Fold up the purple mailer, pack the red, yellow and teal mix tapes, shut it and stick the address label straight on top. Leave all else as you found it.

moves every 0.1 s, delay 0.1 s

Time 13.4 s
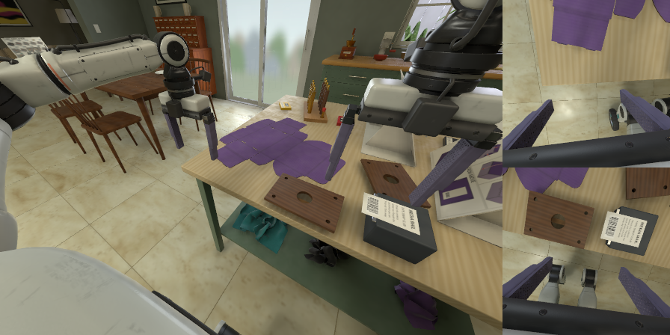C539 R553557306500600500589500455128e598501248 L455576362500600500589500455128e398520314 E527540

hold
E509499
E533495
E566490
E599485
E622481
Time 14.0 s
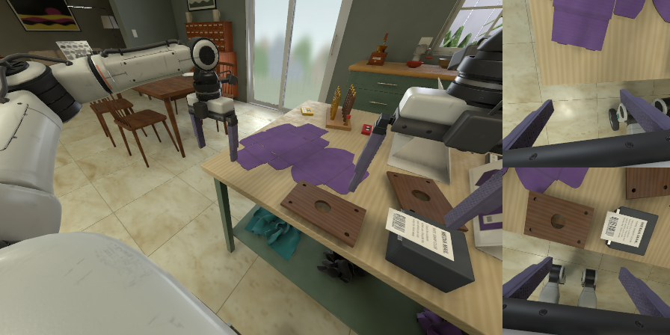C538 R565558296500600500581500441128e600502230 L477577368500600500581500441128e414520330 E536538

E631480
E624481
E603484
E570489
hold
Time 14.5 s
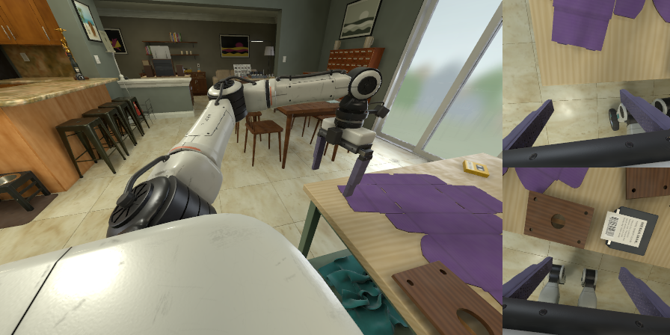C532 R591559242500600500529500404128e579504169 L564579352500600500529500404128e490522360 E573533

hold
hold
hold
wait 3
E492502
E471506
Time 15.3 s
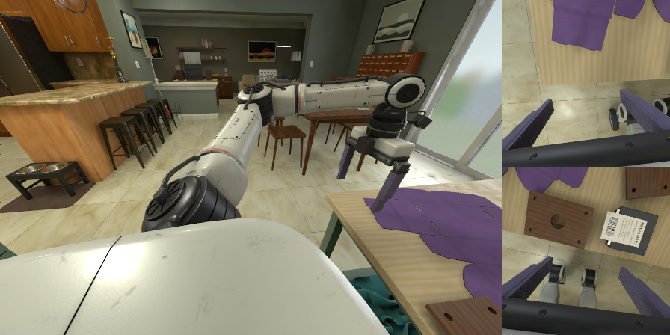C531 R591560234500600500520500402128e574504162 L574579346500600500521500402128e501522360 E578532

E442512
E410519
E382524
E360529
E349531
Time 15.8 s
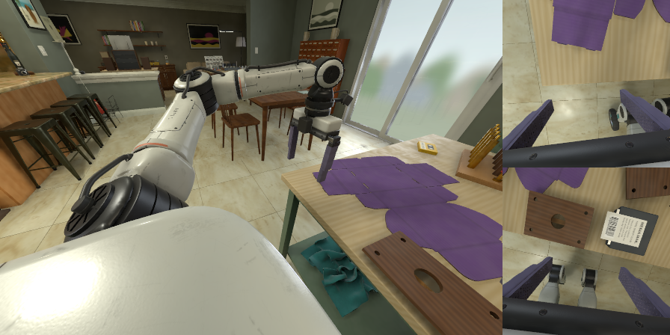C535 R585558265500600500552500414128e592502191 L532577365500600500552500415128e458521354 E559536

E347531
E356529
E374526
E400521
E434514
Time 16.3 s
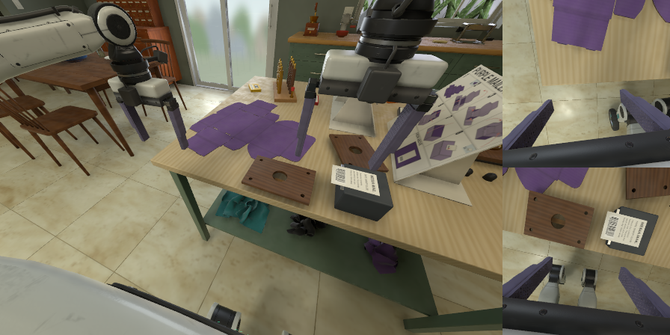C545 R534555318500600500597500477128e592499271 L425574350500600500597500477128e382518290 E513545

hold
hold
hold
hold
hold
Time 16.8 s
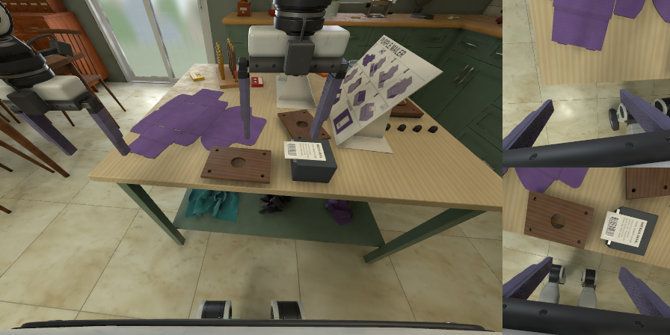C547 R513554324500600500600500500128e580498292 L400573331500600500600500500128e371517262 E500548

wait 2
B500500502
B500500509
B500500519
B500500529
R499500500 L499500499 B500500538
B500500547
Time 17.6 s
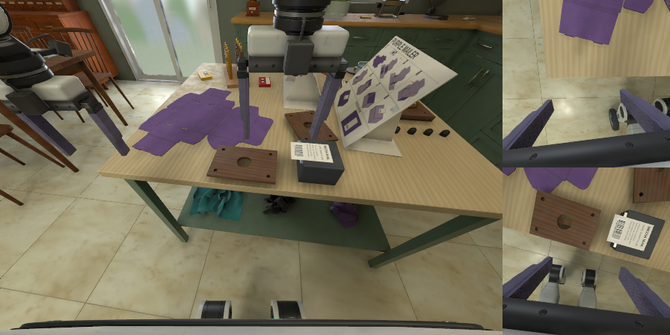C547 R513554324500600500600500500128e579498294 L400573331500600500600500500128e370517260 E500548

R499500500 B500500555
L499500500 B500500562
B500500568
B500500572
B500500576
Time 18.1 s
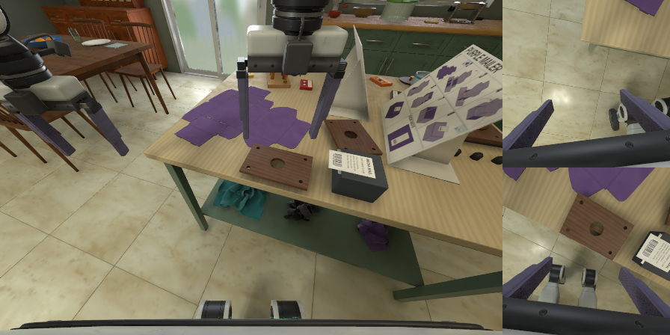C548 R513554324500600500600500500128e580498292 L400573330500600500600500500128e371517262 E500548

L500500499 B500500579
R499500500 B500500580
B500500580
B500500578
B500500576
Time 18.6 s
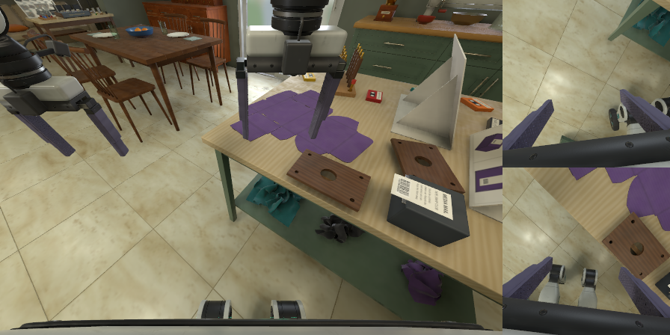C548 R513554324500600500600500500128e578498295 L400573330500600500600500500128e370517258 E500548

B500500572
B500500567
B500500561
R501500500 B500500554
L501500501 B500500546
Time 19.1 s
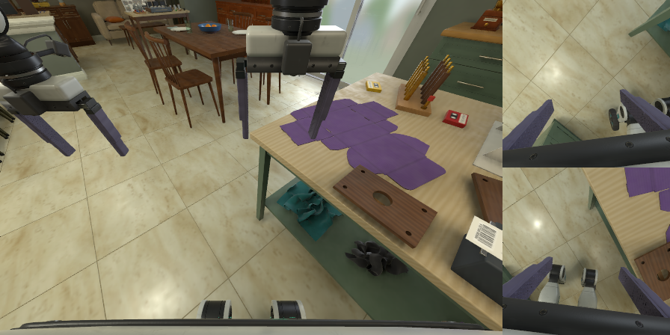C547 R513554324500600500600500500128e580498292 L400573330500600500600500500128e371517262 E500548

B500500537
B500500528
R501500500 B500500518
L501500501 B500500508
R501500500 B503500504
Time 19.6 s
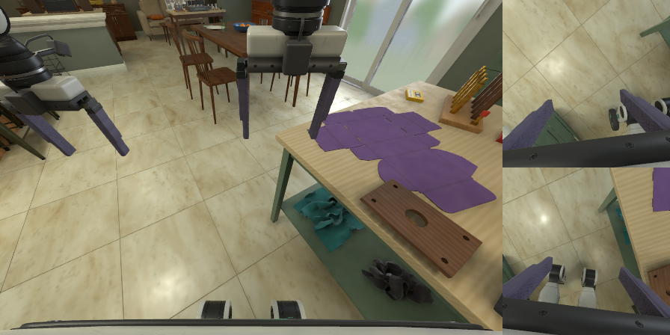C547 R513554324500600500600500500128e580498292 L400574330500600500600500500128e371517262 E500548

B511500509
B521500517
B530501525
L499501500 B538501532
B545502539
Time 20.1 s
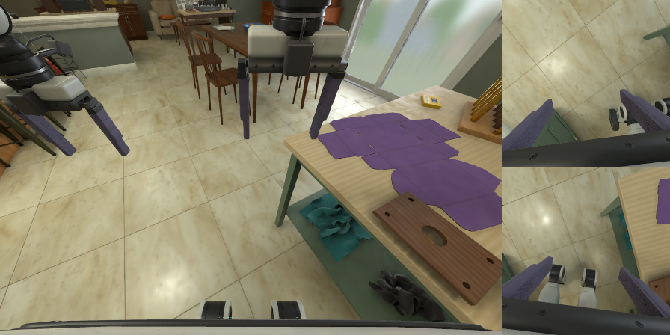C547 R513554324500600500600500500128e580498292 L400573331500600500600500500128e371517262 E500548

R499500501 B552502545
B557503550
B562503553
L499500500 B565503556
B568503558
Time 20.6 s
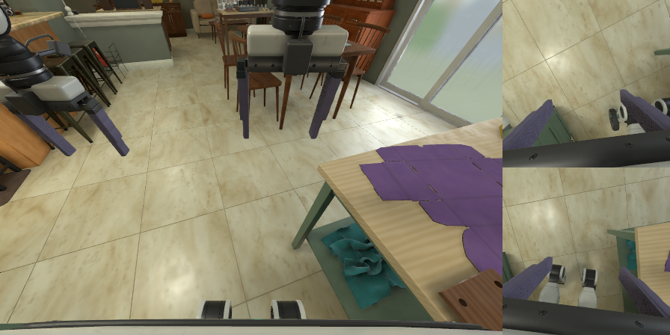C547 R513554324500600500600500500128e578498298 L400573331500600500600500500128e370517263 E500548

B569504559
B569504559
B567504558
L500500499 B564503555
B560503552
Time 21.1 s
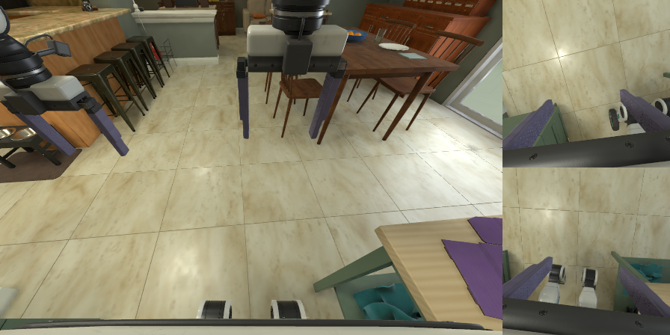C548 R513554324500600500600500500128e580498292 L400573330500600500600500500128e371517262 E500548

B555503548
L500500500 B549502543
R500500499 B542501536
B535501530
L501499500 B527501523
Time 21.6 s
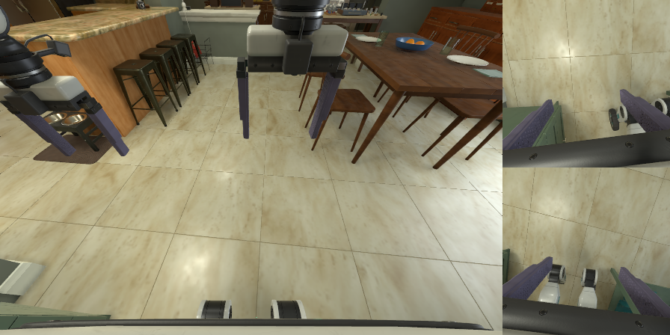C548 R513554324500600500600500500128e580498292 L400574330500600500600500500128e371517262 E500548

B517500515
R501499499 L501499500 B508500507
B503500500
B503500494
B507500490
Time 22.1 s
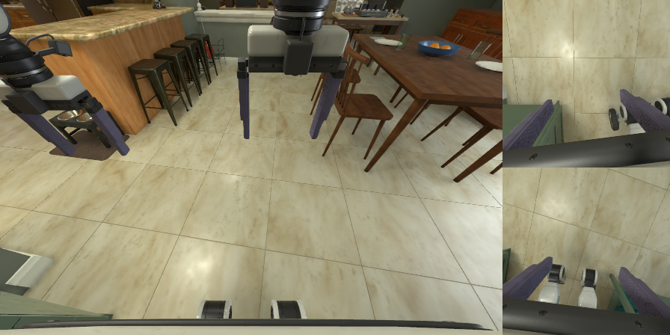C547 R513554324500600500600500500128e581498292 L400573331500600500600500500128e372517263 E500548

B512500485
B516500481
B519499476
L501500501 B522499472
B525499467
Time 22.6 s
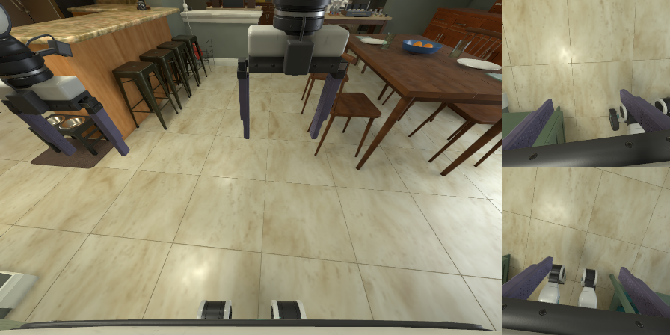C547 R513554324500600500600500500128e581498293 L400573331500600500600500500128e372517265 E500548

B529499462
R501501500 B532499458
B535499455
B538498451
B540498446
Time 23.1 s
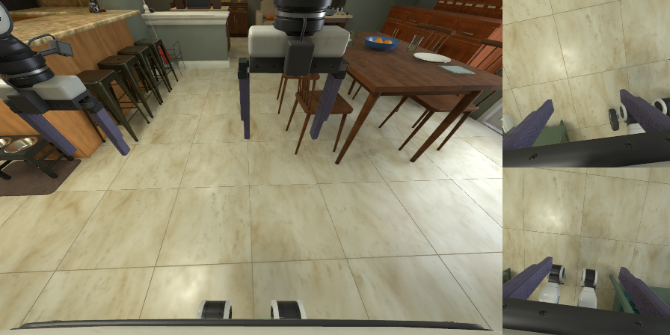C547 R514554324500600500600500500128e581499292 L401573331500600500600500500128e372517263 E500548

B543498442
L501500500 B546497439
B549497436
B551497433
B553497430
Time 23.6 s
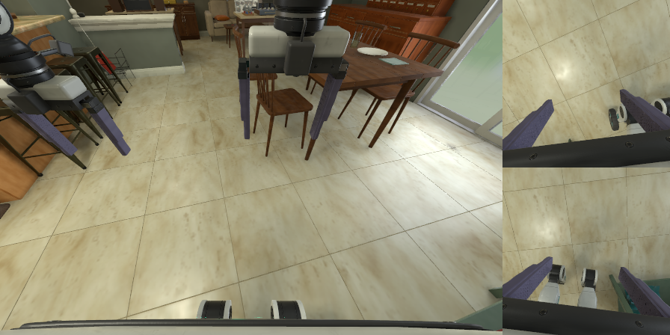C547 R514555324500600500600500500128e583499293 L401573331500600500600500500128e373517269 E500548

B555496428
R501500500 B557496425
B559496423
B560496421
L500500501 B561495419
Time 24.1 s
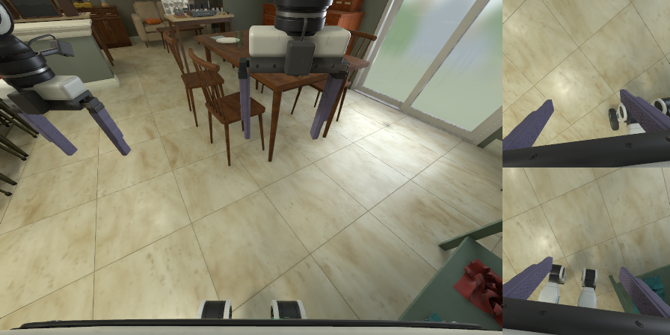C547 R514554324500600500600500500128e581499292 L401573331500600500600500500128e372517263 E500548

B562495417
B564495416
B565495415
B565495414
R501500500 B565495414
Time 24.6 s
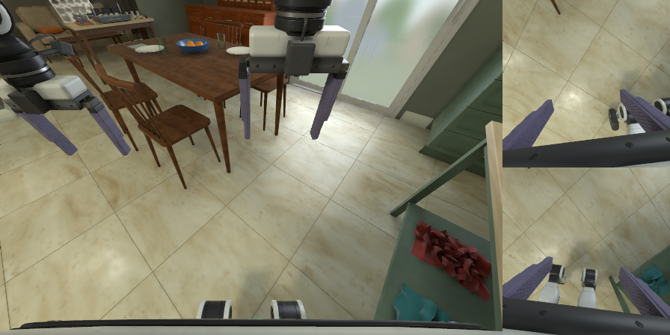C548 R514554324500600500600500500128e584499293 L401574331500600500600500500128e374517271 E500548

B565495414
B565495414
B565495414
B565495414
B564495415
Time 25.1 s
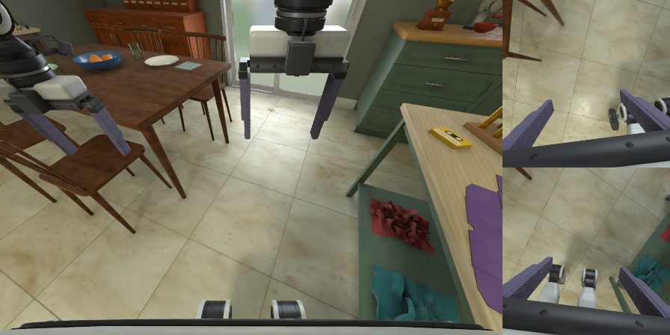C548 R514554324500600500600500500128e584499293 L401574331500600500600500500128e374517271 E500548

B563495416
B562495418
B561495420
B560496421
B558496423
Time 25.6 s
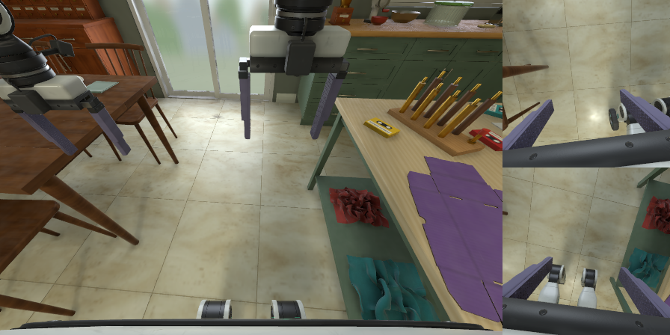C548 R514554324500600500600500500128e583499293 L401574331500600500600500500128e373517270 E500548

B557496426
B555496429
B552497431
B550497433
B548497437
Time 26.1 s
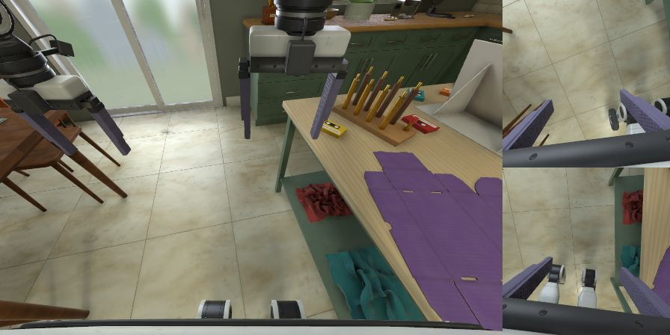C548 R514554324500600500600500500128e583499293 L401574331500600500600500500128e373517269 E500548

B545498441
L500500499 B542498444
B539498447
R500500500 B537498451
B534499456
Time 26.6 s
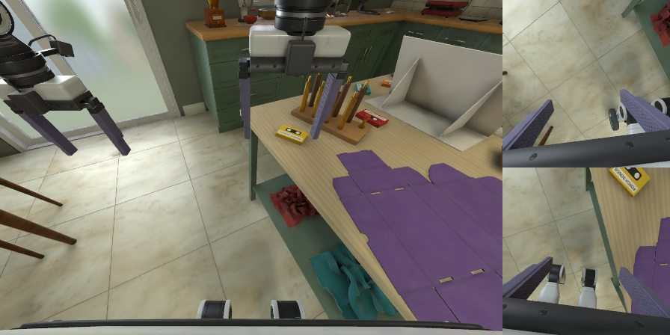C548 R514554324500600500600500500128e581499292 L401574331500600500600500500128e372517263 E500548

B531499460
B527499464
B524499468
R499499500 L499499499 B521500473
B517500477
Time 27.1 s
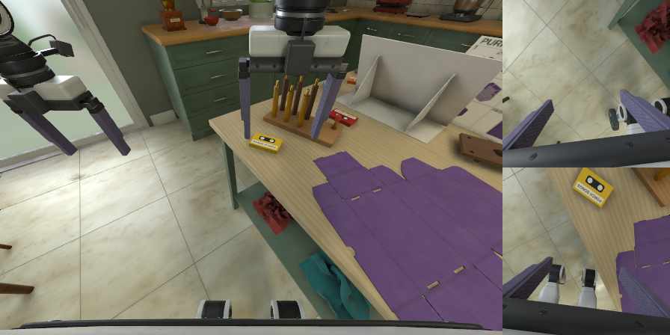C548 R514555324500600500600500500128e581499292 L401574331500600500600500500128e372517263 E500548

B513500482
R500500499 L500500499 B510500487
B507500492
B503500496
B500500495
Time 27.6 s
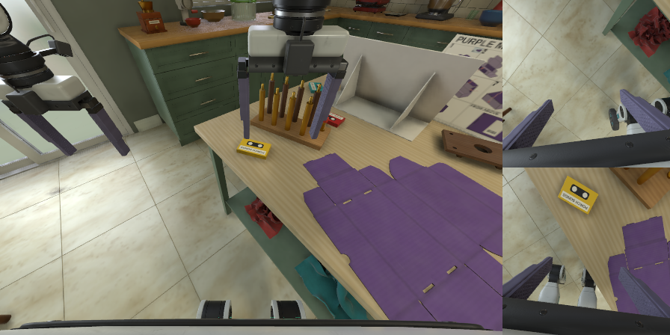C548 R513554324500600500600500500128e581498292 L400574331500600500600500500128e371517262 E500548

B500500488
B500500478
L501500501 B500500468
R501500500 B500500459
B500500450
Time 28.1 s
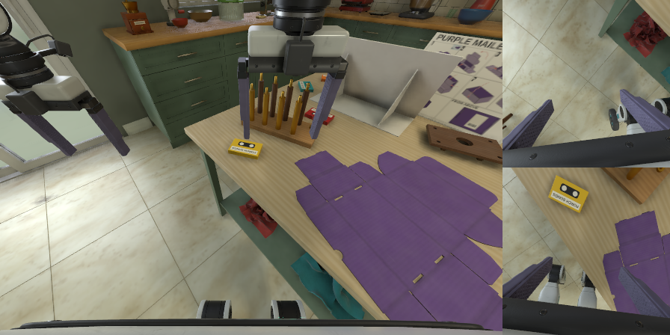C548 R514554324500600500600500500128e581498292 L400574331500600500600500500128e371517262 E500548

L501500501 B500500442
B500500436
B500500431
R501500500 B500500426
B500500422
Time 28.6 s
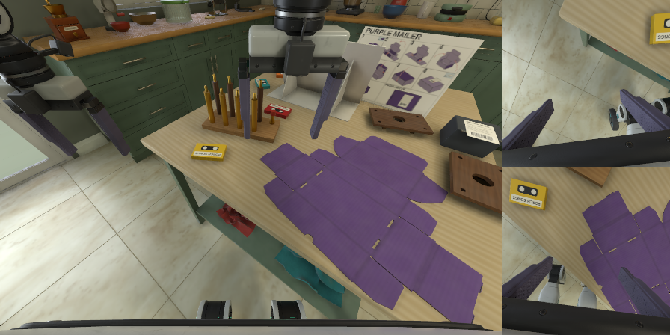C548 R514554324500600500600500500128e583499290 L401574331500600500600500500128e373517266 E500548

B500500421
B500500421
L500500500 B500500421
B500500423
B500500426
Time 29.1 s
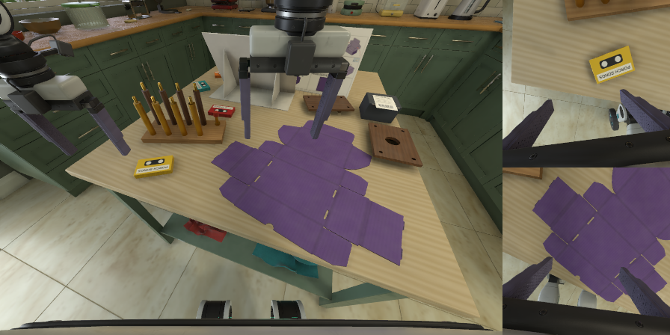C547 R514554324500600500600500500128e581499292 L401574331500600500600500500128e372517263 E500548

B500500431
B500500437
B500500444
B500500451
R499500500 B500500460
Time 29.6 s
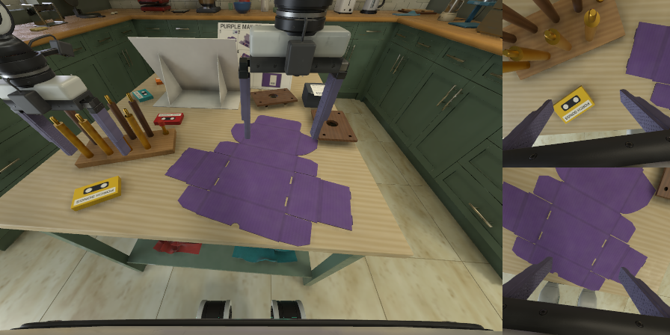C547 R514554324500600500600500500128e582499291 L401574331500600500600500500128e372517265 E500548

L499500500 B500500469
B500500479
L499500499 B500500489
R499500500 L499500499
hold
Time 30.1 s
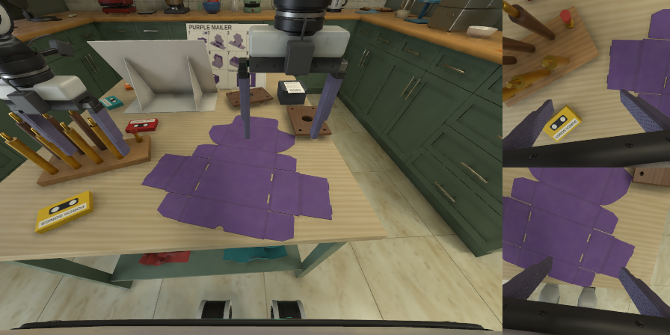C547 R514554324500600500600500500128e581499292 L401574331500600500600500500128e371517262 E500548

hold
hold
R505508490500502500460 L507505496500501500460
R511516479500504500460 L515511491500503500460
R516523470500505500460 L522514487500504500460
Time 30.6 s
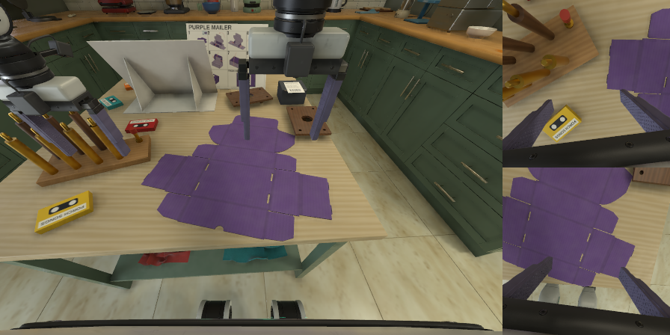C548 R514556322500600500600500499128e582499292 L402574330500600500600500500128e371517262 E500548

R519528465500506500500 L525516485500505500500
R520530462499507500460 L527519484500505500460
R520530462499507500460e528506487 L528520484499505499460
R519531463499507500460 L529520483499506499460
R517532466499506500460 L528519483500506500460
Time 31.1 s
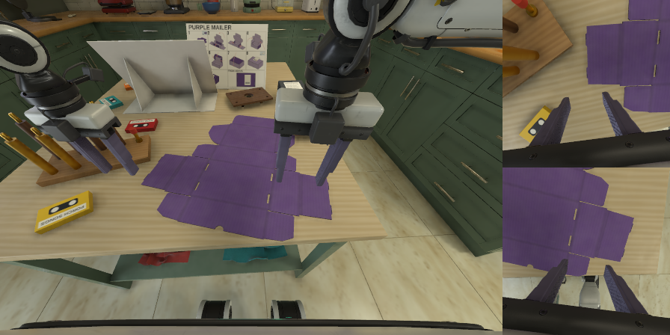C547 R524571304500600501599500487059e597503286 L415584322500600500600500491051e370520262 E500548

R512538475499504500460 L527518484500505500469
R505542486499503500500 L526517486500505499500e504499507
R500537494 L521515488500504499500
R498527498 L515511491500503499500
R498515500 L508506495
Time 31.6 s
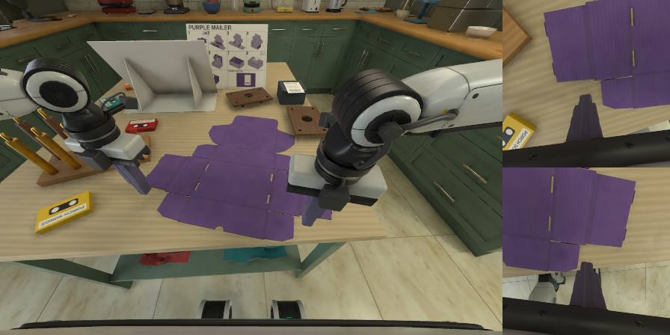C547 R529593293500600500598500479000e602512287 L430594314500600500598501481000e372521266 E500548

hold
R500500500
hold
R500500500 L500500500
R500505500 L501505500
R501510501e499502501 L501511500
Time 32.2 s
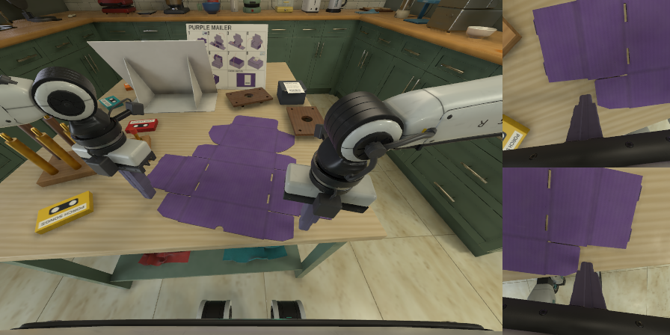C547 R529595293500600500598500479000e602513288 L431595313500600500598500480000e372521266 E500548

R501513501 L501514500499500501500
R500514500 L500513500
R499513500 L500512500500500500500
R500510500 L500510500
R500505500 L500506500
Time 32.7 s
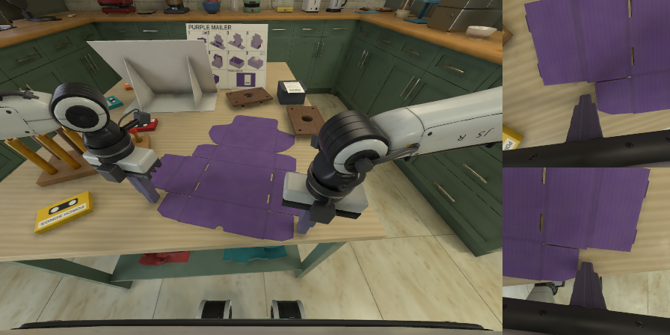C547 R529602293500600500598500480000e601516289 L432602313500600499598500480000e373523268 E500548

hold
hold
R496501501 L504501499
R493500501 L507500499
R492499501 L507500499
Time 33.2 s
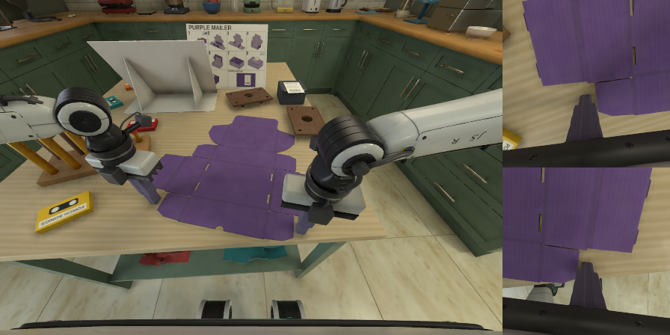C547 R528602293500600500598500480000e600515290 L432602313500600500598500480000e374523269 E500548

R495500501 L506499498
R500500502500499500500 L505499497
R503500502500498501500 L506500494500499499500
R506500503500496501500 L509500490500497499500
R509500503500495501500 L511499487500495499500e501495500
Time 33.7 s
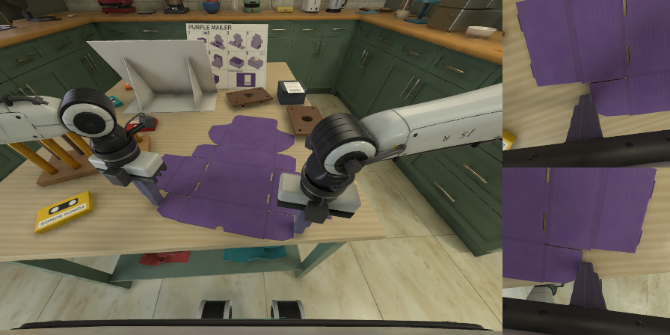C547 R528602293501600500598499481000e600515290 L434602311499600500598501481000e374523269 E500548

R511500504501494501500 L514499484500494499500
R513500505501494501500 L516500483499494499500
R514499505500494501500 L516500482499494499500
R513499505500493501500 L516500482500494498500
R512500505500494501500 L516499483500494498500
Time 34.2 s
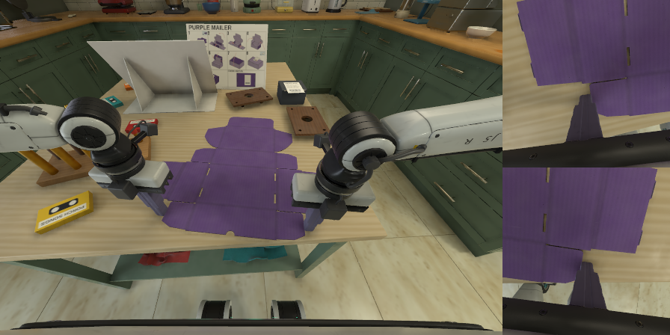C548 R536602295501600499600499493000e608518285 L441602302498600500600502493000e375521270 E500548

R510500504501495501500 L514499486499495499500
R507500504501496501500 L511500490499496499500
R503499503 L508500493
R501499502500499500500 L506500496500499498500
hold
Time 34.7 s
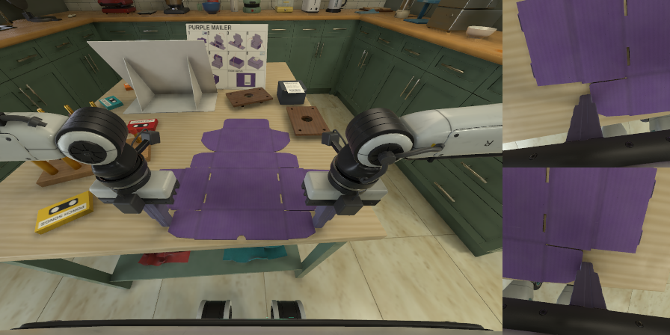C547 R540602297500600500600500500000e612519282 L445602297498600500600502500000e377521272 E500548

R498500500
hold
R497499500 L502499500
R497496500e499495499 L503496500
R497492500 L503492501
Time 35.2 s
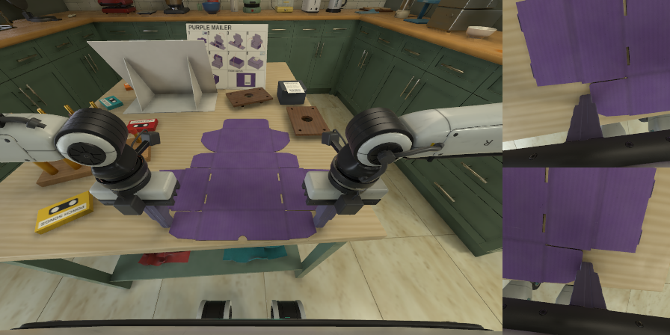C547 R541602297501600500600499500000e611518282 L446602297499600500600501500000e377521272 E500548

R496488500 L504487501
R494484501 L506484501
R492482501 L508483500
R490483500 L510483500
R488484500 L512484501e508489505
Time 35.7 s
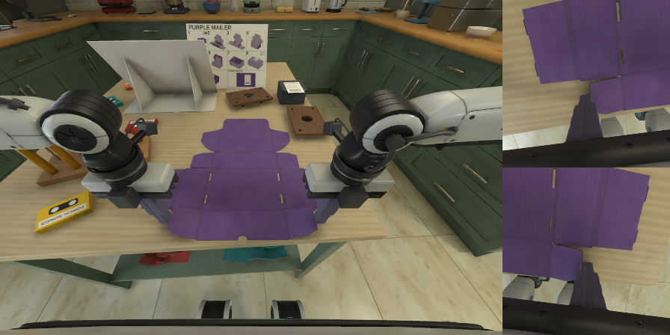C547 R539594297501600500600499500000e610514282 L447595297499600500600501500000e378517273 E500548

R488487500500499503500 L512487501500500497500e505490502
R498496500500499509500 L502496501500500491500
R509507500500500515500 L491507501500500485500
R513517500500500515500 L486516500500500485500
R512522500501500511500 L487521500501500489500
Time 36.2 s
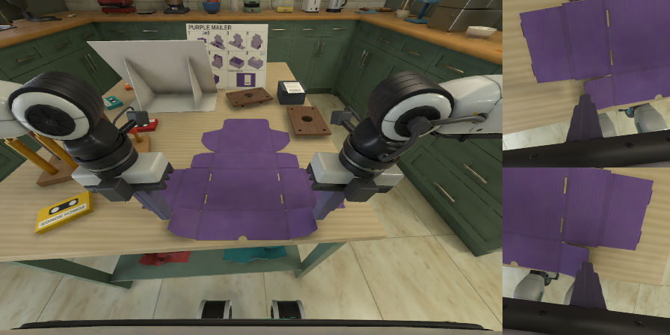C547 R539593297487599499599513500000e620520272 L447593297513599499599487500000e370523262 E500548

R508521500500500507500 L492522500500500494500
R503516500500500504500 L497517500500500496500
R498509501500500504500 L503509500500500496500
R493502500500500506500 L507502500500500494500
R491496500500500511500 L509495500500500489500
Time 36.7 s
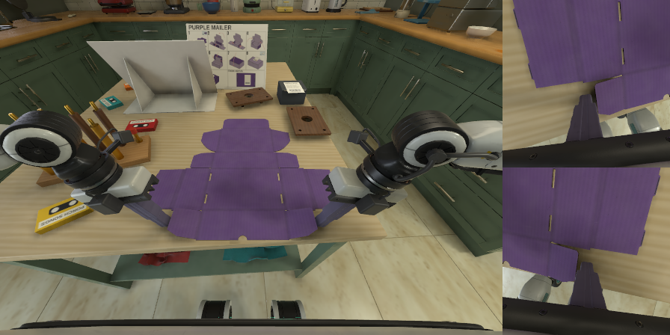C548 R541601297476597499597524501000e625526267 L445601297524597499597476500000e366528256 E500548

R491490500500500516500 L508490500500500484500
R489484500500501515500 L511485500500500485500
R486481500500500510500 L515481500500500490500
R481481500500500505500e498492505 L519481500500500495500
R478483500e491488516 L522483500
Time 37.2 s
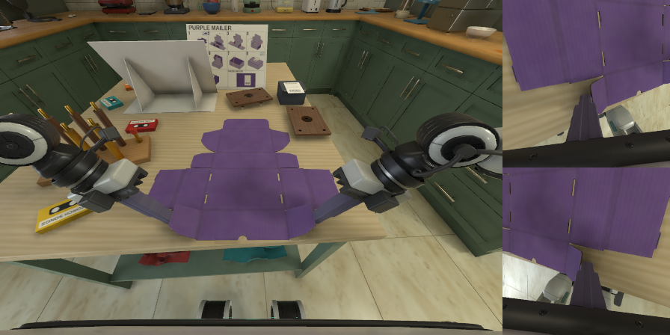C547 R535595297455589500589545500000e630530258 L451595297545589499589455500000e363531248 E500548

R476488500500500499500e487487523 L524488500500500501500
R475493499500500496500 L525493500500500504500
R476499500500500492500 L524499500500500508500e520479537
R477505500500500488500 L523505500500500512500
R480509500500500487500 L520509500501500513500
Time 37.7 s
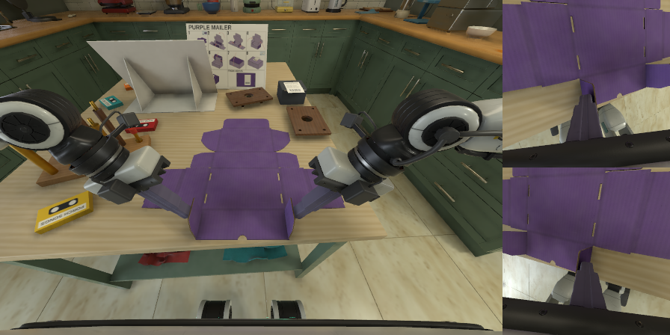C547 R523589297460592500592540500000e621521272 L463589297540591499591460500000e370524262 E500548

R483512500500500487500 L517512500500500513500
R486514500500500491500 L513514500500500510500
R489516500500500495500 L512515500500500505500
R489515500500500498500 L511515500500500502500
R489512500 L511513500
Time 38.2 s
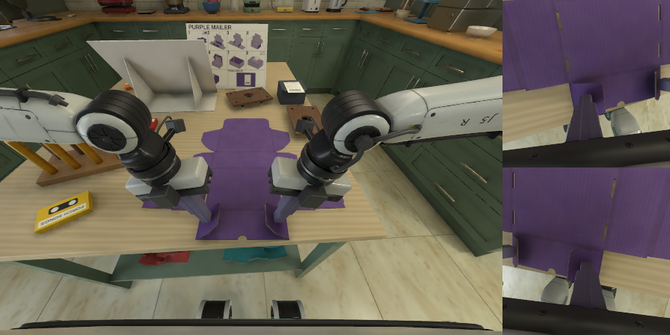C547 R513597297479598500598521500000e600515290 L473597297521598500598479500000e388516283 E500548

R492508500e491498505 L508508500
R497505500e495499502 L503505500
L501502500
R500501500
hold
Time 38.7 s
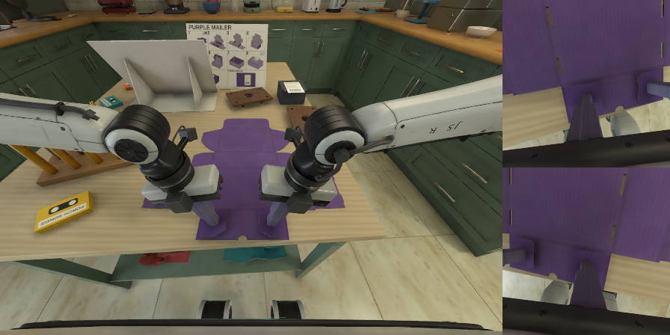C547 R511600297479598500598521500000e597515292 L476600297520598500598480500000e390517285 E500548

hold
R506490500 L494490500
R513479500 L487479500
R520470500 L479471500
R527469502 L473469502e478492473
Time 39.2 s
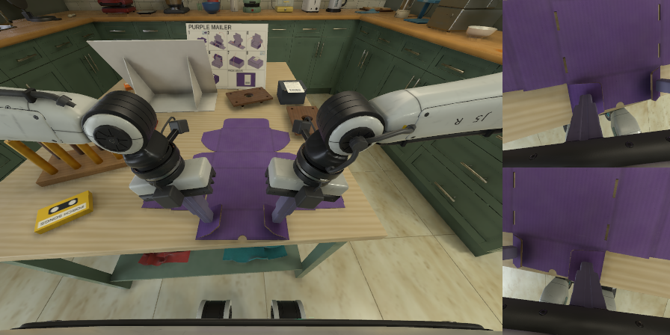C547 R515594297479598500598521500000e601514289 L472594297521598500598479500000e386516282 E500548

R534475512 L467475512e478497473
R537484524500500499500 L463484524
R533496535499500496500 L466495535499500504500
R527504542499500493500e495500505 L473503541499500507500
R523509546500500491500 L478509546500500509500
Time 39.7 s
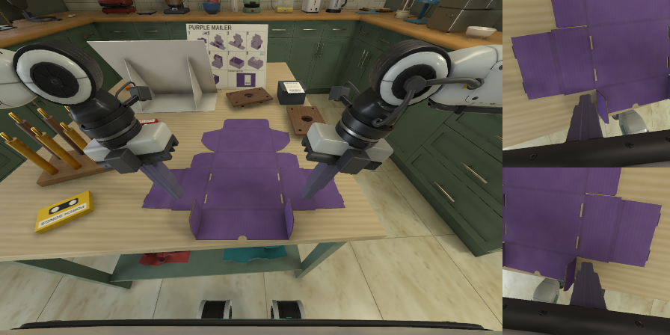C547 R532585309482598500598518500000e613514279 L454585309518598499598482500000e377516270 E500548

R520510548501500490500 L480512548501500510500
R518512549501500490500 L481512549501500510500e523496524
R516513550501500491500 L483513550501500509500e526497525
R511515550501500493500 L488515550501500507500e526503525
R506517548501500496500 L494517548501500504500e526508524
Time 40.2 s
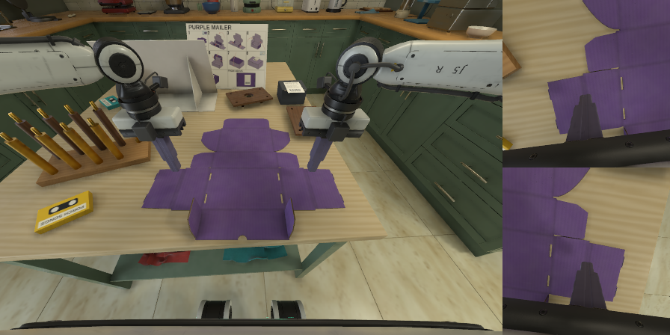C547 R542591335498600499600502500000e603515288 L444591334502600499600498500000e387515282 E500548

R502516539 L499515539e522508519
R500512528 L501512528
R499506515 L501506515
R499502506 L501502506
R499500501
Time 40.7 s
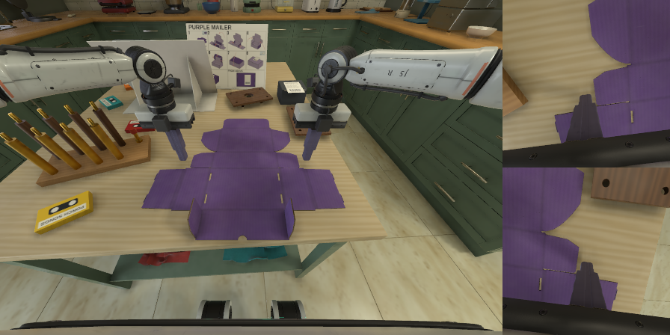C548 R543597350500600499600500500000e593520295 L443597349500600499600500500000e397519291 E500548

hold
hold
hold
R498505500 L499505500
R496510500 L499509501
R496513500 L500512501
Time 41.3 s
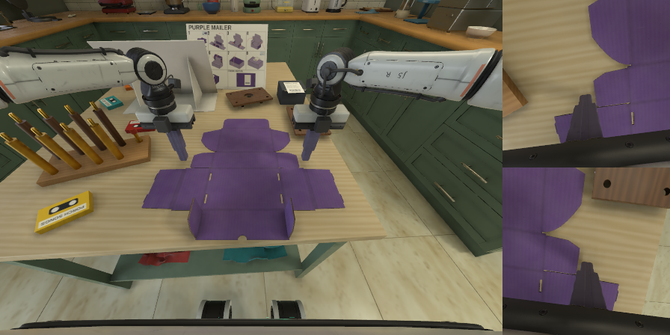C547 R542599350500600500600500500000e593521296 L443599350500600500600500500000e397520291 E500548

R498512500 L502512500
R496508500 L504509500
R494503500 L506504500
R494500501 L505501500501500500500
R496499500 L504499500
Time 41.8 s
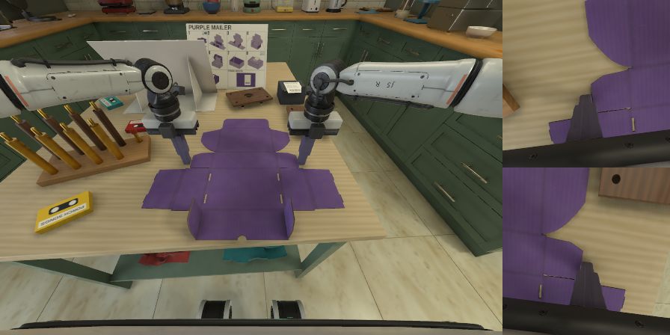C547 R540602350500600500600500500000e591522297 L445602350500600500600500500000e398522292 E500548

R497497500 L503496500
R497493500 L504493500
R495487500 L505488500
R494483500 L507484500
R492482500 L509482500
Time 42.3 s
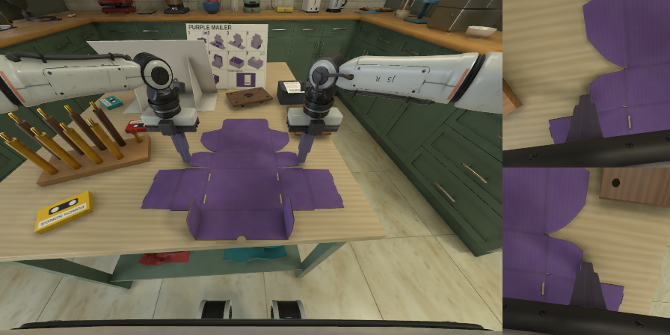C547 R539598350501600500600499500000e590520297 L445598350499600500600501500000e399520292 E500548

R489483500 L511482500
R487484500 L513483500e508490502
R487487500501500503500e495493501 L513487500500500498500
R497496500500500509500e513500494 L503497500500500491500
R508507500500500515500 L492507500500500484500
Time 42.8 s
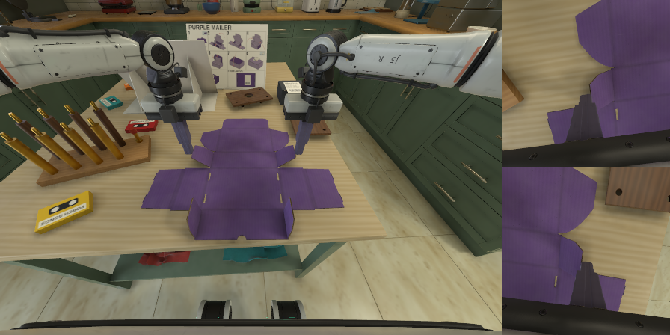C547 R536590350496600500600504500000e590517296 L449590350504600500600496500000e399517292 E500548

R514518500500500515500 L485517500500500485500
R513521500501500511500 L487522500500500489500
R508521500500500507500 L492522500500500493500
R503517500500500504500 L497517500500500496500
R497510500500500504500 L503509500500500496500
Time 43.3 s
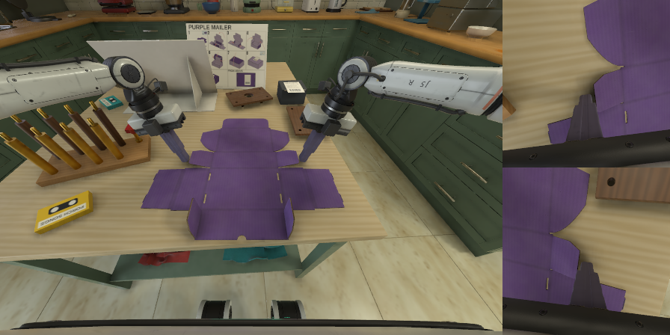C548 R541600350477597500597523500000e602526291 L444600350522597500597478500000e389526287 E500548

R493502500500500506500 L507502501500500494500
R492495500500500512500 L509495500500500488500
R491490500500500516500 L509490500500500484500
R490485500500500514500 L510485500500500486500
R486481500500500510500 L514481500500500490500e497498497
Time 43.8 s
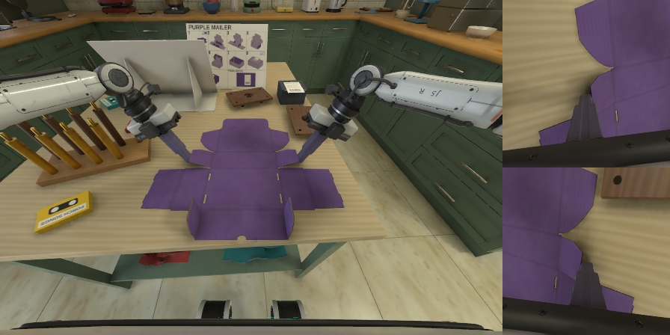C547 R537598350460591500591540500000e606530289 L448598350540591500591460501000e386530284 E500548

R481481500500500506500 L519481499500500494500e502492501
R477483500 L523483499e507493506
R475487500500500498500 L524488500500500502500e511491508
R475493500500500495500 L525493500500500505500e515491511
R476500500500500492500 L525499500500500508500e521489515
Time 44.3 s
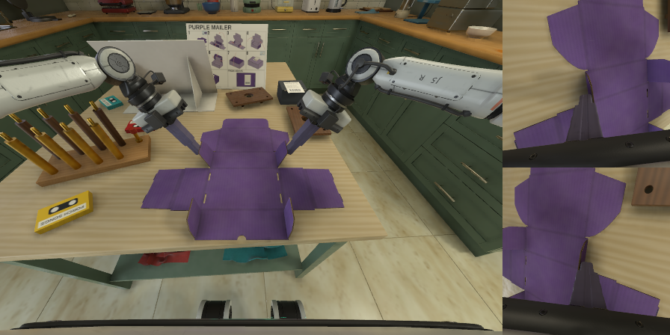C547 R526589350455589500589545500000e604528290 L459589350545589500589455501000e388527286 E500548

R477504500500500488500 L523505500500500512500
R480509500500500486500 L520509501500500514500
R483512500500500487500 L517512500500500513500
R487515500500500491500e474494510 L513515500500500510500
R489516500500500494500 L511516500500500506500
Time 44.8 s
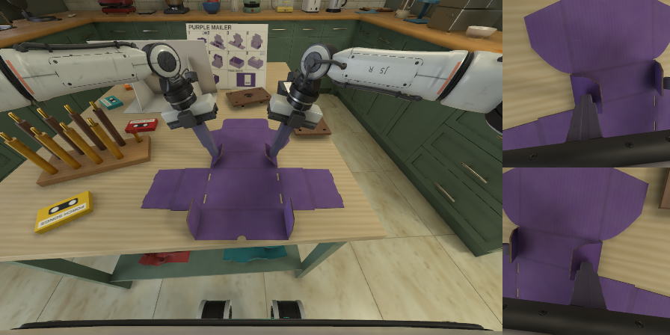C547 R515593350475597500597525500000e587522298 L470593350524597500597476500000e402521294 E500548

R489515500 L511515500
R489513500 L511513500
R492509501 L508508500
R496505501 L504505500
R499502500 L501503500
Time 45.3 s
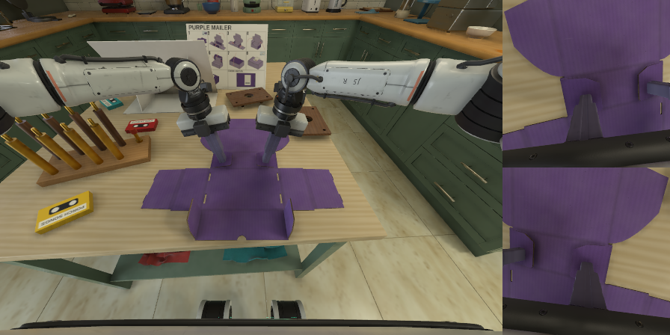C547 R510600350479598500598521500000e580524301 L475600350521598500598479501000e408523298 E500548

hold
R499501500500500500500
hold
hold
R505491500500500500535 L494491500500501500540
R511478499 L488478499500501500540
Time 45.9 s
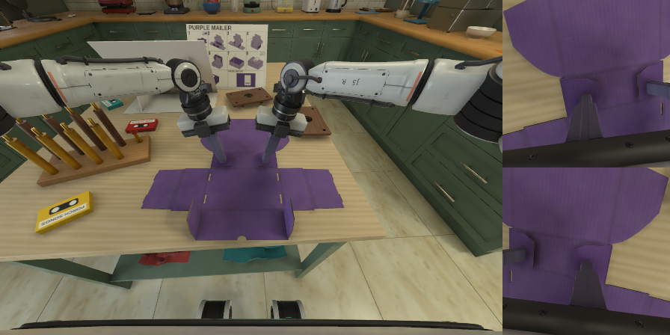C547 R510600350480598500598520500000e580523301 L475600350521598500598479500000e407523297 E500548

R516464497 L484463497500500500540
R517458492 L484456493500498500540e487478488
R514462484500500499500 L487460488500491499540
R511472475501500498500 L490469484501482499540
R506485463502500496500e518482486 L494480480501471498536
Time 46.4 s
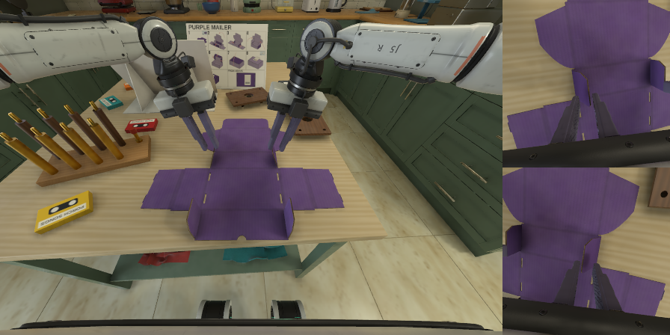C547 R517582347480598501598520500035e587515297 L467582347521598502598479506035e401514292 E500548

R503496454502500495500e516483486 L498489476501463497500
R501501450502500494500e513485487 L499493474501460496500
R502502449501500494500e509487489 L499494473501459496500
R502502449501500494500e506487490 L499493473501458497500
R501502449502501495500e502486491 L498493473501458497500
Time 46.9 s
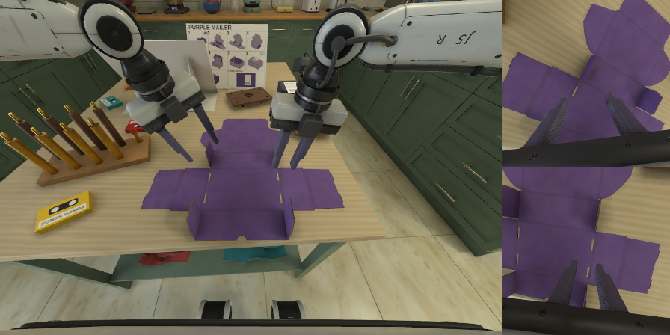C547 R519579323489599506599511501035e596507289 L466575334519596519572473564071e390506280 E500548

R501502449502501495500e498485493 L497493473501458496500
R501502451501500495500e494484495 L497493474501460496500
R501501460501500495500e492487497 L498495478501467497500
R501501472501500497500e492491498 L498497484501476498500
R500501485500500498500 L498498492500487499500
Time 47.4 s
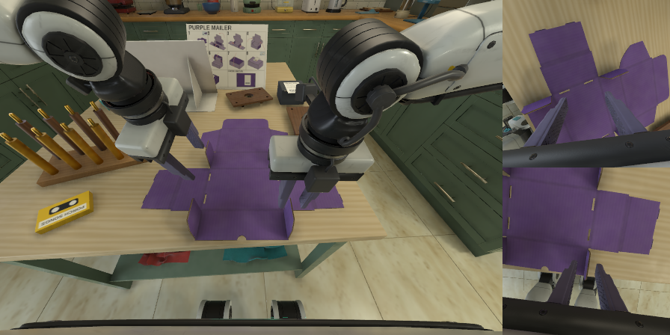C547 R520580297498599511600502500035e595498286 L465571320506594532510467594071e391495274 E500548

hold
hold
hold
R499517501503500501500
R499533501506500501500
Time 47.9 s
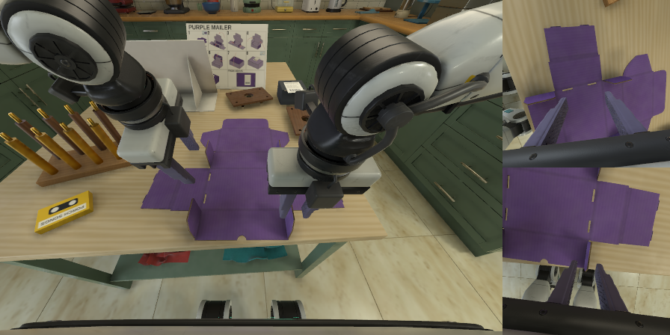C547 R520580293500599511600500500035e593497285 L464571318503594533498467594071e392494273 E500548

R500539501508500500500
R500536500508500500500
R499522499505500500500e489503508
hold
hold
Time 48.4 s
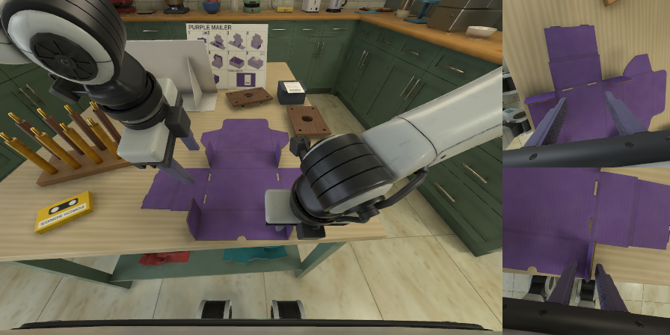C548 R520597293500597523600500500035e588501291 L464571318503594533499467594071e392494273 E500548

hold
hold
R500500500501499500465
hold
R500500500500500500500
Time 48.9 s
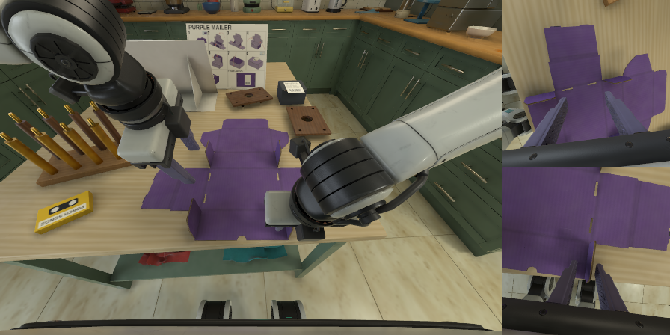C547 R520597293500597524600500501035e587501291 L464571318503594533499467594071e392494273 E500548

hold
hold
hold
hold
hold
R500499501497500500500
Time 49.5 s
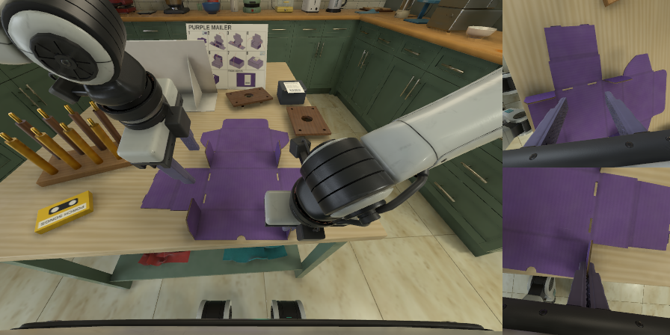C547 R520597293500597524600500500002e587501291 L464571318503594533499467594071e392494273 E500548

R500497502491500500500 L501500501499500500500
R500494504484500500500
R500492506476500500500
R501491509470500500500
R500491511466500500500
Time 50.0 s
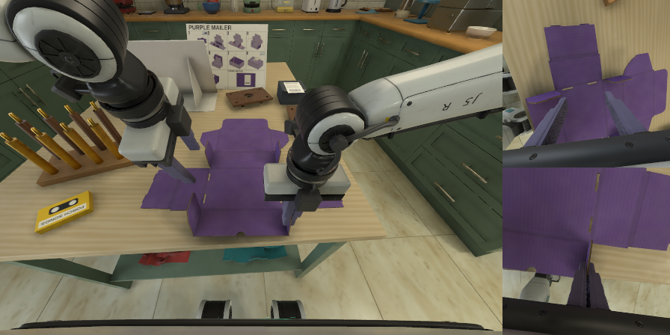C547 R520593296500599489600500501002e592508292 L464571319503595532499468595071e392494274 E500548

R500493511464500500500
R499496512464500500500
R500499513466500500500
R500503512470500500500
R500505510475500499500e462532513
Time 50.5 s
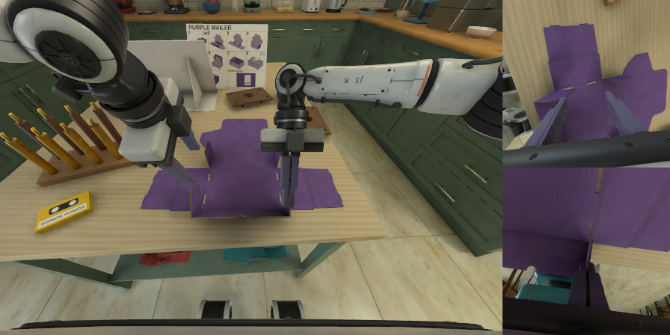C547 R520588303500573431600501501002e577526303 L464571318503595532499468595071e392494274 E500548

R500507506484500499500e473522507 L500503501
R500508502492500500500e487515503 L500505501
R500508500495500500500e491506501 L500505500
R500509499495500499500e488500501 L500505500
R500509500495500499500e484496501 L500505500
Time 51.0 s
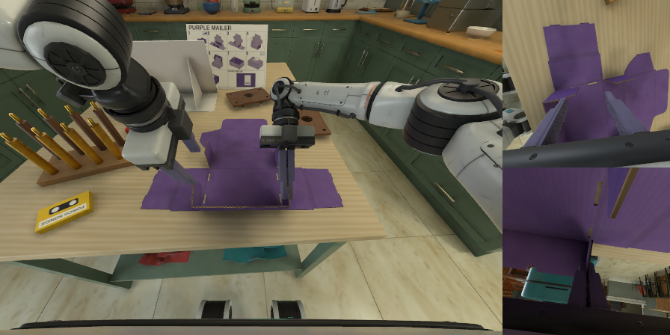C547 R520588306500558418600501500002e566531305 L464573319503595532499468595071e392494274 E500548

R499510496493499499500e477493500 L500505500
R500510495493499499500e468485499 L500505500
R501509501497500499500e466482497 L500506500
R501509504e478488497 L501509501500501500500e503497501
L501513501e510484495
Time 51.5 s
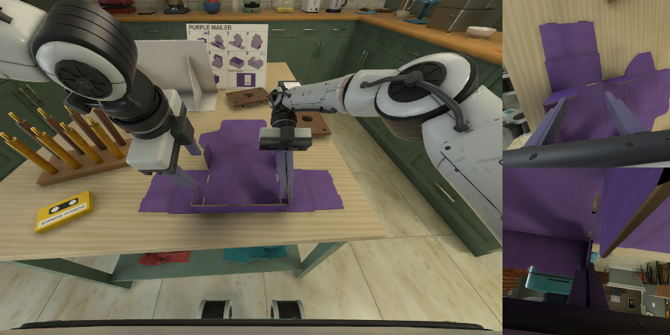C547 R520588307499549413600501500003e552525305 L464576319503595532499468595071e393495275 E500548

L500511501e513478492
R501507501 L500508500e512481492
L499507500e508490496
hold
hold
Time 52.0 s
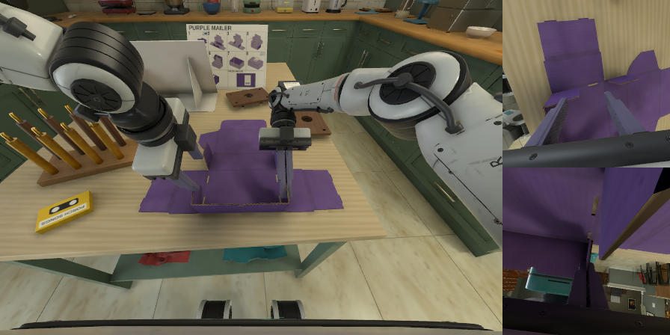C547 R520588307500549413600501500002e551525304 L464579319504595532499468595070e397487272 E500548

hold
R501506500502500499538
hold
hold
hold
R501506500
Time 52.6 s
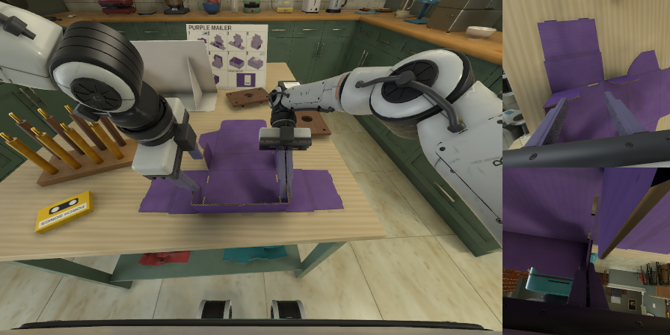C547 R520588307499550413600501500003e551525304 L464578319504595532499468595070e397487272 E500548

hold
hold
hold
R500501504505500500500 L499507500
R500502509514500500500e515477497 L499507501
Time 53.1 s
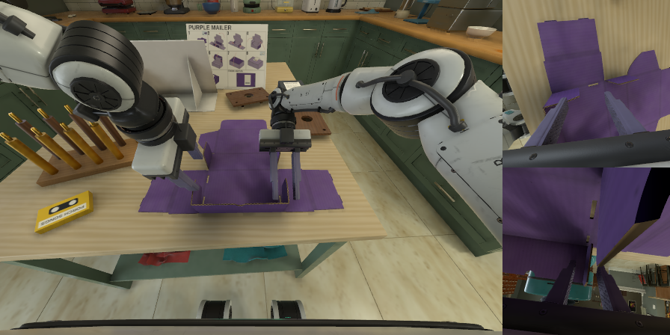C547 R520590307500551414600500500040e552525304 L464578319504595532499468595070e397487272 E500548

R500503515523500500500e527466493 L499508503
R500503520531500500500e535460489 L499508505
R500503527534500500500e537464486 L499508507
R499502533532500500500e533477488 L499509508
R499504541526500501500e521496496 L499509509
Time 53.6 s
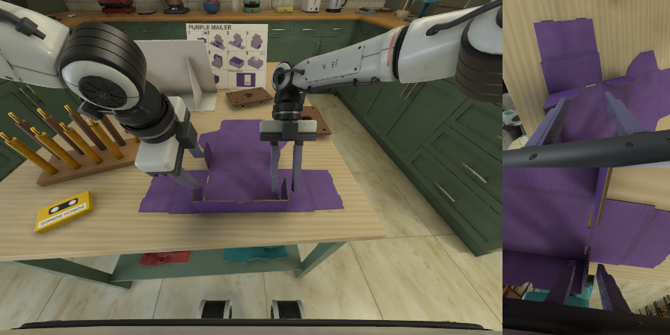C547 R520591315500583445600500500040e566508300 L464579321504595532499468595070e398487273 E500548

R499508550518500501500 L499509508
R500509549511500500500 L499508505
R500507539507500500500 L499506502
R500505525504500500500
R500503511
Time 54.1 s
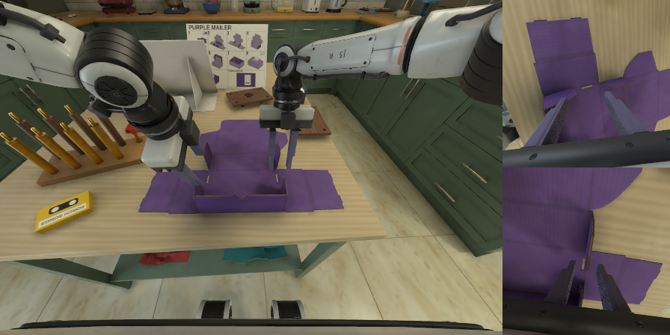C547 R520594339500596473600501501040e567511301 L464580324504595531499469595071e398488275 E500548

hold
hold
R499503512
R498505524499500499500
R498507528498499499500
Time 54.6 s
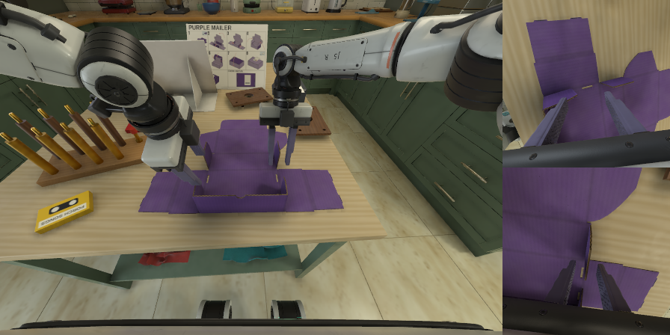C547 R520595344499597475600501500040e564513302 L464580324503595531499469595071e398488275 E500548

R498506526
R498504515
hold
hold
R500500502
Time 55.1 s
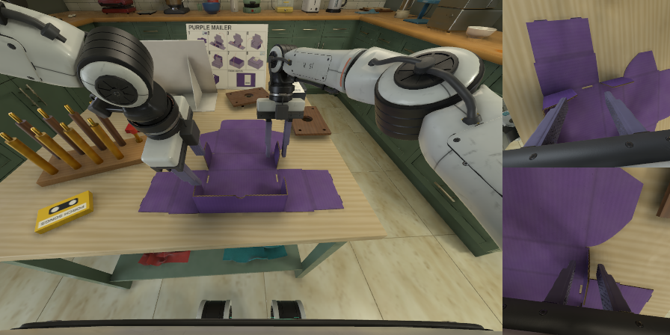C547 R519597353500596473600500501040e551524304 L464580324504595531499469595071e398488275 E500548

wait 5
R500501501
hold
hold
hold
R500501501499500500460
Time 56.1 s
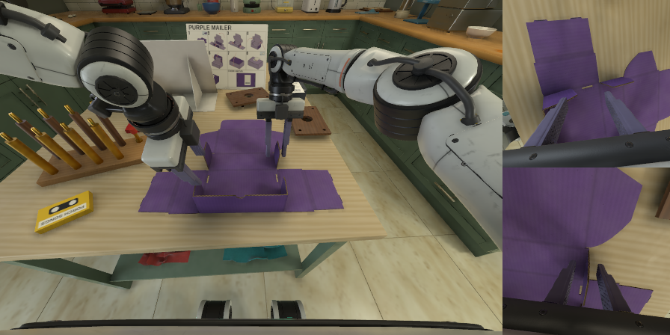C547 R519597353501596473600500501040e550525304 L464580324504595531499469595071e398488275 E500548

hold
hold
hold
hold
hold
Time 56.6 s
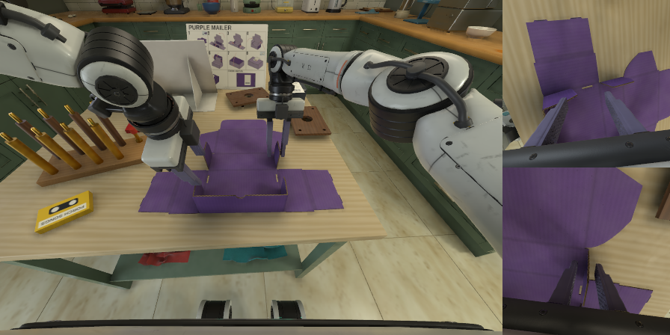C547 R519597354500596473600500501022e549526304 L464580324504595531499469595071e398488275 E500548

hold
hold
R500500500503500499500
R500498499508500500500e531477498
R500496498513500500500
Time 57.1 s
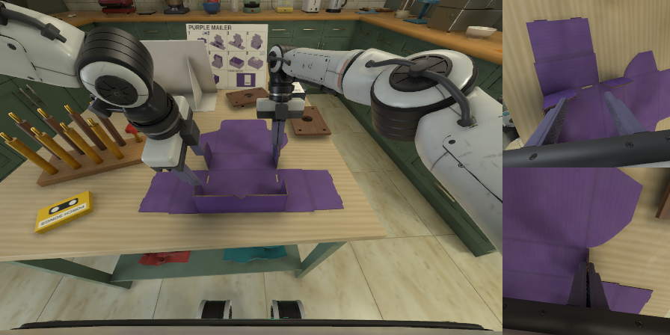C547 R519597354501597474600499501002e551524304 L464580324504595531499469595071e398488275 E500548

R500495497516500501500e541468491
R500494496518500501500e538469487
R500493495519500501500
R500493493523500500500
R501493491526500500500
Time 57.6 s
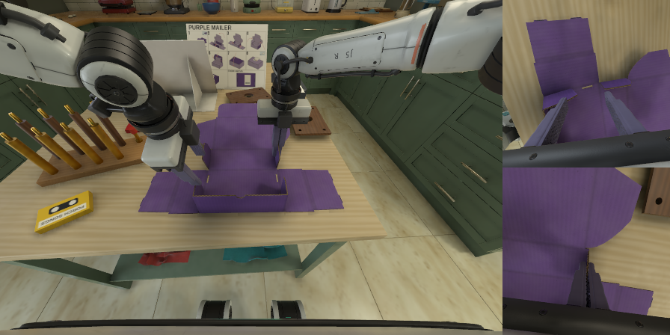C547 R519594352500600506600499501003e571506298 L464580324504595531500469595071e398488275 E500548

R501494489527499500500e517472480 L499506501
R501496488528499500500e508478484
R501498486529499500500e495481489
R501501485528499499500e486493499 L499506500
R501504485528499499500e478509511
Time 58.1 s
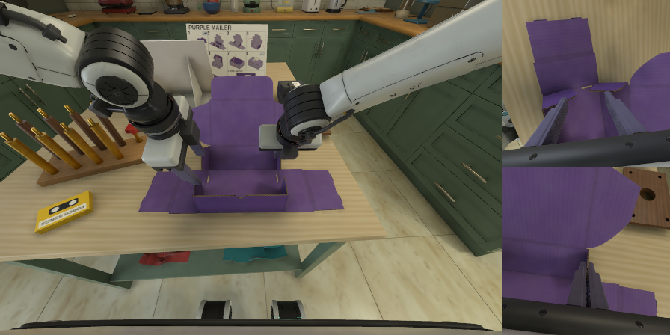C547 R519590345500578563600500500003e575490289 L465581324504595532500468595070e399488275 E500548

R500506486526499499500e470519519 L498507499498499501500
R500507488522500499500 L497509496492499500500
R499508490516500500500 L496512494486499500500
R499507494506500500500 L497514495484499500500
R499507498 L498515497485500501500
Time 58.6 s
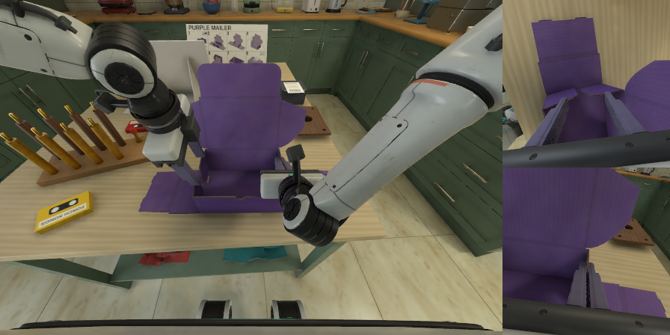C547 R519589339498541591600500502002e560501297 L464582323504598518498482598070e399492279 E500548

L499513498488501501500
L499513498492501500500
hold
hold
R501507500497500499540 L498514499496500501487
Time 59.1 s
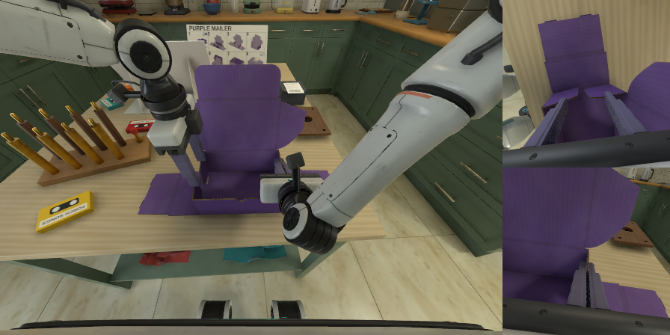C547 R519589339498541591600500502002e560501298 L464583324504600506498495600071e400494282 E500548

R501507500497500499540
R501507500497501499540
R501507501497501499540 L498514500497500500500
R500504502497501500538
hold
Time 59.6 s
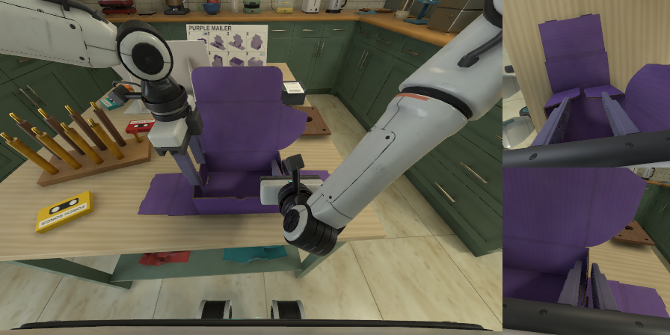C547 R519590339498542591600500502029e560502298 L464583323503600505499495600056e401494282 E500548

R500501501
R500502498495500499500 L500511499
R500503493489500499500 L501511498
R501504488482500499500 L501511498
R501505484477500499500
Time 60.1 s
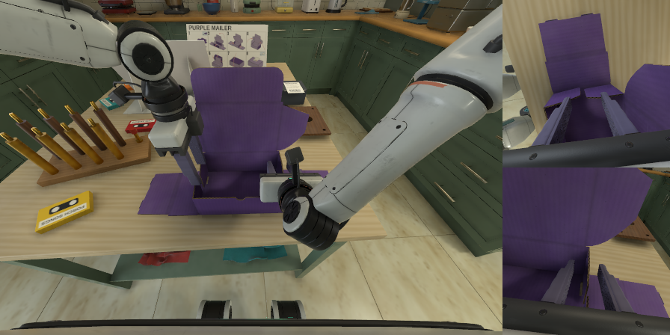C547 R519591337499550587600500501045e563499296 L464583323503600504498496600057e401494282 E500548

R499505483475500500500
R499506484475500500500
R500509487475500500500
R500511489475500500500
R499511492479500500500
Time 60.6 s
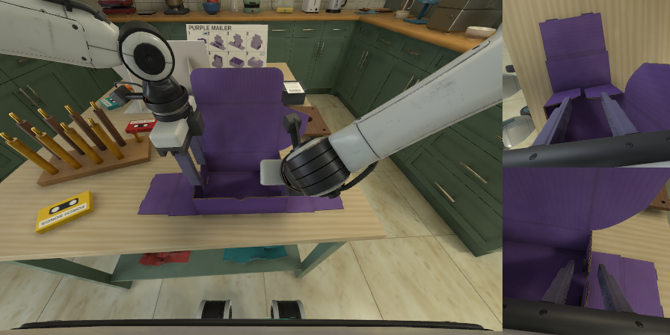C547 R519594329500583556600499501045e576489288 L464583323503600504498496600057e401495282 E500548

R499508494484500500500
R500505497491500500500
hold
hold
R501501500499500500460
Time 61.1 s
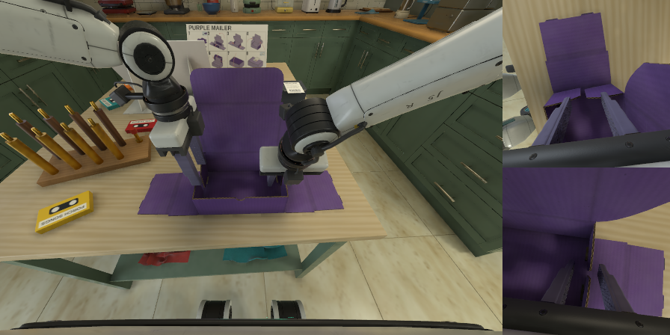C547 R519597326499594535600500502045e579492288 L464583323503600504498496600057e401494282 E500548

R500501500499500500460
R500501501500500500460
hold
R500501501500500500462
R500501501
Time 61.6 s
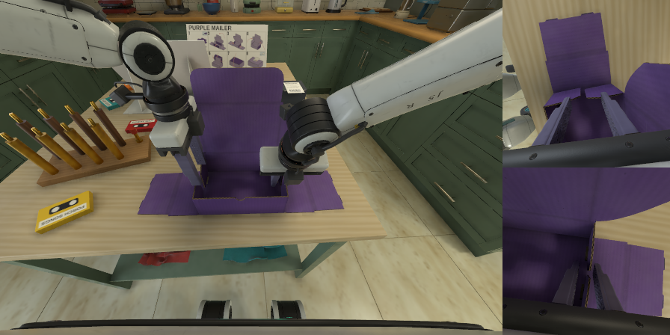C547 R519597326499594535600500502006e580492288 L464583323503600504498496600057e401495282 E500548

L499510499
L501501499
L503489499
L504486499
hold
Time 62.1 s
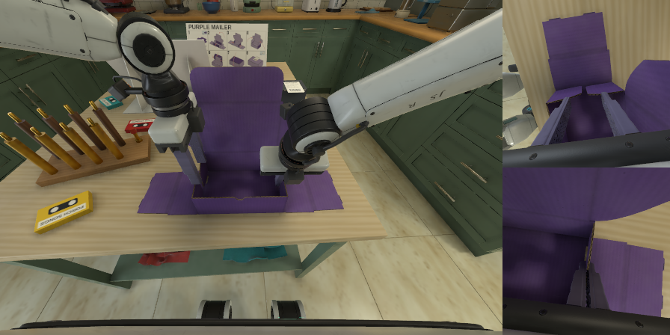C548 R519597325499594535600500502003e580492288 L465580322503600503498497600058e402494282 E500548

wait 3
L500500500
hold
hold
R500502500 L490498498500500500512e492498493
R500504500 L479496496500502500500e482499486
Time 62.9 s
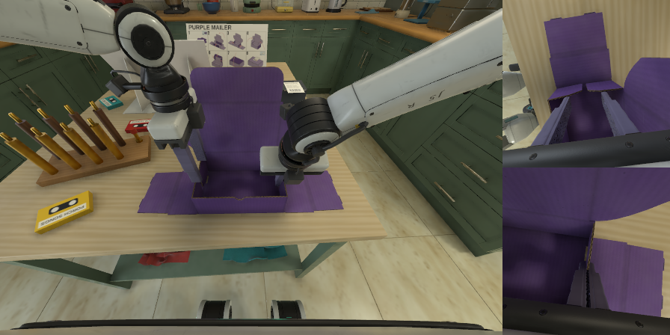C547 R519597325499594535600500502003e580492288 L465579322503600502498498600058e401493280 E500548

R501504500 L473499497504514499500e472506482
R502504500 L473504500508526498500e465514480
R504504500500500501500 L474505502510532498500e464518479
R506504499500501503500e513506500 L476503502510533499500e467519478
R509504499500501503500e519511499 L479501502509533500500e472519478
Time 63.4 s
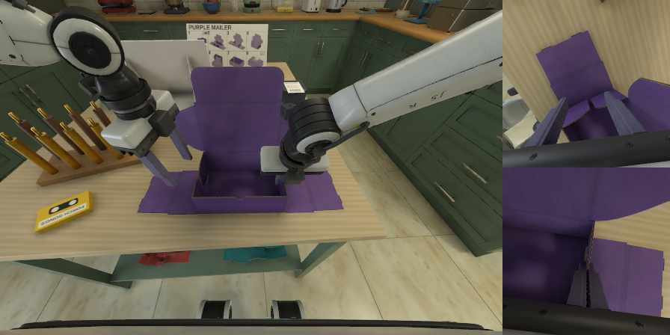C547 R520597326498594535600501502003e583493288 L451580321509599512536485592070e383501269 E500548

R509504499500500503500e521512498 L480498502509533501500e475519478
R510504500500500503500e522512497 L481496502508533501500e477519479
R511504500500500504500e523513496 L482495501508534501500e480519480
R511504500500500504500e524513495 L482495501507534501500e483518481
R511504500500500504500e522513494 L482494500507534501500
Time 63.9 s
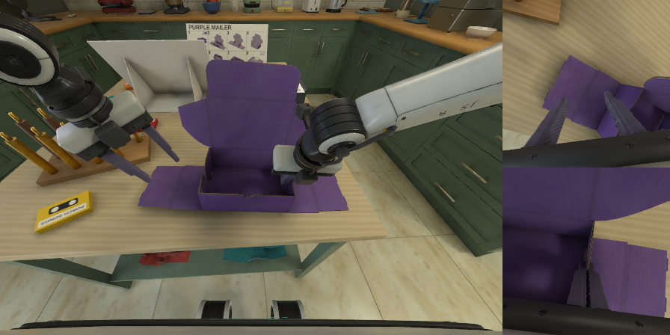C547 R524597325491593535600509501003e595499285 L440578322519596520583473549070e371511257 E500548

R511504500500501503500e519511494 L481494500507534501500
R510503499500501503500 L479496500506531501500
R508503499500500503500 L474501501503520499500
R507503500500500502500e515511495 L469507501501508498500
R506503500500500501500e513513497 L465513500500502497500
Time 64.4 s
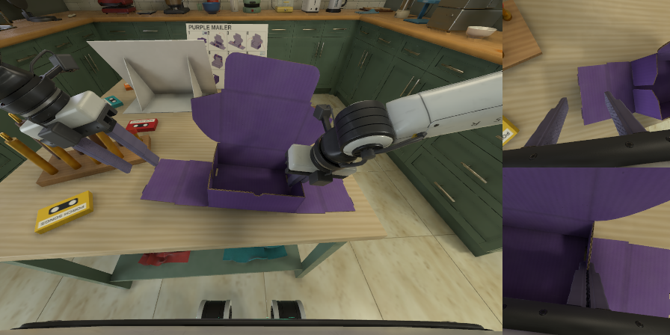C547 R528597325485593535599515500003e603502282 L430576322529594517595470502070e366519250 E500548

R504503500500500501500e510510498 L466518500500500496500
R503503500e505507499 L481527500
L501533500
L515529500
L520518500
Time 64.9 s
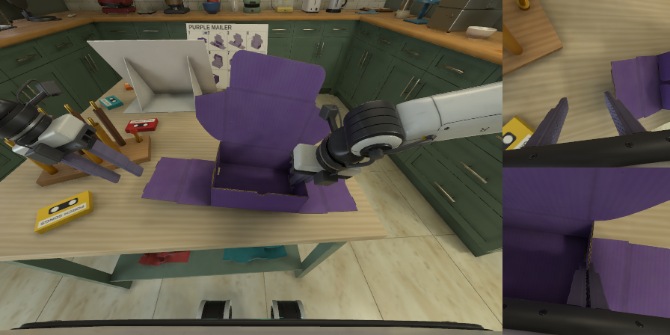C547 R529597325484592535599517500003e607506281 L418588322534592517594465500070e363527243 E500548

L518499500
L514483501
R500503500500500498500 L514477501500500498500
R499503500500500497500 L518478500500501496500
R499503500500500496500 L523479500500501494500
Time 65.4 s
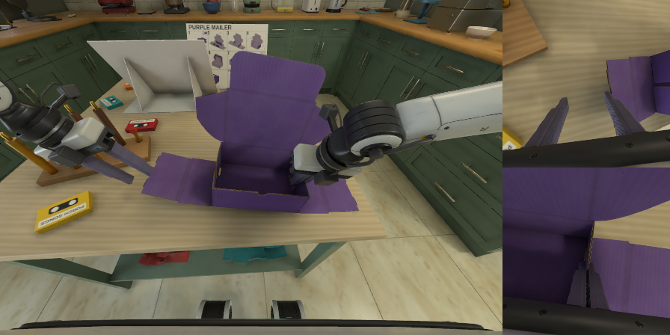C547 R530597325487593535599514500003e605505282 L427585322535592517594465500069e364524247 E500548

R499503500500500495500 L529481500500500494500
R499504500500500495500 L534484500500500494500
R499504500500500495500 L537487499499500494500
R499504500500500495500 L540489500499501495500
R499504500500500496500 L543491500500501495500
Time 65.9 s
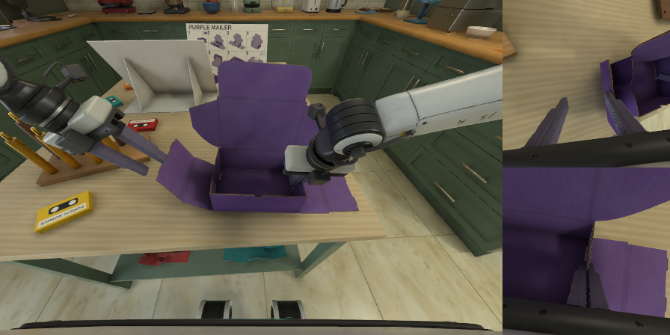C547 R529597325496594535600504500003e597502286 L444576322544588517589455501070e367520254 E500548

R499504500500500498500 L544494500500500496500
R499504500500500499500 L544497499e516482524
L542499499502499506500
L538501498504499514500
L533506496504499518500
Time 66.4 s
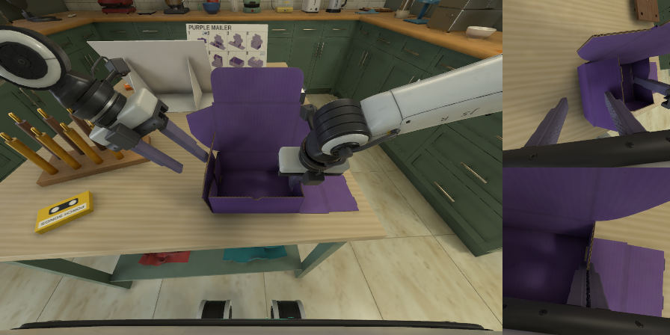C547 R529597325500594535600500500003e595501287 L467574321542589519591458500070e379507269 E500548

L527512496504499518500
L519517496504499517500e550469525
L511520496504500517500
L504522496504500516500
L499524496504500514500
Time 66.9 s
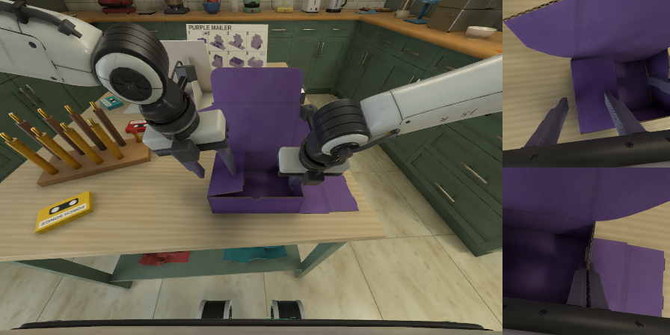C547 R529597325500594535600500500003e595501287 L478582319509596527600490500070e405492283 E500548

L496526496504500508500
L493527496504500503500
L490525496504501500500
L490520496504501500500e498504501
L493511498502500500500e500501500
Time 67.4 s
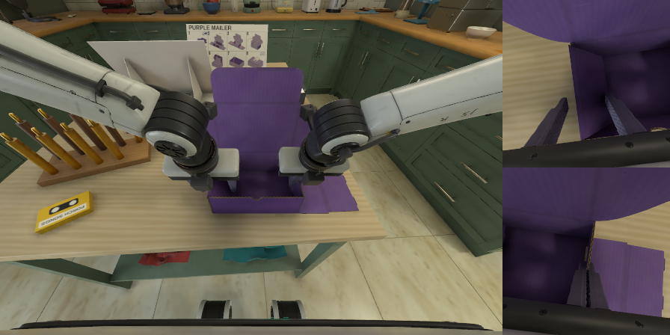C547 R529597325500594535600500500003e595501287 L476594317500594534600500500070e411493287 E500548

hold
L499501501
hold
hold
L500500501500500500460
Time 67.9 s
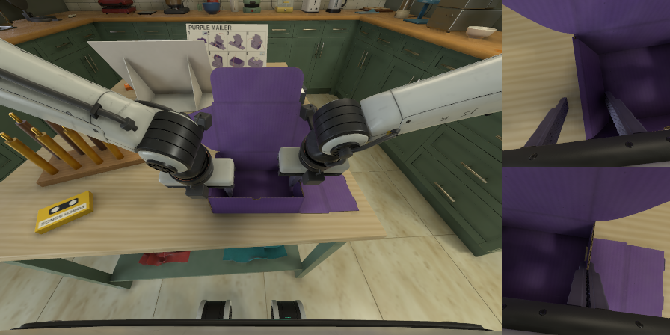C547 R529597325500594535600500500003e595501287 L474597317500594535600500500071e410493286 E500548

L500500501500500500460
L500501501500500501460
hold
L499500500500500500460
L499500500500500500460
L497501500500500501468
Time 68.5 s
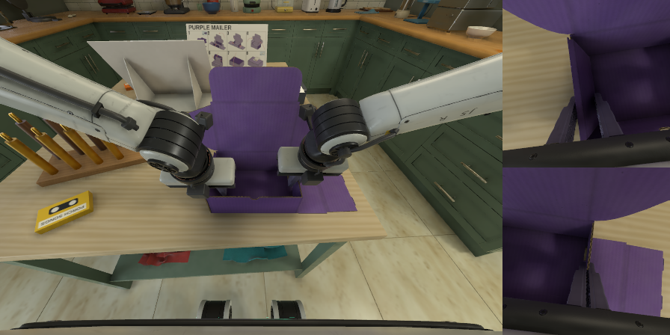C547 R528597325500594535600500500003e595501287 L474597317501593535600499499032e411493287 E500548

hold
hold
L498501500500500502500
L499502500
L499507500
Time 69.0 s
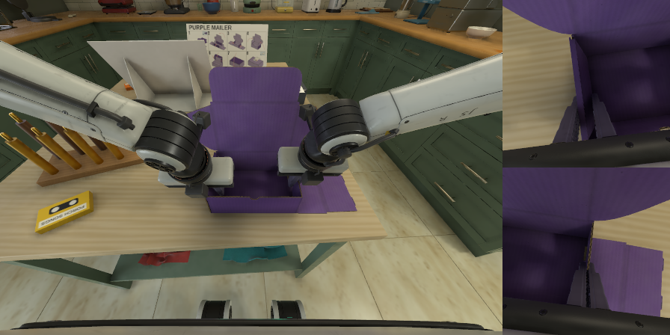C547 R528597325500594535600500500003e595501288 L474596317502594535600498500020e410494286 E500548

L499511500
L499515500
L499519500
L498522500
L499523500
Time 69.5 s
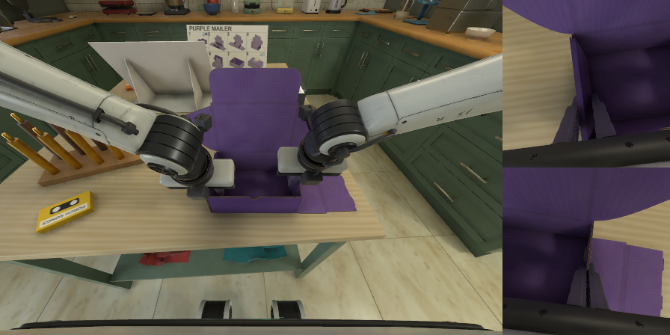C547 R528597326500594535600500500003e594502288 L474598318500593537600500500020e411494288 E500548

L499521500
R500501501 L501501502500500500500
hold
hold
hold
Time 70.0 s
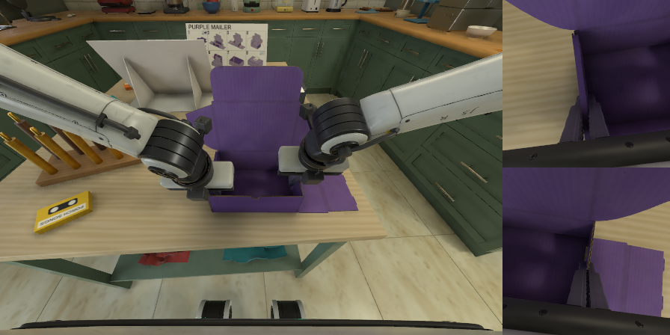C547 R528597325500594535600500500003e595501287 L473599317500593537600500500009e411495288 E500548

hold
R499501500500500500524
hold
hold
hold
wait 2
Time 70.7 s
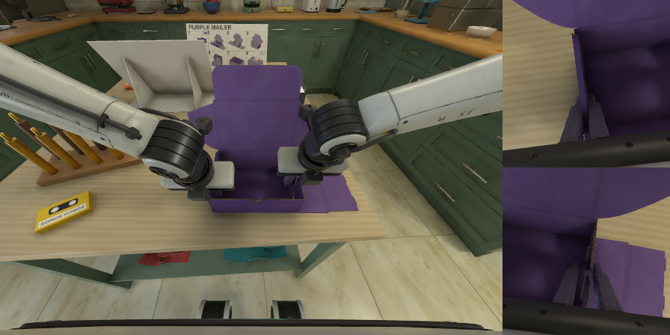C547 R528597325500594535600500500027e594501287 L474599317500593537600500500009e411495288 E500548

R501499500
R501482499496500500500
R500461497491500500500
R492455496489500502500
R482461497489500504500
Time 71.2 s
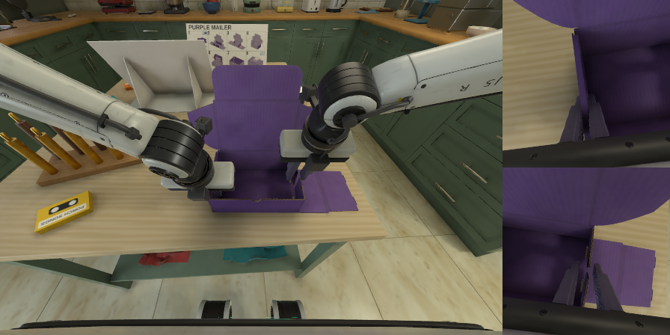C547 R528586324500596527600501500027e596499285 L474599317500593537600500500009e411495288 E500548

R467476499492499507500
R452490502494499510500e479501514
R444497504495499512500e474505517 L500500499499500500500
R441499504496499513500e475509517
R441499503496499514500e476513517 L499502499499500500500
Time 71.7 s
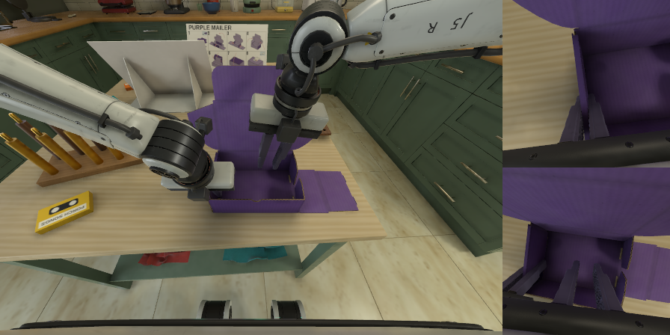C547 R502577325481597513598519500027e585499291 L474599317500593536600500500009e411495288 E500548

R442498503496499514500e476514516 L499504499
R451506503496499512500e479516514 L500506499
R461516503497500509500 L500507499
R476518502499500506500
R491515501
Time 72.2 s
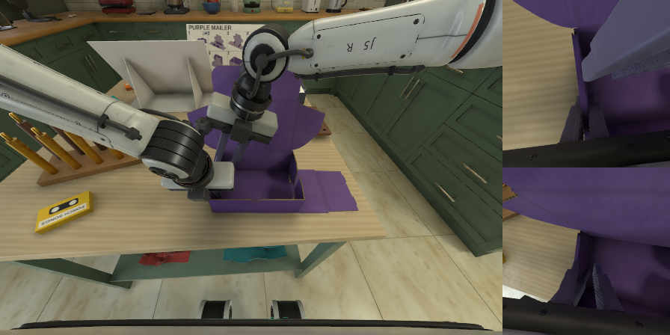C547 R478582326463593506593537500027e573507298 L474599317500593537600500500009e411495288 E500548

R499513501
R501513501
R502516501
R502519501
R503519501 L500507499
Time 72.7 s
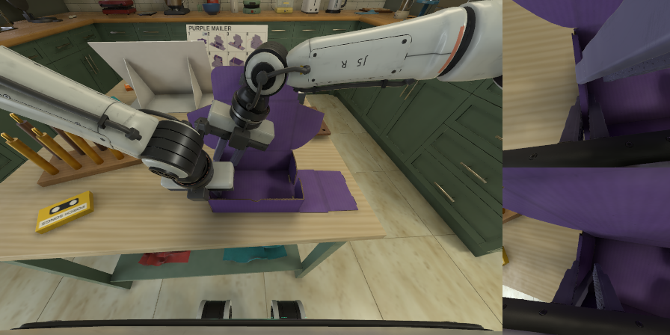C547 R478583327460591507592540500028e575509299 L473599318500593537600500500009e410495288 E500548

R503520501
L500505499
L500502499
L500501499
hold
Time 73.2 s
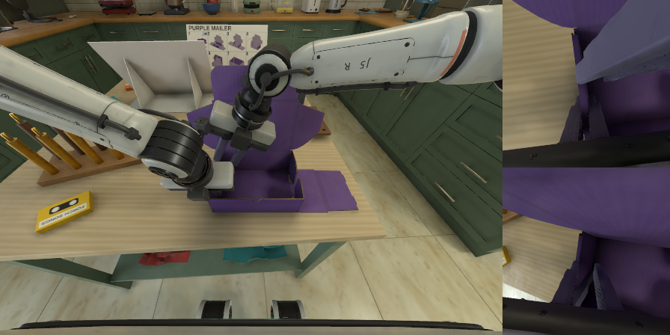C547 R478583326459591507591542500029e576509299 L473599318500593537600500500009e410495288 E500548

hold
R503522501 L500503499
R504523501 L500506499
R504525501 L500507499
R504526501 L500508499
hold
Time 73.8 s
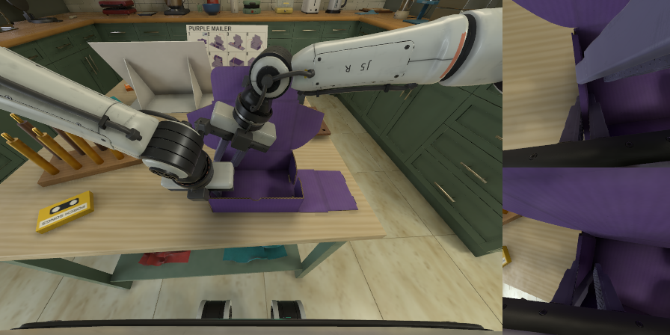C547 R478584327458590507591542500029e576510299 L473600318500593537600500500009e410496289 E500548

hold
hold
hold
hold
hold
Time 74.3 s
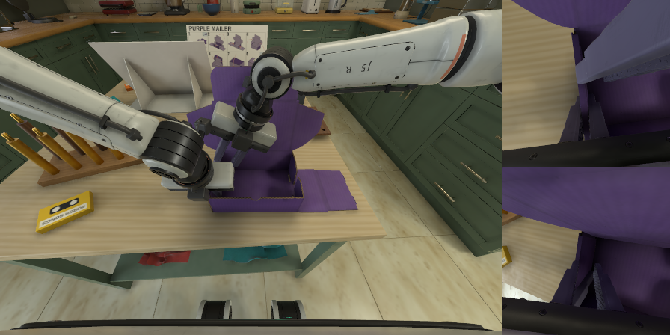C547 R478584327457590507590543500029e577510299 L473600318500593537600500500009e410496289 E500548

hold
hold
R505509501500500494540
R508494501500500494540
R517480501500500494540
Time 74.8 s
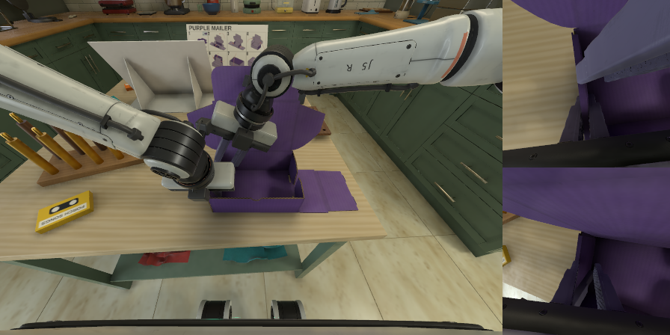C547 R480583326460592506592540500027e577509298 L474599317500593537600500500009e411495288 E500548

R525471501501500497540e518482488
R540483499502501498525 L500505499
R551497497502501498500 L500503499
R554503496502501498500 L499503499
R553503496503501498500e542502476 L498503499499500499500
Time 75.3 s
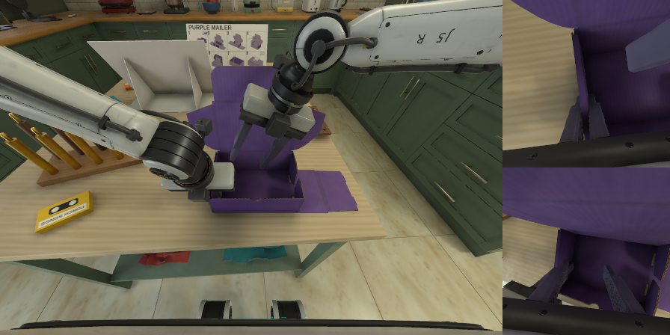C547 R499576325463593509593537500067e590505292 L474600317500593537600500500009e411495288 E500548

R550501496503501497500e537500474 L495503499499500498500
R548499496503501496500 L492503499499500498500
R545497496503501495500 L491503499499500497500
R543497496502501494500 L490503500499500497500e478510495
R541499497501501495500 L488503500499500496500e474514493
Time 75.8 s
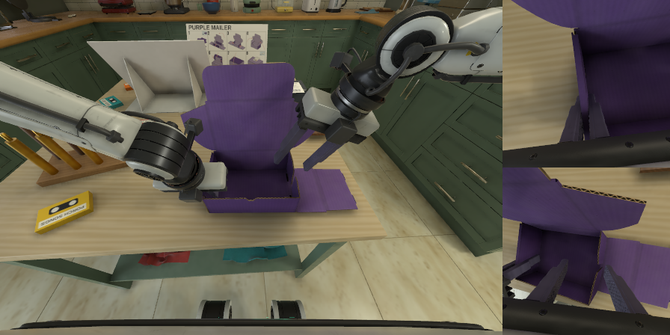C547 R525575323469594516595532501070e611507278 L471600317504593537600495500009e405497286 E500548

R539500499 L488503499499500496500e473515491
R539501499500500499500 L488503499499499496500e474516491
R539502500500500499500 L488503499499499496500e475516490
R539502500 L489503500499500496500e477516489
R540502500 L489503500499500497500e479516489
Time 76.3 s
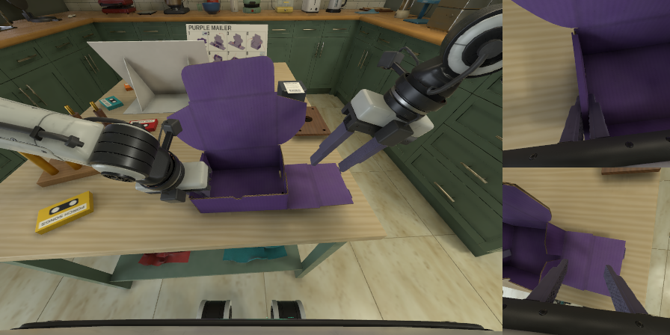C547 R547575322472594517596529500070e623513265 L465600317512592537599487499009e391504281 E500548

R540505500500500500500 L490503499499500497500e482515489
R540510500500500502500 L492503499499499498500e486513492
R542516500499501504500 L494503499499499499500e490512495
R542518500499501504500 L496503500499500499500e492510496
R526512500500500502500 L497503500e495505497
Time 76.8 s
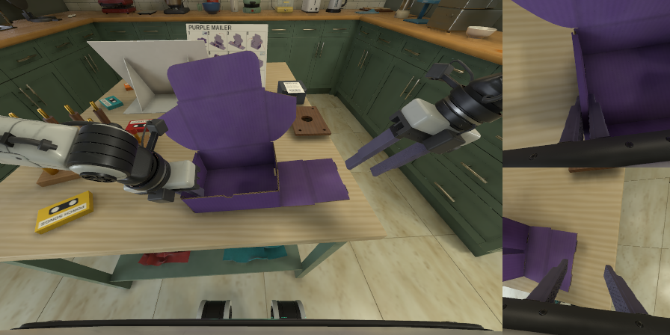C547 R571581322466593517594534500070e633526247 L461599317517592537598483499009e381512275 E500548

Le499503500
R500501501
hold
R499503500
R495516500
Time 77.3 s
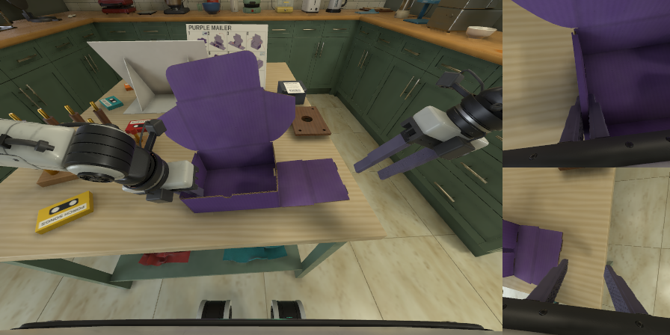C547 R574582322466593517594534500070e634527246 L461600317517592537598482499009e381513275 E500548

R490530500
R484529500
R481518500
R483499500
R487483501500500501500
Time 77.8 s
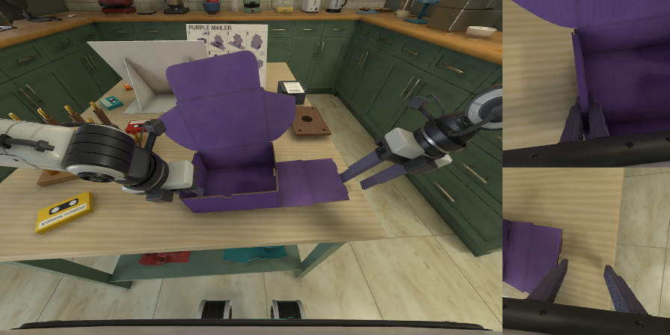C547 R567593322467593517594534500070e633527249 L461600317517592537598482499009e381513275 E500548

R486477501500500503500 L499503500499499502500
R482478500500500504500 L500503500499499504500
R476480499500500505500e496491507 L501503500499500505500
R471481499500499506500e495489509 L501503500499500505500
R466484500500499506500 L501503500499500504500
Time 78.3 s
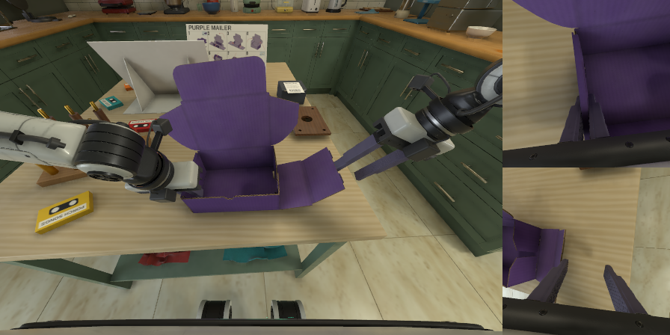C547 R557581322461590518592540499069e631524252 L461600317510593537599490499009e384511278 E500548

R463487500500499506500 L501503500499500504500
R460489500500500505500 L501503500499500504500
R458492500500500505500 L501503500499500504500
R456494500500500504500e485487523 L501503499499500503500
R456497500e480483526
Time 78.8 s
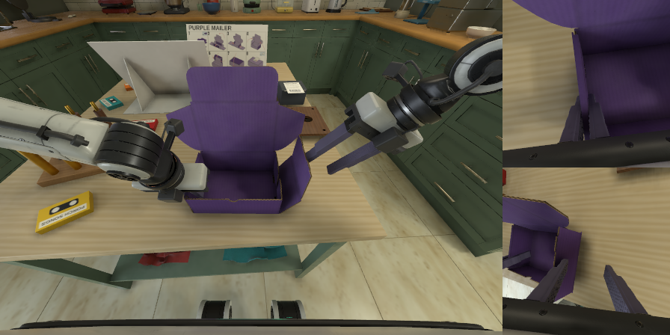C547 R536575322453586518588548500070e627519261 L461600317501593537600499499009e391508283 E500548

R458498499501500494500e471473531 L500503499499500500500
R462500497503501486500e459464535
R468506496504501482500e451462534
R473513496504501482500e447467530
R481518496504501482500
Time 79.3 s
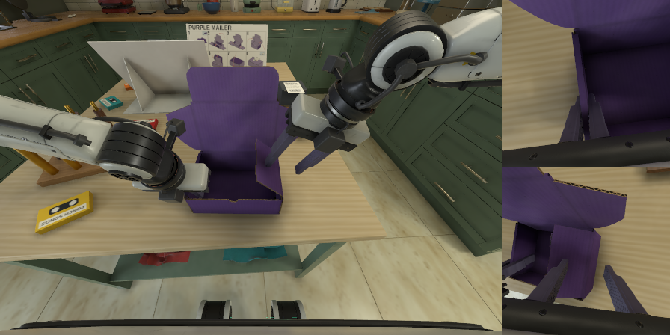C547 R515577321474594522596526500069e602499281 L461600317501593537600500499009e392507283 E500548

R489520496504500483500
R496522496504500484500
R501524496505500486500
R504526496504500492500
R507527496504500498500
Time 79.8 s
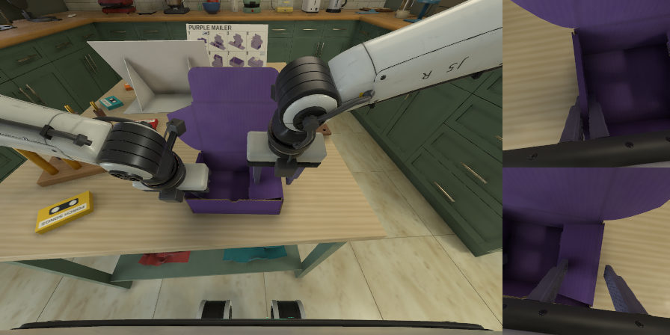C547 R513589319500595531600500500070e581494289 L461600317501593537600500499009e392507283 E500548

R510525496504500500500e499504503
R511520496503499500500e500502501
R507511498502499500500e500501500
Re500501500
hold
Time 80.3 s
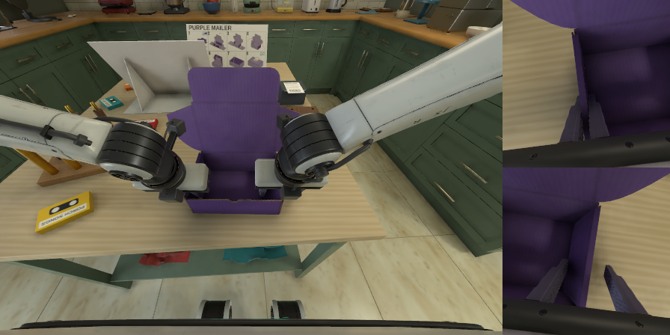C547 R516597317499593536600501500070e580495290 L461600317500593537600500499009e392507283 E500548

hold
R500500500500500499460 L500503500499499500517
R500500500500500499460
R500501500500500500460
R501501501500500500460
R501500500500500500460 L500501500
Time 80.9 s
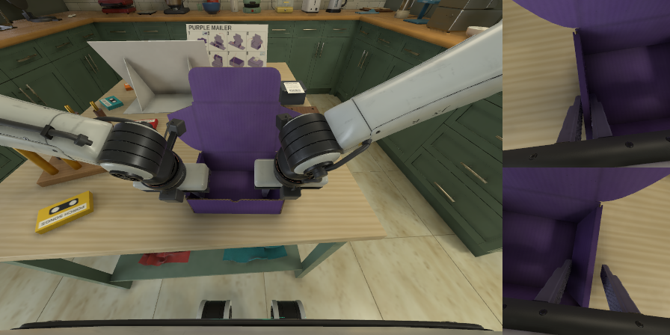C547 R516597317499593536600501500035e580495290 L461600317500593536600500500026e393507283 E500548

R501499500500500500471
hold
R500501500
R500501500500500498500 L500489500498500500500
L500469500496501500500
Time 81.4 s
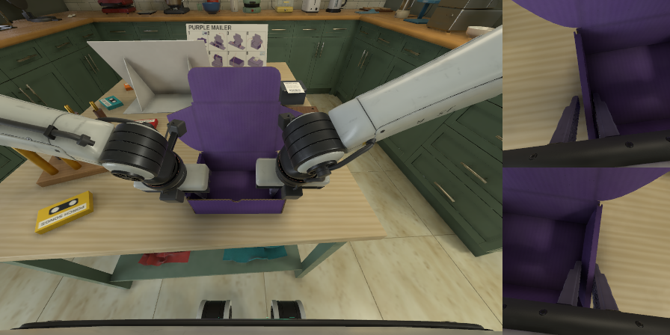C547 R516597317499593536600501500013e581495290 L461600317500594535600500500026e392506283 E500548

L501455501494501500500
L502453501493501500500e499481487
L512462502493501498500e506485495
L528477504494501494500e513493506
L541489507494501491500e519499515
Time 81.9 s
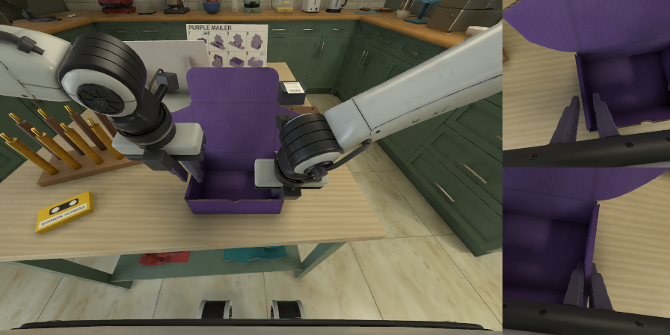C547 R516597317500593536600500500009e580495290 L465579318503597525600497498026e393499279 E500548

L548496508494501489500e523504520
R499503499 L552499508494501489500e524506521
R499507497500502500500 L552500508495501488500e525508520
R499510495 L552499509495501488500e524511519
R499513495 L552499509494501488500e524513519
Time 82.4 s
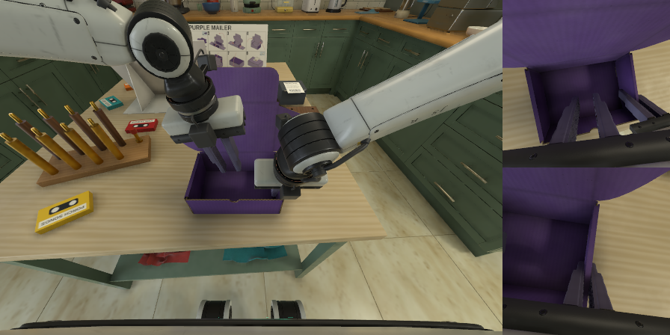C547 R516597317501593536600500499009e579495290 L489577321521597515598479498026e404501288 E500548

R500515496 L547504508495501489500e522515517
R500515496 L537513507497501491500e517517514
R500515496499501500500 L524518505498501494500e511516510
R500516496 L511517503e505510505
L502514501
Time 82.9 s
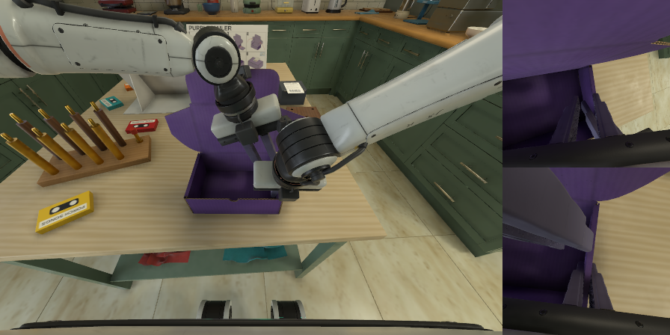C547 R516598317501593537600500499010e579495291 L511582325537593506593463498026e416509297 E500548

L499512500
L498514500
L497518500
L496520500
L496523500
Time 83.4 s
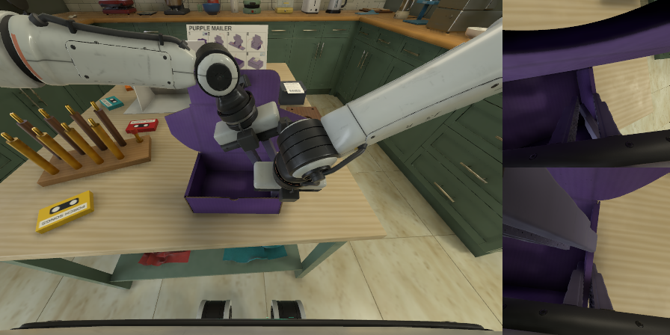C547 R516599317500593536600500498009e579496292 L512584326540591507592460498028e414511298 E500548

L496524500
hold
hold
hold
R500512497499501500540 L495508500499500506540
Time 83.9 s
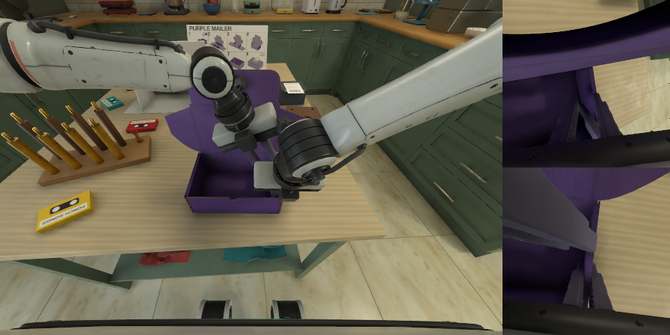C547 R516599317500593536600500498009e579496292 L512584326542590507591458498029e413512298 E500548

R500512497499501500540 L493493500499500506540
R500512497499501500540 L485479501500500504540e495485493
R500512497499500500540 L475469501501499502540
R500500500500500500500 L500500500500500500539
R500500499499500500479 L513514500
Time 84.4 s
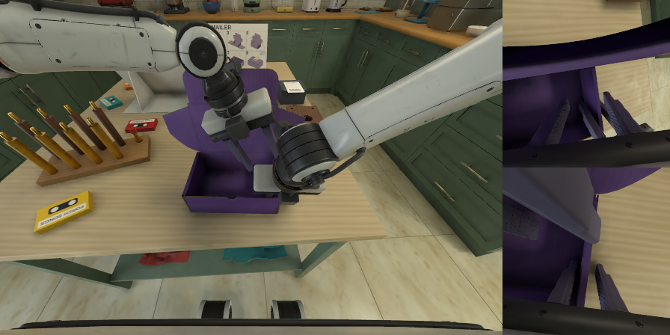C547 R516600316501594535600500498049e579496292 L505575325539592507592461499068e410509295 E500548

R501501501500500500500
R500500501
hold
R500501501500500500526
R499498500 L489494501
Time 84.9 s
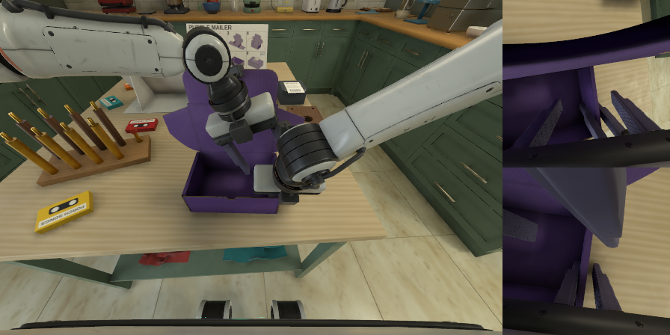C548 R516600316501594535600500498024e579496291 L508580325539592505592461498094e412509296 E500548

R498493500 L470484503501500501500
R496491500 L457480501501500502500
R495493500 L454484496501499504500e468493479
R495484499498500500500 L453488492502499505500e469492476
R497467498496500500500 L451491488502500506500e468495474
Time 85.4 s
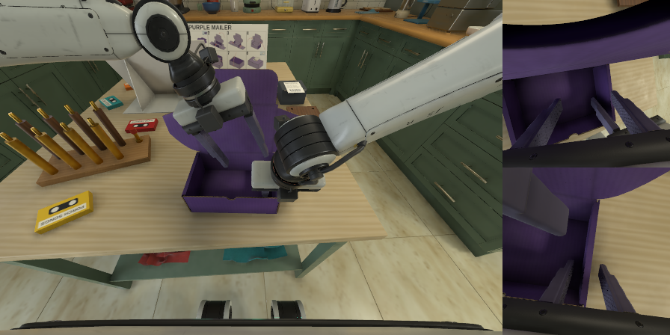C547 R515597316501594535600500498050e578495291 L492572325536593507593464498094e400507289 E500548

R499455498495500500500 L450492486502500507500e470498474
R500453497494501500500 L451493487502499507500e471500473
R506462496495500500500 L451493487502499507500e472502472
R517477494496500501500 L450493487502500507500e474504471
R529484492497500502500 L455495489502503506500e476507472
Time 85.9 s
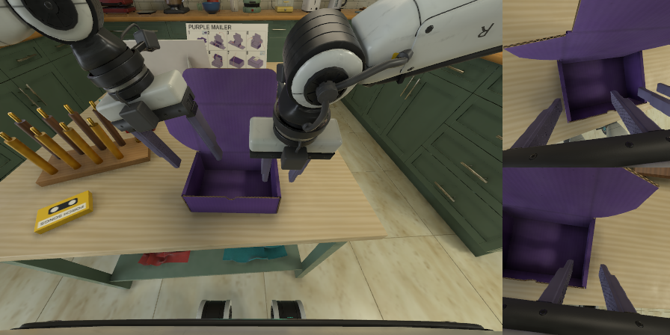C547 R516575314500597526600501498050e588488282 L463567317525596513597476498094e380507270 E500548

R538482490498499502500 L462499492502507504500
R543480489498499502500 L460501494503512503500
R544479488497499502500 L452503493504516504500
R543479488497499502500e541516466 L447503492505518504500
R544479488497500502500e537518465 L445502492505518504500
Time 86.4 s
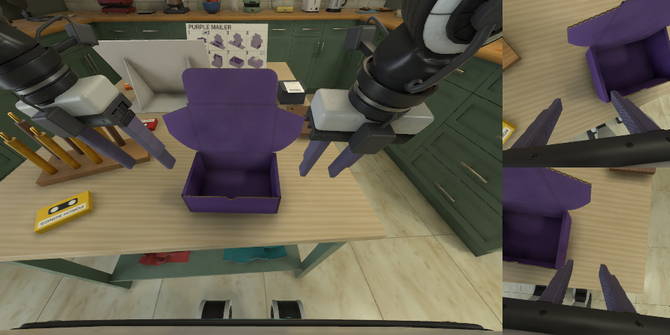C548 R537564308494597522600506500050e613495265 L438567313521597515596483477094e367518253 E500548

R539482489497500501500e529518471 L445502492505518504500
R529486492497500501500e519515479 L446502493505518503500
R517492496498500500500e510508488 L445503493505518503500
R507498499 L445502492505518502500
R502500500 L446502492506518501500
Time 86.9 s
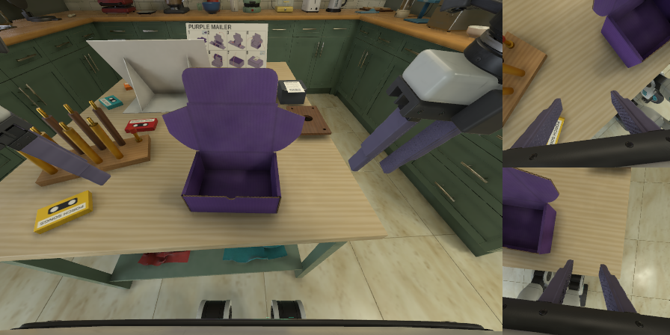C547 R553556303491598518600509500050e623502255 L409567308523596517582491444094e361532233 E500548

L445503493506518501500
L448504493506518502500
L452507494506518502500
L463519495504513501500
L477534497502506501500e502513488
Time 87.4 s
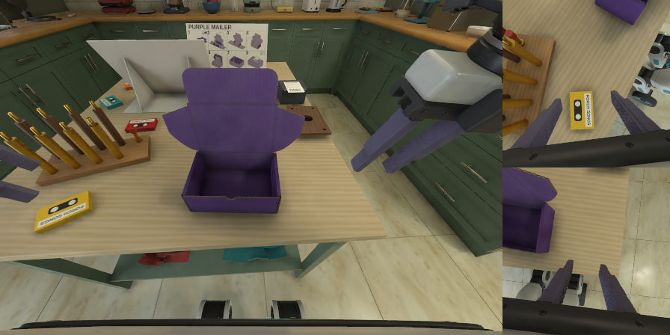C547 R553556303491598517600509500050e623502255 L384569304528594520561498421094e361539224 E500548

L489538499
L496532500500500501500
L499522500
hold
hold
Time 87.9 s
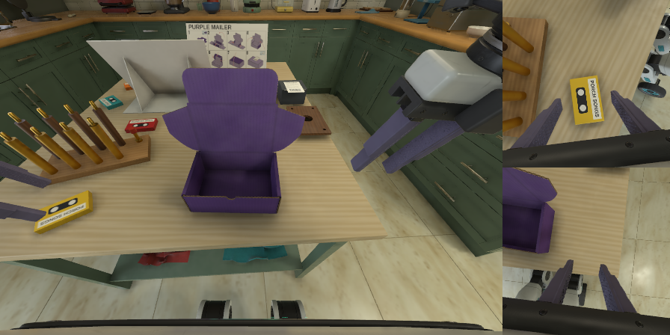C547 R553556303492598517600509500050e623502255 L377586303528594519557500418094e361543218 E500548

hold
L500500500
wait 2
R501499500
hold
R500500500
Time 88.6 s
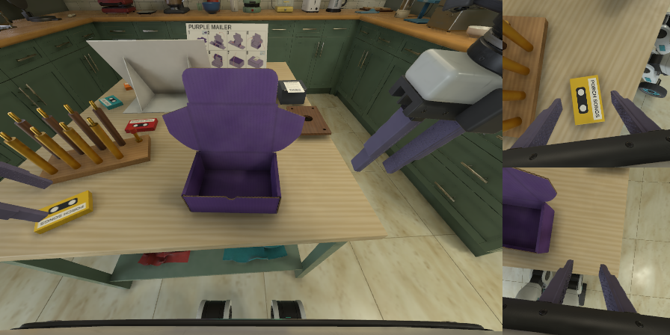C547 R553556303492598517600508500050e623502255 L377586303528594519557500418094e361543218 E500548

hold
L500503500
L500514502
L499526503
L499531501
L499529500
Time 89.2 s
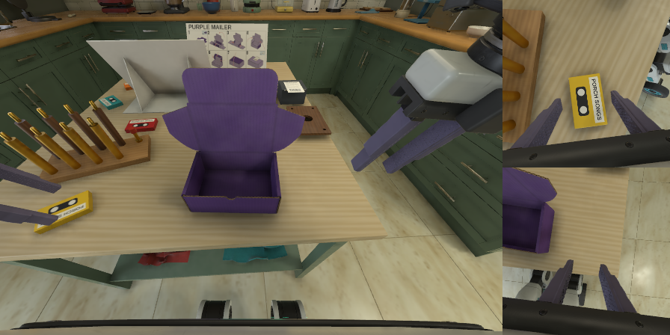C548 R553556303492598517600508500050e623502255 L377596304528594519557499418094e362543217 E500548

L500517500501501500500
hold
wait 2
L500500500500500500460
L500500500500500500460
L500500500500500500460
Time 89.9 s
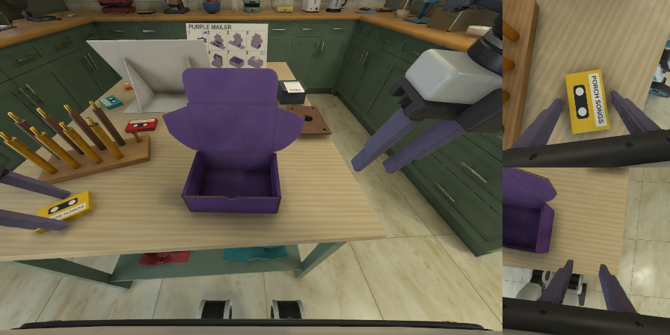C547 R553556303492598517600509500050e623502255 L377600304528594519556500417094e362544216 E500548

hold
L500500500500500500460
L500500500500500500460
L500499500500500500490
L500494500500500500490
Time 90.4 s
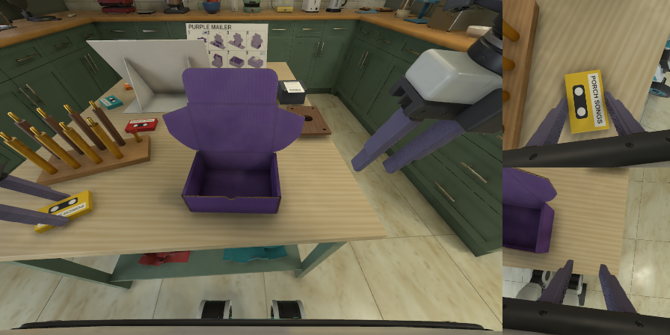C547 R553556303492598517600508500050e623502255 L377600304528594519556500417068e362544216 E500548

L501485499500500500490e500502503
L505470497e500503502
L510457494e500502503
L512452491
L514456492500499500500
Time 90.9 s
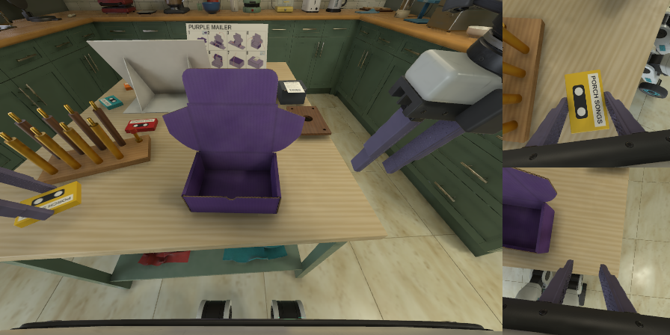C547 R553556303492598518600508500050e623502255 L380585302528594520556501417068e362545217 E500548

L521474498499496499500
L530490504499493499500
L541496507500490500500
L549495508500487500500
L553495508500487499500
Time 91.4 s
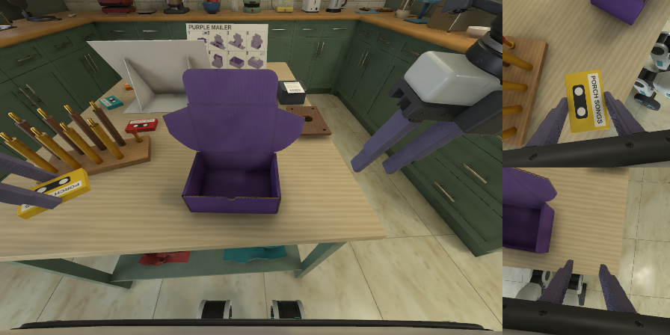C547 R553557303492598517600508500050e623502255 L396575303525594523567501425068e361542220 E500548

L553496508500487499500
L553495508500487499500
L553495508500486499500
L553496508500486499500
L553495508501487499500e512466544
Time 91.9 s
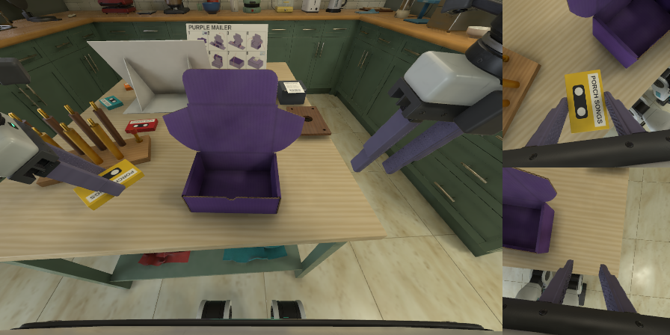C547 R553557303492598518600508500050e623502255 L425573307518594528584501445068e361531235 E500548

L553495509501487499500
L553495509500486499500
L553495509500487499500
L553495509501487499500e541463548
L552495509500486499500e548463543
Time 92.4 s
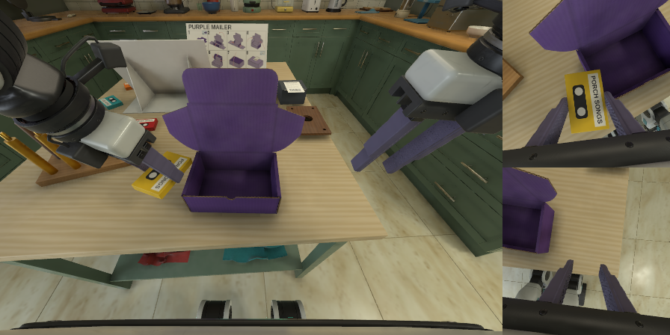C548 R553556303492598518600508500050e623502255 L456570312509594533596501471068e378507268 E500548

L553495509500486499500
L553495509500487499500
L550497509501488499500
L541506512501490499500
L530515516501492499500e536498518
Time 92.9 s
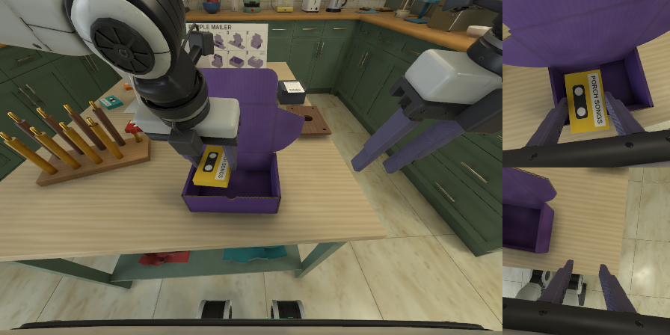C547 R553556303492598518600508500050e623502255 L481568316502594534600501492068e403495284 E500548

L515521517e520505512
L505520514e507509508
L500512508e500507504
Le499502501
hold
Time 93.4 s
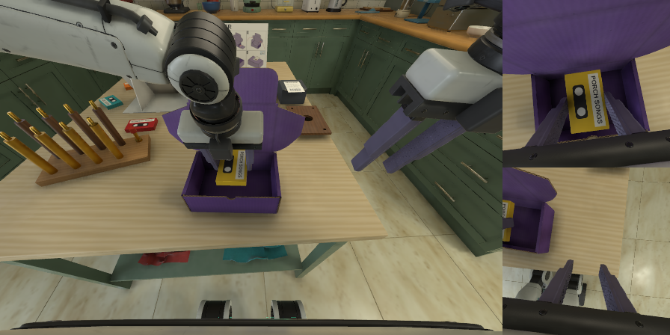C548 R553556303492598517600508500050e623502255 L487577323501594535600500498068e414497290 E500548

hold
L500508501
L500518502499499500500
L500526501
L500531500
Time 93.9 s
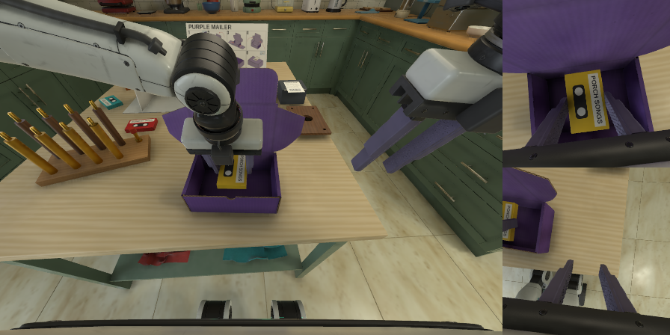C547 R553556303492598518600509500050e623502255 L487582323501594534600500499068e414499291 E500548

L500533500e506511508
L500531500
L500523499
L500515499
L500508500
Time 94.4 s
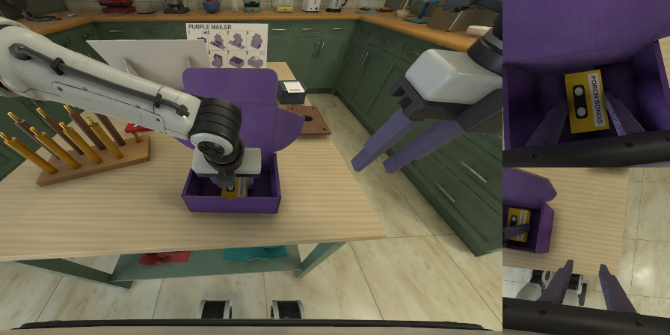C548 R553556303492598517600508500050e623502255 L487598323501594534600500499068e417506296 E500548

hold
L500501500
hold
hold
L500500500500500500514
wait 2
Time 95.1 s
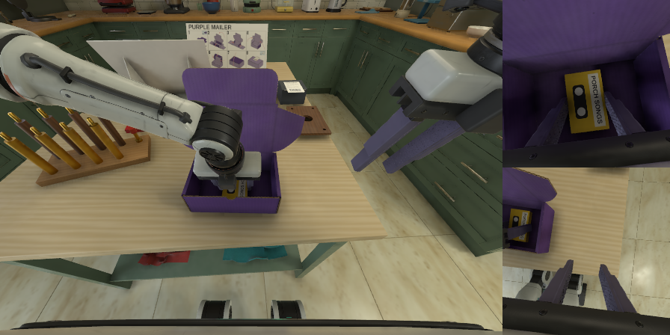C547 R553556303492598517600509500050e623502255 L487599323500594534600500499068e417507296 E500548

hold
hold
hold
R500492497 L500491499
R500478492 L500475499
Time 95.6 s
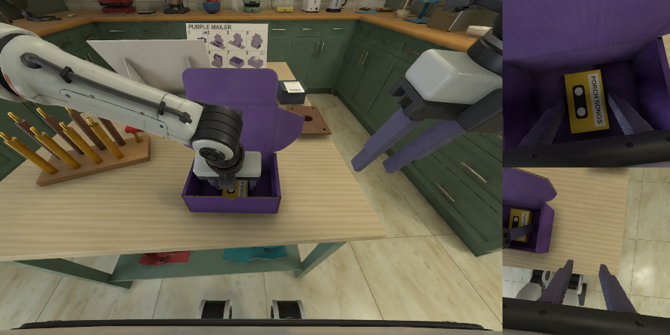C548 R553555303492598517600508500050e623502255 L487598323500594534600500499082e417506296 E500548

R500469489 L500464498
R500467489500501500500 L500461498
R500474492 L500461499e495481488
R500488496 L500461499e496481488
R500498499 L495466496499500500500e491486488
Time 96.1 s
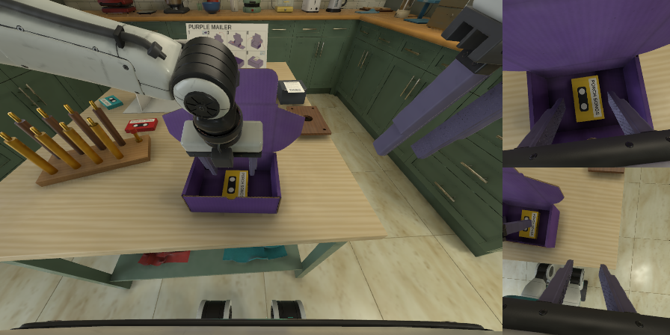C547 R553541298492598518600509499050e622498253 L487577322501594534600500498082e414497290 E500548

L485476491498500500500
L475479486497500499500
L467476482496500498500
L463473480495500498500
L462472480495500498500
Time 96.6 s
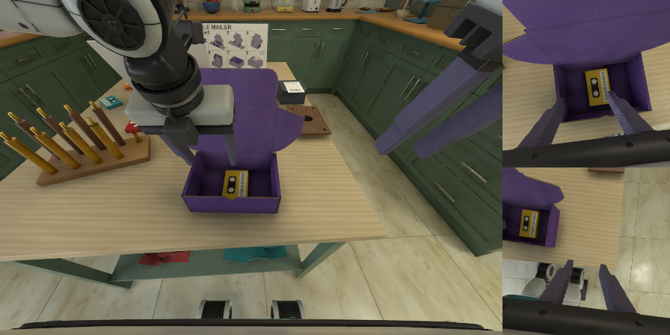C547 R553541298492598518600509499050e622498253 L473563314504596529600497498082e397495279 E500548

L462472479495500499500
L462471479495500499500e468505469
L461471479495500499500e471506468
L461472479495500499500e473509470
L466475482495500499500
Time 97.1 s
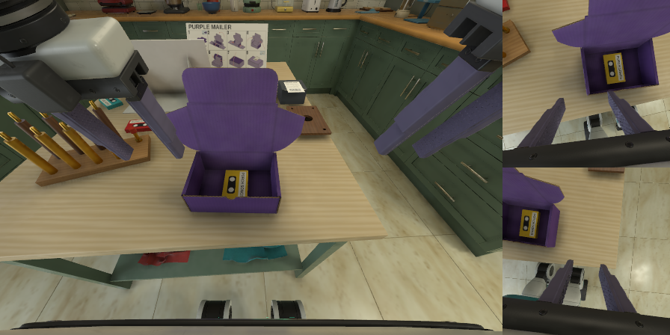C547 R553541298492598518600509499050e622498253 L454548304507597522600493498082e382498266 E500548

L474481486496500499500
L484488491497500500500
L492495497
L498499500
hold
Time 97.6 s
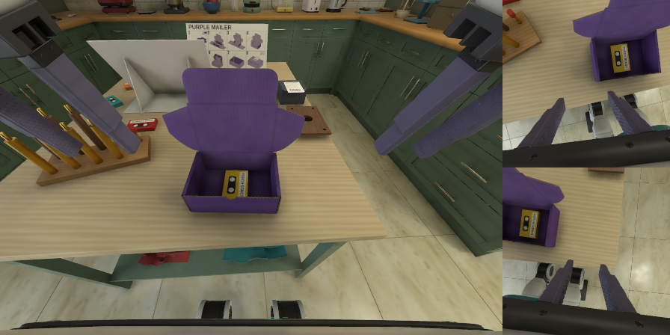C547 R553541298492598518600509499050e622498253 L444541298509598517600492498082e375502257 E500548

hold
E507498
E528494
E560488
E593482
E621477
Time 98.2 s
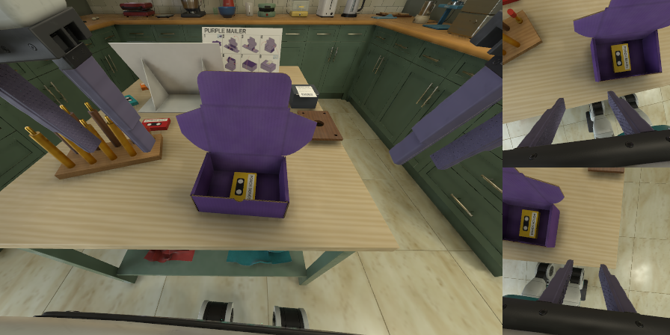C546 R559542292493598518599509489050e623498240 L451542303510598516599492488082e378502270 E506547

E637474
E642473
E632474
E611478
E579484
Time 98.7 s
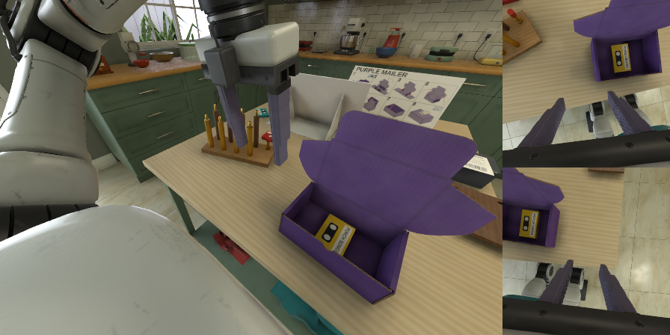C539 R584544237507598518568509428050e598501156 L509544315518598506568492427082e431505337 E546539

hold
hold
hold
hold
hold
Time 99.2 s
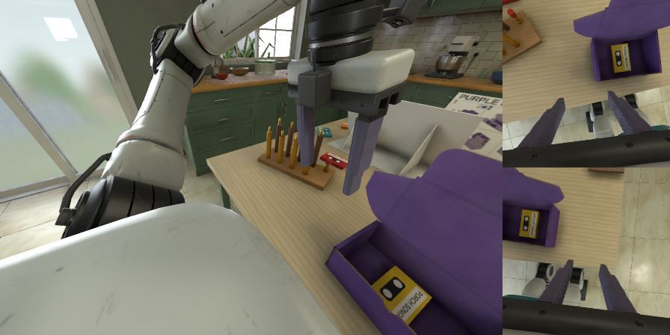C535 R582545213512598516546509412050e574502131 L531545309519598501545492411082e463506351 E562536

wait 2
E496501
E478504
E448509
E415514
E385519
E365523
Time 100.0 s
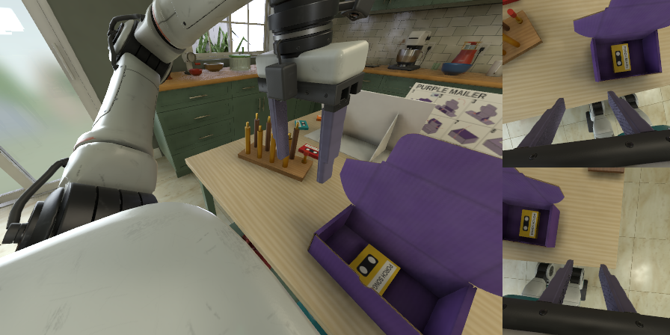C538 R584545234508598518566509425050e596501152 L511544315518598505565492425082e435505339 E548538

E355524
E359524
E374521
E399517
E434511
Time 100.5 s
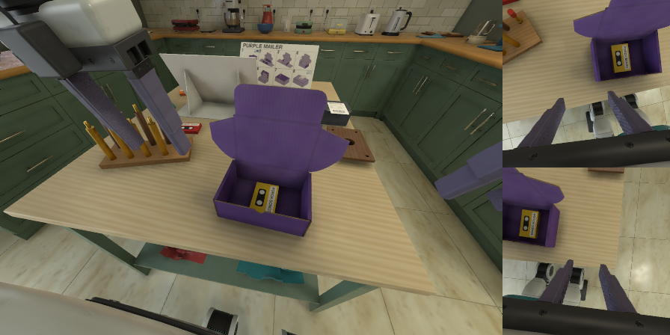C544 R563542288495598519598509483050e623499232 L456542306511598515598492482082e381503276 E509545

hold
hold
hold
hold
hold
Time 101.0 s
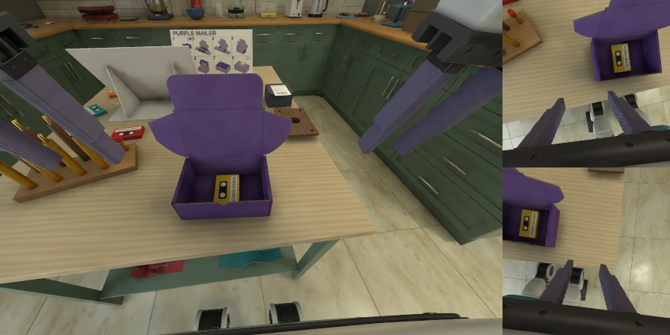C546 R548542302490598517599509506050e620498261 L440542294507598517600492505082e374502249 E496547

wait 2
R500498500e500496498 L500498500
R500492500e500490498 L500492500e500492499
R500484499e500484499 L500485500e500484499
R500478499e500479500 L500479500e500479499
R500474500e499477500 L500474500e501477500
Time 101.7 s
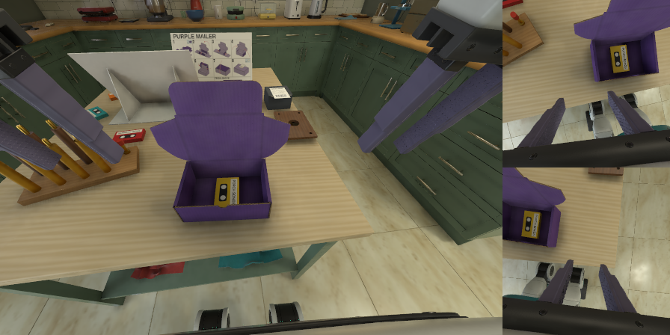C546 R548541302490598517599509506050e620497260 L440541294507598518600492505082e374502248 E496547

R500475500e499478500 L500474500e501478501
R500479500e500479500 L500478500e500480500
R500480500e500479500 L500480500e500480500
R500480500e500480500 L500481500e499480500
R500479500e500480500 L500480500e500480500
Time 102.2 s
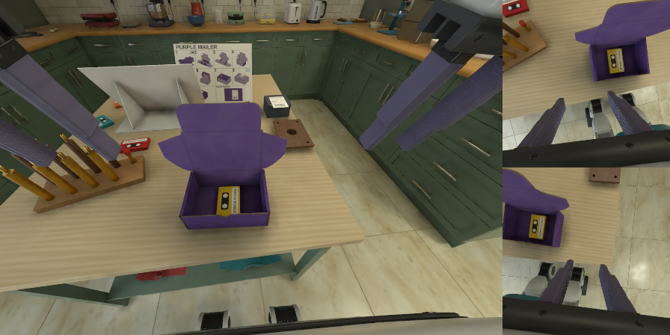C546 R548540302490598517599509506050e620497260 L440540294507598517600492505082e374501249 E496547

R500481500e500481500 L500481500e500481499
R500483500e500482500 L500482500e500482500
R500485500e501483500 L501485500e499483500
R500490500e502486500 L500491500e498486499
R500497500 L500497500
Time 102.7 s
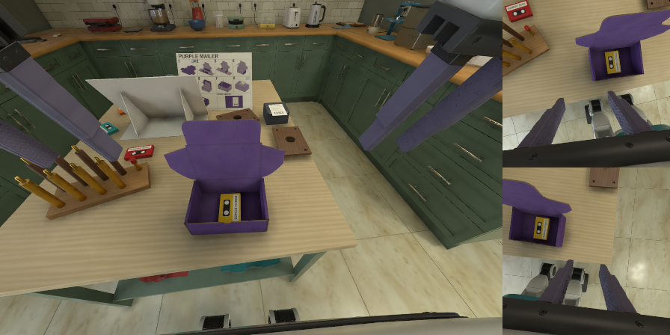C546 R548541302490598517599509506050e620498260 L440541294507598518600492505082e374502249 E496547

hold
hold
hold
hold
B500500501
B500500505
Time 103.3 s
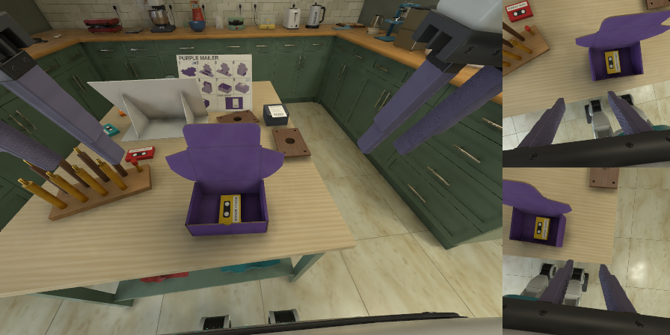C546 R548542302490598517599509506050e620498260 L440542294507598517600492505082e374502248 E496547

B500500511
B500500517
B500500523
B500500528
R499500500 L499500500 B500500534
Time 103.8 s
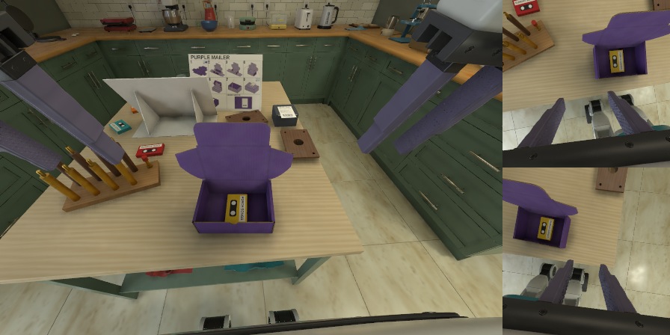C546 R548542302490598517599509506050e620498260 L440542294507598518600492505082e374502248 E496547

B500500540
B500500545
B500500550
B500500555
B500500560
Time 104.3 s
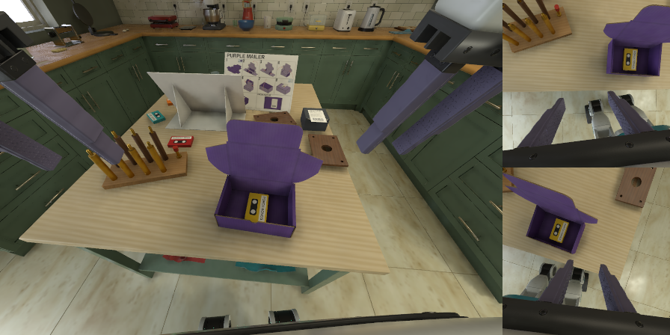C546 R548542302490598517599509506050e621497258 L440542294507598518600492505082e374502251 E496547

B500500564
L500500499 B500500567
R499500501500499500500 B500500570
L499500500500499500500 B500500574
L499500500 B500500577
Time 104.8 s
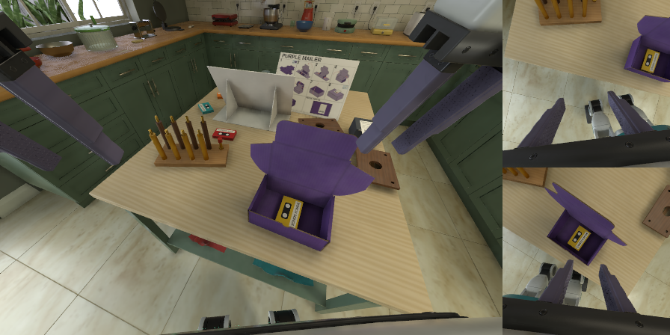C546 R548542302490598517599509507050e620497261 L440542294507598518600492506082e373502248 E496547

B500500579
B500500581
B500500583
B500500584
B500500585
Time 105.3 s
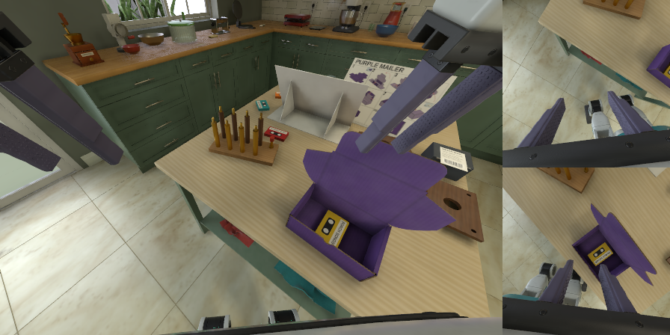C546 R548542302490598517599508507050e620497261 L439542294507598518599492506082e373502248 E496547

B500500585
B500500585
B500500584
B500500583
B500500582
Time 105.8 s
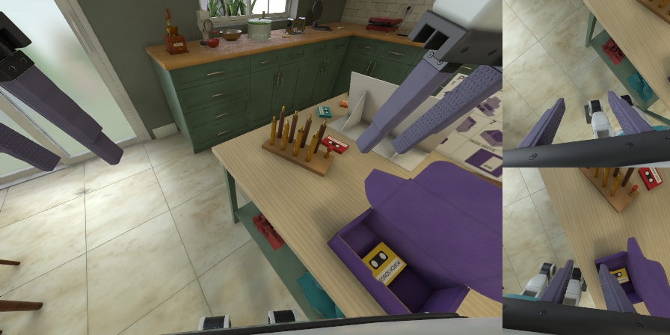C546 R548542302490598517599508507050e621497257 L439542294507598518599492506082e374502252 E496547

B500500580
B500500578
B500500575
B501500572
B501500568
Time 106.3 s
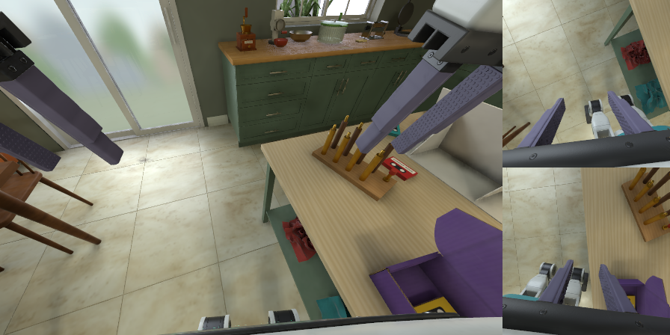C546 R548542302491598517599508507050e621497258 L439542294507598518599492506082e374502251 E496547

B500500565
B499500561
R501499499 B500500556
B500500551
L501500501 B500500546
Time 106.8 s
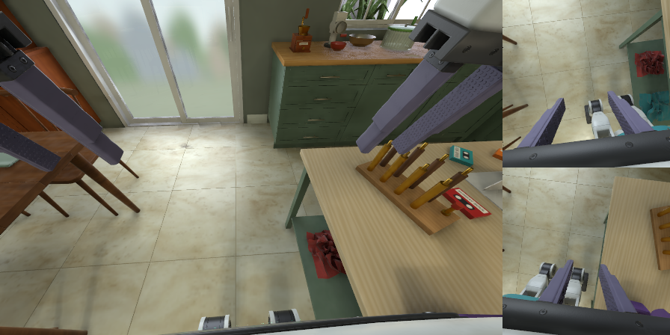C546 R548542302491598517599508507050e621497259 L439542294507598518599492506082e374502250 E496547

B500500541
B500500536
B500500531
B500500525
L500500500500501500500 B500500519
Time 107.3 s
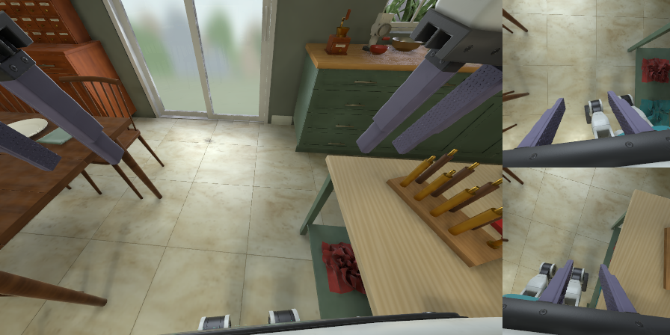C546 R548542302490598517599509507050e620497259 L440542294507598518599492506082e374502249 E496547

B500500512
R501500499500501500500 L501500501 B500500506
B502500502
B507500499
L500500500 B514500498
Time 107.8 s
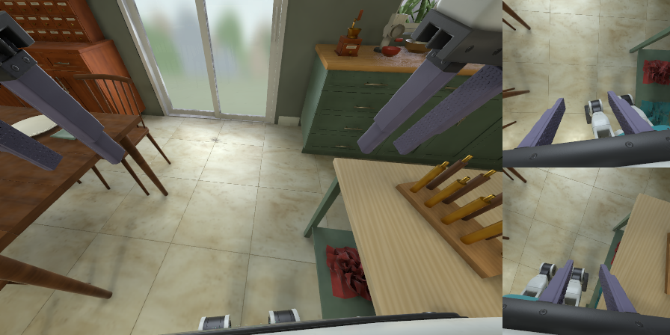C546 R548541302491598517599508506050e620497260 L440542294507598518600492505082e373502248 E496547

B522500497
B529499495
B536499494
B542500494
B548500493
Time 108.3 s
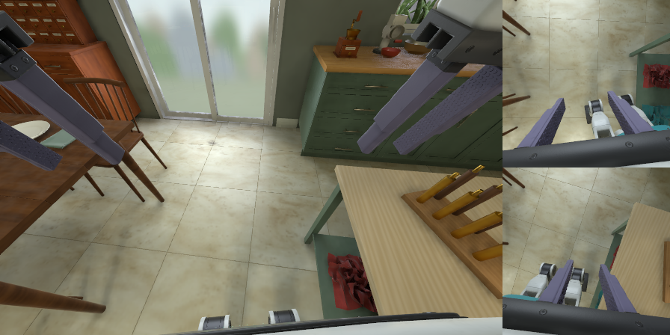C546 R548541302491598517599509506050e620497259 L440541294507598518600492505082e373502246 E496547

B553500492
B558500491
B562499490
B565499490
B568499489
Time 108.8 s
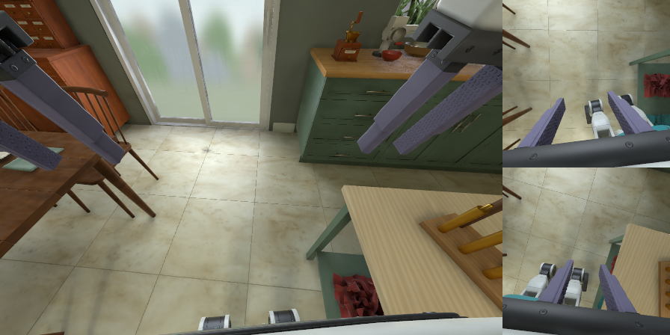C546 R548541302491598517599508506050e620497257 L440542294507598518600492505082e374502244 E496547

B570499489
B571499489
B571500489
B571500489
B569499489
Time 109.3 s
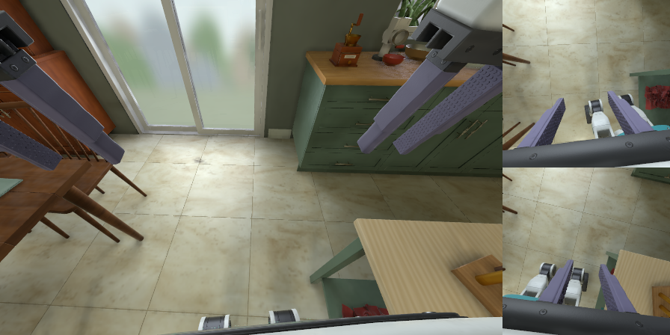C546 R548542302491598517599509506050e620497257 L440542294507598518600492505082e374502244 E496547

B567499490
B564499490
R500500500 B561500490
B556500491
B551500492
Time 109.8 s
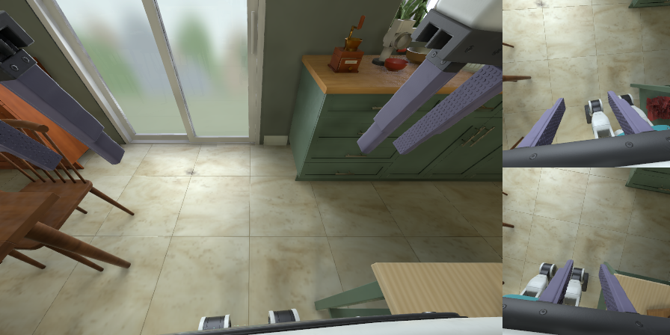C547 R548542302491598517599508506050e620497258 L440542294507598517600492505082e374502245 E496547

B546499493
B540499494
B533500495
B527500496
B520500497
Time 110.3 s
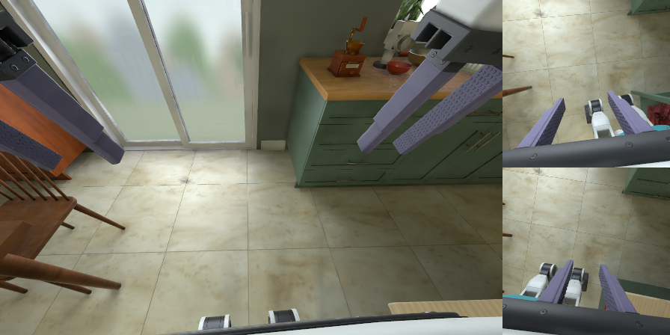C547 R548542302491598517599508506050e620497260 L440542294507598517600492505082e374502248 E496547

B512500498
hold
B503500497
B506500493
B511500487
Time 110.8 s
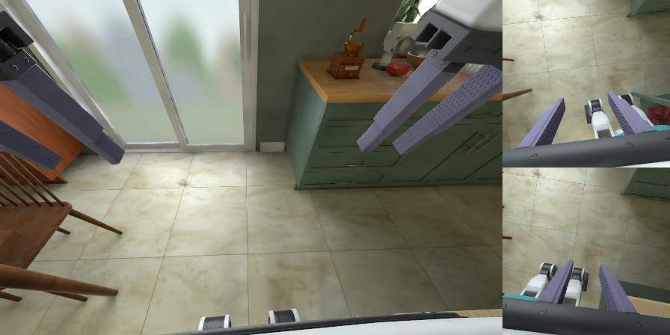C546 R548541302491598517599508506050e620498261 L440541294507598518600492505082e374502249 E496547

B516500481
B521500476
B525499471
B529499466
L501500501 B533499461
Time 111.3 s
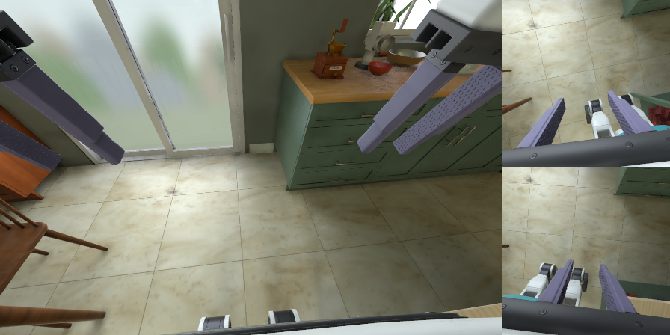C546 R548542302491598517599508506050e619497261 L440542294507598518600492505082e373502245 E496547

B536499456
R500500500 B540498452
B544498447
B548497443
B551497439
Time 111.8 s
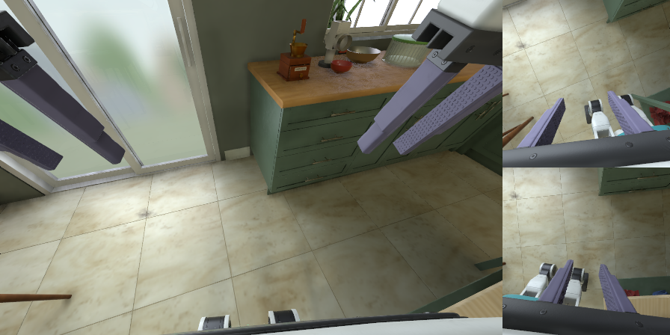C546 R548541302491598517599509506050e619498261 L440542294507598518600492505082e373502243 E496547

R501501500 B554497436
B557497432
B560496428
L501500501 B562495426
B564495424
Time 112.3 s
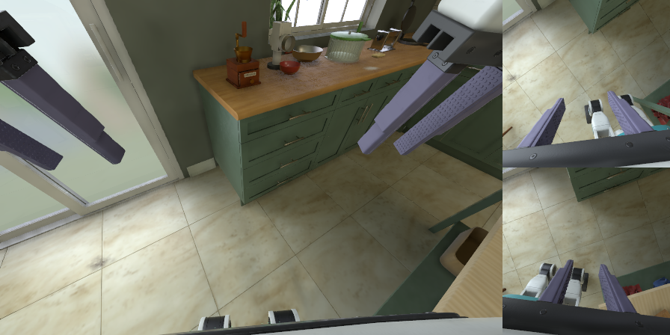C546 R548542301491598517599509506050e620498260 L440542294507598517600492505082e374502249 E496547

R501500500 B566495421
B567495419
B569495417
B570495416
B571495415
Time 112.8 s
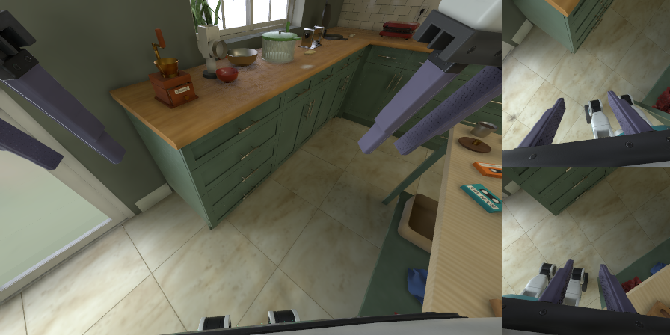C546 R549542301491598517599509506050e620498260 L440542295507598517600492505082e374502249 E496547

B571494415
B571494415
B571494415
B571494415
B570495415
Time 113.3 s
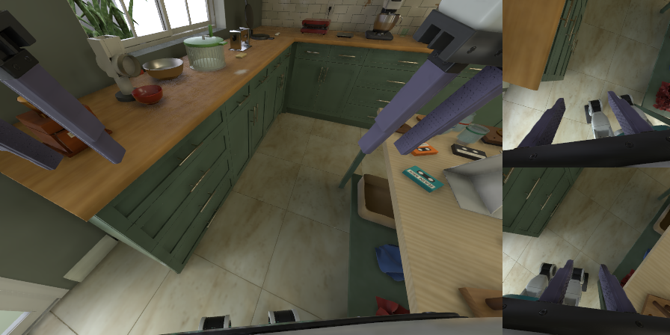C546 R549542301491598517599509506050e620498260 L440542295507598517600492505082e374502249 E496547

B569495417
B568495418
B567495420
B565495422
B563496425
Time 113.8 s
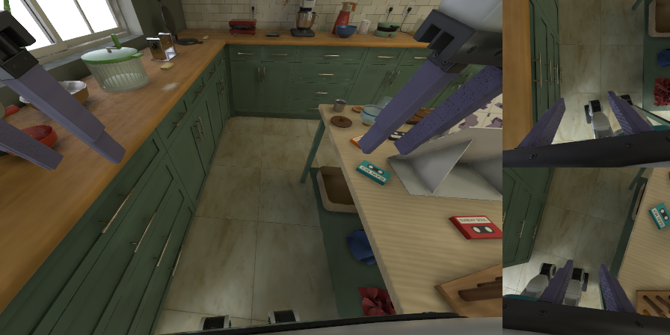C547 R549542301491598517599509506050e620498260 L440542294507598517600492505082e374502248 E496547

B560496428
B557496431
B555497434
B552497437
B549497441
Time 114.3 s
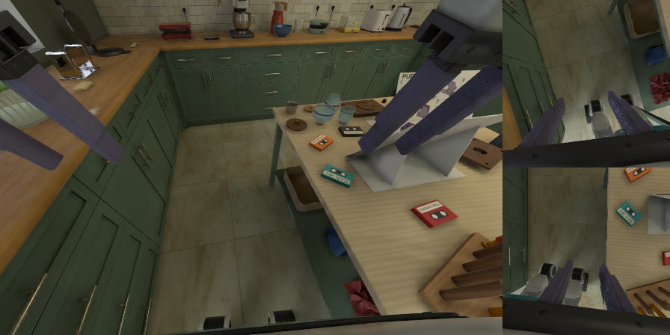C547 R549542301490598517599509506050e620498260 L440542294507598517600492505082e374502248 E496547

B546498446
B542499450
B538499455
B534498459
R500500500 L500500499 B530499464
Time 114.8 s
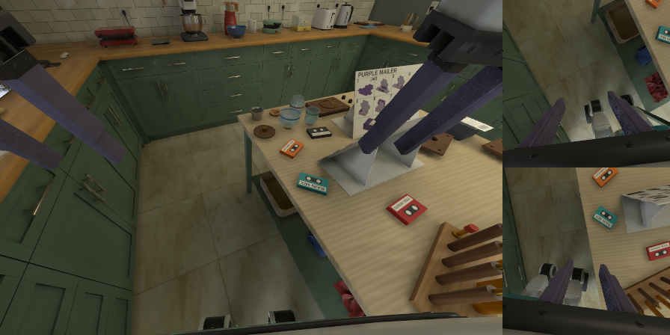C546 R549542301491598517599509506050e620498260 L440542294507598517600492505082e374502249 E496547

B526499469
B521500474
B517500479
B513500485
R499499500 L499500499 B508500491
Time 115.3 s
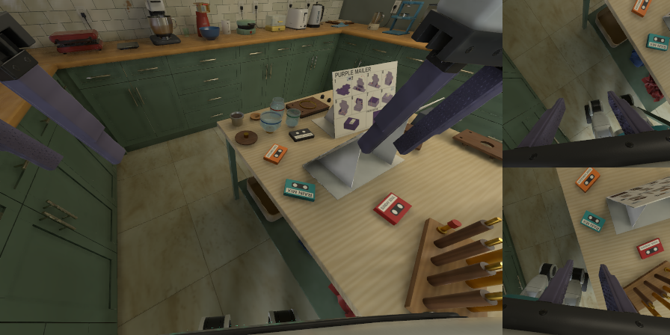C546 R548542302491598517599509506050e620498260 L440542294507598517600492505082e374502248 E496547

B504500495
B501500493
B500500483
B500500469
R501501500 L501499501 B500500456
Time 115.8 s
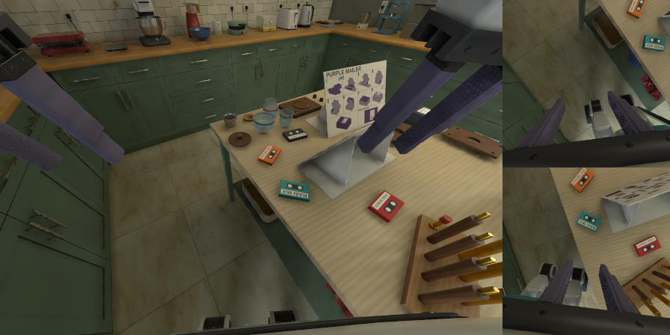C546 R548541302491598517599508506050e619497262 L440542294507598518600492505082e373502247 E496547

B500500444
R501500499 L501500500 B500500436
B500500430
B500500427
B500500427
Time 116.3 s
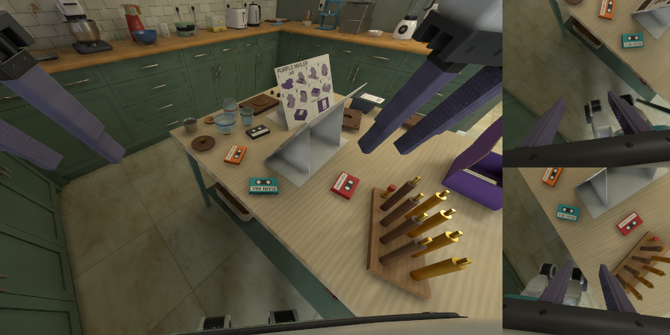C546 R548542302491598517599509506050e619498264 L440542294507598518600492505082e373502245 E496547

B500500431
B500500438
R500500500 L500500500 B500500446
B500500457
B500500470
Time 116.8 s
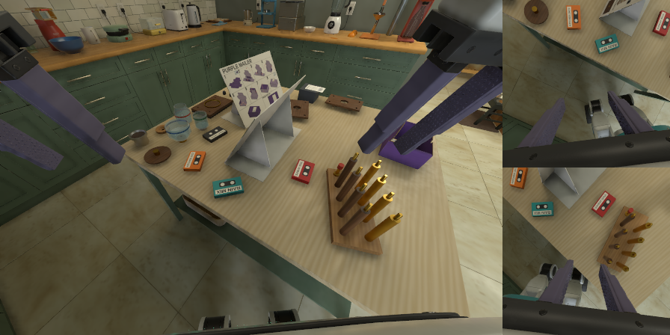C546 R548542302490598517599509506050e619498262 L440542294507598517600492505082e373502246 E496547

B500500484
R498500501 L498500499
hold
hold
hold
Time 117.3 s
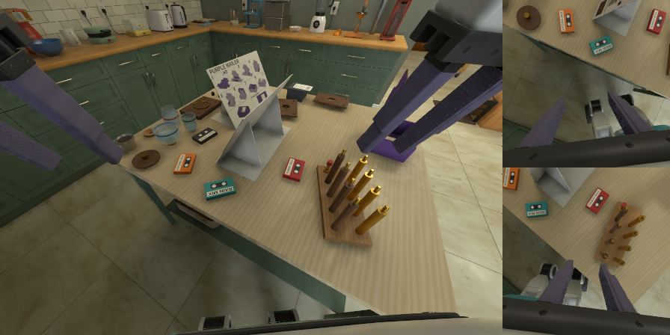C546 R548542302491598517599509506050e620497261 L440542294507598518600492505082e374502248 E496547

L501500500
hold
hold
R499508510500502500540 L505510509500507500512
R498518522500504499540 L511520519500514501500
R498527533500506499540 L516530528500520501500
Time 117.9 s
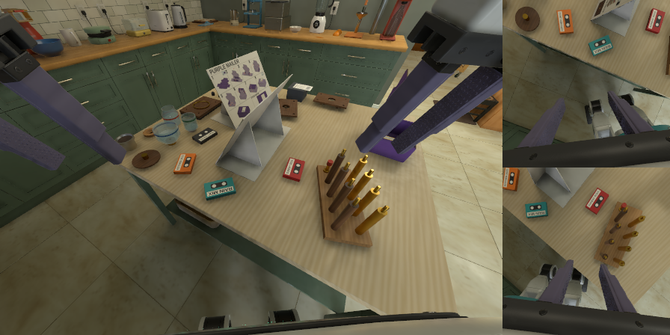C546 R548544305491598517600508504051e619498264 L441544297508598517600492498082e374503252 E496547

R498531538500507499532 L519535532501524501500
R497533540500508499500e487500521 L520537534501526501500
R497533541501508498500e484499522 L520537535501526501500
R497533541501508498500e483502523 L520538535502526501500
R497533541501508499500e483505524 L520538535502527501500e518512529
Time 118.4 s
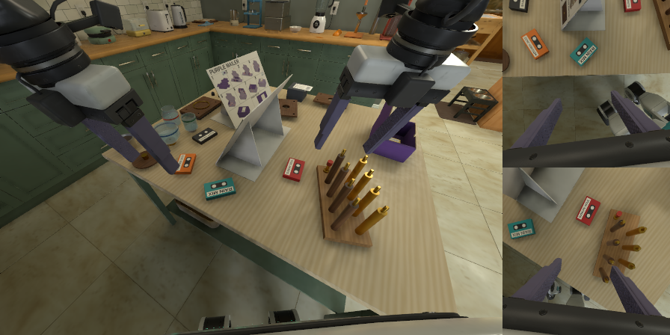C546 R546561325497598517599505490094e611499276 L452564314512598512589495454094e381509268 E496547

R497532542501508499500e481507525 L520538535502527501500
R497533541501508499500e479508526 L521537535502526501500
R497533541501508499500e478510526 L520538535503526501500
R497533541501508499500e476512526 L520538535503526500500
R497533541500508499500e474515525 L519539533502526500500
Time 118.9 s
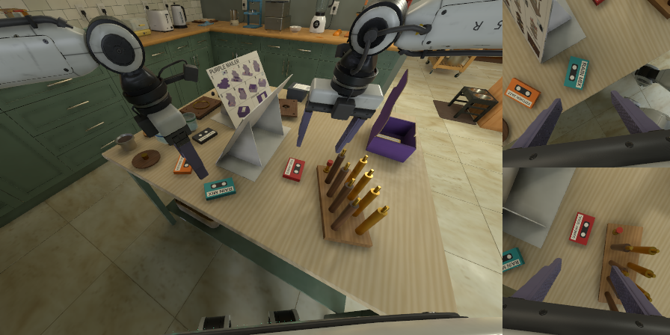C546 R545579348502599517597502475094e599504290 L462585333515599507555498417094e394519284 E496547

R497533541500508499500 L516540530502524500500
R497534538501508499500 L512544521502515500500
R498537533501507499500 L506547512502506500500
R498542523501504499500 L502541505e504518504
R499545512 L500530502e502511502
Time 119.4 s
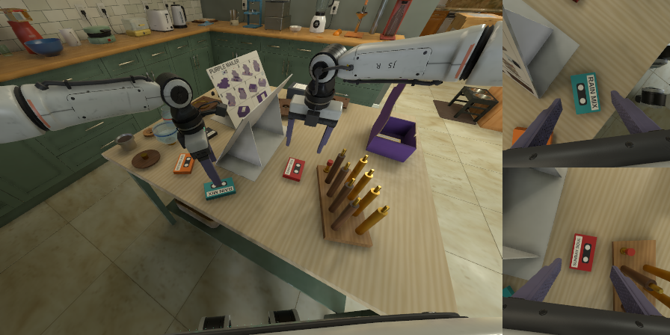C546 R543599367507599515592500462094e585516302 L469608344517599504529499404094e403531292 E496547

R500538505 L501515500501500500500
R500528502
R499515500 L500500500
R500505500
hold
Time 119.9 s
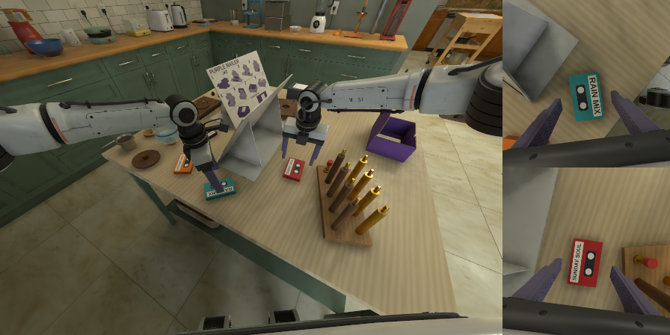C546 R543614369507599516592499462094e583522304 L469614344517599505529500404094e403533292 E496547

hold
R498513500 L499513501
R497526501 L498527501
R497533501 L499533500
R499530501 L499530500
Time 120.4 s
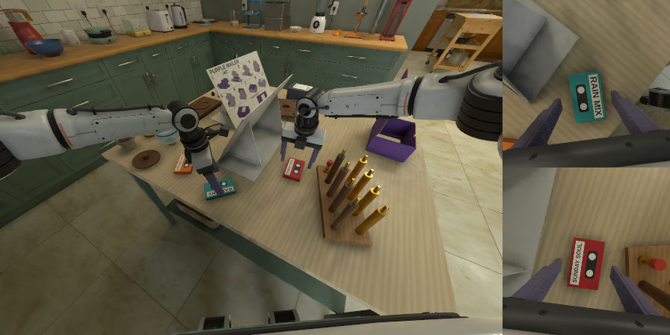C546 R542620369507599516592500462094e582525305 L469620345517598505529500404094e404536292 E496547

R500518500 L500518500
R500506500
hold
L500500500
R500500500501500500460 L500500500500500500460
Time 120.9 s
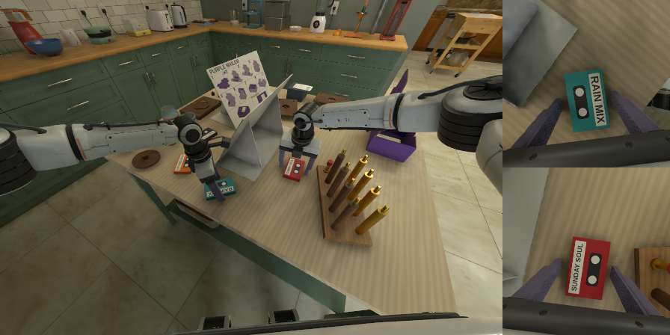C546 R542628369507598516592500462094e580530306 L469628345517598505529500404094e404540292 E496547

R500500500501500500460 L500500500500500500460
R500499500500500500460 L500500500500500500460
L500500500500500500460
L500500500500500500460
R500500500500500500460 L500500500500500500490
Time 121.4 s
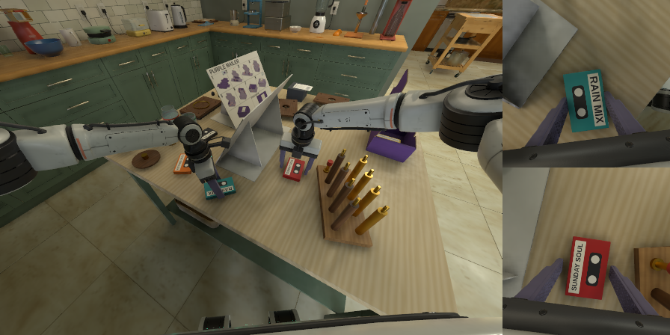C546 R542628369507598516592500462069e581530306 L469628345517598505529500404068e404540292 E496547

R500501500500500500490 L500500500500500500490
R500501500500500500490 L500500500500500500490
R500500500500500500490 L500499500
R500495500 L500494500
R500487499e502489498 L500486499
R498471495e506479495 L501471494e494482497
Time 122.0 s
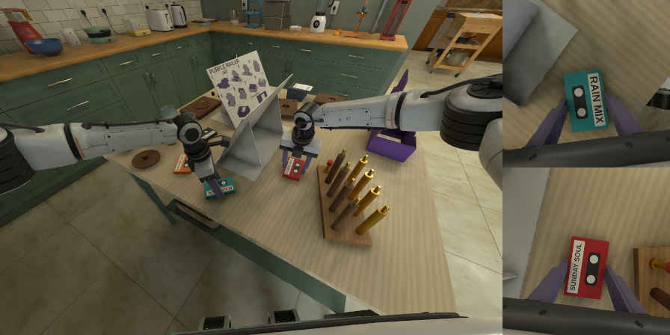C546 R542626369507598516592500462068e581528305 L469625345517598505529500404068e404539292 E496547

R497457489e510472492 L503458489e491475496
R497451486e512470490 L503452486e491474493
R497453485e511473489 L502454485500499500500e491476493
R499464483499498500500e512478489 L497463484499494500500e488480491
R501473479499496500500 L491470482499488500500e485482488
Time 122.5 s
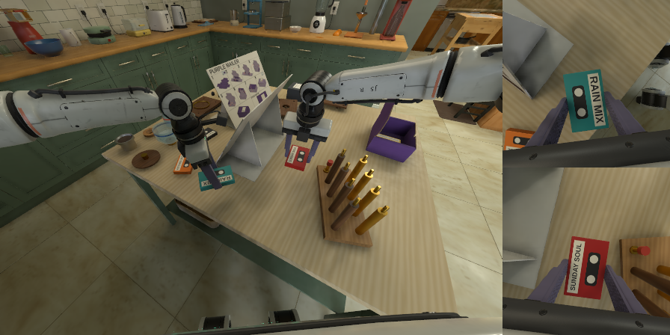C546 R541604363506598517593500462068e586516301 L470604338517598506531501405068e400528290 E496547

R503473473500494500500 L485469478499481500500
R504468468500493500500 L481464474500477500500
R504465465499493500500 L480460472500476500500
R504465465499493500500 L479460471499475500500
R504465466499493500500 L479460471498475500500e482479474
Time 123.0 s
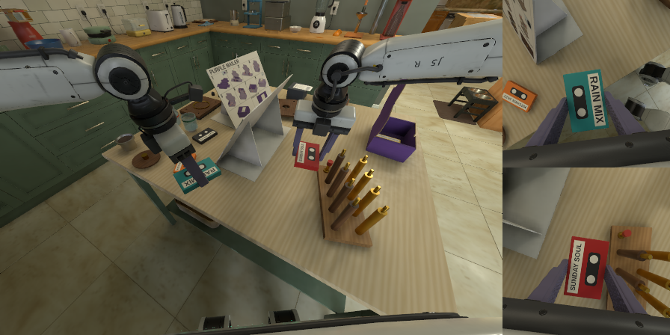C546 R543586345504598518597501475068e599504290 L459583323513598513568501427068e386516276 E496547

R505465465499492499500 L480460471499475500500e484479473
R504465465499492499500e516485476 L480460471499475500500e486481474
R504465465499493500500 L479460471499475500500
R504465465499493500500 L479460471499475500500
R504465465499492500500 L479459471499475500500
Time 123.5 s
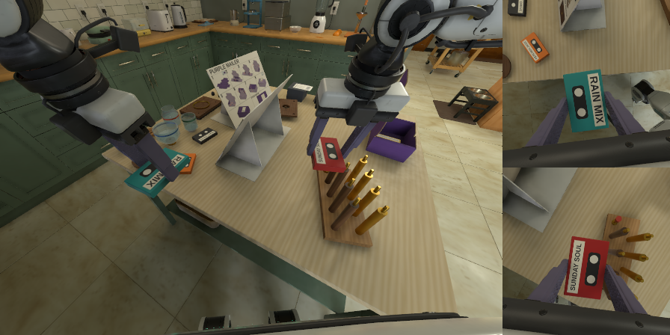C546 R545568328502598518599501487068e607498279 L449563309507598517593500462068e379508264 E496547

R504464465499492500500 L479459471499475501500
R504464465499493500500e510492478 L480461472499476501500e496484477
R504465465499493499500e508491479 L484468477499480500500
R504466466499493499500e507493481 L489477483499485500500
R503472473499494500500e506496485 L494488492499492500500
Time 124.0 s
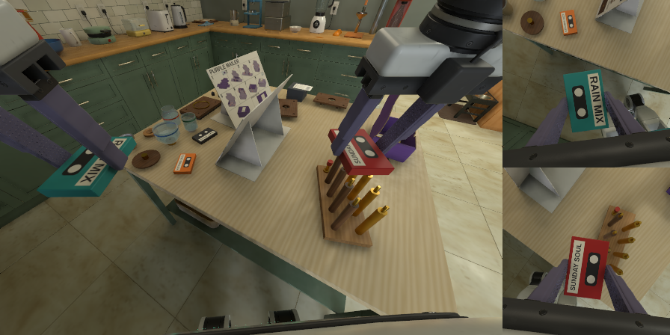C546 R547547307500598519600500503068e615494265 L439543294499598518600500506068e375500250 E496547

R502480481499495500500 L498496498
R501490490
hold
hold
R500500500
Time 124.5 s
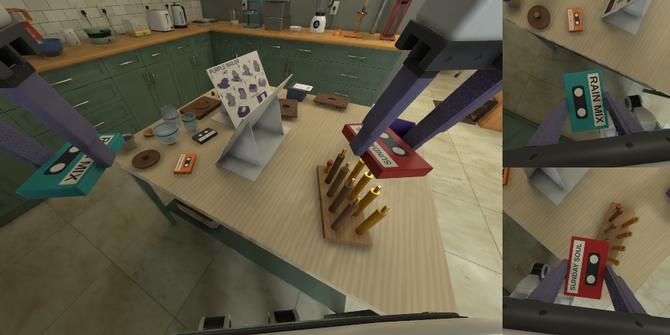C546 R548542302499598518600500507068e616493262 L438542294499598517600500508068e375500250 E496547

B500500501
B499500508
B498500521
R499499500 B497500536
L499499499 B496500549
R499500500 B495500559
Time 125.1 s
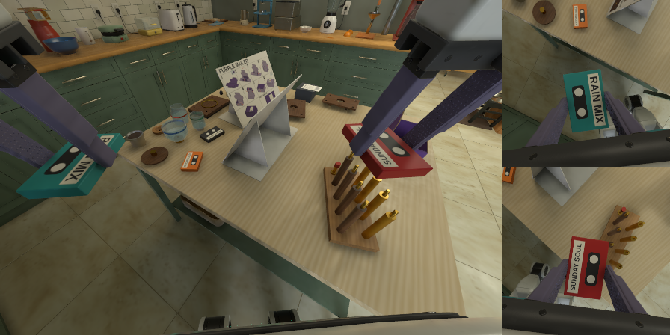C546 R548542302499598518600500507068e616493262 L438542294499598517600500508068e375500250 E496547

R499500500 L499500499 B494499567
B494499571
B494500571
B494500567
B495500561
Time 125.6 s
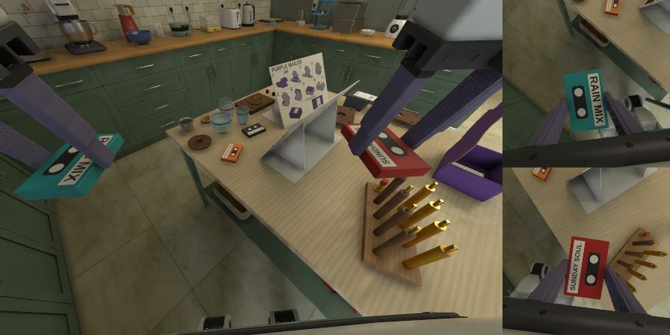C546 R548542302499598518600500507068e615493265 L438542293499598518600500508068e374500246 E496547

B496500552
B497500540
R501500500 B498500526
L501499500 B499500512
L502499501 B498500504
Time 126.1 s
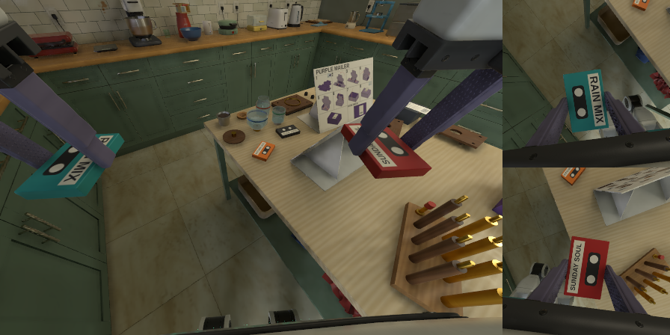C546 R548542302499598518600500507068e616493263 L438542293499598518600500507068e375500249 E496547

R501500500 B494500505
B490499512
B486499518
B482500523
L499500499 B478500527
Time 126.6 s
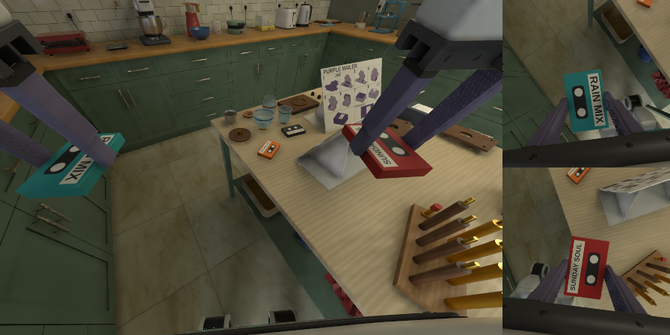C546 R548542302499598518600500507068e616493262 L438542294499598517600500508068e375500247 E496547

R499499499 B474499533
B470499538
B466499542
B462499546
B459498551
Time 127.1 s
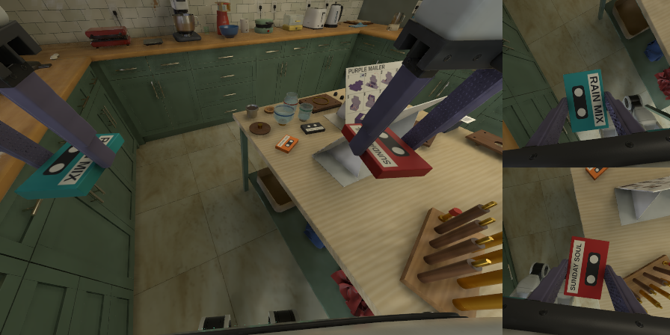C547 R548542302499598518600500507068e615493262 L438542293499598517600500508068e375500245 E496547

B456497555
R500500500 B453497559
B450497562
B447497566
B444497569
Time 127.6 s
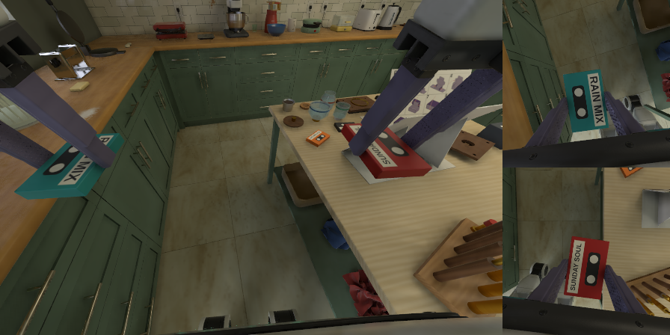C547 R548542302499598518600500507068e616493262 L438542293499598517600500507068e375500249 E496547

B442496572
B440496575
R500500500 B438496578
B436495580
B435495581
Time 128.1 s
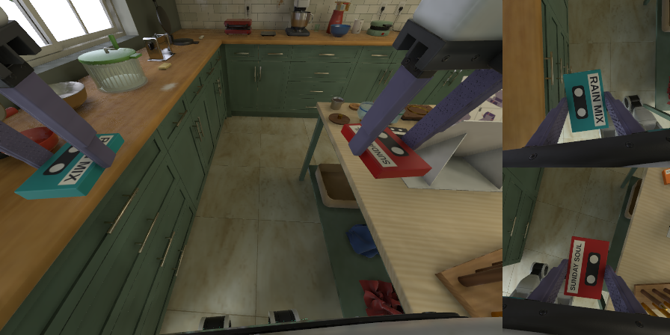C547 R548542302499598518600500507068e615493262 L438542293499598518600500507068e375500242 E496547

L500499499 B433495583
B432495584
B432495585
B432494585
B431494586
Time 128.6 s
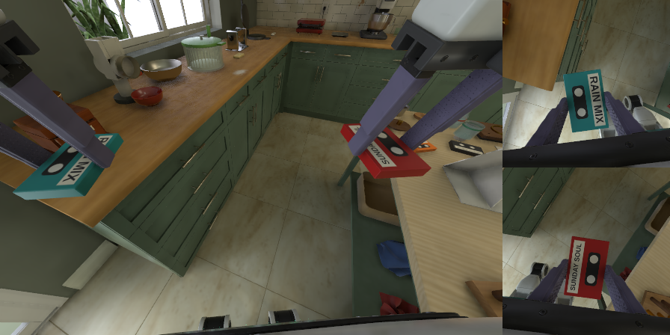C546 R548542302499598518600500507068e615493263 L438542293499598518600499507068e375500241 E496547

B431495586
B432495585
B433495584
B433495584
B434495582
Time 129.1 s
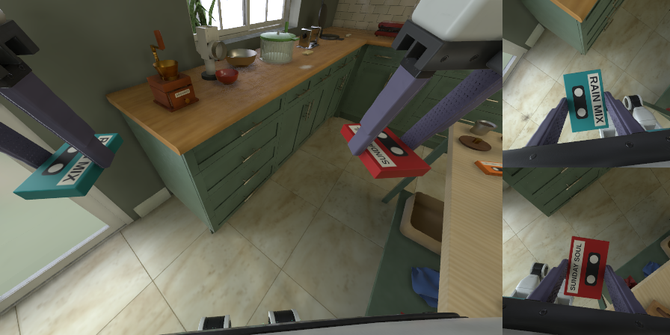C546 R548542302499598518600500507068e616493262 L438542293499598518600499507068e375500249 E496547

B435495580
B437495578
B439495577
B441496574
B444497571
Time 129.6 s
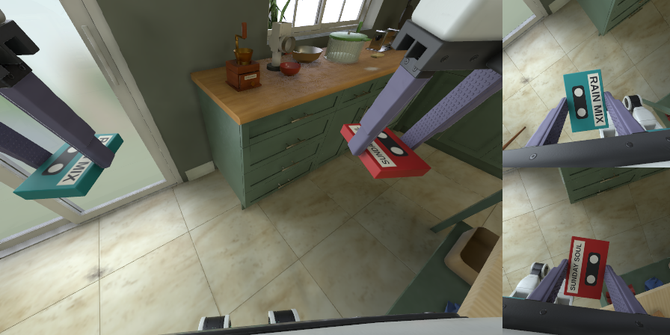C546 R548542302499598518600500507068e616493263 L438542293499598518600499507068e375500249 E496547

B446497567
L501500501 B448497564
B451497561
B455497557
B458498553
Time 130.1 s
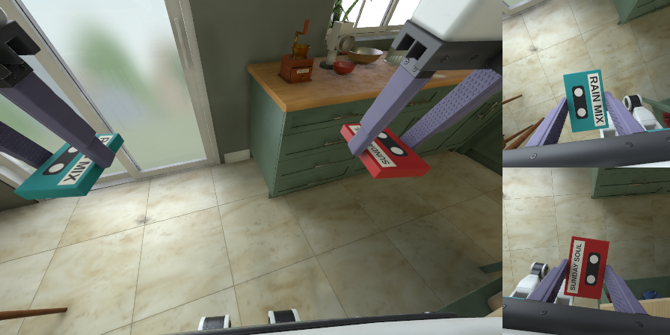C546 R548542302499598518600500507068e615493263 L438542294499598518600500507068e375500245 E496547

B461499549
B464499544
B468499539
R501500500 B472499535
L501500501 B476499530
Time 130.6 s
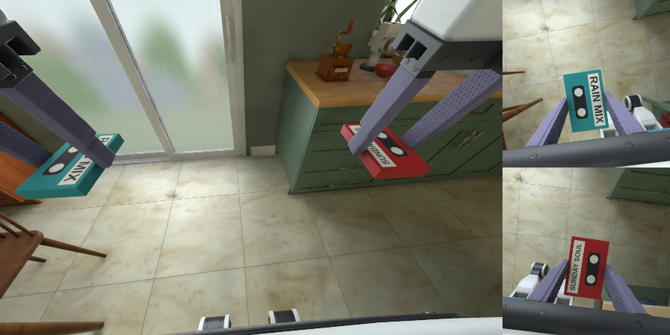C546 R548542302499598518600500507068e616493263 L438542294499598518600500507068e375500250 E496547

B480499525
R501500500 B484500520
B488500515
L500500501 B493500509
B497500504
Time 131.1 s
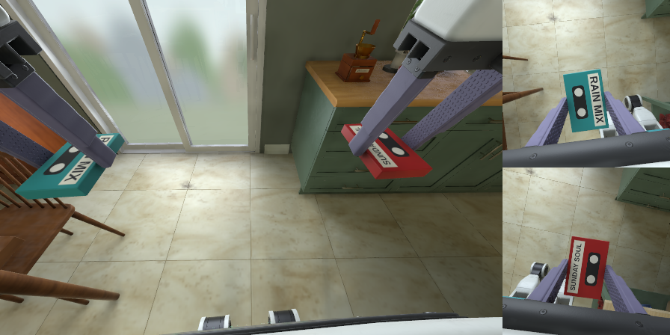C546 R548542302499598518600500507068e616493262 L438542294499598518600500508068e375500249 E496547

L501500501 B496500501
B491500501
B483500502
B474500502
B467500503
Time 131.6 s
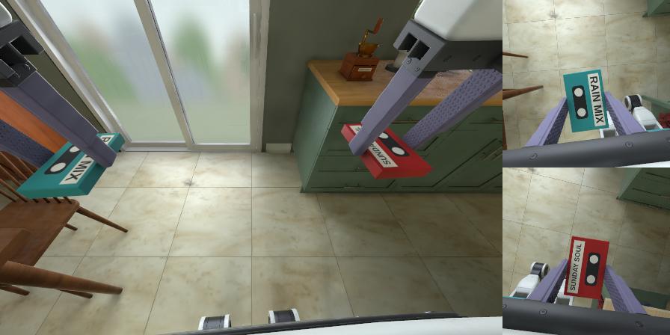C547 R548542302499598517600500507068e616493260 L438542294499599517600500508068e376500248 E496547

B460500504
B454500505
B448500505
B443500505
B439500505
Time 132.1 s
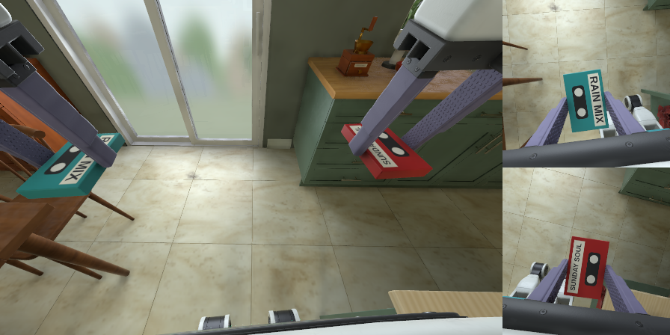C547 R548542302499598518600500507068e616493259 L438542294499598517600500508068e376500246 E496547

B436499506
B433499507
B431500507
B429500506
B429499506
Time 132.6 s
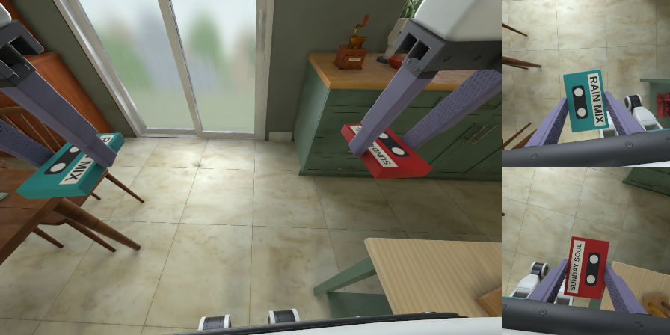C546 R548542302499598518600500507068e616493259 L438542294499598517600500508068e376500246 E496547

B430499507
B432500507
B434500506
B438500506
B442500506
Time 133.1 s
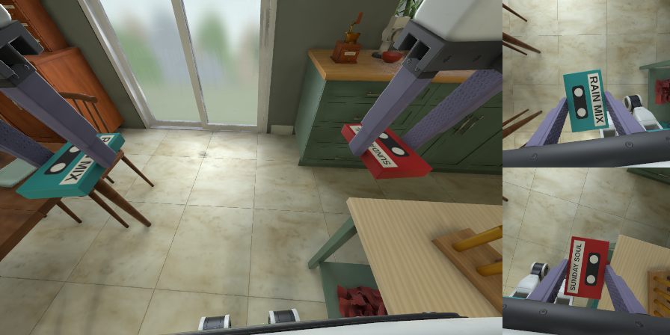C546 R548542302499598518600500507068e616493262 L438542294499598518600500508068e376500250 E496547

B447500505
B452499504
B458499504
B465500504
R500500501 B472500503
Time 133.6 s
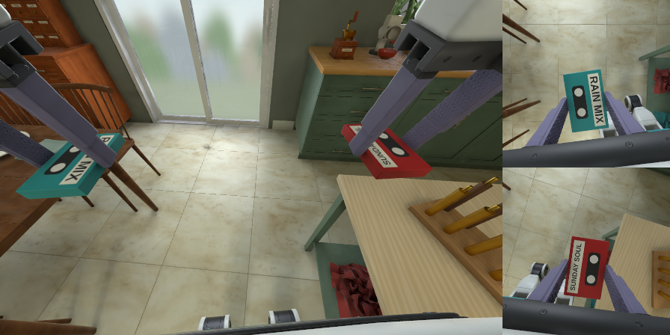C546 R548542302499598518600500507068e616494261 L438542294499598518600500508068e375500248 E496547

B480500502
B488500501
B495500500
B499500497
B500500491
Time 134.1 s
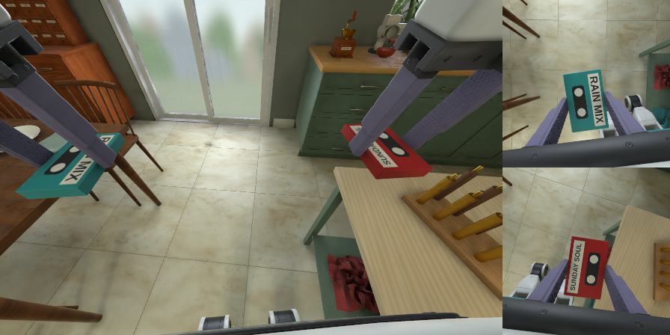C546 R548542302499598518600500507068e616494262 L438542294499598518600500508068e375500250 E496547

B500500485
B500500479
B500500473
R501500500 B500500467
B500500462
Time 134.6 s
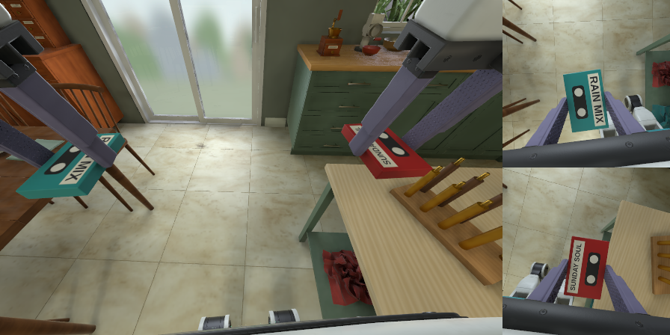C546 R548542302499598518600500507068e616493262 L438542294499598517600500508068e376500250 E496547

B499500457
B499500451
L501500500 B500500446
B500500442
B500500438
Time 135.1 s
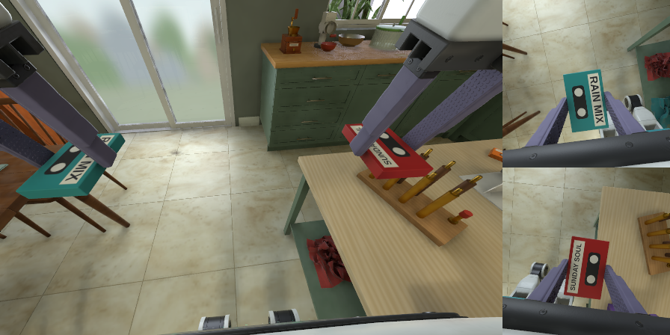C546 R548542302499598518600500507068e617494262 L438542294499598517600500508068e376500250 E496547

L500499500 B500500433
R501499499 B500500429
B500500426
B500500424
B500500422
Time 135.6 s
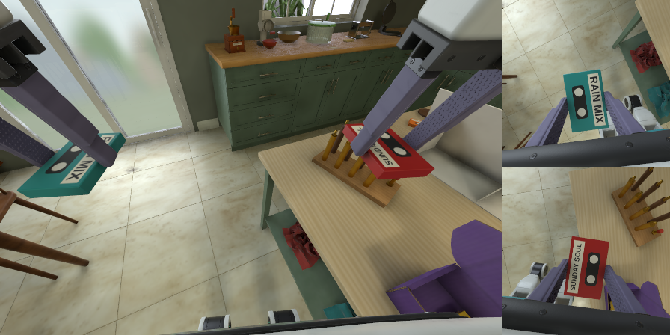C546 R548542302499598518600500507068e618494258 L438542294499598517600500507068e377499254 E496547

B500500419
B500500417
B500500416
B500500416
B500500415
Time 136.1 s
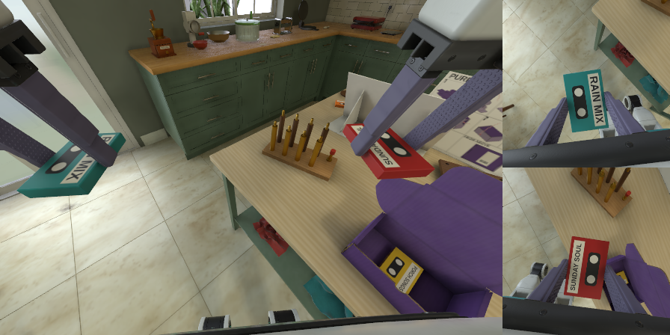C546 R548542302499598518600500507068e617494262 L438542294499598517600500508068e376499250 E496547

B500500415
B500500416
B500500418
B500500419
B500500421
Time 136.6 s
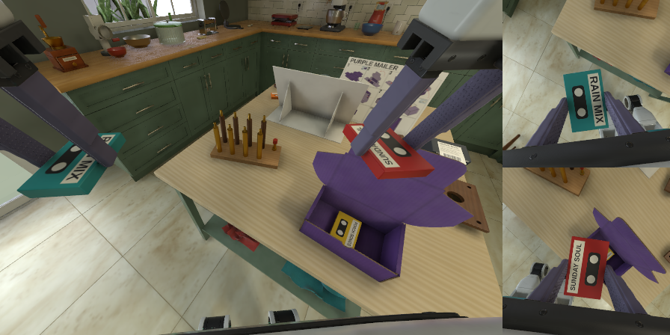C546 R548542302498598518600500507068e618494258 L438542294499598517600500508068e377499254 E496547

B500500423
B500500426
B500500429
B500500432
B500500436
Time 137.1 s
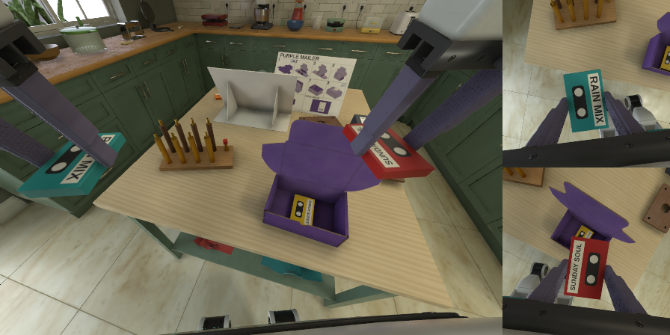C546 R548542302499598518600500507068e617494262 L438542294499598517600500508068e376499250 E496547

B500500441
R499500500 B500500446
B500500450
B500500455
B500500461
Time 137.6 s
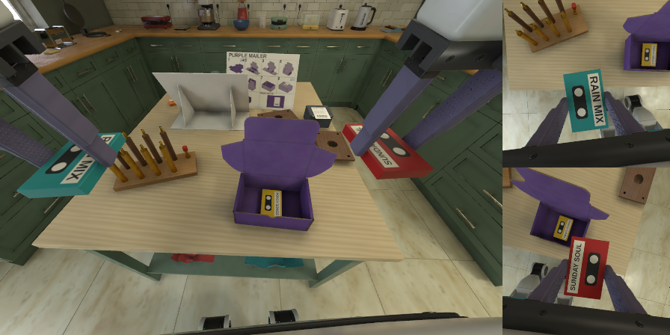C546 R548542302499598518600500507068e617494262 L438542294499598517600500508068e376499250 E496547

B500500467
B500500472
L499500499 B500500478
B500500484
R499500500 B500500490
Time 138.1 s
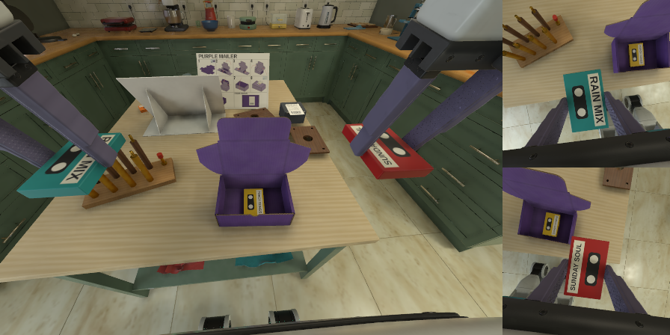C546 R548542302499598518600500507068e616494262 L438542294499598517600500508068e375500250 E496547

hold
hold
hold
R492508503 L499513504
R483518507 L499527510
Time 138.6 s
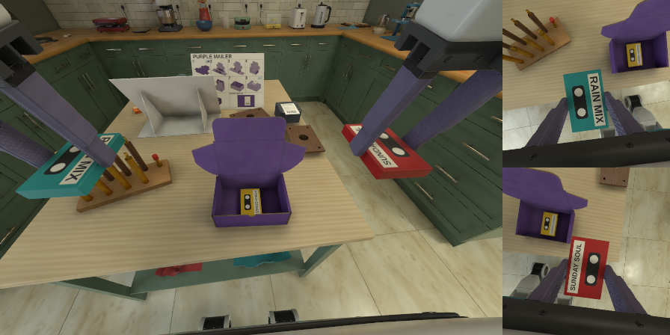C546 R547542302499598518600500507068e616493263 L438542294499598518600500508068e375501250 E496547

R474527511 L497539515500501500500
R470532513 L497546517
R468534514500501501500e475493524 L498550518500501500500e495517507
R467534514 L498550518e497516508
R467533513 L498550518501502500500e498517509
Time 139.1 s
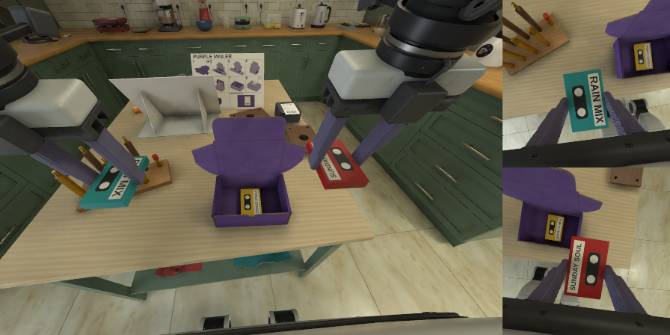C546 R534557307500598517600499506068e606491273 L437563301499599517600500506068e373508254 E496547

R468534514 L497548517e498516508
R468534514 L498539514e499514508
R467534514500501501500 L499528510
R467533514 L499514506
R467533514 L499504502
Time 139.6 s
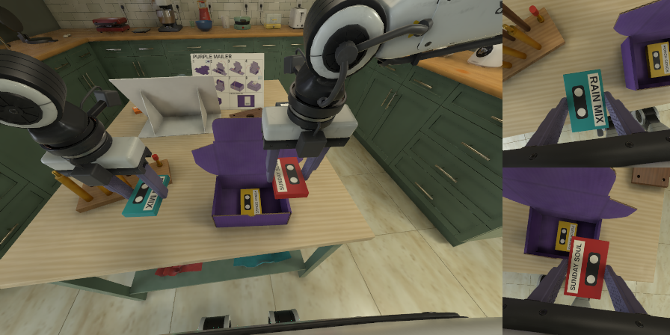C546 R517576315500599517600500506068e588491288 L436586309499598517600500505068e373516259 E496547

R468534514
R469534515
R474536516501501501500e468517516
R481537516e474518513
R490531515
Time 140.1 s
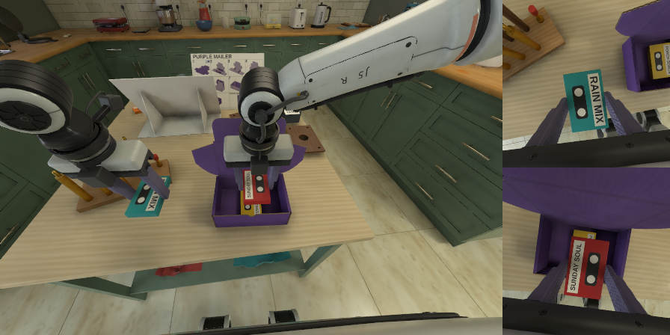C546 R499597323500599517600500505068e566502301 L436587310499598518600500505068e373516259 E496547

R497523512
R500512507
R500504502
hold
hold
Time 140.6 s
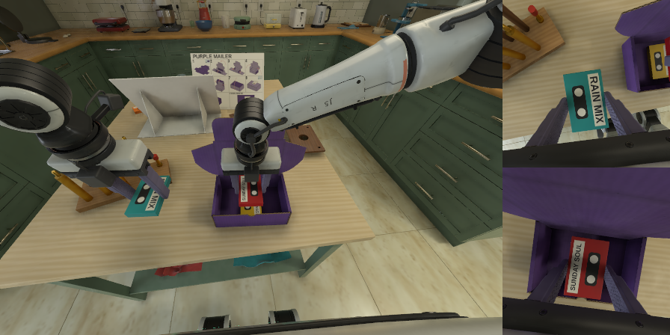C546 R498605327499598517600500505068e565506303 L436587310499598518600500505068e373516259 E496547

R500513500500500499500
R500527500
R500534500
R500531500
R500523499
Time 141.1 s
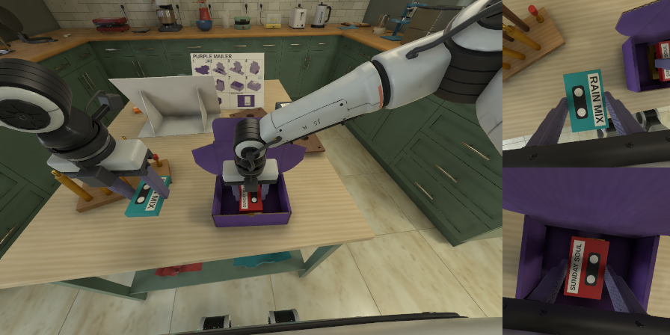C546 R498617327500599517600499504068e562511305 L436587310499598518600500505068e373516259 E496547

R500514499
R501507500
R501504500
hold
hold
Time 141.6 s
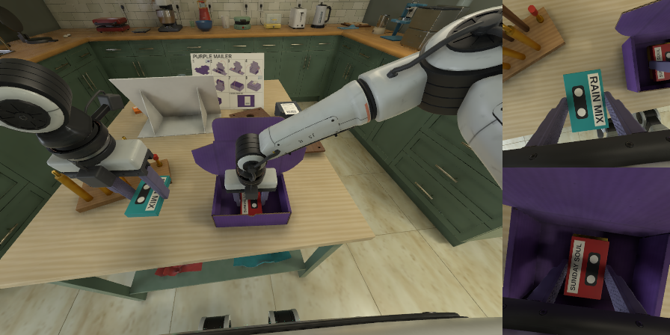C546 R498623327500598518600500505068e560515306 L436587310499598518600500505068e373516259 E496547

hold
R500500500499500500514
hold
R500500500500500500500
hold
hold
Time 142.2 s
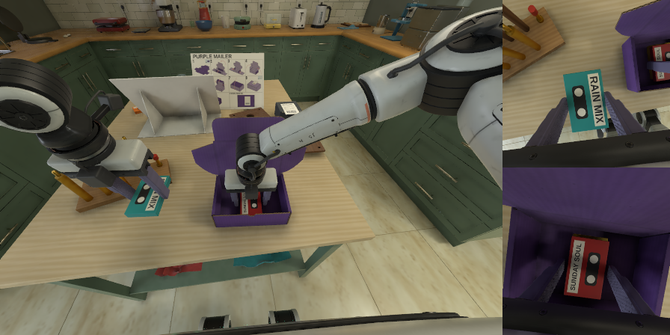C546 R498623327499599517600500504082e561515306 L436587310499598518600500505068e373516259 E496547

hold
R500489500e500490497
R500469499
R500455497 L507500501
R500451496 L521502504
R504461498498504501500 L536504507
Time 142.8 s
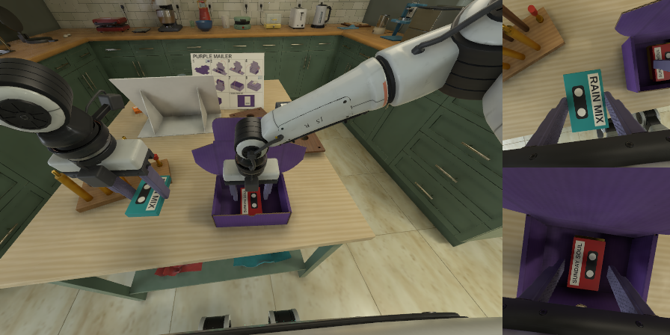C546 R498608326499598518600500505082e564505303 L438587310499598518600500505068e375515263 E496547

R513480499495510505500 L547506510e534487539
R522492500493517508500 L553507511e541488541
R528494501490523511500 L555507510e545493539
R531493501489525513500 L554507510e547497535
R532492501489526513500 L554507511e548498530
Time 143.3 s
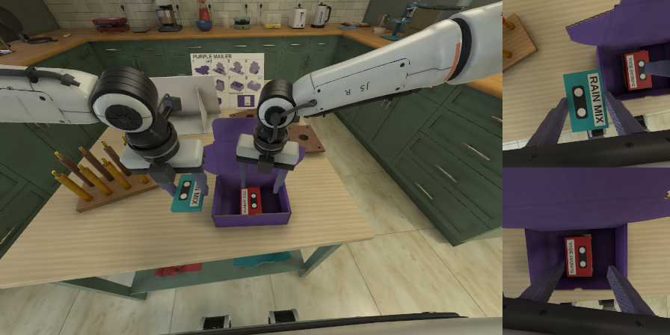C546 R508599326489599507596513475082e585506298 L465591316498598517600501505068e398511284 E496547

R532491500488527513500 L555506511e548500526
R532491501488527513500 L554506511e551504523
R532491502489526513500 L549511512e546507518
R531491503489526513500 L540518514e539512514
R531491503489526513500 L526523515e527515510
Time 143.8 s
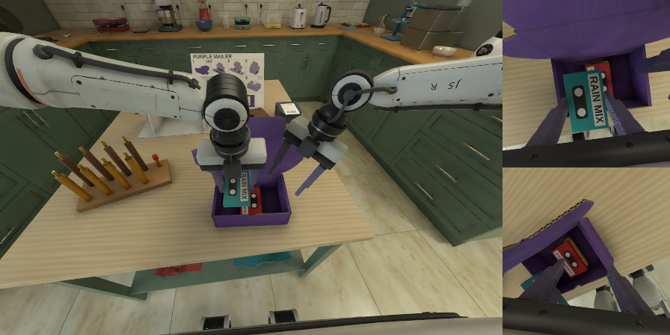C546 R524594327467594498570523433082e606512288 L491595321498599517600501505068e420512294 E496547

R532490503488526513500 L511525514
R532490503488526513500 L501519510
R532490504489526513500
R532490505489526512500 L499501501
R532490505489526512500
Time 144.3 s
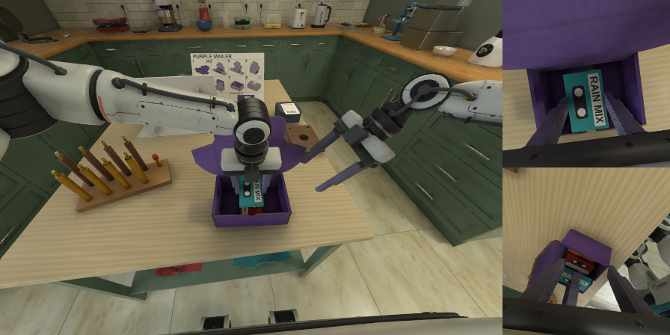C546 R543588329442581503517516403082e628524265 L498605327499598518600500505068e428518298 E496547

R529491509490524512500
R523492517491520510500e507505484
R513495528494513507500
R501498540497506503500
R494500548
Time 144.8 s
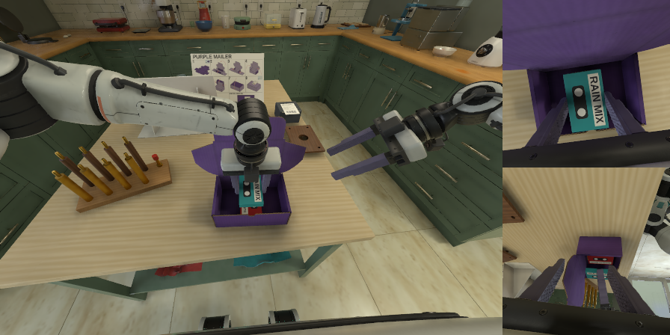C546 R555584339431571514480500402082e629526263 L498605327499598518600500505068e428518298 E496547

R491500551
R491500545e474495539
R493501534e478496529
R495500521
R498500509
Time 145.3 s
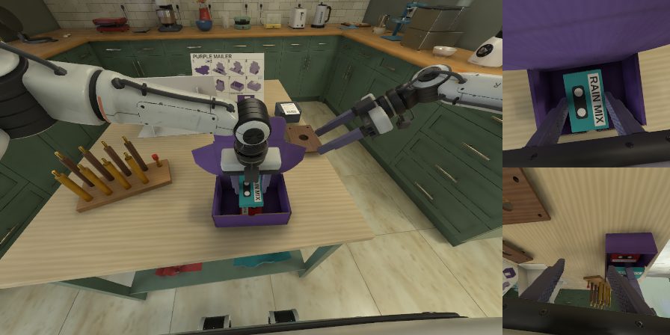C546 R551584360431571513480499402082e618523280 L498605327499598518600500505068e428518298 E496547

hold
hold
R500500500
L500505501
L500515501499501500500
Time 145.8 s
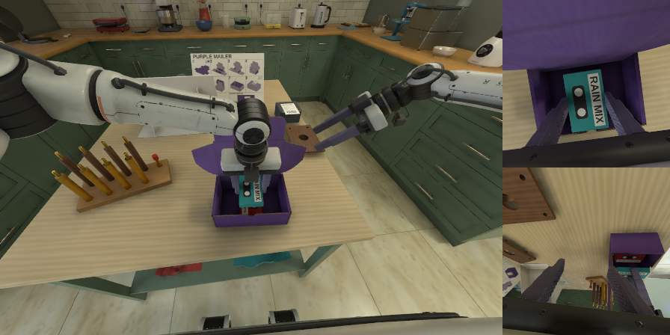C546 R550584363431571514480500402082e617523282 L498605327499598518600500505068e428519298 E496547

L501522501
L500524501500500500500
L500521500
L500516500
L500510500
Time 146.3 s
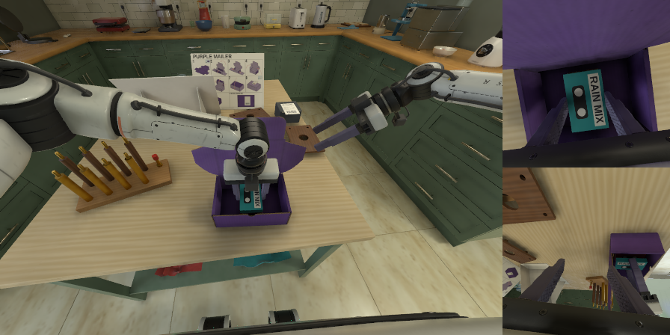C546 R550584363431571514480500402082e617523282 L498616327499599517600500504068e429525299 E496547

L500505500
L500502500
hold
hold
R500500500500500500488 L500500500500500500514
Le502498500
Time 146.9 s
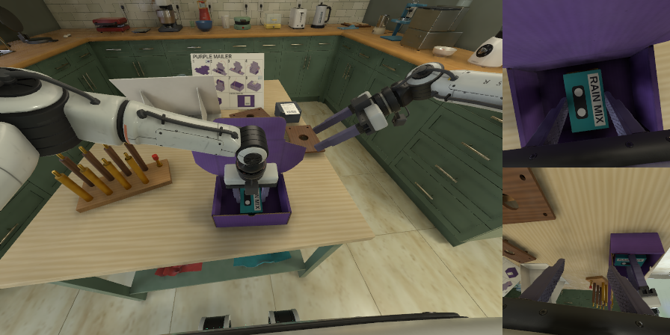C546 R550584363431571514480500402082e617523282 L498619327499598517600500504068e429526299 E496547

hold
hold
hold
hold
L500491499
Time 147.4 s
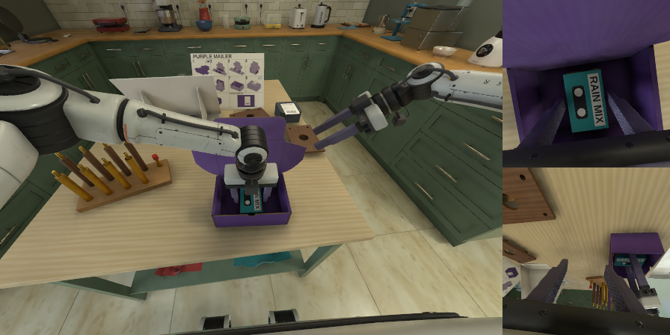C546 R550584363431571514480500402070e617523282 L498619327499598517600500504082e430526299 E496547

L500475498
L500464497
L500461497e496477495
L495469497497496498500e491483495
L487482498494490495500e479495495
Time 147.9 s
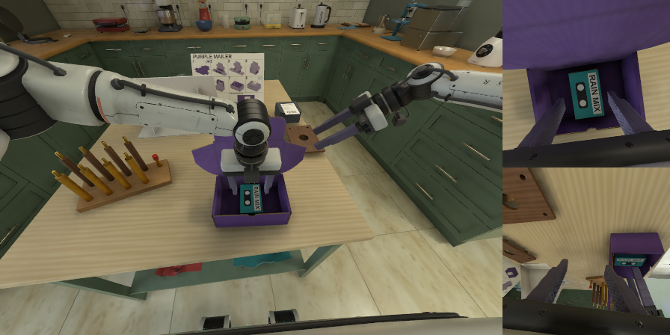C546 R550584363431571514480500402070e617523282 L498603326500598517600499505082e428519298 E496547

L478492498491483491500e466503493
L471493497488477487500
L468491496486473486500
L467490497486472486500
L468490498486473485500
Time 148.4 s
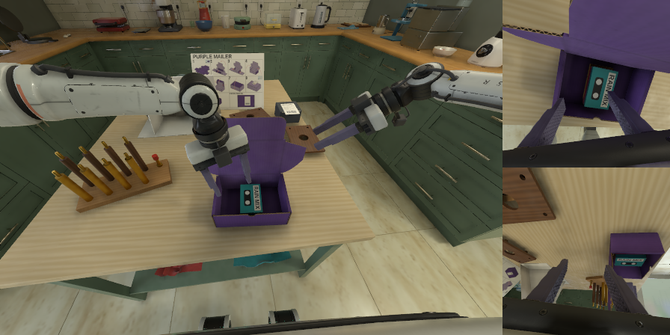C546 R550584363431571514480500402070e617523282 L484598324517598501588484544082e408520292 E496547

L468490498486473485500
L468489498486473486500
L468489499486473486500e463509469
L468488500486473485500
L467488500486473486500
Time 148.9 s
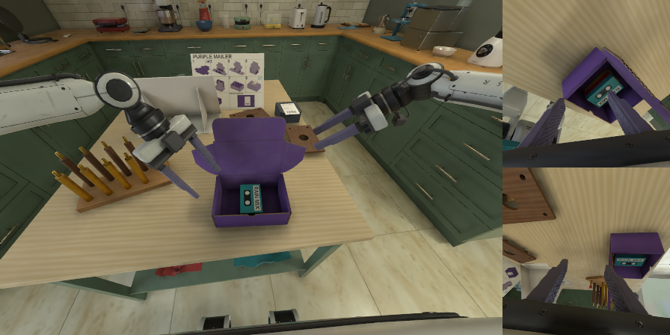C546 R550584363431571514480500402070e617523282 L466592324547588493548482586082e384527277 E496547

L467489501486473486500
L468488503487473486500
L475490511489478488500
L486493524492485491500
L498498535495492495500
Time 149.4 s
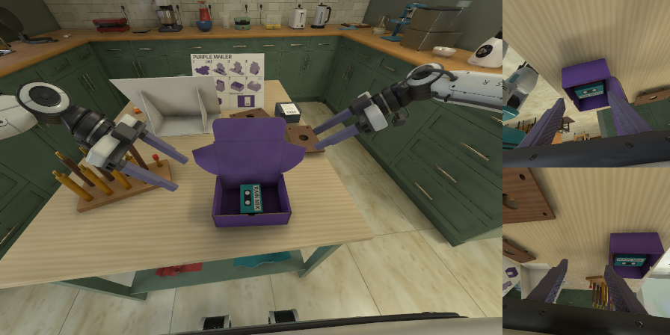C546 R550584363431571514480500402070e617523282 L450585329570572502498499600082e371533260 E496547

L510500543e522498534
L523504538
L536508524
L545512511
L551513505
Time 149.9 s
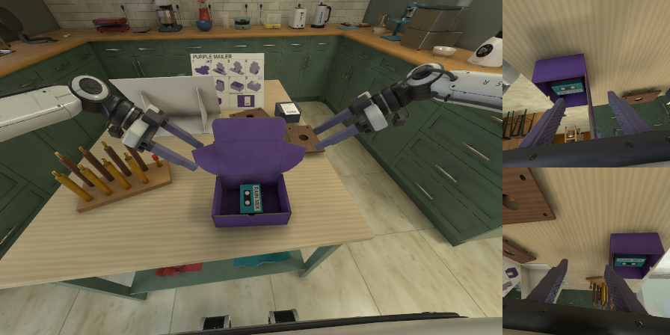C546 R550584363431571514480500402070e617523282 L464588345571570502497501600082e383534277 E496547

L547512502e519501518
L537510501e516499514
L523505501501499500500
L509502500
L501500500
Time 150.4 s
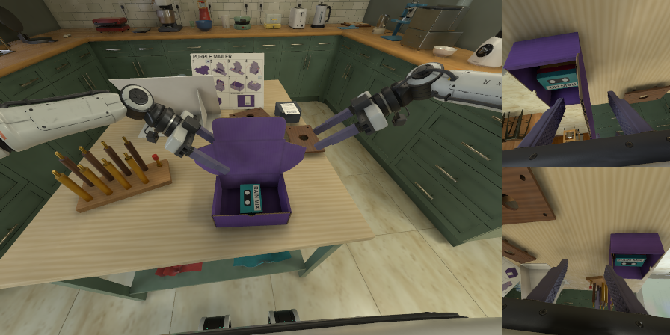C546 R550584363431571514480500402070e617523282 L481592346571571503496500600082e390534283 E496547

hold
hold
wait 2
R501501500
hold
hold
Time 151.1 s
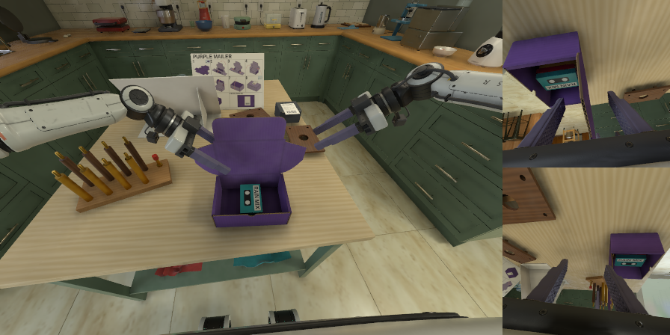C546 R551584363431571514480500402070e617523282 L481592346571571503496500600082e390534283 E496547

hold
L500500500500500500460
L500500500500500500460
L500500500500500500460
L500500500500500500460
L500500500500500500460
L500500500500500500460
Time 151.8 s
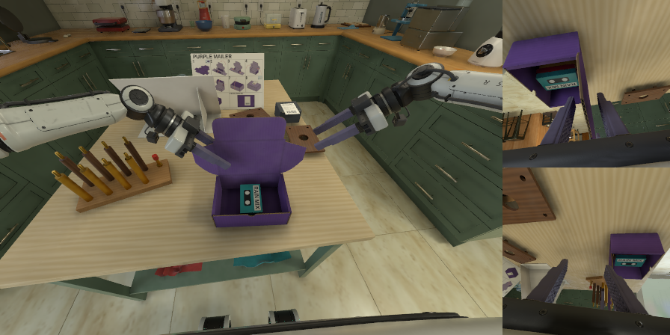C546 R551584363431571514480500402070e617523282 L481592346571571503496500600042e390534283 E496547

L500500500500500500460
L500500500500500500474
hold
hold
R494502500
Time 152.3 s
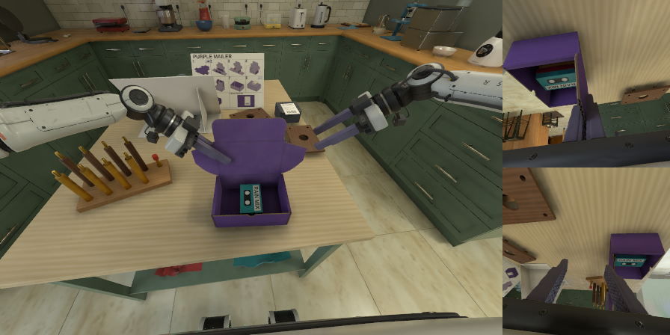C546 R551584363431571514480500402070e617523282 L481592346571571503496500600003e390534283 E496547

R482507500501500500500
R475512498
R476513496
R483511492
R491508487
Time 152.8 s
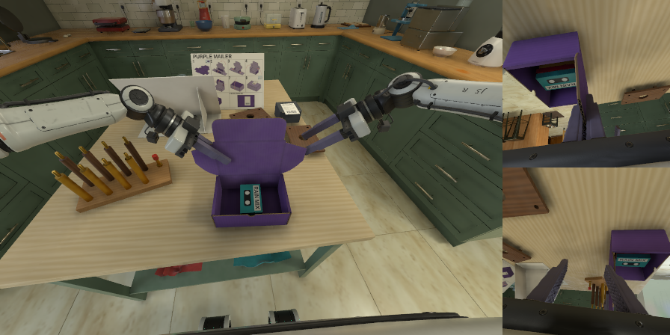C546 R541589361431571514480501402070e615524284 L481592346571571503496500600003e390534283 E496547

R495503484500499501500
R494501481500497501500
R490500480500494501500
R484500480500491503500
R478500482500488504500e495502506
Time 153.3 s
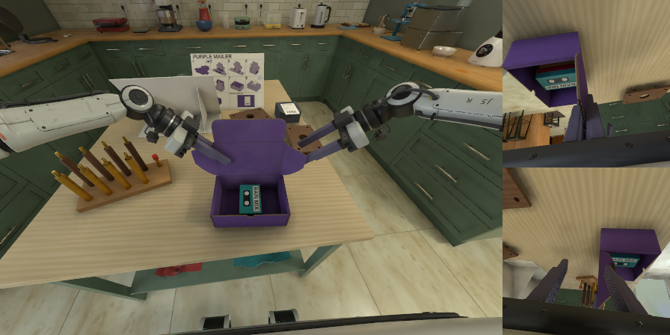C546 R537591352429570510486501401070e618525281 L480592345571571502497500600003e390534283 E496547

R473500485500486505500
R470499489500488505500
R470499493500494505500
R471500497500498505500 L501500501
R473501500500500505500
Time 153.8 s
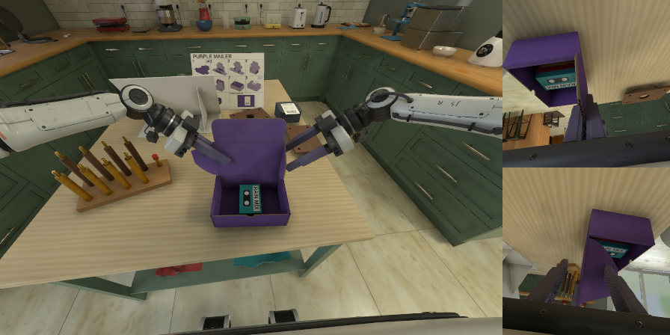C546 R522591346423564497504501400070e614528286 L480592345571571502496500600003e390534283 E496547

R476502503500501505500
R479503504500501505500
R485503503500500504500
hold
hold
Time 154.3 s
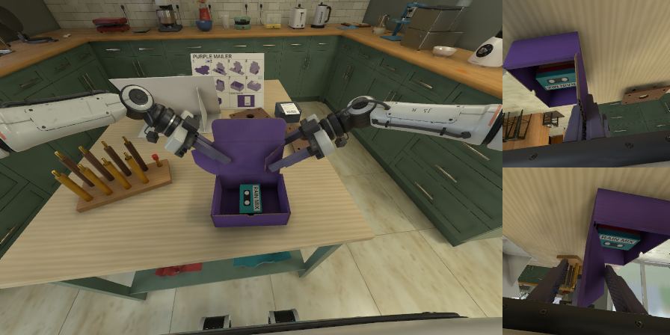C546 R512592347418557496505501400070e609532290 L480592346571571503496500600003e390534283 E496547

R500500500500501500500
hold
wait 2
R500501501500500500460 L501500500500500500540
R500501501500500500460 L501500500500500500540
R500500500500500500460 L501500500500500500540
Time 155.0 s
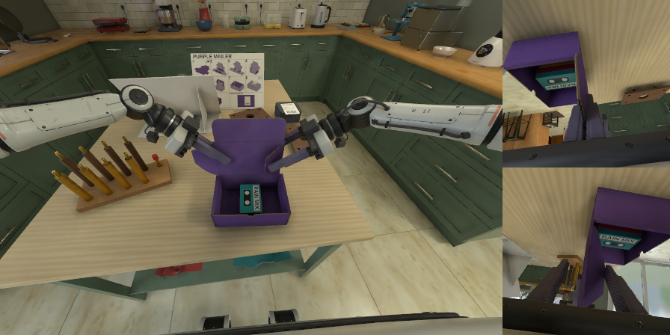C546 R512592347418557497504501400071e609532291 L481592346571571503496500600003e390534283 E496547

L500500500500500500540
R500500500 L500500500500500500540
R500501501500501500460 L499500500500500500532
R500501500500500500466
R500501500500500500500
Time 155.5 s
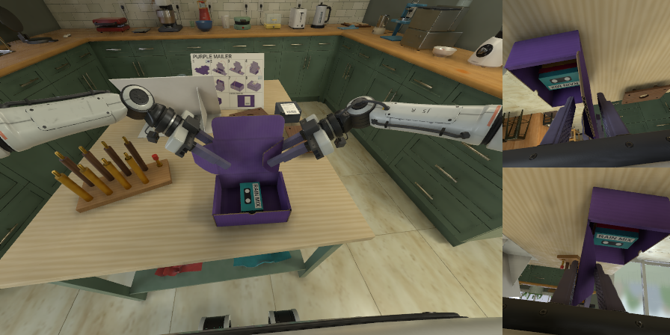C546 R512592347418557497504501400031e609532291 L481592346571571503496500600044e390534283 E496547

hold
hold
L493499501500499500500
L480496501500498500500
L465493501500497500500
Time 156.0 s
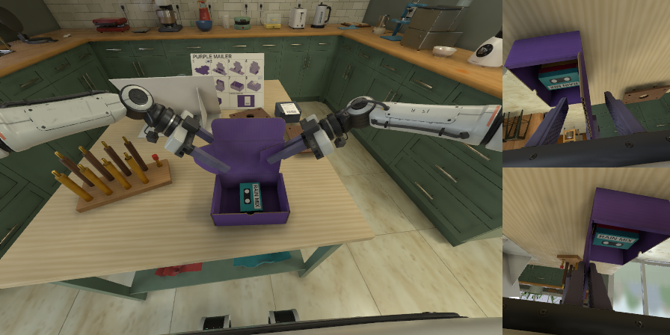C546 R512592347418557496505501400009e609532291 L478592346571571503495500600070e387534281 E496547

L454490500500497500500
L449489501500497500500e480495479
Re499496500 L447488501500497500500e481493479
L453490508500494500500
L463493521500491500500
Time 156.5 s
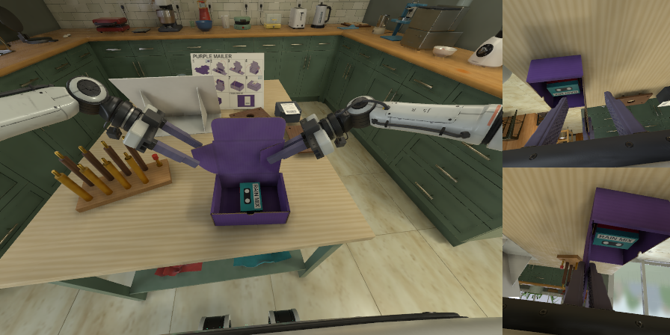C546 R512592347418557497505501400009e609531291 L452586346570570509488500599070e377532270 E496547

L476497528499489500500
L488499529499489500500
L500503521500492501500
L514507510
L522511501
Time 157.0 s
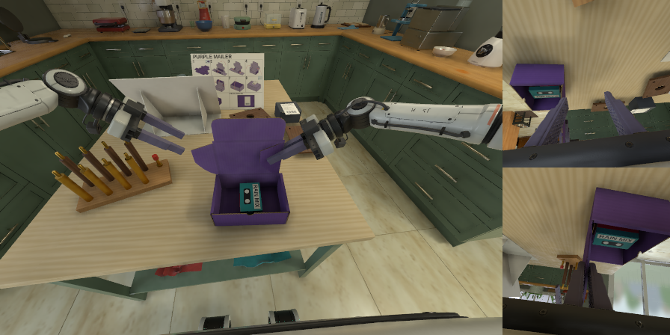C546 R512592347418557497505501400008e609531291 L444585358568571519473500596070e379533273 E496547

L523513497
L518511493
L510507488
L506504484500501500500
L507502481500503500500e494497493
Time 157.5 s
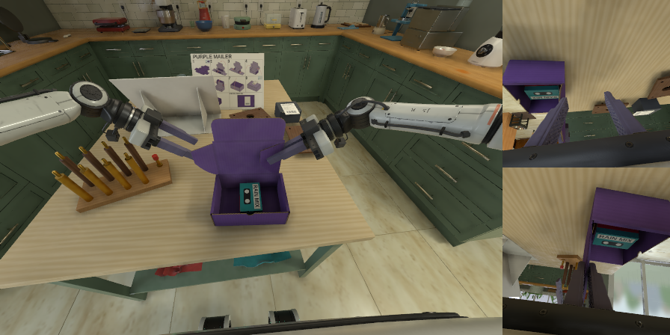C546 R512592347418557497505501400008e609531291 L454590356568571520472500596070e380534273 E496547

L512501481500506500500e497497496
L518501481500509500500e501499501
L524501484500512499500e507501508
L528500487499515499500
L529500491499513500500
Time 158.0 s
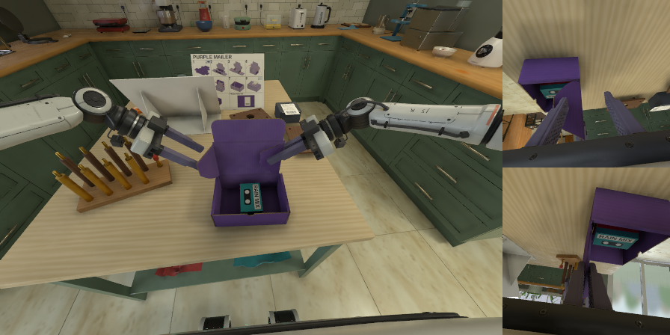C546 R512592347418557496505501400008e609531291 L462591346570570509487500599069e381534275 E496547

L530499494
L529500498
L527501504501500500500
L524502506
L521503506
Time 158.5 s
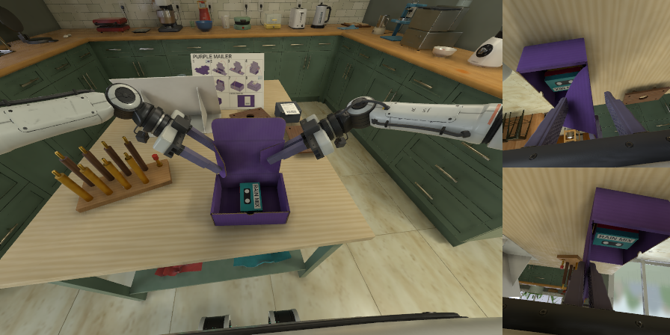C546 R512592347418557497505501400008e609531291 L476591344571571502496500600070e387534281 E496547

L515503504
hold
hold
L500500501
hold
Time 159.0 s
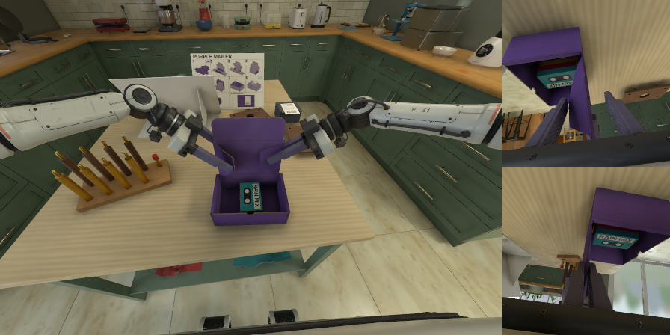C546 R512592347418557497505501400008e609531291 L483592346571571503496500600070e391534284 E496547

L500500501500500500460
L500500500500500500460
L500500500500499500460
hold
L500500501500500500460
L500500501500500500461
hold
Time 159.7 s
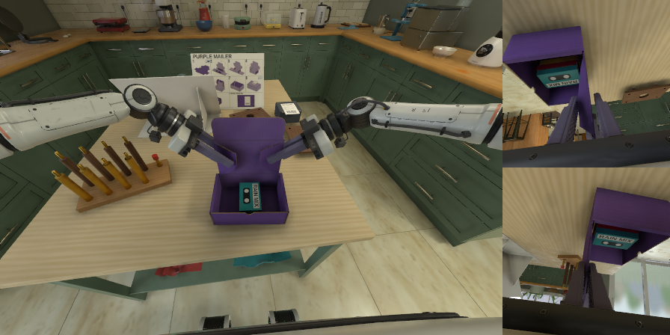C546 R512592347418557497504501400008e609531291 L483592346571571503496500600031e391534284 E496547

L499500500500500500500
hold
hold
hold
hold
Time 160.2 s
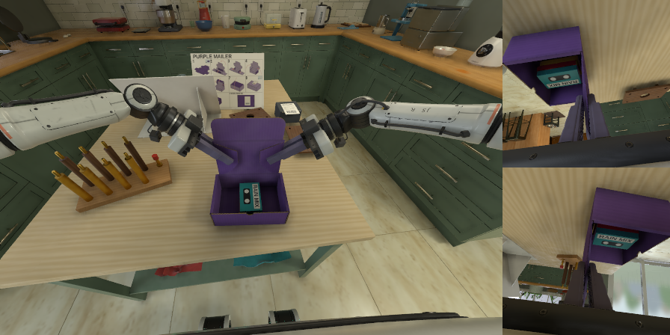C546 R511592347418557496505501400008e609531291 L483592346571571502497500600010e391535284 E496547

hold
hold
L500500502
hold
hold
hold
L500500501500498500520
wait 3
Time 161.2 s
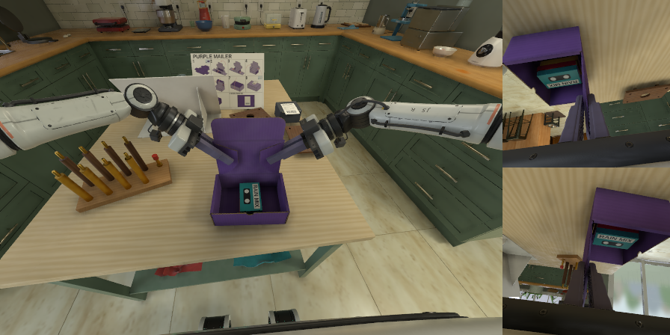C546 R511592347418557496505500400008e609531291 L483592346571571502497500600010e391535284 E496547

hold
hold
L495496500
L486487500
L475477500e487489488
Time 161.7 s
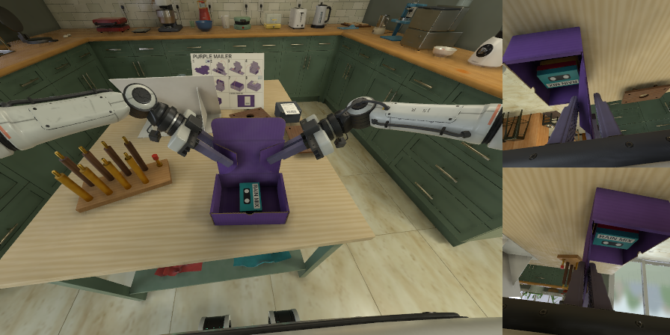C546 R512592347418557497504501400008e609531291 L482591346570571503496500600030e390534284 E496547

L466470500e485486486
L465467498502502501500e486485486
L470468495504505503500
R500501498501500499500 L478471491508511506500
R500501496504500500500 L487474488514517511500
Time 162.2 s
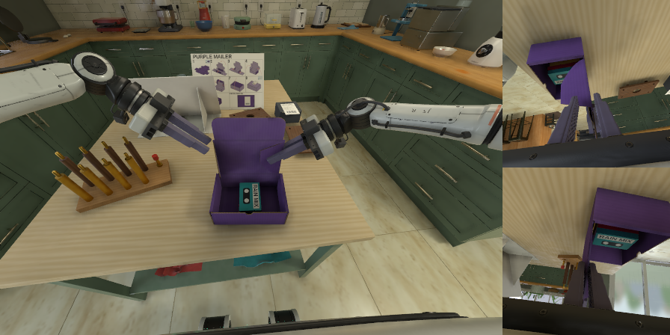C546 R512592347418557498504501400008e609531290 L464574344569573503501495600030e383526276 E496547

R500502494509500500500 L494476485517521514500
R500503491515499500500 L496476484518522515500
R501504488519499500500 L496477485518522514500
R501506486522500501500 L497478486518522514500
R501507486524500501500 L505484487517522515500e507479499
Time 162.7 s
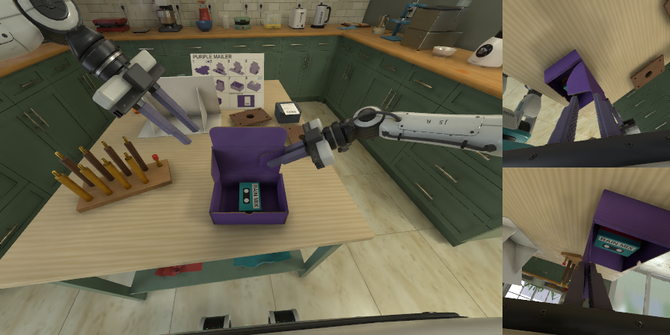C546 R512593342418555512504527404008e618533282 L461561336550587506543469585030e383516273 E496547

R501509486524499501500 L518494488516522517500
R501509488523499501500 L528504489515522519500
R501509489521500500500 L536510489514521519500
R502508492517500500500 L539512490514521519500
R501506495511499500500 L540512490515521519500e543477518
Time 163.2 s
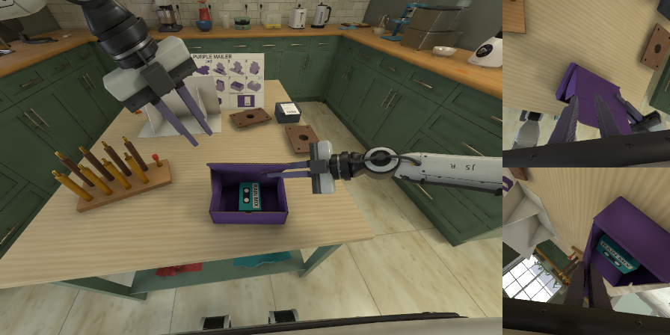C546 R512596336417544534503565424008e625541272 L474561330523596518582471549030e397505280 E496547

R501504497506500500500 L541512490515521519500e548477516
L541512490514521519500e553480514
L536511491512518517500e550484510
L528507494510514513500
L518504497506509507500
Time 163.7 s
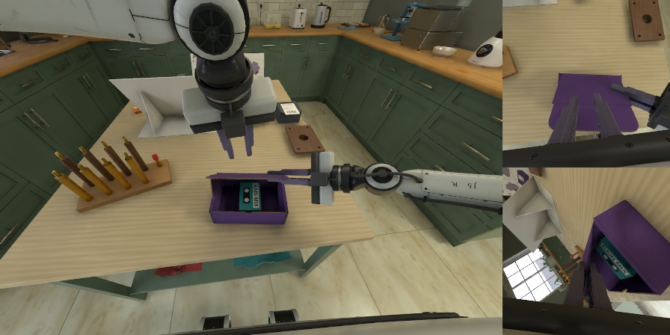C546 R512597335417540537503571430008e626543270 L493567325501593537599494513030e419496287 E496547

L507502498502504503500
L501501500501501500500
L500500500
hold
L498508492499502500500
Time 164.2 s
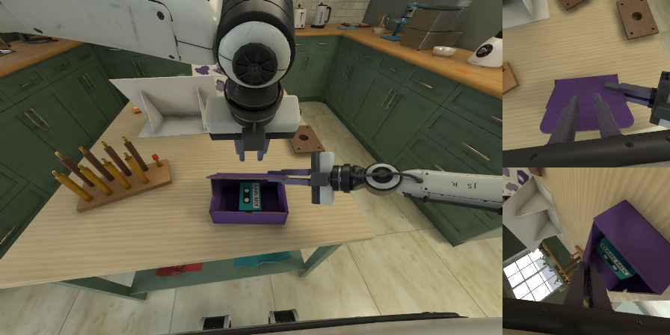C546 R512598335416540537503571430008e626543270 L498568324498591543600500504030e426494287 E496547

L495523479499505500500
R501502500501500500500 L494531474500505500500
R501503499504500500500 L497531477
R501503498506500500500 L500530483e506506505
R501502500506501500500 L500533486e508508506
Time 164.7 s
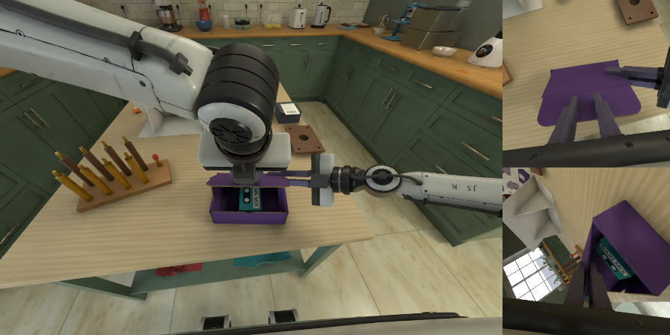C546 R512599334416540538503573432009e626544269 L496579315501590543600500498030e423497289 E496547

R500500500506501501500 L500536487e510513509
R499498500506501502500 L499540485e512516511
R499497501505501502500 L499538490e511516510
R501497501504501502500 L499530501
R499495501504501502500 L499523512
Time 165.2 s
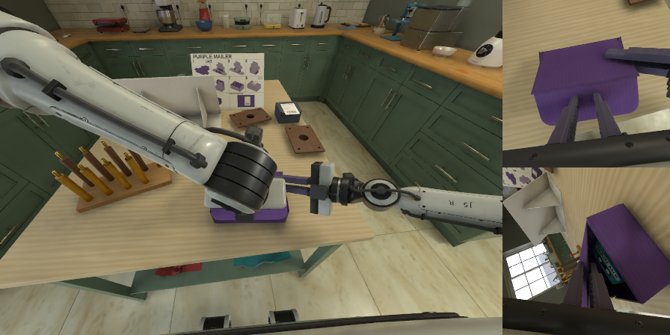C546 R512602332417536543505581442011e627550266 L497596309501590543600499498030e429503293 E496547

R498496498503500502500 L498518517
R496497495503499502500 L498515514
R496500493505498502500 L499512507
R497503494507498501500 L500508500
R498505494508499500500 L500508496
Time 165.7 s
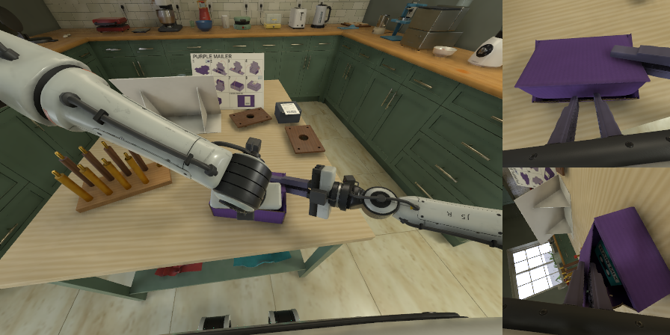C546 R512602333417529548503588452008e627560259 L496605313501591542600500498030e430509295 E496547

R499504496507499500500 L499500494
L499486493
L500474499498500500500
L501467513493500500500
R499501499 L501471526491500500500e486492494
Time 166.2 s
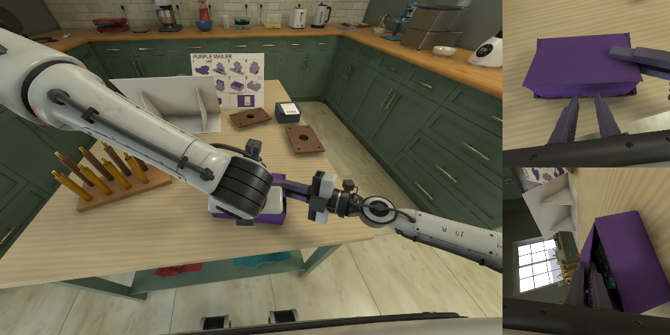C546 R512603332417525549503591459008e626566255 L496600311501591541600500498030e428507294 E496547

L501483532490500500500e492501499
L501497531492500500500
L500508525495500500500
L500513515497500500500
L500514504
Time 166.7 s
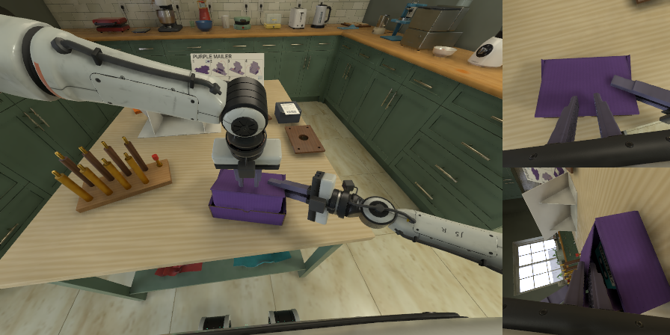C546 R512603331417525549503591459008e627566255 L496594325501597526600500498030e425509294 E496547

L500510497
L500505497
hold
R500498501
L500503498500500500500
hold
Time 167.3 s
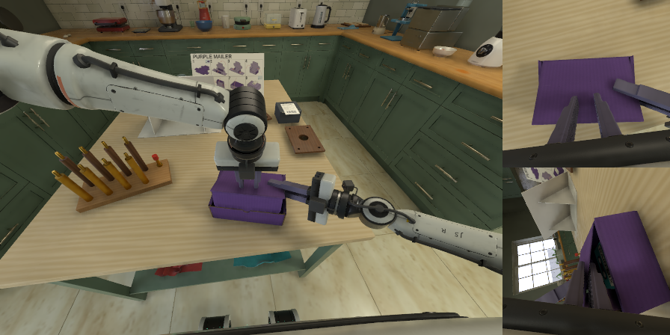C546 R512604331417525549504591459008e627566255 L496597326501597526600500498030e425511295 E496547

hold
R500498501500501500517
hold
hold
R500499500500500501500
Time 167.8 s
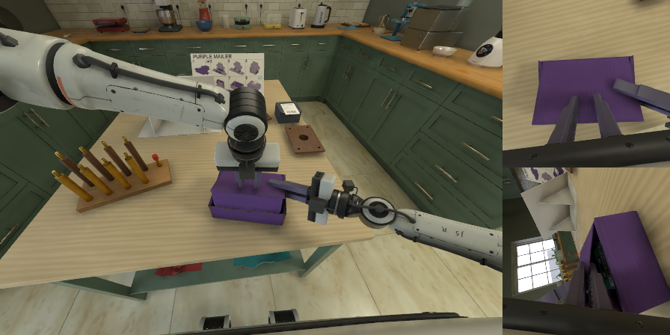C546 R512603331417526549504591459011e627565256 L496597326500597526600500498030e425511295 E496547

hold
hold
R506498496
R517495490
R524493485
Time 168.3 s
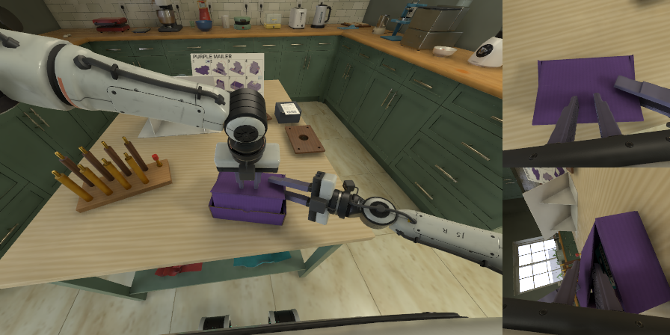C546 R513603331417525549503591459026e627566254 L497598326501597526600500498030e425511295 E496547

R526491485e510490469
R525491486
R523490486
R521487487
R518481489
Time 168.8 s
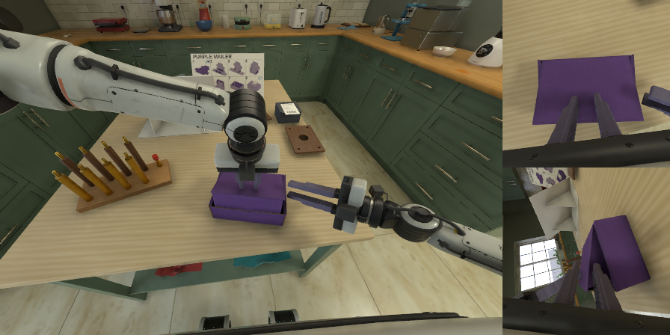C546 R527598323417525549504591459025e632561237 L497598326501597526600500498030e425511295 E496547

R516478490e504485477
R515477491500499499500e503487478 L500503501500502500500
R513475492500498496500e502487482 L499507502500507500500
R509474492501496492500e502487486 L499511503500509500500
R506478492501493486500e502488496 L499514501500506500500
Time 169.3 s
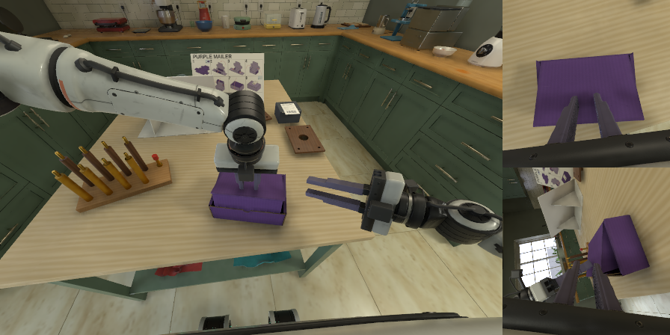C546 R535586317417528548507591459025e635551226 L496599326502597525600500493029e424512295 E496547

R504483493501490481500e503488509 L499517498
R504486495501489479500e503491518 L500518498
R505487495501489478500e502491524 L500516499
R506487494502489478500 L500512500
R506486494502489478500 L500507500
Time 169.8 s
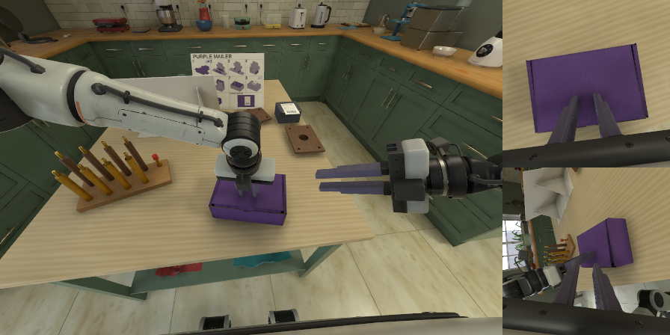C546 R538576313426558533548581467025e636543234 L496608325503597525599500488030e425517297 E496547

R506486494501489478500 L500490500
R506485495501489478500 L500472500
R506485494501488479500 L500462500e495478492
R506485494501488479500 L500464500
R507485495501489478500 L500478500
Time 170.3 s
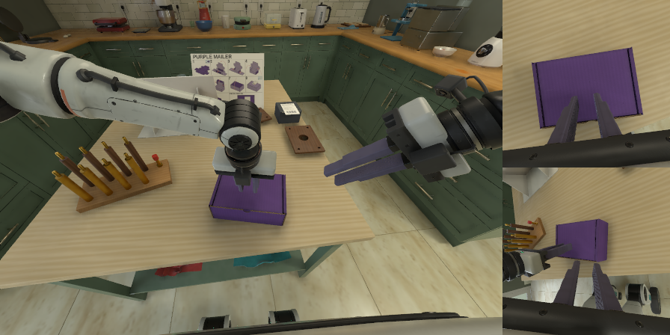C546 R542568310447581523580557481025e634527247 L496599325503597525599500488030e423512295 E496547

R507484496501489478500
R507484495501489478500
R507484495501489479500
R506486497501491483500
R505490498501494488500e486482509
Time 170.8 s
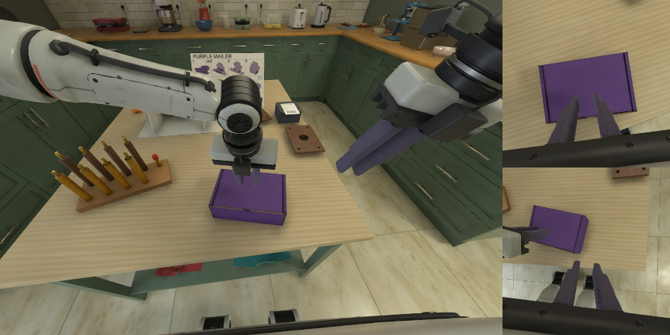C546 R546559308480597517598520501025e624503259 L496594325503597525599500488030e423509294 E496547

R503496499501497494500
R501499500500499498500 L501500500
hold
hold
E502499
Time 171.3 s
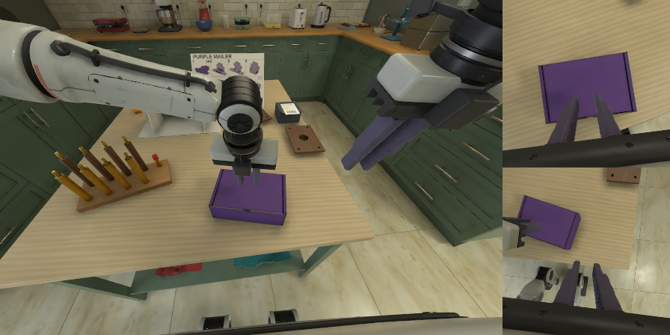C546 R547557307490598517599508507025e620498261 L496594325503597525599500488030e423509294 E496547

E519496
E548489
E580483
E600478
E600478
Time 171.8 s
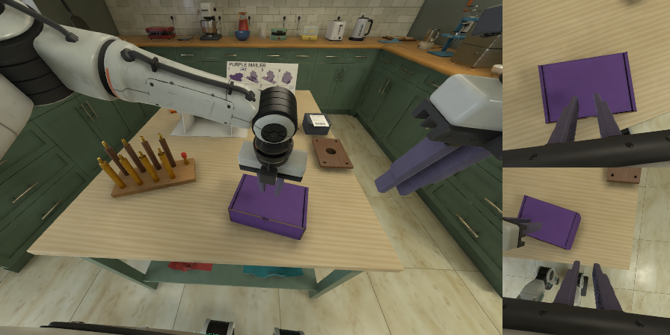C543 R566558290495598519597509479025e623499226 L522595322510597523592500461030e443510312 E512544

E579483
hold
hold
hold
hold
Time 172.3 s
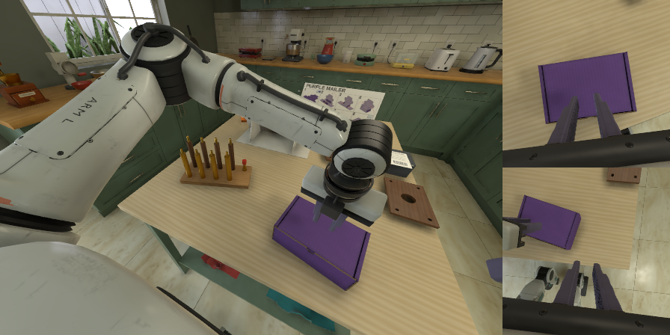C540 R579559269501598520588509454025e617500192 L546596311516597520578500438030e467511323 E528540

hold
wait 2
B500500498
B500500493
B500500486
B500500477
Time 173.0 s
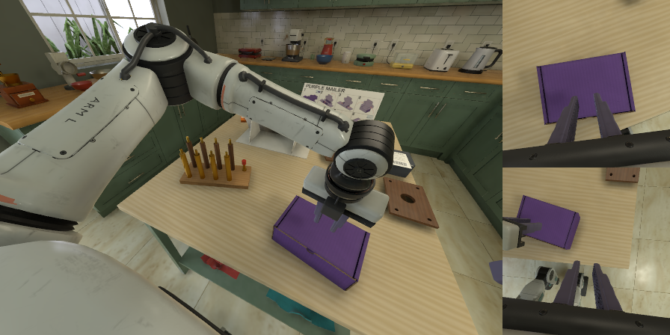C540 R579559269501598519588509454025e617500192 L546596311516597520578500438030e466511323 E528540

B500500468
R500500499 B500500460
B500500453
L501500500 B500500447
B500500441
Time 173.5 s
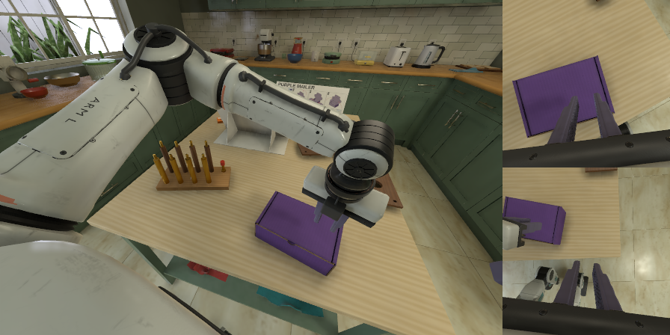C540 R579559269501598520588509454025e617500191 L546596311516597520578500438030e467511323 E528540

L501500499500501500500 B500500435
R501500499 B500500429
B500500425
B500500422
B500500420
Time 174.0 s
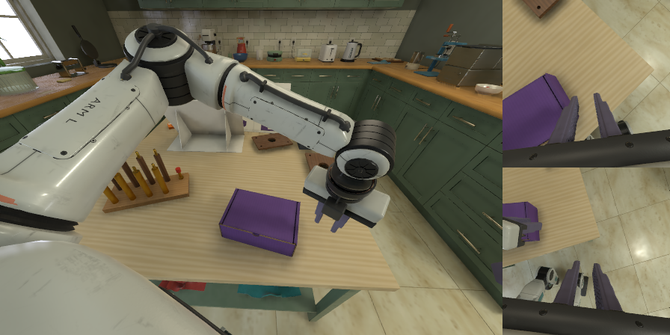C540 R579559268501598520588509454025e618501195 L546596311516597520578500437030e464511322 E528540

B500500419
B500500419
B500500419
B500500420
B500500422
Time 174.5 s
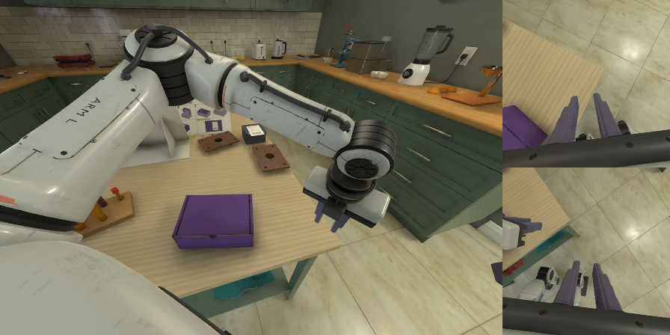C540 R579559268501598520588509454025e618501195 L546596311516597520578500437030e464511322 E528540

B500500425
B500500429
B500500434
B500500440
B500500446
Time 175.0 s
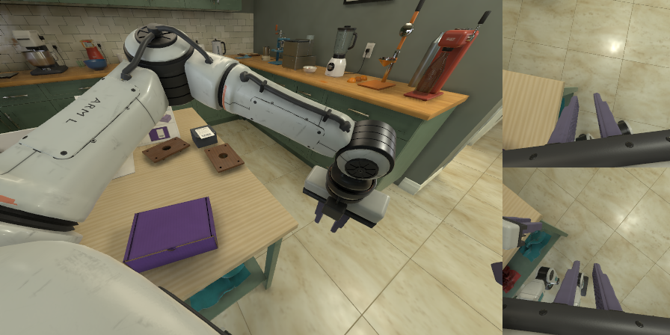C540 R579559268500598520588509454025e617501191 L546596311516597520578500437030e467511323 E528540

B500500453
R499500501 L499500500 B500500460
B500500468
B500500476
B500500484
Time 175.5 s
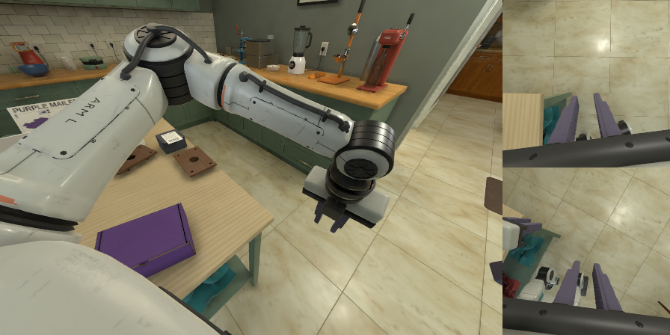C540 R579559269501598520588509454025e617500191 L546596311516597520578500437030e467511323 E528540

L499500501 B500500492
hold
hold
hold
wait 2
L500501500499500499500
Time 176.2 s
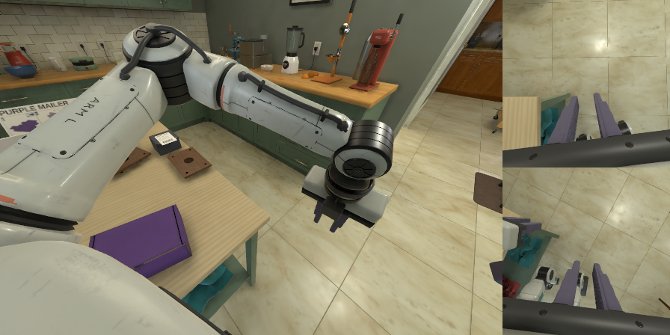C540 R579559269501598520588509454025e617500191 L546596311516597520578500437030e467511323 E528540

L501501500496499498500
L502502501493497496500
L503503502490496494500e485507507
L504503503488495492500
L505501506486493489500e474513510
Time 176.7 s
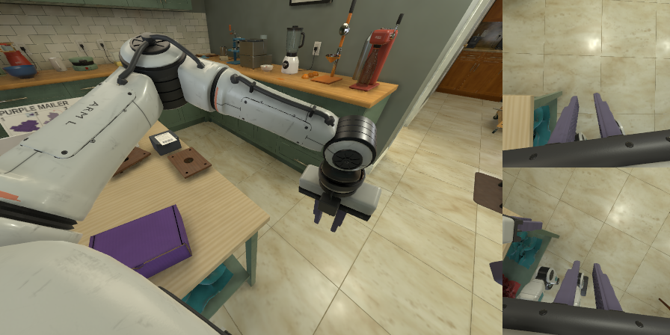C540 R579559269501598520588509454025e617500191 L547597312523597509580487441030e460515327 E528540

L506499510484492487500e469515510
L506497516483490485500e464517509
L506495523483487482500e459522508
L503492532484484480500e455522505
L498489543485482479500e451522501
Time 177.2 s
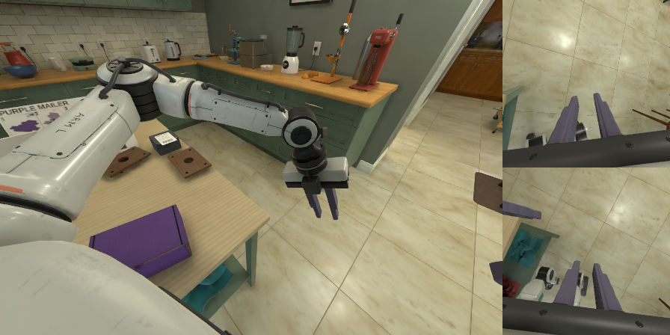C540 R579559269501598520588509454025e617501191 L550595321550586488580449467030e440525331 E528540

L492488554487479478500e449524497
L483489566489476477500e447523492
L470490576492473478500e446523487
L454492584495470480500e447521482
L438494589498467481500e448516477
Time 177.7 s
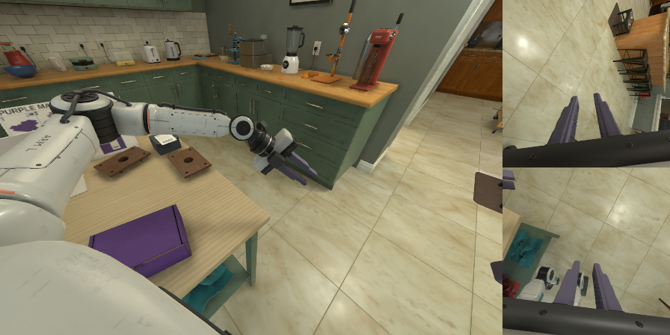C540 R579559269501598520588509454025e617500191 L542590351581559500559420508030e417535328 E528540

L422498589501465484500e451513473
L406501585503465488500e454508470
L392503577505464491500
L381505567506464494500
L376503553506466496500
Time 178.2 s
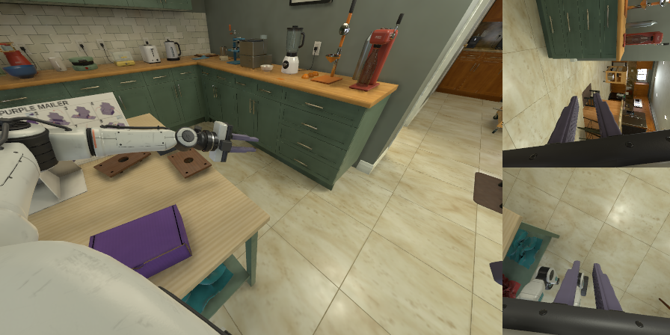C540 R579559269501598520588509454025e617500191 L496589397576535554521407532030e392541313 E528540

L375503539506468499500
L378502526506469501500
L386500515506472503500
L398498506505476504500
L413495500504479504500
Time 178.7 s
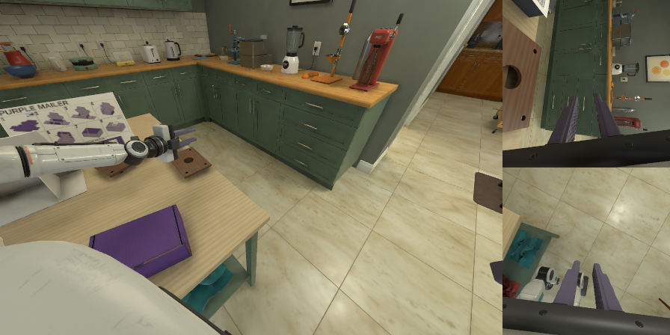C540 R579559269501598520588509454025e617500191 L430590416532525591501404526030e376540294 E528540

L430495496503483504500
L448496495503487503500e493494488
L466496496502492502500e496495494
L484498498501496501500e498497497
Le500500499
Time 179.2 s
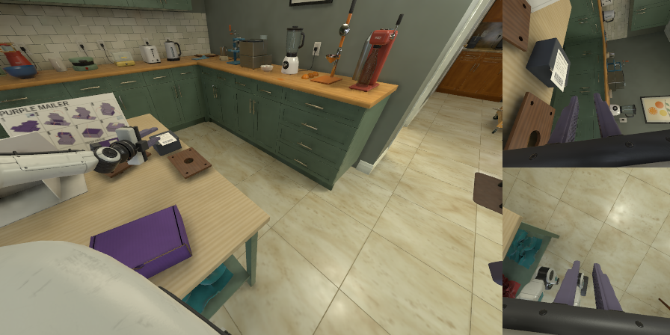C540 R579560269501598520588509454025e617501191 L393588414503521598500402521030e371538285 E528540

hold
hold
L501509503500500500495
L500519505
L500529508
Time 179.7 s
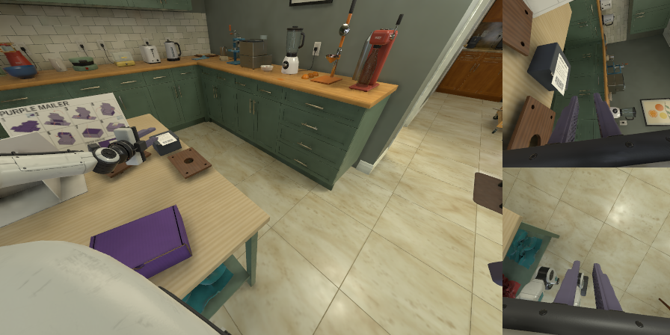C540 R579559269501598520588509454025e617501191 L393589414503521598500402521030e372539286 E528540

L500534509
L500535511500501501500
L500533513
L500527518
L500519524e519515522
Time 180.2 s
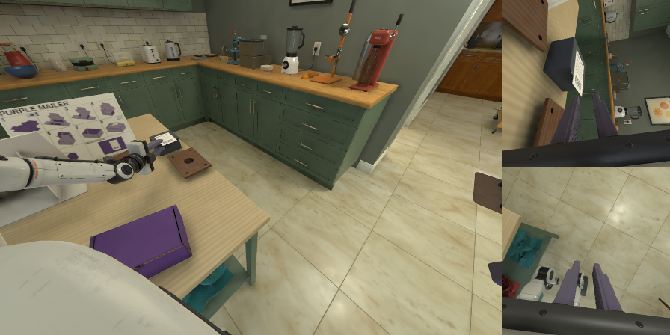C540 R579559269501598520588509454025e617501191 L393608421504520598501402520025e381545301 E528540

L500512530499499500500e520517521
L501507533e523516522
L501503528
L501502520
L499500511
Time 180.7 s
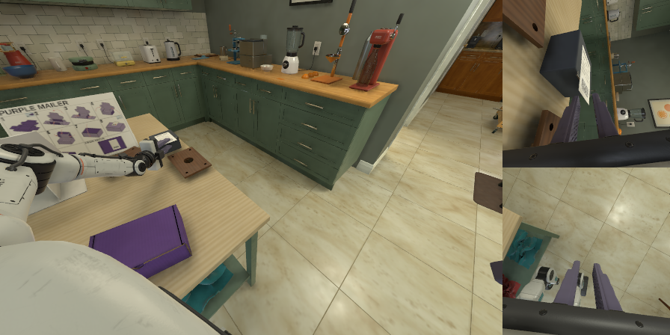C540 R579559269501598520588509454025e617500191 L394612435504521598501402521025e390551310 E528540

hold
hold
hold
L500500500
hold
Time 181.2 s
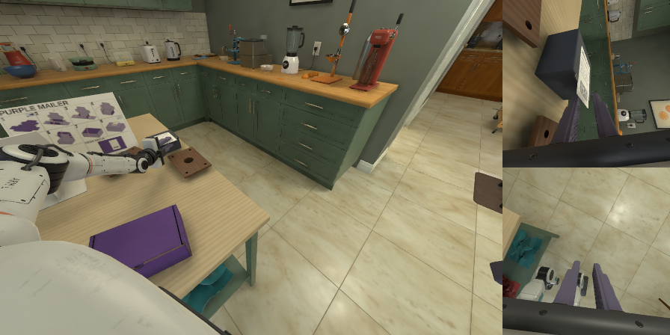C540 R579559269501598520588509454025e617500191 L394612438503521598501402521025e393552312 E528540

hold
hold
L500500500500500500475
hold
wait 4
L499497500
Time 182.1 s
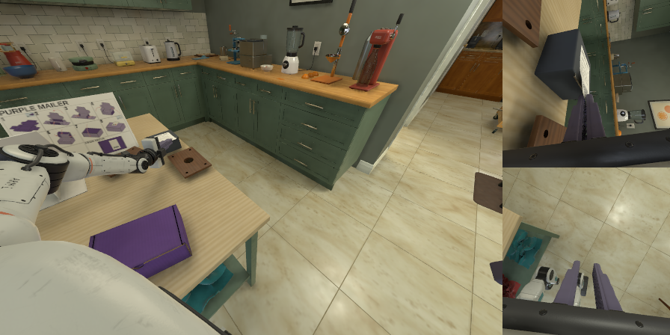C540 R579559269501598520588509454025e617500191 L394612438503520598500402520003e393553312 E528540

L499490500
L500477498
L500460496
L502452494
L507454491
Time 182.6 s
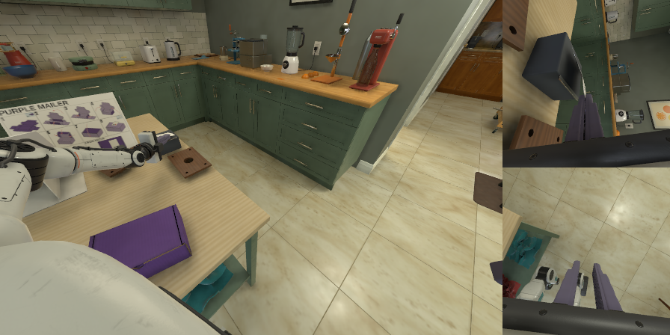C540 R579559269501598519588509454025e617500191 L393599437503521598501402521000e385545306 E528540

L517463487500503500500
L527474482500507500500
L537485478499509499500
L544493475499509498500
L548497472500510498500
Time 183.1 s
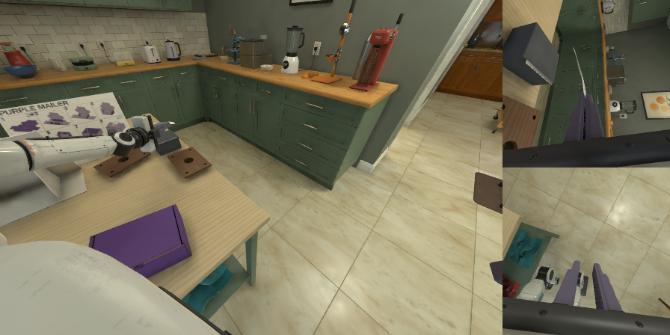C540 R579559269501598519588509454025e617500191 L405584429511522597501402522000e378540297 E528540

L548498471500510499500
L548497472499510499500
L548497472499510498500
L548498471499510498500
L548498471500510498500
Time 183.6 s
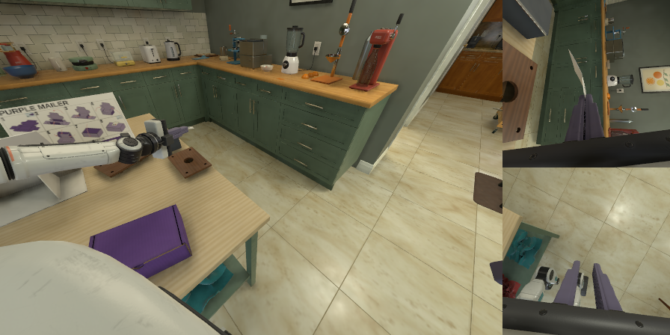C540 R579559269501598519588509454025e617500191 L433583412530523593502403523000e374539291 E528540

L548498472500510498500
L548498472499510499500
L549498471499510499500
L548498470499510498500
L548498470499510498500
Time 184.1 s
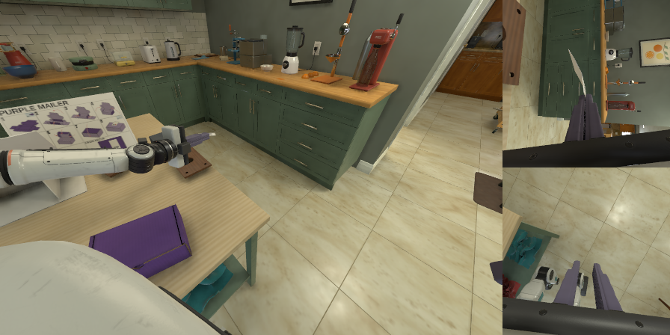C540 R579559269501598519588509454025e617500191 L457582397545523586504403523000e375539292 E528540

L548497471499510498500
L548498471499510498500
L548498470499510498500e510501516
Re500497500 L547498471499510498500e512500518
L547497471500510499500e515501521
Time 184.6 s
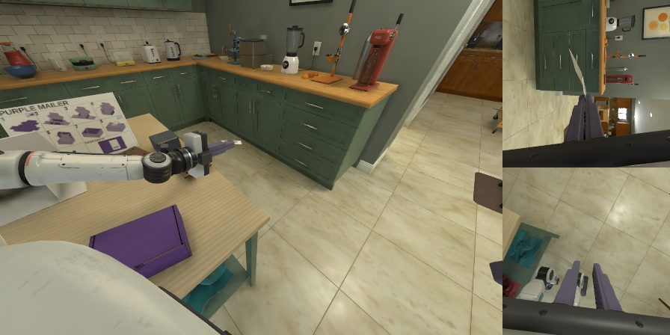C540 R579559269501598520588509454025e617500191 L483581381561522576505403524000e379541298 E528540

L547498470500510499500e517502521
L547498470499510498500
L547498470498510498500
L547497470499510498500
L547497469499510498500
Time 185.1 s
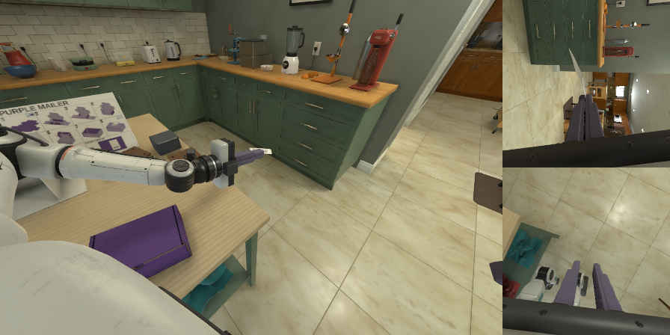C540 R579559269501598520588509454025e617500191 L512579363576521562507403525000e391542313 E528540

L547498469499510499500
L547498470499510499500e534501523
L547497470500510498500e537500522
L541498473500509498500e533503517
L531498479499507499500
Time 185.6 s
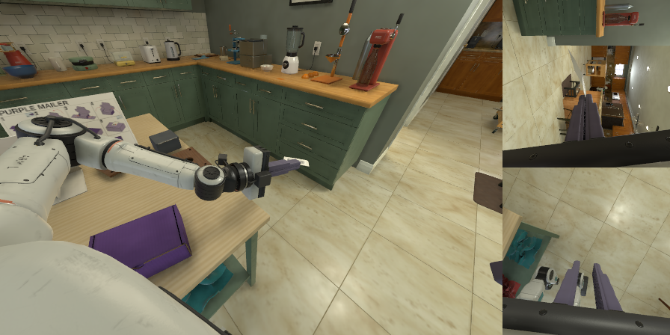C540 R579559269501598519588509454025e617500191 L538578347587519546508403524000e409543324 E528540

L519499487499504500500
L508499494
hold
hold
hold
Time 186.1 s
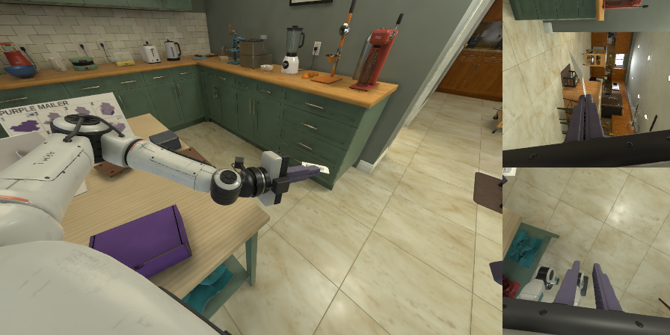C540 R579559269501598520588509454025e617500191 L545578342589519542509404525000e414544326 E528540

hold
hold
R499500501
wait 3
B500500501
B498500506
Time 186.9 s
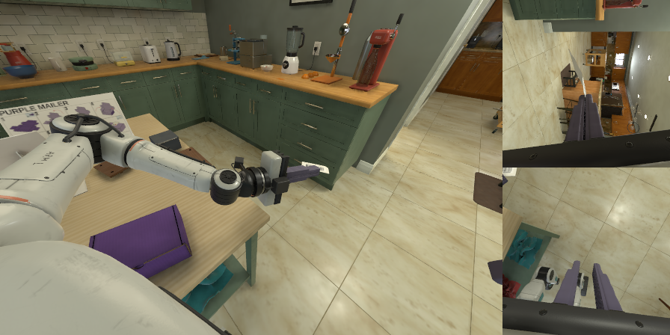C540 R579559269501598520588509454025e617500191 L545578342589519542509404525000e414544326 E528540

B495500515
B492500526
L499500500 B488500537
B485499547
R499499500 L498500500 B483499556
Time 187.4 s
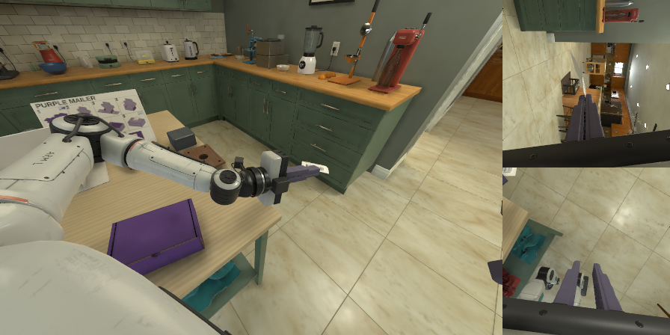C540 R579559269501598519588509454025e617500190 L544578342589519542509404525000e416544328 E528540

B481499563
B479499569
B477498574
R500500500 L500499500 B476498577
B475498578
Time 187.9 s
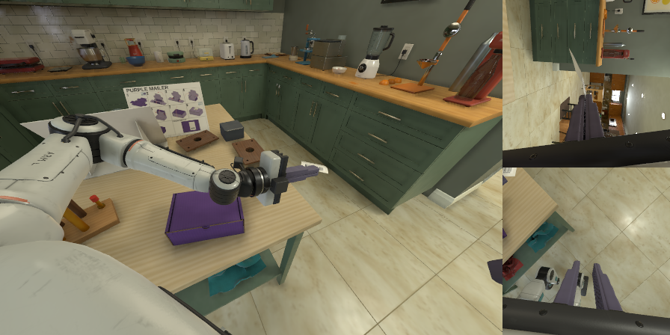C540 R579559269501598519588509454025e617500189 L544578342589519542509404525000e417544329 E528540

B476498578
L500500500 B477498577
B478499573
B479499568
B480499562
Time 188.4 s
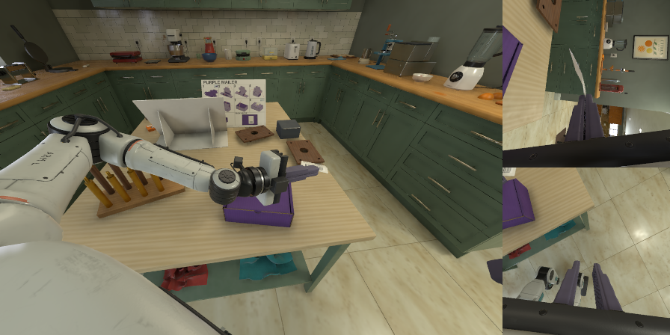C540 R579559269501598519588508454025e617500190 L544578342589519542509404525000e416544329 E528540

B483499555
B486499546
L501501500 B489500536
B492500525
R501500499 L501500500 B496500514
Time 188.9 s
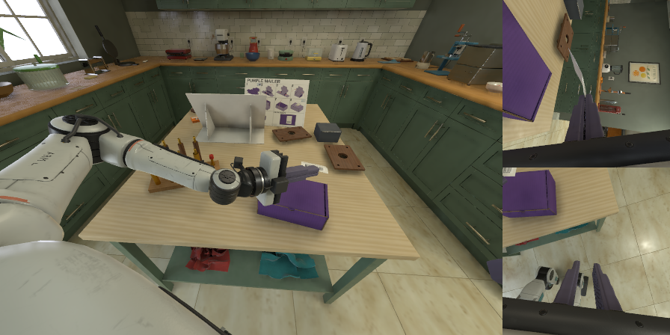C540 R579559269501598519588508454025e617500192 L544578342589519542509404525000e413544326 E528540

L502500500
hold
hold
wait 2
R501500500
R503499500500501500500
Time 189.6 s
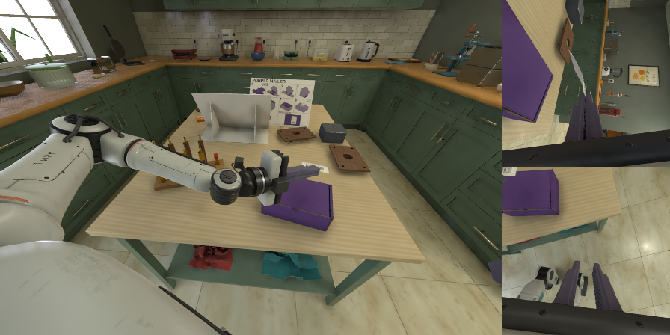C540 R579559269501598520588509454025e617500191 L545578342589519542509404525000e414544326 E528540

R507498501501503501500
R512497501502505501500e501503490
R516497500503506501500e500504487
R519496500503507502500e500505485
R523495500504509503500e501509483
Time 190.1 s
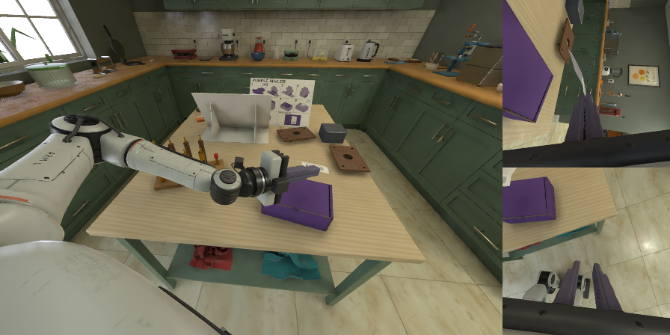C540 R585558269500597523584512447025e617502186 L545578342589519542509404525000e414544326 E528540

R526495499504510503500e501510481
R529496498505511504500e501513480
R531497497505512505500e501516479
R532499496505513506500e501518479
R533501495506513506500e501522478
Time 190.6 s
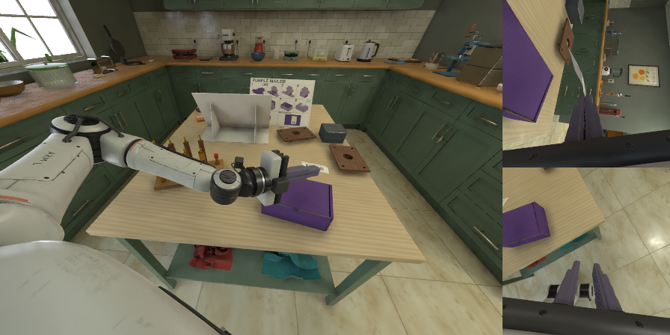C540 R599555268498595531572523434025e618508177 L545578342589519542509404525000e414544326 E528540

R533504495506513507500e502526480
R532508496506512509500e503531484
R529512498506511510500e503534487
R526517500506510511500e502534490
R521521503505509511500e503537496
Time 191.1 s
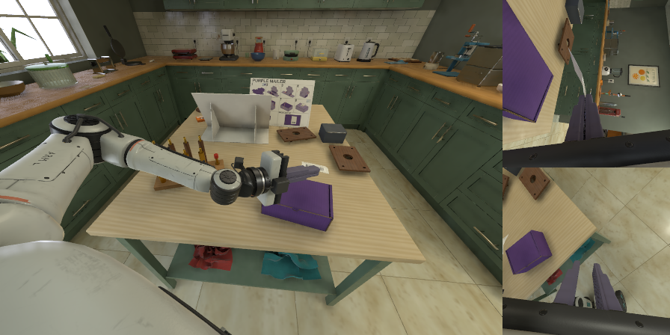C540 R617560266490589544548543423025e619528166 L544578342589519542509404525000e413544326 E528540

R516524508505507512500e504538502
R510528513504505512500e504540508
R503529519503503512500e504540514
R494529526503500511500e505537523
R487530532502498510500e504534527
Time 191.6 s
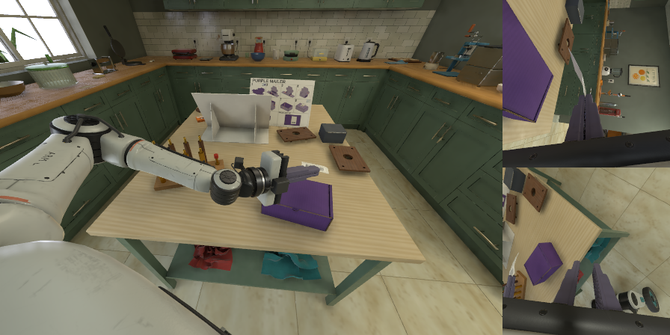C540 R623572272476582552529557424025e621546170 L544578342589519542509404525000e413544326 E528540

R480528537501495509500e504530535
R474525540500493507500e503525539
R468522542500492505500e502519543
R463519543499490503500e501512546
R460516543498489500500e500505549
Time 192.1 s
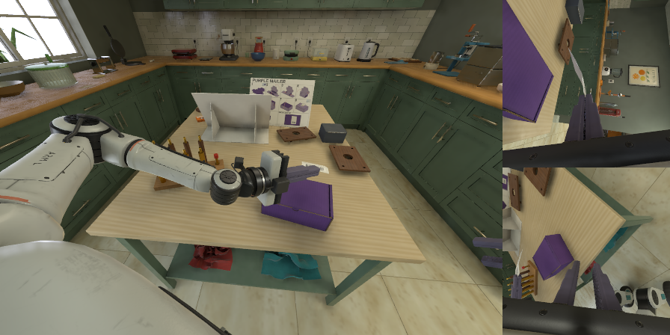C540 R611587292458576549528563427025e623561190 L545578342589519542509404525000e414544326 E528540

R459513541498489497500e498500550
R458510538498488495500e496494549
R460507535498488492500e494488548
R464505531498488490500e492483547
R468505528498489488500e490479544
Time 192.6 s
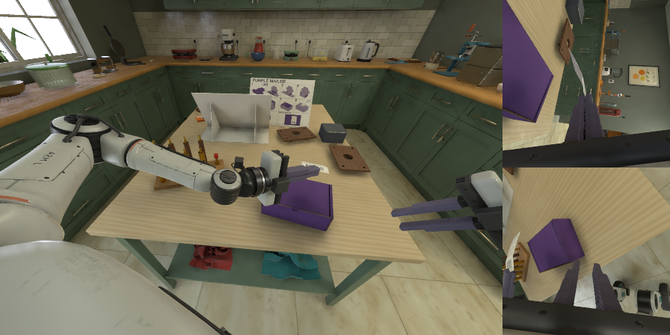C540 R589594314453581535548557433025e621560218 L545578342589519542509404525000e414544326 E528540

R473503525498490486500e488477541
R479501522499490485500e487474537
R485500519499491484500e486472533
R490499518499493484500e485471529
R494497516500494484500e485472525
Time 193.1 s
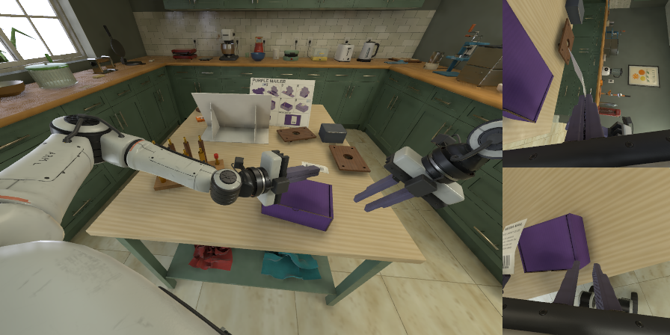C540 R575595328473594523575535444025e613544243 L545578342589519542509404525000e414544326 E528540

R498495514500494484500e485473521 Le501500500
R502494513500495485500e485474517
R505492512501497486500e487477513
R505492511501498487500e487480511
R505492509501498489500e488482510
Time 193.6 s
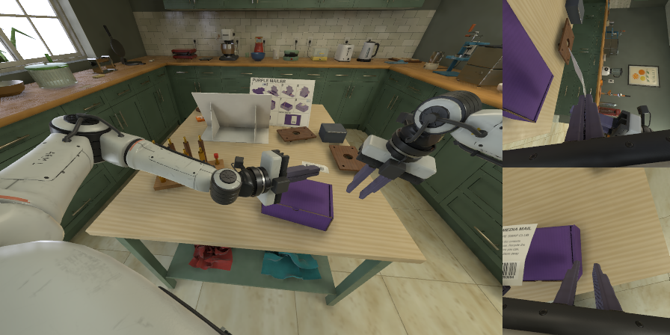C540 R575592335498598522586512451025e605530252 L545578342589519542509404525000e414544326 E528540

R506493507501498491500e490485508
R505494506501499493500e492489506
R503496504501499495500e495493503
R502497502500499497500
hold
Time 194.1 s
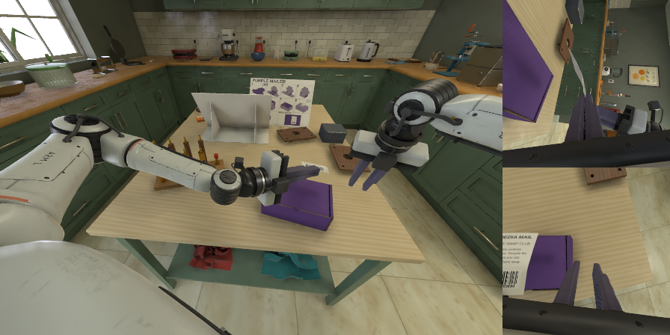C540 R577589339511597523588501453025e601525255 L545578342589519542509404525000e414544326 E528540

hold
hold
R493502504 L500507500
R485503508 L499515500
R478504511 L498522499
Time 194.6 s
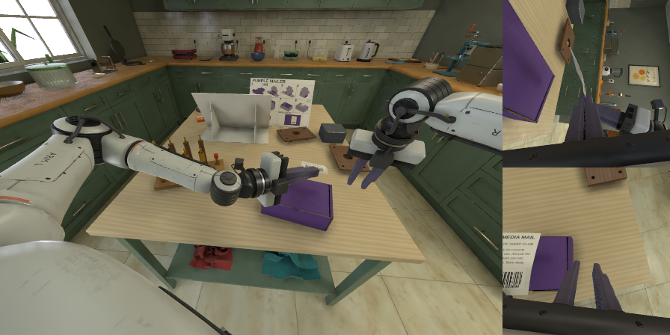C540 R575589340512597523589500454025e600525256 L544580342589519542509404525000e414544326 E528540

R474504514 L498526499
R472504515 L499528499
R471504515 L499527499500500499500
R472505514 L499522499
R472505514501500500500 L499517500
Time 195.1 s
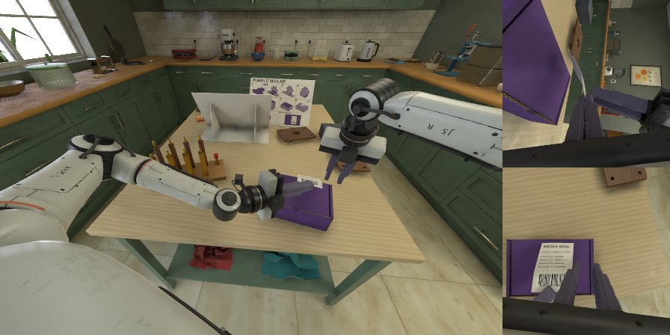C540 R559591348512597522589500454025e586527266 L544595342589518542508403525000e414556324 E528540

R472505515 L499513500
R473505515 L499512500
R479511512 L499512498496500502500
R486517508 L499513495491500504500
R493518504 L499512495487500504500
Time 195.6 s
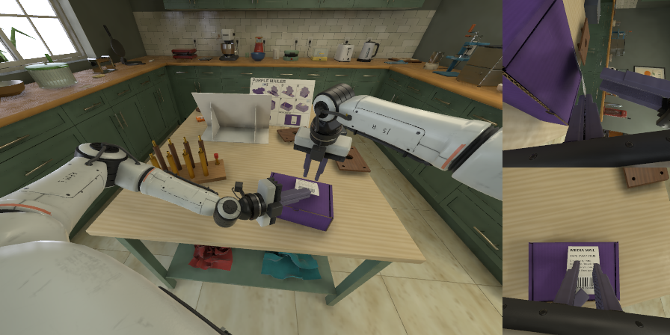C540 R547597355512597523589500454025e572530272 L543602341588523541511405531000e415558324 E528540

R498515501 L499512496485500505500
R500509500 L499511498486500505500e505482506
R501505500 L500509499487500505500e508479507
R500510500 L501507500489500504500e510476508
R500518500 L500505500493500503500e513473508
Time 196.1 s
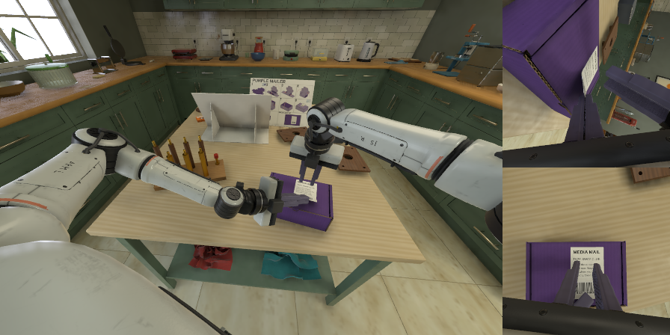C540 R547603355512597523589500454025e572533272 L543607340586539533518417553000e418548327 E528540

R500520500 L500503501496500502500e509482505
R500517500
R499515500
R500513500 L500502501500500500500
R500507500
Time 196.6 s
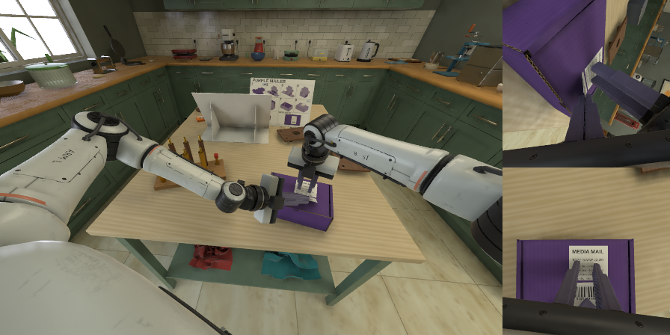C540 R546611355512597523589500454025e572537273 L543607340585542532519419556000e420543329 E528540

hold
hold
L500500501500500500513
L500499502
hold
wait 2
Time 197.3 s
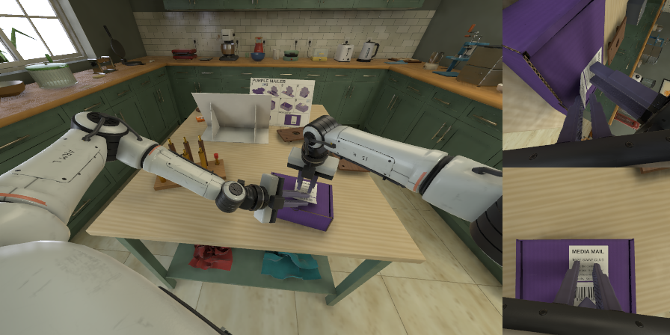C539 R546611355512596523589500454025e572538273 L543607340585542532519419555013e420544329 E528540

L499499501
L492495498e492493498
L484491497e485486496
L478487504
R500504500 L476485512
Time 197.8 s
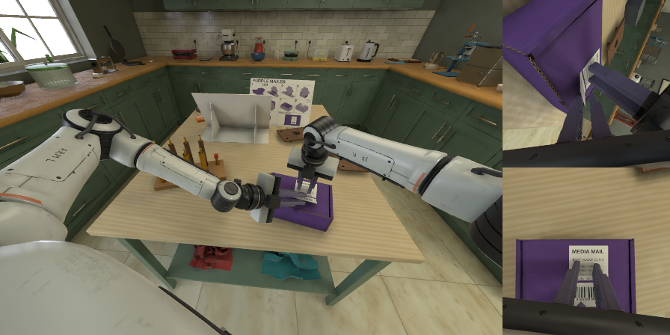C539 R546611355512596523589500454025e572538273 L538604340585542532519419555013e414540327 E528540

R500496499 L476485521
R499486496 L477486526
R496480487 L477485528
R492483476 L477485526e482485488
R491493471 L482489521e487487491
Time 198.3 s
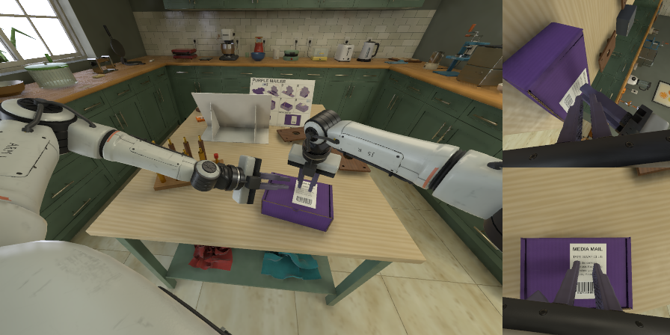C540 R545607352512597523589500454025e575535272 L526597350585542532519419555013e403534321 E528540

R491502471 L487493516e492492494
R494510481 L493496509
R497516493
R499519499
R500517500 L501501500
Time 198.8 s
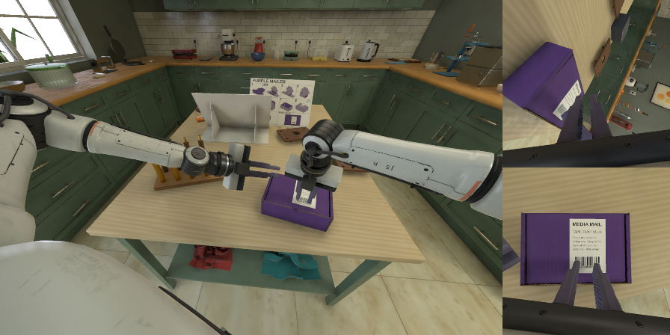C540 R542610341512596523589500454025e582534269 L520593357585542532519419556013e398530318 E528540

R500510500
R500505500
L500501501
hold
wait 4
L501500502
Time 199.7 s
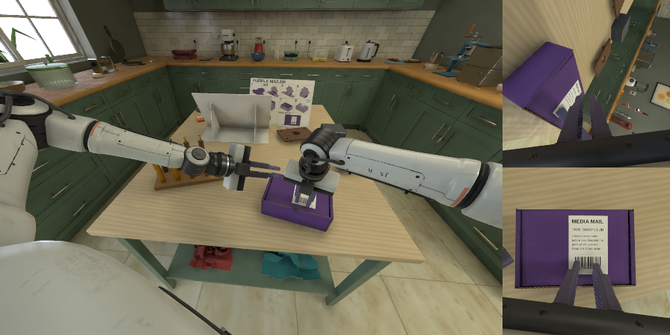C539 R542612341512596523589500454025e582535269 L520593357585542532519419555013e399530318 E528540

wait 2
L500501500
R500503500500500500535 L500501500499500500540
R500492499 L500501500499500500540
R501478498 L500500501500500500540
R506468490 L500500500500500500540
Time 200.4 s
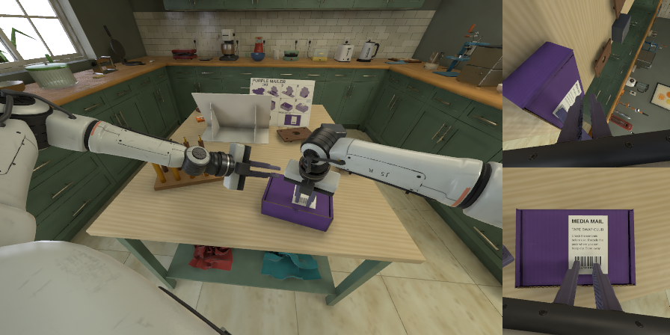C540 R542609341512597523589500454026e582533268 L520593357585542531519419556013e399530318 E528540

R512468478 L500500500500500500540
R518475466 L500500500500500500520
R522480459
R524483456
R524484455
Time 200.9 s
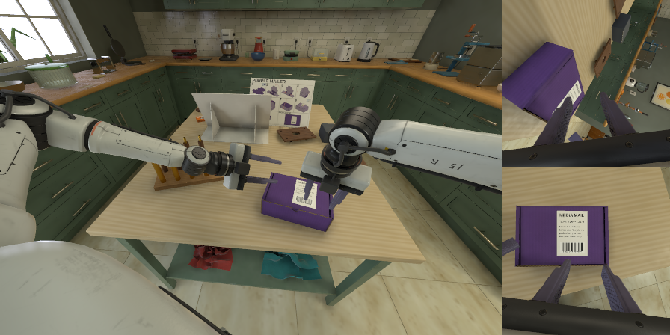C540 R549596327512596524589501454060e595525260 L520593358585542531519419556054e399530318 E528540

R523484454
R523484456
R519488464
R514491475
R507496487
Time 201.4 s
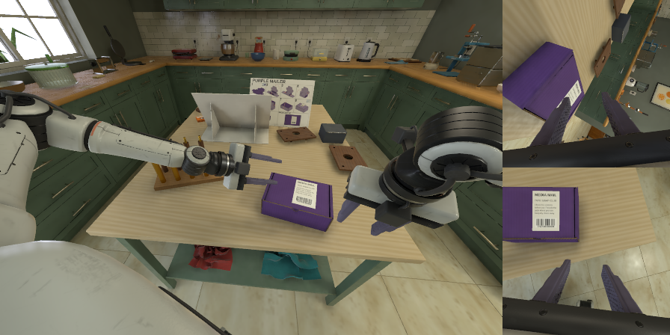C540 R561588305512596525589501454060e612521241 L520593358585542531519419556060e399530318 E528540

hold
R500500499
hold
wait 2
L500500499
hold
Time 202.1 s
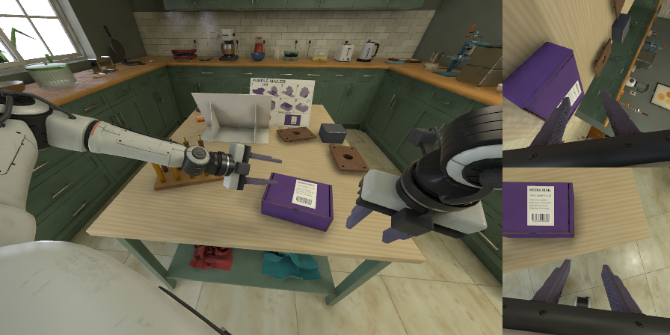C540 R563586301512596524589500454060e613520238 L520593358585542531519419556060e399530318 E528540

hold
hold
L502487499502500493500
L503474499505500487500
Re500501500 L500472501506500486500e481534485
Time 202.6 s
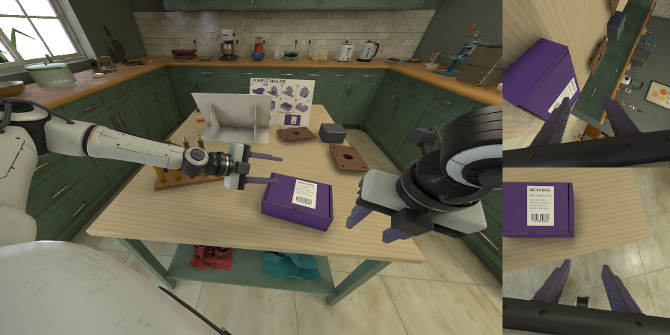C540 R563586301512596523589500454060e613520238 L521588357589532533511416553060e395537315 E528540

Re499496500 L500473501505500486500e484531487
L500473501505500487500e488528487
L500473501505500487500
L500473500505500486500
L501476500504500487500
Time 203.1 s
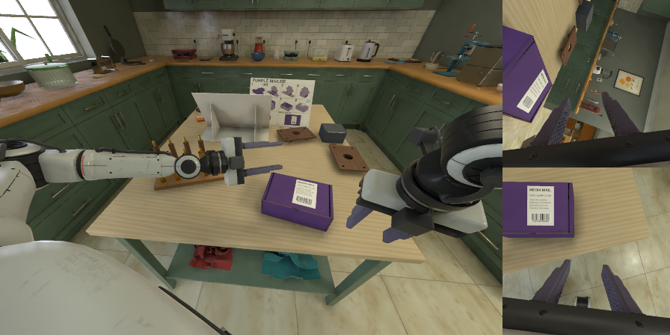C540 R563586301512596523589500454060e613519238 L521573358593507535490411545060e389551309 E528540

L501484499503500492500
hold
hold
hold
hold
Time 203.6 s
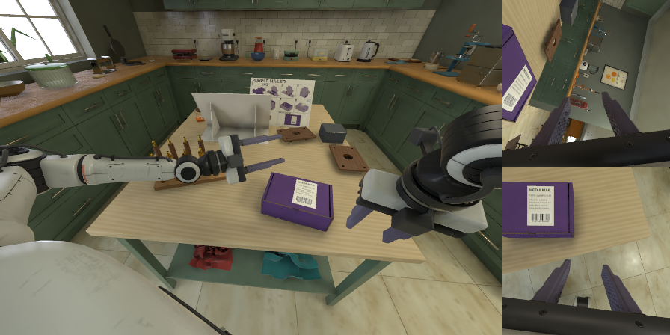C540 R563586301512596523589500454060e613519238 L521569358594499535484411543060e389552309 E528540

hold
hold
hold
hold
hold
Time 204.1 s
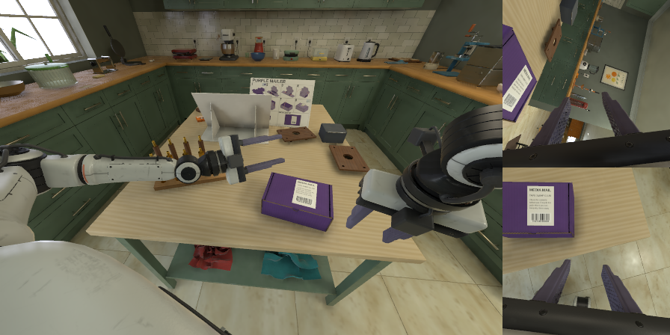C540 R563586301512596523589500454060e613519238 L521569358594499535484411543060e389552309 E528540

done
